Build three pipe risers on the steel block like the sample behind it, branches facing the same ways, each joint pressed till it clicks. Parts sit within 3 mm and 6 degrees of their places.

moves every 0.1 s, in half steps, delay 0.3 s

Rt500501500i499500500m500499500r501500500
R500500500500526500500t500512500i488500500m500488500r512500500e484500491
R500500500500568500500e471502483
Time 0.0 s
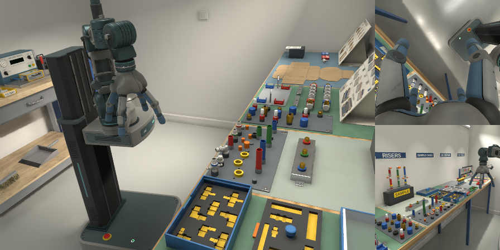C526 R452596462500600500524500597160t500407658i593500658m500593658r407500658e416539523

R498500501500572500500t500511499i489500499m500489499r511500499
R500502500500538500500t500510499i490500499m500490499r510500499e489502498
Rt500502500i499500500m500499500r501500500
Rt500514501i480500502m500480502r520500502
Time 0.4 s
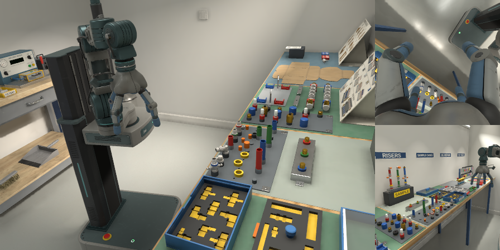C526 R452595462500600500552500585146t500418658i583500658m500583658r417500658e413539521

Rt500504500i495500500m500495500r505500500
R501502502i497500499m500497499r503500499
R501498502t500508500i489500500m500489500r511500500
R500488500t500499500i502500499m500502499r498500499e502488499
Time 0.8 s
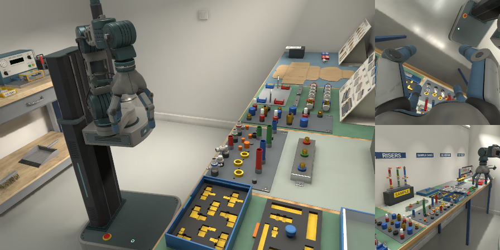C526 R452595462500600500560500580124t500428658i572500659m500572659r428500659e412540521

R500472500e501470497
R500458500e502458499
R500448500e503456503
R500448500e503458503
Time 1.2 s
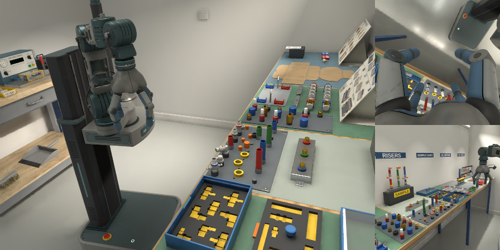C526 R452594462500600500560500580116t500432658i567500658m500567658r433500658e412539521

R501454502e500460500
R500466500e499460496
R500484500e498472494
hold
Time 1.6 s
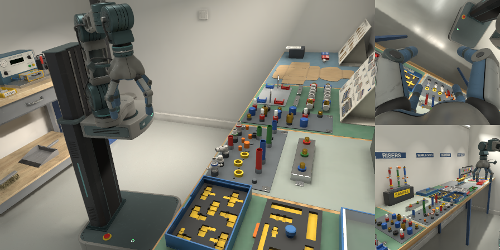C526 R452583462500600500560500580124t500428658i572500657m500572657r428500657e412530521

hold
hold
hold
B500500499
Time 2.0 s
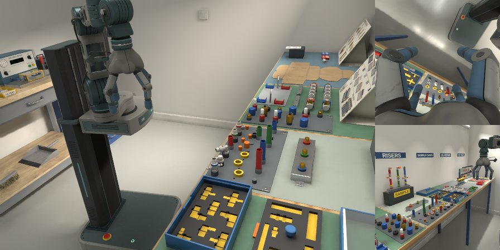C526 R452580462500600500560500580125t500428658i572500657m500572657r428500657e412524520

B500500492
B500500478
R497500499 B500500461
B500500448
B500500439
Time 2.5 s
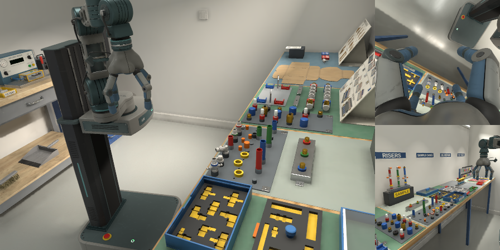C526 R451580462500600500561500580125t500428658i572500657m500572657r428500657e412524520

R498500501500502500500 B500500434
B500500431
B500500432
B500500437
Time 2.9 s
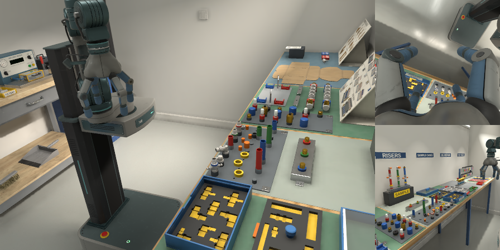C526 R434580455500600500572500570125t500428658i572500657m500572657r428500657e404524519

B500500446
R502500499 B500500457
B500500471
B500500486
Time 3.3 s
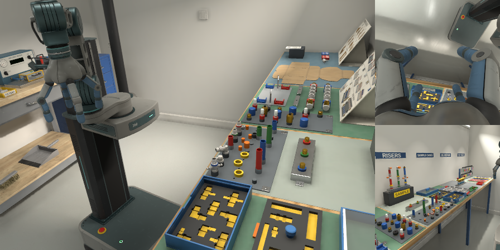C526 R408580450500600500585500553125t500428658i572500657m500572657r428500657e392524519

R503498501 B504500499
B512500507
R504500499500498500500 B523500512
R505500496 B533501517
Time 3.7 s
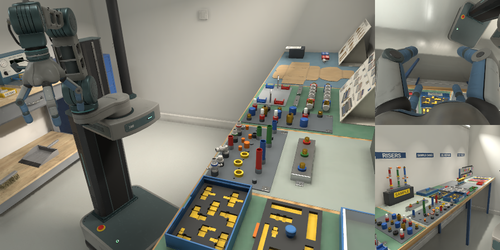C526 R397580449500600500590500544125t500428658i572500657m500572657r428500657e387524520

B542501521
B550501523
B556501524
B561502528
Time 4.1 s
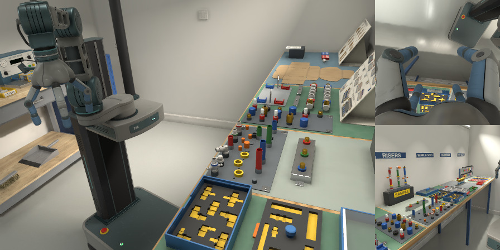C526 R408580444500600500588500548125t500428658i572500657m500572657r428500657e396524513

B564502530
B564502529
B563502527
B561501526
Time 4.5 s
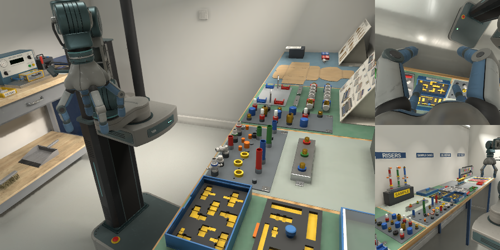C526 R438580429500600500584500555125t500428658i572500657m500572657r428500657e420524498

B556501524
B549501523
B541501520
B532501514
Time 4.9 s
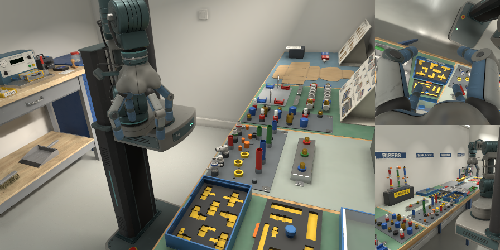C526 R473580416500600500579500562125t500428658i572500657m500572657r428500657e449524483

B522500510
B512500504
hold
hold
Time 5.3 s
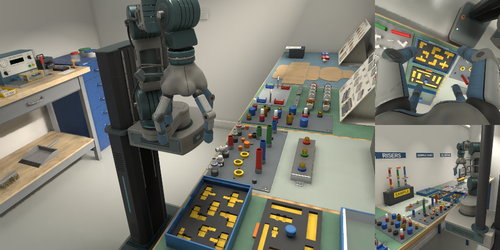C526 R498580409500600500575500567125t500428658i572500657m500572657r428500657e470524474

hold
hold
hold
hold
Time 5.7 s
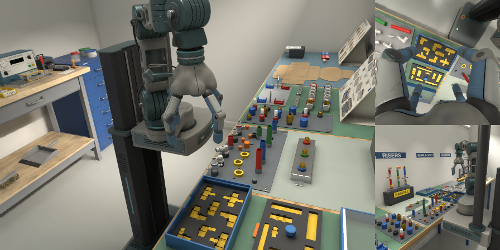C526 R501580408500600500574500567125t500428658i572500657m500572657r428500657e473524473

hold
R506500500
R518500504497502499500
R537500510494502496500
R555500517494504494500e498498513
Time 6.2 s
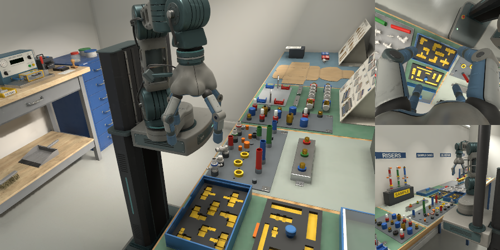C526 R501580408500600500574500567125t500428658i572500657m500572657r428500657e473524473

R571502522490506491500e496500514
R585502530489508487500e496500518
R597502542488508485500e495498521
R601500553490508482500e490498520
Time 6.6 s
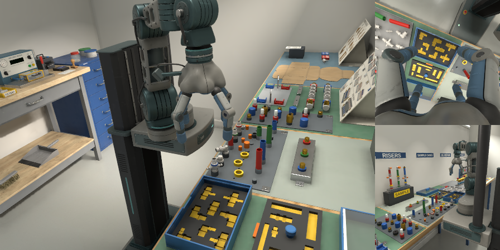C526 R509580410503600497575500566125t500428658i572500657m500572657r428500657e473524475

R603498564489508481500e486500520
R602494572490508476500e481500517
R597494583493508473500e476500515
R586492588495508472500e474502511
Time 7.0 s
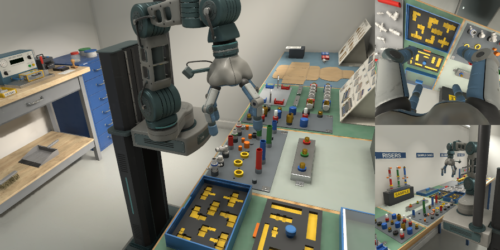C526 R529580418512599488579497561125t500428658i572500657m500572657r428500657e473524479

R577490592496508472500e472502505
R567488593498508471500
R555486589501506472500
R544486584501504474500
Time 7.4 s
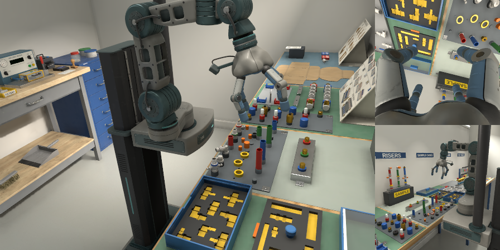C526 R550579435528594480582487556125t500428658i572500657m500572657r428500657e468524482

R533488577502502476500e476502487
R524488568505502477500e479500488
R514486557506502481500e481502490
R513490544505500485500e487502488
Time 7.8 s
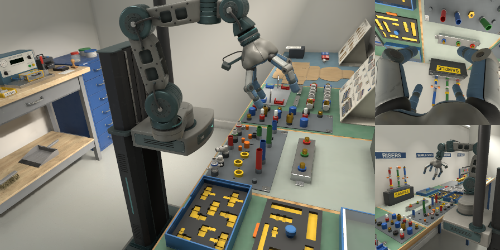C526 R563576454546586477580471552125t500428658i572500657m500572657r428500657e463525480

R509494531503500490500e490502491
R503494520502500493500
R501498508
hold
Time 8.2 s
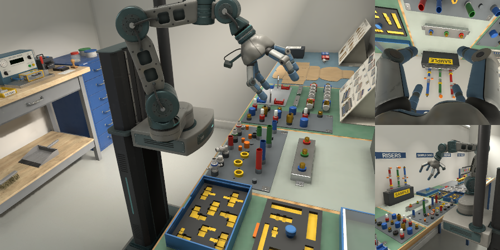C526 R567574466557579479576458550125t500428658i572500657m500572657r428500657e459525478

hold
hold
R492510520502500506500t500508500i491500500m500491500r509500500
R488524538506502511500t500512500i487500500m500487500r513500500
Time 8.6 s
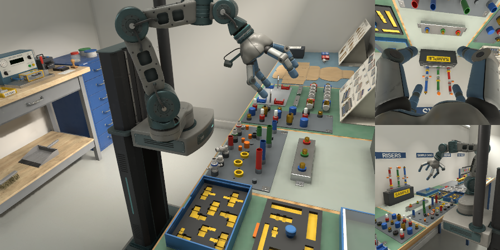C526 R568573469560578480575456549125t500428658i572500657m500572657r428500657e459525477

R498544556508502516500t500512500i487500500m500487500r513500500
R511560568510502522500t500511500i488500500m500488500r512500500
R525568576509502525500t500512500i488500500m500488500r512500500
R529570577509504525500t500512500i488500500m500488500r512500500
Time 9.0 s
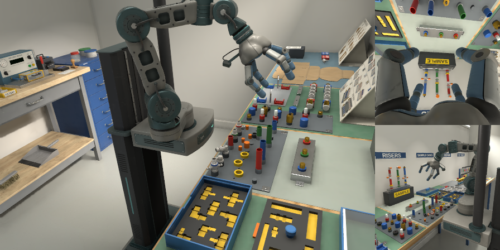C526 R566575473557580481577457548112t500435658i566500657m500566657r434500657e460525476

R531572576511504526500t500512500i488500500m500488500r512500500
R534572573511504526500t500512500i488500500m500488500r512500500
R535574570510502524500t500513500i488500500m500488500r512500500
R537574570510502524500t500513500i488500500m500488500r512500500
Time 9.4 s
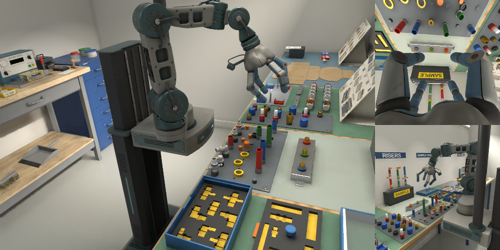C526 R570590488542590485584468543084t500449658i552500657m500552657r448500657e476524477

R536574568512504521500t500513500i488500500m500488500r512500500
R538574567511504519500t500506500i488500500m500488500r512500500
R535574562511502519500t500506500i495500500m500495500r505500500
R532572555511502519500i495500500m500495500r505500500e583536530
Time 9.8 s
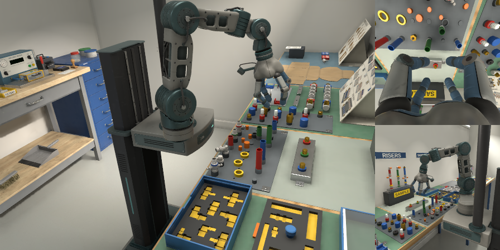C526 R577606504523597491590482539054t500464658i538500657m500538657r462500657e497525485

R525560540509502518500t500505498i495500498m500495498r505500498
R517544524505502515500t500511495i483500493m500483493r517500493
R510524511503502509500t500504498i495500498m500495498r505500498
Rt500507498i490500496m500490496r510500496
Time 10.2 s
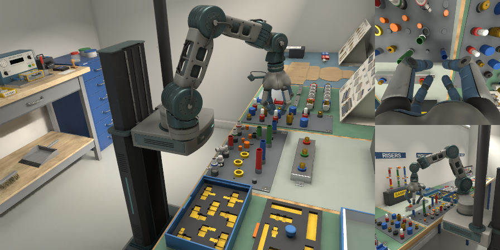C526 R584622518508600498593494535036t500473658i528500657m500528657r472500657e517531492

Rt500494503i507500504m500507504r493500504
hold
R498502501i508500504m500508504r492500504
R489510506
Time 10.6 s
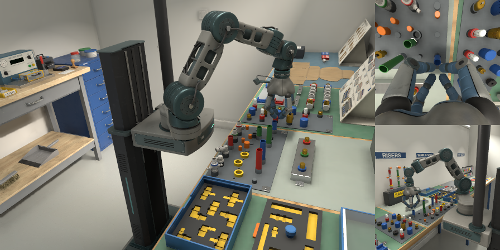C526 R586628521500600500594500534019t500481655i518500654m500518654r482500654e525535495

R480522509
R484532508
R492538503
R498536501
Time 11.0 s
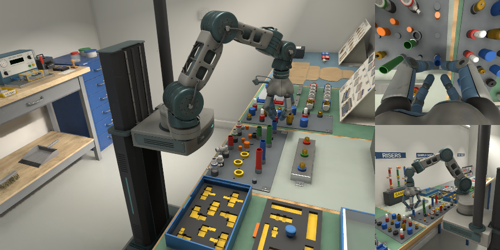C526 R585629522500600500594500534030t500475657i525500657m500525657r475500657e525535495

R500528500
R500514500
hold
hold
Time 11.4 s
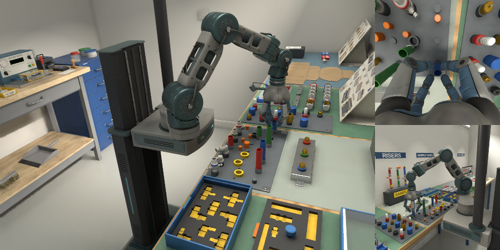C526 R583636523500600500594500534031t500475657i525500658m500525658r475500658e526536496

Rt500506500i495500500m500495500r505500500
Rt500510500
Rt500505500i495500500m500495500r505500500
Rt500505500i495500500m500495500r505500500
Ri495500500m500495500r505500500
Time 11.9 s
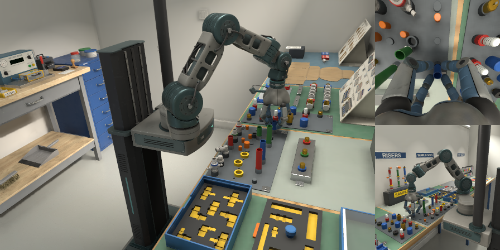C526 R583638523500600500594500534030t500476657i525500658m500525658r475500658e526537496

Rt500506497i491500496m500491496r509500496
Rt500519489i473500483m500472483r527500483
Rt500528481i460500469m500459468r539500469
R500498500t500524484i465500474m500463473r535500474
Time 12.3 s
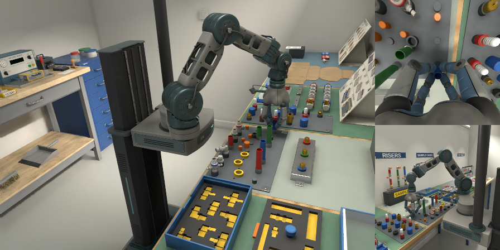C526 R583638523500600500594500534017t500483658i519500658m500519658r482500658e526537496

R500482500t500523485i466500475m500464474r533500475
R501464496t500523485i465500474m500464473r534500475
R500452475499500498500t500524484i464500472m500462471r536500473
R499450449498500494500i463500471m500462470r536500472
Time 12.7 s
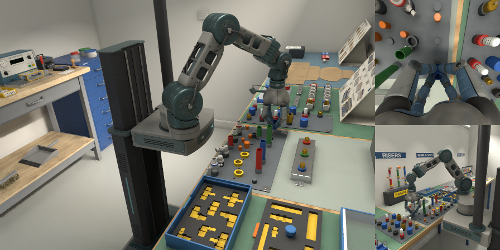C526 R583638523500600500594500534012t500486656i516500656m500517657r484500656e526537496

R499458424498500494500
R500468409498500494500t500525483m500461469
R501474400495500493500r537500471
R498478399495500493500i462500470
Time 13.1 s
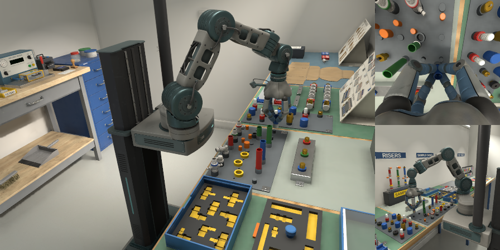C526 R583629517502600500594498534012t500486656i516500656m500517657r484500656e521533493

R499480401497500492500
R500484398497500492500
R500488398495500493500e470504475
R500488398495500493500
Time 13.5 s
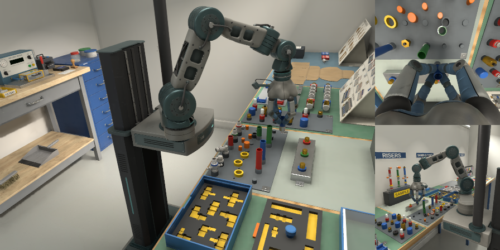C526 R583623497507600498594494534012t500486656i516500656m500517657r484500656e513530485

R498490399497500492500
R501494400497500492500
R500500404497500492500m500460468
R500504415497500492500
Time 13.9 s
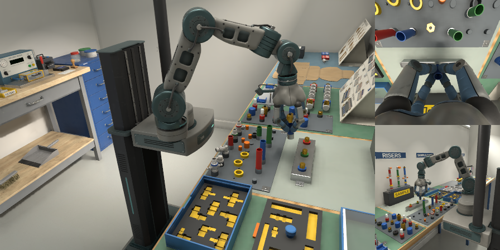C526 R583620475513599496593490535012t500486656i516500656m500517657r484500656e507530479

R500512434
R499516456497500497500
R501512478
hold
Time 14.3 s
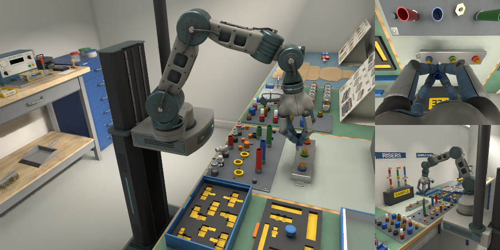C526 R583619454518598495592485535012t500486656i516500656m500517657r484500656e505531473

hold
hold
R496508499501500496500
R493516498504500494500
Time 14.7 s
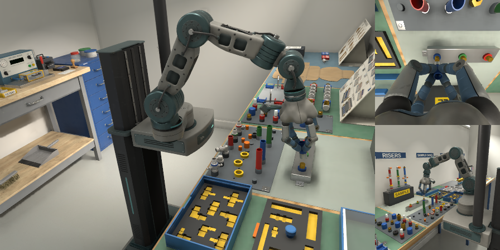C526 R583622448519598493592484535012t500486656i516500656m500517657r484500656e506532471

R494520500504500494500
R497520499
R500518500
R500514500
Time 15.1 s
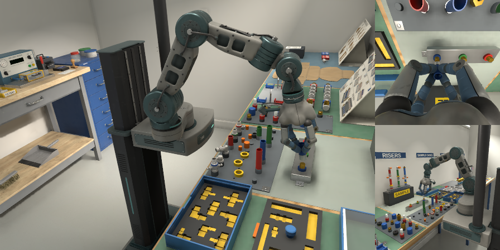C526 R582623448521598494592482535012t500486656i516500656m500517657r484500656e505532471

R502508499
R506502498
R506502498
R504504499
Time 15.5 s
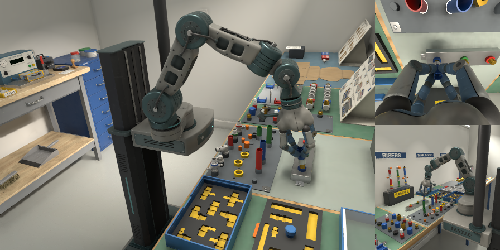C526 R582627448523597495592480535012t500486656i516500656m500517657r484500656e505532470

R506504498502498506500
R508504497505498513500i461500469m500459466r538500470
R509504497507500519500
R508504499505502521500
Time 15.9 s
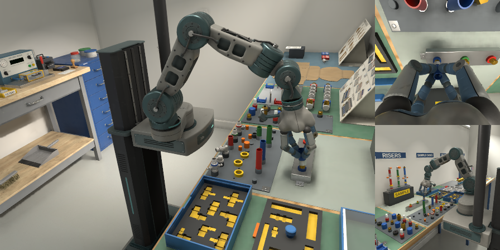C526 R583628448523597495592480535012t500486656i516500656m500517657r484500656e506533470

R506502500503500514500
hold
hold
R502504499502500506500
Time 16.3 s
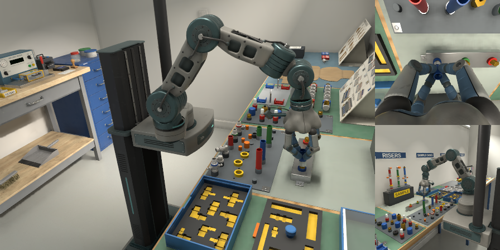C526 R584629447510599499593491535012t500486656i516500656m500517657r485500656e514535468

R504512499503500509500
R504522499503500508500
R502526499
R500530500
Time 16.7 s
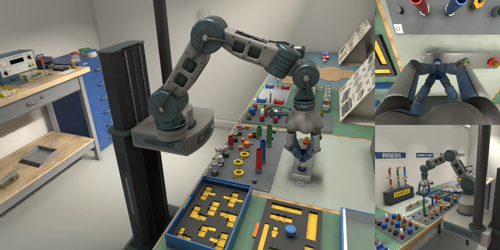C526 R584629447507600500593494535012t500486656i516500656m500517657r485500656e517536467

R500540500t500528481i460500467r540500467
R500538500t500529480i458500464m500458464r541500465
R500538500t500531478i456500461m500456461r543500462
Rt500531477i455500460m500454459r544500460
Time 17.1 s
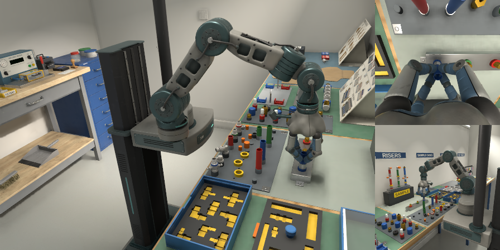C526 R585632447504600501594496535012t500485656i516500656m500516656r485500656e520538466

Rt500532476i454500458m500454457r545500458
R500536500i454500457m500453456r546500457
R500524500t500533475i453500456m500453455r546500456
R500512500i453500455m500452454r547500455
R500502500
R500494500
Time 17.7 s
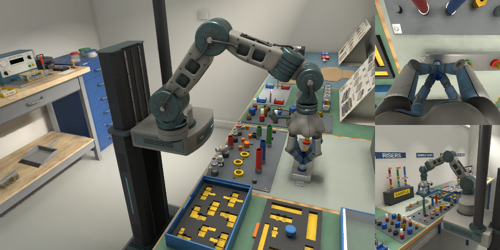C526 R585632447505600501594495535012t500486655i515500656m500516656r485500656e520538466

R501492502
hold
Ri453500456m500453455r546500456
hold
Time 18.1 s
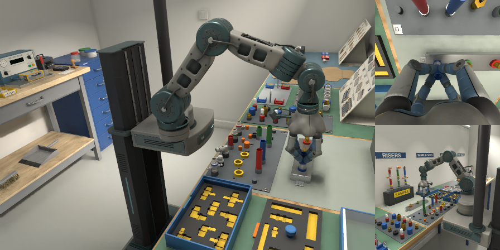C526 R585631447503600502594496535012t500486655i516500656m500516656r485500656e519538466

Rt500526482i462500469m500461469r538500469
Rt500509495i485500492m500485492r515500492
Rt500499500i501500500m500501500r499500500
Rt500497500i503500500m500503500r497500500
R500494500t500496500i505500500m500505500r496500500
Rt500493501i506500500m500506500r494500500
Rt500492501i506500500r493500500
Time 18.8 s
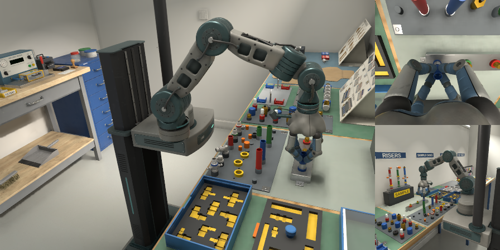C526 R585631447503600501594496535015t500484656i517500656m500518657r483500656e519537466

Rt500495502i504500501r495500501
R500498500t500498501
R500480500i501500501e492500501
R496460501e482492504
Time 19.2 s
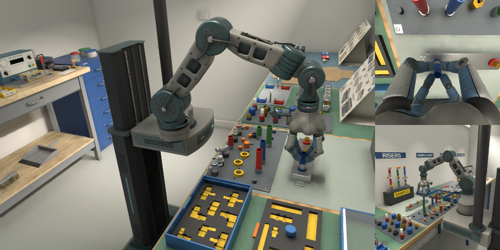C526 R585630447504600501594496535028t500477657i523500657m500523657r477500657e519537466

R472446505m500501500e461480509
R451442511498500501500e440472517
R426454513499500503500
R410472517499500504500
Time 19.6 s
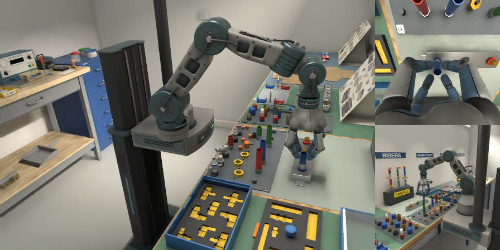C526 R585626447504600501594496535031t500475658i525500657m500525657r475500657e518536467

R407490518500500506500
R412500516
R433514513
R458522506
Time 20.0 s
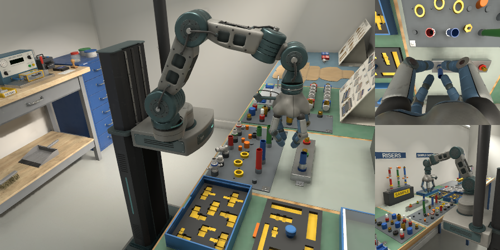C526 R570616450503600500594497535032t500475658i525500658m500525657r475500657e503530471

R480516503
R494506502499500503500
hold
hold
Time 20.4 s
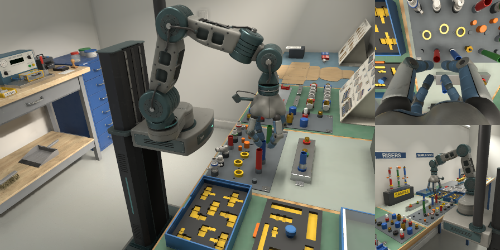C526 R556618453501600500594499535032t500475658i525500658m500525657r475500657e491527474

R489510506
R478522510
R482532509
R492538503
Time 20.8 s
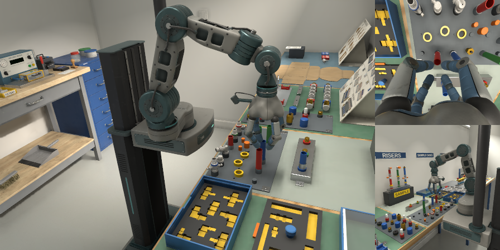C526 R555619453500600500594500535032t500475658i525500658m500525657r475500657e491527474

R498536501
R498528501
R500514500
R500504500
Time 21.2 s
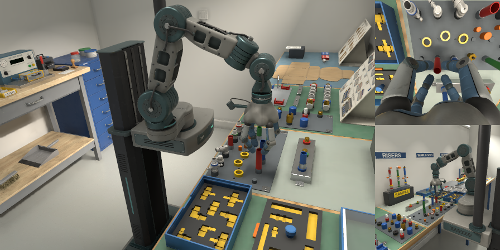C526 R552626455500600500594500535032t500475658i525500658m500525657r475500657e491527474

hold
hold
Rt500510500i495500500m500489500r510500500
hold
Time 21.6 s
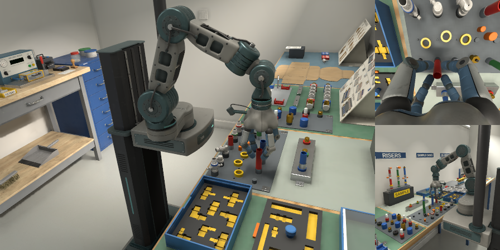C526 R552629455500600500594500535032t500475658i525500658m500525657r475500657e492528474

Rt500506500i495500500m500494501r505500500
Rt500503500i495500500m500496500r504500500
Rt500501500i495500500m500501500r500500499
Rt500506497i493500497m500491496r509500496
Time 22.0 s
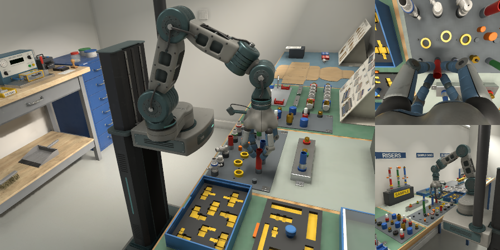C526 R551629455500600500594500535018t500482658i522500658m500519657r481500658e492528474

Rt500516491i479500488m500476487r523500487
Rt500520488i474500483m500470481r529500482
R500490500t500515492i481500489m500477487r521500488
R500472500t500514492i482500489m500478487
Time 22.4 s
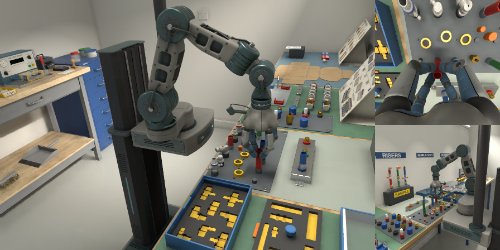C526 R551629455500600500594500535016t500483658i518500658m500518658r482500658e492528474

R503450501t500514493
R503430503502500499500
R520426514501500496500t500515492i480500488m500475486r523500487
R548440534500500489500t500517490i477500486m500472483r526500484
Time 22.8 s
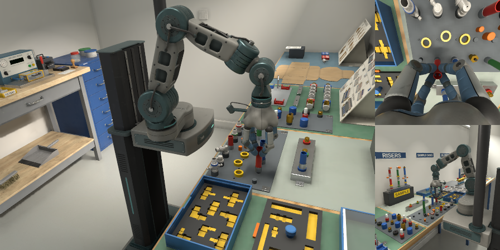C526 R551627455500600500594500535013t500484657i516500657m500517657r484500657e491527474

R574460553499500485500t500519488i474500483m500470480r529500481
R584476559501500485500t500518490i476500485m500472482r527500483
R584486559501500485500t500514493i481500489m500476486r522500488
R584492559501500485500t500517491i477500486m500473483r525500484
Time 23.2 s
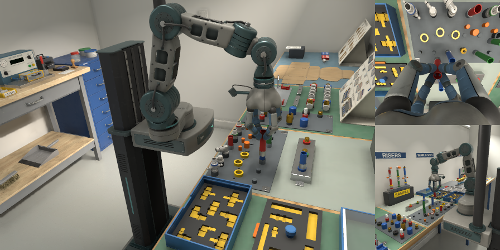C526 R556612458504600500594496535013t500484657i516500656m500516657r484500657e487525476

R585496561501500485500t500516491i479500487m500474484r524500485
R585500561501500485500e548512509
R582504558502500487500t500518490i476500485m500471482r527500483e555516511
R579510555503500490500t500517491i478500487m500473483r525500485e562516512
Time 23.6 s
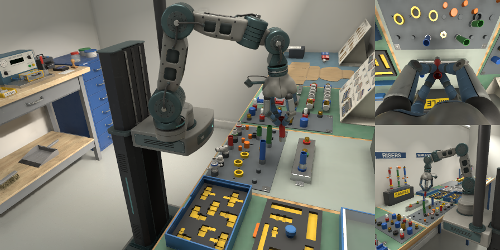C526 R575609471515599500593486535013t500484657i516500656m500516657r484500657e495526477

R567516546501500497500t500519489i475500484m500470480r528500482e563514512
R547522532499500504500t500517491i478500487m500473483r525500485e556516510
R525520517499500504500t500516492i480500488m500474484r524500486e539514508
R508510506501500502500
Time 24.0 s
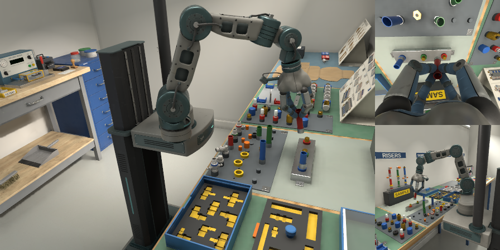C526 R593609484523597501591478534013t500484657i516500656m500516657r484500657e508529480

R501502502
Rm500475484r523500486
R500500500t500515492m500475485
R499504498499500498500i481500489m500476485r522500487
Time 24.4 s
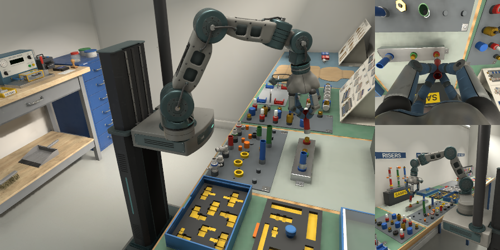C526 R600613488520598501592480534013t500484657i516500656m500516657r484500657e517531482

R497512497501500496500
R497518499501500496500
R497520499
R497518499499500498500
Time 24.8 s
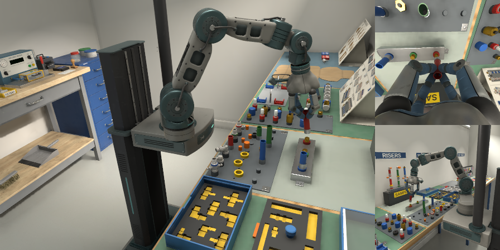C526 R600613488521598501592480534013t500484657i516500656m500516657r484500657e516531482

R500514500
R502510499
R504506501
R504504501
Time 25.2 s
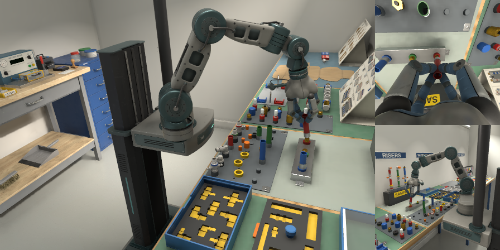C526 R599617488523597501591478534013t500484657i516500656m500516657r484500657e515532482

R504502501
R506502500499500504500
R509504501500500511500
R513504502499500515500
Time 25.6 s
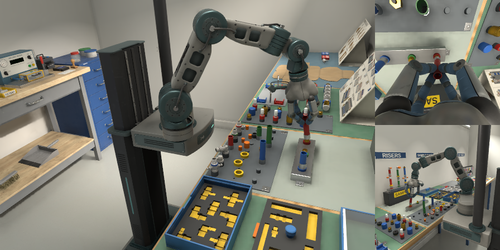C526 R600619488524597501591478534013t500484657i516500656m500516657r484500657e516532482

R516504503498500520500
R513502502498500518500
Rt500517491i479501488m499473483r525501485
R500500500499500503500t500515492i482501489m499476485r522501487
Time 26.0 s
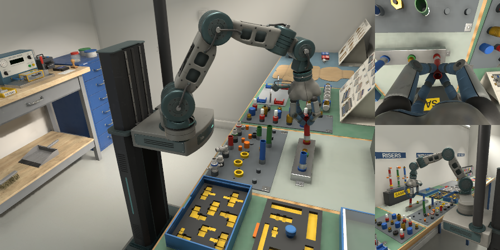C526 R601620488517599501593484534013t500484657i516500656m500516657r484500657e522534482

Rm499476485
Rm499476485r522501487
R504502501501500502500
R506506500501500508500
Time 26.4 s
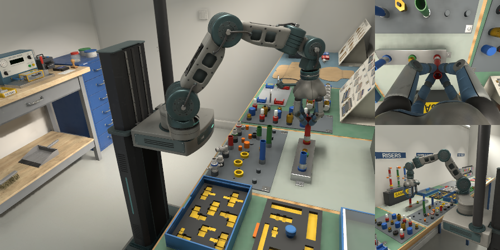C526 R603620488508600500593492535013t500484657i516500656m500516657r484500657e528536483

R509516501500500511500m499475485r523501487
R506524500
R502526499
R498538501t500517490i478501487m499471481r526501483
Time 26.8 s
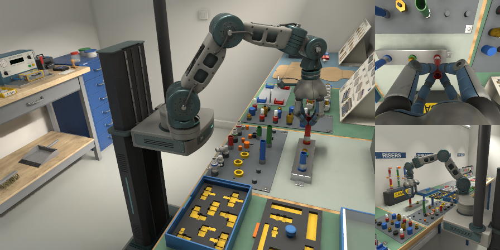C526 R603620488506600500594495535013t500484657i516500656m500516657r484500657e530536483

R498542501t500521488i472500482m500468479r530500480
Rt500524485i467500477m500464474r535500475
Rt500526483i464500474m500461471r537500472
Rt500527482i463500472m500460469r538500470
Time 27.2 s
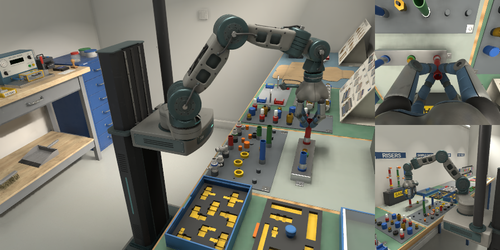C526 R604623488504600499594496535013t500485657i516500656m500516657r484500657e533538484

Rm500460468r539500469
R500516500t500528481i462500470m500459466r540500468
R502500499i461500469m500458466r541500467
R501492502t500529481
R501492502
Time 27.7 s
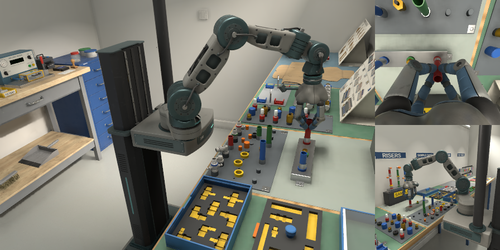C526 R604624488504600499594496534012t500485656i516500655m500516657r485500656e533538483

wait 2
Rt500515491i478500487m500476486r523500486
Rt500501500i500500499m500501500r500500499
Rt500498500i502500500m500502500r498500500
Rt500496500i504500500m500504500r496500500
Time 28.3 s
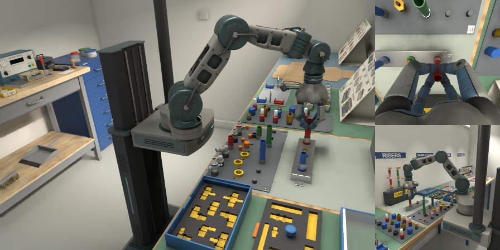C526 R604624488503600499594498535012t500485656i516500655m500516657r485500656e533538484

Rt500490499i511500500m500511499r490500499
Rt500486500i514500501m500513500r486500500
Ri510500501m500510500r489500500
Rt500495501r494500501
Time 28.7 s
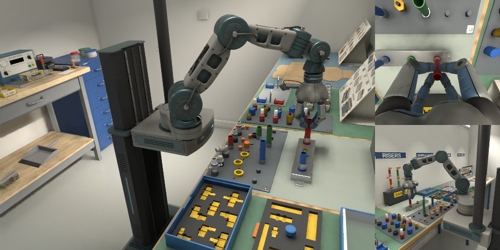C526 R604623488503600499594497535020t500480657i519500656m500519657r481500657e533537484

Ri501500501
hold
R499488498501500496500
R499466498500500489500
R490444495501500485500
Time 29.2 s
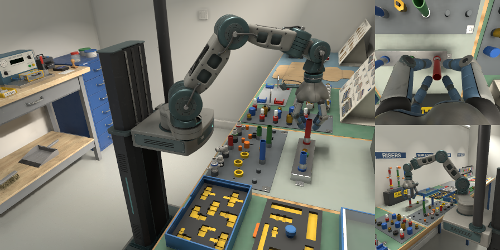C526 R604623489503600499594497535043t500469657i531500657m500530657r469500657e533537484

R475428490502502480500
R453434476501502485500
R429458459499502498500
R417484451499502509500
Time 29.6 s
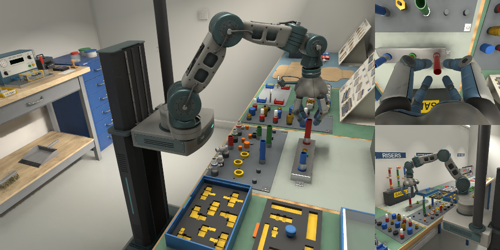C526 R603617488510600500593491535043t500469658i531500658m500531657r469500657e527534483

R414502449500502517500
R412514448500502519500
R412524448500502519500
R413530450500500513500
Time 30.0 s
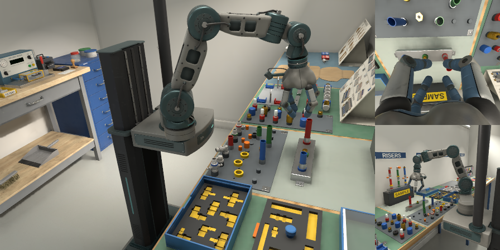C526 R590607480514599499593487533043t500469658i531500658m500531657r469500657e510528480

R413532452500502506500
R415536451
R418542453501502502500
R420548454
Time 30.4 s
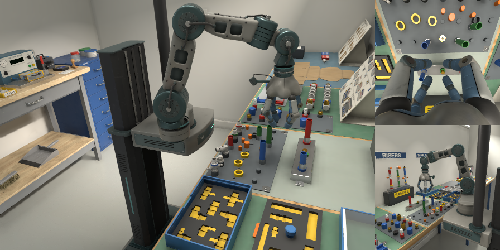C526 R571611470503600500595497532043t500469658i531500658m500531657r469500657e500527477

R421554456499502503500
R429560459499502503500
R437566465e484510491
R453562474501502502500e496512489
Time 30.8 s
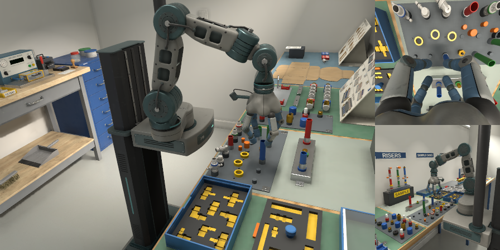C526 R553621459502600500595498531043t500469658i531500658m500531657r469500657e488526476

R471552485e509510488
R489538493e514506491
Re508502497
hold
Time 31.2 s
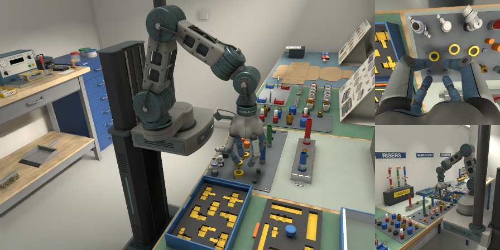C526 R539634452500600500595500530043t500469658i531500658m500531657r469500657e485527474

hold
hold
R487506507
R477512512
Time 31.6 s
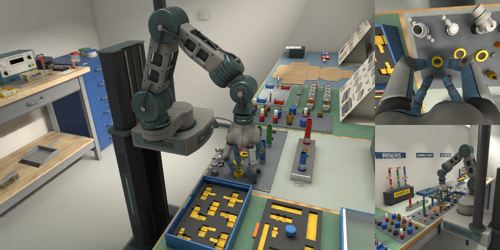C526 R538639451500600500596500530043t500469658i531500658m500531657r469500657e487528473

R482524510
R493532505
R500530500
R500520500
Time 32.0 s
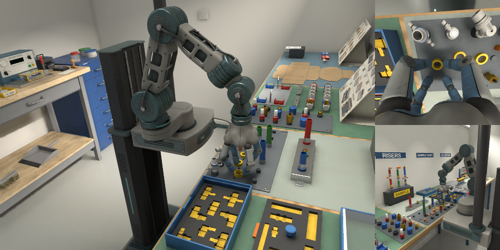C526 R535640452500600500596500529043t500469658i531500658m500531657r469500657e485527474

R500510500
hold
hold
R500502500
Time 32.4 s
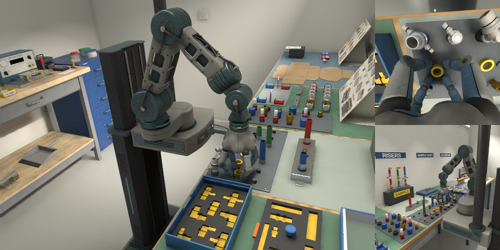C526 R534646453500600500596500529043t500469657i531500657m500531657r469500657e488529473

R500500500
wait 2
Rt500512500i488500500m500489500r512500500
hold
Rt500508500i492500500m500492500r509500500
Rt500503498i495500497m500494497r505500497
Rt500506496i490500494m500489494r510500494
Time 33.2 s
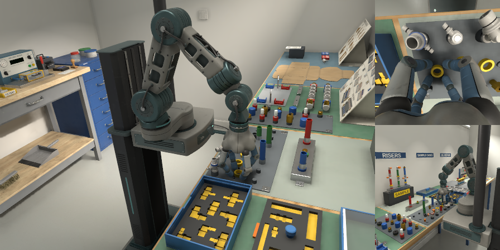C526 R534646453500600500596500529033t500474658i526500658m500527658r473500658e488529473

Rt500508495i486500493m500486493r513500493
R502490499i487500494
R504472499499500498500i488500495
R518456498499498496500t500507497
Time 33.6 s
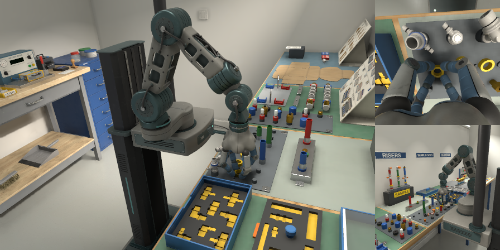C526 R534646453500600500596500529026t500478657i522500657m500523657r477500657e488529473

R539446497498498494500
R562442495497498492500
R578444492497498491500
R586450491497498491500
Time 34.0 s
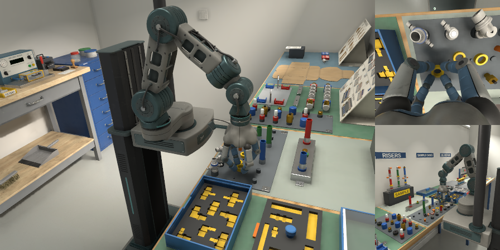C526 R537639453502600499595498530026t500478656i522500657m500523657r477500657e485527474

R590454492497498491500
R592458491497498491500
R592460491496496489500
R590466492496496489500e544518491
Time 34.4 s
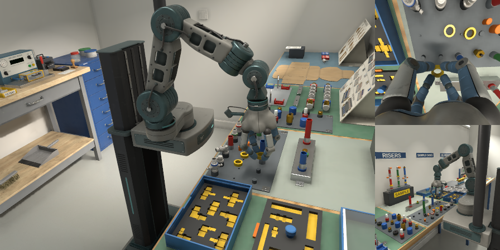C526 R554627451509600497595493532026t500478656i522500657m500523657r477500657e488527474

R587474493497498491500e548516492
R572486494497498492500e546514492
R557502495497498492500
R532508495
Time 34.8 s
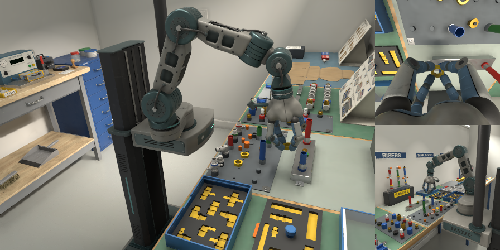C526 R574619449516599495593487534026t500478656i522500657m500523657r477500657e498529472

R512504498
hold
hold
R498500501
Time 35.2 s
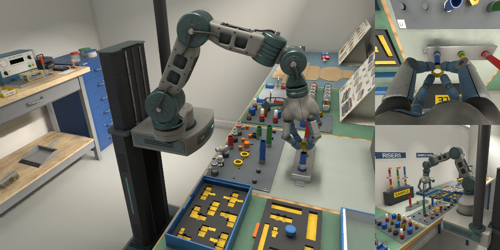C526 R584619448519598494592484535026t500478656i522500657m500523657r477500657e506531471

hold
R500502500
R498508501503500501500
R497516499505500502500
R497520499505500502500
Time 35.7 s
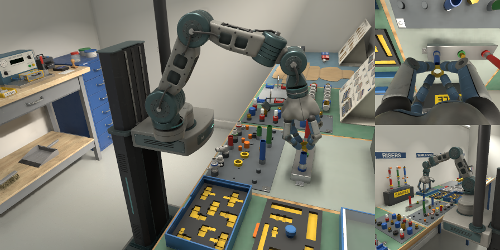C526 R584619448520598494592484535026t500478656i522500657m500523657r477500657e506531471

R498520501
R500516500
R500512500
R502508499
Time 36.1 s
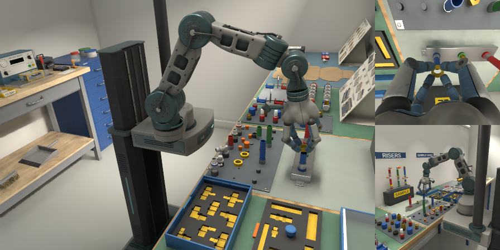C526 R584622448518598497592484535026t500478656i522500657m500523657r477500657e508532470

R506504498
R506504498
R504504499503500501500
R504504499502500506500
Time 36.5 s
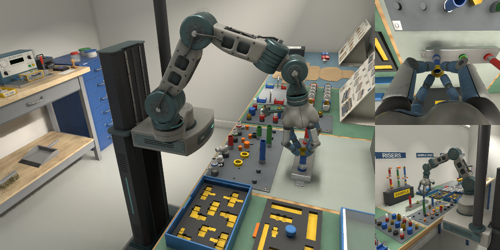C526 R584625448518598497592484535026t500478656i522500657m500523657r477500657e508533469

R504504499505500513500
R504506501507500519500
R504504501505498521500
R502502499503500514500t500506498m500486494
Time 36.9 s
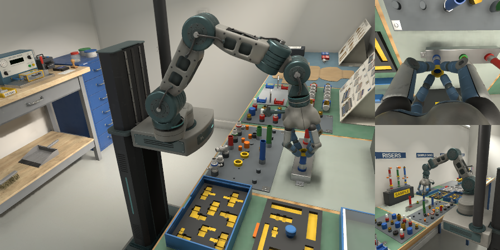C526 R585626447516599498593486534026t500478656i522500657m500523657r477500657e510534469

hold
R500500500500500500500
hold
hold
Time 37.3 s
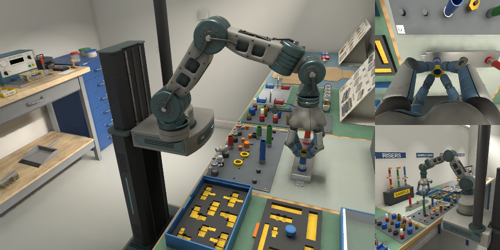C526 R585626447503600502594496534026t500478656i522500657m500523657r477500657e518536467

hold
R500510500502500506500
R500520500503500509500
R502528499503500508500
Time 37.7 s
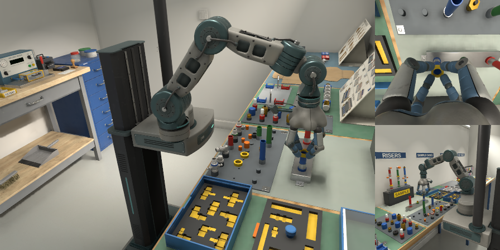C526 R585627447503600502594496534026t500478657i522500657m500522657r477500657e518536467

R500528500
R500524500
R502522499
R500512500
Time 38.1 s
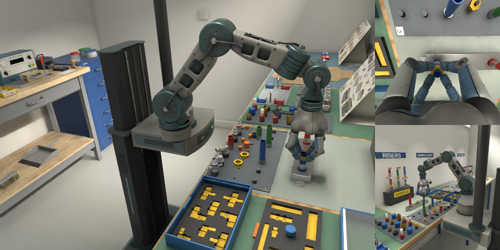C526 R585630447499600503594500534026t500478657i522500657m500522657r477500657e522538466

hold
R500504500
hold
Rt500505498i491499496m500490495r508499497
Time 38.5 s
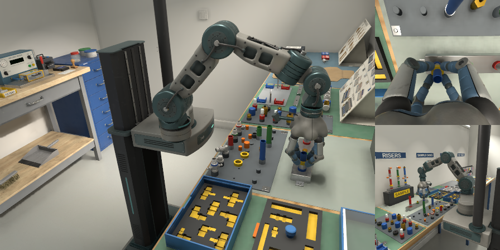C526 R585634447499600503594500534026t500478657i522500657m500522657r478500656e523540465

Rt500502500i497500499m500497499r503500499
Rt500499500i501500500m500501500r499500500
Rt500497500i503500500m500503500r497500500
Rt500495500i505500500m500505500r495500500
Rt500496500
Rt500497500r498500500
Rt500498500i502500500m500502500r498500500
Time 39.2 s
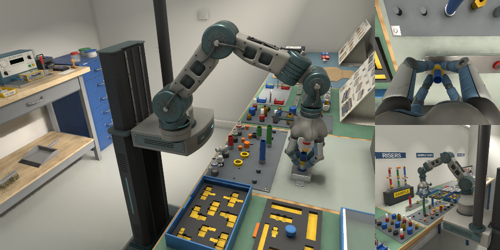C526 R585635447498600503594500534030t500476657i524500657m500525657r475500657e523540465

R500494500i502500500
R500474500t500499500
R498452501
R480436503499496498500
R455432505499490498500
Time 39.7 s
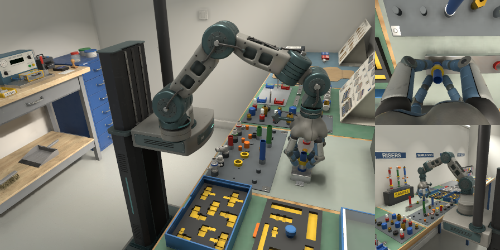C526 R585634447498600503594500534038t500471657i528500657m500529657r472500657e523540465

R424448508498486501500
R402472511499482503500r499500500
R392490512501482502500
R388496514500482500500
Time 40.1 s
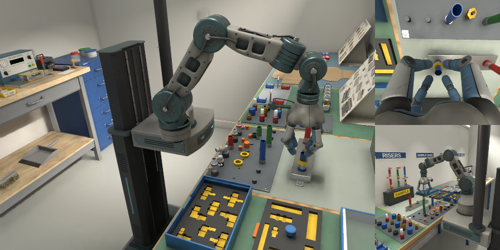C526 R581622448500600503593499537039t500471657i529500657m500529657r471500657e516534467

R388500514500480500500
R390504513498480501500
R390508513498482501500
R390512513500482500500
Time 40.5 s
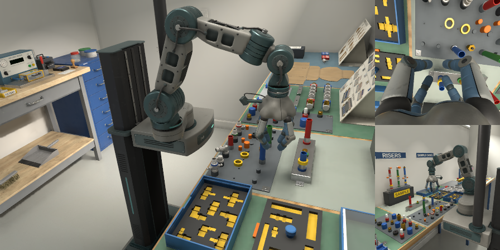C526 R558618451499600502587500549039t500471657i529500657m500529657r470500657e495528472

R396516511500482500500
R406520510501484502500
R431524507501488502500
R455526505500490500500
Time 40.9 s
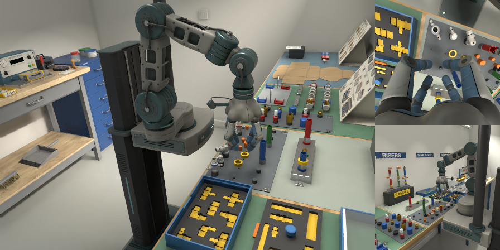C526 R535620453500600500579500561039t500471657i529500657m500529657r470500657e474524479

R480516503
R492506503
hold
R502500499
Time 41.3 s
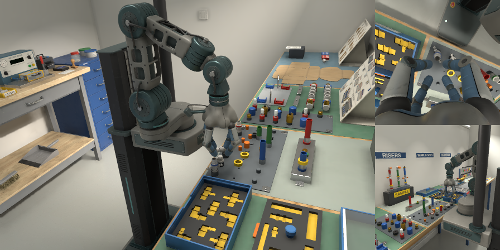C526 R519625455501600500572499569039t500471657i529500657m500529657r470500657e463524484

hold
hold
R485516499t500504500i495500500m500496500r503500500
R472534499500502500500
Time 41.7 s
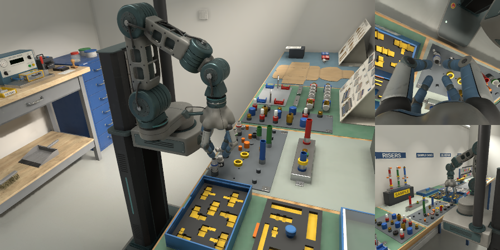C526 R518626455501600500572500569039t500471657i529500657m500529657r470500657e462524484

R477540500t500504500
R492536501m500498500r503500500
R500522500t500502499i497500499m500497499r502500499
R500508500t500509496i486500494m500487494r513500495
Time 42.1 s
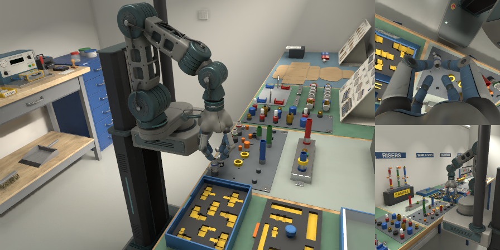C526 R515629455500600500572500569034t500474657i526500657m500527657r472500657e462524484

Rt500502499i496500499m500497499r503500499
Rt500507498i489500495m500489496r511500496
Rt500500502i501500503m500502503r499500503
Rt500506502i499500503m500495503r505500503
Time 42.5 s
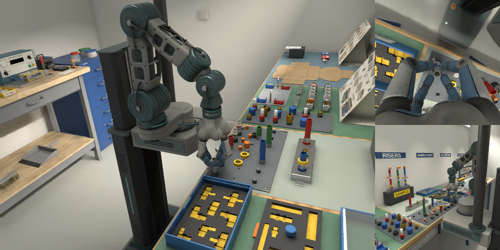C526 R514634455500600500573500569025t500478656i522500656m500522656r476500656e465524483

Rt500502499i496500498m500496498r505500498
Rt500521488i469500479m500469480r531500480
Rt500531476i455500459m500456459r544500460
Rt500525483i463500470m500463470r537500470
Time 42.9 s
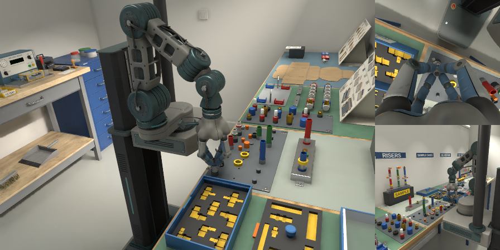C526 R514634455500600500573500569016t500482656i517500656m500517656r481500656e465524483

R500496500
R500480500i463500470m500463470r537500470
R506462500500498500500t500525482i462500469m500462468r538500468
R529448498497488499500t500526482i462500468m500461467r539500467
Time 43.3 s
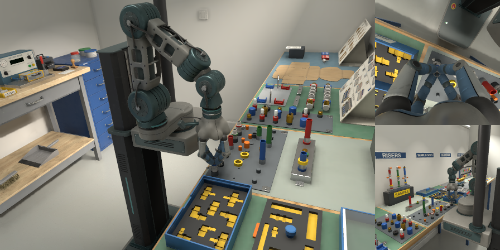C526 R514634455500600500573500569009t500485654i513500654m500514655r485500655e465524483

R557440495496478495500t500528480i459500464m500459464r541500464
R580444493496470495500t500531476i456500458m500456457r545500457
R594452490494468494500t500532475i454500455m500454454r546500454
R602460490494466494500
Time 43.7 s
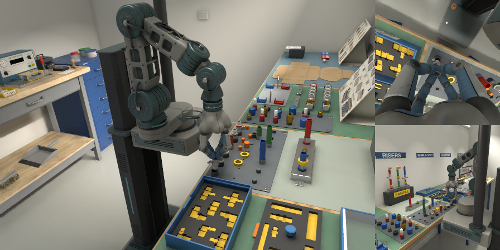C526 R517627455501600499570500571009t500485654i513500654m500514655r485500655e462524484

R603464491495466493500
R603466491495466491500
R605470491492466490500
R607472490492468488500
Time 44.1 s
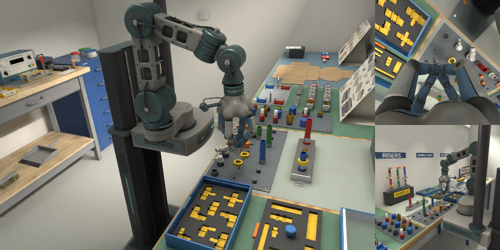C526 R536616453506600496552500586009t500486654i513500654m500514654r485500655e470524481

R605476491491468486500
R600482490490468484500
R594488490490470484500
R576500492496476495500
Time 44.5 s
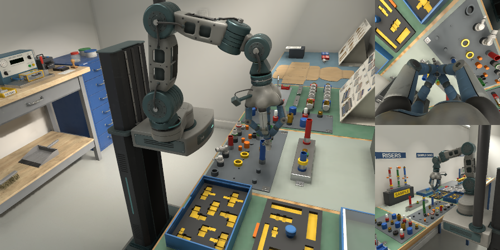C526 R559609451513599494529502596009t500486654i513500654m500513654r485500655e484525477

R551510495499484504500e556516485
R527510497500492506500e537514489
Re511508496
R500498500499500498500
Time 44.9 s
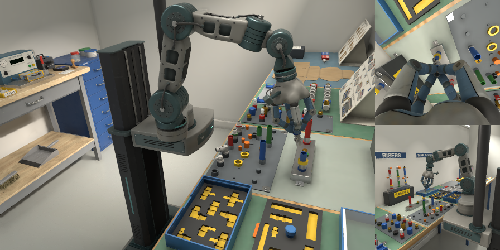C526 R579607449522597493508505600009t500486654i513500654m500513654r485500655e497526474

hold
R500502500
R500508500501496497500
R499516498501492496500
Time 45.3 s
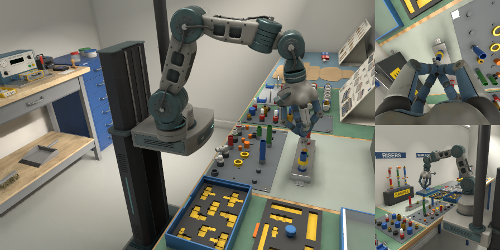C526 R582608449520598494504505600009t500486654i513500654m500513654r485500655e502528472

R497520499501492496500
R500520500
R500516500
R500514500
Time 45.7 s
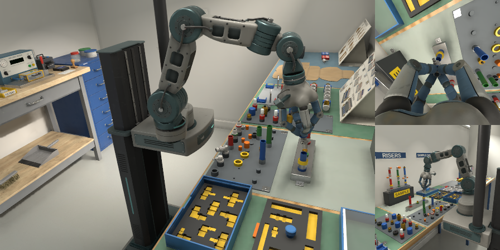C526 R582610448522597495501505600009t500486654i513500654m500513654r485500655e501528472

R498508501
R494504502
R494502502
R496502499
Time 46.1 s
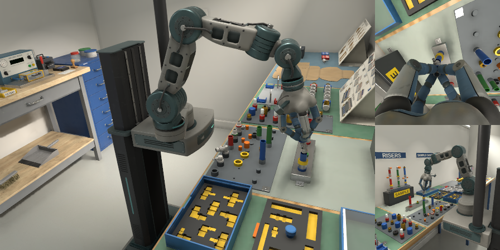C526 R582613448523597496499505600009t500486654i513500654m500513654r485500655e501529472

R502504499503500508500
R509504497505500515500
R516504497505498520500t500531476m499454453
R515504495505500521500
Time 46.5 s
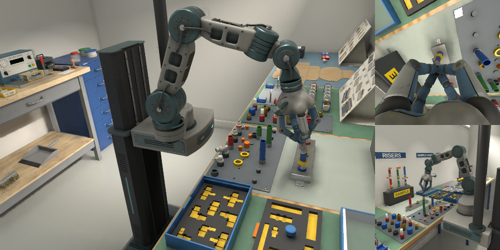C526 R581614449523597495499505600009t500486654i513500654m500514655r485500655e500529472

R509502497505500515500
R504500499502500506500
R500498500
hold
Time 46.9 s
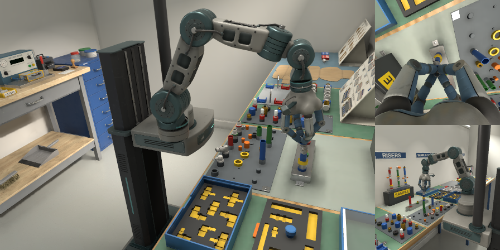C526 R583615448511599499499501600009t500486654i513500654m500513654r485500655e510531470

R502502499
R504506499502500506500
R506510498503500509500
R506520500503500508500
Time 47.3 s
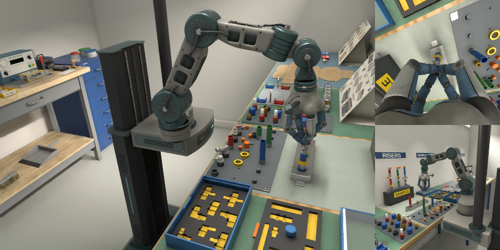C526 R584615448508600500498500600009t500486654i513500654m500513654r485500655e512532469

R502526499
R500528500i455499456m499454453r546499453
R500538500
R500538500t500532475i454500454m500454454r546500454
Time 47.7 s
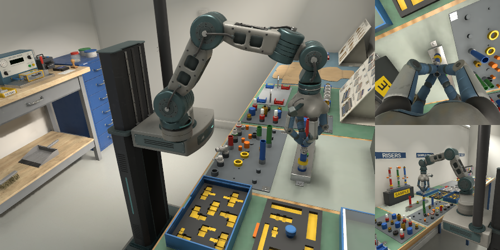C526 R585617448503600502499498600009t500486654i513500654m500513654r485500655e516533468

hold
hold
R500524500
R500512500
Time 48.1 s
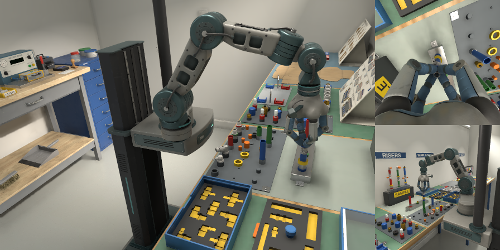C526 R585618448505600501499499600009t500486654i513500654m500513654r485500654e516533468

R500502500
R498494501
R500492500
hold
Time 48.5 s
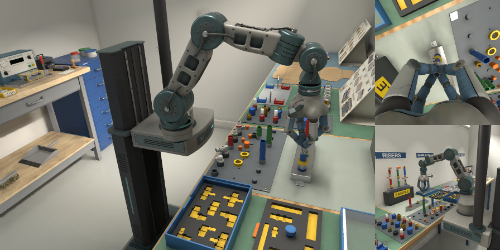C526 R585618448504600502498498600009t500486654i513500654m500513654r485500654e516534468

hold
Rt500518489i473500481m500472481r528500481
Rt500499500i499500500m500500499r499500500
Rt500498500i502500500m500502500r498500500
Rt500496500i504500500m500504500r496500500
Rr498500499
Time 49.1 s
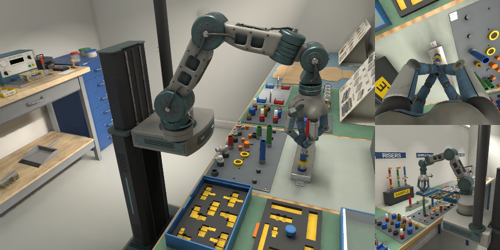C526 R585617448503600502498498600009t500486654i513500654m500514655r485500655e516533468

hold
Ri504500500m500503500r498500500
Rt500497502i506500502m500505502r496500502
R498490501499502496500t500495502i506500502m500506502r496500502
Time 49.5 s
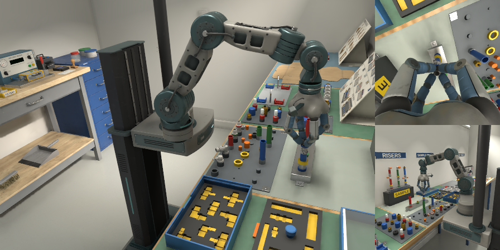C526 R585616448503600502499498600017t500481654i517500655m500517655r481500655e516533468

R496468501495504487500t500495502i505500502m500505502r496500502
R484460510496518482500
R469466526500540489500t500498501i502500501m500502501r498500501
R458482538504556501500
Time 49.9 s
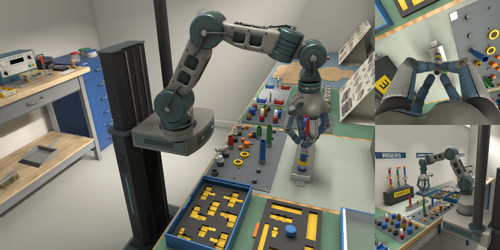C526 R585615448506600501499499600026t500477656i522500656m500522656r477500656e515533468

R451500543507562508500
R448512544508564512500i501500500
R449518543507564514500r499500500
R451522543505562513500
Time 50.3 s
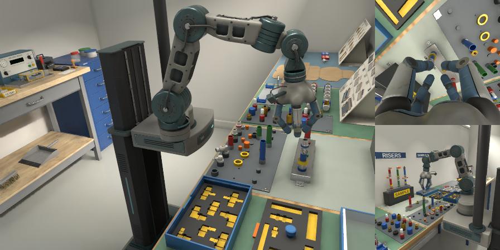C526 R578609453511599498530499595031t500475657i525500657m500525657r475500657e504528473

R451528543503562509500
R458532536502556506500
R472532523503546501500
R485524512503530501500
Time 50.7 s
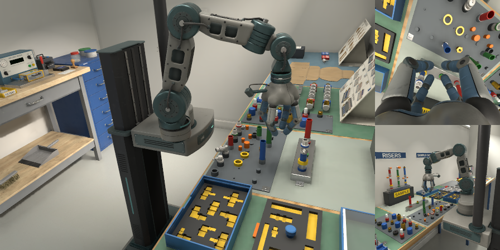C526 R567613463502600499570499571031t500475657i525500657m500525658r475500657e499526476

R493510505501514502500
hold
R503500501
hold
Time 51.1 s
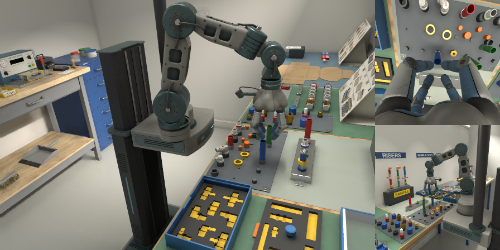C526 R561619467500600500588500547031t500475657i525500657m500525658r474500657e495525477

hold
R488510502
R477522506
R480534505
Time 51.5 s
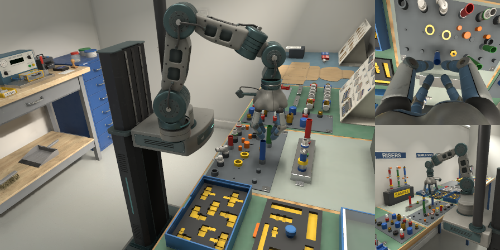C526 R561619467500600500588500547031t500475657i525500657m500525658r474500657e496525477

R492538503
R498536501
R498528501
R500514500
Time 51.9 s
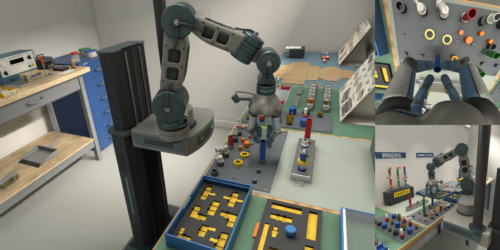C526 R558624468500600500588500547031t500475657i525500657m500525658r474500657e495525477

hold
hold
hold
Rt500510500i490500500m500495500r511500500
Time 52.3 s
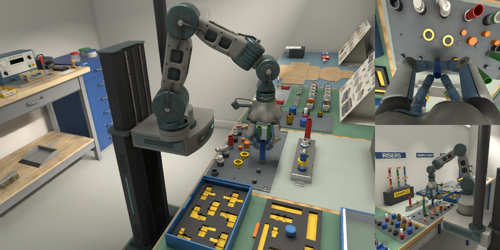C526 R558629468500600500588500547031t500475657i525500657m500525658r474500657e497526477

hold
Rt500505500i495500500m500495500r505500500
Rt500503500i495500500m500495500r504500500
Rt500499500i500500499m500495500r500500499
Rt500506498i491500496m500491496r510500496
Rt500517490i474500484m500476485r526500484
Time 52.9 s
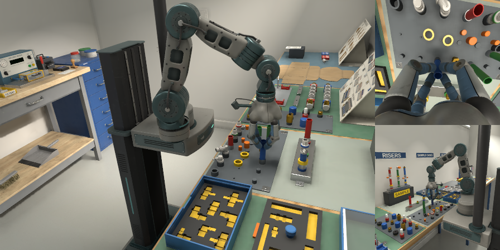C526 R558629468500600500588500547019t500483658i519500658m500521658r482500658e497526477

Rt500526483i462500473m500464473r538500473
R500490500t500523485i465500475m500466476r535500475
R500472500i466500476m500467477
R504450494499502498500i465500475m500466475r535500474
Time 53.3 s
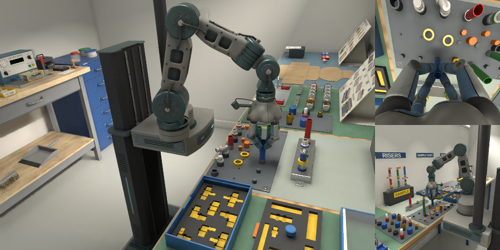C526 R558629468500600500588500547014t500484657i517500657m500517657r484500657e497526477

R516430486499504492500t500523485i464500474r536500473
R529418475498506488500m500465474
R539414467498508488500
R547416460497510484500
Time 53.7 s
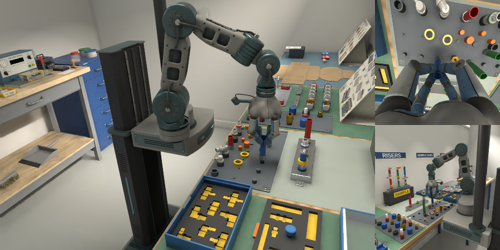C526 R558623468500600500589500546013t500485656i516500657m500517657r484500657e494525477

R552420454493510475500
R552426454492508471500
R552434454493508475500e497504491
R549454459498508488500
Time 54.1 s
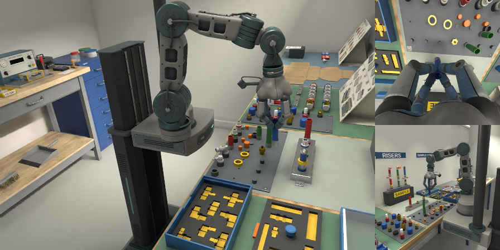C526 R566605461510599498591491542013t500485656i516500657m500517657r484500657e491525477

R537478468502506506500
R529496479502502512500
R514502493501500508500
hold
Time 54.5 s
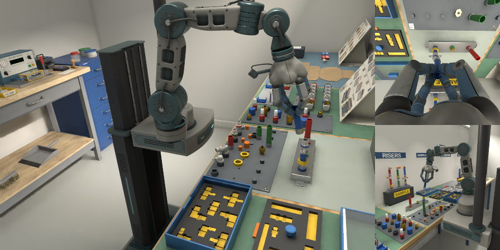C526 R577592451526596493591479536013t500485656i516500657m500517657r484500657e491525476

hold
hold
hold
R498508501501500497500
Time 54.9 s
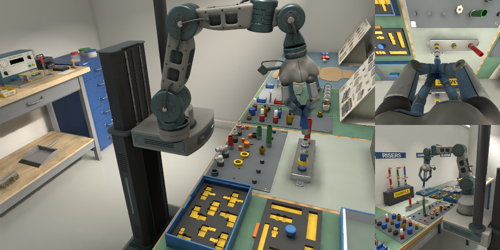C526 R581591449520598494592484535013t500485656i516500657m500517657r484500657e499526474

R498516501
R497520499
R500520500499500498500
R500518500
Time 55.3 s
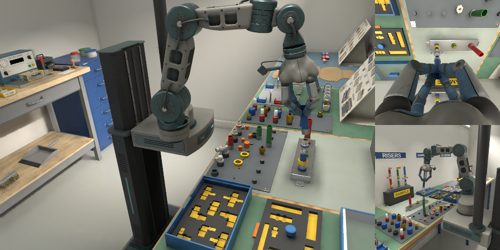C526 R581592449521598494592483535013t500485656i516500657m500517657r484500657e498526474

R500512500
R502508499
R506504498
R506502498
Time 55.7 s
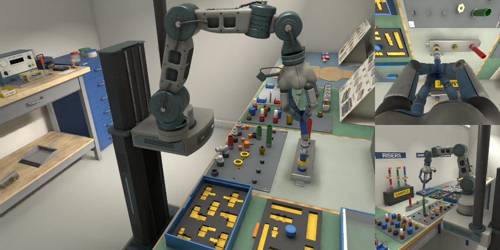C526 R581596449522597494592482535013t500485656i516500657m500517657r484500657e498526474

R504502499
R506504498502500506500
R509504497505500513500i464500473m500464473r537500472
R516504497507500519500
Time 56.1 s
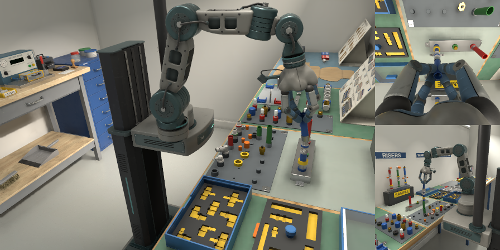C526 R581597449522597494592482535013t500485656i516500657m500517657r484500657e499527473

R516502497505500521500
R509500497503500514500
hold
hold
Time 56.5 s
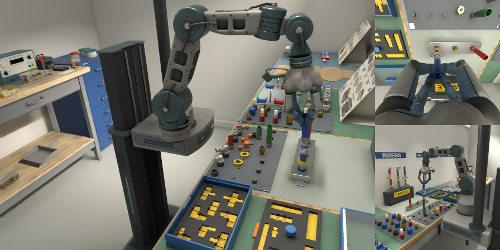C526 R583598448513599497593489535012t500485656i516500657m500517657r484500657e506528472

hold
R504506501502500506500
R508512497504500511500
R508522497
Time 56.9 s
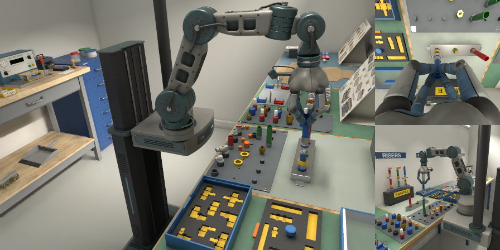C526 R584598448507600498594494535012t500485656i516500657m500517657r484500657e511530471

R504526499
R498530501
R500540500t500524485i462500471m500463471r539500470
R500540500t500526482i460500468m500461469r540500468
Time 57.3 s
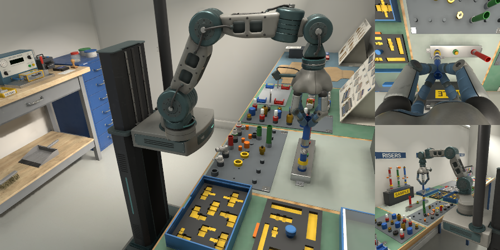C526 R585600447502600500594498535012t500485656i516500656m500517657r485500657e515531470

Rt500528481i459500466m500459467r542500465
Rt500529480i457500464m500458465r543500463
Rt500530479i456500462m500457463r545500461
R500536500t500530478i455500460m500456461r546500459
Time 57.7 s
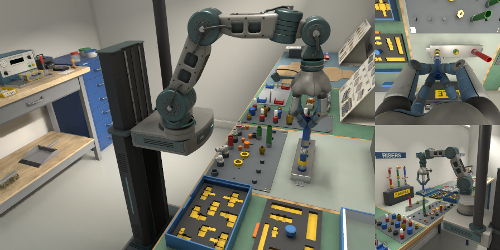C526 R585601447504600499594497535012t500485655i516500656m500516656r485500656e515531470

R502524499
R502512499
R500502500
R500494500
R501492502
hold
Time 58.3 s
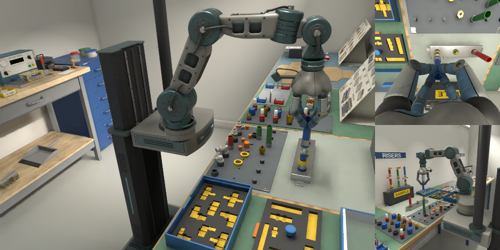C526 R585601447503600500594497535012t500486655i515500656m500516656r485500656e515531470

hold
Rt500517490i474500483m500474484r527500483
Rt500500499i501500500m500500499r501500500
Rt500498500i502500500m500502500r498500500
R500494500t500496500i504500500m500504500r496500500
Rt500492500i508500500m500508500r491500499
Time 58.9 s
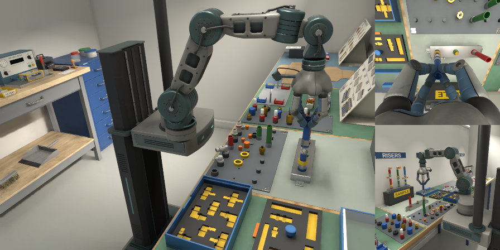C526 R585600447502600500594498535012t500485655i516500656m500517656r484500657e515531470

Rt500490501i509500500m500509500r490500499
Rm500506501r492500500
Rt500496502r497500501
R498494501497500492500t500499501
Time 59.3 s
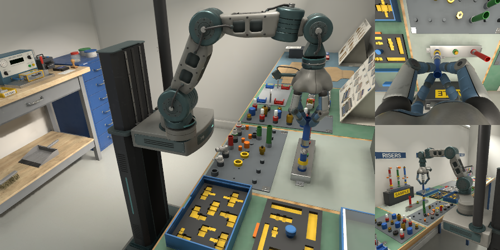C526 R585599447502600500594498535022t500480656i520500657m500521657r480500657e515531470

R496482501492500477500
R494462502489500463500i500500501
R491446505487502456500
R485438518491506461500
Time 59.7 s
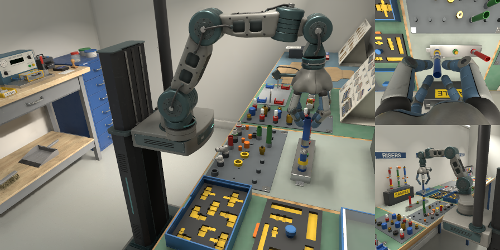C526 R585599447504600499594496535036t500472658i527500657m500527657r473500658e514530470

R474434541499510479500
R461448563508512493500
R453478578512510498500
R446508582512510504500
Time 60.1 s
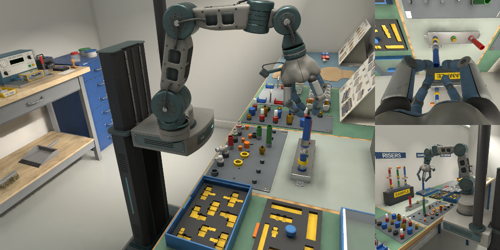C526 R584589449532594491590473534036t500472658i528500658m500527657r473500658e494525475

R446530582514512514500
R454550575514512523500
R462566566512512530500
R472582552509510533500
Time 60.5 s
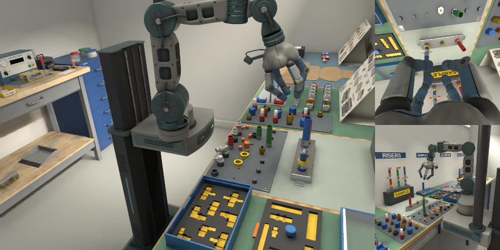C526 R574583464534594494592468525036t500472658i527500658m500527657r473500658e481524479

R484594533506510534500
R493600515502508531500
R498604505500504519500
R500602500501500508500
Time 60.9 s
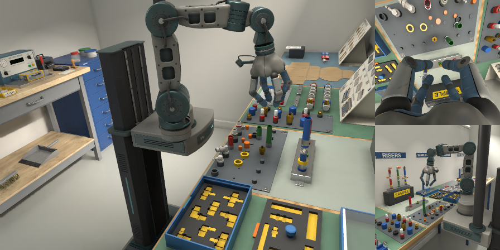C526 R565596478516599499598485514036t500472658i527500658m500527657r473500658e484524479

R500596500e540514499
R500582500e534514499
R500562500e527510499
R500538500e516506503
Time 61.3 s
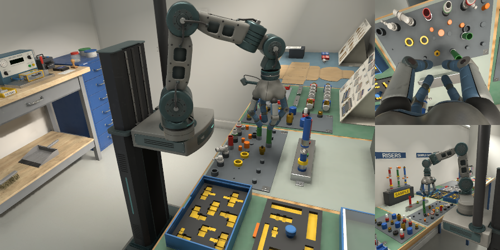C526 R564618481500600500599500510036t500472658i527500658m500527657r473500658e498525479

R500518500e504504501
hold
hold
hold
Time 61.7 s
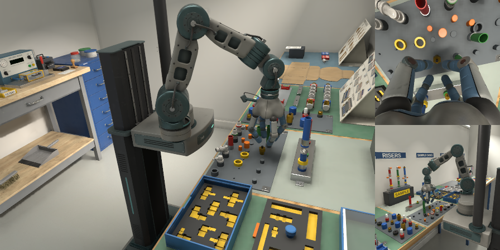C526 R564632481500600500599500511036t500472658i527500658m500527657r473500658e504527479

R487510507
R477522514
R483532512
R494538506
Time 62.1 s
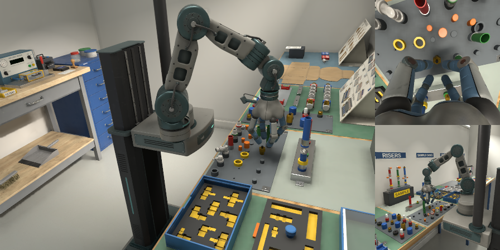C526 R564633481500600500599500511036t500472658i527500658m500527657r473500658e504528479

R498538501
R500528500
R500514500
hold
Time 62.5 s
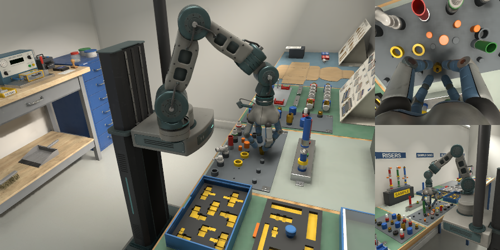C526 R561639483500600500599500511036t500472658i527500658m500527657r473500658e505528480

hold
Rt500506500i494500500m500494500r506500500
Rt500511500m500490500
Rt500505500i494500500m500495500r506500500
Rt500506500i494500500m500495500r506500500
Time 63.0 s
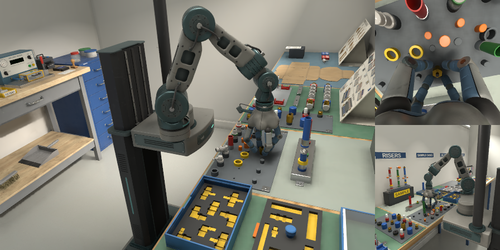C526 R561643483500600500599500511036t500472658i527500658m500527657r473500658e508529480

Rt500502499i498500499m500498499r502500499
Rt500507497i491500496m500490496r509500496
Rt500511494i484500491m500483491r516500491
Rt500514493i480500489m500478488r520500489
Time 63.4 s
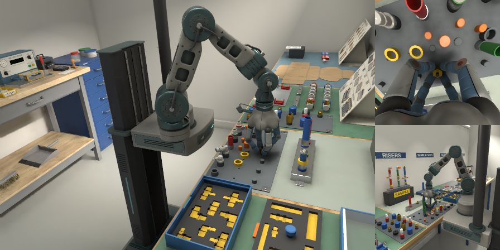C526 R561643483500600500599500511022t500480658i521500658m500521658r479500658e508529480

R500498500
R500482500i482500490m500480489
R500460500
R504436494499496496500
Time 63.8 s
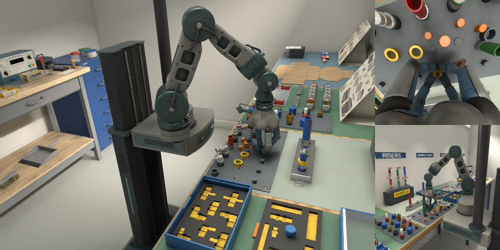C526 R561643483500600500599500511017t500482657i518500656m500518657r482500657e508529480

R508418487498492494500
R516408473495492493500
R523408464495490493500
R529410456497490492500
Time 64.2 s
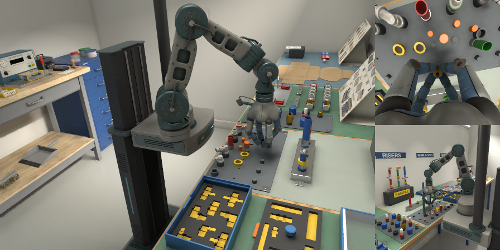C526 R562633482502600499599498513017t500482657i518500656m500518657r482500657e502527480

R531412451497490492500
R534416446495490487500
R538420444493490481500
R538422440491490475500
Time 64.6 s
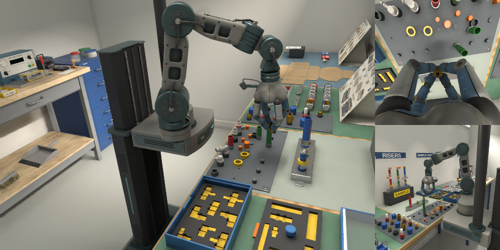C526 R567613474508600498598493520017t500482657i518500656m500518657r482500657e494525479

R539426437488490472500
R539434437491492480500
R540444439493492492500
R535468449499494509500
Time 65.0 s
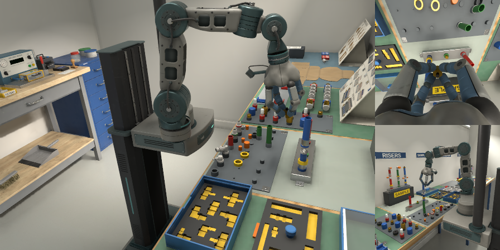C526 R575596461523597494594479528017t500482657i518500656m500518657r482500657e490524478

R528488465503496520500
R515498482503498516500
R504500494
hold
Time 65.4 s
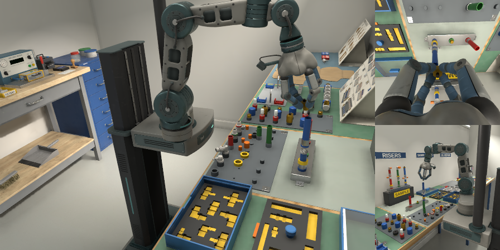C526 R583586449525597493592479534017t500482657i518500656m500518657r482500657e495525476

hold
R504510501i483501491m500479488
R504518499501502502500
R502520499
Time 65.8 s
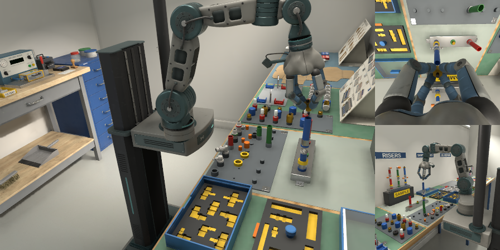C526 R584586448520598494593483534017t500482657i518500656m500518657r482500657e502526474

R502518499503502501500
R500516500
R498514501
R496508501
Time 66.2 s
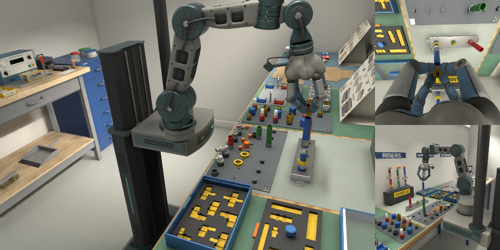C526 R584589448519598494593484533017t500482657i518500656m500518657r482500657e503527474

R494502502
R494502502
R496504501501500502500
R500504500503500508500e516510490
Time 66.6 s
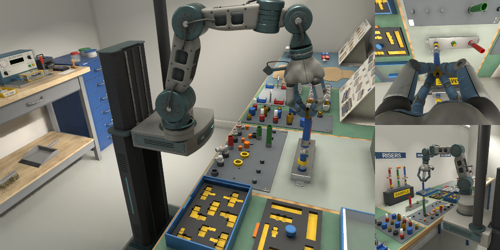C526 R584592448519598495593484532017t500482657i518500656m500518657r482500657e503527473

R506506498505500513500
R508506497505500520500
R510506499506500523500
hold
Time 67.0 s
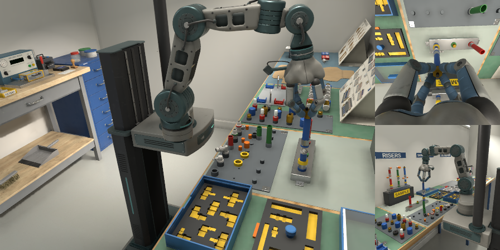C526 R584592448516599496594486532017t500482657i518500656m500518657r482500657e504527473

R501504497502500506500
hold
hold
R502508499502500506500t500516491i479501488m499475485r522501487
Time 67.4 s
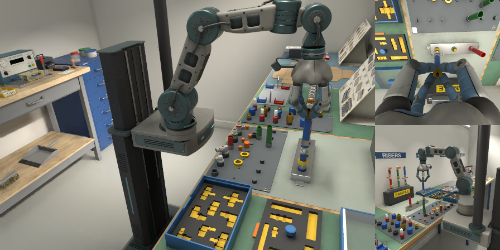C526 R585593447504600499595496532017t500482657i518500656m500518657r482500656e513530471

R504514499504500511500t500524485i467501478m499464474r534501476
R504524501t500526483i464501474m499461470r537501473
R503534501t500527482i463501472m499459468r538501471
R498536501t500528481i461501470m500458466r539501469
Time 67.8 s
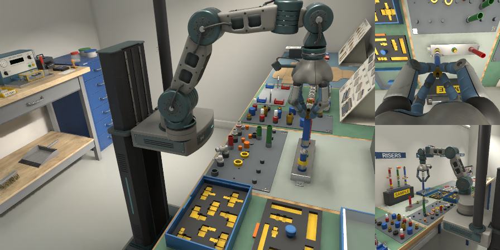C526 R585593447502600500595498532016t500483656i518500656m500518657r482500656e515530470

R500544500t500529480i458500466m500457465r542500466
R500538500t500531478i457500463m500455462r544500463
Rt500532477i455500460m500454459r545500460
Rt500533476i454500458m500453457r546500458
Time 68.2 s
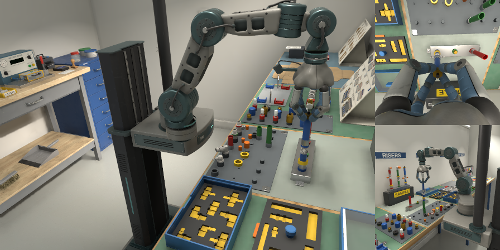C526 R585596447500600501595499532015t500483656i517500656m500517656r483500656e517531469

Rt500534475i454500457m500452456r547500457
R501536497i453500456m500452454r547500456
R502524499
R502512499
R502502499
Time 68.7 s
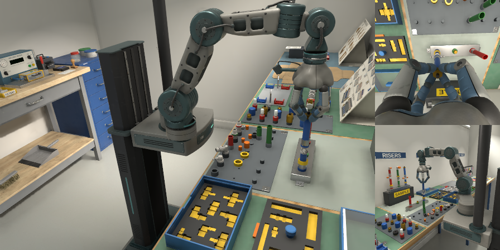C526 R585596447501600500595499532015t500484655i517500655m500517656r483500656e516531470

R500492500
hold
R500492500i453500457m500452456r547500457
hold
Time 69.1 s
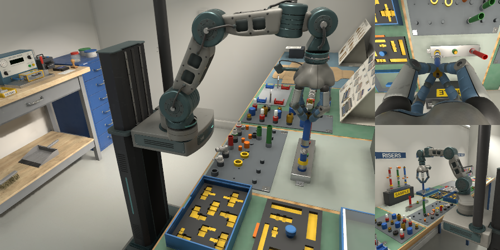C526 R585596447499600501595500532015t500483655i517500656m500517656r483500656e517532469

Rt500533476i454500458m500453457r546500458
Rt500526483i462500471m500461470r538500471
Rt500509495i486500492m500485492r515500492
Rt500499500i501500500m500501500r499500500
Rt500497500i503500500m500503500r497500500
Rt500497500i503500500m500504500r496500500
Rm500502499r498500499
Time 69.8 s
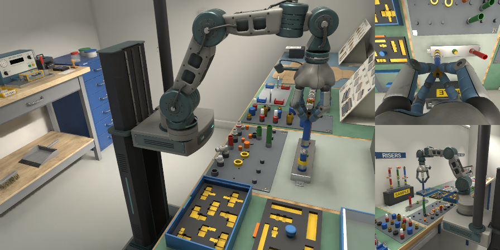C526 R585595447499600501595501532016t500483656i518500656m500518656r482500656e517531469

hold
Rt500498500i501500500m500502500r499500500
R498498501499500498500t500497501i503500501m500503501r498500501
R498486501495500485500t500497501i503500501r497500501
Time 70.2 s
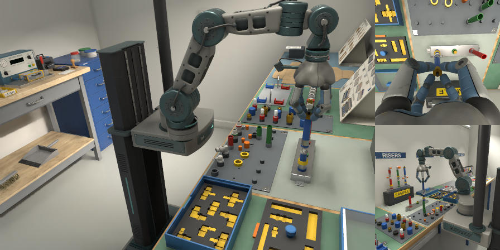C526 R585594447499600501595500532024t500479656i521500656m500522656r478500656e517531469

R494472502489500470500t500497501i503500501r497500501
R478458510489500463500m500502501
R464454517491500467500
R441468531497500484500i501500500
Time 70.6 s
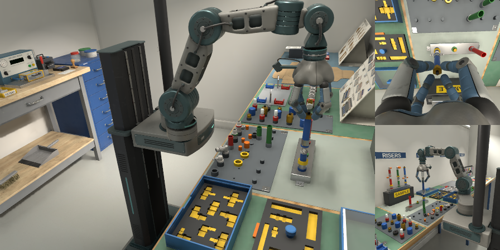C526 R585592447507600498595494532029t500476657i524500657m500524657r476500657e514530470

R420488543503500503500
R411504548506500517500
R407514548508500523500
R409522549509500525500
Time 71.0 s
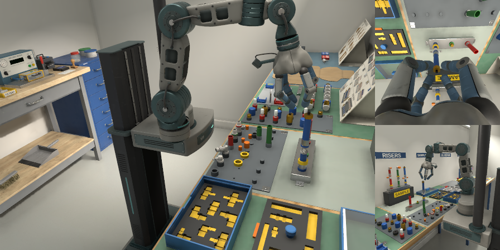C526 R576585452524597493592479533032t500475657i525500657m500525658r475500657e493525476

R409526549509500525500
R412532546506500523500
R418536544505500520500
R435538533505500513500
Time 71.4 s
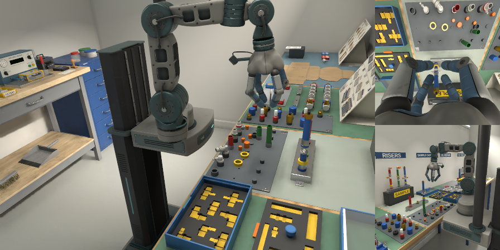C526 R556588463510599498594491532032t500475657i525500657m500526658r475500657e480524479

R457536522
R479522512
hold
R500500500
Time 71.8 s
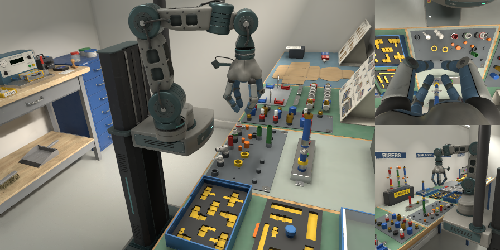C526 R540596471499600501595500532032t500475657i525500657m500526658r475500657e470525480

hold
hold
hold
R499498498499498498500
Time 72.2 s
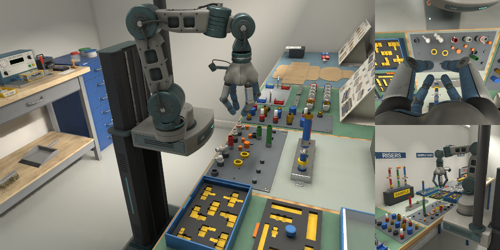C526 R539598472499600501595501532032t500475657i525500657m500526658r475500657e468525481

R499498498499496498500
R500500500497496499500
R501502502e498510505
R501502502499498498500e497512510
Re500508506
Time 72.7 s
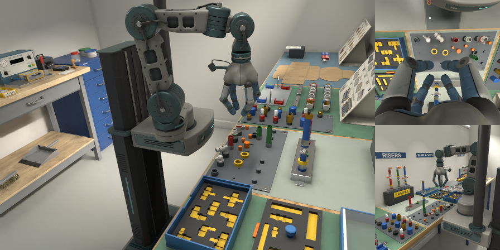C526 R538597472499600501594500533032t500475657i525500657m500526658r475500657e468525481

hold
hold
hold
R501506497t500495501i505500501m500505500r494500501
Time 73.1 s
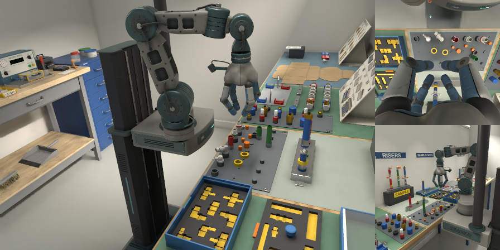C526 R539598472500600500594500534032t500475657i525500657m500526658r475500657e467527482

R501516496
R502534493t500495500i505500500m500505500
R503552490
R503570490
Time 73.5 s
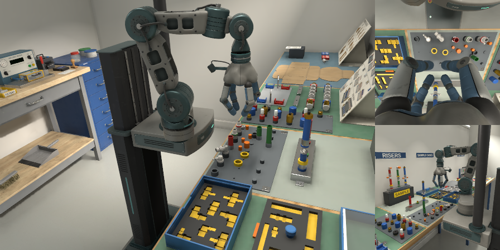C526 R539598472500600500594500534033t500474657i526500657m500526658r474500657e467527482

R503584490
R503592490
R503592490e548490485
R501586491e551492482
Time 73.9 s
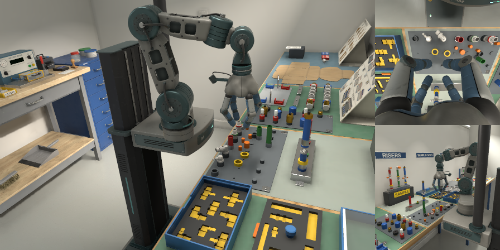C526 R539609470500600500594500534043t500469657i531500657m500531658r469500658e470526482

R499580492e550500485
R502564495e542506487
R501546497e531508491
R499522498e511504496
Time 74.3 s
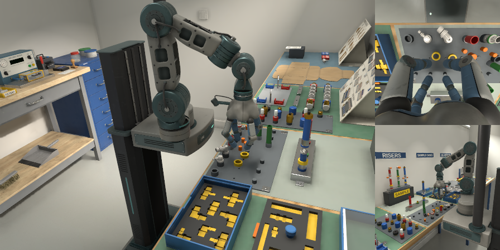C526 R540628468500600500594500534043t500469657i531500657m500531658r469500658e481524479

R500506500
hold
hold
R489510504
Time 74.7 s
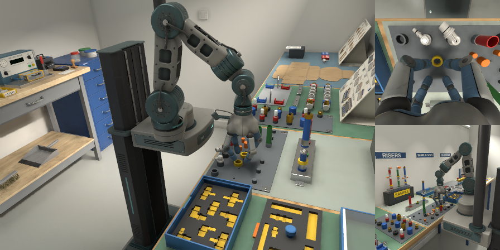C526 R540639467500600500594500534043t500469657i531500657m500531658r469500658e487525477

R477520508
R479524507
R491522503e506508500
R498520501
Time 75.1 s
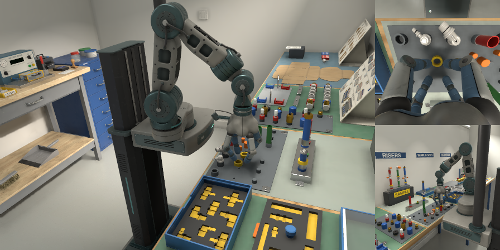C526 R539640467500600500594500534043t500469657i531500657m500531658r469500658e487525477

R501516502
R500510500
R500504500
hold
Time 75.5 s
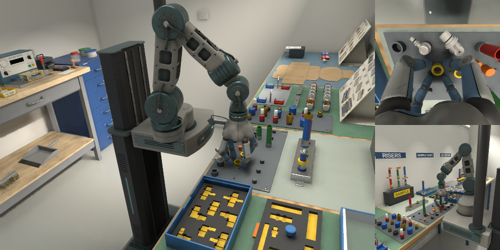C526 R536644468500600500594500534043t500469657i531500657m500531658r469500658e488526477

hold
Rt500511500i488500500m500487500r512500500
Rt500512500
Rt500509500i492500500m500491500r508500500
Rt500503498i495500497m500494497r506500497
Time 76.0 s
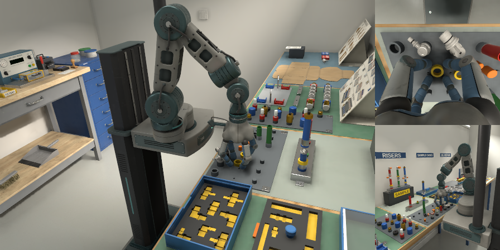C526 R536646468500600500594500534043t500469657i531500657m500531658r469500658e489526477

Rt500505496i490500494m500489494r511500494
Rt500508495i486500493m500485492r515500492
R500490500i487500494m500486493r514500493
R504474501m500487494r513500494
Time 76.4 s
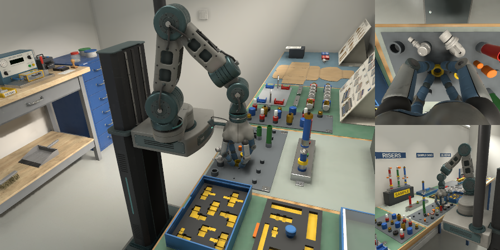C526 R536645468501600500594499534028t500477658i524500658m500523659r477500659e489526477

R519458506499500498500
R541448513501500496500
R560446519500500494500
R573446521500500494500
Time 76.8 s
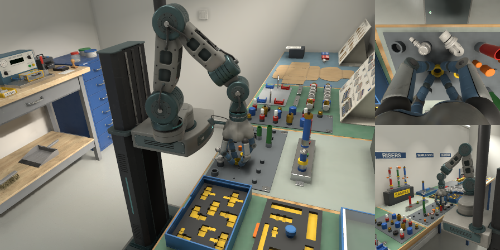C526 R537643468501600500594499534026t500477656i523500657m500522657r478500657e487526477

R581450525502500493500
R585452525502500493500
R586454527502500493500
R586456527499500492500
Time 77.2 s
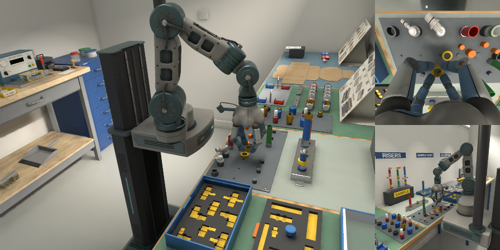C526 R548632472505600500594496534026t500477656i523500657m500522657r478500657e487525478

R586458527499500492500
R588460526501500491500e547512502
R590462526501500491500
R586466527500500489500
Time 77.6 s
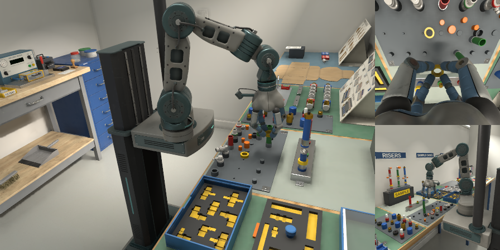C526 R567622478510600501594491534026t500477656i523500657m500522657r478500657e495526479

R588470528500500487500
R583476526501500485500
R569484520
R554498515501500497500
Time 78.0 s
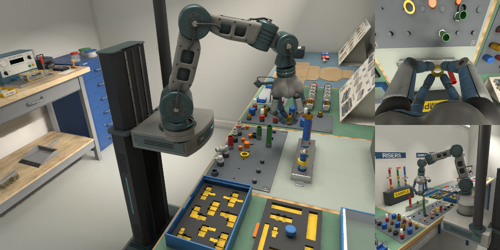C526 R586613483516599501593485534026t500477656i523500657m500522657r478500657e507528480

R535506509499500503500
R514504504
hold
hold
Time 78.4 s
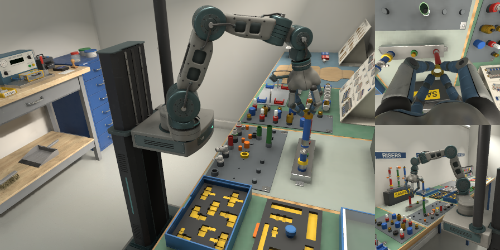C526 R601610488521598502592479534026t500477656i523500657m500522657r478500657e517530482

hold
R498508501503500501500
R497516499503500503500
R499520496501500504500
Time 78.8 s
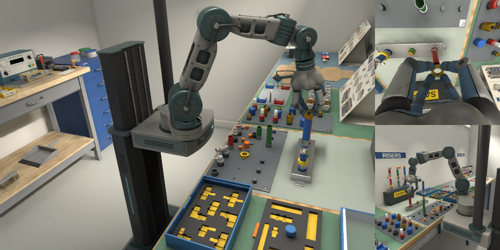C526 R603610488521598501592480534026t500477656i523500657m500522657r478500657e520530482

R499520498501500504500
R500516500
R500512500
R502508499
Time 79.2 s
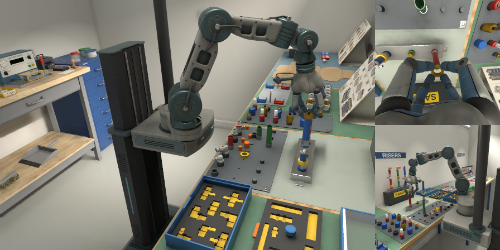C526 R603613488519598502592481534026t500477656i523500657m500522657r478500657e521531482

R506504500
R506502500
R504502501
R504504501500500506500
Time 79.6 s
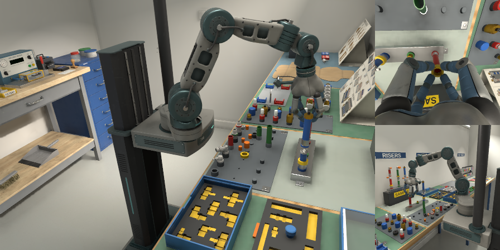C526 R603616488518598503592482534026t500477656i523500657m500522657r478500657e522532482

R504506501498500513500
R504506501498500520500
R503504501499500522500t500507497i487499494m501487493r513499494
R503502501499500515500
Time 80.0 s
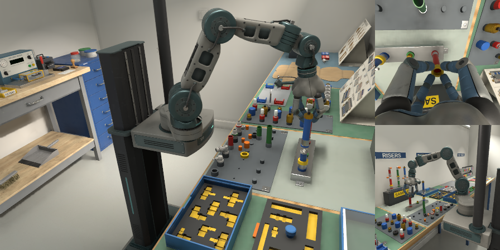C526 R604617488516599503593484534026t500477656i523500657m500522657r478500657e524532482

hold
hold
R500514500500500506500
R502530499500500511500
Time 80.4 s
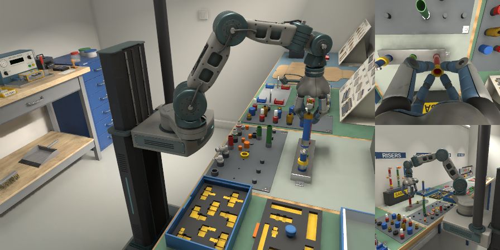C526 R604618488503600502594497534026t500477656i523500657m500522657r478500657e532535483

R503544501i487499494m501487494r513499494
R500550500499500503500
R500550500
R502544499
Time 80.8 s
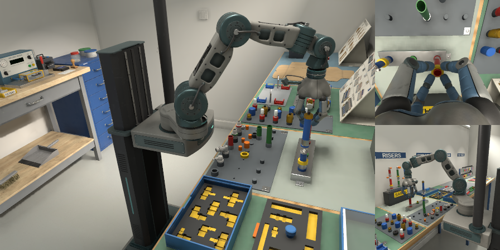C526 R604621488498600502594501534026t500477656i523500657m500522657r478500657e536536484

R500534500
R500524500i487499494m501487494r513499494
R500514500i487499494m501487494r513499494
Ri487499494m501487494r513499494
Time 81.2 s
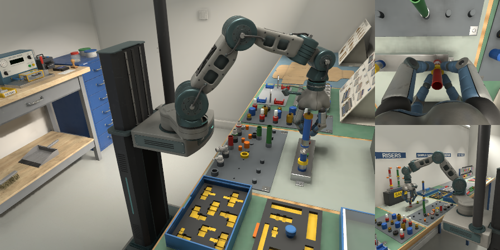C526 R604631488497600501594503534026t500477656i523500657m500522657r478500657e539539484

Ri487499494m501488495r513499494
Ri487499494m501488495r513499494
Rt500505498i490499496m501491496r510499496
Rt500502500i497500499m500497499r503500499
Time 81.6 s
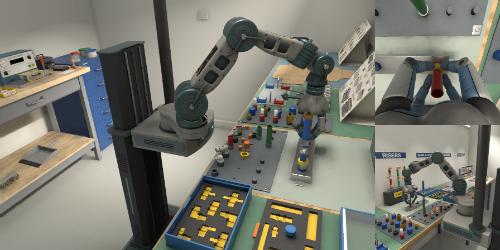C526 R604634488497600501594502534026t500477656i523500657m500522657r478500657e540540484

Rt500499500i501500500m500501500r499500500
Rt500497500i503500500m500503500r497500500
Rt500496500i504500500m500504500r496500500
Rt500497500
Ri503500500m500503500r496500500
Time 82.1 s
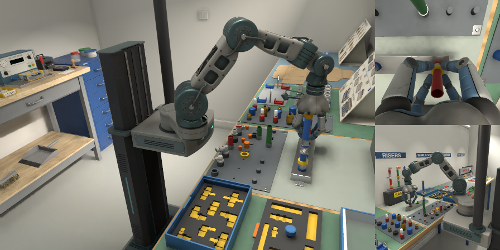C526 R604634488497600501594502534029t500476657i524500657m500523657r477500657e540540484

Rt500499500m500503500r497500500
R500496500t500498500i502500500
R500476500
R500452500r499500500
R500426500502500493500
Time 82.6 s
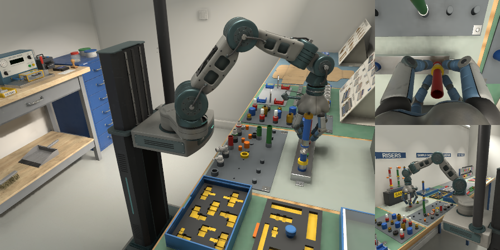C526 R604634488497600501594502534037t500472657i528500657m500528657r472500657e540540484

R494412502501502485500
R476420510501520485500
R459442521503542490500
R445470530504556499500
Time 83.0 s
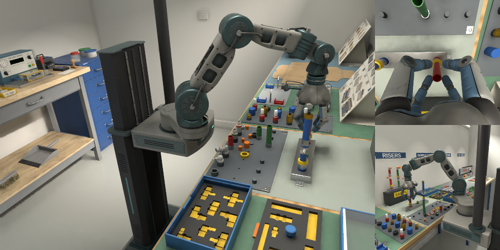C526 R604622488501600502594499534039t500471657i529500657m500529657r471500657e536537484

R434490536505560507500
R428500538504562511500
R428504538500562513500
R428508538499564509500
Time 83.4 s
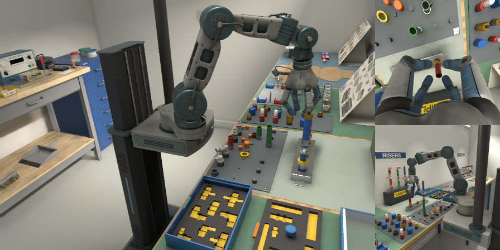C526 R595612493507600502600493502039t500471657i529500657m500529657r471500657e522530484

R429510540500564506500
R428512538499564504500
R428514538499564503500
R428516538500564500500
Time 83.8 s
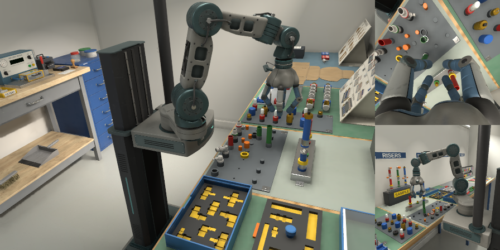C526 R579613502501600500590499457039t500471657i529500657m500529657r471500657e513527485

R428516538502564499500
R430518537503564501500e459502493
R432522536501562502500e465502497
R430524537501562502500
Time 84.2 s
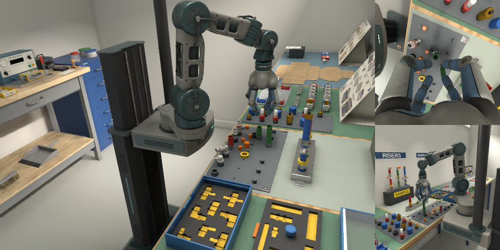C526 R564616510501600499560499420039t500471657i529500657m500529657r471500657e503525484

R438526535503560501500
R454528525503550501500
R467526516501538502500
R484518508500520500500
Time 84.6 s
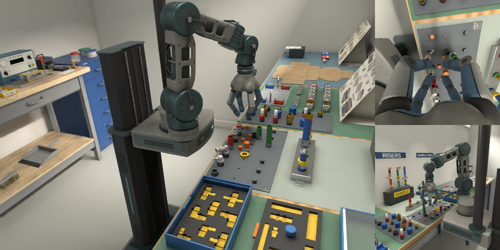C526 R549621518500600499518499402039t500471657i529500657m500529657r471500657e495525483

hold
R500500500
R500498500501500502500
hold
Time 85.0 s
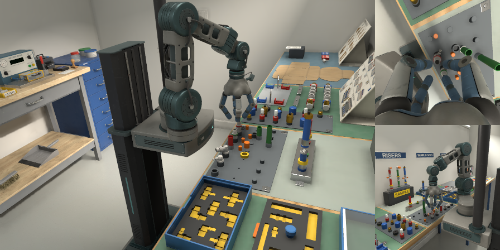C526 R543626521500600499495499400039t500471657i529500657m500529657r471500657e493525483

hold
R510518509t500504500i495500500m500496500r505500500
R517536517
R515542514
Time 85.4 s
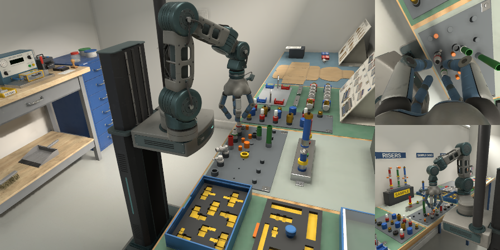C526 R543625521500600500495500400039t500471657i529500657m500529657r471500657e493525483

R506536504t500502499i495500498m500496498r505500498
R499520498t500512495i482500491m500482492r519500491
Rt500503499i494500498m500494498r507500498
R500500500t500509496i485500493m500485493r515500493
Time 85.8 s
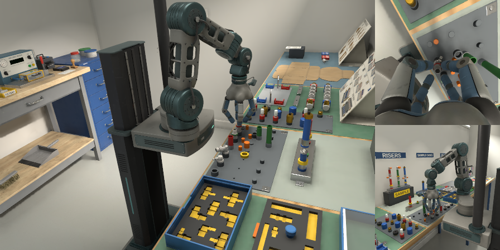C526 R546633523499600500495499400032t500474657i525500657m500525657r475500657e499526487

Rt500513493i478500487m500480488r522500487
Rt500495503i509500504m500510505r490500504
Rt500492505i512500505m500514506r487500505
Rt500490505i513500506m500515507r486500505
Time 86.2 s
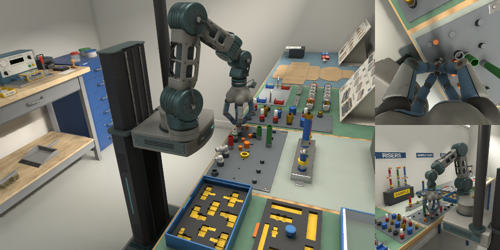C526 R546634523500600500495500400013t500482654i516500654m500515653r485500654e500526488

Rt500496502i507500503m500507503r493500503
Rt500503500i498500500m500498500r502500500
Rt500511499i488500498m500488498r512500499
Rt500514494i478500490m500477490r522500490
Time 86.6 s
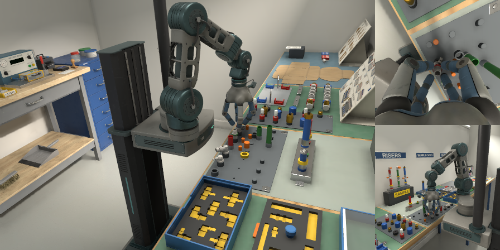C526 R545634523500600500495500400033t500475658i526500658m500526658r474500658e500526488

Rt500506499i494500499m500493499r507500499
Rt500499501i500500501m500502501
Rt500513493i480500489m500480489r520500489
Rt500528481i459500468m500459468r540500468
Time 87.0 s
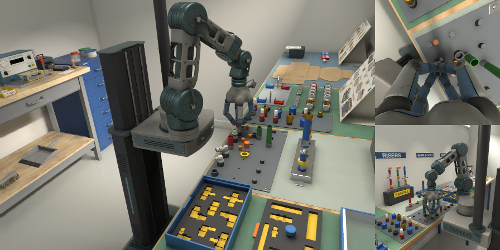C526 R546634523500600500495500400012t500484656i516500656m500516656r485500656e500526488

Rt500536470i451500450m500450450r549500450
Rt500534472r548500451
R500486500r547500452
R500466500t500533474
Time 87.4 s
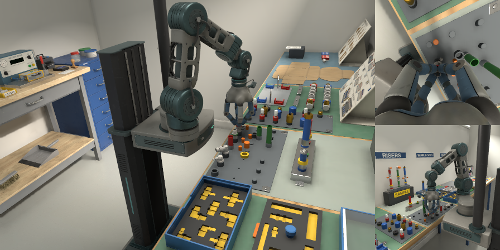C526 R546634523500600500495500400010t500486655i515500656m500515656r486500655e500526488

R516448490501492497500
R536436477498480494500
R559434462497470492500
R571438456497468492500
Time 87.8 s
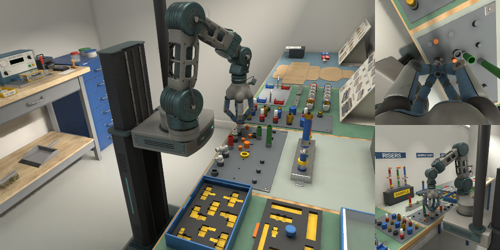C526 R546629523500600500496500400009t500487655i514500656m500515656r487500655e498526486

R580444451497468491500
R583450447497466491500
R583454446495466491500
R583456447495466491500
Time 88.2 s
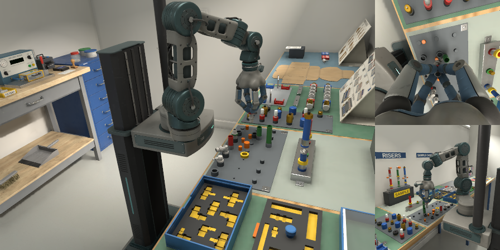C526 R559616515506600500517499402009t500487655i514500656m500515656r487500655e496525483

R585458447495468487500
R586460444497468480500
R585464445496468478500
R581472446495468480500
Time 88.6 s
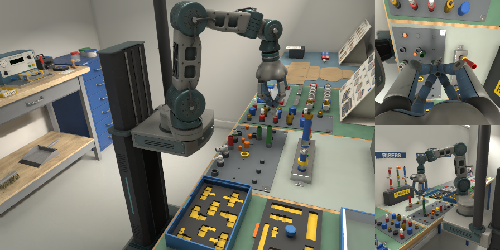C526 R577605503512599499541494409009t500487655i514500656m500515656r487500655e501525483

R570486457495474491500
R553500469496480506500
R532506482497488510500
R513504493
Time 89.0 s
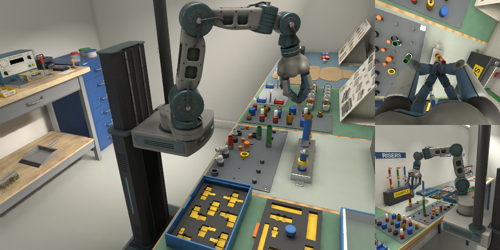C526 R595599491525597502560486421009t500487655i514500656m500515656r487500655e506526482

hold
Ri452500450m501452449r547500453
hold
R501506502499500498500
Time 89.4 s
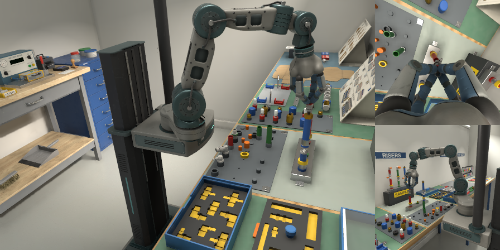C526 R601599488520598502566488426009t500487655i514500656m500515656r487500655e516528482

R500514500496502495500
R500518500495502493500
R500520500496500495500
R500518500
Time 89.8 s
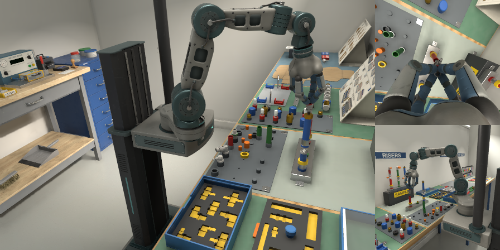C526 R601600488522598501566486426009t500487655i514500656m500514656r487500655e515528483

R500514500
R498510501t500532475m501452450
R494504500
R494502500
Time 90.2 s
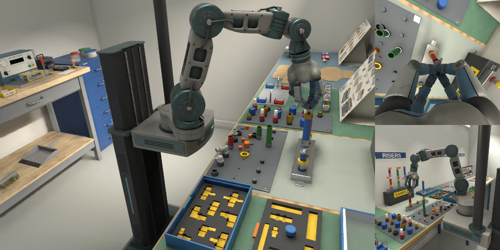C526 R601604488524597499565483426009t500487655i514500656m500514656r487500655e514528483

R496502499
R502504499499500504500
R507504502500500513500
R513506502498500520500
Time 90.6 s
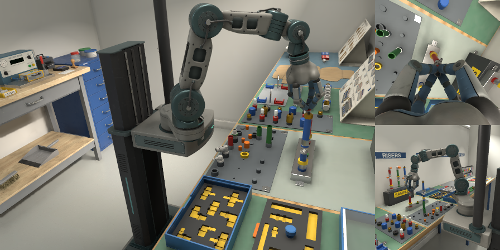C526 R600605488525597499565483426009t500487655i514500656m500514656r487500655e514528483

R517506500498500524500
R513502502498500518500
hold
R500500500501500502500i452500449m501452449
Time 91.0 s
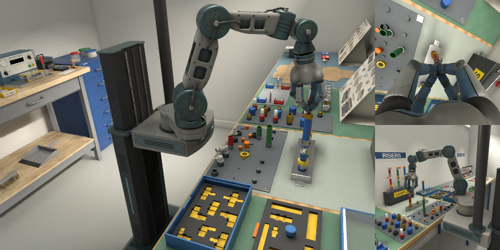C526 R602606488515599498566489426009t500487655i514500655m500514656r487500655e519529484

hold
R500500500
hold
R502502499499500504500e510510499
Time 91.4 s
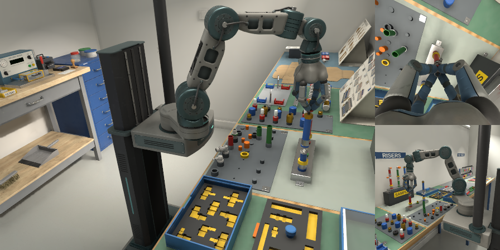C526 R603606488509600498567493426009t500487655i514500655m500514656r487500655e526531485

R506508500499500509500
R506518500499500509500
R504526501
R500528500
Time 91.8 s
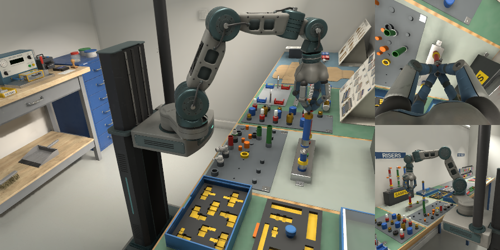C526 R603607488507600498567494426009t500487655i514500655m500514656r487500655e527531485

R498536501
R500540500t500533473i453500452m500452452r547500452
hold
hold
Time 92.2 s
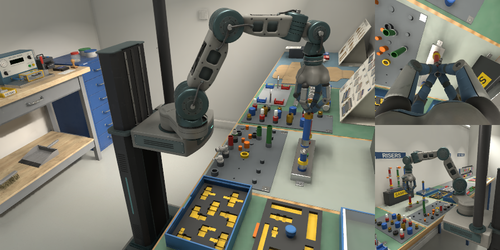C526 R604609488505600497567495426009t500487655i514500655m500514655r487500655e530533485

R500524500
R500512500
R500502500
R500494500
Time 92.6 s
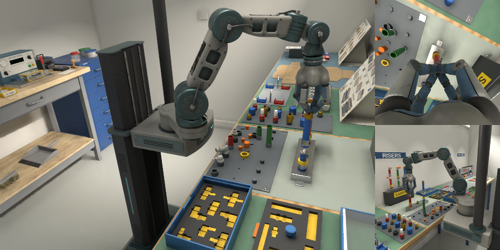C526 R604609488506600497567494426009t500487654i514500655m500514655r487500655e530533485

R500492500
hold
hold
Rt500518489i471500480m500471480r528500480
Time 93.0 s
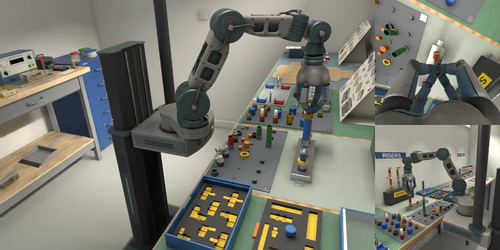C526 R604609488504600497567496426009t500487654i514500655m500514655r487500655e530533485

Rt500499500i500500499m500500499r500500499
Rt500498500i502500500m500502500r498500500
Rt500496500i504500500m500504500r496500500
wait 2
Rt500499500i503500500m500503500r497500500
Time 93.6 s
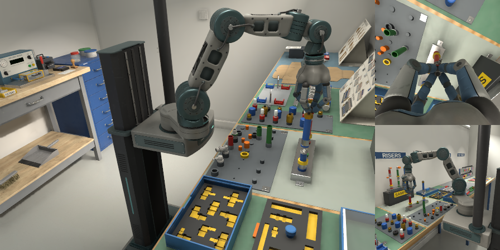C526 R604608488504600497567495426015t500484655i517500656m500517656r484500656e530533485

Rt500497502i504500501m500504501r496500501
R498490501501500491500t500495502i504500501m500504501r495500501
R496472499502498476500i503500501m500503501r496500501
R482462509507488472500t500497501i502500501m500502501r497500501
R464468523513468483500t500498501i502500501m500502501r498500501
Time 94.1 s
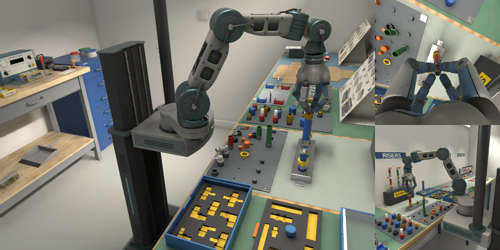C526 R604608488505600497567495426022t500480656i521500656m500521656r480500656e530533485

R450484539516454498500
R442502546520448514500
R438514547521446522500
R440524546521444524500
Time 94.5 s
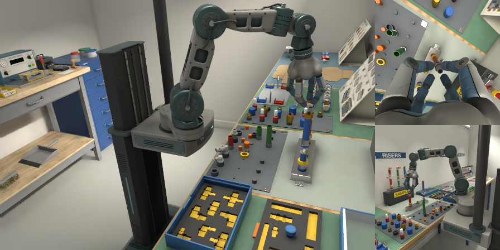C526 R599601492519598506577489437029t500476657i524500657m500524657r476500657e517529482

R441530548524444526500
R441534548524446526500
R441538548527446522500
R439544549533446516500
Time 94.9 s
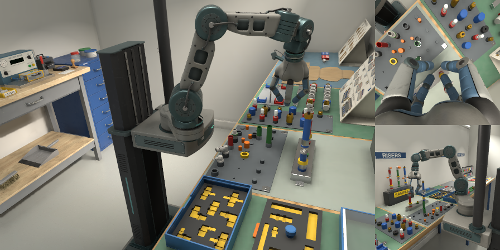C526 R586604503499597524595508471030t500476658i524500657m500524658r476500657e518529480

R439548549537448508500
R440552546540452501500
R446556545543454496500e518538485
R453560540542458494500
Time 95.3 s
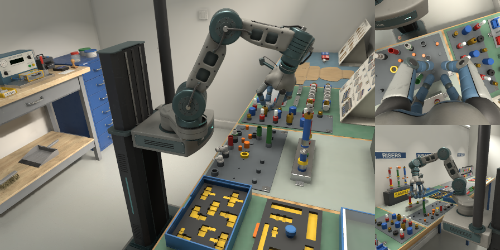C526 R572612514475589538597521513030t500476658i524500657m500524658r476500657e528533479

R463556532538464493500
R477548525530472494500
R488534515520484495500
hold
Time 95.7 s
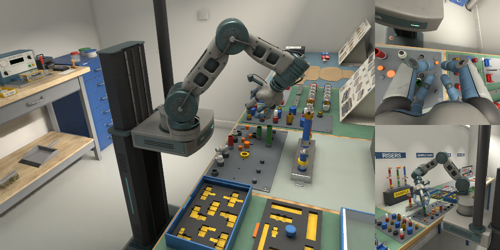C526 R561624523463576553587509548030t500476658i524500657m500524658r476500657e532540476

R498502501
R499500498500500500500
hold
R500500500
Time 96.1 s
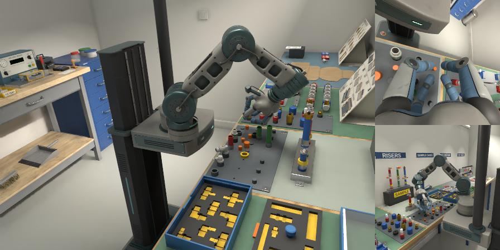C526 R559629526459571558582500557030t500476658i524500657m500524658r476500657e537545475

Rt500502500i510500500m500498500r515500497
Rr523500488
Ri509500500r522500488
Rr521500486
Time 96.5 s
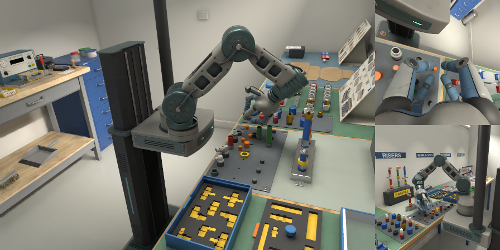C526 R558629526459570558582500558030t500476658i524500657m500524658r476500657e537545475

Rr519500484
Rr518500483
Rr517500482
Rr513500483
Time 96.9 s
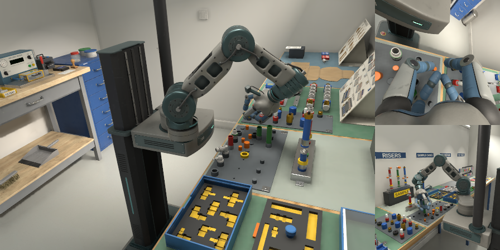C526 R558629526459571558582500558026t500478657i534500658m500522658r502500644e537545475

Rr509500485
Rr505500488
Rr502500490
Rr501500491
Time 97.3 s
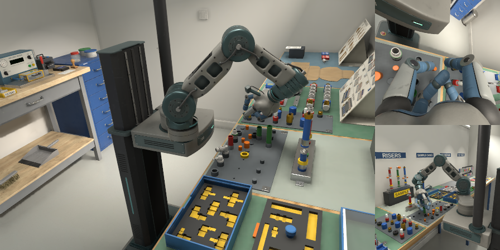C526 R558629526459571558582500558026t500478657i535500658m500522658r521500624e537545475

Rr500500491
R501510504r500500497
R503526514r500500497
R502540523r500500497
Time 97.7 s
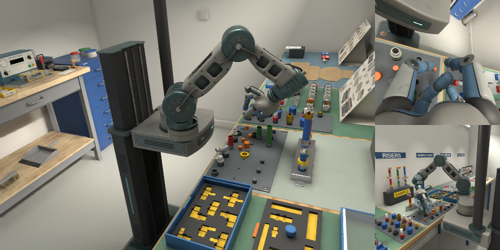C526 R558629526459571558582500558026t500478657i535500658m500522658r525500611e537545475

R501546527r500500497
R498546524r500500497
R494544519r500500497
R492536513
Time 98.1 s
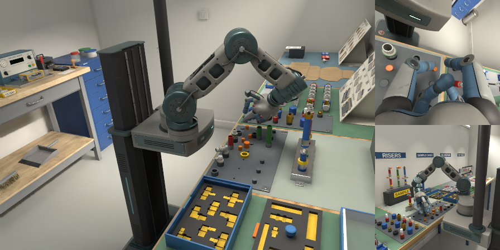C526 R559635530459570558582500558026t500478657i535500658m500522658r524500607e539547477

R493528509r500500497
R498518505r500500497
hold
Rr500500497
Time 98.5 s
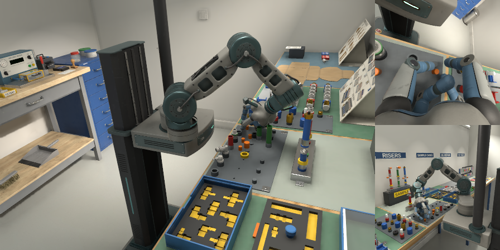C526 R558644534459570558582500558026t500478657i535500658m500522658r524500604e542551480

hold
Rr499500498
Rt500504501m500497500r499500498
hold
Rt500504501m500497500r500500499
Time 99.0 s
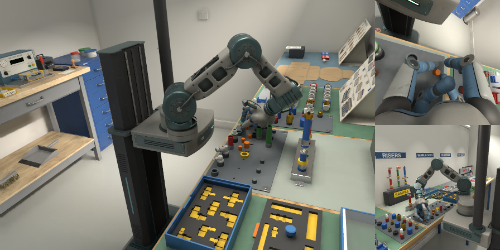C526 R557646534459571558582500558026t500478657i535500658m500522658r524500600e542552480

Rt500506499m500497500
Rm500497500
Rm500497500
Rm500497500
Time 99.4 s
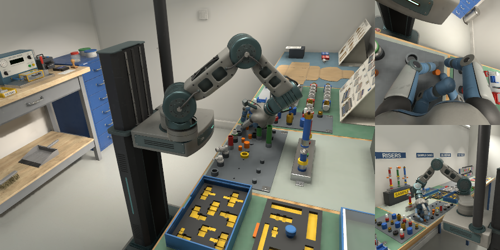C526 R557646534459571558582500557019t500482659i535500658m500520658r523500599e542552480

Rm500497500
Rt500501500m500497500
Rm500497500
Rt500502500m500497500
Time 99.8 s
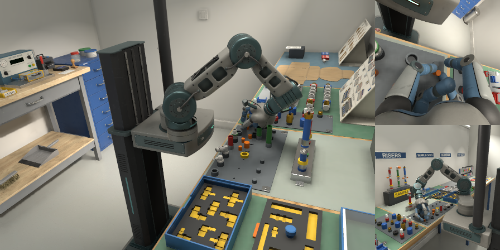C526 R557646534459571558582500557012t500486658i535500658m500517658r524500598e542552480

Rt500503499m500496499
Rt500504498m500494498
R499492498496500499500m500493497
R502476495490504501500t500504497
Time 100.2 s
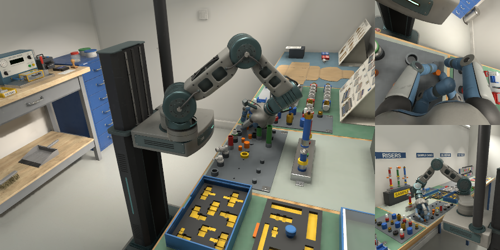C526 R557646534459571558582500558011t500486658i535500658m500516659r524500598e542552480

R506460492479508501500
R511448483463514502500
R516446473451518505500
R522450465446522502500
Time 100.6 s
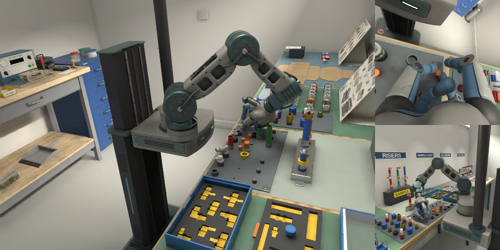C526 R558642533460573555583503556010t500487657i535500658m500515659r524500598e540550480

R525456457444524498500
R526462455444526496500
R530466451445526494500
R531472449445528489500
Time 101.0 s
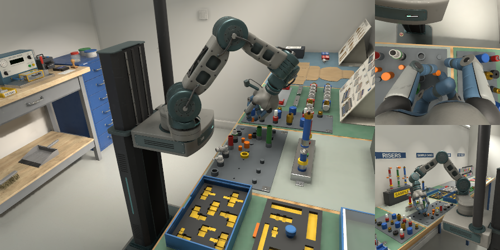C526 R562632526465588531590521539010t500487657i535500658m500515659r524500598e532539485

R530474447446528485500
R528476448445528483500
R528480448447528481500
R530484447449528476500
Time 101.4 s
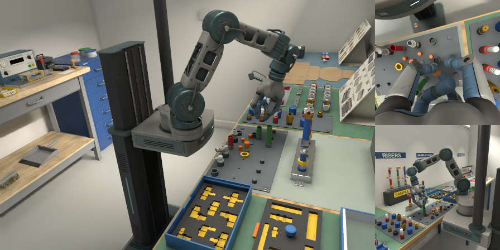C526 R568626514474597501596526510010t500487657i535500658m500515659r524500598e525534489

R529486443450526473500
R529488443450526471500
R529490443450524467500
R528492441451522464500
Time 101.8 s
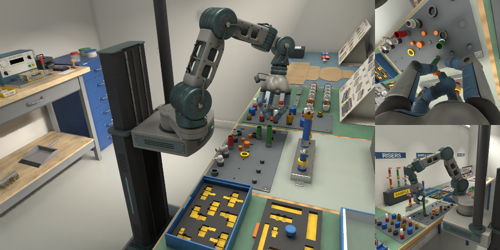C526 R575621502485595471598510482010t500487657i535500658m500515659r524500598e524532497

R528494439454522461500
R530496441456520458500e524532538
R530500441457518456500e523534534
R527504438459516455500e526534531
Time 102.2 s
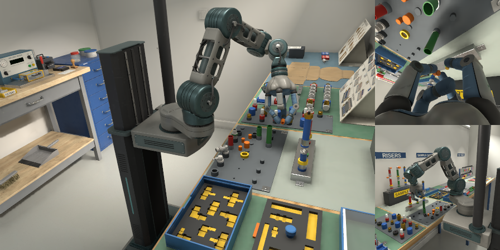C526 R581619489499582443591478466010t500487657i535500658m500515659r524500598e529533505

R525512438465512459500e526540525
R522522435474508469500
R514528438485504480500
R515528446t500499501m500498498
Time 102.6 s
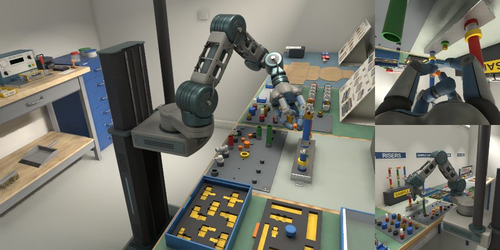C526 R588618476512560421573441466010t500487657i535500658m500515659r524500598e534539512

R509522465t500499502
R501508485
Rt500501501m500496498
Rt500503500m500495498
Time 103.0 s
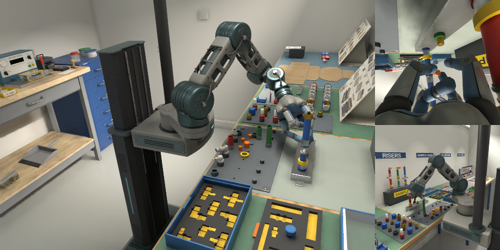C526 R591624464516550415565430470011t500486657i535500658m500516659r524500598e538546511

Rt500504498m500494498
R498500494
R497500484504498499500
R493500479506498498500t500501498m500499499
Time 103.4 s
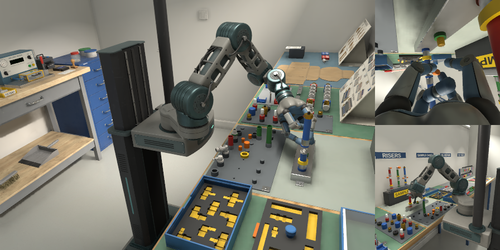C526 R591624463516550415565430470010t500485660i535500658m500514657r524500598e539546511

R492498484t500501498m500498499
R494500489t500501498m500497498
R496500489t500503498m500495498
R496500489t500504498m500494497
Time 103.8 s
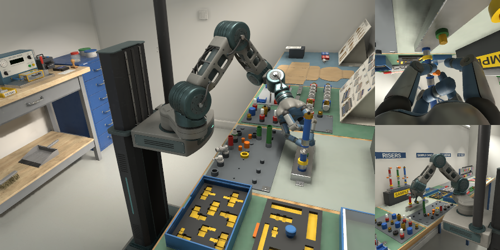C526 R590624459517552417564430469011t500485658i535500658m500515658r524500598e537545508

Rt500505498m500494497
hold
hold
R496500495t500500502m500498500
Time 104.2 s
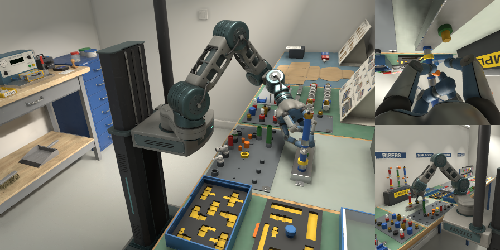C526 R589624457517552417564430469010t500486657i535500658m500515658r524500598e536544506

R496502489m500497499
R497502491t500501502m500496499
Rt500502500m500494498
Rt500503498m500493497
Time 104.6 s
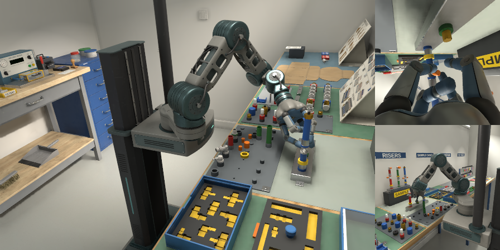C526 R588624457517552417564430469011t500485658i535500658m500515658r524500598e536544506

Rt500504496
Rt500504498m500490496
Rt500506497m500485493
Rt500508497
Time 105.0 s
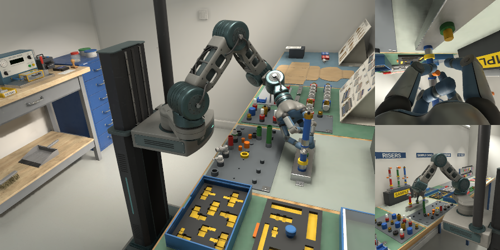C526 R588624456517552417564430469010t500486659i535500658m500514658r524500598e535544505

Rt500511496
Rt500512495
Rt500514494
hold
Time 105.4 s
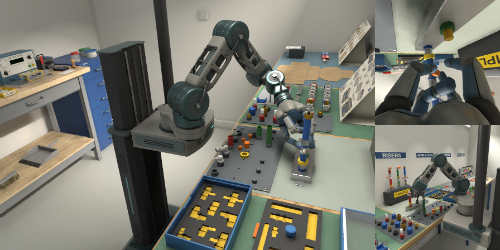C526 R588624456517552417564430469008t500486658i535500658m500513658r524500598e535544505

hold
hold
hold
R499500492
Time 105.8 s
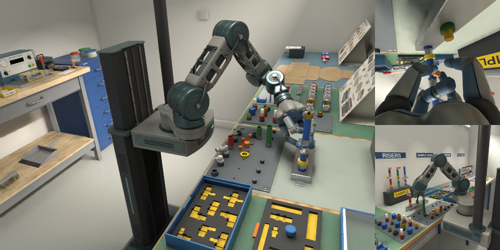C526 R588625456517552417564430469007t500488658i535500658m500515659r524500598e535544505

R497502486
hold
R497500491
hold
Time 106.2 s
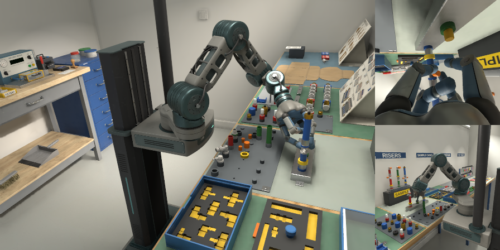C526 R588625455517552417564430469007t500489658i535500658m500515659r524500598e535544505

R497500491
hold
R499500498
R502498506
R502498506
hold
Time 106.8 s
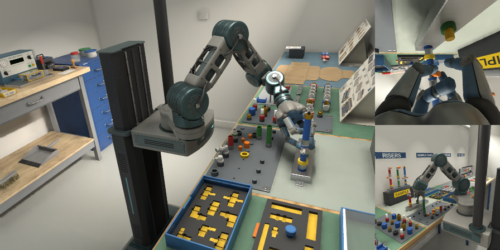C526 R588625455518553417564430469007t500489658i535500658m500514659r524500598e535543505

R501498504
hold
hold
R499500498
R497500492
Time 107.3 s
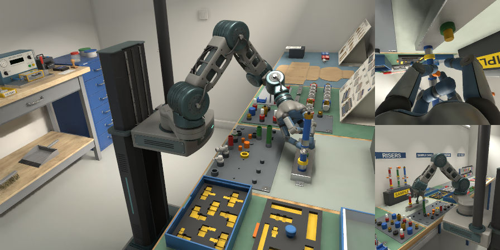C526 R588625456517552417564430469007t500488659i535500658m500515659r524500598e536544505

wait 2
R499500496t500487500m500505500r498500512
Rt500485497m500510500r494500517
Rt500485497r491500520
Rt500489498m500510500r489500519
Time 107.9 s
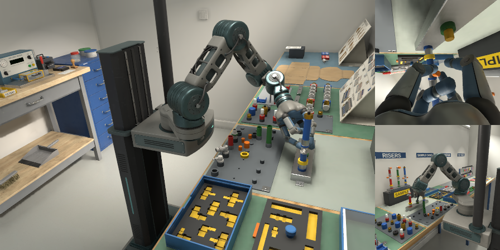C526 R588625455517552417564430469007t500489659i535500658m500514659r524500598e535544505

R499500498t500499501m500502499r487500518
R500500500t500504502m500499499r485500518
Rt500506502m500497499r484500517
Rr482500516
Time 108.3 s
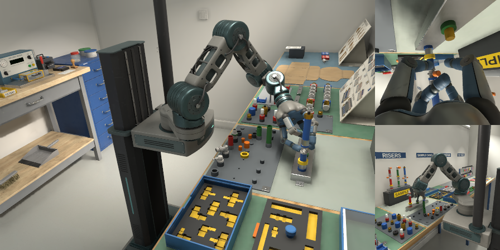C526 R588625455517552417564430469032t500473656i535500658m500524659r516500618e535544505

Rt500502500r481500514
Rr480500513
Rr480500513
Rr479500512
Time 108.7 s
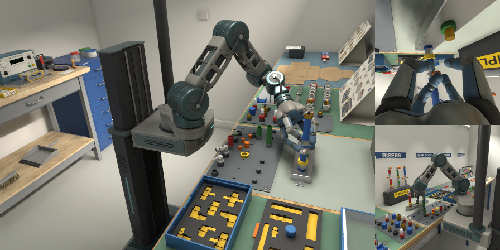C526 R588625455517552417564430469027t500477658i535500658m500523658r501500637e535544505

R495500491t500497500i491500500m500503500r477500519
R491490505500500500500r474500519
R486480522504498505500r469500521
R484474533509488520500r466500517
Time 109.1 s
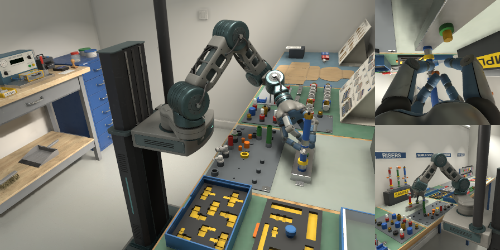C526 R589625456518552417564430470026t500478658i535500658m500522658r494500641e535544506

R487472547516476535500r490500504
R486476558522470543500r505500497
R483480559522466545500r510500496
R481486560523464543500r508500497
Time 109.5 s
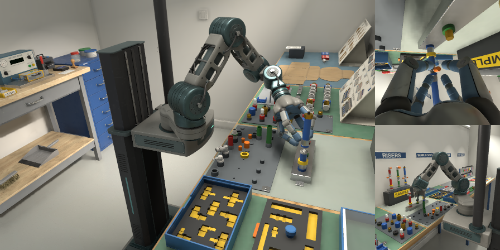C526 R586621461518556419570435470032t500475658i526500658m500525658r468500661e532540505

R481490560525462542500r504500498
R479494560525460540500
R479498560526458538500
R477502561526456533500
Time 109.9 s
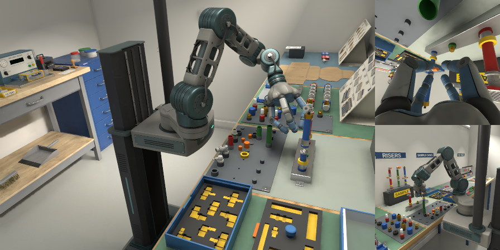C526 R583617474515573434592464482032t500475658i526500658m500525658r472500659e523532501

R478504559526454531500
R477508557527454529500
R477512557529452528500
R476516557529450524500
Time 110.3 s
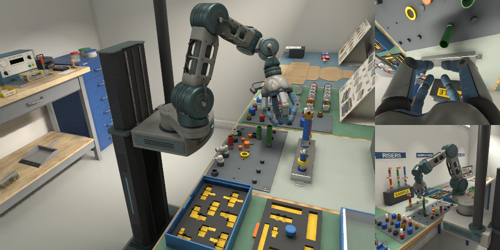C526 R578617487511587453599492509032t500475658i526500658m500525658r475500657e516528495

R477518555531450521500
R478524552531450517500
R479530548530452513500
R485530535525460510500
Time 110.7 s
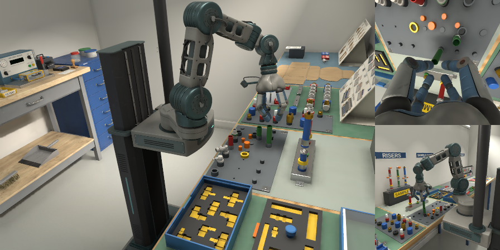C526 R573620500506596474590506543032t500475658i526500658m500525658r475500657e511527491

R490526520520470508500
R497518510512482504500
hold
hold
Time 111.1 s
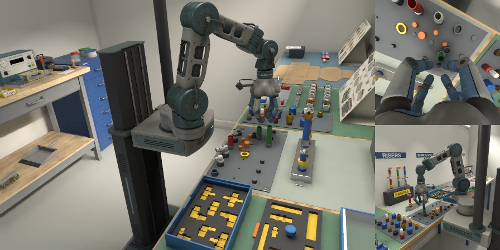C526 R569625510502600494570503572032t500475658i526500658m500525658r475500657e510527488

hold
R487510498e489506498
R474522499
R477532500
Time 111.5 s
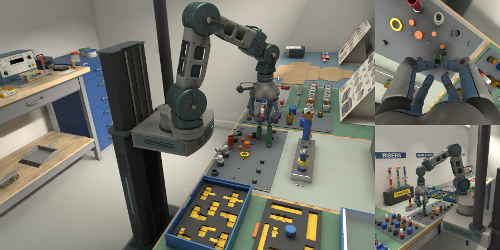C526 R568628512500600500564500577032t500475658i526500658m500525658r475500657e510527488

R490538501
R498538501
R500528500
R499514498
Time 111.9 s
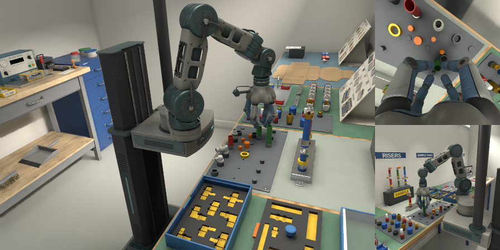C526 R565632512500600500564500577032t500475658i526500658m500525658r475500657e509528488

hold
R500500500
hold
Rt500506500i494500500m500494500r506500500
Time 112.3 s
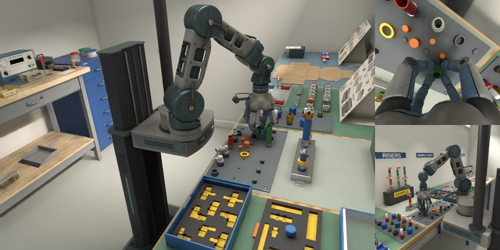C526 R564638512500600500564500577032t500475658i526500658m500525658r475500657e512529489

Rt500510500i489500500r511500500
Rt500505500i495500500m500494500r507500500
Rt500506500i494500500m500494500r505500500
Rt500505497i492500496m500492496r507500496
Rt500514492i479500488m500479488r521500488
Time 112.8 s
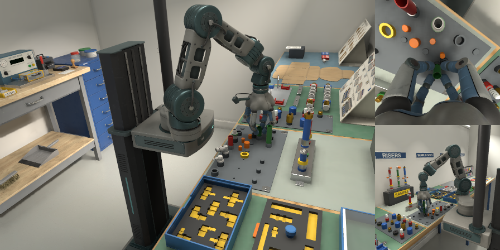C526 R564638512500600500564500577024t500479658i521500658m500522658r479500658e512529489

R500496500t500518489i472500482m500473482r528500482
R500480500t500516491i475500485m500475485r525500485
R500460500500502500500t500518490i472500482m500472482r528500482
R502438495501508497500t500519489i470500480m500471480r530500480
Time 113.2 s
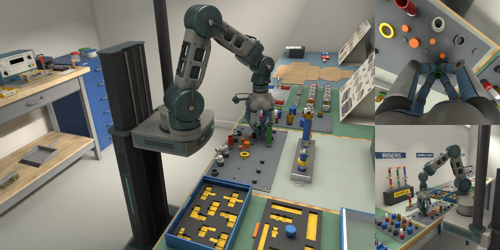C526 R564638512500600500564500577015t500484657i517500657m500517657r483500657e512529489

R507420489502516495500t500521487i468500478m500469478r532500478
R515410476502520493500
R526414459501522491500t500523485i465500474m500465474r535500474
R538430440501522491500t500526483i461500469m500461470r539500469
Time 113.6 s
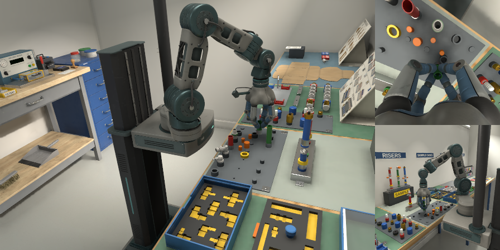C526 R565630511501600500566499575013t500485656i516500657m500517657r484500656e507527487

R548450424499522492500t500528481i459500466m500459466r541500466
R553474416499524492500i458500465r542500465
R556494412501524491500
R556512412501522491500
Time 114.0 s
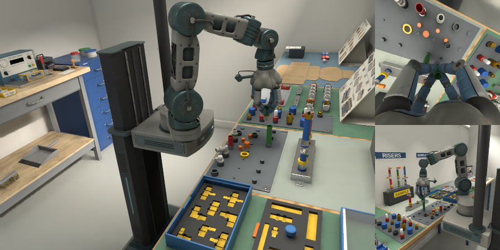C526 R570612503508600501576493564012t500485656i516500656m500516656r484500656e499526482

R554524413500522489500
R551538421500522489500
R546546431499520492500
R531546451499516492500
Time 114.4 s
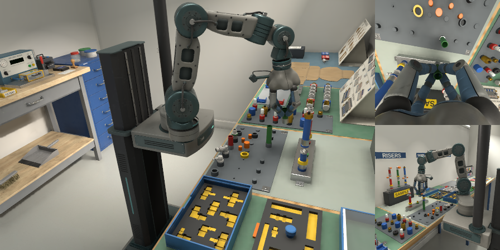C526 R582610484513599500586488550012t500485656i516500656m500516656r484500656e503526481

R518540473500512494500
R507524489
hold
hold
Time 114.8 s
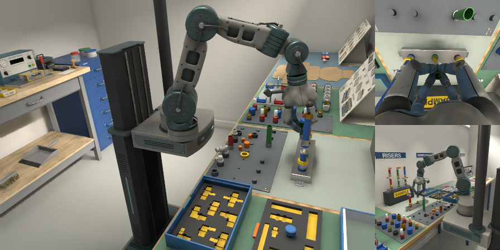C526 R591618470519598498591483537012t500485656i516500656m500516656r484500656e511529477

R498500501
hold
hold
R496508501501500497500
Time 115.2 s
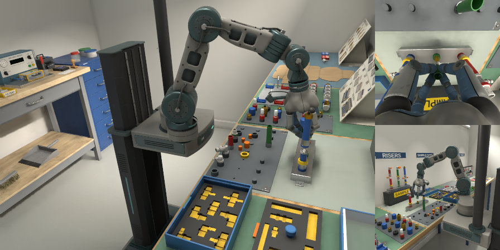C526 R592621468520598498592482535012t500485656i516500656m500516656r484500656e513530477

R494516500503500497500
R496518499504500499500e497508492
R497518499504500499500
R498518501
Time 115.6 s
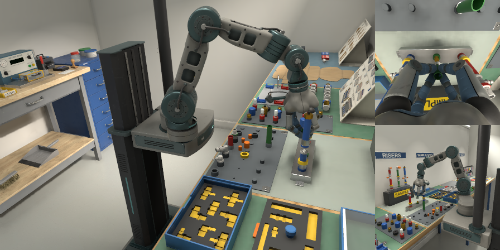C526 R592622468521598498592481535012t500485656i516500656m500516656r484500656e512530477

R500514500
R504508501
R506504498
hold
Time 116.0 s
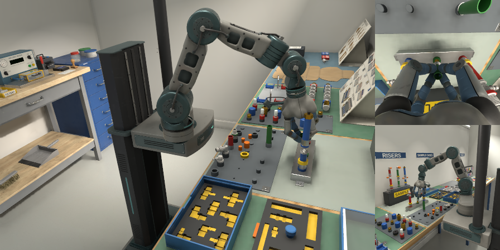C526 R591626468522598500592479534012t500485656i516500656m500516656r484500656e512531476

R504502501
R504504501500500506500
R506504500501500515500
R508504499503500520500m499458465
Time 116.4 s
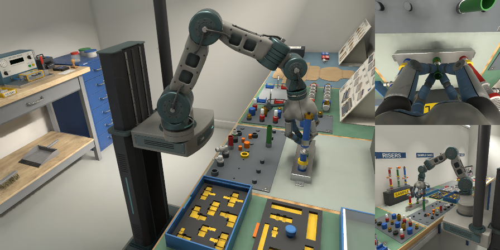C526 R592628468522598500592479534012t500485656i516500656m500516656r484500656e514531475

R508502499504500522500t500523485i463501471m499463472r537501471
R506502500501500515500
hold
hold
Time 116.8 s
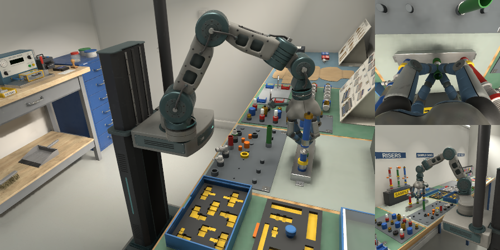C526 R593628468513599501593487534012t500485656i516500656m500516656r484500656e519533475

hold
R502506499500500506500t500524485i462501471m499463471r538501471
R504512499501500510500
R504520499501500508500
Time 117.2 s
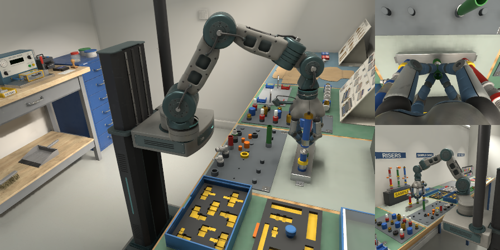C526 R594628468507600502594493534012t500485656i516500656m500516656r484500656e524534475

R502526499
R500528500
R498538501501500502500t500528481i459500466m500459467r541500466
R498538501t500529479i457500463m500458464r543500463
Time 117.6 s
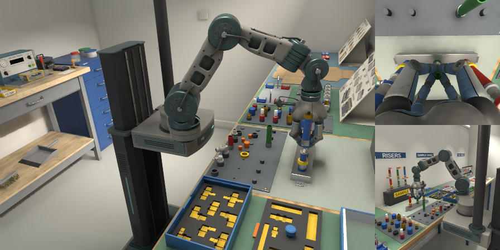C526 R594631468502600502594497534012t500485656i516500656m500516656r484500656e527536475

Rt500530479i457500462m500457463r543500462
Rt500531477i455500460m500456460r545500460
Rt500532476i454500457m500454457r546500457
R498532501t500533475i453500455m500453456r547500455
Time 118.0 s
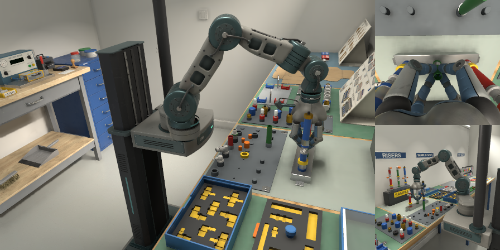C526 R594632468503600502594497534012t500485655i515500656m500516656r485500656e528536475

R498522501
R498512501m500453455
R498502501
R498494501
R498492501
hold
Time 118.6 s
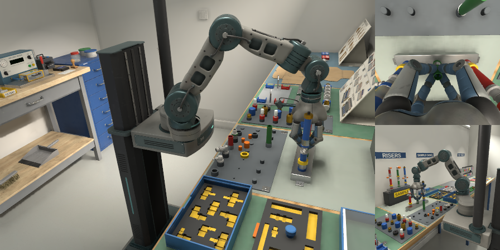C526 R594631468502600502594497534012t500485655i515500656m500516656r485500656e528536475

hold
Rt500518489i472500481m500472481r528500481
Rt500500501i501500500m500501500r501500500
Rt500498500i502500500m500502500r498500500
Rt500496500i504500500m500504500r496500500
Rt500497499
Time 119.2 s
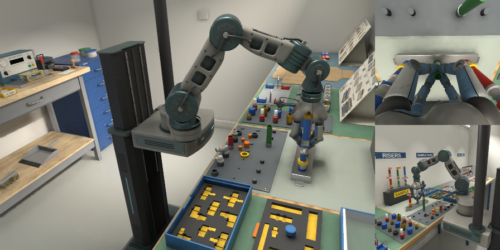C526 R594631468501600502594498534013t500485655i516500656m500517656r484500656e528536475

hold
hold
Rt500498501i502500500m500501500r498500500
R500488500t500497502i503500501m500502501r497500501
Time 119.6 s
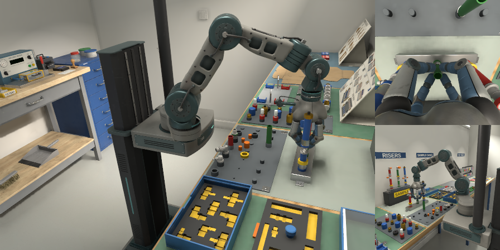C526 R594630468501600502594498534021t500481655i520500656m500521656r480500656e528536475

R500466500t500496502i503500501
R489446506m500502501r498500501
R469432515
R447428525i501500500r499500500
R428434531
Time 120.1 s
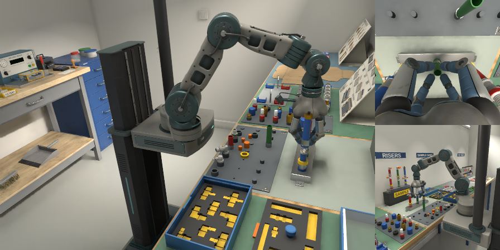C526 R594626468502600502594498534026t500477657i522500657m500522657r477500657e527535475

R419442535i501500500m500501500
R416446538
R414450539
R413456541
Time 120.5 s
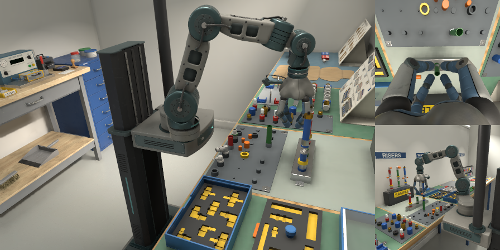C526 R582611474502600502594497534028t500477657i523500657m500523657r477500657e513529478

R411460542
R411466542
R420478537
R438496528
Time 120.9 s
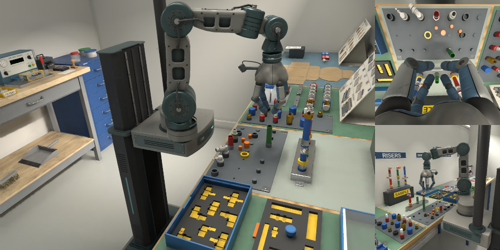C526 R563601482502600502594497534028t500477657i524500657m500524657r476500657e493525479

R462506518
R484506508
hold
hold
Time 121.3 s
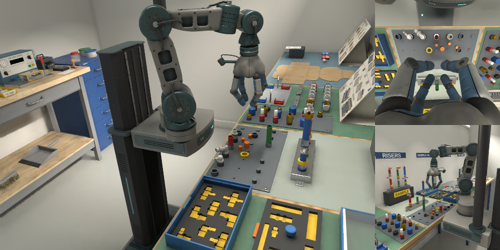C526 R548597489502600502594497534029t500477657i524500657m500524657r476500657e476526478

hold
hold
R499498498
R499498498498500501500
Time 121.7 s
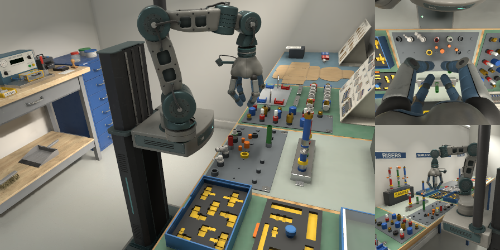C526 R547598490501600502594498534029t500477657i524500657m500524657r476500657e475526478

R500500500496500501500
hold
R501500502499500503500
R500500500498500501500
Re503508501
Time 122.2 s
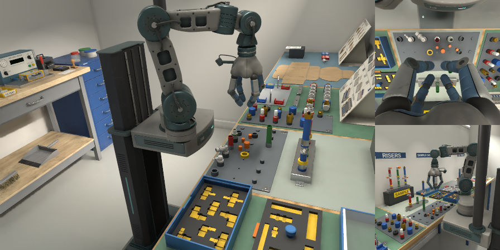C526 R547597489501600501594499534029t500477657i524500657m500524657r476500657e475526478

Re501510502
hold
hold
R495500510
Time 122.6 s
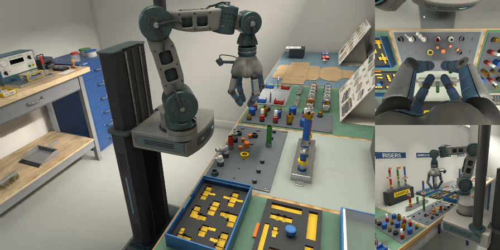C526 R547598490500600500594500534029t500477657i524500657m500524657r476500657e476526477

R493502524
R494522536
R492546543
R491570546
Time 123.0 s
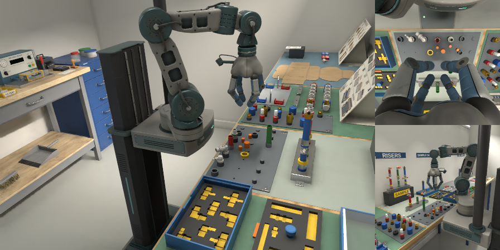C526 R547598490500600500594500534029t500477657i524500657m500524657r476500657e476527477

R491582548
R491584546e540488505
R491582539e542482517
R492568526e535488522
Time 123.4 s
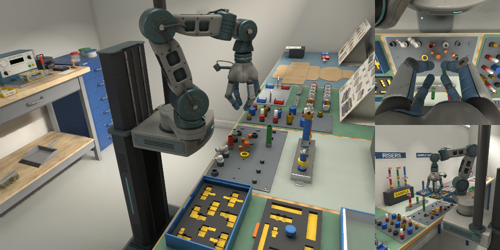C526 R545607499500600499594500534029t500477657i524500657m500524657r476500657e478528475

R497552516e526496520
R499530509
hold
hold
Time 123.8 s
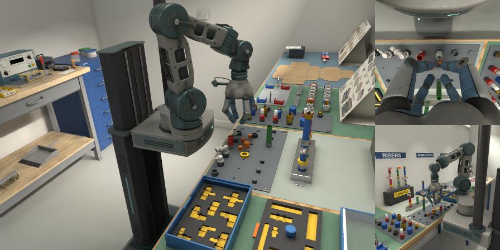C526 R543624507500600499594500534029t500477657i524500657m500524657r476500657e487525477

hold
R487518505
R474534509e501500510
R479540507e507500519
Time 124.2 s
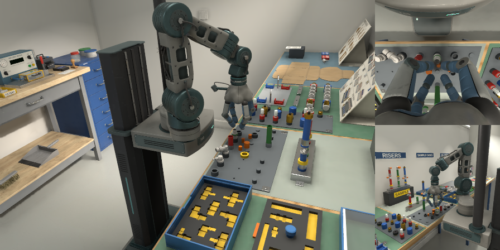C526 R543628508500600500594500534029t500477657i524500657m500524657r476500657e489525479

R491536503e514502521
R501524502e511502513
hold
hold
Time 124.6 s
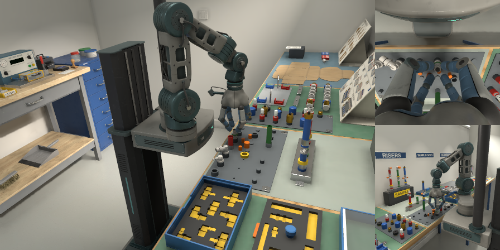C526 R539633510500600500594500534029t500477657i524500657m500524657r476500657e489525481

hold
Rt500506500i495500500m500494500r505500500
Rt500505498i495500498m500494498r505500498
Rt500517491i475500487m500475487r525500487
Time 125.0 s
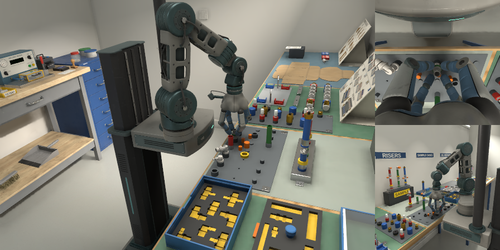C526 R539636510501600500594500534029t500477657i524500657m500524657r476500657e491525482

Rt500505500i496500500m500496500r504500500
Rt500497502i504500502m500503502r497500502
Rt500511494i481500489m500480489r519500489
Rt500526480i461500468m500460467r540500467
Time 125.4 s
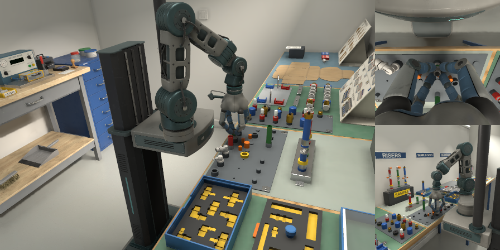C526 R539636510500600500594500534014t500484655i517500655m500516655r484500655e491525482

Rt500534472i453500453m500453452r547500453
R500496500t500532475i455500456m500454454r545500455
R499482498t500531476m500455455
R499464498
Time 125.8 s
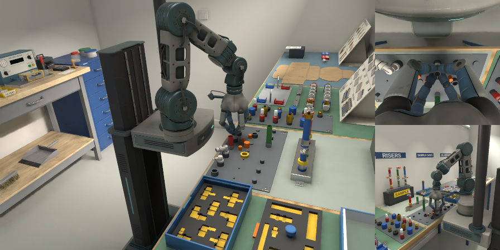C526 R539636510500600500594500534010t500485655i515500654m500514655r485500655e491525482

R508444493499500498500
R520430485499500496500
R538430470500500494500
R555438457500500494500
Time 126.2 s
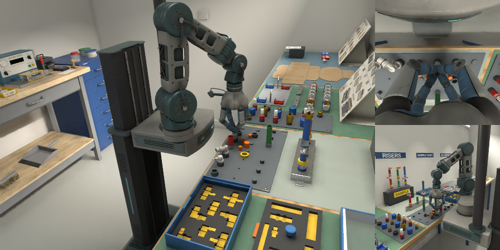C526 R539633510501600500594500534009t500486654i514500654m500514655r486500654e488525481

R566448447497500492500
R571458443497500492500
R575466442499500492500
R577474441499500492500
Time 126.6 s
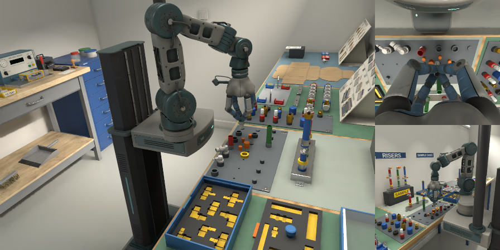C526 R547618504505600500594495534009t500486654i514500654m500514655r486500654e483525478

R578480439497500491500
R578482439497500491500
R578486439499500490500
R578492439499500492500
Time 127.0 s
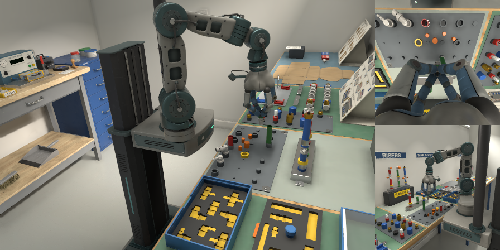C526 R563610491510600500593491534009t500486654i514500654m500514655r486500654e488525480

R573500443497500492500
R567506449497500492500
R552514461497500492500
R535518473498500494500
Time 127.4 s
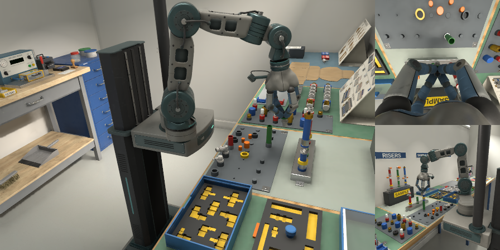C526 R580607478516599499593486535009t500486654i514500654m500514655r486500654e499526479

R517514488
hold
R498500501499500498500
Rt500530477m500455454
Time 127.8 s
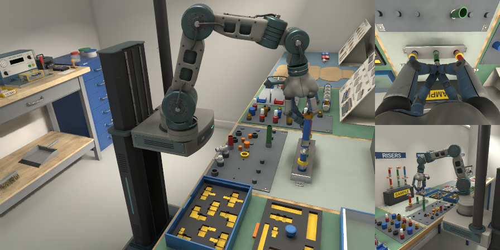C526 R591610468519598498592482535009t500486654i514500654m500514655r486500654e509528477

R500500500
R504508501502500499500
R504516501
R504520499503500501500
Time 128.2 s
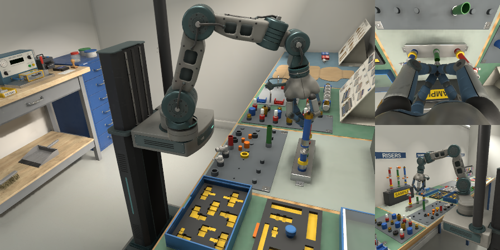C526 R591610468520598498592482535009t500486654i514500654m500514654r486500654e509528477

R503520501
R503518501
R498514501
R496506499
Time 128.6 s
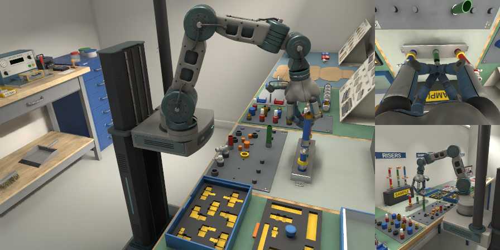C526 R592613468520598499592481535009t500486654i514500654m500514654r486500654e510528477

R494502500
R494502500
hold
R502504499503500508500e515512495
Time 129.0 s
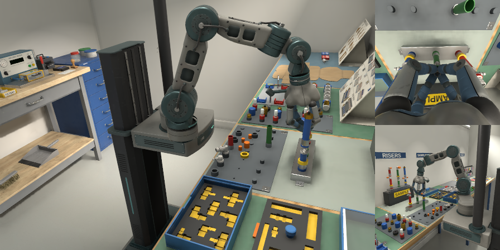C526 R592616468520598499592481535009t500486654i514500654m500514654r486500654e511529477

R508506499503500516500
R513506500503500520500
R515504499502500523500
R508504499502500516500
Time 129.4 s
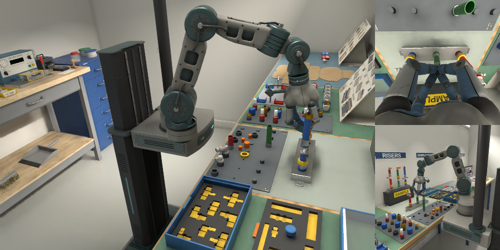C526 R592616468519598500592482535009t500486654i514500654m500514654r486500654e511529476

R504502501
hold
hold
R502506499500500506500
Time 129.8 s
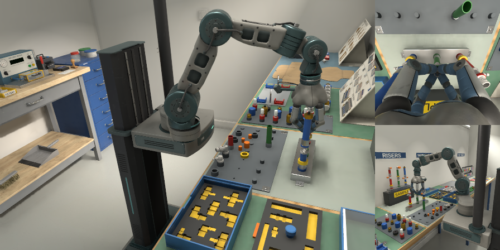C526 R594617468505600502594495534009t500486654i514500654m500514654r486500654e522533476

R504512499501500510500
R506520500501500508500
R503526501
R500528500t500529478i455499455m500455454
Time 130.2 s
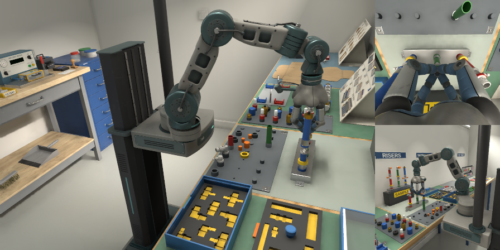C526 R594617468503600502594496534009t500486654i514500654m500514654r486500654e523533476

R500538500t500531475i455500456m500455455
R500540500
hold
hold
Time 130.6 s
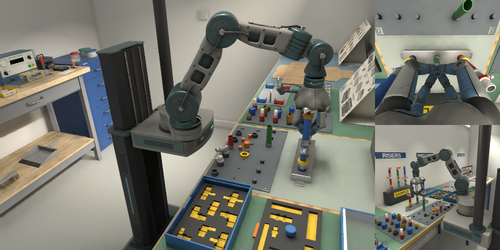C526 R595620468501600502594499534009t500486654i514500654m500513654r486500654e526534476

R500524500
R500512500
R500502500
R500494500
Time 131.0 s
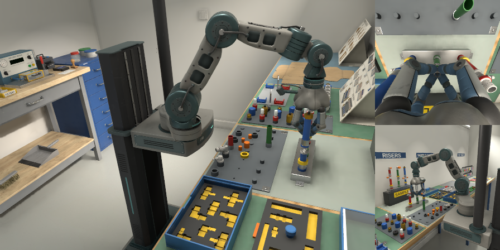C526 R595620468501600502594499534009t500486653i514500654m500513654r486500654e526534476

R500492500
hold
hold
Rt500517489i473500481m500473481r527500481
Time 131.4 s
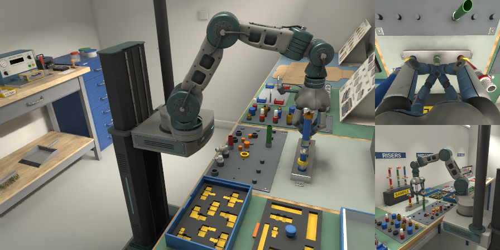C526 R595620468499600502594500534009t500485653i514500654m500513654r486500654e526534476

Rt500501500i500500499m500500499r500500499
Rt500498500i502500500m500502500r498500500
Rt500498500i503500500m500502500r498500500
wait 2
R498488501501500496500t500500499
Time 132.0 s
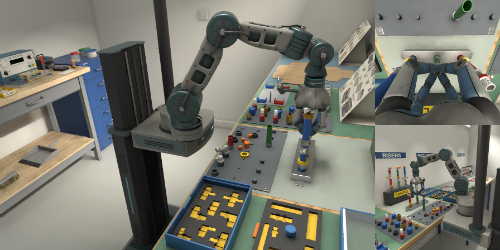C526 R595619468500600502594500534014t500483654i517500655m500516655r483500655e526534476

R496466501499500485500
R483456517497500484500
R460462544499500490500t500498502i503500501m500505501r496500501
R447480567500498500500t500495503i505500502m500507502r494500502
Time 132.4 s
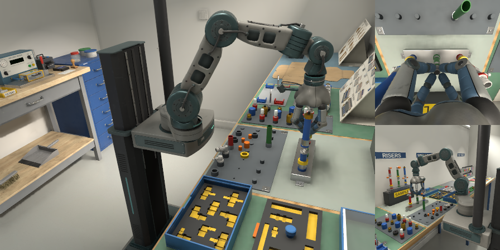C526 R595617468502600502594497534015t500482654i518500654m500516655r483500654e525534476

R438500577500500511500t500494503i506500502m500507502r493500502
R438518577501500515500t500495502i505500502m500505502r495500502
R443528573500500513500
R452532557499500509500t500498501i502500501m500502501r498500501
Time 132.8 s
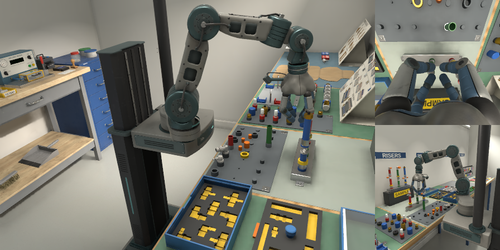C526 R586610478508600501593493535023t500479655i521500655m500521656r479500655e512529479

R467534539
R482528521
Rm500501500
R498502501
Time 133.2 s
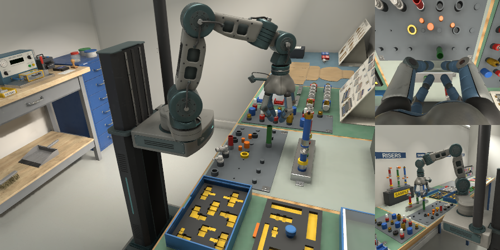C526 R575616492500600500594500535030t500475657i524500657m500524657r476500657e507527482

hold
hold
R489512506
R481524513
R484532510
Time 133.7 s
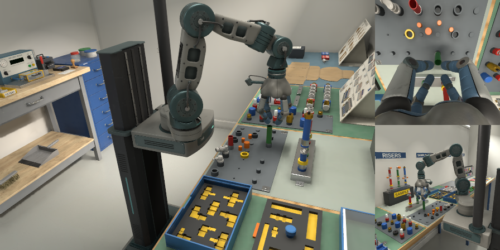C526 R573619494500600500594500535032t500475657i525500657m500525657r475500657e507527483

R493538505
R498536501
R500528500
R500514500
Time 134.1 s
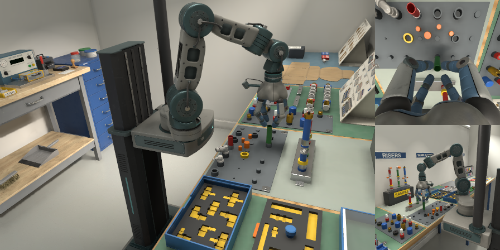C526 R571623496500600500594500535032t500475657i525500657m500525657r475500657e507527483

hold
hold
Rt500506500i495500500m500494500r505500500
Rt500504499i495500498m500494498r505500498
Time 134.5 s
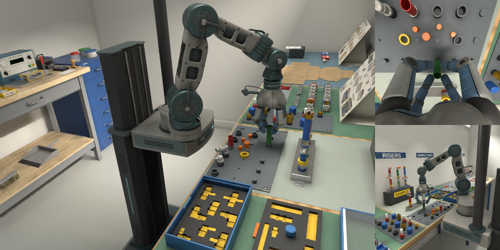C526 R570629496500600500594500535032t500475657i525500657m500525657r475500657e509527484

Rt500517492i475500487m500475487r525500487
Rt500504500i496500500m500496500r504500500
Rt500498501i504500502m500503502r497500502
Rt500512493i481500489m500481489r519500489
Rt500527481i460500468m500460468r540500468
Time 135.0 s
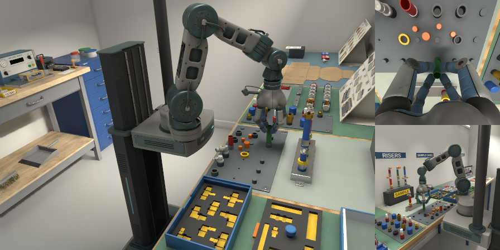C526 R570629496500600500594500535017t500481656i518500655m500517655r482500655e509527484

Rt500534473i453500454m500453453r547500454
R500498500t500532476i454500456m500454455r546500456
R500480500t500531476r545500456
R501460497
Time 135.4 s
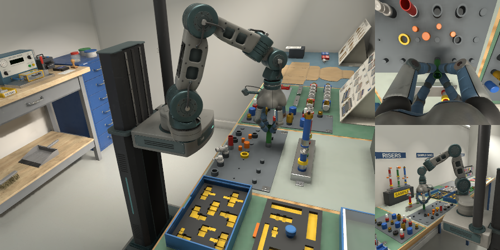C526 R570629496500600500594500535013t500484654i516500655m500516655r484500655e509527484

R510438486499500496500
R520424472499500490500
R530418458500500487500
R538418444499500485500
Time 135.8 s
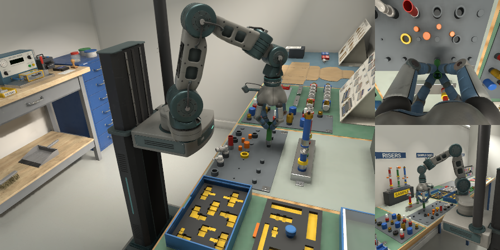C526 R571625495500600500594500535012t500484654i515500654m500515654r485500654e507527483

R544424438498500482500
R545428435496500478500
R545436435496502478500
R543448440497502480500
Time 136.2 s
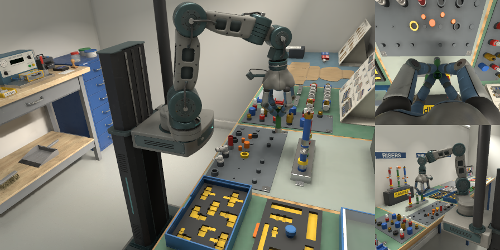C526 R577608487509600500593492535012t500484654i515500654m500515654r485500654e501526481

R536472451498500494500
R528492465498500507500
R519502481e533508491
R506502494501500502500
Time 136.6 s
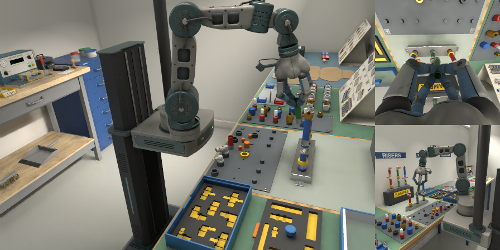C526 R587594473524597498591478534012t500484654i515500654m500515654r485500654e499526479

hold
hold
R501510502
R496516501501500497500t500530477i455500456
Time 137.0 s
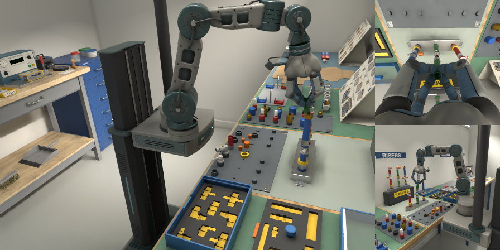C526 R590593468521598498592481535012t500484654i515500654m500515654r485500654e505527478

R496518499
R498518501
R500518500
R500514500
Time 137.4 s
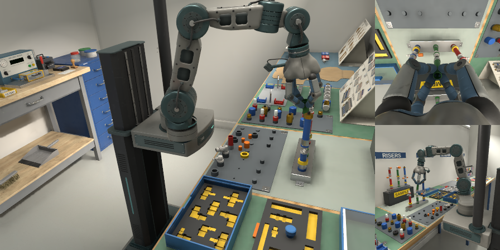C526 R590595468521598498592481535012t500484654i515500654m500515654r485500654e504527478

R502508499
R506502500
R506502500
R504504499
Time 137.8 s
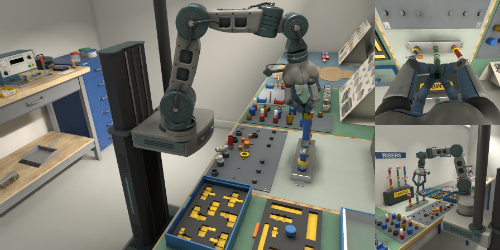C526 R590599468522598498592480535012t500484654i515500654m500515654r485500654e504527477

R506504498502500506500
R510502499503500514500
R515504499503500520500
R515504499502500523500
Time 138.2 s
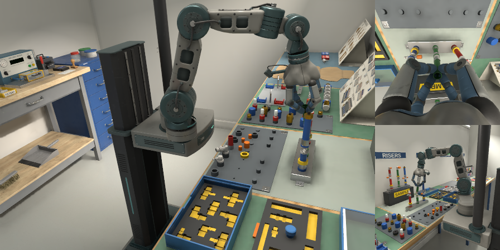C526 R591599468522598498592480535012t500484654i515500654m500515654r485500654e505527477

R510502499501500515500
hold
hold
hold
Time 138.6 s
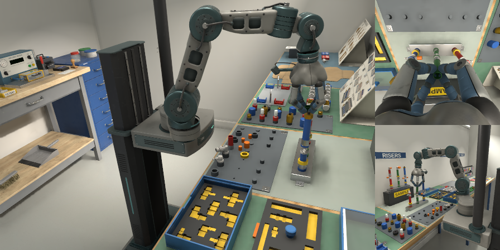C526 R593600468509600500594491534012t500484654i515500654m500515654r485500654e516529477

Rt500530478m500454454
R502502499499500504500
R506508500501500508500
R508516499501500510500
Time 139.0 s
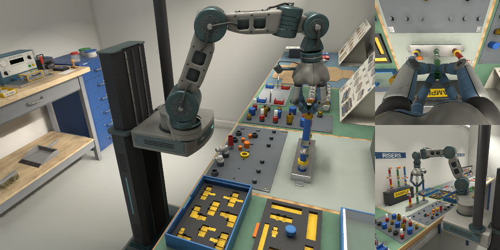C526 R593600468507600501594493534012t500484654i515500654m500515654r485500654e518530477

R504524499
R500526500
R498534501
R500540500t500531476m500455455
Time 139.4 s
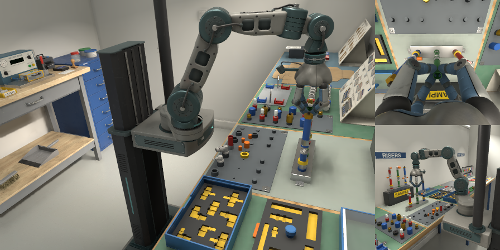C526 R594602468502600501594498534012t500484654i515500654m500515654r485500654e522531477

R500538500
hold
hold
R500524500
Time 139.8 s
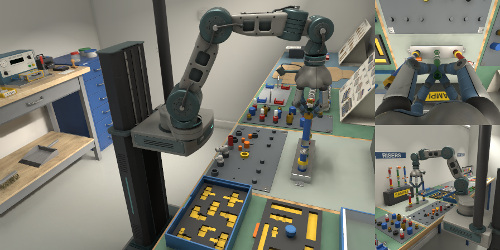C526 R594603468503600501594497534012t500484653i515500654m500515654r485500654e522531477

R500512500
R502502499
R500494500
R500492500
hold
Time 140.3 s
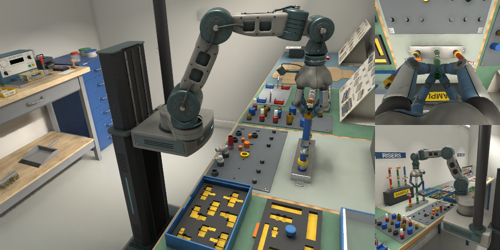C526 R595603468502600501594498534012t500484653i515500654m500515654r485500654e522531477

hold
Rt500517490i473500482m500473482r527500482
Rt500500499i500500499m500501500r500500499
Rt500498500i502500500m500502500r498500500
hold
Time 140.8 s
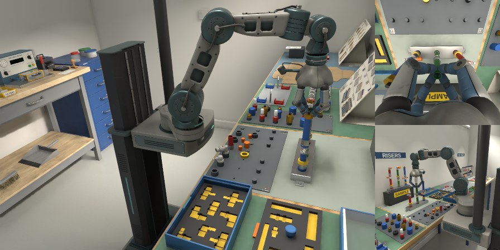C526 R595602468501600501594498534012t500484653i515500654m500515654r485500654e522531477

hold
hold
R498492501499500492500
R496478501498500475500t500501499
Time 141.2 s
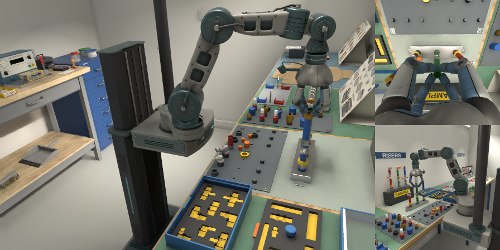C526 R595602468502600501594498534018t500481654i518500655m500518655r482500655e522531477

R494460500496500463500t500502499i498500499r502500499
R494444500493500456500
R481446507496500463500t500500501i501500500m500502500r499500500
R458460519t500496503i505500502m500505502r495500502
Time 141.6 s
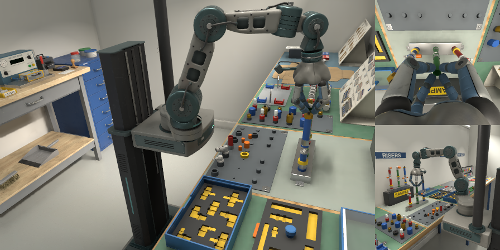C526 R595598468513599500593488534018t500481654i518500655m500518655r482500655e517530477

R438488528503500503500t500494504i506500503m500506503r493500503
R428520536505500520500t500494503i506500503m500506503
R422540536504500528500i504500502r496500502
R422548536504498530500i503500501
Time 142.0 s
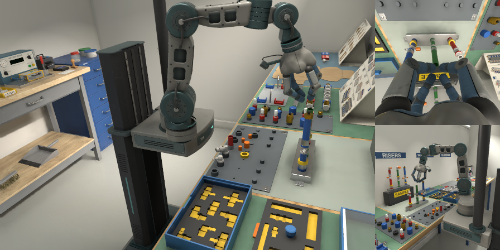C526 R589588471533594497589470535021t500480655i520500655m500520655r480500655e497525479

R424552537503498533500t500499500
R424556537502500531500t500499500m500501500r499500500
R424558537500500523500r499500500
R423558535500500513500
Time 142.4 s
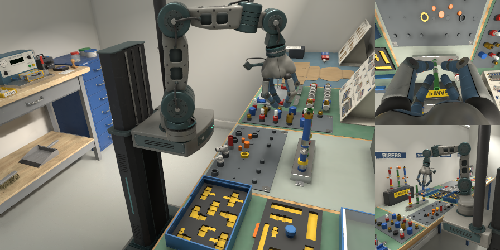C526 R572597478515599500593486535030t500476657i524500657m500525657r476500657e491525479

R423558533
R425560533
R431560533501500502500
R437560531e472500499
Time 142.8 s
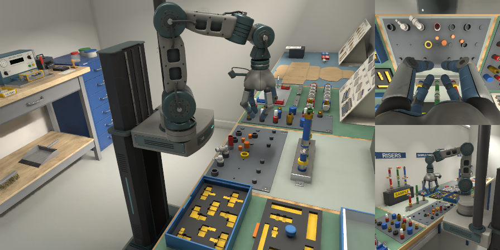C526 R555610486501600500594499534031t500475657i525500657m500525658r475500657e487525479

R449554524
R463544515
R482530509
hold
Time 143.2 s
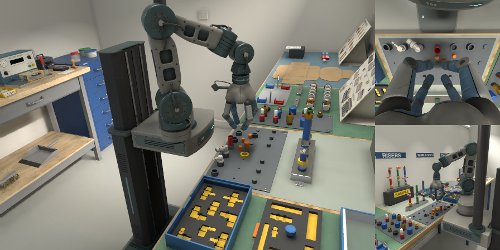C526 R541623493500600500594500534031t500475657i525500657m500525658r475500657e478525478

R496502501
hold
hold
R489510506
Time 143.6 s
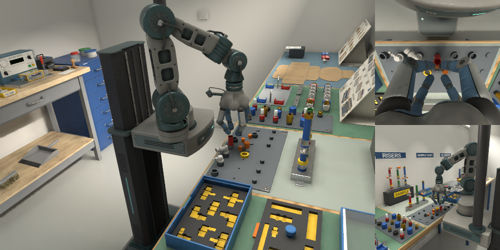C526 R537628495500600500594500534031t500475657i525500657m500525657r475500657e477525478

R478520510e495498510
R482532509e505498513
R489538504e518502515
R498536501e521504512
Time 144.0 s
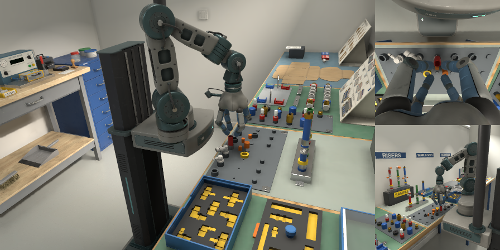C526 R535629495500600500594500535031t500475657i525500657m500525658r475500657e477525478

R500528500e517504511
R500514500500500500500
R500504500
hold
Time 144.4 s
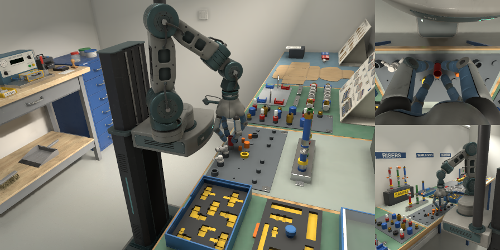C526 R533637496500600500594500534031t500475657i525500657m500525658r475500657e480525481

hold
Rt500510500i490500500m500490500r510500500
Rt500510496i485500493m500485493r515500493
Rt500503500i496500500m500496500r503500500
Rt500501500i499500500m500499500r501500500
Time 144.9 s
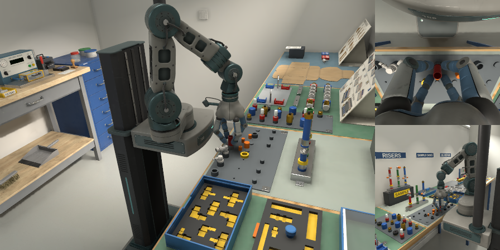C526 R533638496500600500594500534031t500475657i525500657m500525658r475500657e481525482

Rt500516492i477500487m500477487r523500487
Rt500531480i457500466m500457466r543500466
Rt500536471i450500450m500450450r550500451
Rt500534473i452500452m500451451
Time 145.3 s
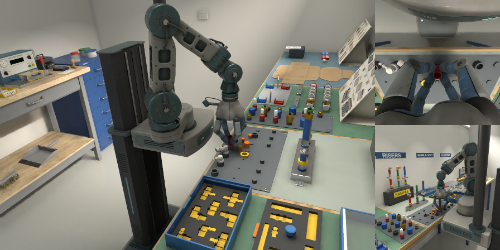C526 R533638496500600500594500534018t500482657i518500657m500518657r481500656e481525482

R500490500i452500452r548500452
R500472500
R512452498499500498500
R533438497501500496500
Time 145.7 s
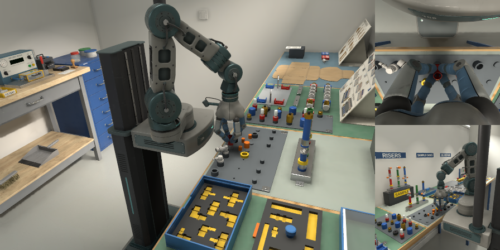C526 R533638496500600500594500534012t500485655i515500655m500516656r485500655e481525482

R555432493501500496500
R571432492500500494500
R581434490499500492500
R588438490499500492500
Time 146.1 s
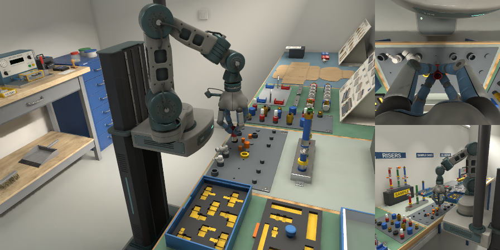C526 R538627496502600500594498534012t500485655i515500655m500516656r485500655e476525480

R590442490501500491500
R590444490502500489500
R587444489502500482500
R589446488501500474500
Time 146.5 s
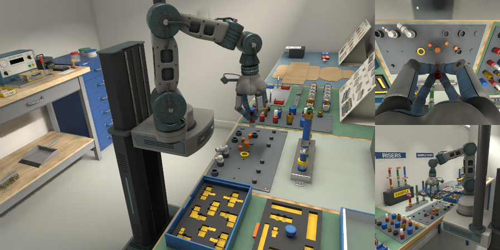C526 R556613494508600500594493535012t500485655i515500655m500516656r485500655e482525480

R590448490500500470500
R592450489500500470500
R592454489501500478500
R592458489499500492500
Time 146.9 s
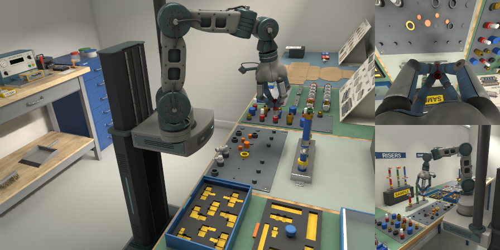C526 R575601491522598502591479534012t500485655i515500655m500516656r485500655e490525480

R581472490498500507500
R562490495498500520500
R537500498499500522500
R515502499498502511500t500533475
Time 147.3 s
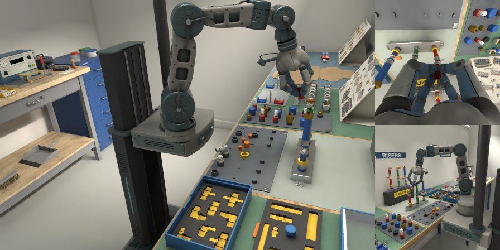C526 R595591489532595502589469534012t500485655i515500655m500516656r485500655e500526481

R502500499
hold
hold
hold
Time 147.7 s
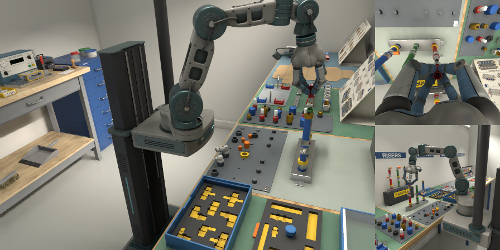C526 R601591488520598501592480534012t500485655i515500655m500516656r485500655e516529482

R498508501501500497500
R497518499
R497520499501500497500
R498520501
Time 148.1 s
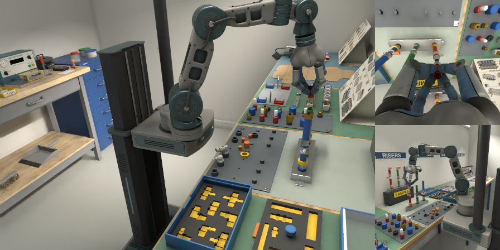C526 R601591488521598501592480534012t500485655i515500655m500516656r485500655e516529482

R499516503502500499500
R500514500
R504508499
R506504500
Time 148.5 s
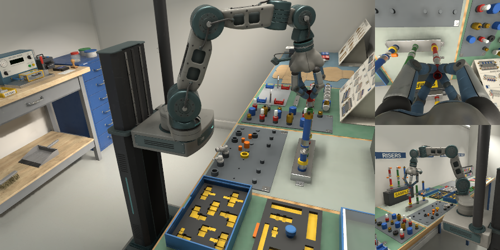C526 R601595488522597502592478534012t500485655i515500655m500516656r485500655e514529482

R504502501
R504504501
R504504501500500506500
R506504500498500513500e535514503
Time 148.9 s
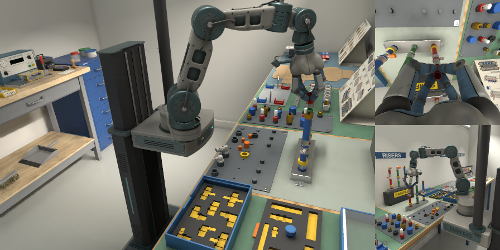C526 R602597488522597503592478534012t500485655i515500655m500516656r485500655e515529482

R509504501498498520500
R509504501499500522500
R507502502499500515500
hold
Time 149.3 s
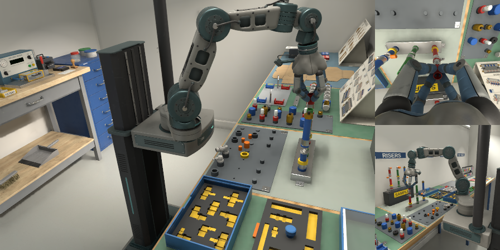C526 R602597488516599502593485534012t500485655i515500655m500516656r485500655e519531482

hold
Rt500532476i452501451m500451450
R500502500
R502506499499500504500
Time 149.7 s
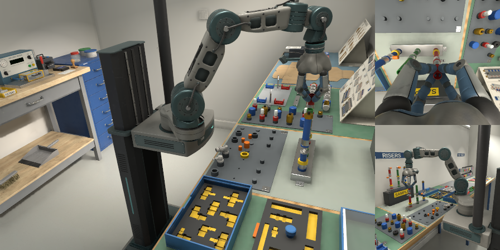C526 R603598488507600502594493534012t500485655i515500655m500516656r485500655e527533483

R504512499500500511500
R504520501
R503526501
R498530501
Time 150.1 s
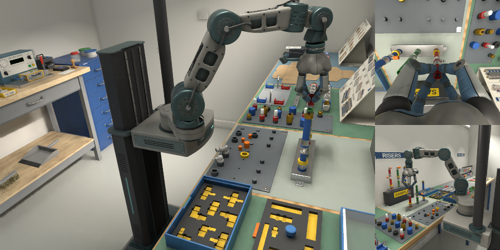C526 R603599488505600501594495534012t500485655i515500655m500516656r484500655e528533483

R500540500t500534473i452500452m500452451
R502540499
R500538500499500504500
hold
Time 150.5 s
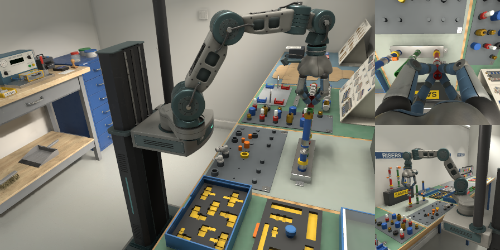C526 R604601488504600501594496534012t500485655i515500655m500516655r485500655e530534483

hold
R502526499
R502512499
R502502499
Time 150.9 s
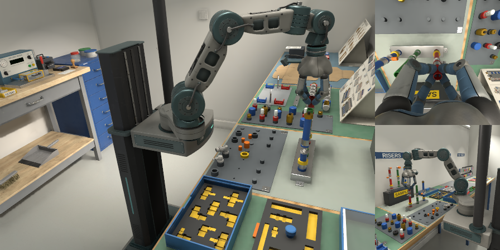C526 R604601488504600501594496534011t500485654i515500655m500516655r485500655e530534483

R500494500
R500494500
R500494500
hold
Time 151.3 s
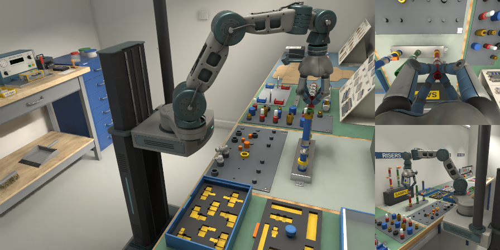C526 R604600488502600501594498534012t500485654i515500655m500516655r485500655e530534483

hold
Rt500519489i471500480m500471480r529500480
Rt500501500i499500500m500501500r500500499
Rt500498500i502500500m500502500r498500500
Ri502500500m500502500r498500500
Rt500499499i501500499
hold
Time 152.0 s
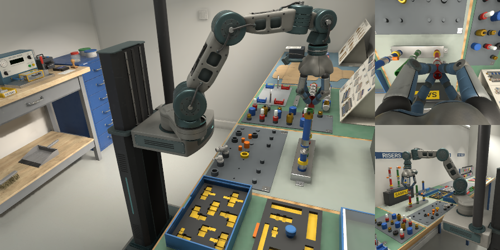C526 R604600488502600501594498534014t500484655i516500656m500517656r484500656e530534483

R498492501501500491500
R496480501501500474500
R491464499503498461500t500501499
R489450498503496454500
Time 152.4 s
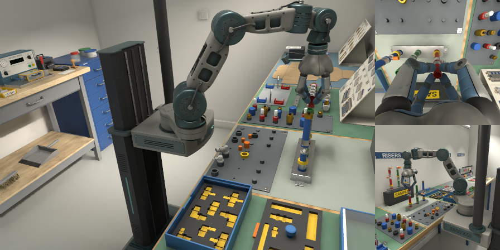C526 R604599488502600501594498534018t500482655i519500656m500519656r481500656e530534483

R472444493500494464500t500501500i501500500m500501500r499500500
R442440486498490482500t500498502i503500501m500503501r497500501
R417450480494488496500t500496502i504500501m500504501r496500501
R405466476494488500500t500495502i504500501
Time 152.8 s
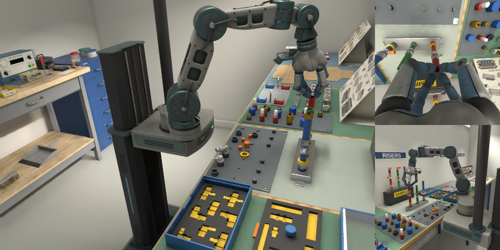C526 R603592488527596503590474535018t500482654i518500655m500519656r481500656e514529481

R398482474493488505500i503500501m500503501r497500501
R395494473491486512500t500498501i502500501
R396502475491486518500
R398508474493488522500
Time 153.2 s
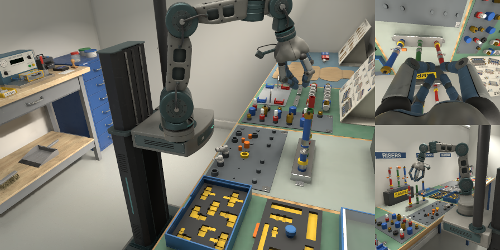C526 R588582484535594502584467543024t500479656i522500656m500522657r478500656e493525479

R398514474495488523500
R398520474496486525500
R400524474497486529500
R402530475500486530500
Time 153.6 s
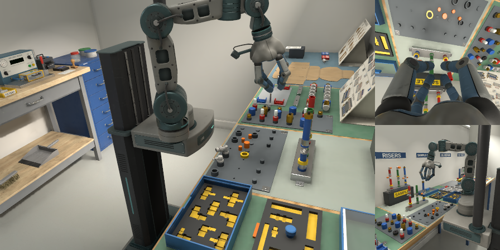C526 R565582479526596499582478553028t500477657i523500657m500523657r477500657e476525479

R404540474500486525500
R407548476500486519500
R421562481500486511500
R442580486500488506500e465498516
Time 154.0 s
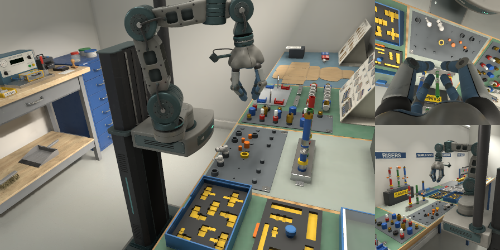C526 R543587474509600499579493561028t500477657i523500657m500523657r477500657e466526480

R465594491499492503500e489494512
R484602497
R499602498
R502600499
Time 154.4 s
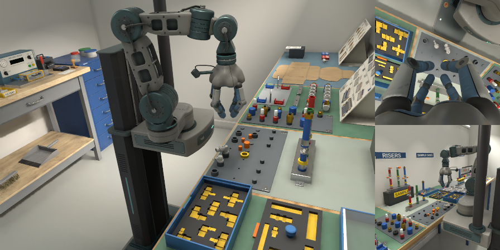C526 R527600469500600500572500569028t500477657i523500657m500523657r477500657e456526484

R500586500
R500564500
R500540500
R501518502
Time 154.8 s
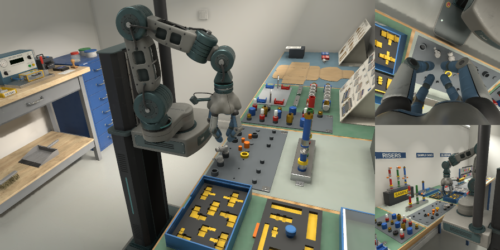C526 R525622469499600500571501570028t500477657i523500657m500523657r477500657e462525483

hold
hold
hold
Rt500478500i501500500m500501500
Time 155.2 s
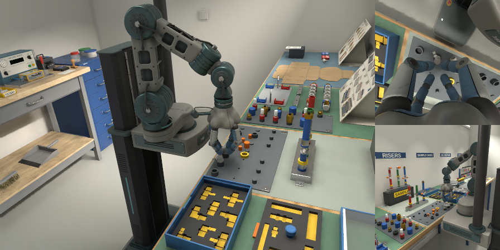C526 R524632469500600500571500570028t500477657i523500657m500523657r477500657e467525482

hold
Rt500482500
hold
hold
hold
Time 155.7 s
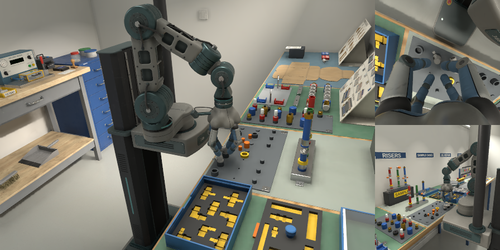C526 R525632469500600499571500570044t500461658i524500657m500524657r477500657e467525482

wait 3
R485516499e501500508
R472534499e502502512
R477540502e511506507
R494536500e518508502
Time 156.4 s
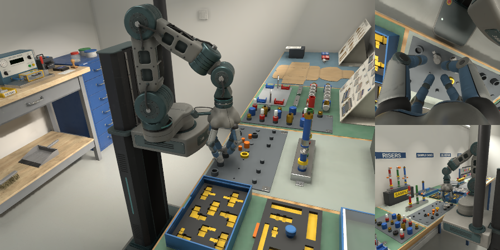C526 R524633469500600499571500570050t500455657i524500657m500524657r477500657e467525482

R502522499
hold
hold
hold
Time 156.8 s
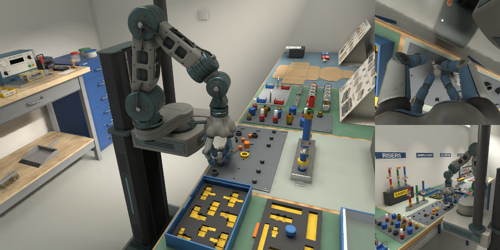C526 R521640469500600500571501570050t500455657i524500657m500524657r477500657e469526483

Ri485500497r515500497
Ri484500496r516500496
Ri484500495r516500495
Ri483500493r518500492
Ri482500491r519500490
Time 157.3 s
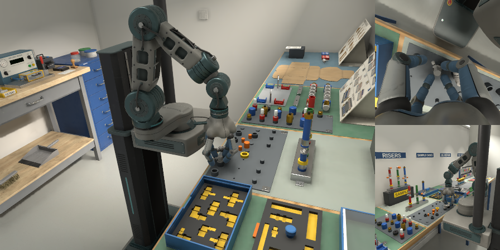C526 R521641469500600499571500570050t500455657i522500657m500524657r479500657e470526483

hold
Ri482500491
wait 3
R499498498
R499482498
R503464501
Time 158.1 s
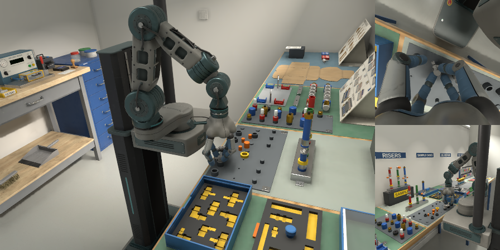C526 R521640469500600499571500570050t500455657i515500657m500524657r485500657e470526483

R519448506502508499500
R541438509503516497500
R562434512502520495500
R572434517502522495500
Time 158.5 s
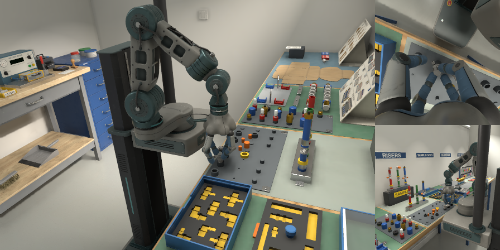C526 R521637469500600499571500570050t500455657i516500657m500524657r485500657e467526484

R579438521502522495500
R581440520504524494500
R583442520504524492500
R583444520502522489500
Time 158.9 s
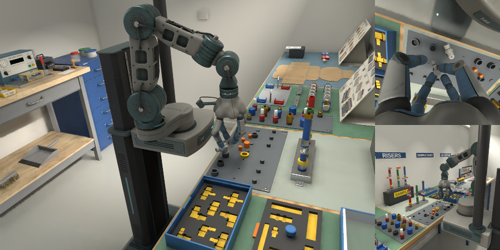C526 R533623472503600501580497559050t500455657i516500657m500524657r485500657e467525483

R584446521502522480500
R582446522503522473500
R581446520504522469500
R583448520505522471500
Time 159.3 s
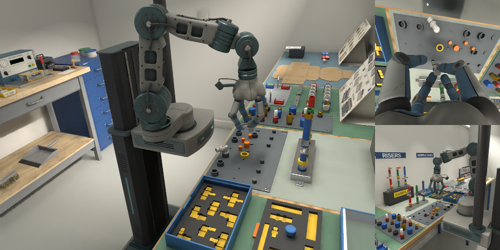C526 R550610476509600502589491545050t500455657i516500657m500524657r485500657e475525481

R586448521507522478500
R586450521508522487500
R588452520506522494500
R588454522506522500500
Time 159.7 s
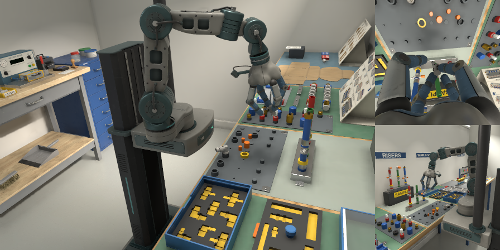C526 R569598480529596501592472529050t500455657i516500657m500524657r485500657e478525481

R586460523508522504500e596520507
R581468518505520509500
R562482512502516518500
R546494511502510523500
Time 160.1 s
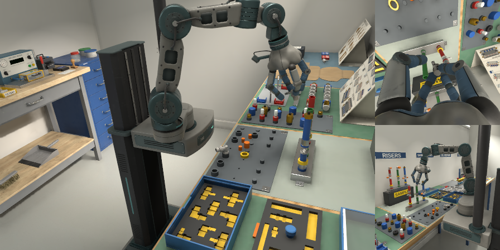C526 R588588485534594501593466511050t500455657i516500657m500524657r485500657e493527480

R524502507501504515500
hold
R497498499
R500500500
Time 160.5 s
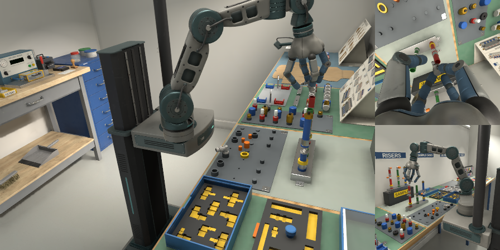C526 R601583488522597500597478499050t500455657i516500657m500524657r485500657e516532482

hold
hold
hold
R499500498
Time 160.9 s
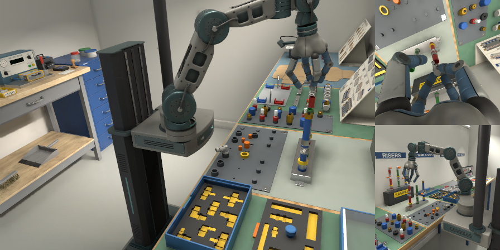C526 R602583488521598500598479499050t500455657i516500657m500524657r485500657e518532483

hold
hold
hold
hold
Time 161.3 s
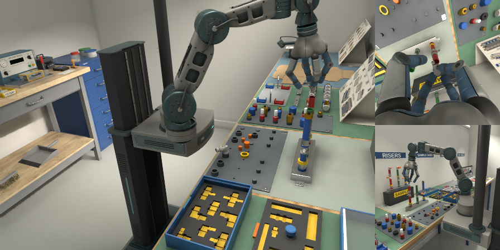C526 R602583488521598500598479499050t500455657i516500657m500524657r485500657e518532483

R504508499504502499500
R506516498510502499500
R501520496510500499500
R499520496508498499500
R498518501
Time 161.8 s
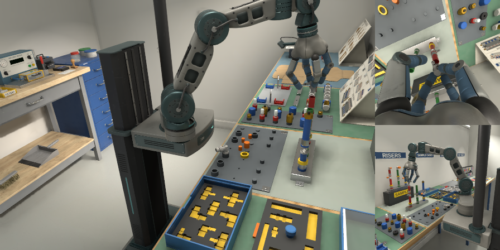C526 R603584488521598502598479498050t500455657i516500657m500524657r485500657e518533482

R501516502
R497510499
R494504500
R494502500
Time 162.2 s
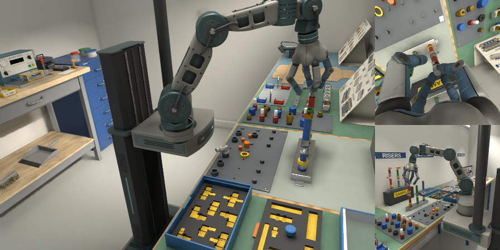C526 R603588488522597506598478497050t500455657i516500657m500524657r485500657e518534479

R497504499
R502504499500500506500
R507504502499500515500
R513506502498500520500
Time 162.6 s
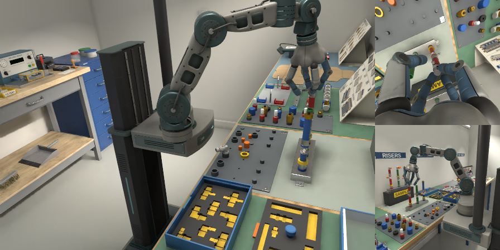C526 R602589488522597507598478497050t500455657i516500657m500524657r485500657e516533479

R513506500497500522500
R506502500499500515500
hold
hold
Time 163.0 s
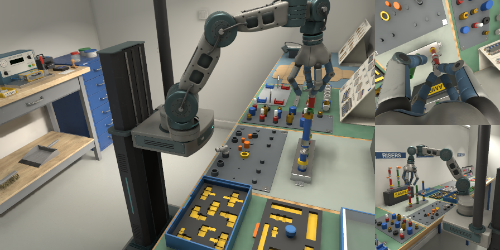C526 R603590488511599506599489498050t500455657i516500657m500524657r485500657e524534478

R499498498498502501500
hold
R500500500500500500500
hold
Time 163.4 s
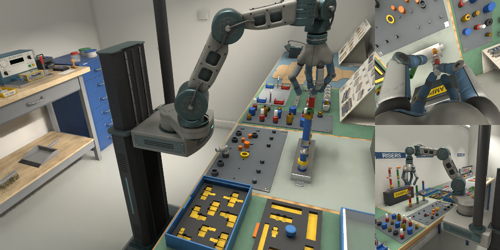C526 R603590488507600506600494497050t500455657i516500657m500524657r485500657e530533480

hold
hold
R500500500
R502502499501500502500
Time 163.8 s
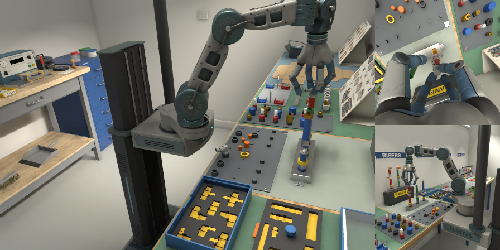C526 R603590488506600505600494497050t500455657i516500657m500524657r485500657e530533480

R504506499498500507500
R504514501500500511500
R503522501
R502526499499500503500
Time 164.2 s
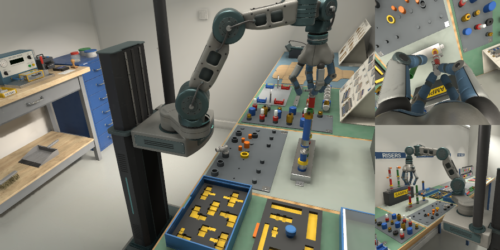C526 R604591488505600505600495497050t500455657i516500657m500524657r485500657e531533480

R499532498
R503536501
R503536501
hold
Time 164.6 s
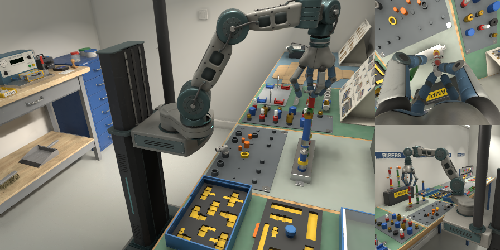C526 R604593488502600505600498497050t500455657i517500658m500524657r487500655e534533481

hold
R503520501
R504508501
R504498501
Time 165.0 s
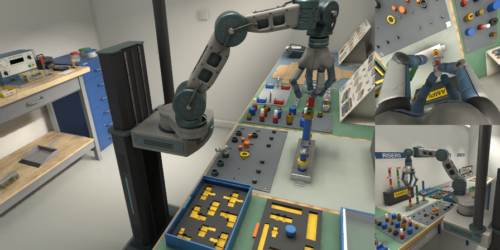C526 R604594488503600505600497497050t500455657i517500657m500524657r488500654e533535480

R502490499
R500490500
Rr518500490
R498492501
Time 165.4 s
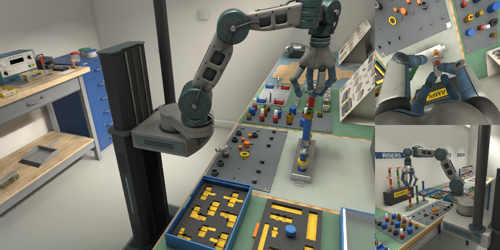C526 R604593488501600505600499497050t500455657i517500658m500524657r487500656e534533481

hold
hold
Ri503500499r498500498
Ri510500499r490500499
Ri510500499r490500499
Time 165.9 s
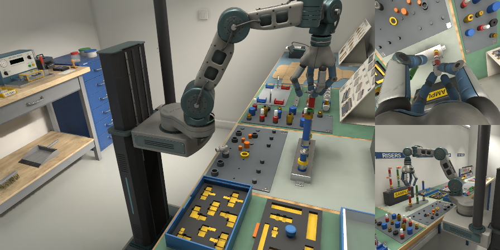C526 R604593488501600505600500497050t500455657i517500658m500524657r486500657e534532482

Ri511500499r490500499
Ri503500500r493500501
Ri499500501r498500502
Ri496500501
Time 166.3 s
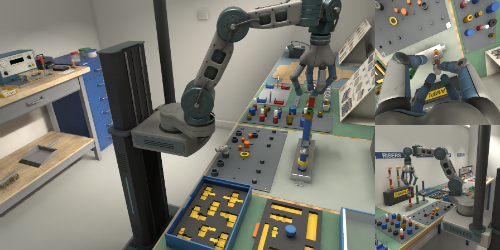C526 R604592488501600505600499497050t500455657i523500657m500524657r480500656e534532482

Ri497500500r502500501
hold
hold
R500492500500500489500t500512500i507500500m500507500r494500500
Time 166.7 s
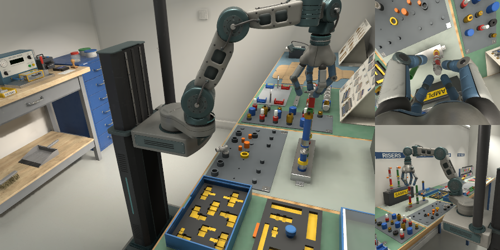C526 R604592488501600505600499497050t500455657i526500658m500524657r474500657e534532482

R500482500501500478500i507500500
R491474499501500474500t500512500e428502489
R483464500501494468500t500501499i495500498m500495498r504500498e403480500
R474458499498488463500t500502500i501500500m500501500r499500500
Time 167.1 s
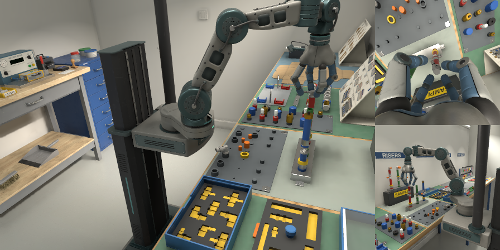C526 R605591488506600505600494497048t500460658i527500658m500527657r473500657e532533481

R444478490493484481500t500502500
R419510486492480507500
R418538489492476524500r498500501
R419554488494476532500
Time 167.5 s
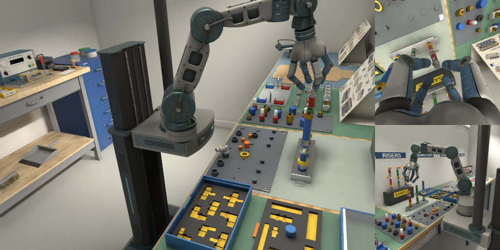C526 R600584487528596505596472503043t500467657i528500657m500528657r472500656e513530480

R421562487496478531500
R426566490497476529500
R427568492498476518500
R428572489498476507500
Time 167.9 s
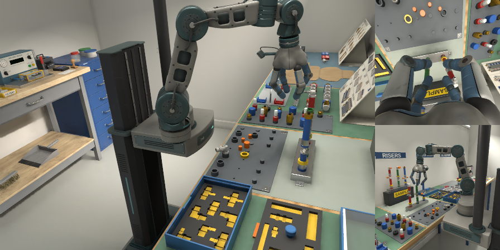C526 R582592485511599503597489521043t500469657i531500657m500531657r469500658e503528479

R430574488498476501500
R435576489498478501500
R440580491498478501500
R442582493498476501500
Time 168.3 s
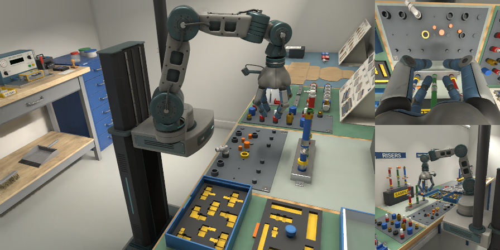C526 R566608482500600502593499538043t500469657i531500657m500531657r469500658e497528479

R449582493497476499500e484506510
R458580494497480499500
R471566497498484501500
R489550498500488500500
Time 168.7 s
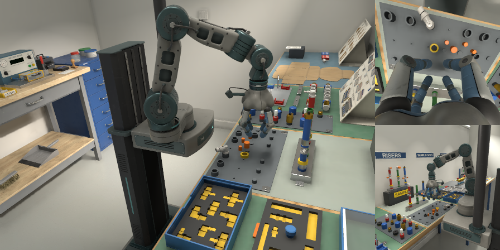C526 R553625480500600501584500554043t500469657i531500657m500531657r469500658e489527480

R496528499500492500500
hold
hold
hold
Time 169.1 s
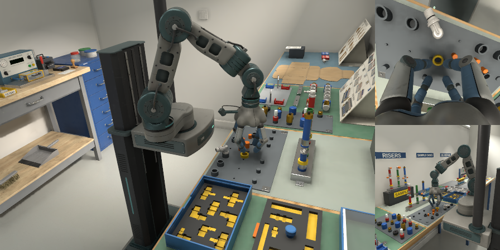C526 R548639480500600500578500563043t500469657i531500657m500531657r469500658e491529481

hold
R500500500
hold
R502500499
hold
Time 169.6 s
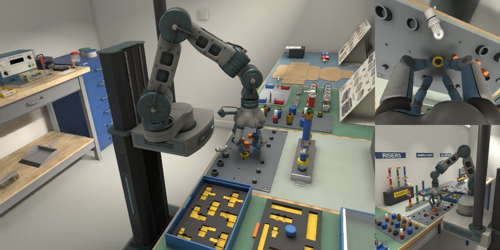C526 R548639480500600500577500563043t500469657i531500657m500531657r469500658e491529481

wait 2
R487510505
R477520506
R480524505
R490522501
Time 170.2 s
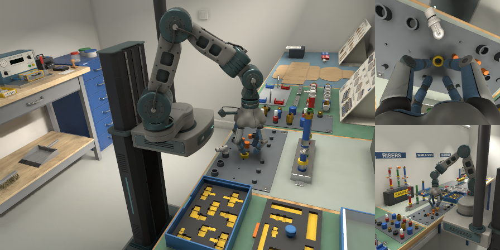C526 R548639480500600500577500563043t500469657i531500657m500531657r469500658e491529481

R498520501
R498516501
R500510500
hold
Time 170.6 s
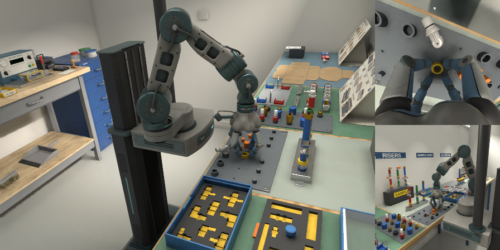C526 R544643481500600500577500563043t500469657i531500657m500531657r469500658e491529481

R500500500
hold
Rt500506500i494500500m500494500r506500500
Rt500512500i488500500m500488500r512500500
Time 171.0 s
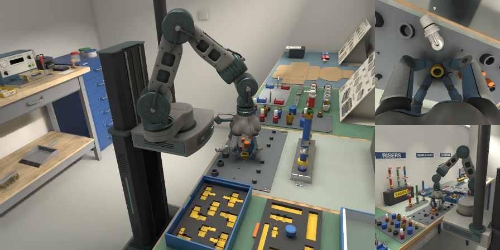C526 R544646481500600500577500563043t500469657i531500657m500531657r469500658e493530481

Ri488500500m500488500
Rt500503499i495500498m500495498r506500498
Rt500505497i492500496m500491496r509500496
Rt500508495i487500493m500486493r514500493
R500496500500502500500m500487494
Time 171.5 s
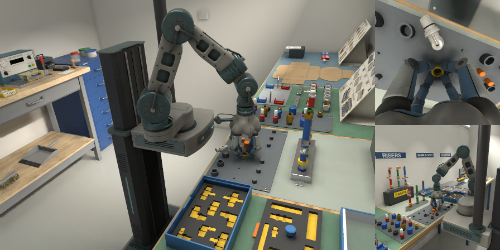C526 R544645481500600500577500563027t500478658i523500658m500523658r477500658e493530481

R502478499
R506454498501504497500i488500495
R518430496501508496500
R531414491500510494500
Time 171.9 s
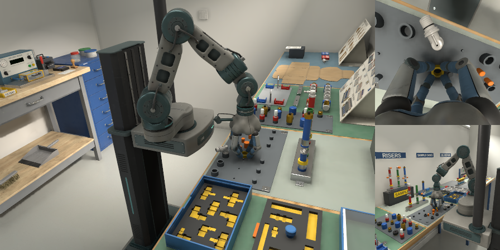C526 R544645481500600500578500563025t500479656i522500657m500523657r478500657e493530481

R547408488499512492500
R556410485501514491500
R566416483502514493500
R572420481501514491500
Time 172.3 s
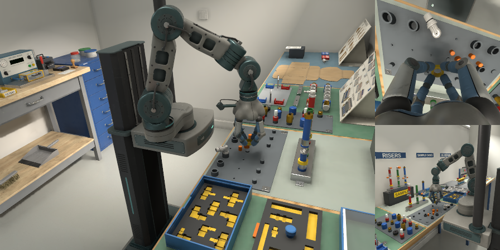C526 R549629479504600500581497558025t500479656i522500657m500523657r478500657e485527481

R576424482500514483500
R576424480500514475500
R577428479500512468500
R581434478499512466500
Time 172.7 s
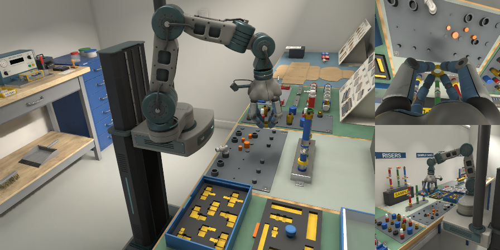C526 R564611476511599500587490549025t500479656i522500657m500523657r478500657e486526479

R584440479499514479500
R580450480501512497500
R569472484503510514500e595524488
R549492487502506523500
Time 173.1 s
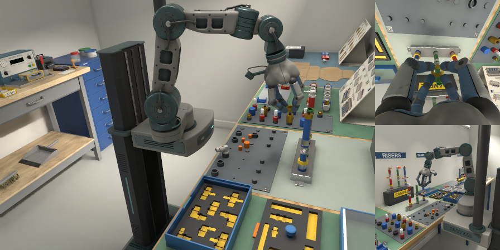C526 R581596471532595498587472541025t500479656i522500657m500523657r478500657e488526478

R523500494502504516500
hold
Rt500506498m500487494
hold
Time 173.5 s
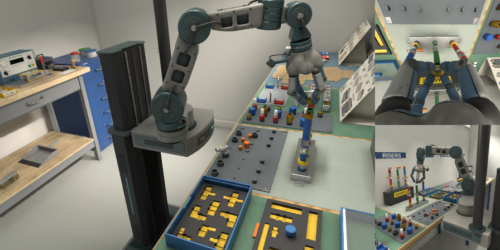C526 R593590468522598498592480535025t500479656i522500657m500523657r478500657e506530476

hold
hold
R497508499501500502500
R497516499503500503500
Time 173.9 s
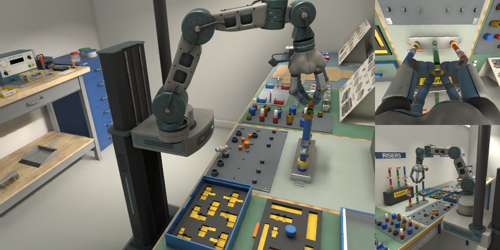C526 R594591468521598498592481534025t500478657i522500657m500522657r478500657e508531476

R500520500
R500520500503500501500
R500516500
R502512499
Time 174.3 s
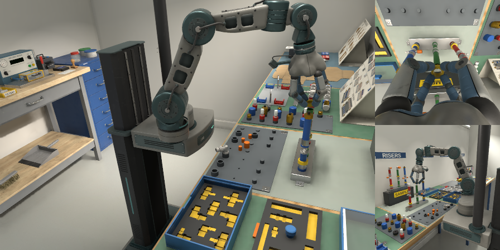C526 R593593468520598499592482534025t500478657i522500657m500522657r478500657e509531476

R503508501
R504504501
R506504500
hold
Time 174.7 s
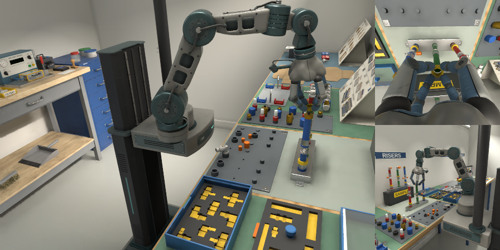C526 R594596468519598500592482534025t500478657i522500657m500522657r478500657e509531475

R504504499500500506500
R504504499501500515500
R506506500503500520500
R504506501503500520500
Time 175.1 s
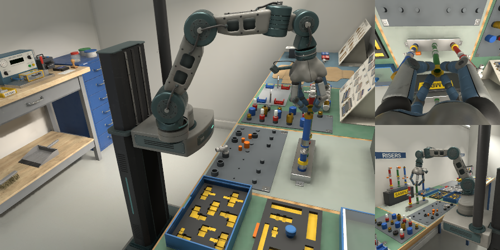C526 R594597468519598500592482534025t500478657i522500657m500522657r478500657e510532475

R502502499501500515500
hold
hold
hold
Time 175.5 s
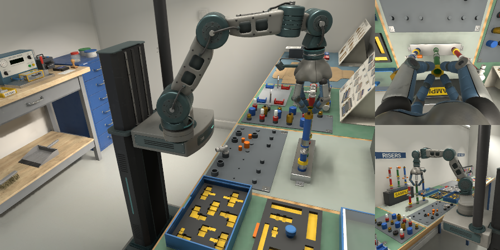C526 R595598468505600502594495534025t500478657i522500657m500522657r478500657e519534474

R500514500500500506500
R502530499501500510500
R502544499501500508500
R500550500
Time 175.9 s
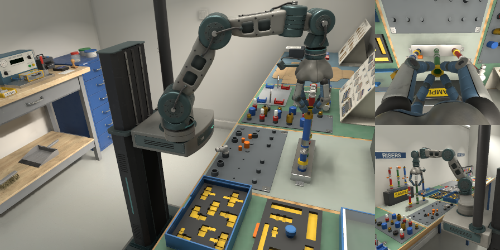C526 R594598468504600501594496534025t500478657i522500657m500522657r478500657e520535474

R500550500
R502544499i489499495r513499493
R500536500
R500524500
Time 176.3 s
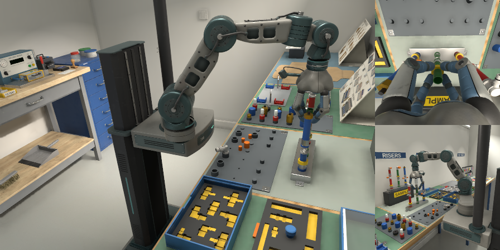C526 R594608468498600502594501534025t500478657i522500657m500522657r478500657e524537474

R500514500
hold
Ri488499494r513499494
Ri488499494r513499494
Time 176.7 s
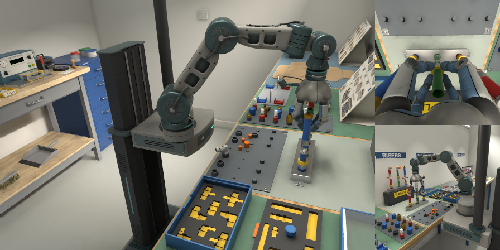C526 R595614468499600502594501534025t500478657i522500657m500522657r478500657e525538474

Rt500505498i491499496m500491496r509499496
Rt500502499i497500499m500497499r503500499
Rt500499500i501500500m500501500r499500500
Rt500497500i503500500m500503500r497500500
Rt500495500i505500500m500505500r495500500
Rt500494500i506500500m500506500r494500500
R500498500m500504500
hold
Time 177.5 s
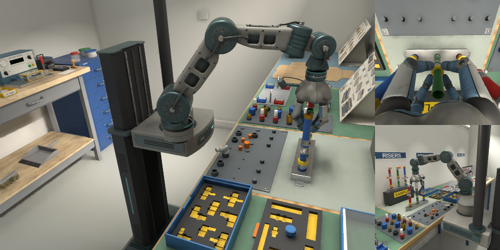C526 R595615468499600502594501534030t500476657i524500657m500524657r476500657e525538474

R500496500499500498500
R498478501499500490500
R498454501500500481500
R496428501499500473500
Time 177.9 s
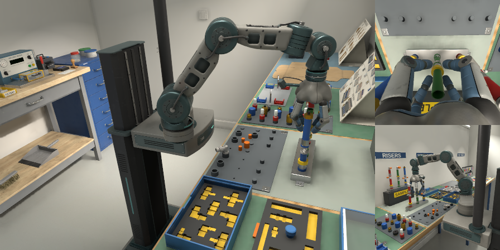C526 R595615468499600502594501534039t500471657i529500657m500529657r471500657e525538474

R492416501496500472500
R470426506496500478500
R446446510
R423480516502500506500
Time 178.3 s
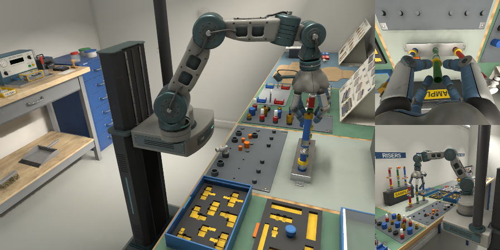C526 R595603468514599500593486534039t500471657i530500657m500529657r470500657e516534475

R409508519502498518500
R405526520502498525500
R405534520503500527500
R405540520502500523500
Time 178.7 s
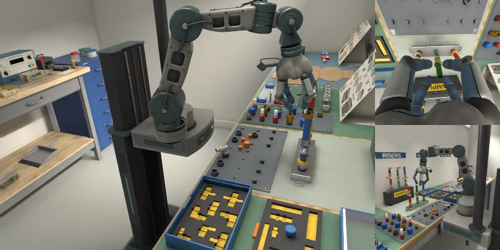C526 R582595470518598500593483534039t500471657i530500657m500529657r470500657e500528477

R407544520502498516500
R407548520e437498514
R409550519499500504500
R411554518
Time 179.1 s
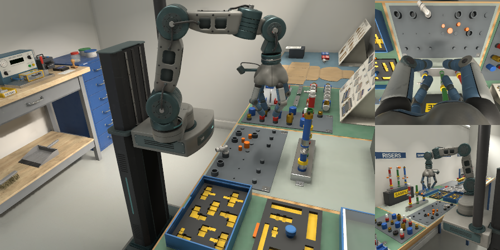C526 R561602475502600501594498534039t500471657i530500657m500529657r470500657e490526478

R421562515
R429568514
R439568513500498500500
R460560508
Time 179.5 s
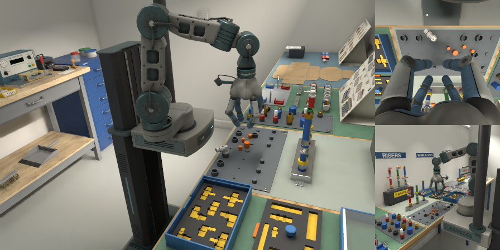C526 R542614479500600500594500535039t500471657i530500657m500529657r470500657e475525481

R480548503
R494528500
hold
hold
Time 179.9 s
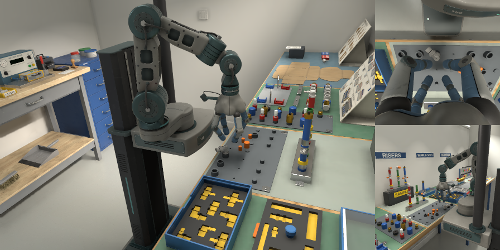C526 R531627481500600500593500536039t500471657i530500657m500529657r470500657e469525483

R500498500
Rt500495500i498500501m500498501r502500501
Rt500494500
Rt500494501
Rt500493501i497500500m500497500r503500500
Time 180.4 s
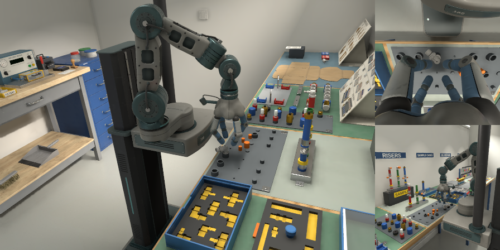C526 R531630481500600500593500536040t500470657i530500657m500529657r470500657e470525483

Rt500493501i496500500m500497500r503500500
Rt500494500r503500499
Rt500494500r502500500
Rt500494500
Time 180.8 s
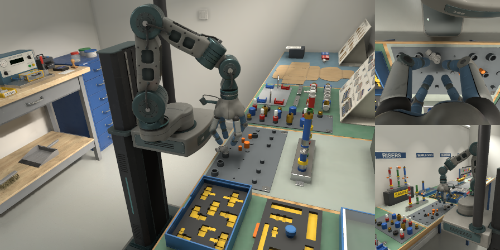C526 R530630481500600500593500536045t500462658i527500658m500526658r473500658e470525483

Rt500493500
Rt500493500
Rt500493500
Rt500493500
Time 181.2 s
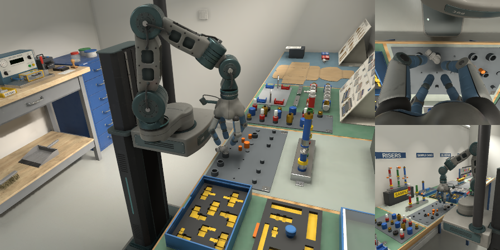C526 R531630481500600500593500536051t500455658i524500658m500525658r475500658e470525483

hold
R498502501
R487512507
R478522510500502500500
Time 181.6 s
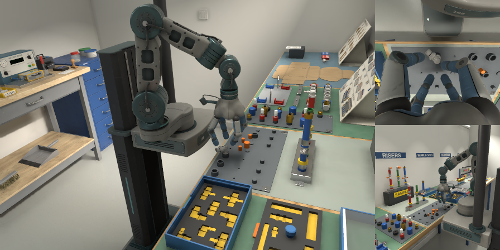C526 R531630481500600500593500536060t500446658i524500658m500525658r475500658e470525483

R481534507
R492542503
R498538501
R500528500
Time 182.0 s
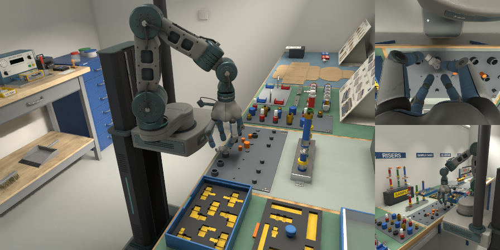C526 R528633482500600500594500535061t500445658i524500658m500525658r475500658e469525483

R500514500
R500504500
hold
hold
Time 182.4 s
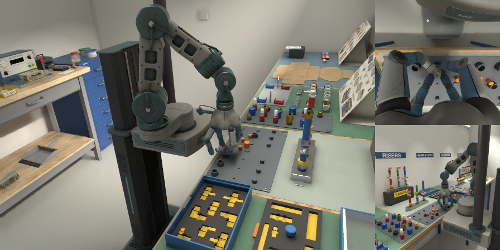C526 R527640483500600500594500535061t500445658i524500658m500525658r475500658e474526483

R500500500i489500500r511500500
Ri483500494r517500495
Ri482500493r518500494
Ri480500490r520500491
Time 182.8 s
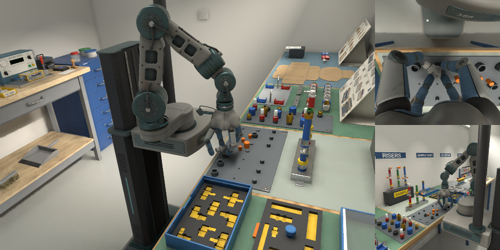C526 R527640483500600500594500535061t500445658i524500658m500525658r476500658e475526483

Ri479500488r521500488
Ri478500487
Ri478500486r521500487
hold
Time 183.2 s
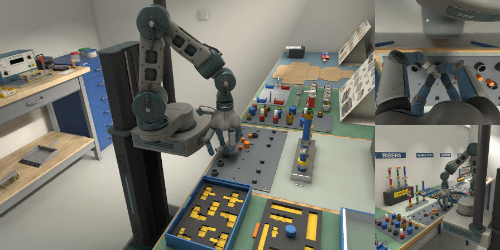C526 R527641483500600500594500535061t500445658i515500657m500525658r485500657e475526483

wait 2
R500496500
R500480500
R504460499500502500500e471498508
R522440496501512497500
R544428491502520495500
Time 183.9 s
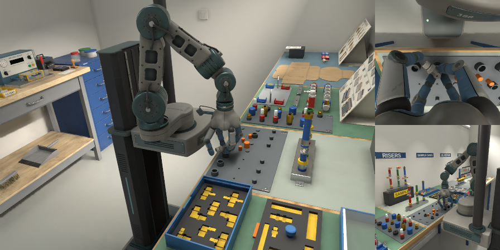C526 R527640483500600500594500535061t500445658i515500656m500525658r485500657e474526483

R564424484502526493500
R574426482502528493500
R581428484502530493500
R585430483501530491500
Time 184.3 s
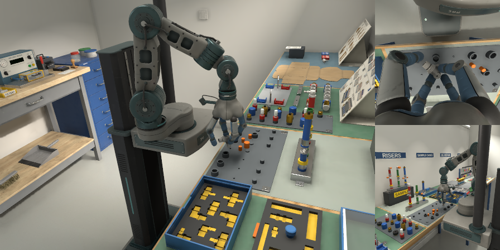C526 R532628482502600501596498527061t500444658i515500656m500525658r485500657e469525484

R586432480502530487500
R584434481502530480500
R584436481503528473500
R587438482501528468500
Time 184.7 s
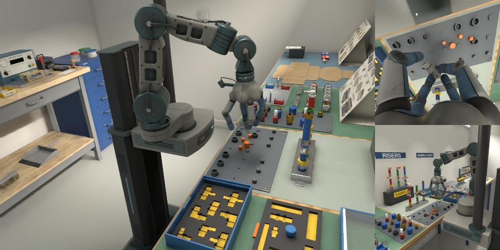C526 R548613478508600501600492506061t500444658i515500656m500525658r485500657e475525482

R587438482503528471500
R589440482503528480500
R590446479506528492500
R586454480505526502500
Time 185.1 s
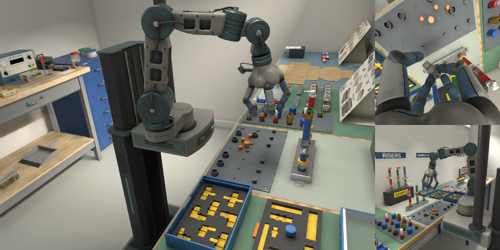C526 R567599474525597499596475484061t500445658i515500656m500525658r485500657e480526480

R571472486505520515500
R552490490505514521500e604528489
R526500495502508516500
R506500498500502506500
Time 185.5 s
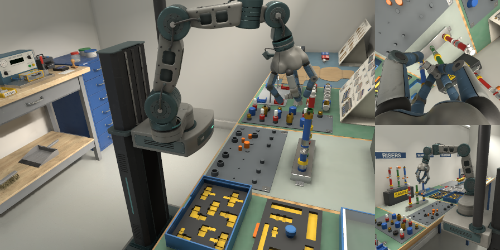C526 R586587469531595497588470465061t500444658i515500656m500525658r485500657e494527478

hold
hold
R502510499
R503518501503500501500
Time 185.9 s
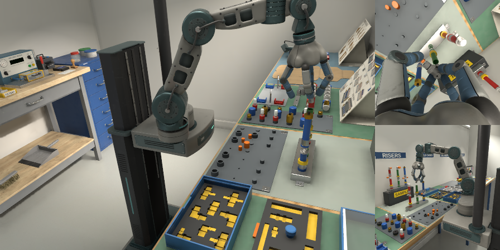C526 R593585468520598498589481458061t500444658i515500656m500525658r485500657e508531476

R503520501
R502518499503500501500
R500516500
R499514498
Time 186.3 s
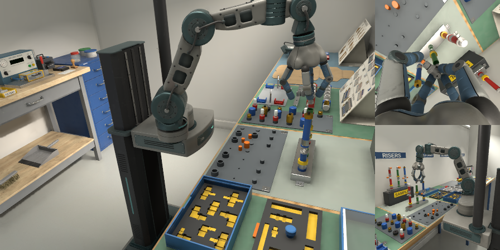C526 R593587468520598498589481458061t500444658i515500656m500525658r485500657e508531476

R496508501
R494504502
R494502502
R497504499
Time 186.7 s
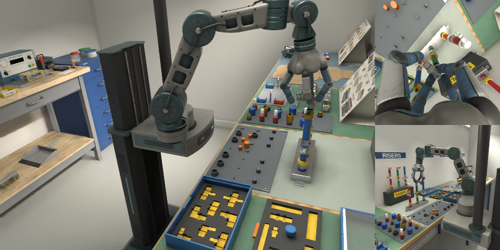C526 R593591468520598499589482458061t500444658i515500656m500525658r485500657e509532475

R502504499500500506500
R506504500501500515500
R513506500503500520500
R515504499504500522500
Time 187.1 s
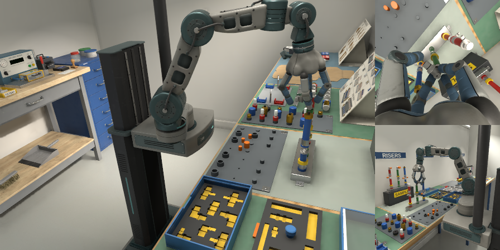C526 R592591468520598500589482458061t500444658i515500656m500525658r485500657e508532476

R508502499502500516500
hold
hold
hold
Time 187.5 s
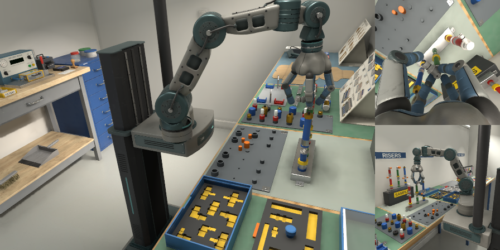C526 R594592468507600501590494458061t500444658i514500656m500525658r485500657e518534474

R504506499501500504500
R504512499501500510500
R504520501
R503526501
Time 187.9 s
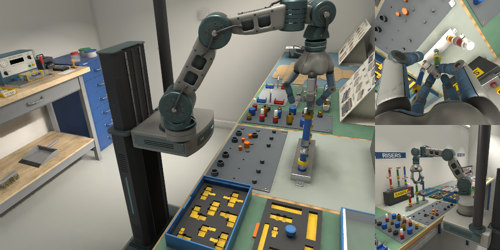C526 R594592468504600501590497458061t500444658i514500656m500525658r485500657e521534474

R498528501e500524494
R502536499501500502500
R502536499
hold
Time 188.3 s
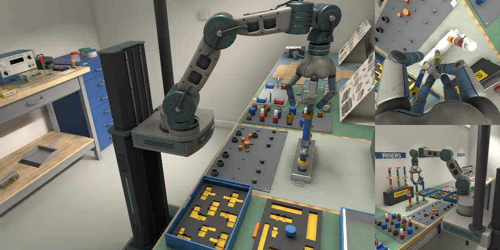C526 R594595468500600502590501457061t500444658i514500656m500525658r485500656e524535474

hold
R502520499
R502508499
R502496499
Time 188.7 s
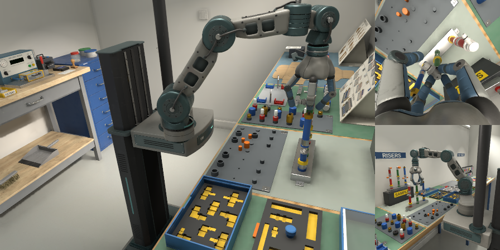C526 R594596468500600501590500457061t500444658i514500655m500525658r486500655e524537473

R500490500
R500490500
hold
R500492500
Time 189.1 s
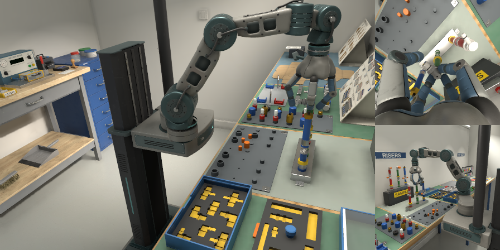C526 R595595468499600502591502458061t500444658i515500655m500525658r485500656e524535473

hold
hold
Ri499500497r500500497
Ri510500499r490500499
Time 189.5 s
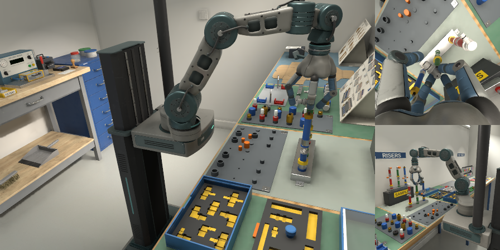C526 R595595468498600502591502458061t500444658i515500656m500525658r485500657e525534474

Ri510500499r490500499
Ri510500499r490500499
Ri506500501r495500501
Ri502500502r499500502
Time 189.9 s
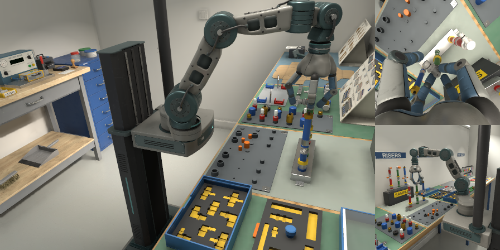C526 R595594468499600502590502457061t500444658i519500655m500525658r480500656e525534474

Ri499500503r502500502
hold
hold
Ri499500500
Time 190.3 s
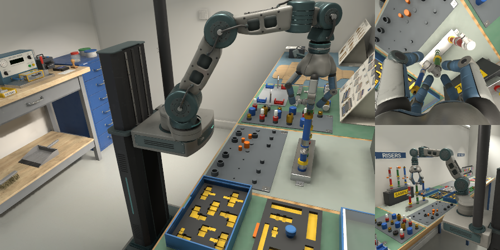C526 R595594468499600502590502457061t500444658i526500656m500525658r473500657e525534474

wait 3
Re504508492
hold
Re509506490
R500494500499500492500
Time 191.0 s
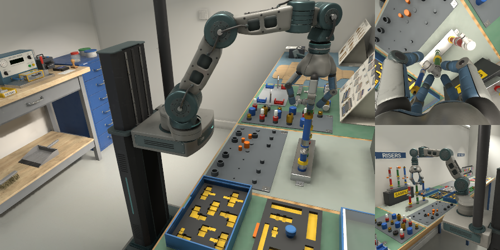C526 R595594468499600502590502457061t500444658i524500658m500525658r476500657e525534474

R499482498498500477500e467532480
R491468499497498467500e450546484
R492452503494494464500
R491442516493490473500
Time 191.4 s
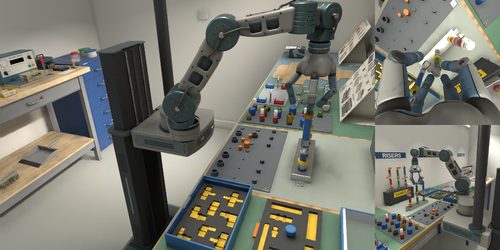C526 R595593468501600501591500457061t500445658i524500658m500525658r476500657e525536471

R482436534492486496500
R472452552493480515500
R463498570494478525500
R455536577496478531500
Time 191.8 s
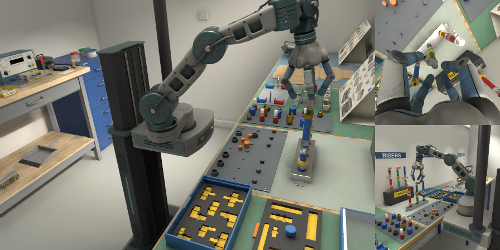C526 R594584469524597497589477462061t500444658i524500658m500525658r476500657e515544470

R456556573495476540500
R464568568494476551500
R470572566494478555500
R469572562494478555500
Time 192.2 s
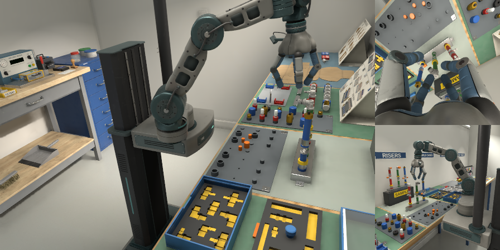C526 R586581482509599495597490477061t500444658i524500658m500525658r476500657e515535477

R466574561495478553500
R466580559497478546500
R466582559499478534500
R464582555502478529500
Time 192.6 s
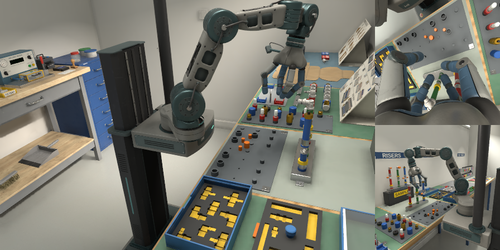C526 R578596496473596490596527493061t500444658i524500658m500525658r476500657e527532486

R466584554503478527500
R469584551505480526500
R467582545504482524500
R470574536505486521500
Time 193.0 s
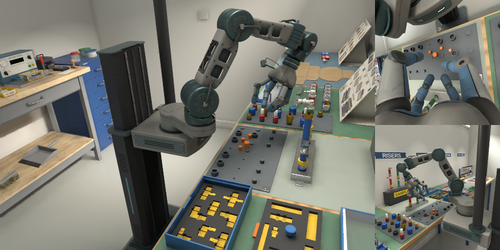C526 R569613508449584483584553508061t500444658i524500658m500525658r476500657e539534497

R478560522506488517500
R485540512504492511500
R491518503
R498504501
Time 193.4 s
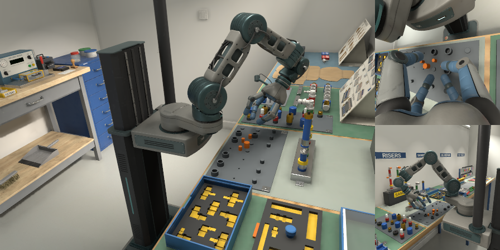C526 R562631518436574477571568520061t500444658i524500658m500525658r476500657e552540507

Re500506494
hold
hold
hold
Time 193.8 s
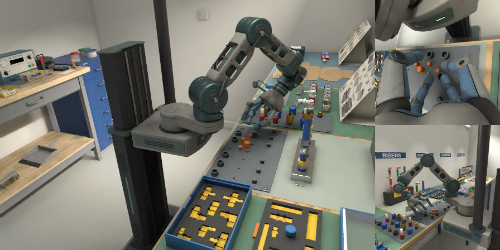C526 R560636519433571476566571524061t500444658i524500658m500525658r476500657e555543510

Rt500521499i498500500m500488499r502500500
Rm500477488
Rt500517499m500477488r502500500
Rm500478487
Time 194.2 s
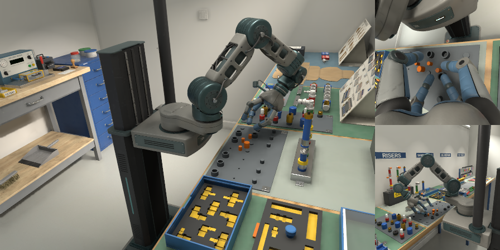C526 R560636519434571476567571524061t500444658i524500658m500525658r476500657e555544509

Rm500480484
Rm500482483
Rm500483482
Rm500487483
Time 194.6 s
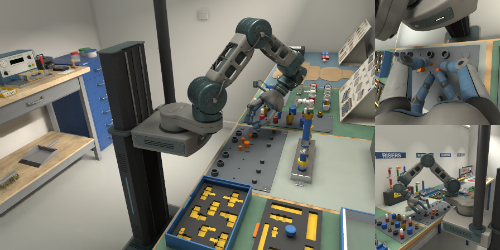C526 R560636519434571476567571524018t500465657i522500657m500501647r478500657e555544509

Rm500491486
Rm500495488
Rm500498490
Rm500499491
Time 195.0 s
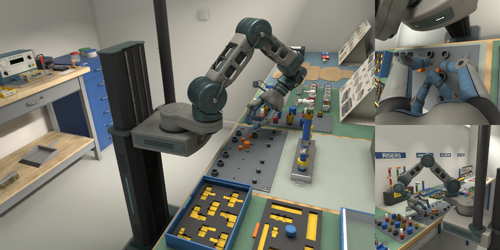C526 R560636519434571476567571524000t500465657i522500657m500481628r478500657e555544509

R499502498m500500497
R497514486m500500497
R495526474m500500497
R492534477
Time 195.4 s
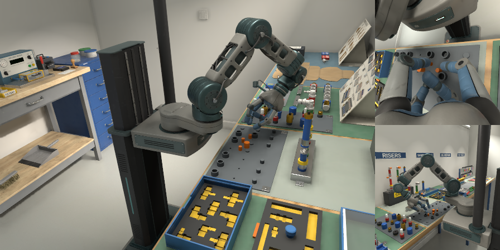C526 R560636519434571476567571524000t500465657i522500657m500476614r478500657e555544509

R488534489m500500497
R488530496m500500497
R490522497m500500497
R495512498m500500497
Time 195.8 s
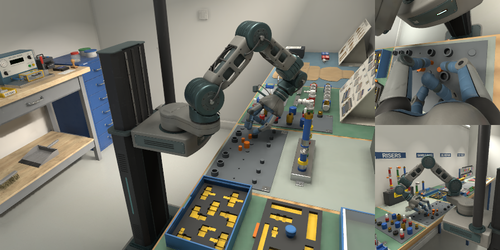C526 R559641515433571476566571524000t500465657i522500657m500476611r478500657e555547507

Rm500500497
Rm500500497
Rm500500497
Ri497500500m500500497r503500500
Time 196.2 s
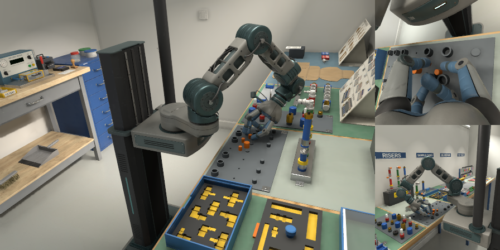C526 R557646515434571476566571524000t500465657i522500657m500476607r478500657e555548508

Rm500500497
Ri497500500m500500497r503500500
Ri497500500m500500497r503500500
Ri497500500m500500497r503500500
Ri497500500r503500500
Ri497500500m500500497r503500500
Ri497500500r503500500
Ri497500500r503500500
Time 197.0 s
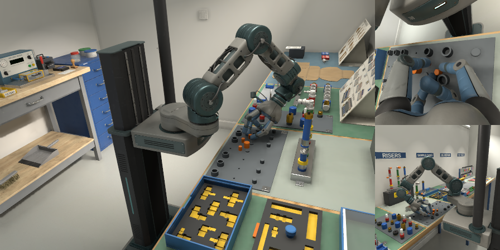C526 R557646515434571476567571524000t500465657i517500658m500476600r483500657e555548508

hold
Ri497500500r503500500
Ri496500499r504500500
Ri495500498
R502498499i494500497r505500498
R502482495505498496500r504500498
R505464485512494492500r502500498
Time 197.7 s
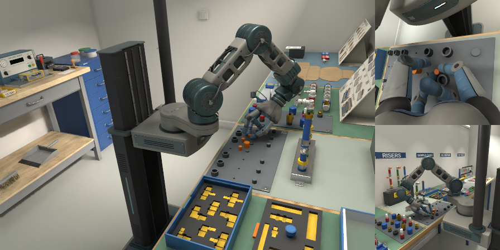C526 R557646515434571476567571524000t500465657i515500658m500476598r485500659e555548508

R506452458527490480500
R506450428538484470500
R505452407542480464500
R506456402543476459500
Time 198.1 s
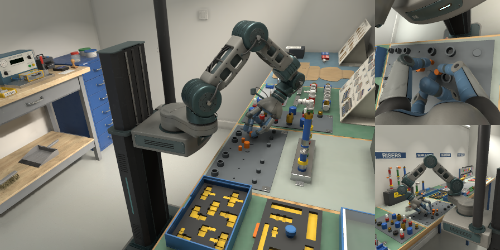C526 R558641512438575479569566531000t500465657i514500658m500476598r485500659e551545505

R507462400540474456500
R506466396537474455500
R506468396534472452500
R508470396533472450500
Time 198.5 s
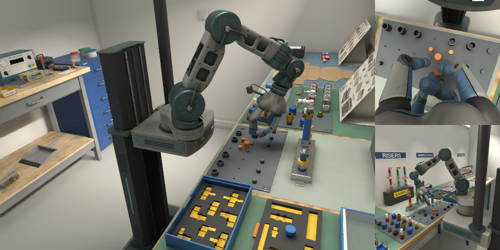C526 R560631493464593498576530557000t500465657i513500657m500476598r484500659e527534487

R508472396528472448500
R510476395526472446500
R512480396523474445500
R514482395520476442500
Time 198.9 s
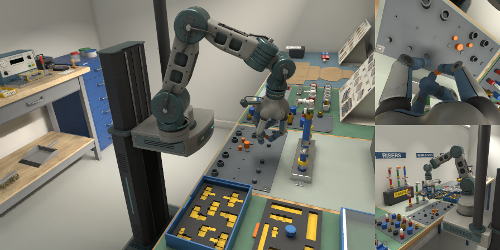C526 R563625472497598519565487575000t500465657i513500657m500476598r484500659e504529473

R518486394517476441500
R521492397513478440500e490558400
R533504406511482441500
R539516423508484444500
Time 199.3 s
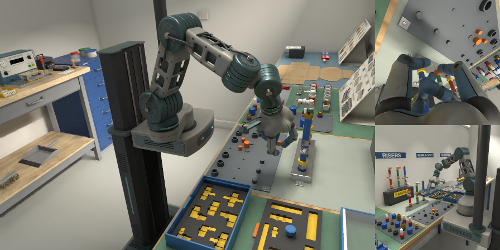C526 R566620450531588536537454580000t500465657i513500657m500476598r484500659e495532461

R542526464506488458500
R536530500504494475500
R524520513502498489500
hold
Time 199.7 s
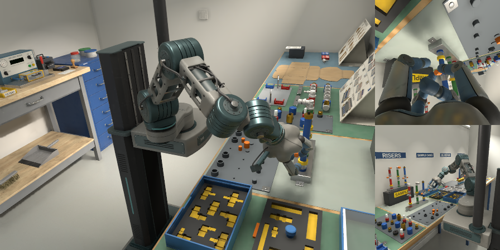C526 R574620431557567548504440580000t500465657i513500657m500476598r484500659e494545440

hold
hold
hold
hold
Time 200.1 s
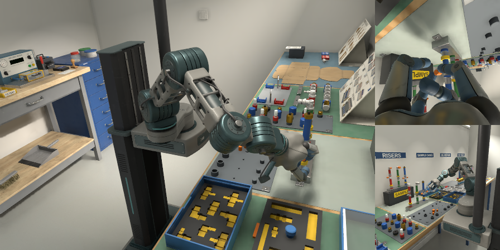C526 R578624433562561550497438579000t500465657i513500657m500476598r484500659e497551435

R503500508500502500500
R505502515498504501500
R506502517498506501500
R505500515
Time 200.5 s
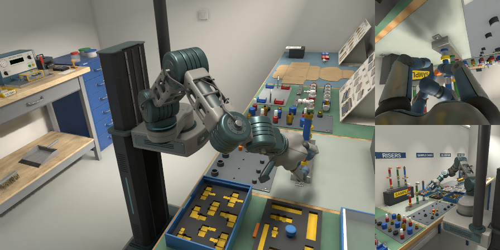C526 R578624433562561549498438579000t500465657i513500657m500476598r484500659e497551435

R505500513
R505500513
R505500513
R505500509
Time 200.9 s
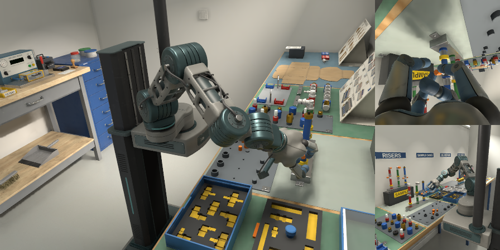C526 R579624436563562547500439579000t500465657i513500657m500476598r484500659e496548439

R504500505
hold
hold
hold
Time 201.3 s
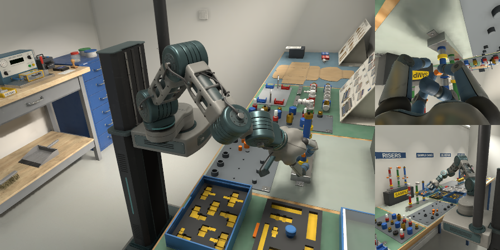C526 R580624438563562547500439579000t500465657i513500657m500476598r484500659e497547440

R502500506i501500500r505500498
R503500509r507500497
Ri502500500r509500496
Rr510500495
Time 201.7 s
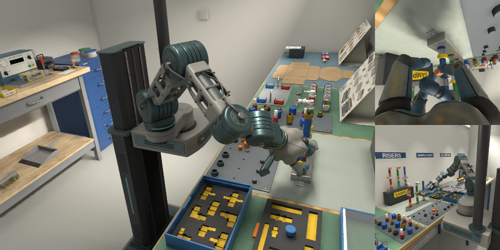C526 R580624439563562547500439579000t500465657i513500657m500476598r484500659e497547440

Ri499500499r510500495
Ri496500499
Ri489500496r510500496
Ri485500495r516500494
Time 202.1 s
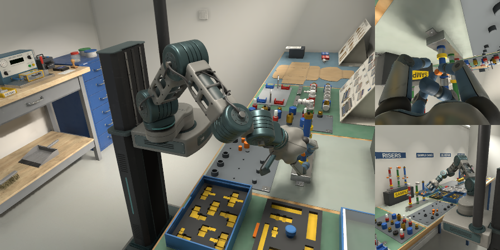C526 R581624439563562547500439579000t500465657i516500658m500476598r486500658e497547441

hold
Rr517500492
Rr518500491
hold
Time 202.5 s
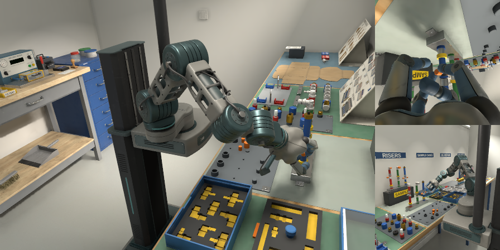C526 R581624439563562547500439579000t500465657i514500658m500476598r486500659e497547441

hold
hold
hold
hold
R503504509
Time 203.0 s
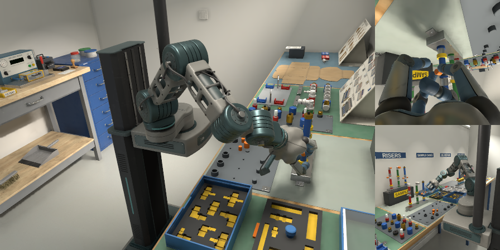C526 R580624439563562547500439579000t500465657i514500659m500476598r486500659e497547441

R507504514
R507504513
hold
hold
hold
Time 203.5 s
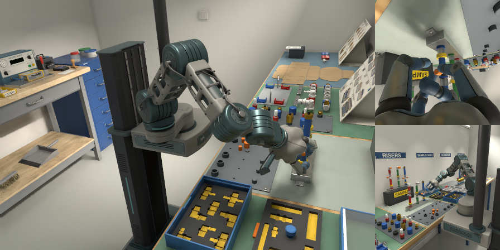C526 R581624440564562547501439579000t500465657i513500659m500476598r486500659e497546441

R501502502
R497500497
R497502497
R497502499
hold
R497502499
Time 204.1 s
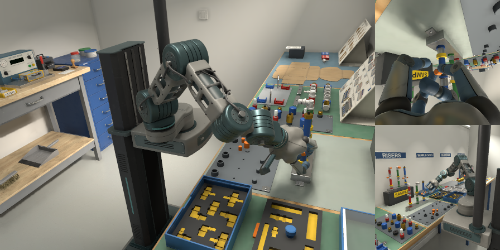C526 R581624440563562547500439579000t500465657i513500659m500476598r486500659e497547441

hold
R501502502
R503504508
hold
R502502506
R504504505
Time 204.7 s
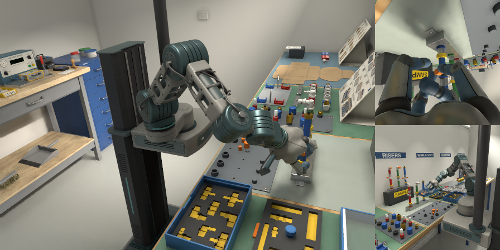C526 R581624440563562547500439579000t500465657i513500659m500476598r486500659e497547441

hold
Ri507500500r497500499
Ri510500500r489500500
Ri510500499
R501500502i508500500r489500500
Ri502500500r497500499
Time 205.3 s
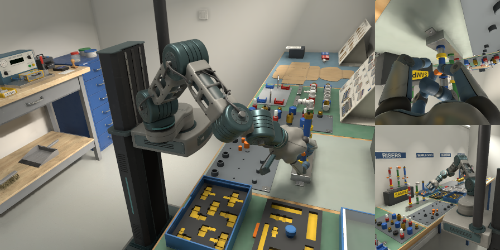C526 R581624440563562547500439579000t500465657i514500659m500476598r486500659e497547441

Rr501500499
Ri498500499r503500499
Ri499500499r503500499
hold
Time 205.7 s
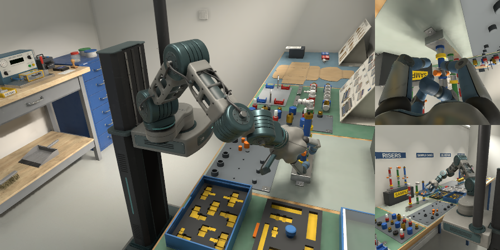C526 R581624441563562547500439579000t500465657i523500658m500476598r476500658e498547441

hold
R486486490
R471472483495502504500
R452462496482506515500
R441462525468510528500
R442474558459514535500
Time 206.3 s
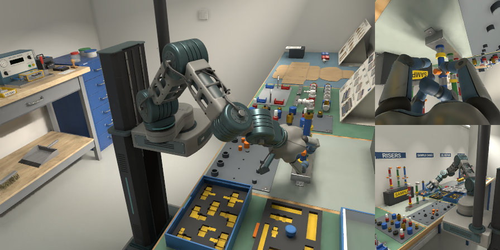C526 R579622439563562547501439580000t500465657i522500657m500476598r478500658e497546441

R449492584456514539500
R457506596454514539500
R463514600454514539500
R467518600454514539500
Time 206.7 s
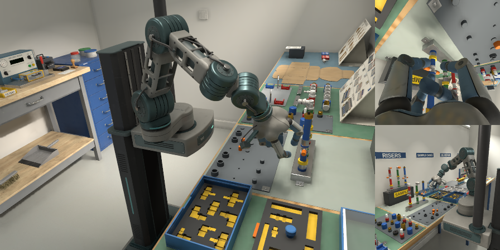C526 R567617446551582525518462591000t500465657i522500657m500476598r478500658e486532460

R472522601455514541500
R476524600455514541500
R478528601454514539500e619510543
R481530602453514540500
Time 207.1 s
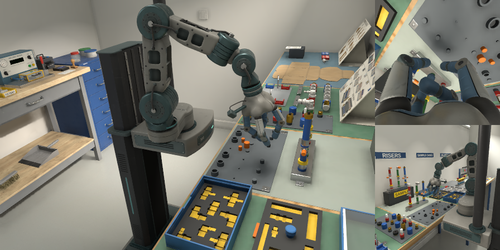C526 R559620466527596492533499594000t500465657i522500657m500476598r478500658e477525479

R479534603453514540500
R483538597456514537500
R484542586459514535500
R485540565468510528500
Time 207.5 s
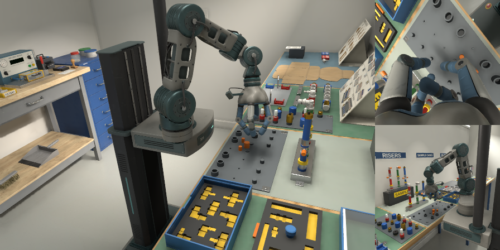C526 R553626486497591459537539584000t500465657i522500657m500476598r478500658e499527487

R489536540478506521500
R493520517489504510500
R497506503
hold
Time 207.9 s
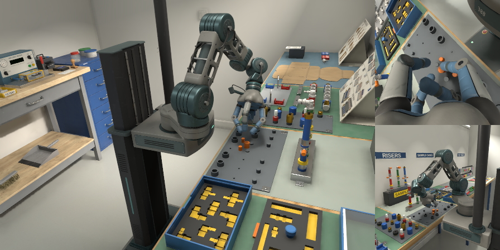C526 R549634502473573438531568566000t500465657i522500657m500476598r478500658e525538512

hold
Ri504500500r496500500
hold
hold
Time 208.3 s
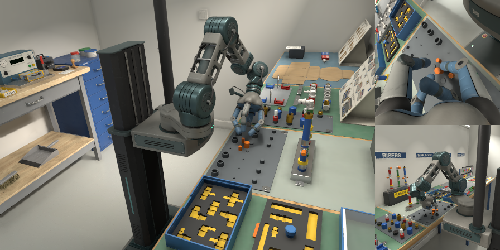C526 R549635503470571436530571564000t500465657i522500657m500476598r478500658e529541517

hold
hold
hold
hold
hold
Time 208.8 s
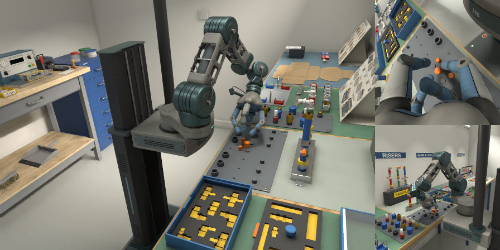C526 R549635503470571436530571564000t500465657i526500657m500476598r474500658e528541517

hold
R509514490
R515528482
R510536480
R500534483
R496528489
R495522491
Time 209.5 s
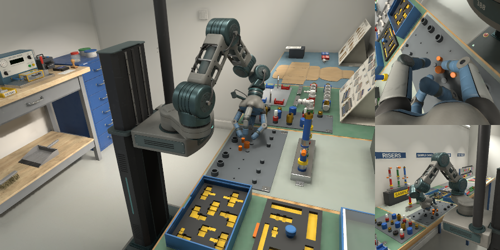C526 R551639500470571436530571564000t500465657i526500657m500476598r474500658e530543517

R496512495
R497504499
hold
hold
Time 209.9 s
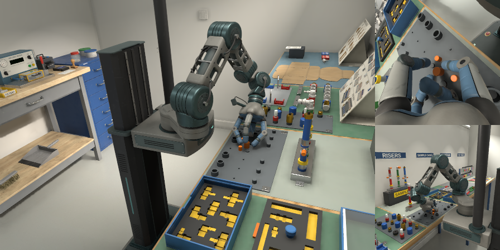C526 R550645498470571436530571564000t500465657i526500657m500476598r474500658e532546518

Ri497500500r503500500
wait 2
Ri497500500r503500500
Ri497500500r503500500
Ri497500500r503500500
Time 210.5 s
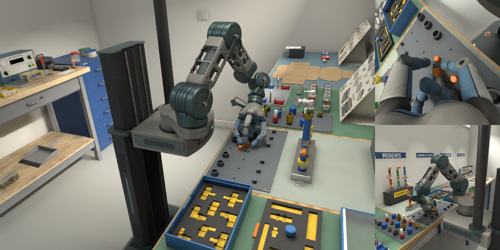C526 R550645498470571436530571564000t500465657i523500657m500476598r476500658e531546517

Ri497500500r504500500
Ri497500500
hold
Ri497500500r503500499
Ri496500499r504500499
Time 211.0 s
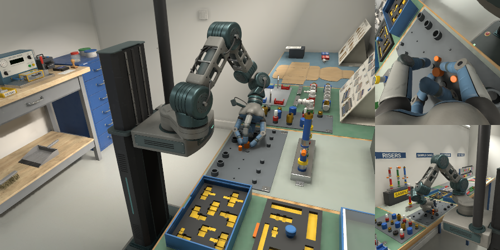C526 R550645498470571436530571564000t500465657i520500657m500476598r480500658e531546517

Ri495500499r505500498
R500496500r506500498
R503482501500502494500i495500498
R505466502497506486500i494500497r506500497e478484491
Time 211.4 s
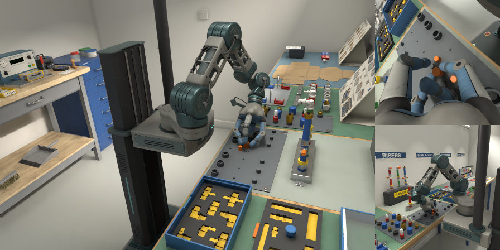C526 R550645498470571436530571564000t500465657i519500658m500476598r481500658e531546517

R508452499496514470500e462476482
R513442493494520453500
R516436486493522445500
R519436483495524443500e458454464
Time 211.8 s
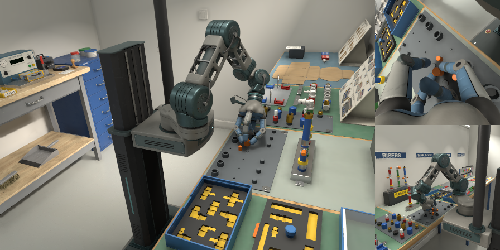C526 R550641498473572436535569563000t500465657i519500658m500476598r482500658e529544516

R521438482498526441500e464452458
R522440479501526442500e463460456
R522440478504526444500e464468453
R524440477505526443500e464476451
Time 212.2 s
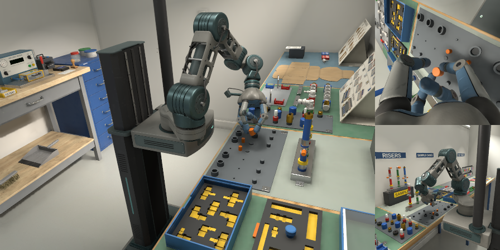C526 R554628496491577437568551553000t500465657i519500658m500476598r482500658e519535509

R526442476510526444500e464480447
R525442474514526444500
R525444474517526445500
R527444474519526447500
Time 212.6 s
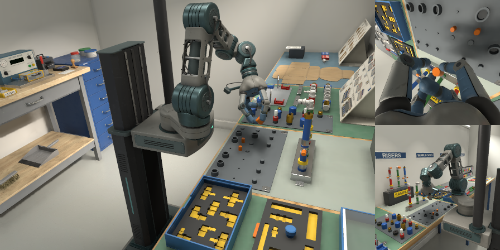C526 R560615491512578439592515537000t500465657i519500658m500476598r482500658e510527498

R529446473522524448500
R529448469524524447500
R530452466526522448500
R535460467526520453500
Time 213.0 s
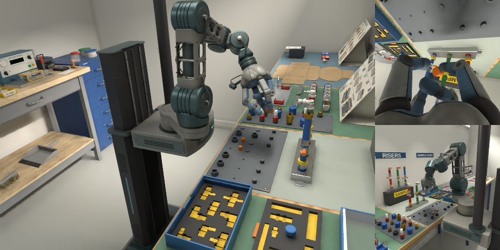C526 R566603486533577445595472518000t500465657i519500658m500476598r482500658e501525487

R532484472520514466500
R526506478512508481500
R515510488507504491500
hold
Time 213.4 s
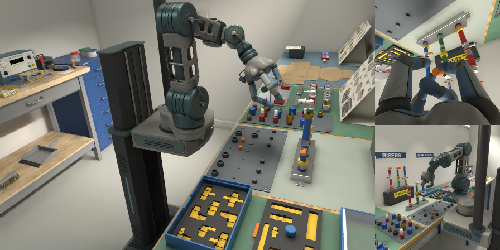C526 R573592479551571452579438493000t500465657i519500658m500476598r482500658e491525477

hold
R500500500
R502500499
R511498496500504500500
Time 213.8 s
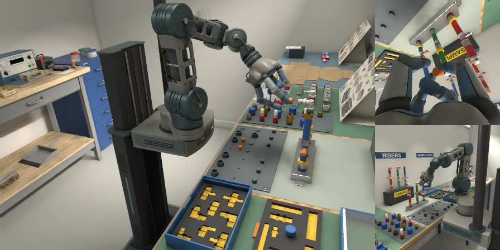C526 R577593476556569454572432486000t500465657i519500658m500476598r482500658e489525475

R521498495501508502500
R520500497
R514498497
R509498495
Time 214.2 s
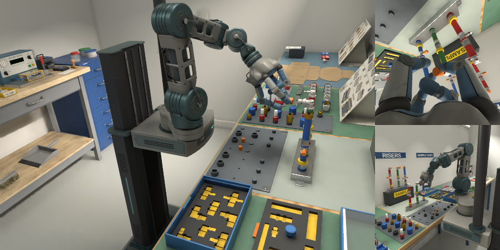C526 R578593476556569453572432485000t500465657i519500658m500476598r482500658e490525476

R511500494
R508500497
hold
hold
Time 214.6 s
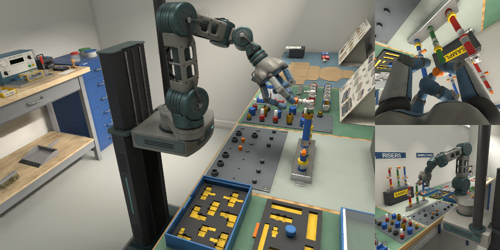C526 R581593475554569452572433483000t500465657i519500658m500476598r482500658e492525479

hold
R506500500i499500499r501500500
R511498500i498500499
R512498498i497500498
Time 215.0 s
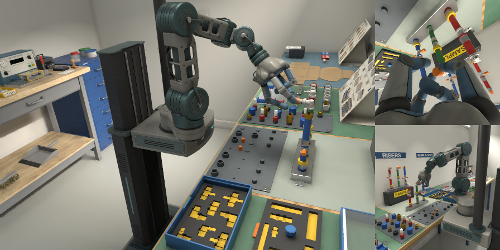C526 R582593474554569452572433483000t500465657i519500658m500476598r482500658e492525479

R511500496i496500497r503500499
R508500497i495500497r505500498
Rr507500497
hold
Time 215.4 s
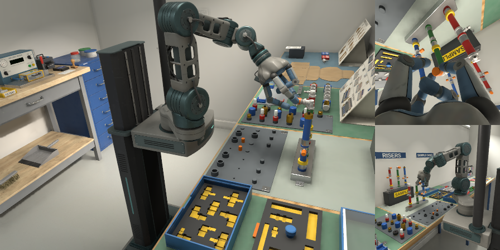C526 R584593474554569452572433483000t500465657i519500658m500476598r481500658e493525480

hold
Ri490500499r512500498
Ri490500500r512500499
hold
R502500499i490500497r512500496
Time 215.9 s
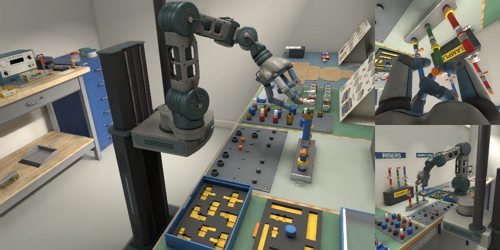C526 R585593474554569452572433483000t500465657i518500657m500476598r481500658e494525480

Ri490500496r513500495
hold
hold
hold
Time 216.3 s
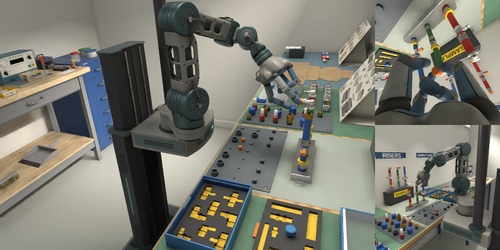C526 R585592474554569452572433483000t500465657i516500660m500476598r481500662e494525480

hold
R511504494
R520504491
R516504492
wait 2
R497504503
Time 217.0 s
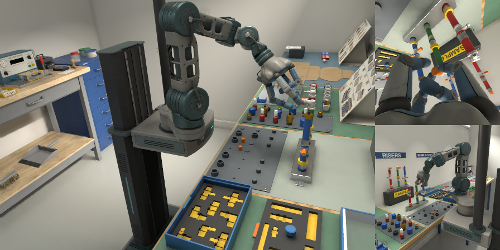C526 R586592473554569452572433483000t500465657i516500660m500476598r481500662e495525481

R486502507
R487500507
hold
hold
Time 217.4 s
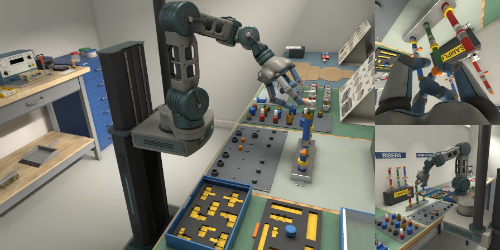C526 R586592473554569452572433483000t500465657i516500660m500476598r481500662e494525480

hold
R509502495
R516504492
R514502493
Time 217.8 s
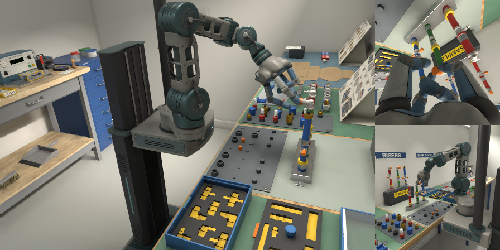C526 R584592474554569452572433483000t500465657i516500660m500476598r481500662e494525480

hold
hold
hold
R506504498i511500499r492500500
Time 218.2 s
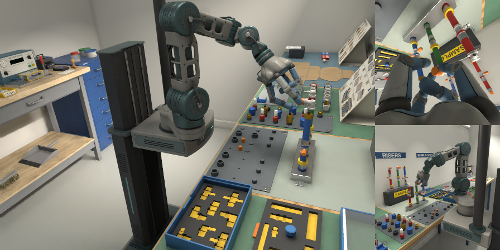C526 R586592473554569452572433483000t500465657i516500660m500476598r481500662e494525480

Rr488500500
Rr488500500
Ri508500500r493500500
Ri502500500r501500498
Ri500500499r504500497
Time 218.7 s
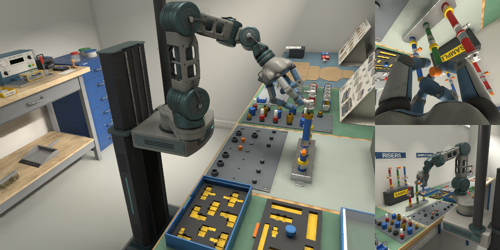C526 R587593473554569452572433483000t500465657i524500659m500476598r474500662e495525481

Ri498500499r504500497
hold
hold
R487484511501500502500r500500499
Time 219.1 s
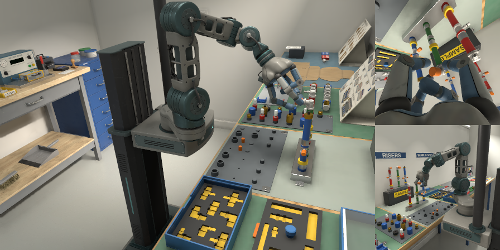C526 R587593473554569452572433483000t500465657i527500658m500476598r473500660e495525481

R473472524498498507500
R459488534492494526500
R452514538484490546500
R451536541484488557500
R450548539486486562500
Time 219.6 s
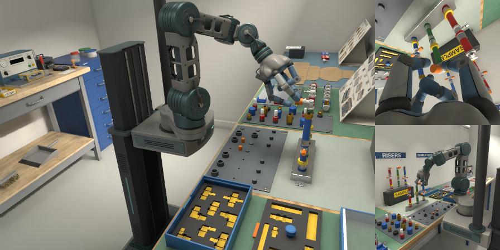C526 R584590475553570452573434484000t500465657i526500658m500476598r474500658e494525479

R451556534488486563500
R454560531493484564500
R454562531497482565500
R455562529501482563500
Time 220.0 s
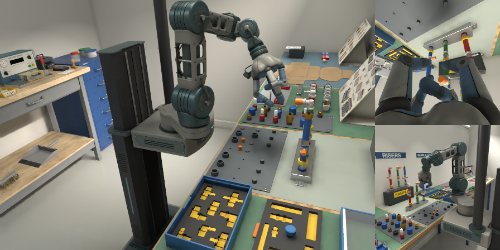C526 R573596483529581448594465497000t500465657i526500658m500476598r474500658e503525486

R457564528505484562500
R458564525509484562500
R459566523515484560500
R459566521519484559500
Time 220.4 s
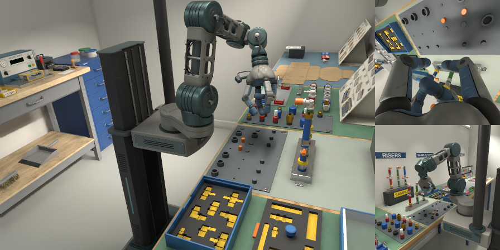C526 R562609490497585447599511511000t500465657i526500658m500476598r474500658e514527496

R460566518522486558500
R465566514523488553500e548546509
R474556509522490543500
R480542503518492532500
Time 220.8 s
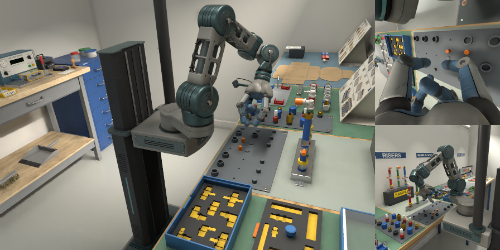C526 R552623495465580451583551525000t500465657i526500658m500476598r474500658e525531503

R490522501510496518500
hold
R500500500
R500500500501502497500
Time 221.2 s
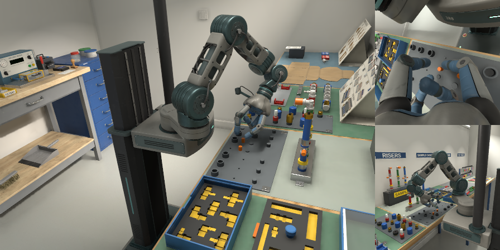C526 R545635498443571458559570539000t500465657i526500658m500476598r474500658e535540505

hold
hold
Ri496500499r504500500
hold
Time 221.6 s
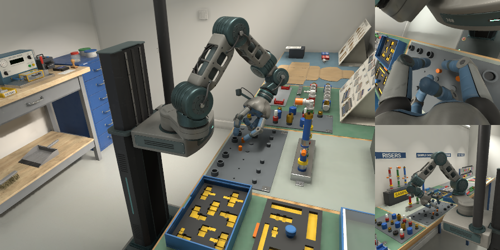C526 R545636498442570459558571541000t500465657i526500658m500476598r474500658e535541504

Ri496500500
Ri498500500
hold
hold
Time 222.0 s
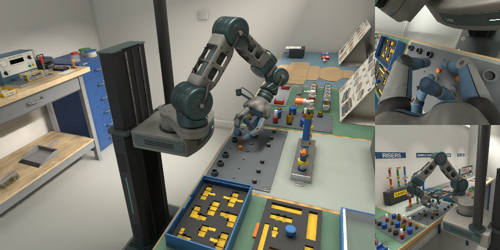C526 R545636498442571460558571541000t500465657i523500657m500476598r477500658e535541504

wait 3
R502514487
R504528475
R498536477
R493534486
R490528491
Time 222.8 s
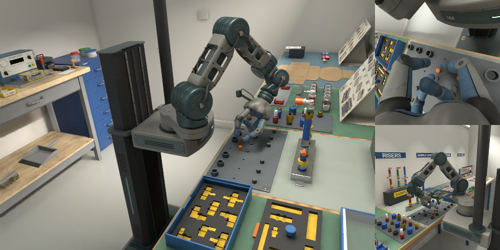C526 R545638496442571460558571540000t500465657i522500658m500476598r478500658e536541504

R492522494
R495512498
hold
R500500500
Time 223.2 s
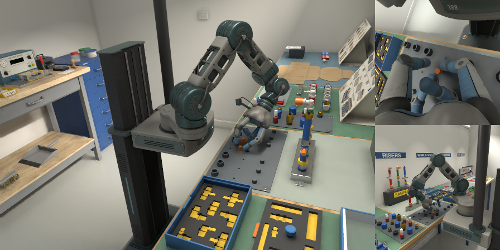C526 R544645493442571460558571540000t500465657i522500658m500476598r478500658e538544504

hold
Ri497500500r503500500
hold
Ri497500500r503500500
Ri497500500r503500500
Ri497500500r503500500
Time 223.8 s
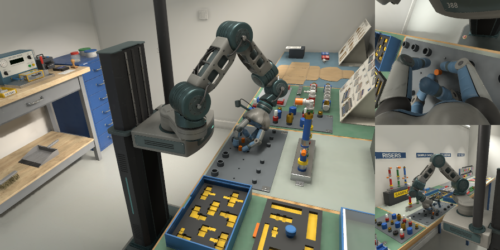C526 R543646493442571460558571540000t500465657i521500658m500476598r479500658e538544504

Ri497500500r503500500
Ri497500500r503500500
Ri497500500r503500500
Ri497500500r503500500
hold
Ri496500499r504500499
Ri495500499r505500498
Rr506500498
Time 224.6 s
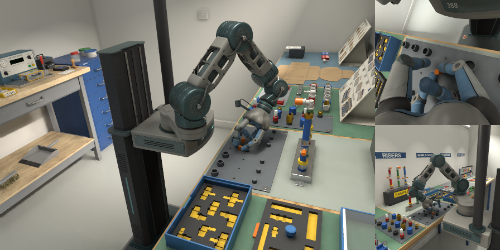C526 R543646493442571460558571540000t500465657i515500658m500476598r485500658e538544504

R500498500i495500498
R505486502497504497500r506500497
R510472505488510491500
R520466508476518481500
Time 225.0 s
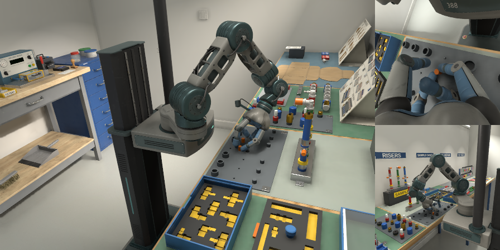C526 R543646493442571460558571540000t500465657i515500659m500476598r486500658e538544504

R527466510467526471500
R536468513463532466500
R541470513462534465500
R543472513461536463500
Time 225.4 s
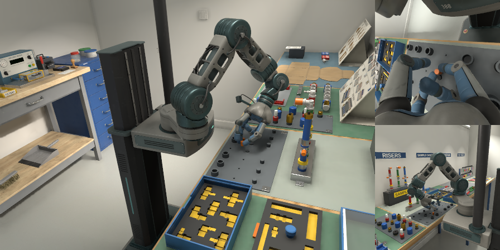C526 R546640494445572457569568526000t500465657i515500659m500476598r486500658e537542505

R543474513463536460500
R543476513463534460500
R543478513465534459500
R545480514466534459500
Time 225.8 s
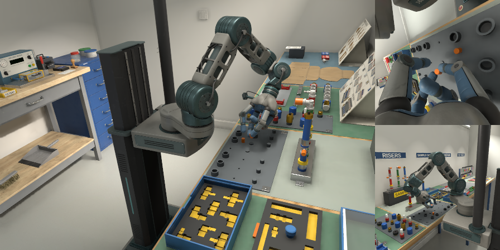C526 R555633496453573450587548488000t500465657i515500659m500476598r486500658e538541510

R544478512468534456500
R544478512468534456500
R544480512470534456500e526498538
R546480511471534455500e523492534
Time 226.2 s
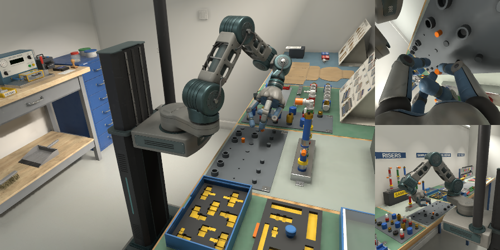C526 R565628499461573443589514456000t500465657i515500659m500476598r486500658e543542517

R546480511473532452500e521488537
R546482511475532452500e519490536
R547482513476532451500e520492538
R546480511478532450500e519494536
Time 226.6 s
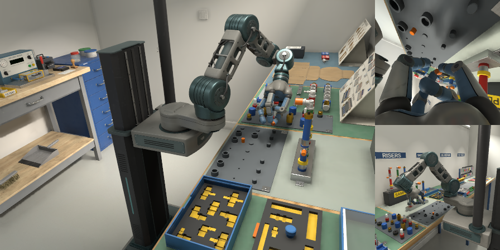C526 R575624501470571437572474436000t500465657i515500659m500476598r486500658e548541524

R546482509478532450500e517496536
R546482509480532448500e514496535
R548484511483532446500e514496535
R548484511485532446500e513498536
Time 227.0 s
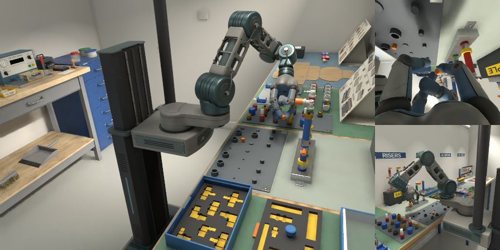C526 R586620504479569431539442429000t500465657i515500659m500476598r486500658e552540532

R548484509485530446500e513500538
R549484508485530446500e512502534
R549486506487530445500e511502532
R547488502489528445500e511502530
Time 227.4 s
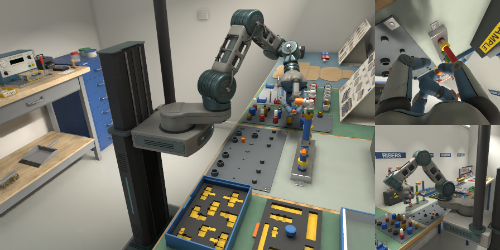C526 R596616505488567427495426433000t500465657i515500659m500476598r486500658e556539540

R544494499490526448500e510504528
R532504489493518462500e509506514
R519514481496510476500
R507512483
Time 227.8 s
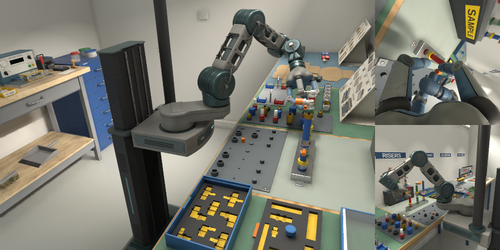C526 R607613506497563423451431446000t500465657i515500659m500476598r486500658e559540547

R502504493501502496500
R500500500500500500500
hold
hold
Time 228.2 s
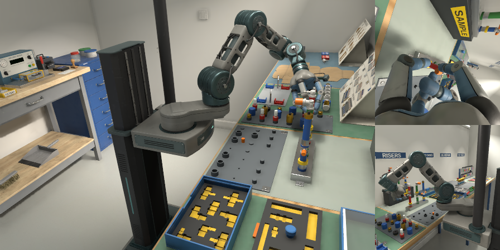C526 R611615503501561421438439452000t500465657i515500659m500476598r486500658e560541548

R496500495502496499500
R492500490502494499500
R490498484502496499500
R493500486502498499500
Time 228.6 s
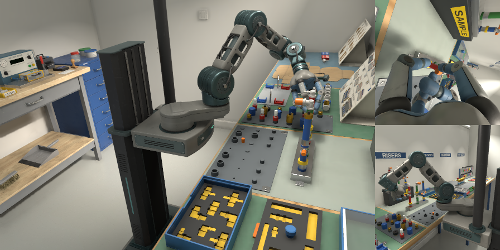C526 R611615503501561421438439451000t500465657i515500659m500476598r486500658e560541548

R493500487
R494500489
R494500489
R494500489
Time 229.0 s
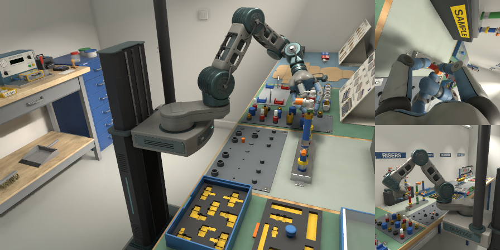C526 R609615500504562422439440449000t500465657i515500659m500476598r486500658e557538545

R497500491
hold
R500500500
hold
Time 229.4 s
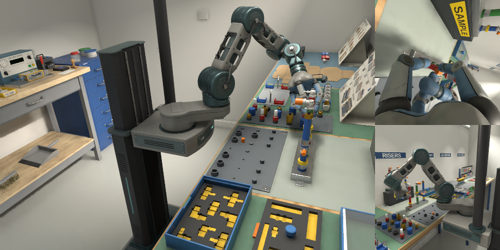C526 R608615498504562422439440449000t500465657i515500659m500476598r487500657e556537543

Ri498500498r499500500
R499500496i496500497
R497500491i495500496
Ri494500496r502500499
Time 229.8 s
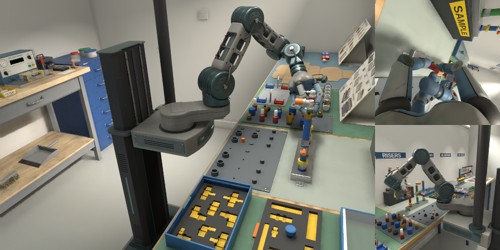C526 R608615498504562422439440449000t500465657i515500659m500476598r487500657e556537542

Ri494500496r504500498
Ri494500498r507500498
hold
Ri490500498r511500496
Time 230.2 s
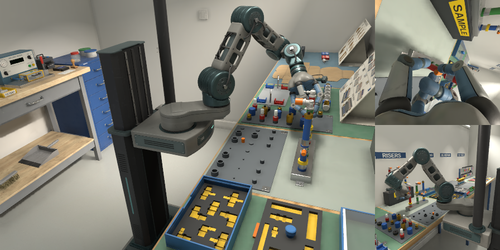C526 R607615497504562422439440449000t500465657i514500656m500476598r484500658e556536542

Ri487500497r518500492
Ri487500497
R499502498i484500494
Rr516500492
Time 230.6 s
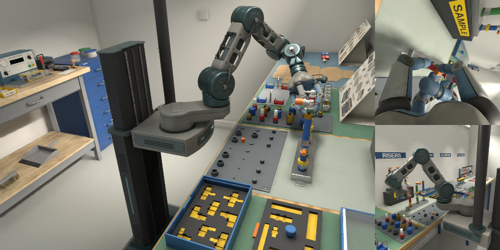C526 R607615497504562422439440449000t500465657i514500658m500476598r486500658e556536542

Ri483500492
R499502498
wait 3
R497504491
R497506486
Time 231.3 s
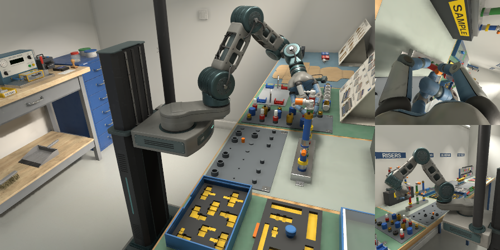C526 R607615497504562422439440449000t500465657i514500660m500476598r487500659e556536542

R497504486
hold
R496502489
hold
R498502488
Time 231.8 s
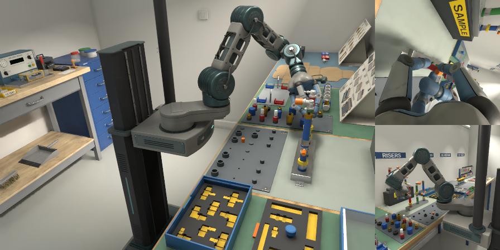C526 R607615497504562422439440449000t500465657i514500660m500476598r487500658e556536541

R499502490
R501500497
R501498504
R501498504
R501498504
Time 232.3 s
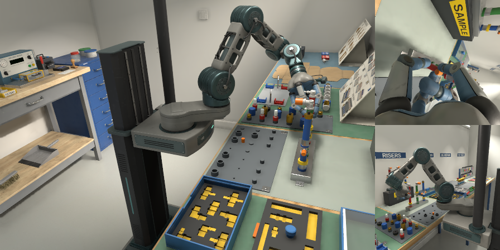C526 R607615496504562422439440448000t500465657i514500660m500476598r488500658e556536541

R501500502
hold
hold
R499500496
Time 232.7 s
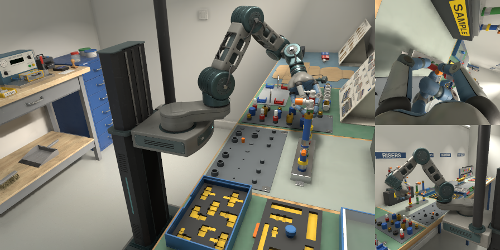C526 R607615497503562422439440449000t500465657i514500661m500476598r487500658e556536542

R499502490
hold
hold
R498500494500500500500i505500500r496500499
Ri510500500r490500499
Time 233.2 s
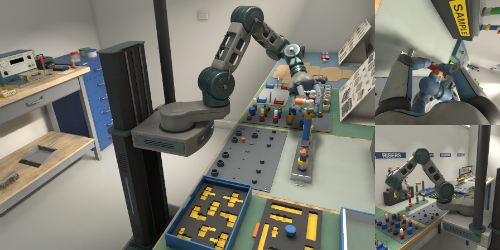C526 R607615497504562422439440449000t500465657i514500661m500476598r487500658e556536541

Ri511500500
Rr489500499
Ri501500499r495500500
Ri498500498r499500500
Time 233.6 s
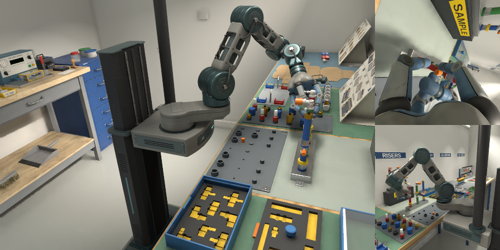C526 R607615496504562422439440449000t500465657i519500660m500476598r482500657e556536541

R500500500
Ri498500498r502500500
hold
Ri500500499
hold
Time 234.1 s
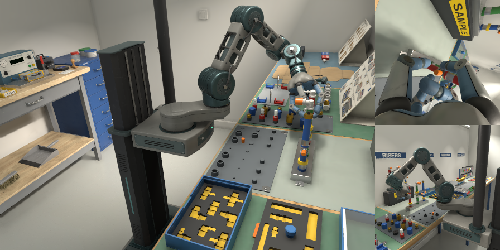C526 R607615496504562422439440449000t500465657i522500658m500476598r477500657e556536541

hold
R500486517501498502500
R497474533503496508500
R493470541506486523500
R487474536508478542500
R476482534512474551500
R466492531512472553500
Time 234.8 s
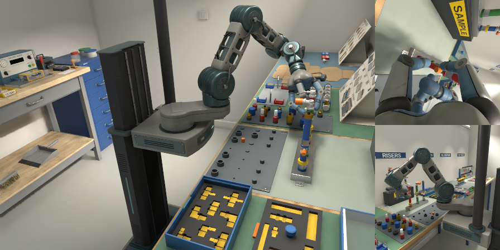C526 R607613499504563423441439447000t500465657i522500658m500476598r478500657e555535543

R460498525514468552500
R456504520518466551500
R454510514520468550500
R453514510520468550500
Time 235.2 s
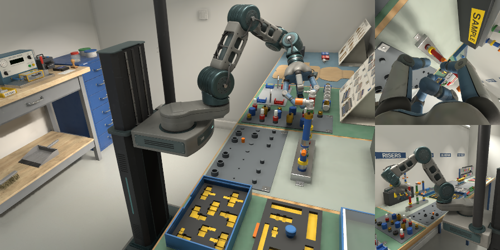C526 R602609507495569428475429434000t500465657i522500658m500476598r478500657e553535545

R454516508522466550500
R453516506525464546500
R455518503527464546500
R456520501526464544500
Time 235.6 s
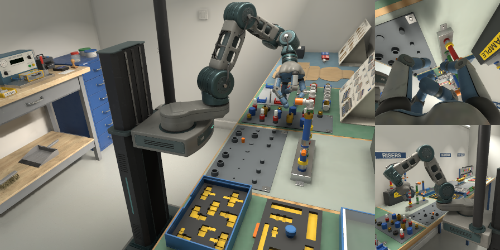C526 R592611511485575435519438424000t500465657i522500658m500476598r478500657e549532543

R456522501528464543500
R453522499529464541500
R455522499531462540500
R457524498533462539500
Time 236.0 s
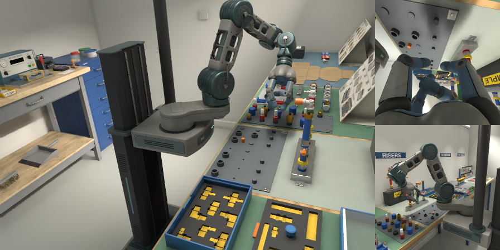C526 R582615512476579444557465426000t500465657i522500658m500476598r478500657e545530538

R457524498534462537500
R458524496535462534500
R458524496537462534500
R458526496539462533500
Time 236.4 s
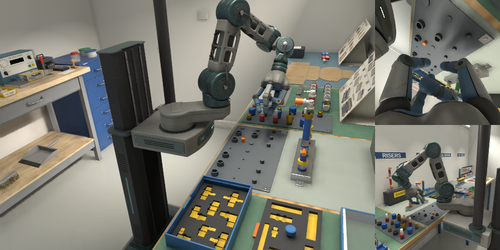C526 R572620512466582454582502442000t500465657i522500658m500476598r478500657e541528531

R458528496540462530500
R460530495542462528500
R462530494543462525500
R464530494542464523500
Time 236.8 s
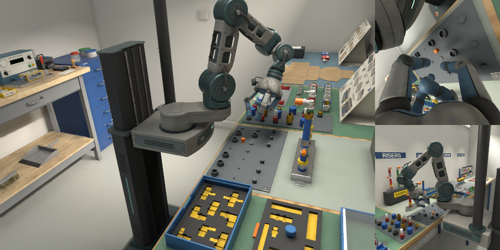C526 R562626512457583464590535473000t500465657i522500658m500476598r478500657e538527525

R473528495534470518500
R482522496526478514500
R491512499515488507500
R497504499505496502500
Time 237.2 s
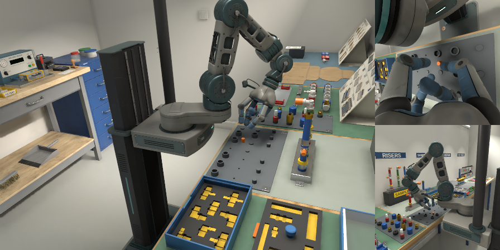C526 R553632511449583476583555513000t500465657i522500658m500476598r478500657e538527519

hold
hold
R499516490
R495530480
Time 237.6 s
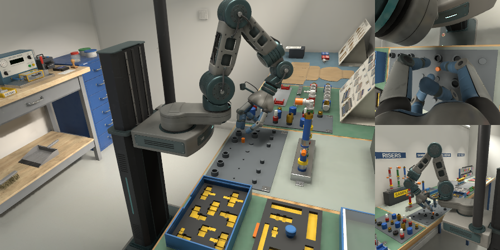C526 R551635511446582481577557529000t500465657i522500658m500476598r478500657e540527517

R493536481
R490534491
R490528497
R493520498
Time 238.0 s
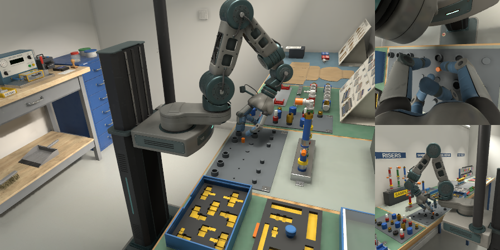C526 R550639509446582481577558528000t500465657i522500658m500476598r478500657e543528516

R497512499
hold
hold
hold
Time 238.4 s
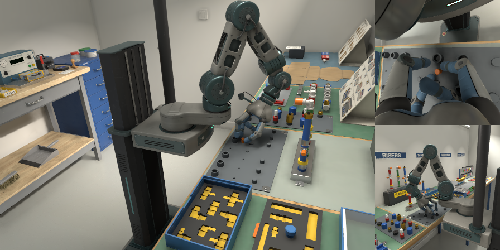C526 R549645508446582480577558528000t500465657i522500658m500476598r478500657e547530516

Ri497500500r503500500
hold
Ri497500500r503500500
Ri497500500r503500500
Ri497500500r503500500
Ri497500500r503500500
Ri497500500r503500500
Ri497500500r503500500
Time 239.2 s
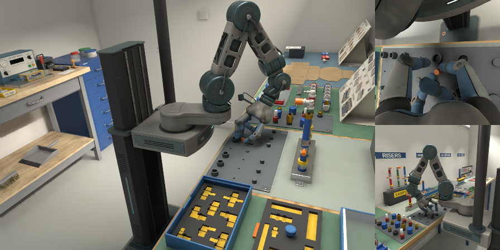C526 R549645508446582481577557528000t500465657i518500658m500476598r482500657e548530516

Rr503500500
Rr503500500
Ri497500499r503500500
Ri495500498r503500500
R500496500499500498500i494500498r504500499
R503482501497502492500
R506464500493504487500i494500497r506500497
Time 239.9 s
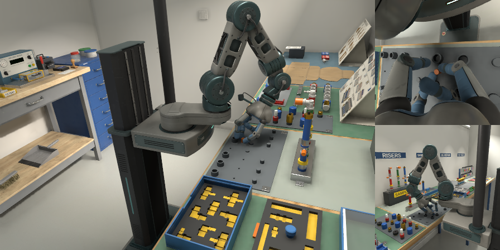C526 R549645508446582481577557528000t500465657i515500658m500476598r485500658e548530516

R514448497489508474500
R521440495484510461500e383478473
R527434493481514452500e376490442
R532430489481516445500e386502417
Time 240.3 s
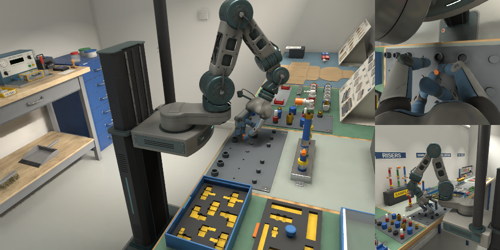C526 R550640508452585479581552525000t500465657i514500658m500476598r485500659e541528516

R536430487486518441500e406510408
R538430489488518441500e434516409
R540432488492518441500e463518411
R542434487494518441500e487516415
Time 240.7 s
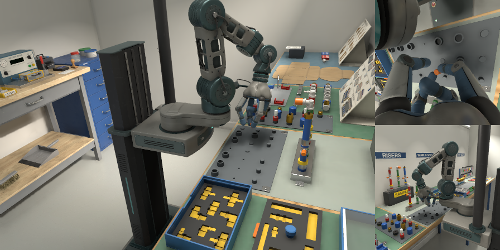C526 R557626506484594470597520511000t500465657i514500658m500476598r485500658e516525505

R543434483498518439500e507512423
R545434484500518439500e519506434
R549436483503516437500e523500452
R549440483505514437500e511492466
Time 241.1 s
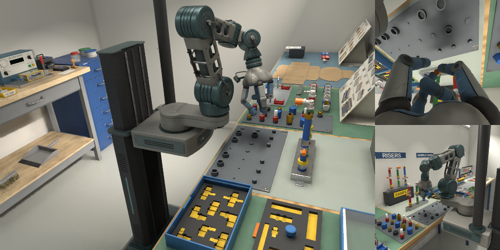C526 R567611503521592466597477497000t500465657i514500658m500476598r485500658e506529486

R550444480510512437500e494490477
R554450479512510438500e474490486
R552470480511506452500e465488504
R543494485506502468500e466486518
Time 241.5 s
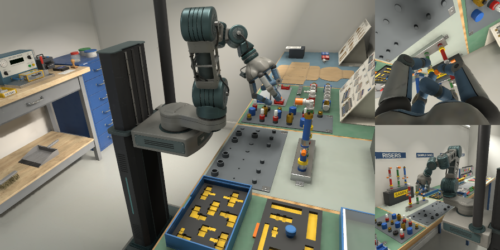C526 R578598499555576465576437485000t500465657i514500658m500476598r485500658e508529474

R528506490503500484500e479490518
hold
hold
hold
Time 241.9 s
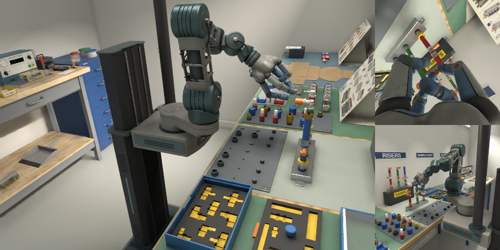C526 R588592495574558467554419477000t500465657i514500658m500476598r485500658e502527474

R508502497501500502500
R515502495502502506500
R518500491502504506500e491496516
R516498492503502503500e489496517
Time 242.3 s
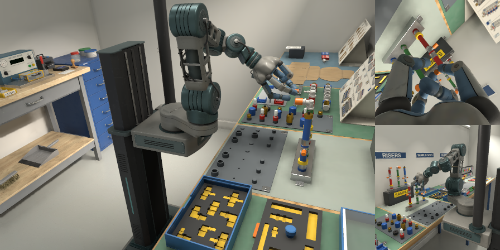C526 R589593495575558467553418477000t500465657i514500658m500476598r485500658e501526475

R513498493503500501500
R511500494
R511502496
R511500496
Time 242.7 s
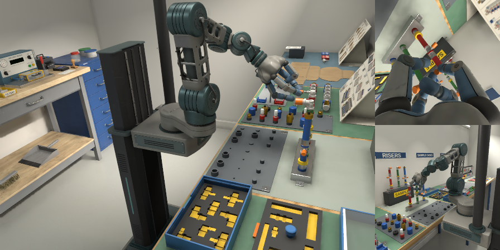C526 R593593493572561467555421474000t500465657i514500658m500476598r485500658e500526478

R509500497i501500500r503500498
R504500499
Rr504500497
Ri498500500r505500498
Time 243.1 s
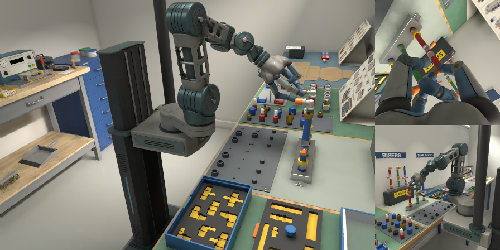C526 R595593492572561467555421474000t500465657i514500657m500476598r485500658e499525479

Ri495500499
R502500499i493500498
R506500498i491500497r504500499
Ri489500495
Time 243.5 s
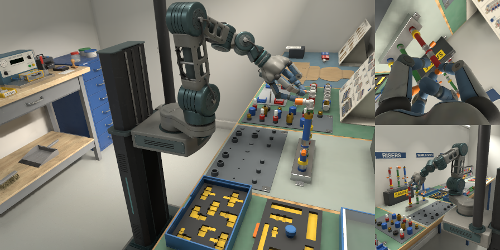C526 R595593492572561467555421474000t500465657i516500659m500476598r487500657e499525479

Ri489500494
Ri489500493r506500498
hold
Ri491500496r511500496
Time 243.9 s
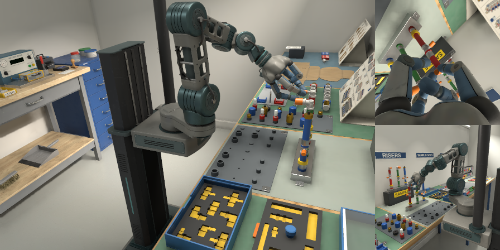C526 R596593492572561467555421474000t500465657i514500658m500476598r485500658e499525479

Ri484500493r516500493
Ri484500494
Ri483500492
Ri483500492
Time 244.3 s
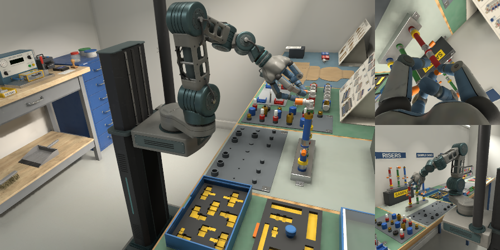C526 R596593492572561467555421474000t500465657i514500658m500476598r486500659e500525479

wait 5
R511502494
R518504490
R516504492
hold
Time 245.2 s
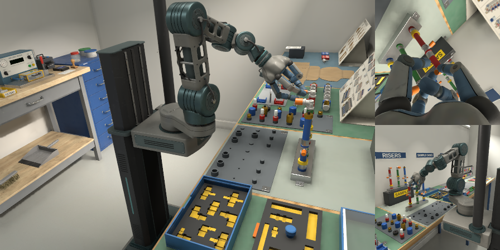C526 R596593492572561467555421474000t500465657i513500659m500476598r486500659e499525479

hold
hold
R497500499
R491500503
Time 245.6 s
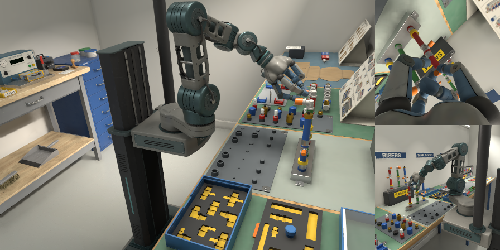C526 R597593492572561467556421474000t500465657i512500659m500476598r486500659e500525480

R492500503
hold
hold
R505500496
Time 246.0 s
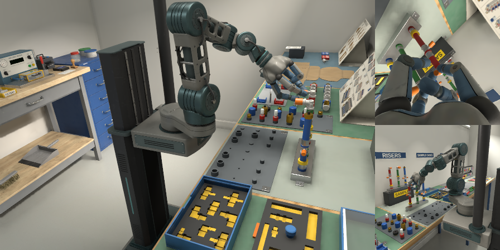C526 R596593492572561467555421474000t500465657i512500659m500476598r485500659e500525480

R511502494
R509502495
R507500495
hold
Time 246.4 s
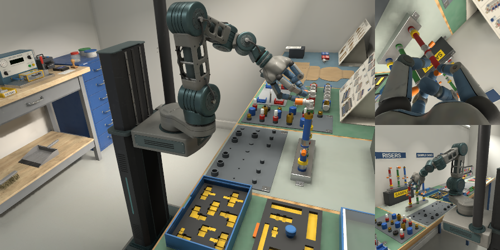C526 R597593492572561467555421474000t500465657i512500659m500476598r485500659e500525480

hold
Ri504500499r494500500
Ri511500500r490500500
Rr489500500
Ri511500499r493500500
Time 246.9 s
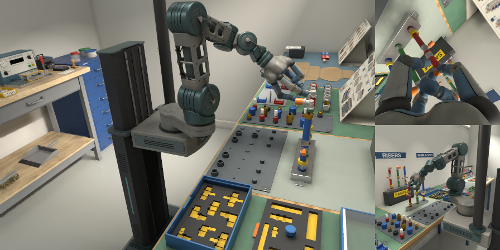C526 R597593492572561467556421474000t500465657i512500659m500476598r485500659e500525480

Ri504500499r499500499
Ri501500500r502500499
Ri498500500
Rr502500499
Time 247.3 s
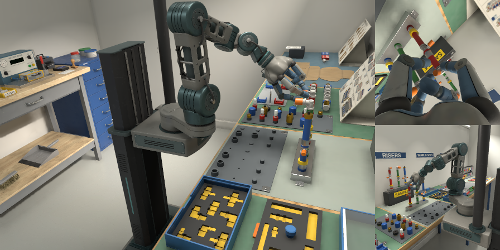C526 R598593491572561467555421474000t500465657i523500658m500476598r475500659e500525480

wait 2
R486488507t500494500i518500500m500535548r481500499
R467476514499500504500t500482501i530500500m500571559r469500500e486500484
R447466519502494516500t500476500i535500500m500581551r465500500
R432462518504490528500t500482500
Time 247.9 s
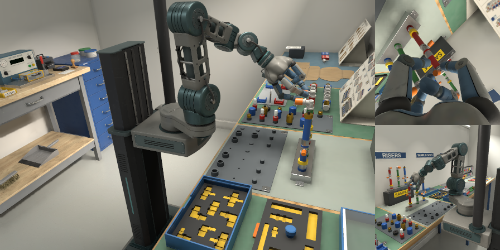C526 R597593491572561467555421474000t500465657i523500658m500476599r478500658e500525480

R419468518504486537500
R412474516505484539500
R410480515507482538500
R412486514507484538500
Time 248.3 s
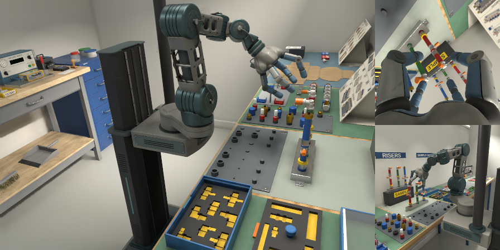C526 R585586495564571472567430476091t500442658i556500658m500552657r444500658e495526474

R427492515507486532500
R448496514504490524500
R473500507503496514500
R491500503
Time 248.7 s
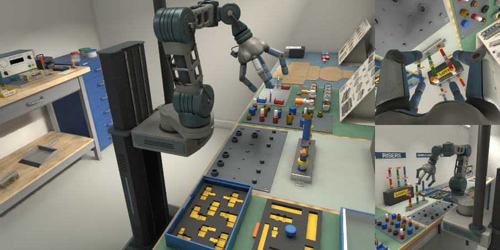C526 R566583499546587483586451483099t500441658i559500658m500559657r441500658e491528467

hold
R500500500
R502498499498500501500
R511488488494504496500e492492520
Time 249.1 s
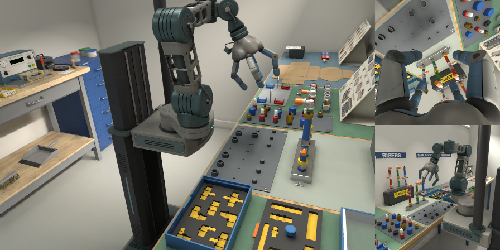C526 R560582500540591486590458485099t500441658i559500658m500559657r441500658e490528466

R522478473488510489500e488490532
R540488452481514483500e492492530
R557508433478518480500
R565526424475520477500
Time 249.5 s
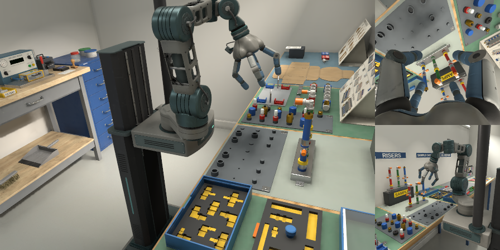C526 R562581498541589482588456485099t500441658i559500658m500559657r441500658e490527468

R562532429475518477500
R549532447480514479500
R534528465486510484500
R517518481492504490500
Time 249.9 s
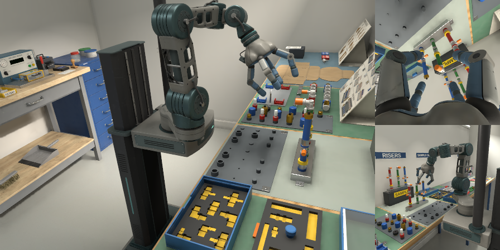C526 R574583484550578462579441482099t500441658i559500658m500559657r441500658e489526474

hold
hold
R500500500500500500500
Rt500511500i488500500m500488500r512500500
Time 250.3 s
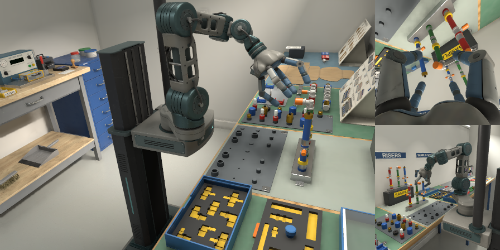C526 R580587477554570452572433483099t500441658i559500658m500559657r441500658e492525478

Rt500524500i484500502m500487503r516500502
Ri484500501m500486502r516500501
Ri484500501m500475495r516500501
Ri483500499m500475494r517500499
Ri484500499m500476493r516500499
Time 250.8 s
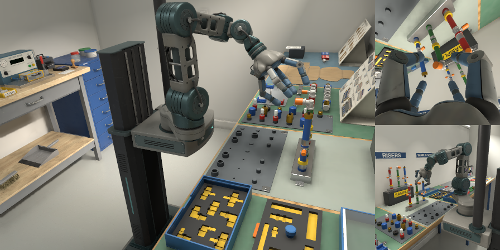C526 R580587477554570452572433483082t500451658i552500658m500552658r449500658e492525478

Ri489500498m500477490r511500498
Ri494500499m500478488r506500499
Rm500479487
Rm500481486
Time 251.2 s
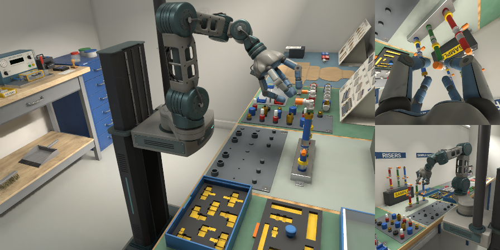C526 R580587477554570452572433483042t500465657i532500659m500526654r468500659e492525478

Rm500482484
Rm500484483
Rm500485482
Rm500487481
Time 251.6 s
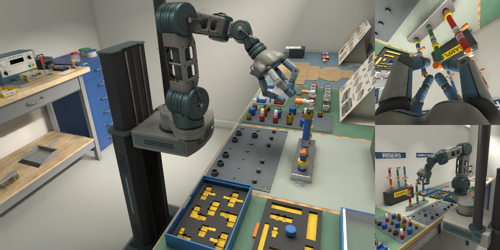C526 R580587477554570452572433483018t500465657i527500658m500501640r473500658e492525478

Rm500489480
Rm500493483
Rm500497486
Rm500499490
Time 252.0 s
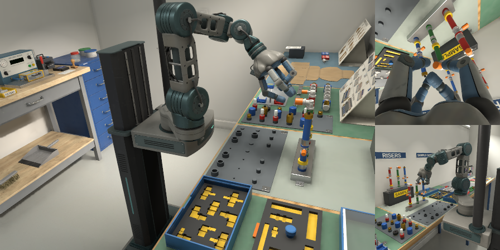C526 R580587477554570452572433483000t500465657i527500658m500483620r474500658e492525478

hold
hold
Rm500500498
hold
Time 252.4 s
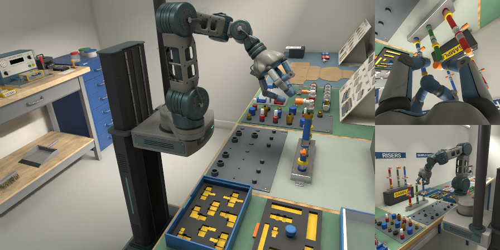C526 R580587477554570452572433483000t500465657i527500658m500476602r474500658e492525478

hold
R509512490
R519524483
R522528479
R519526483
R511516490
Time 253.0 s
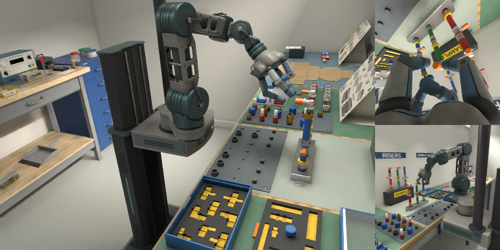C526 R581588476554569452572433483000t500465657i527500658m500476598r474500658e492525478

hold
hold
hold
hold
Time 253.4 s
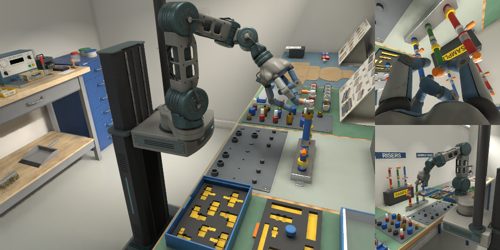C526 R585594473554570452572433483000t500465657i527500658m500476598r474500658e493525480

Ri497500500r503500500
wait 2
Ri497500500r503500500
Ri497500500r503500500
Ri497500500r503500500
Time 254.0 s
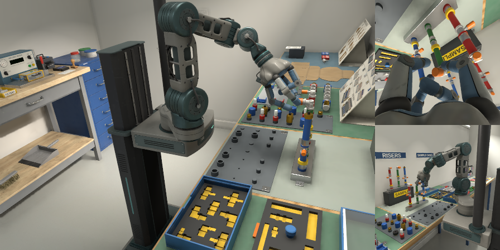C526 R585593473554570452572433483000t500465657i524500658m500476598r476500658e493525480

Ri497500500r503500500
Ri497500500r504500500
Ri497500500r503500500
hold
Ri497500500r503500500
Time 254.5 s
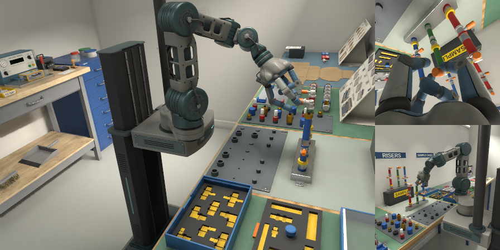C526 R585593473554570452572433483000t500465657i521500658m500476598r479500658e493525480

Ri495500499r504500499
Ri494500498r505500498
R504500499i494500498r506500497
R506500498i494500497r507500496
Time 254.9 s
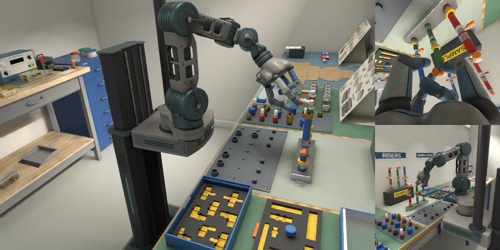C526 R585593473554570452572433483000t500465657i519500658m500476598r481500658e493525480

Ri493500496r507500495
Rr508500495
Ri493500495
hold
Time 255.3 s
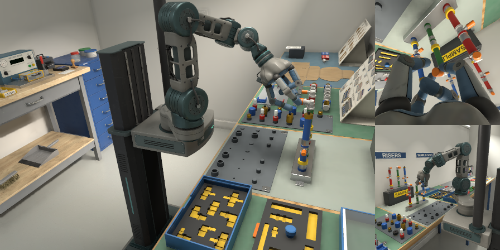C526 R585593473554570452572433483000t500465657i518500658m500476598r481500658e494525480

Ri489500499r511500500
hold
hold
Rr512500496
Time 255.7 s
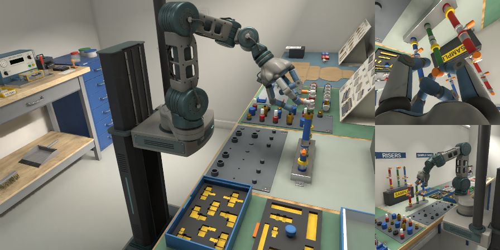C526 R586593473554570452572433483000t500465657i518500657m500476598r482500657e494525480

hold
hold
hold
hold
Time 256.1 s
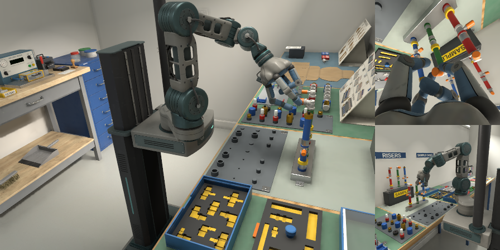C526 R585593473554569452572433483000t500465657i517500660m500476598r481500661e494525480

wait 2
R509504495
R516504490
R519504489
R520506491
R514504493
hold
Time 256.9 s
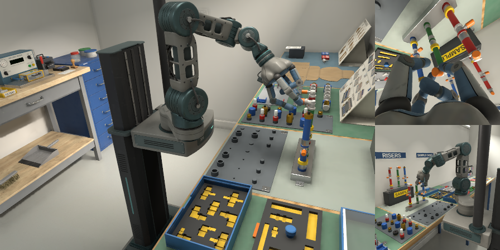C526 R586593472554570452572433483000t500465657i517500660m500476598r482500661e494525481

hold
hold
R513502493
R518502491
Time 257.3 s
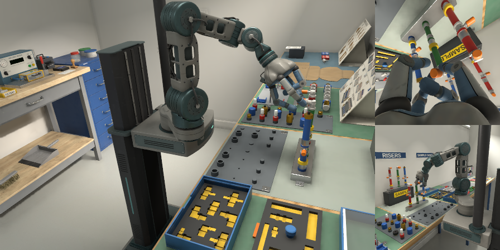C526 R588594471554570452572433483000t500465657i517500660m500476598r482500661e495525481

hold
hold
R507500495
hold
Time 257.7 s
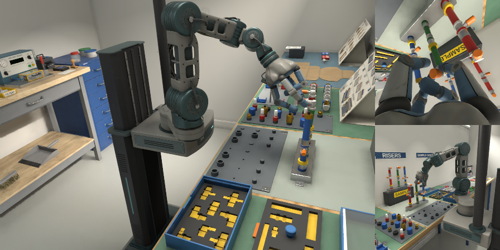C526 R590594471553570452572433483000t500465657i517500660m500476598r482500661e496525482

R506500498
R495498504
R484498508
R487498505
hold
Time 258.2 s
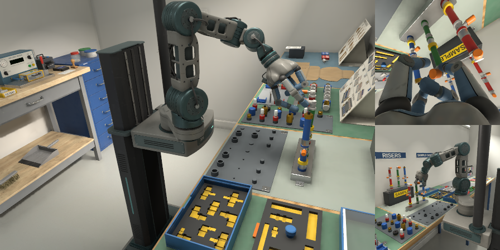C526 R590594470553570453572433483000t500465657i517500660m500476598r482500661e496525482

hold
hold
hold
R497496503i489500495
R497494503
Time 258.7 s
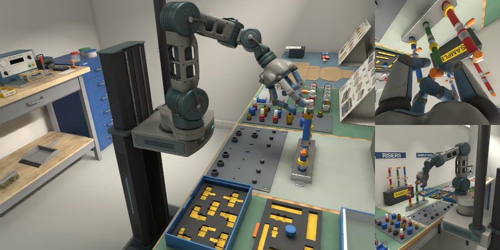C526 R588594471554570453572433483000t500465657i517500661m500476598r482500661e494525481

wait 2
R506498498
R514498493
R513498493
hold
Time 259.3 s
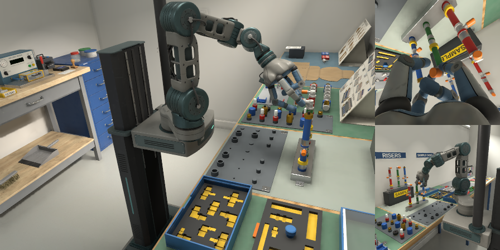C526 R587594472554570453572433483000t500465657i517500661m500476598r482500661e494525481

hold
Ri508500500r494500500
Ri512500500r490500501
Ri510500499r487500500
Ri509500499r492500500
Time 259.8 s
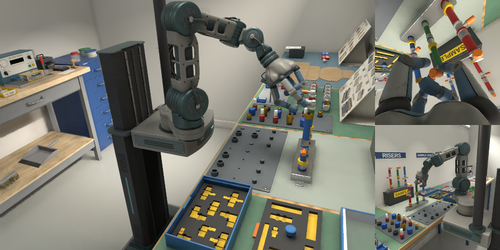C526 R589594471554570453572433483000t500465657i517500660m500476598r482500661e495525481

Ri501500499r499500498
Ri499500499r503500498
Ri497500498r503500497
hold
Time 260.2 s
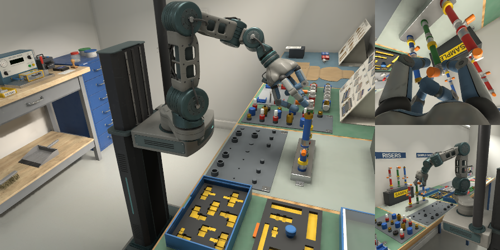C526 R590594470554570452572433483000t500465657i528500660m500476598r471500661e496525481

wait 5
R503502501
hold
hold
hold
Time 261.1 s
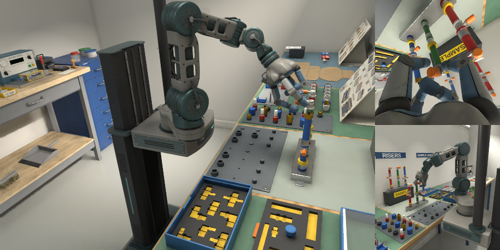C526 R589594470554570452572433483000t500465657i526500657m500476598r474500658e496525481

R485484512t500499500i510500500m500512528r490500500
R474468522503500503500t500491500i519500500m500561558r481500500
R477462519516502516500m500559553
R488464508530504532500m500552532
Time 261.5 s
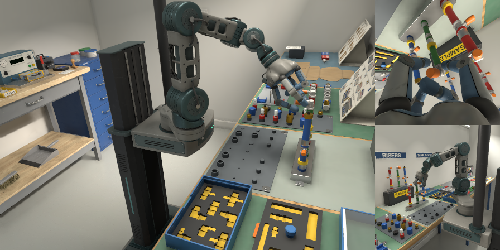C526 R590594471554570452572433483000t500465657i526500657m500476598r474500658e496525482

R505470496541506543500t500497500m500531511
R519476487544506546500m500516504
R527482480547504543500
R529490475546504539500
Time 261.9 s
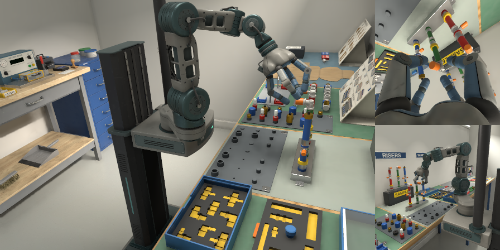C526 R585587474545580460579444475053t500456658i543500658m500529654r457500658e494525480

R519496474534504537500
R510502481521502531500
R508504497510502518500
hold
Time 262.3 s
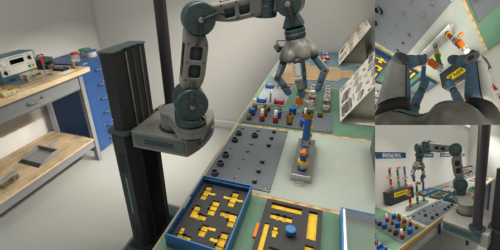C526 R589584472514598490590483460069t500455658i545500658m500544657r455500658e510526483

R497500499500500500500
hold
hold
hold
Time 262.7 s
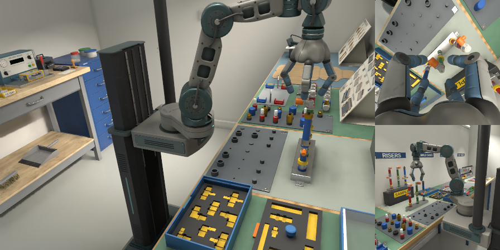C526 R590584470500600500591500458070t500455658i545500658m500544657r455500658e522528483

hold
R501494497499500490500t500488500i512500500m500512500r488500500
R499486498498500482500t500485500i515500500m500515500r485500500
R491480499496500478500
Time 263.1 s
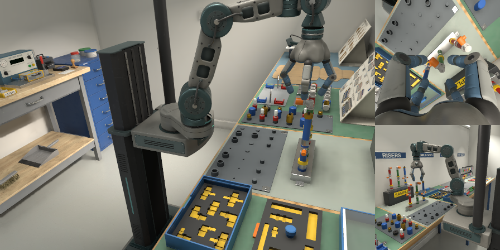C526 R590584470500600500591500458070t500455658i545500658m500544657r455500658e522528483

R491476505495500474500
R489474510496500470500
R477468508496500470500
R454470520497500480500m500501500e427514532
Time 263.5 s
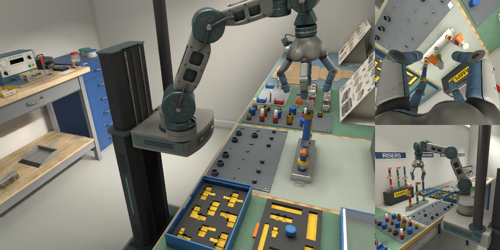C526 R590581470513599497590487458097t500441658i558500658m500557658r442500658e515531480

R435480538499500496500e427484528
R416492544498500507500e434456517
R408502541496502512500
R415508536493502505500e419466499
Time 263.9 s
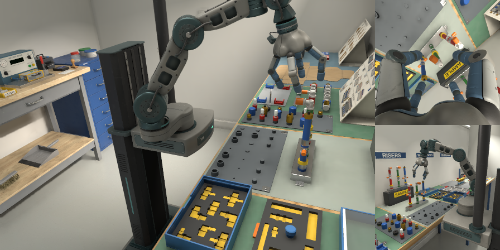C526 R583576473529596494586471458099t500441658i559500658m500559657r441500658e500535484

R421512534494500494500e391474498
R425512533495500487500e387482491
R440508528497500486500e409490483
R460506520497500491500e443496477
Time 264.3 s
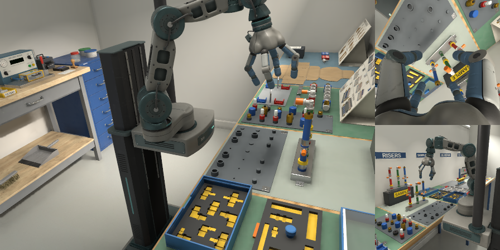C526 R566576482526596490587472459100t500441658i559500658m500559657r441500658e484527486

R478502510
R492500503500500500500
hold
R502500499
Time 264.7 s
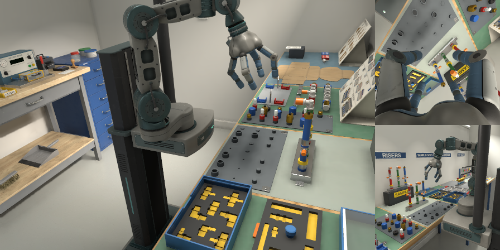C526 R554578487535593487584463460100t500441658i559500658m500559657r441500658e464525483

hold
hold
hold
hold
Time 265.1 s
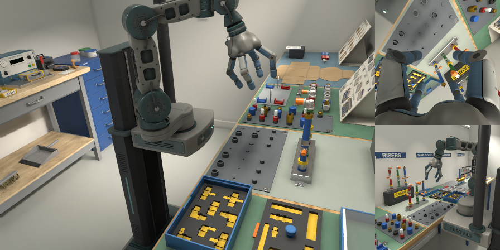C526 R554578487535593487584463460100t500441658i559500658m500559657r441500658e464525482

hold
hold
hold
hold
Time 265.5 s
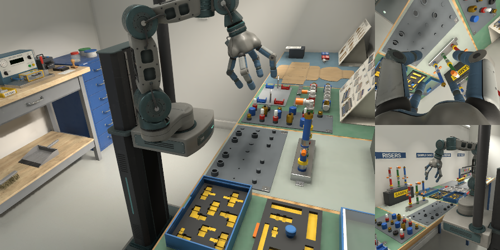C526 R554578487535593487584463460100t500441658i559500658m500559657r441500658e464525482

hold
hold
hold
hold
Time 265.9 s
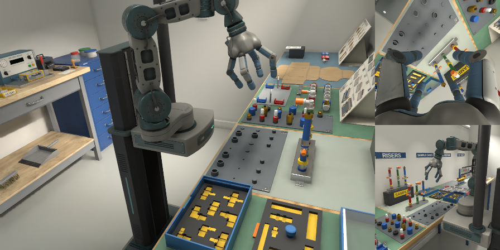C526 R554578487535593487584463460100t500441658i559500658m500559657r441500658e464525482

done
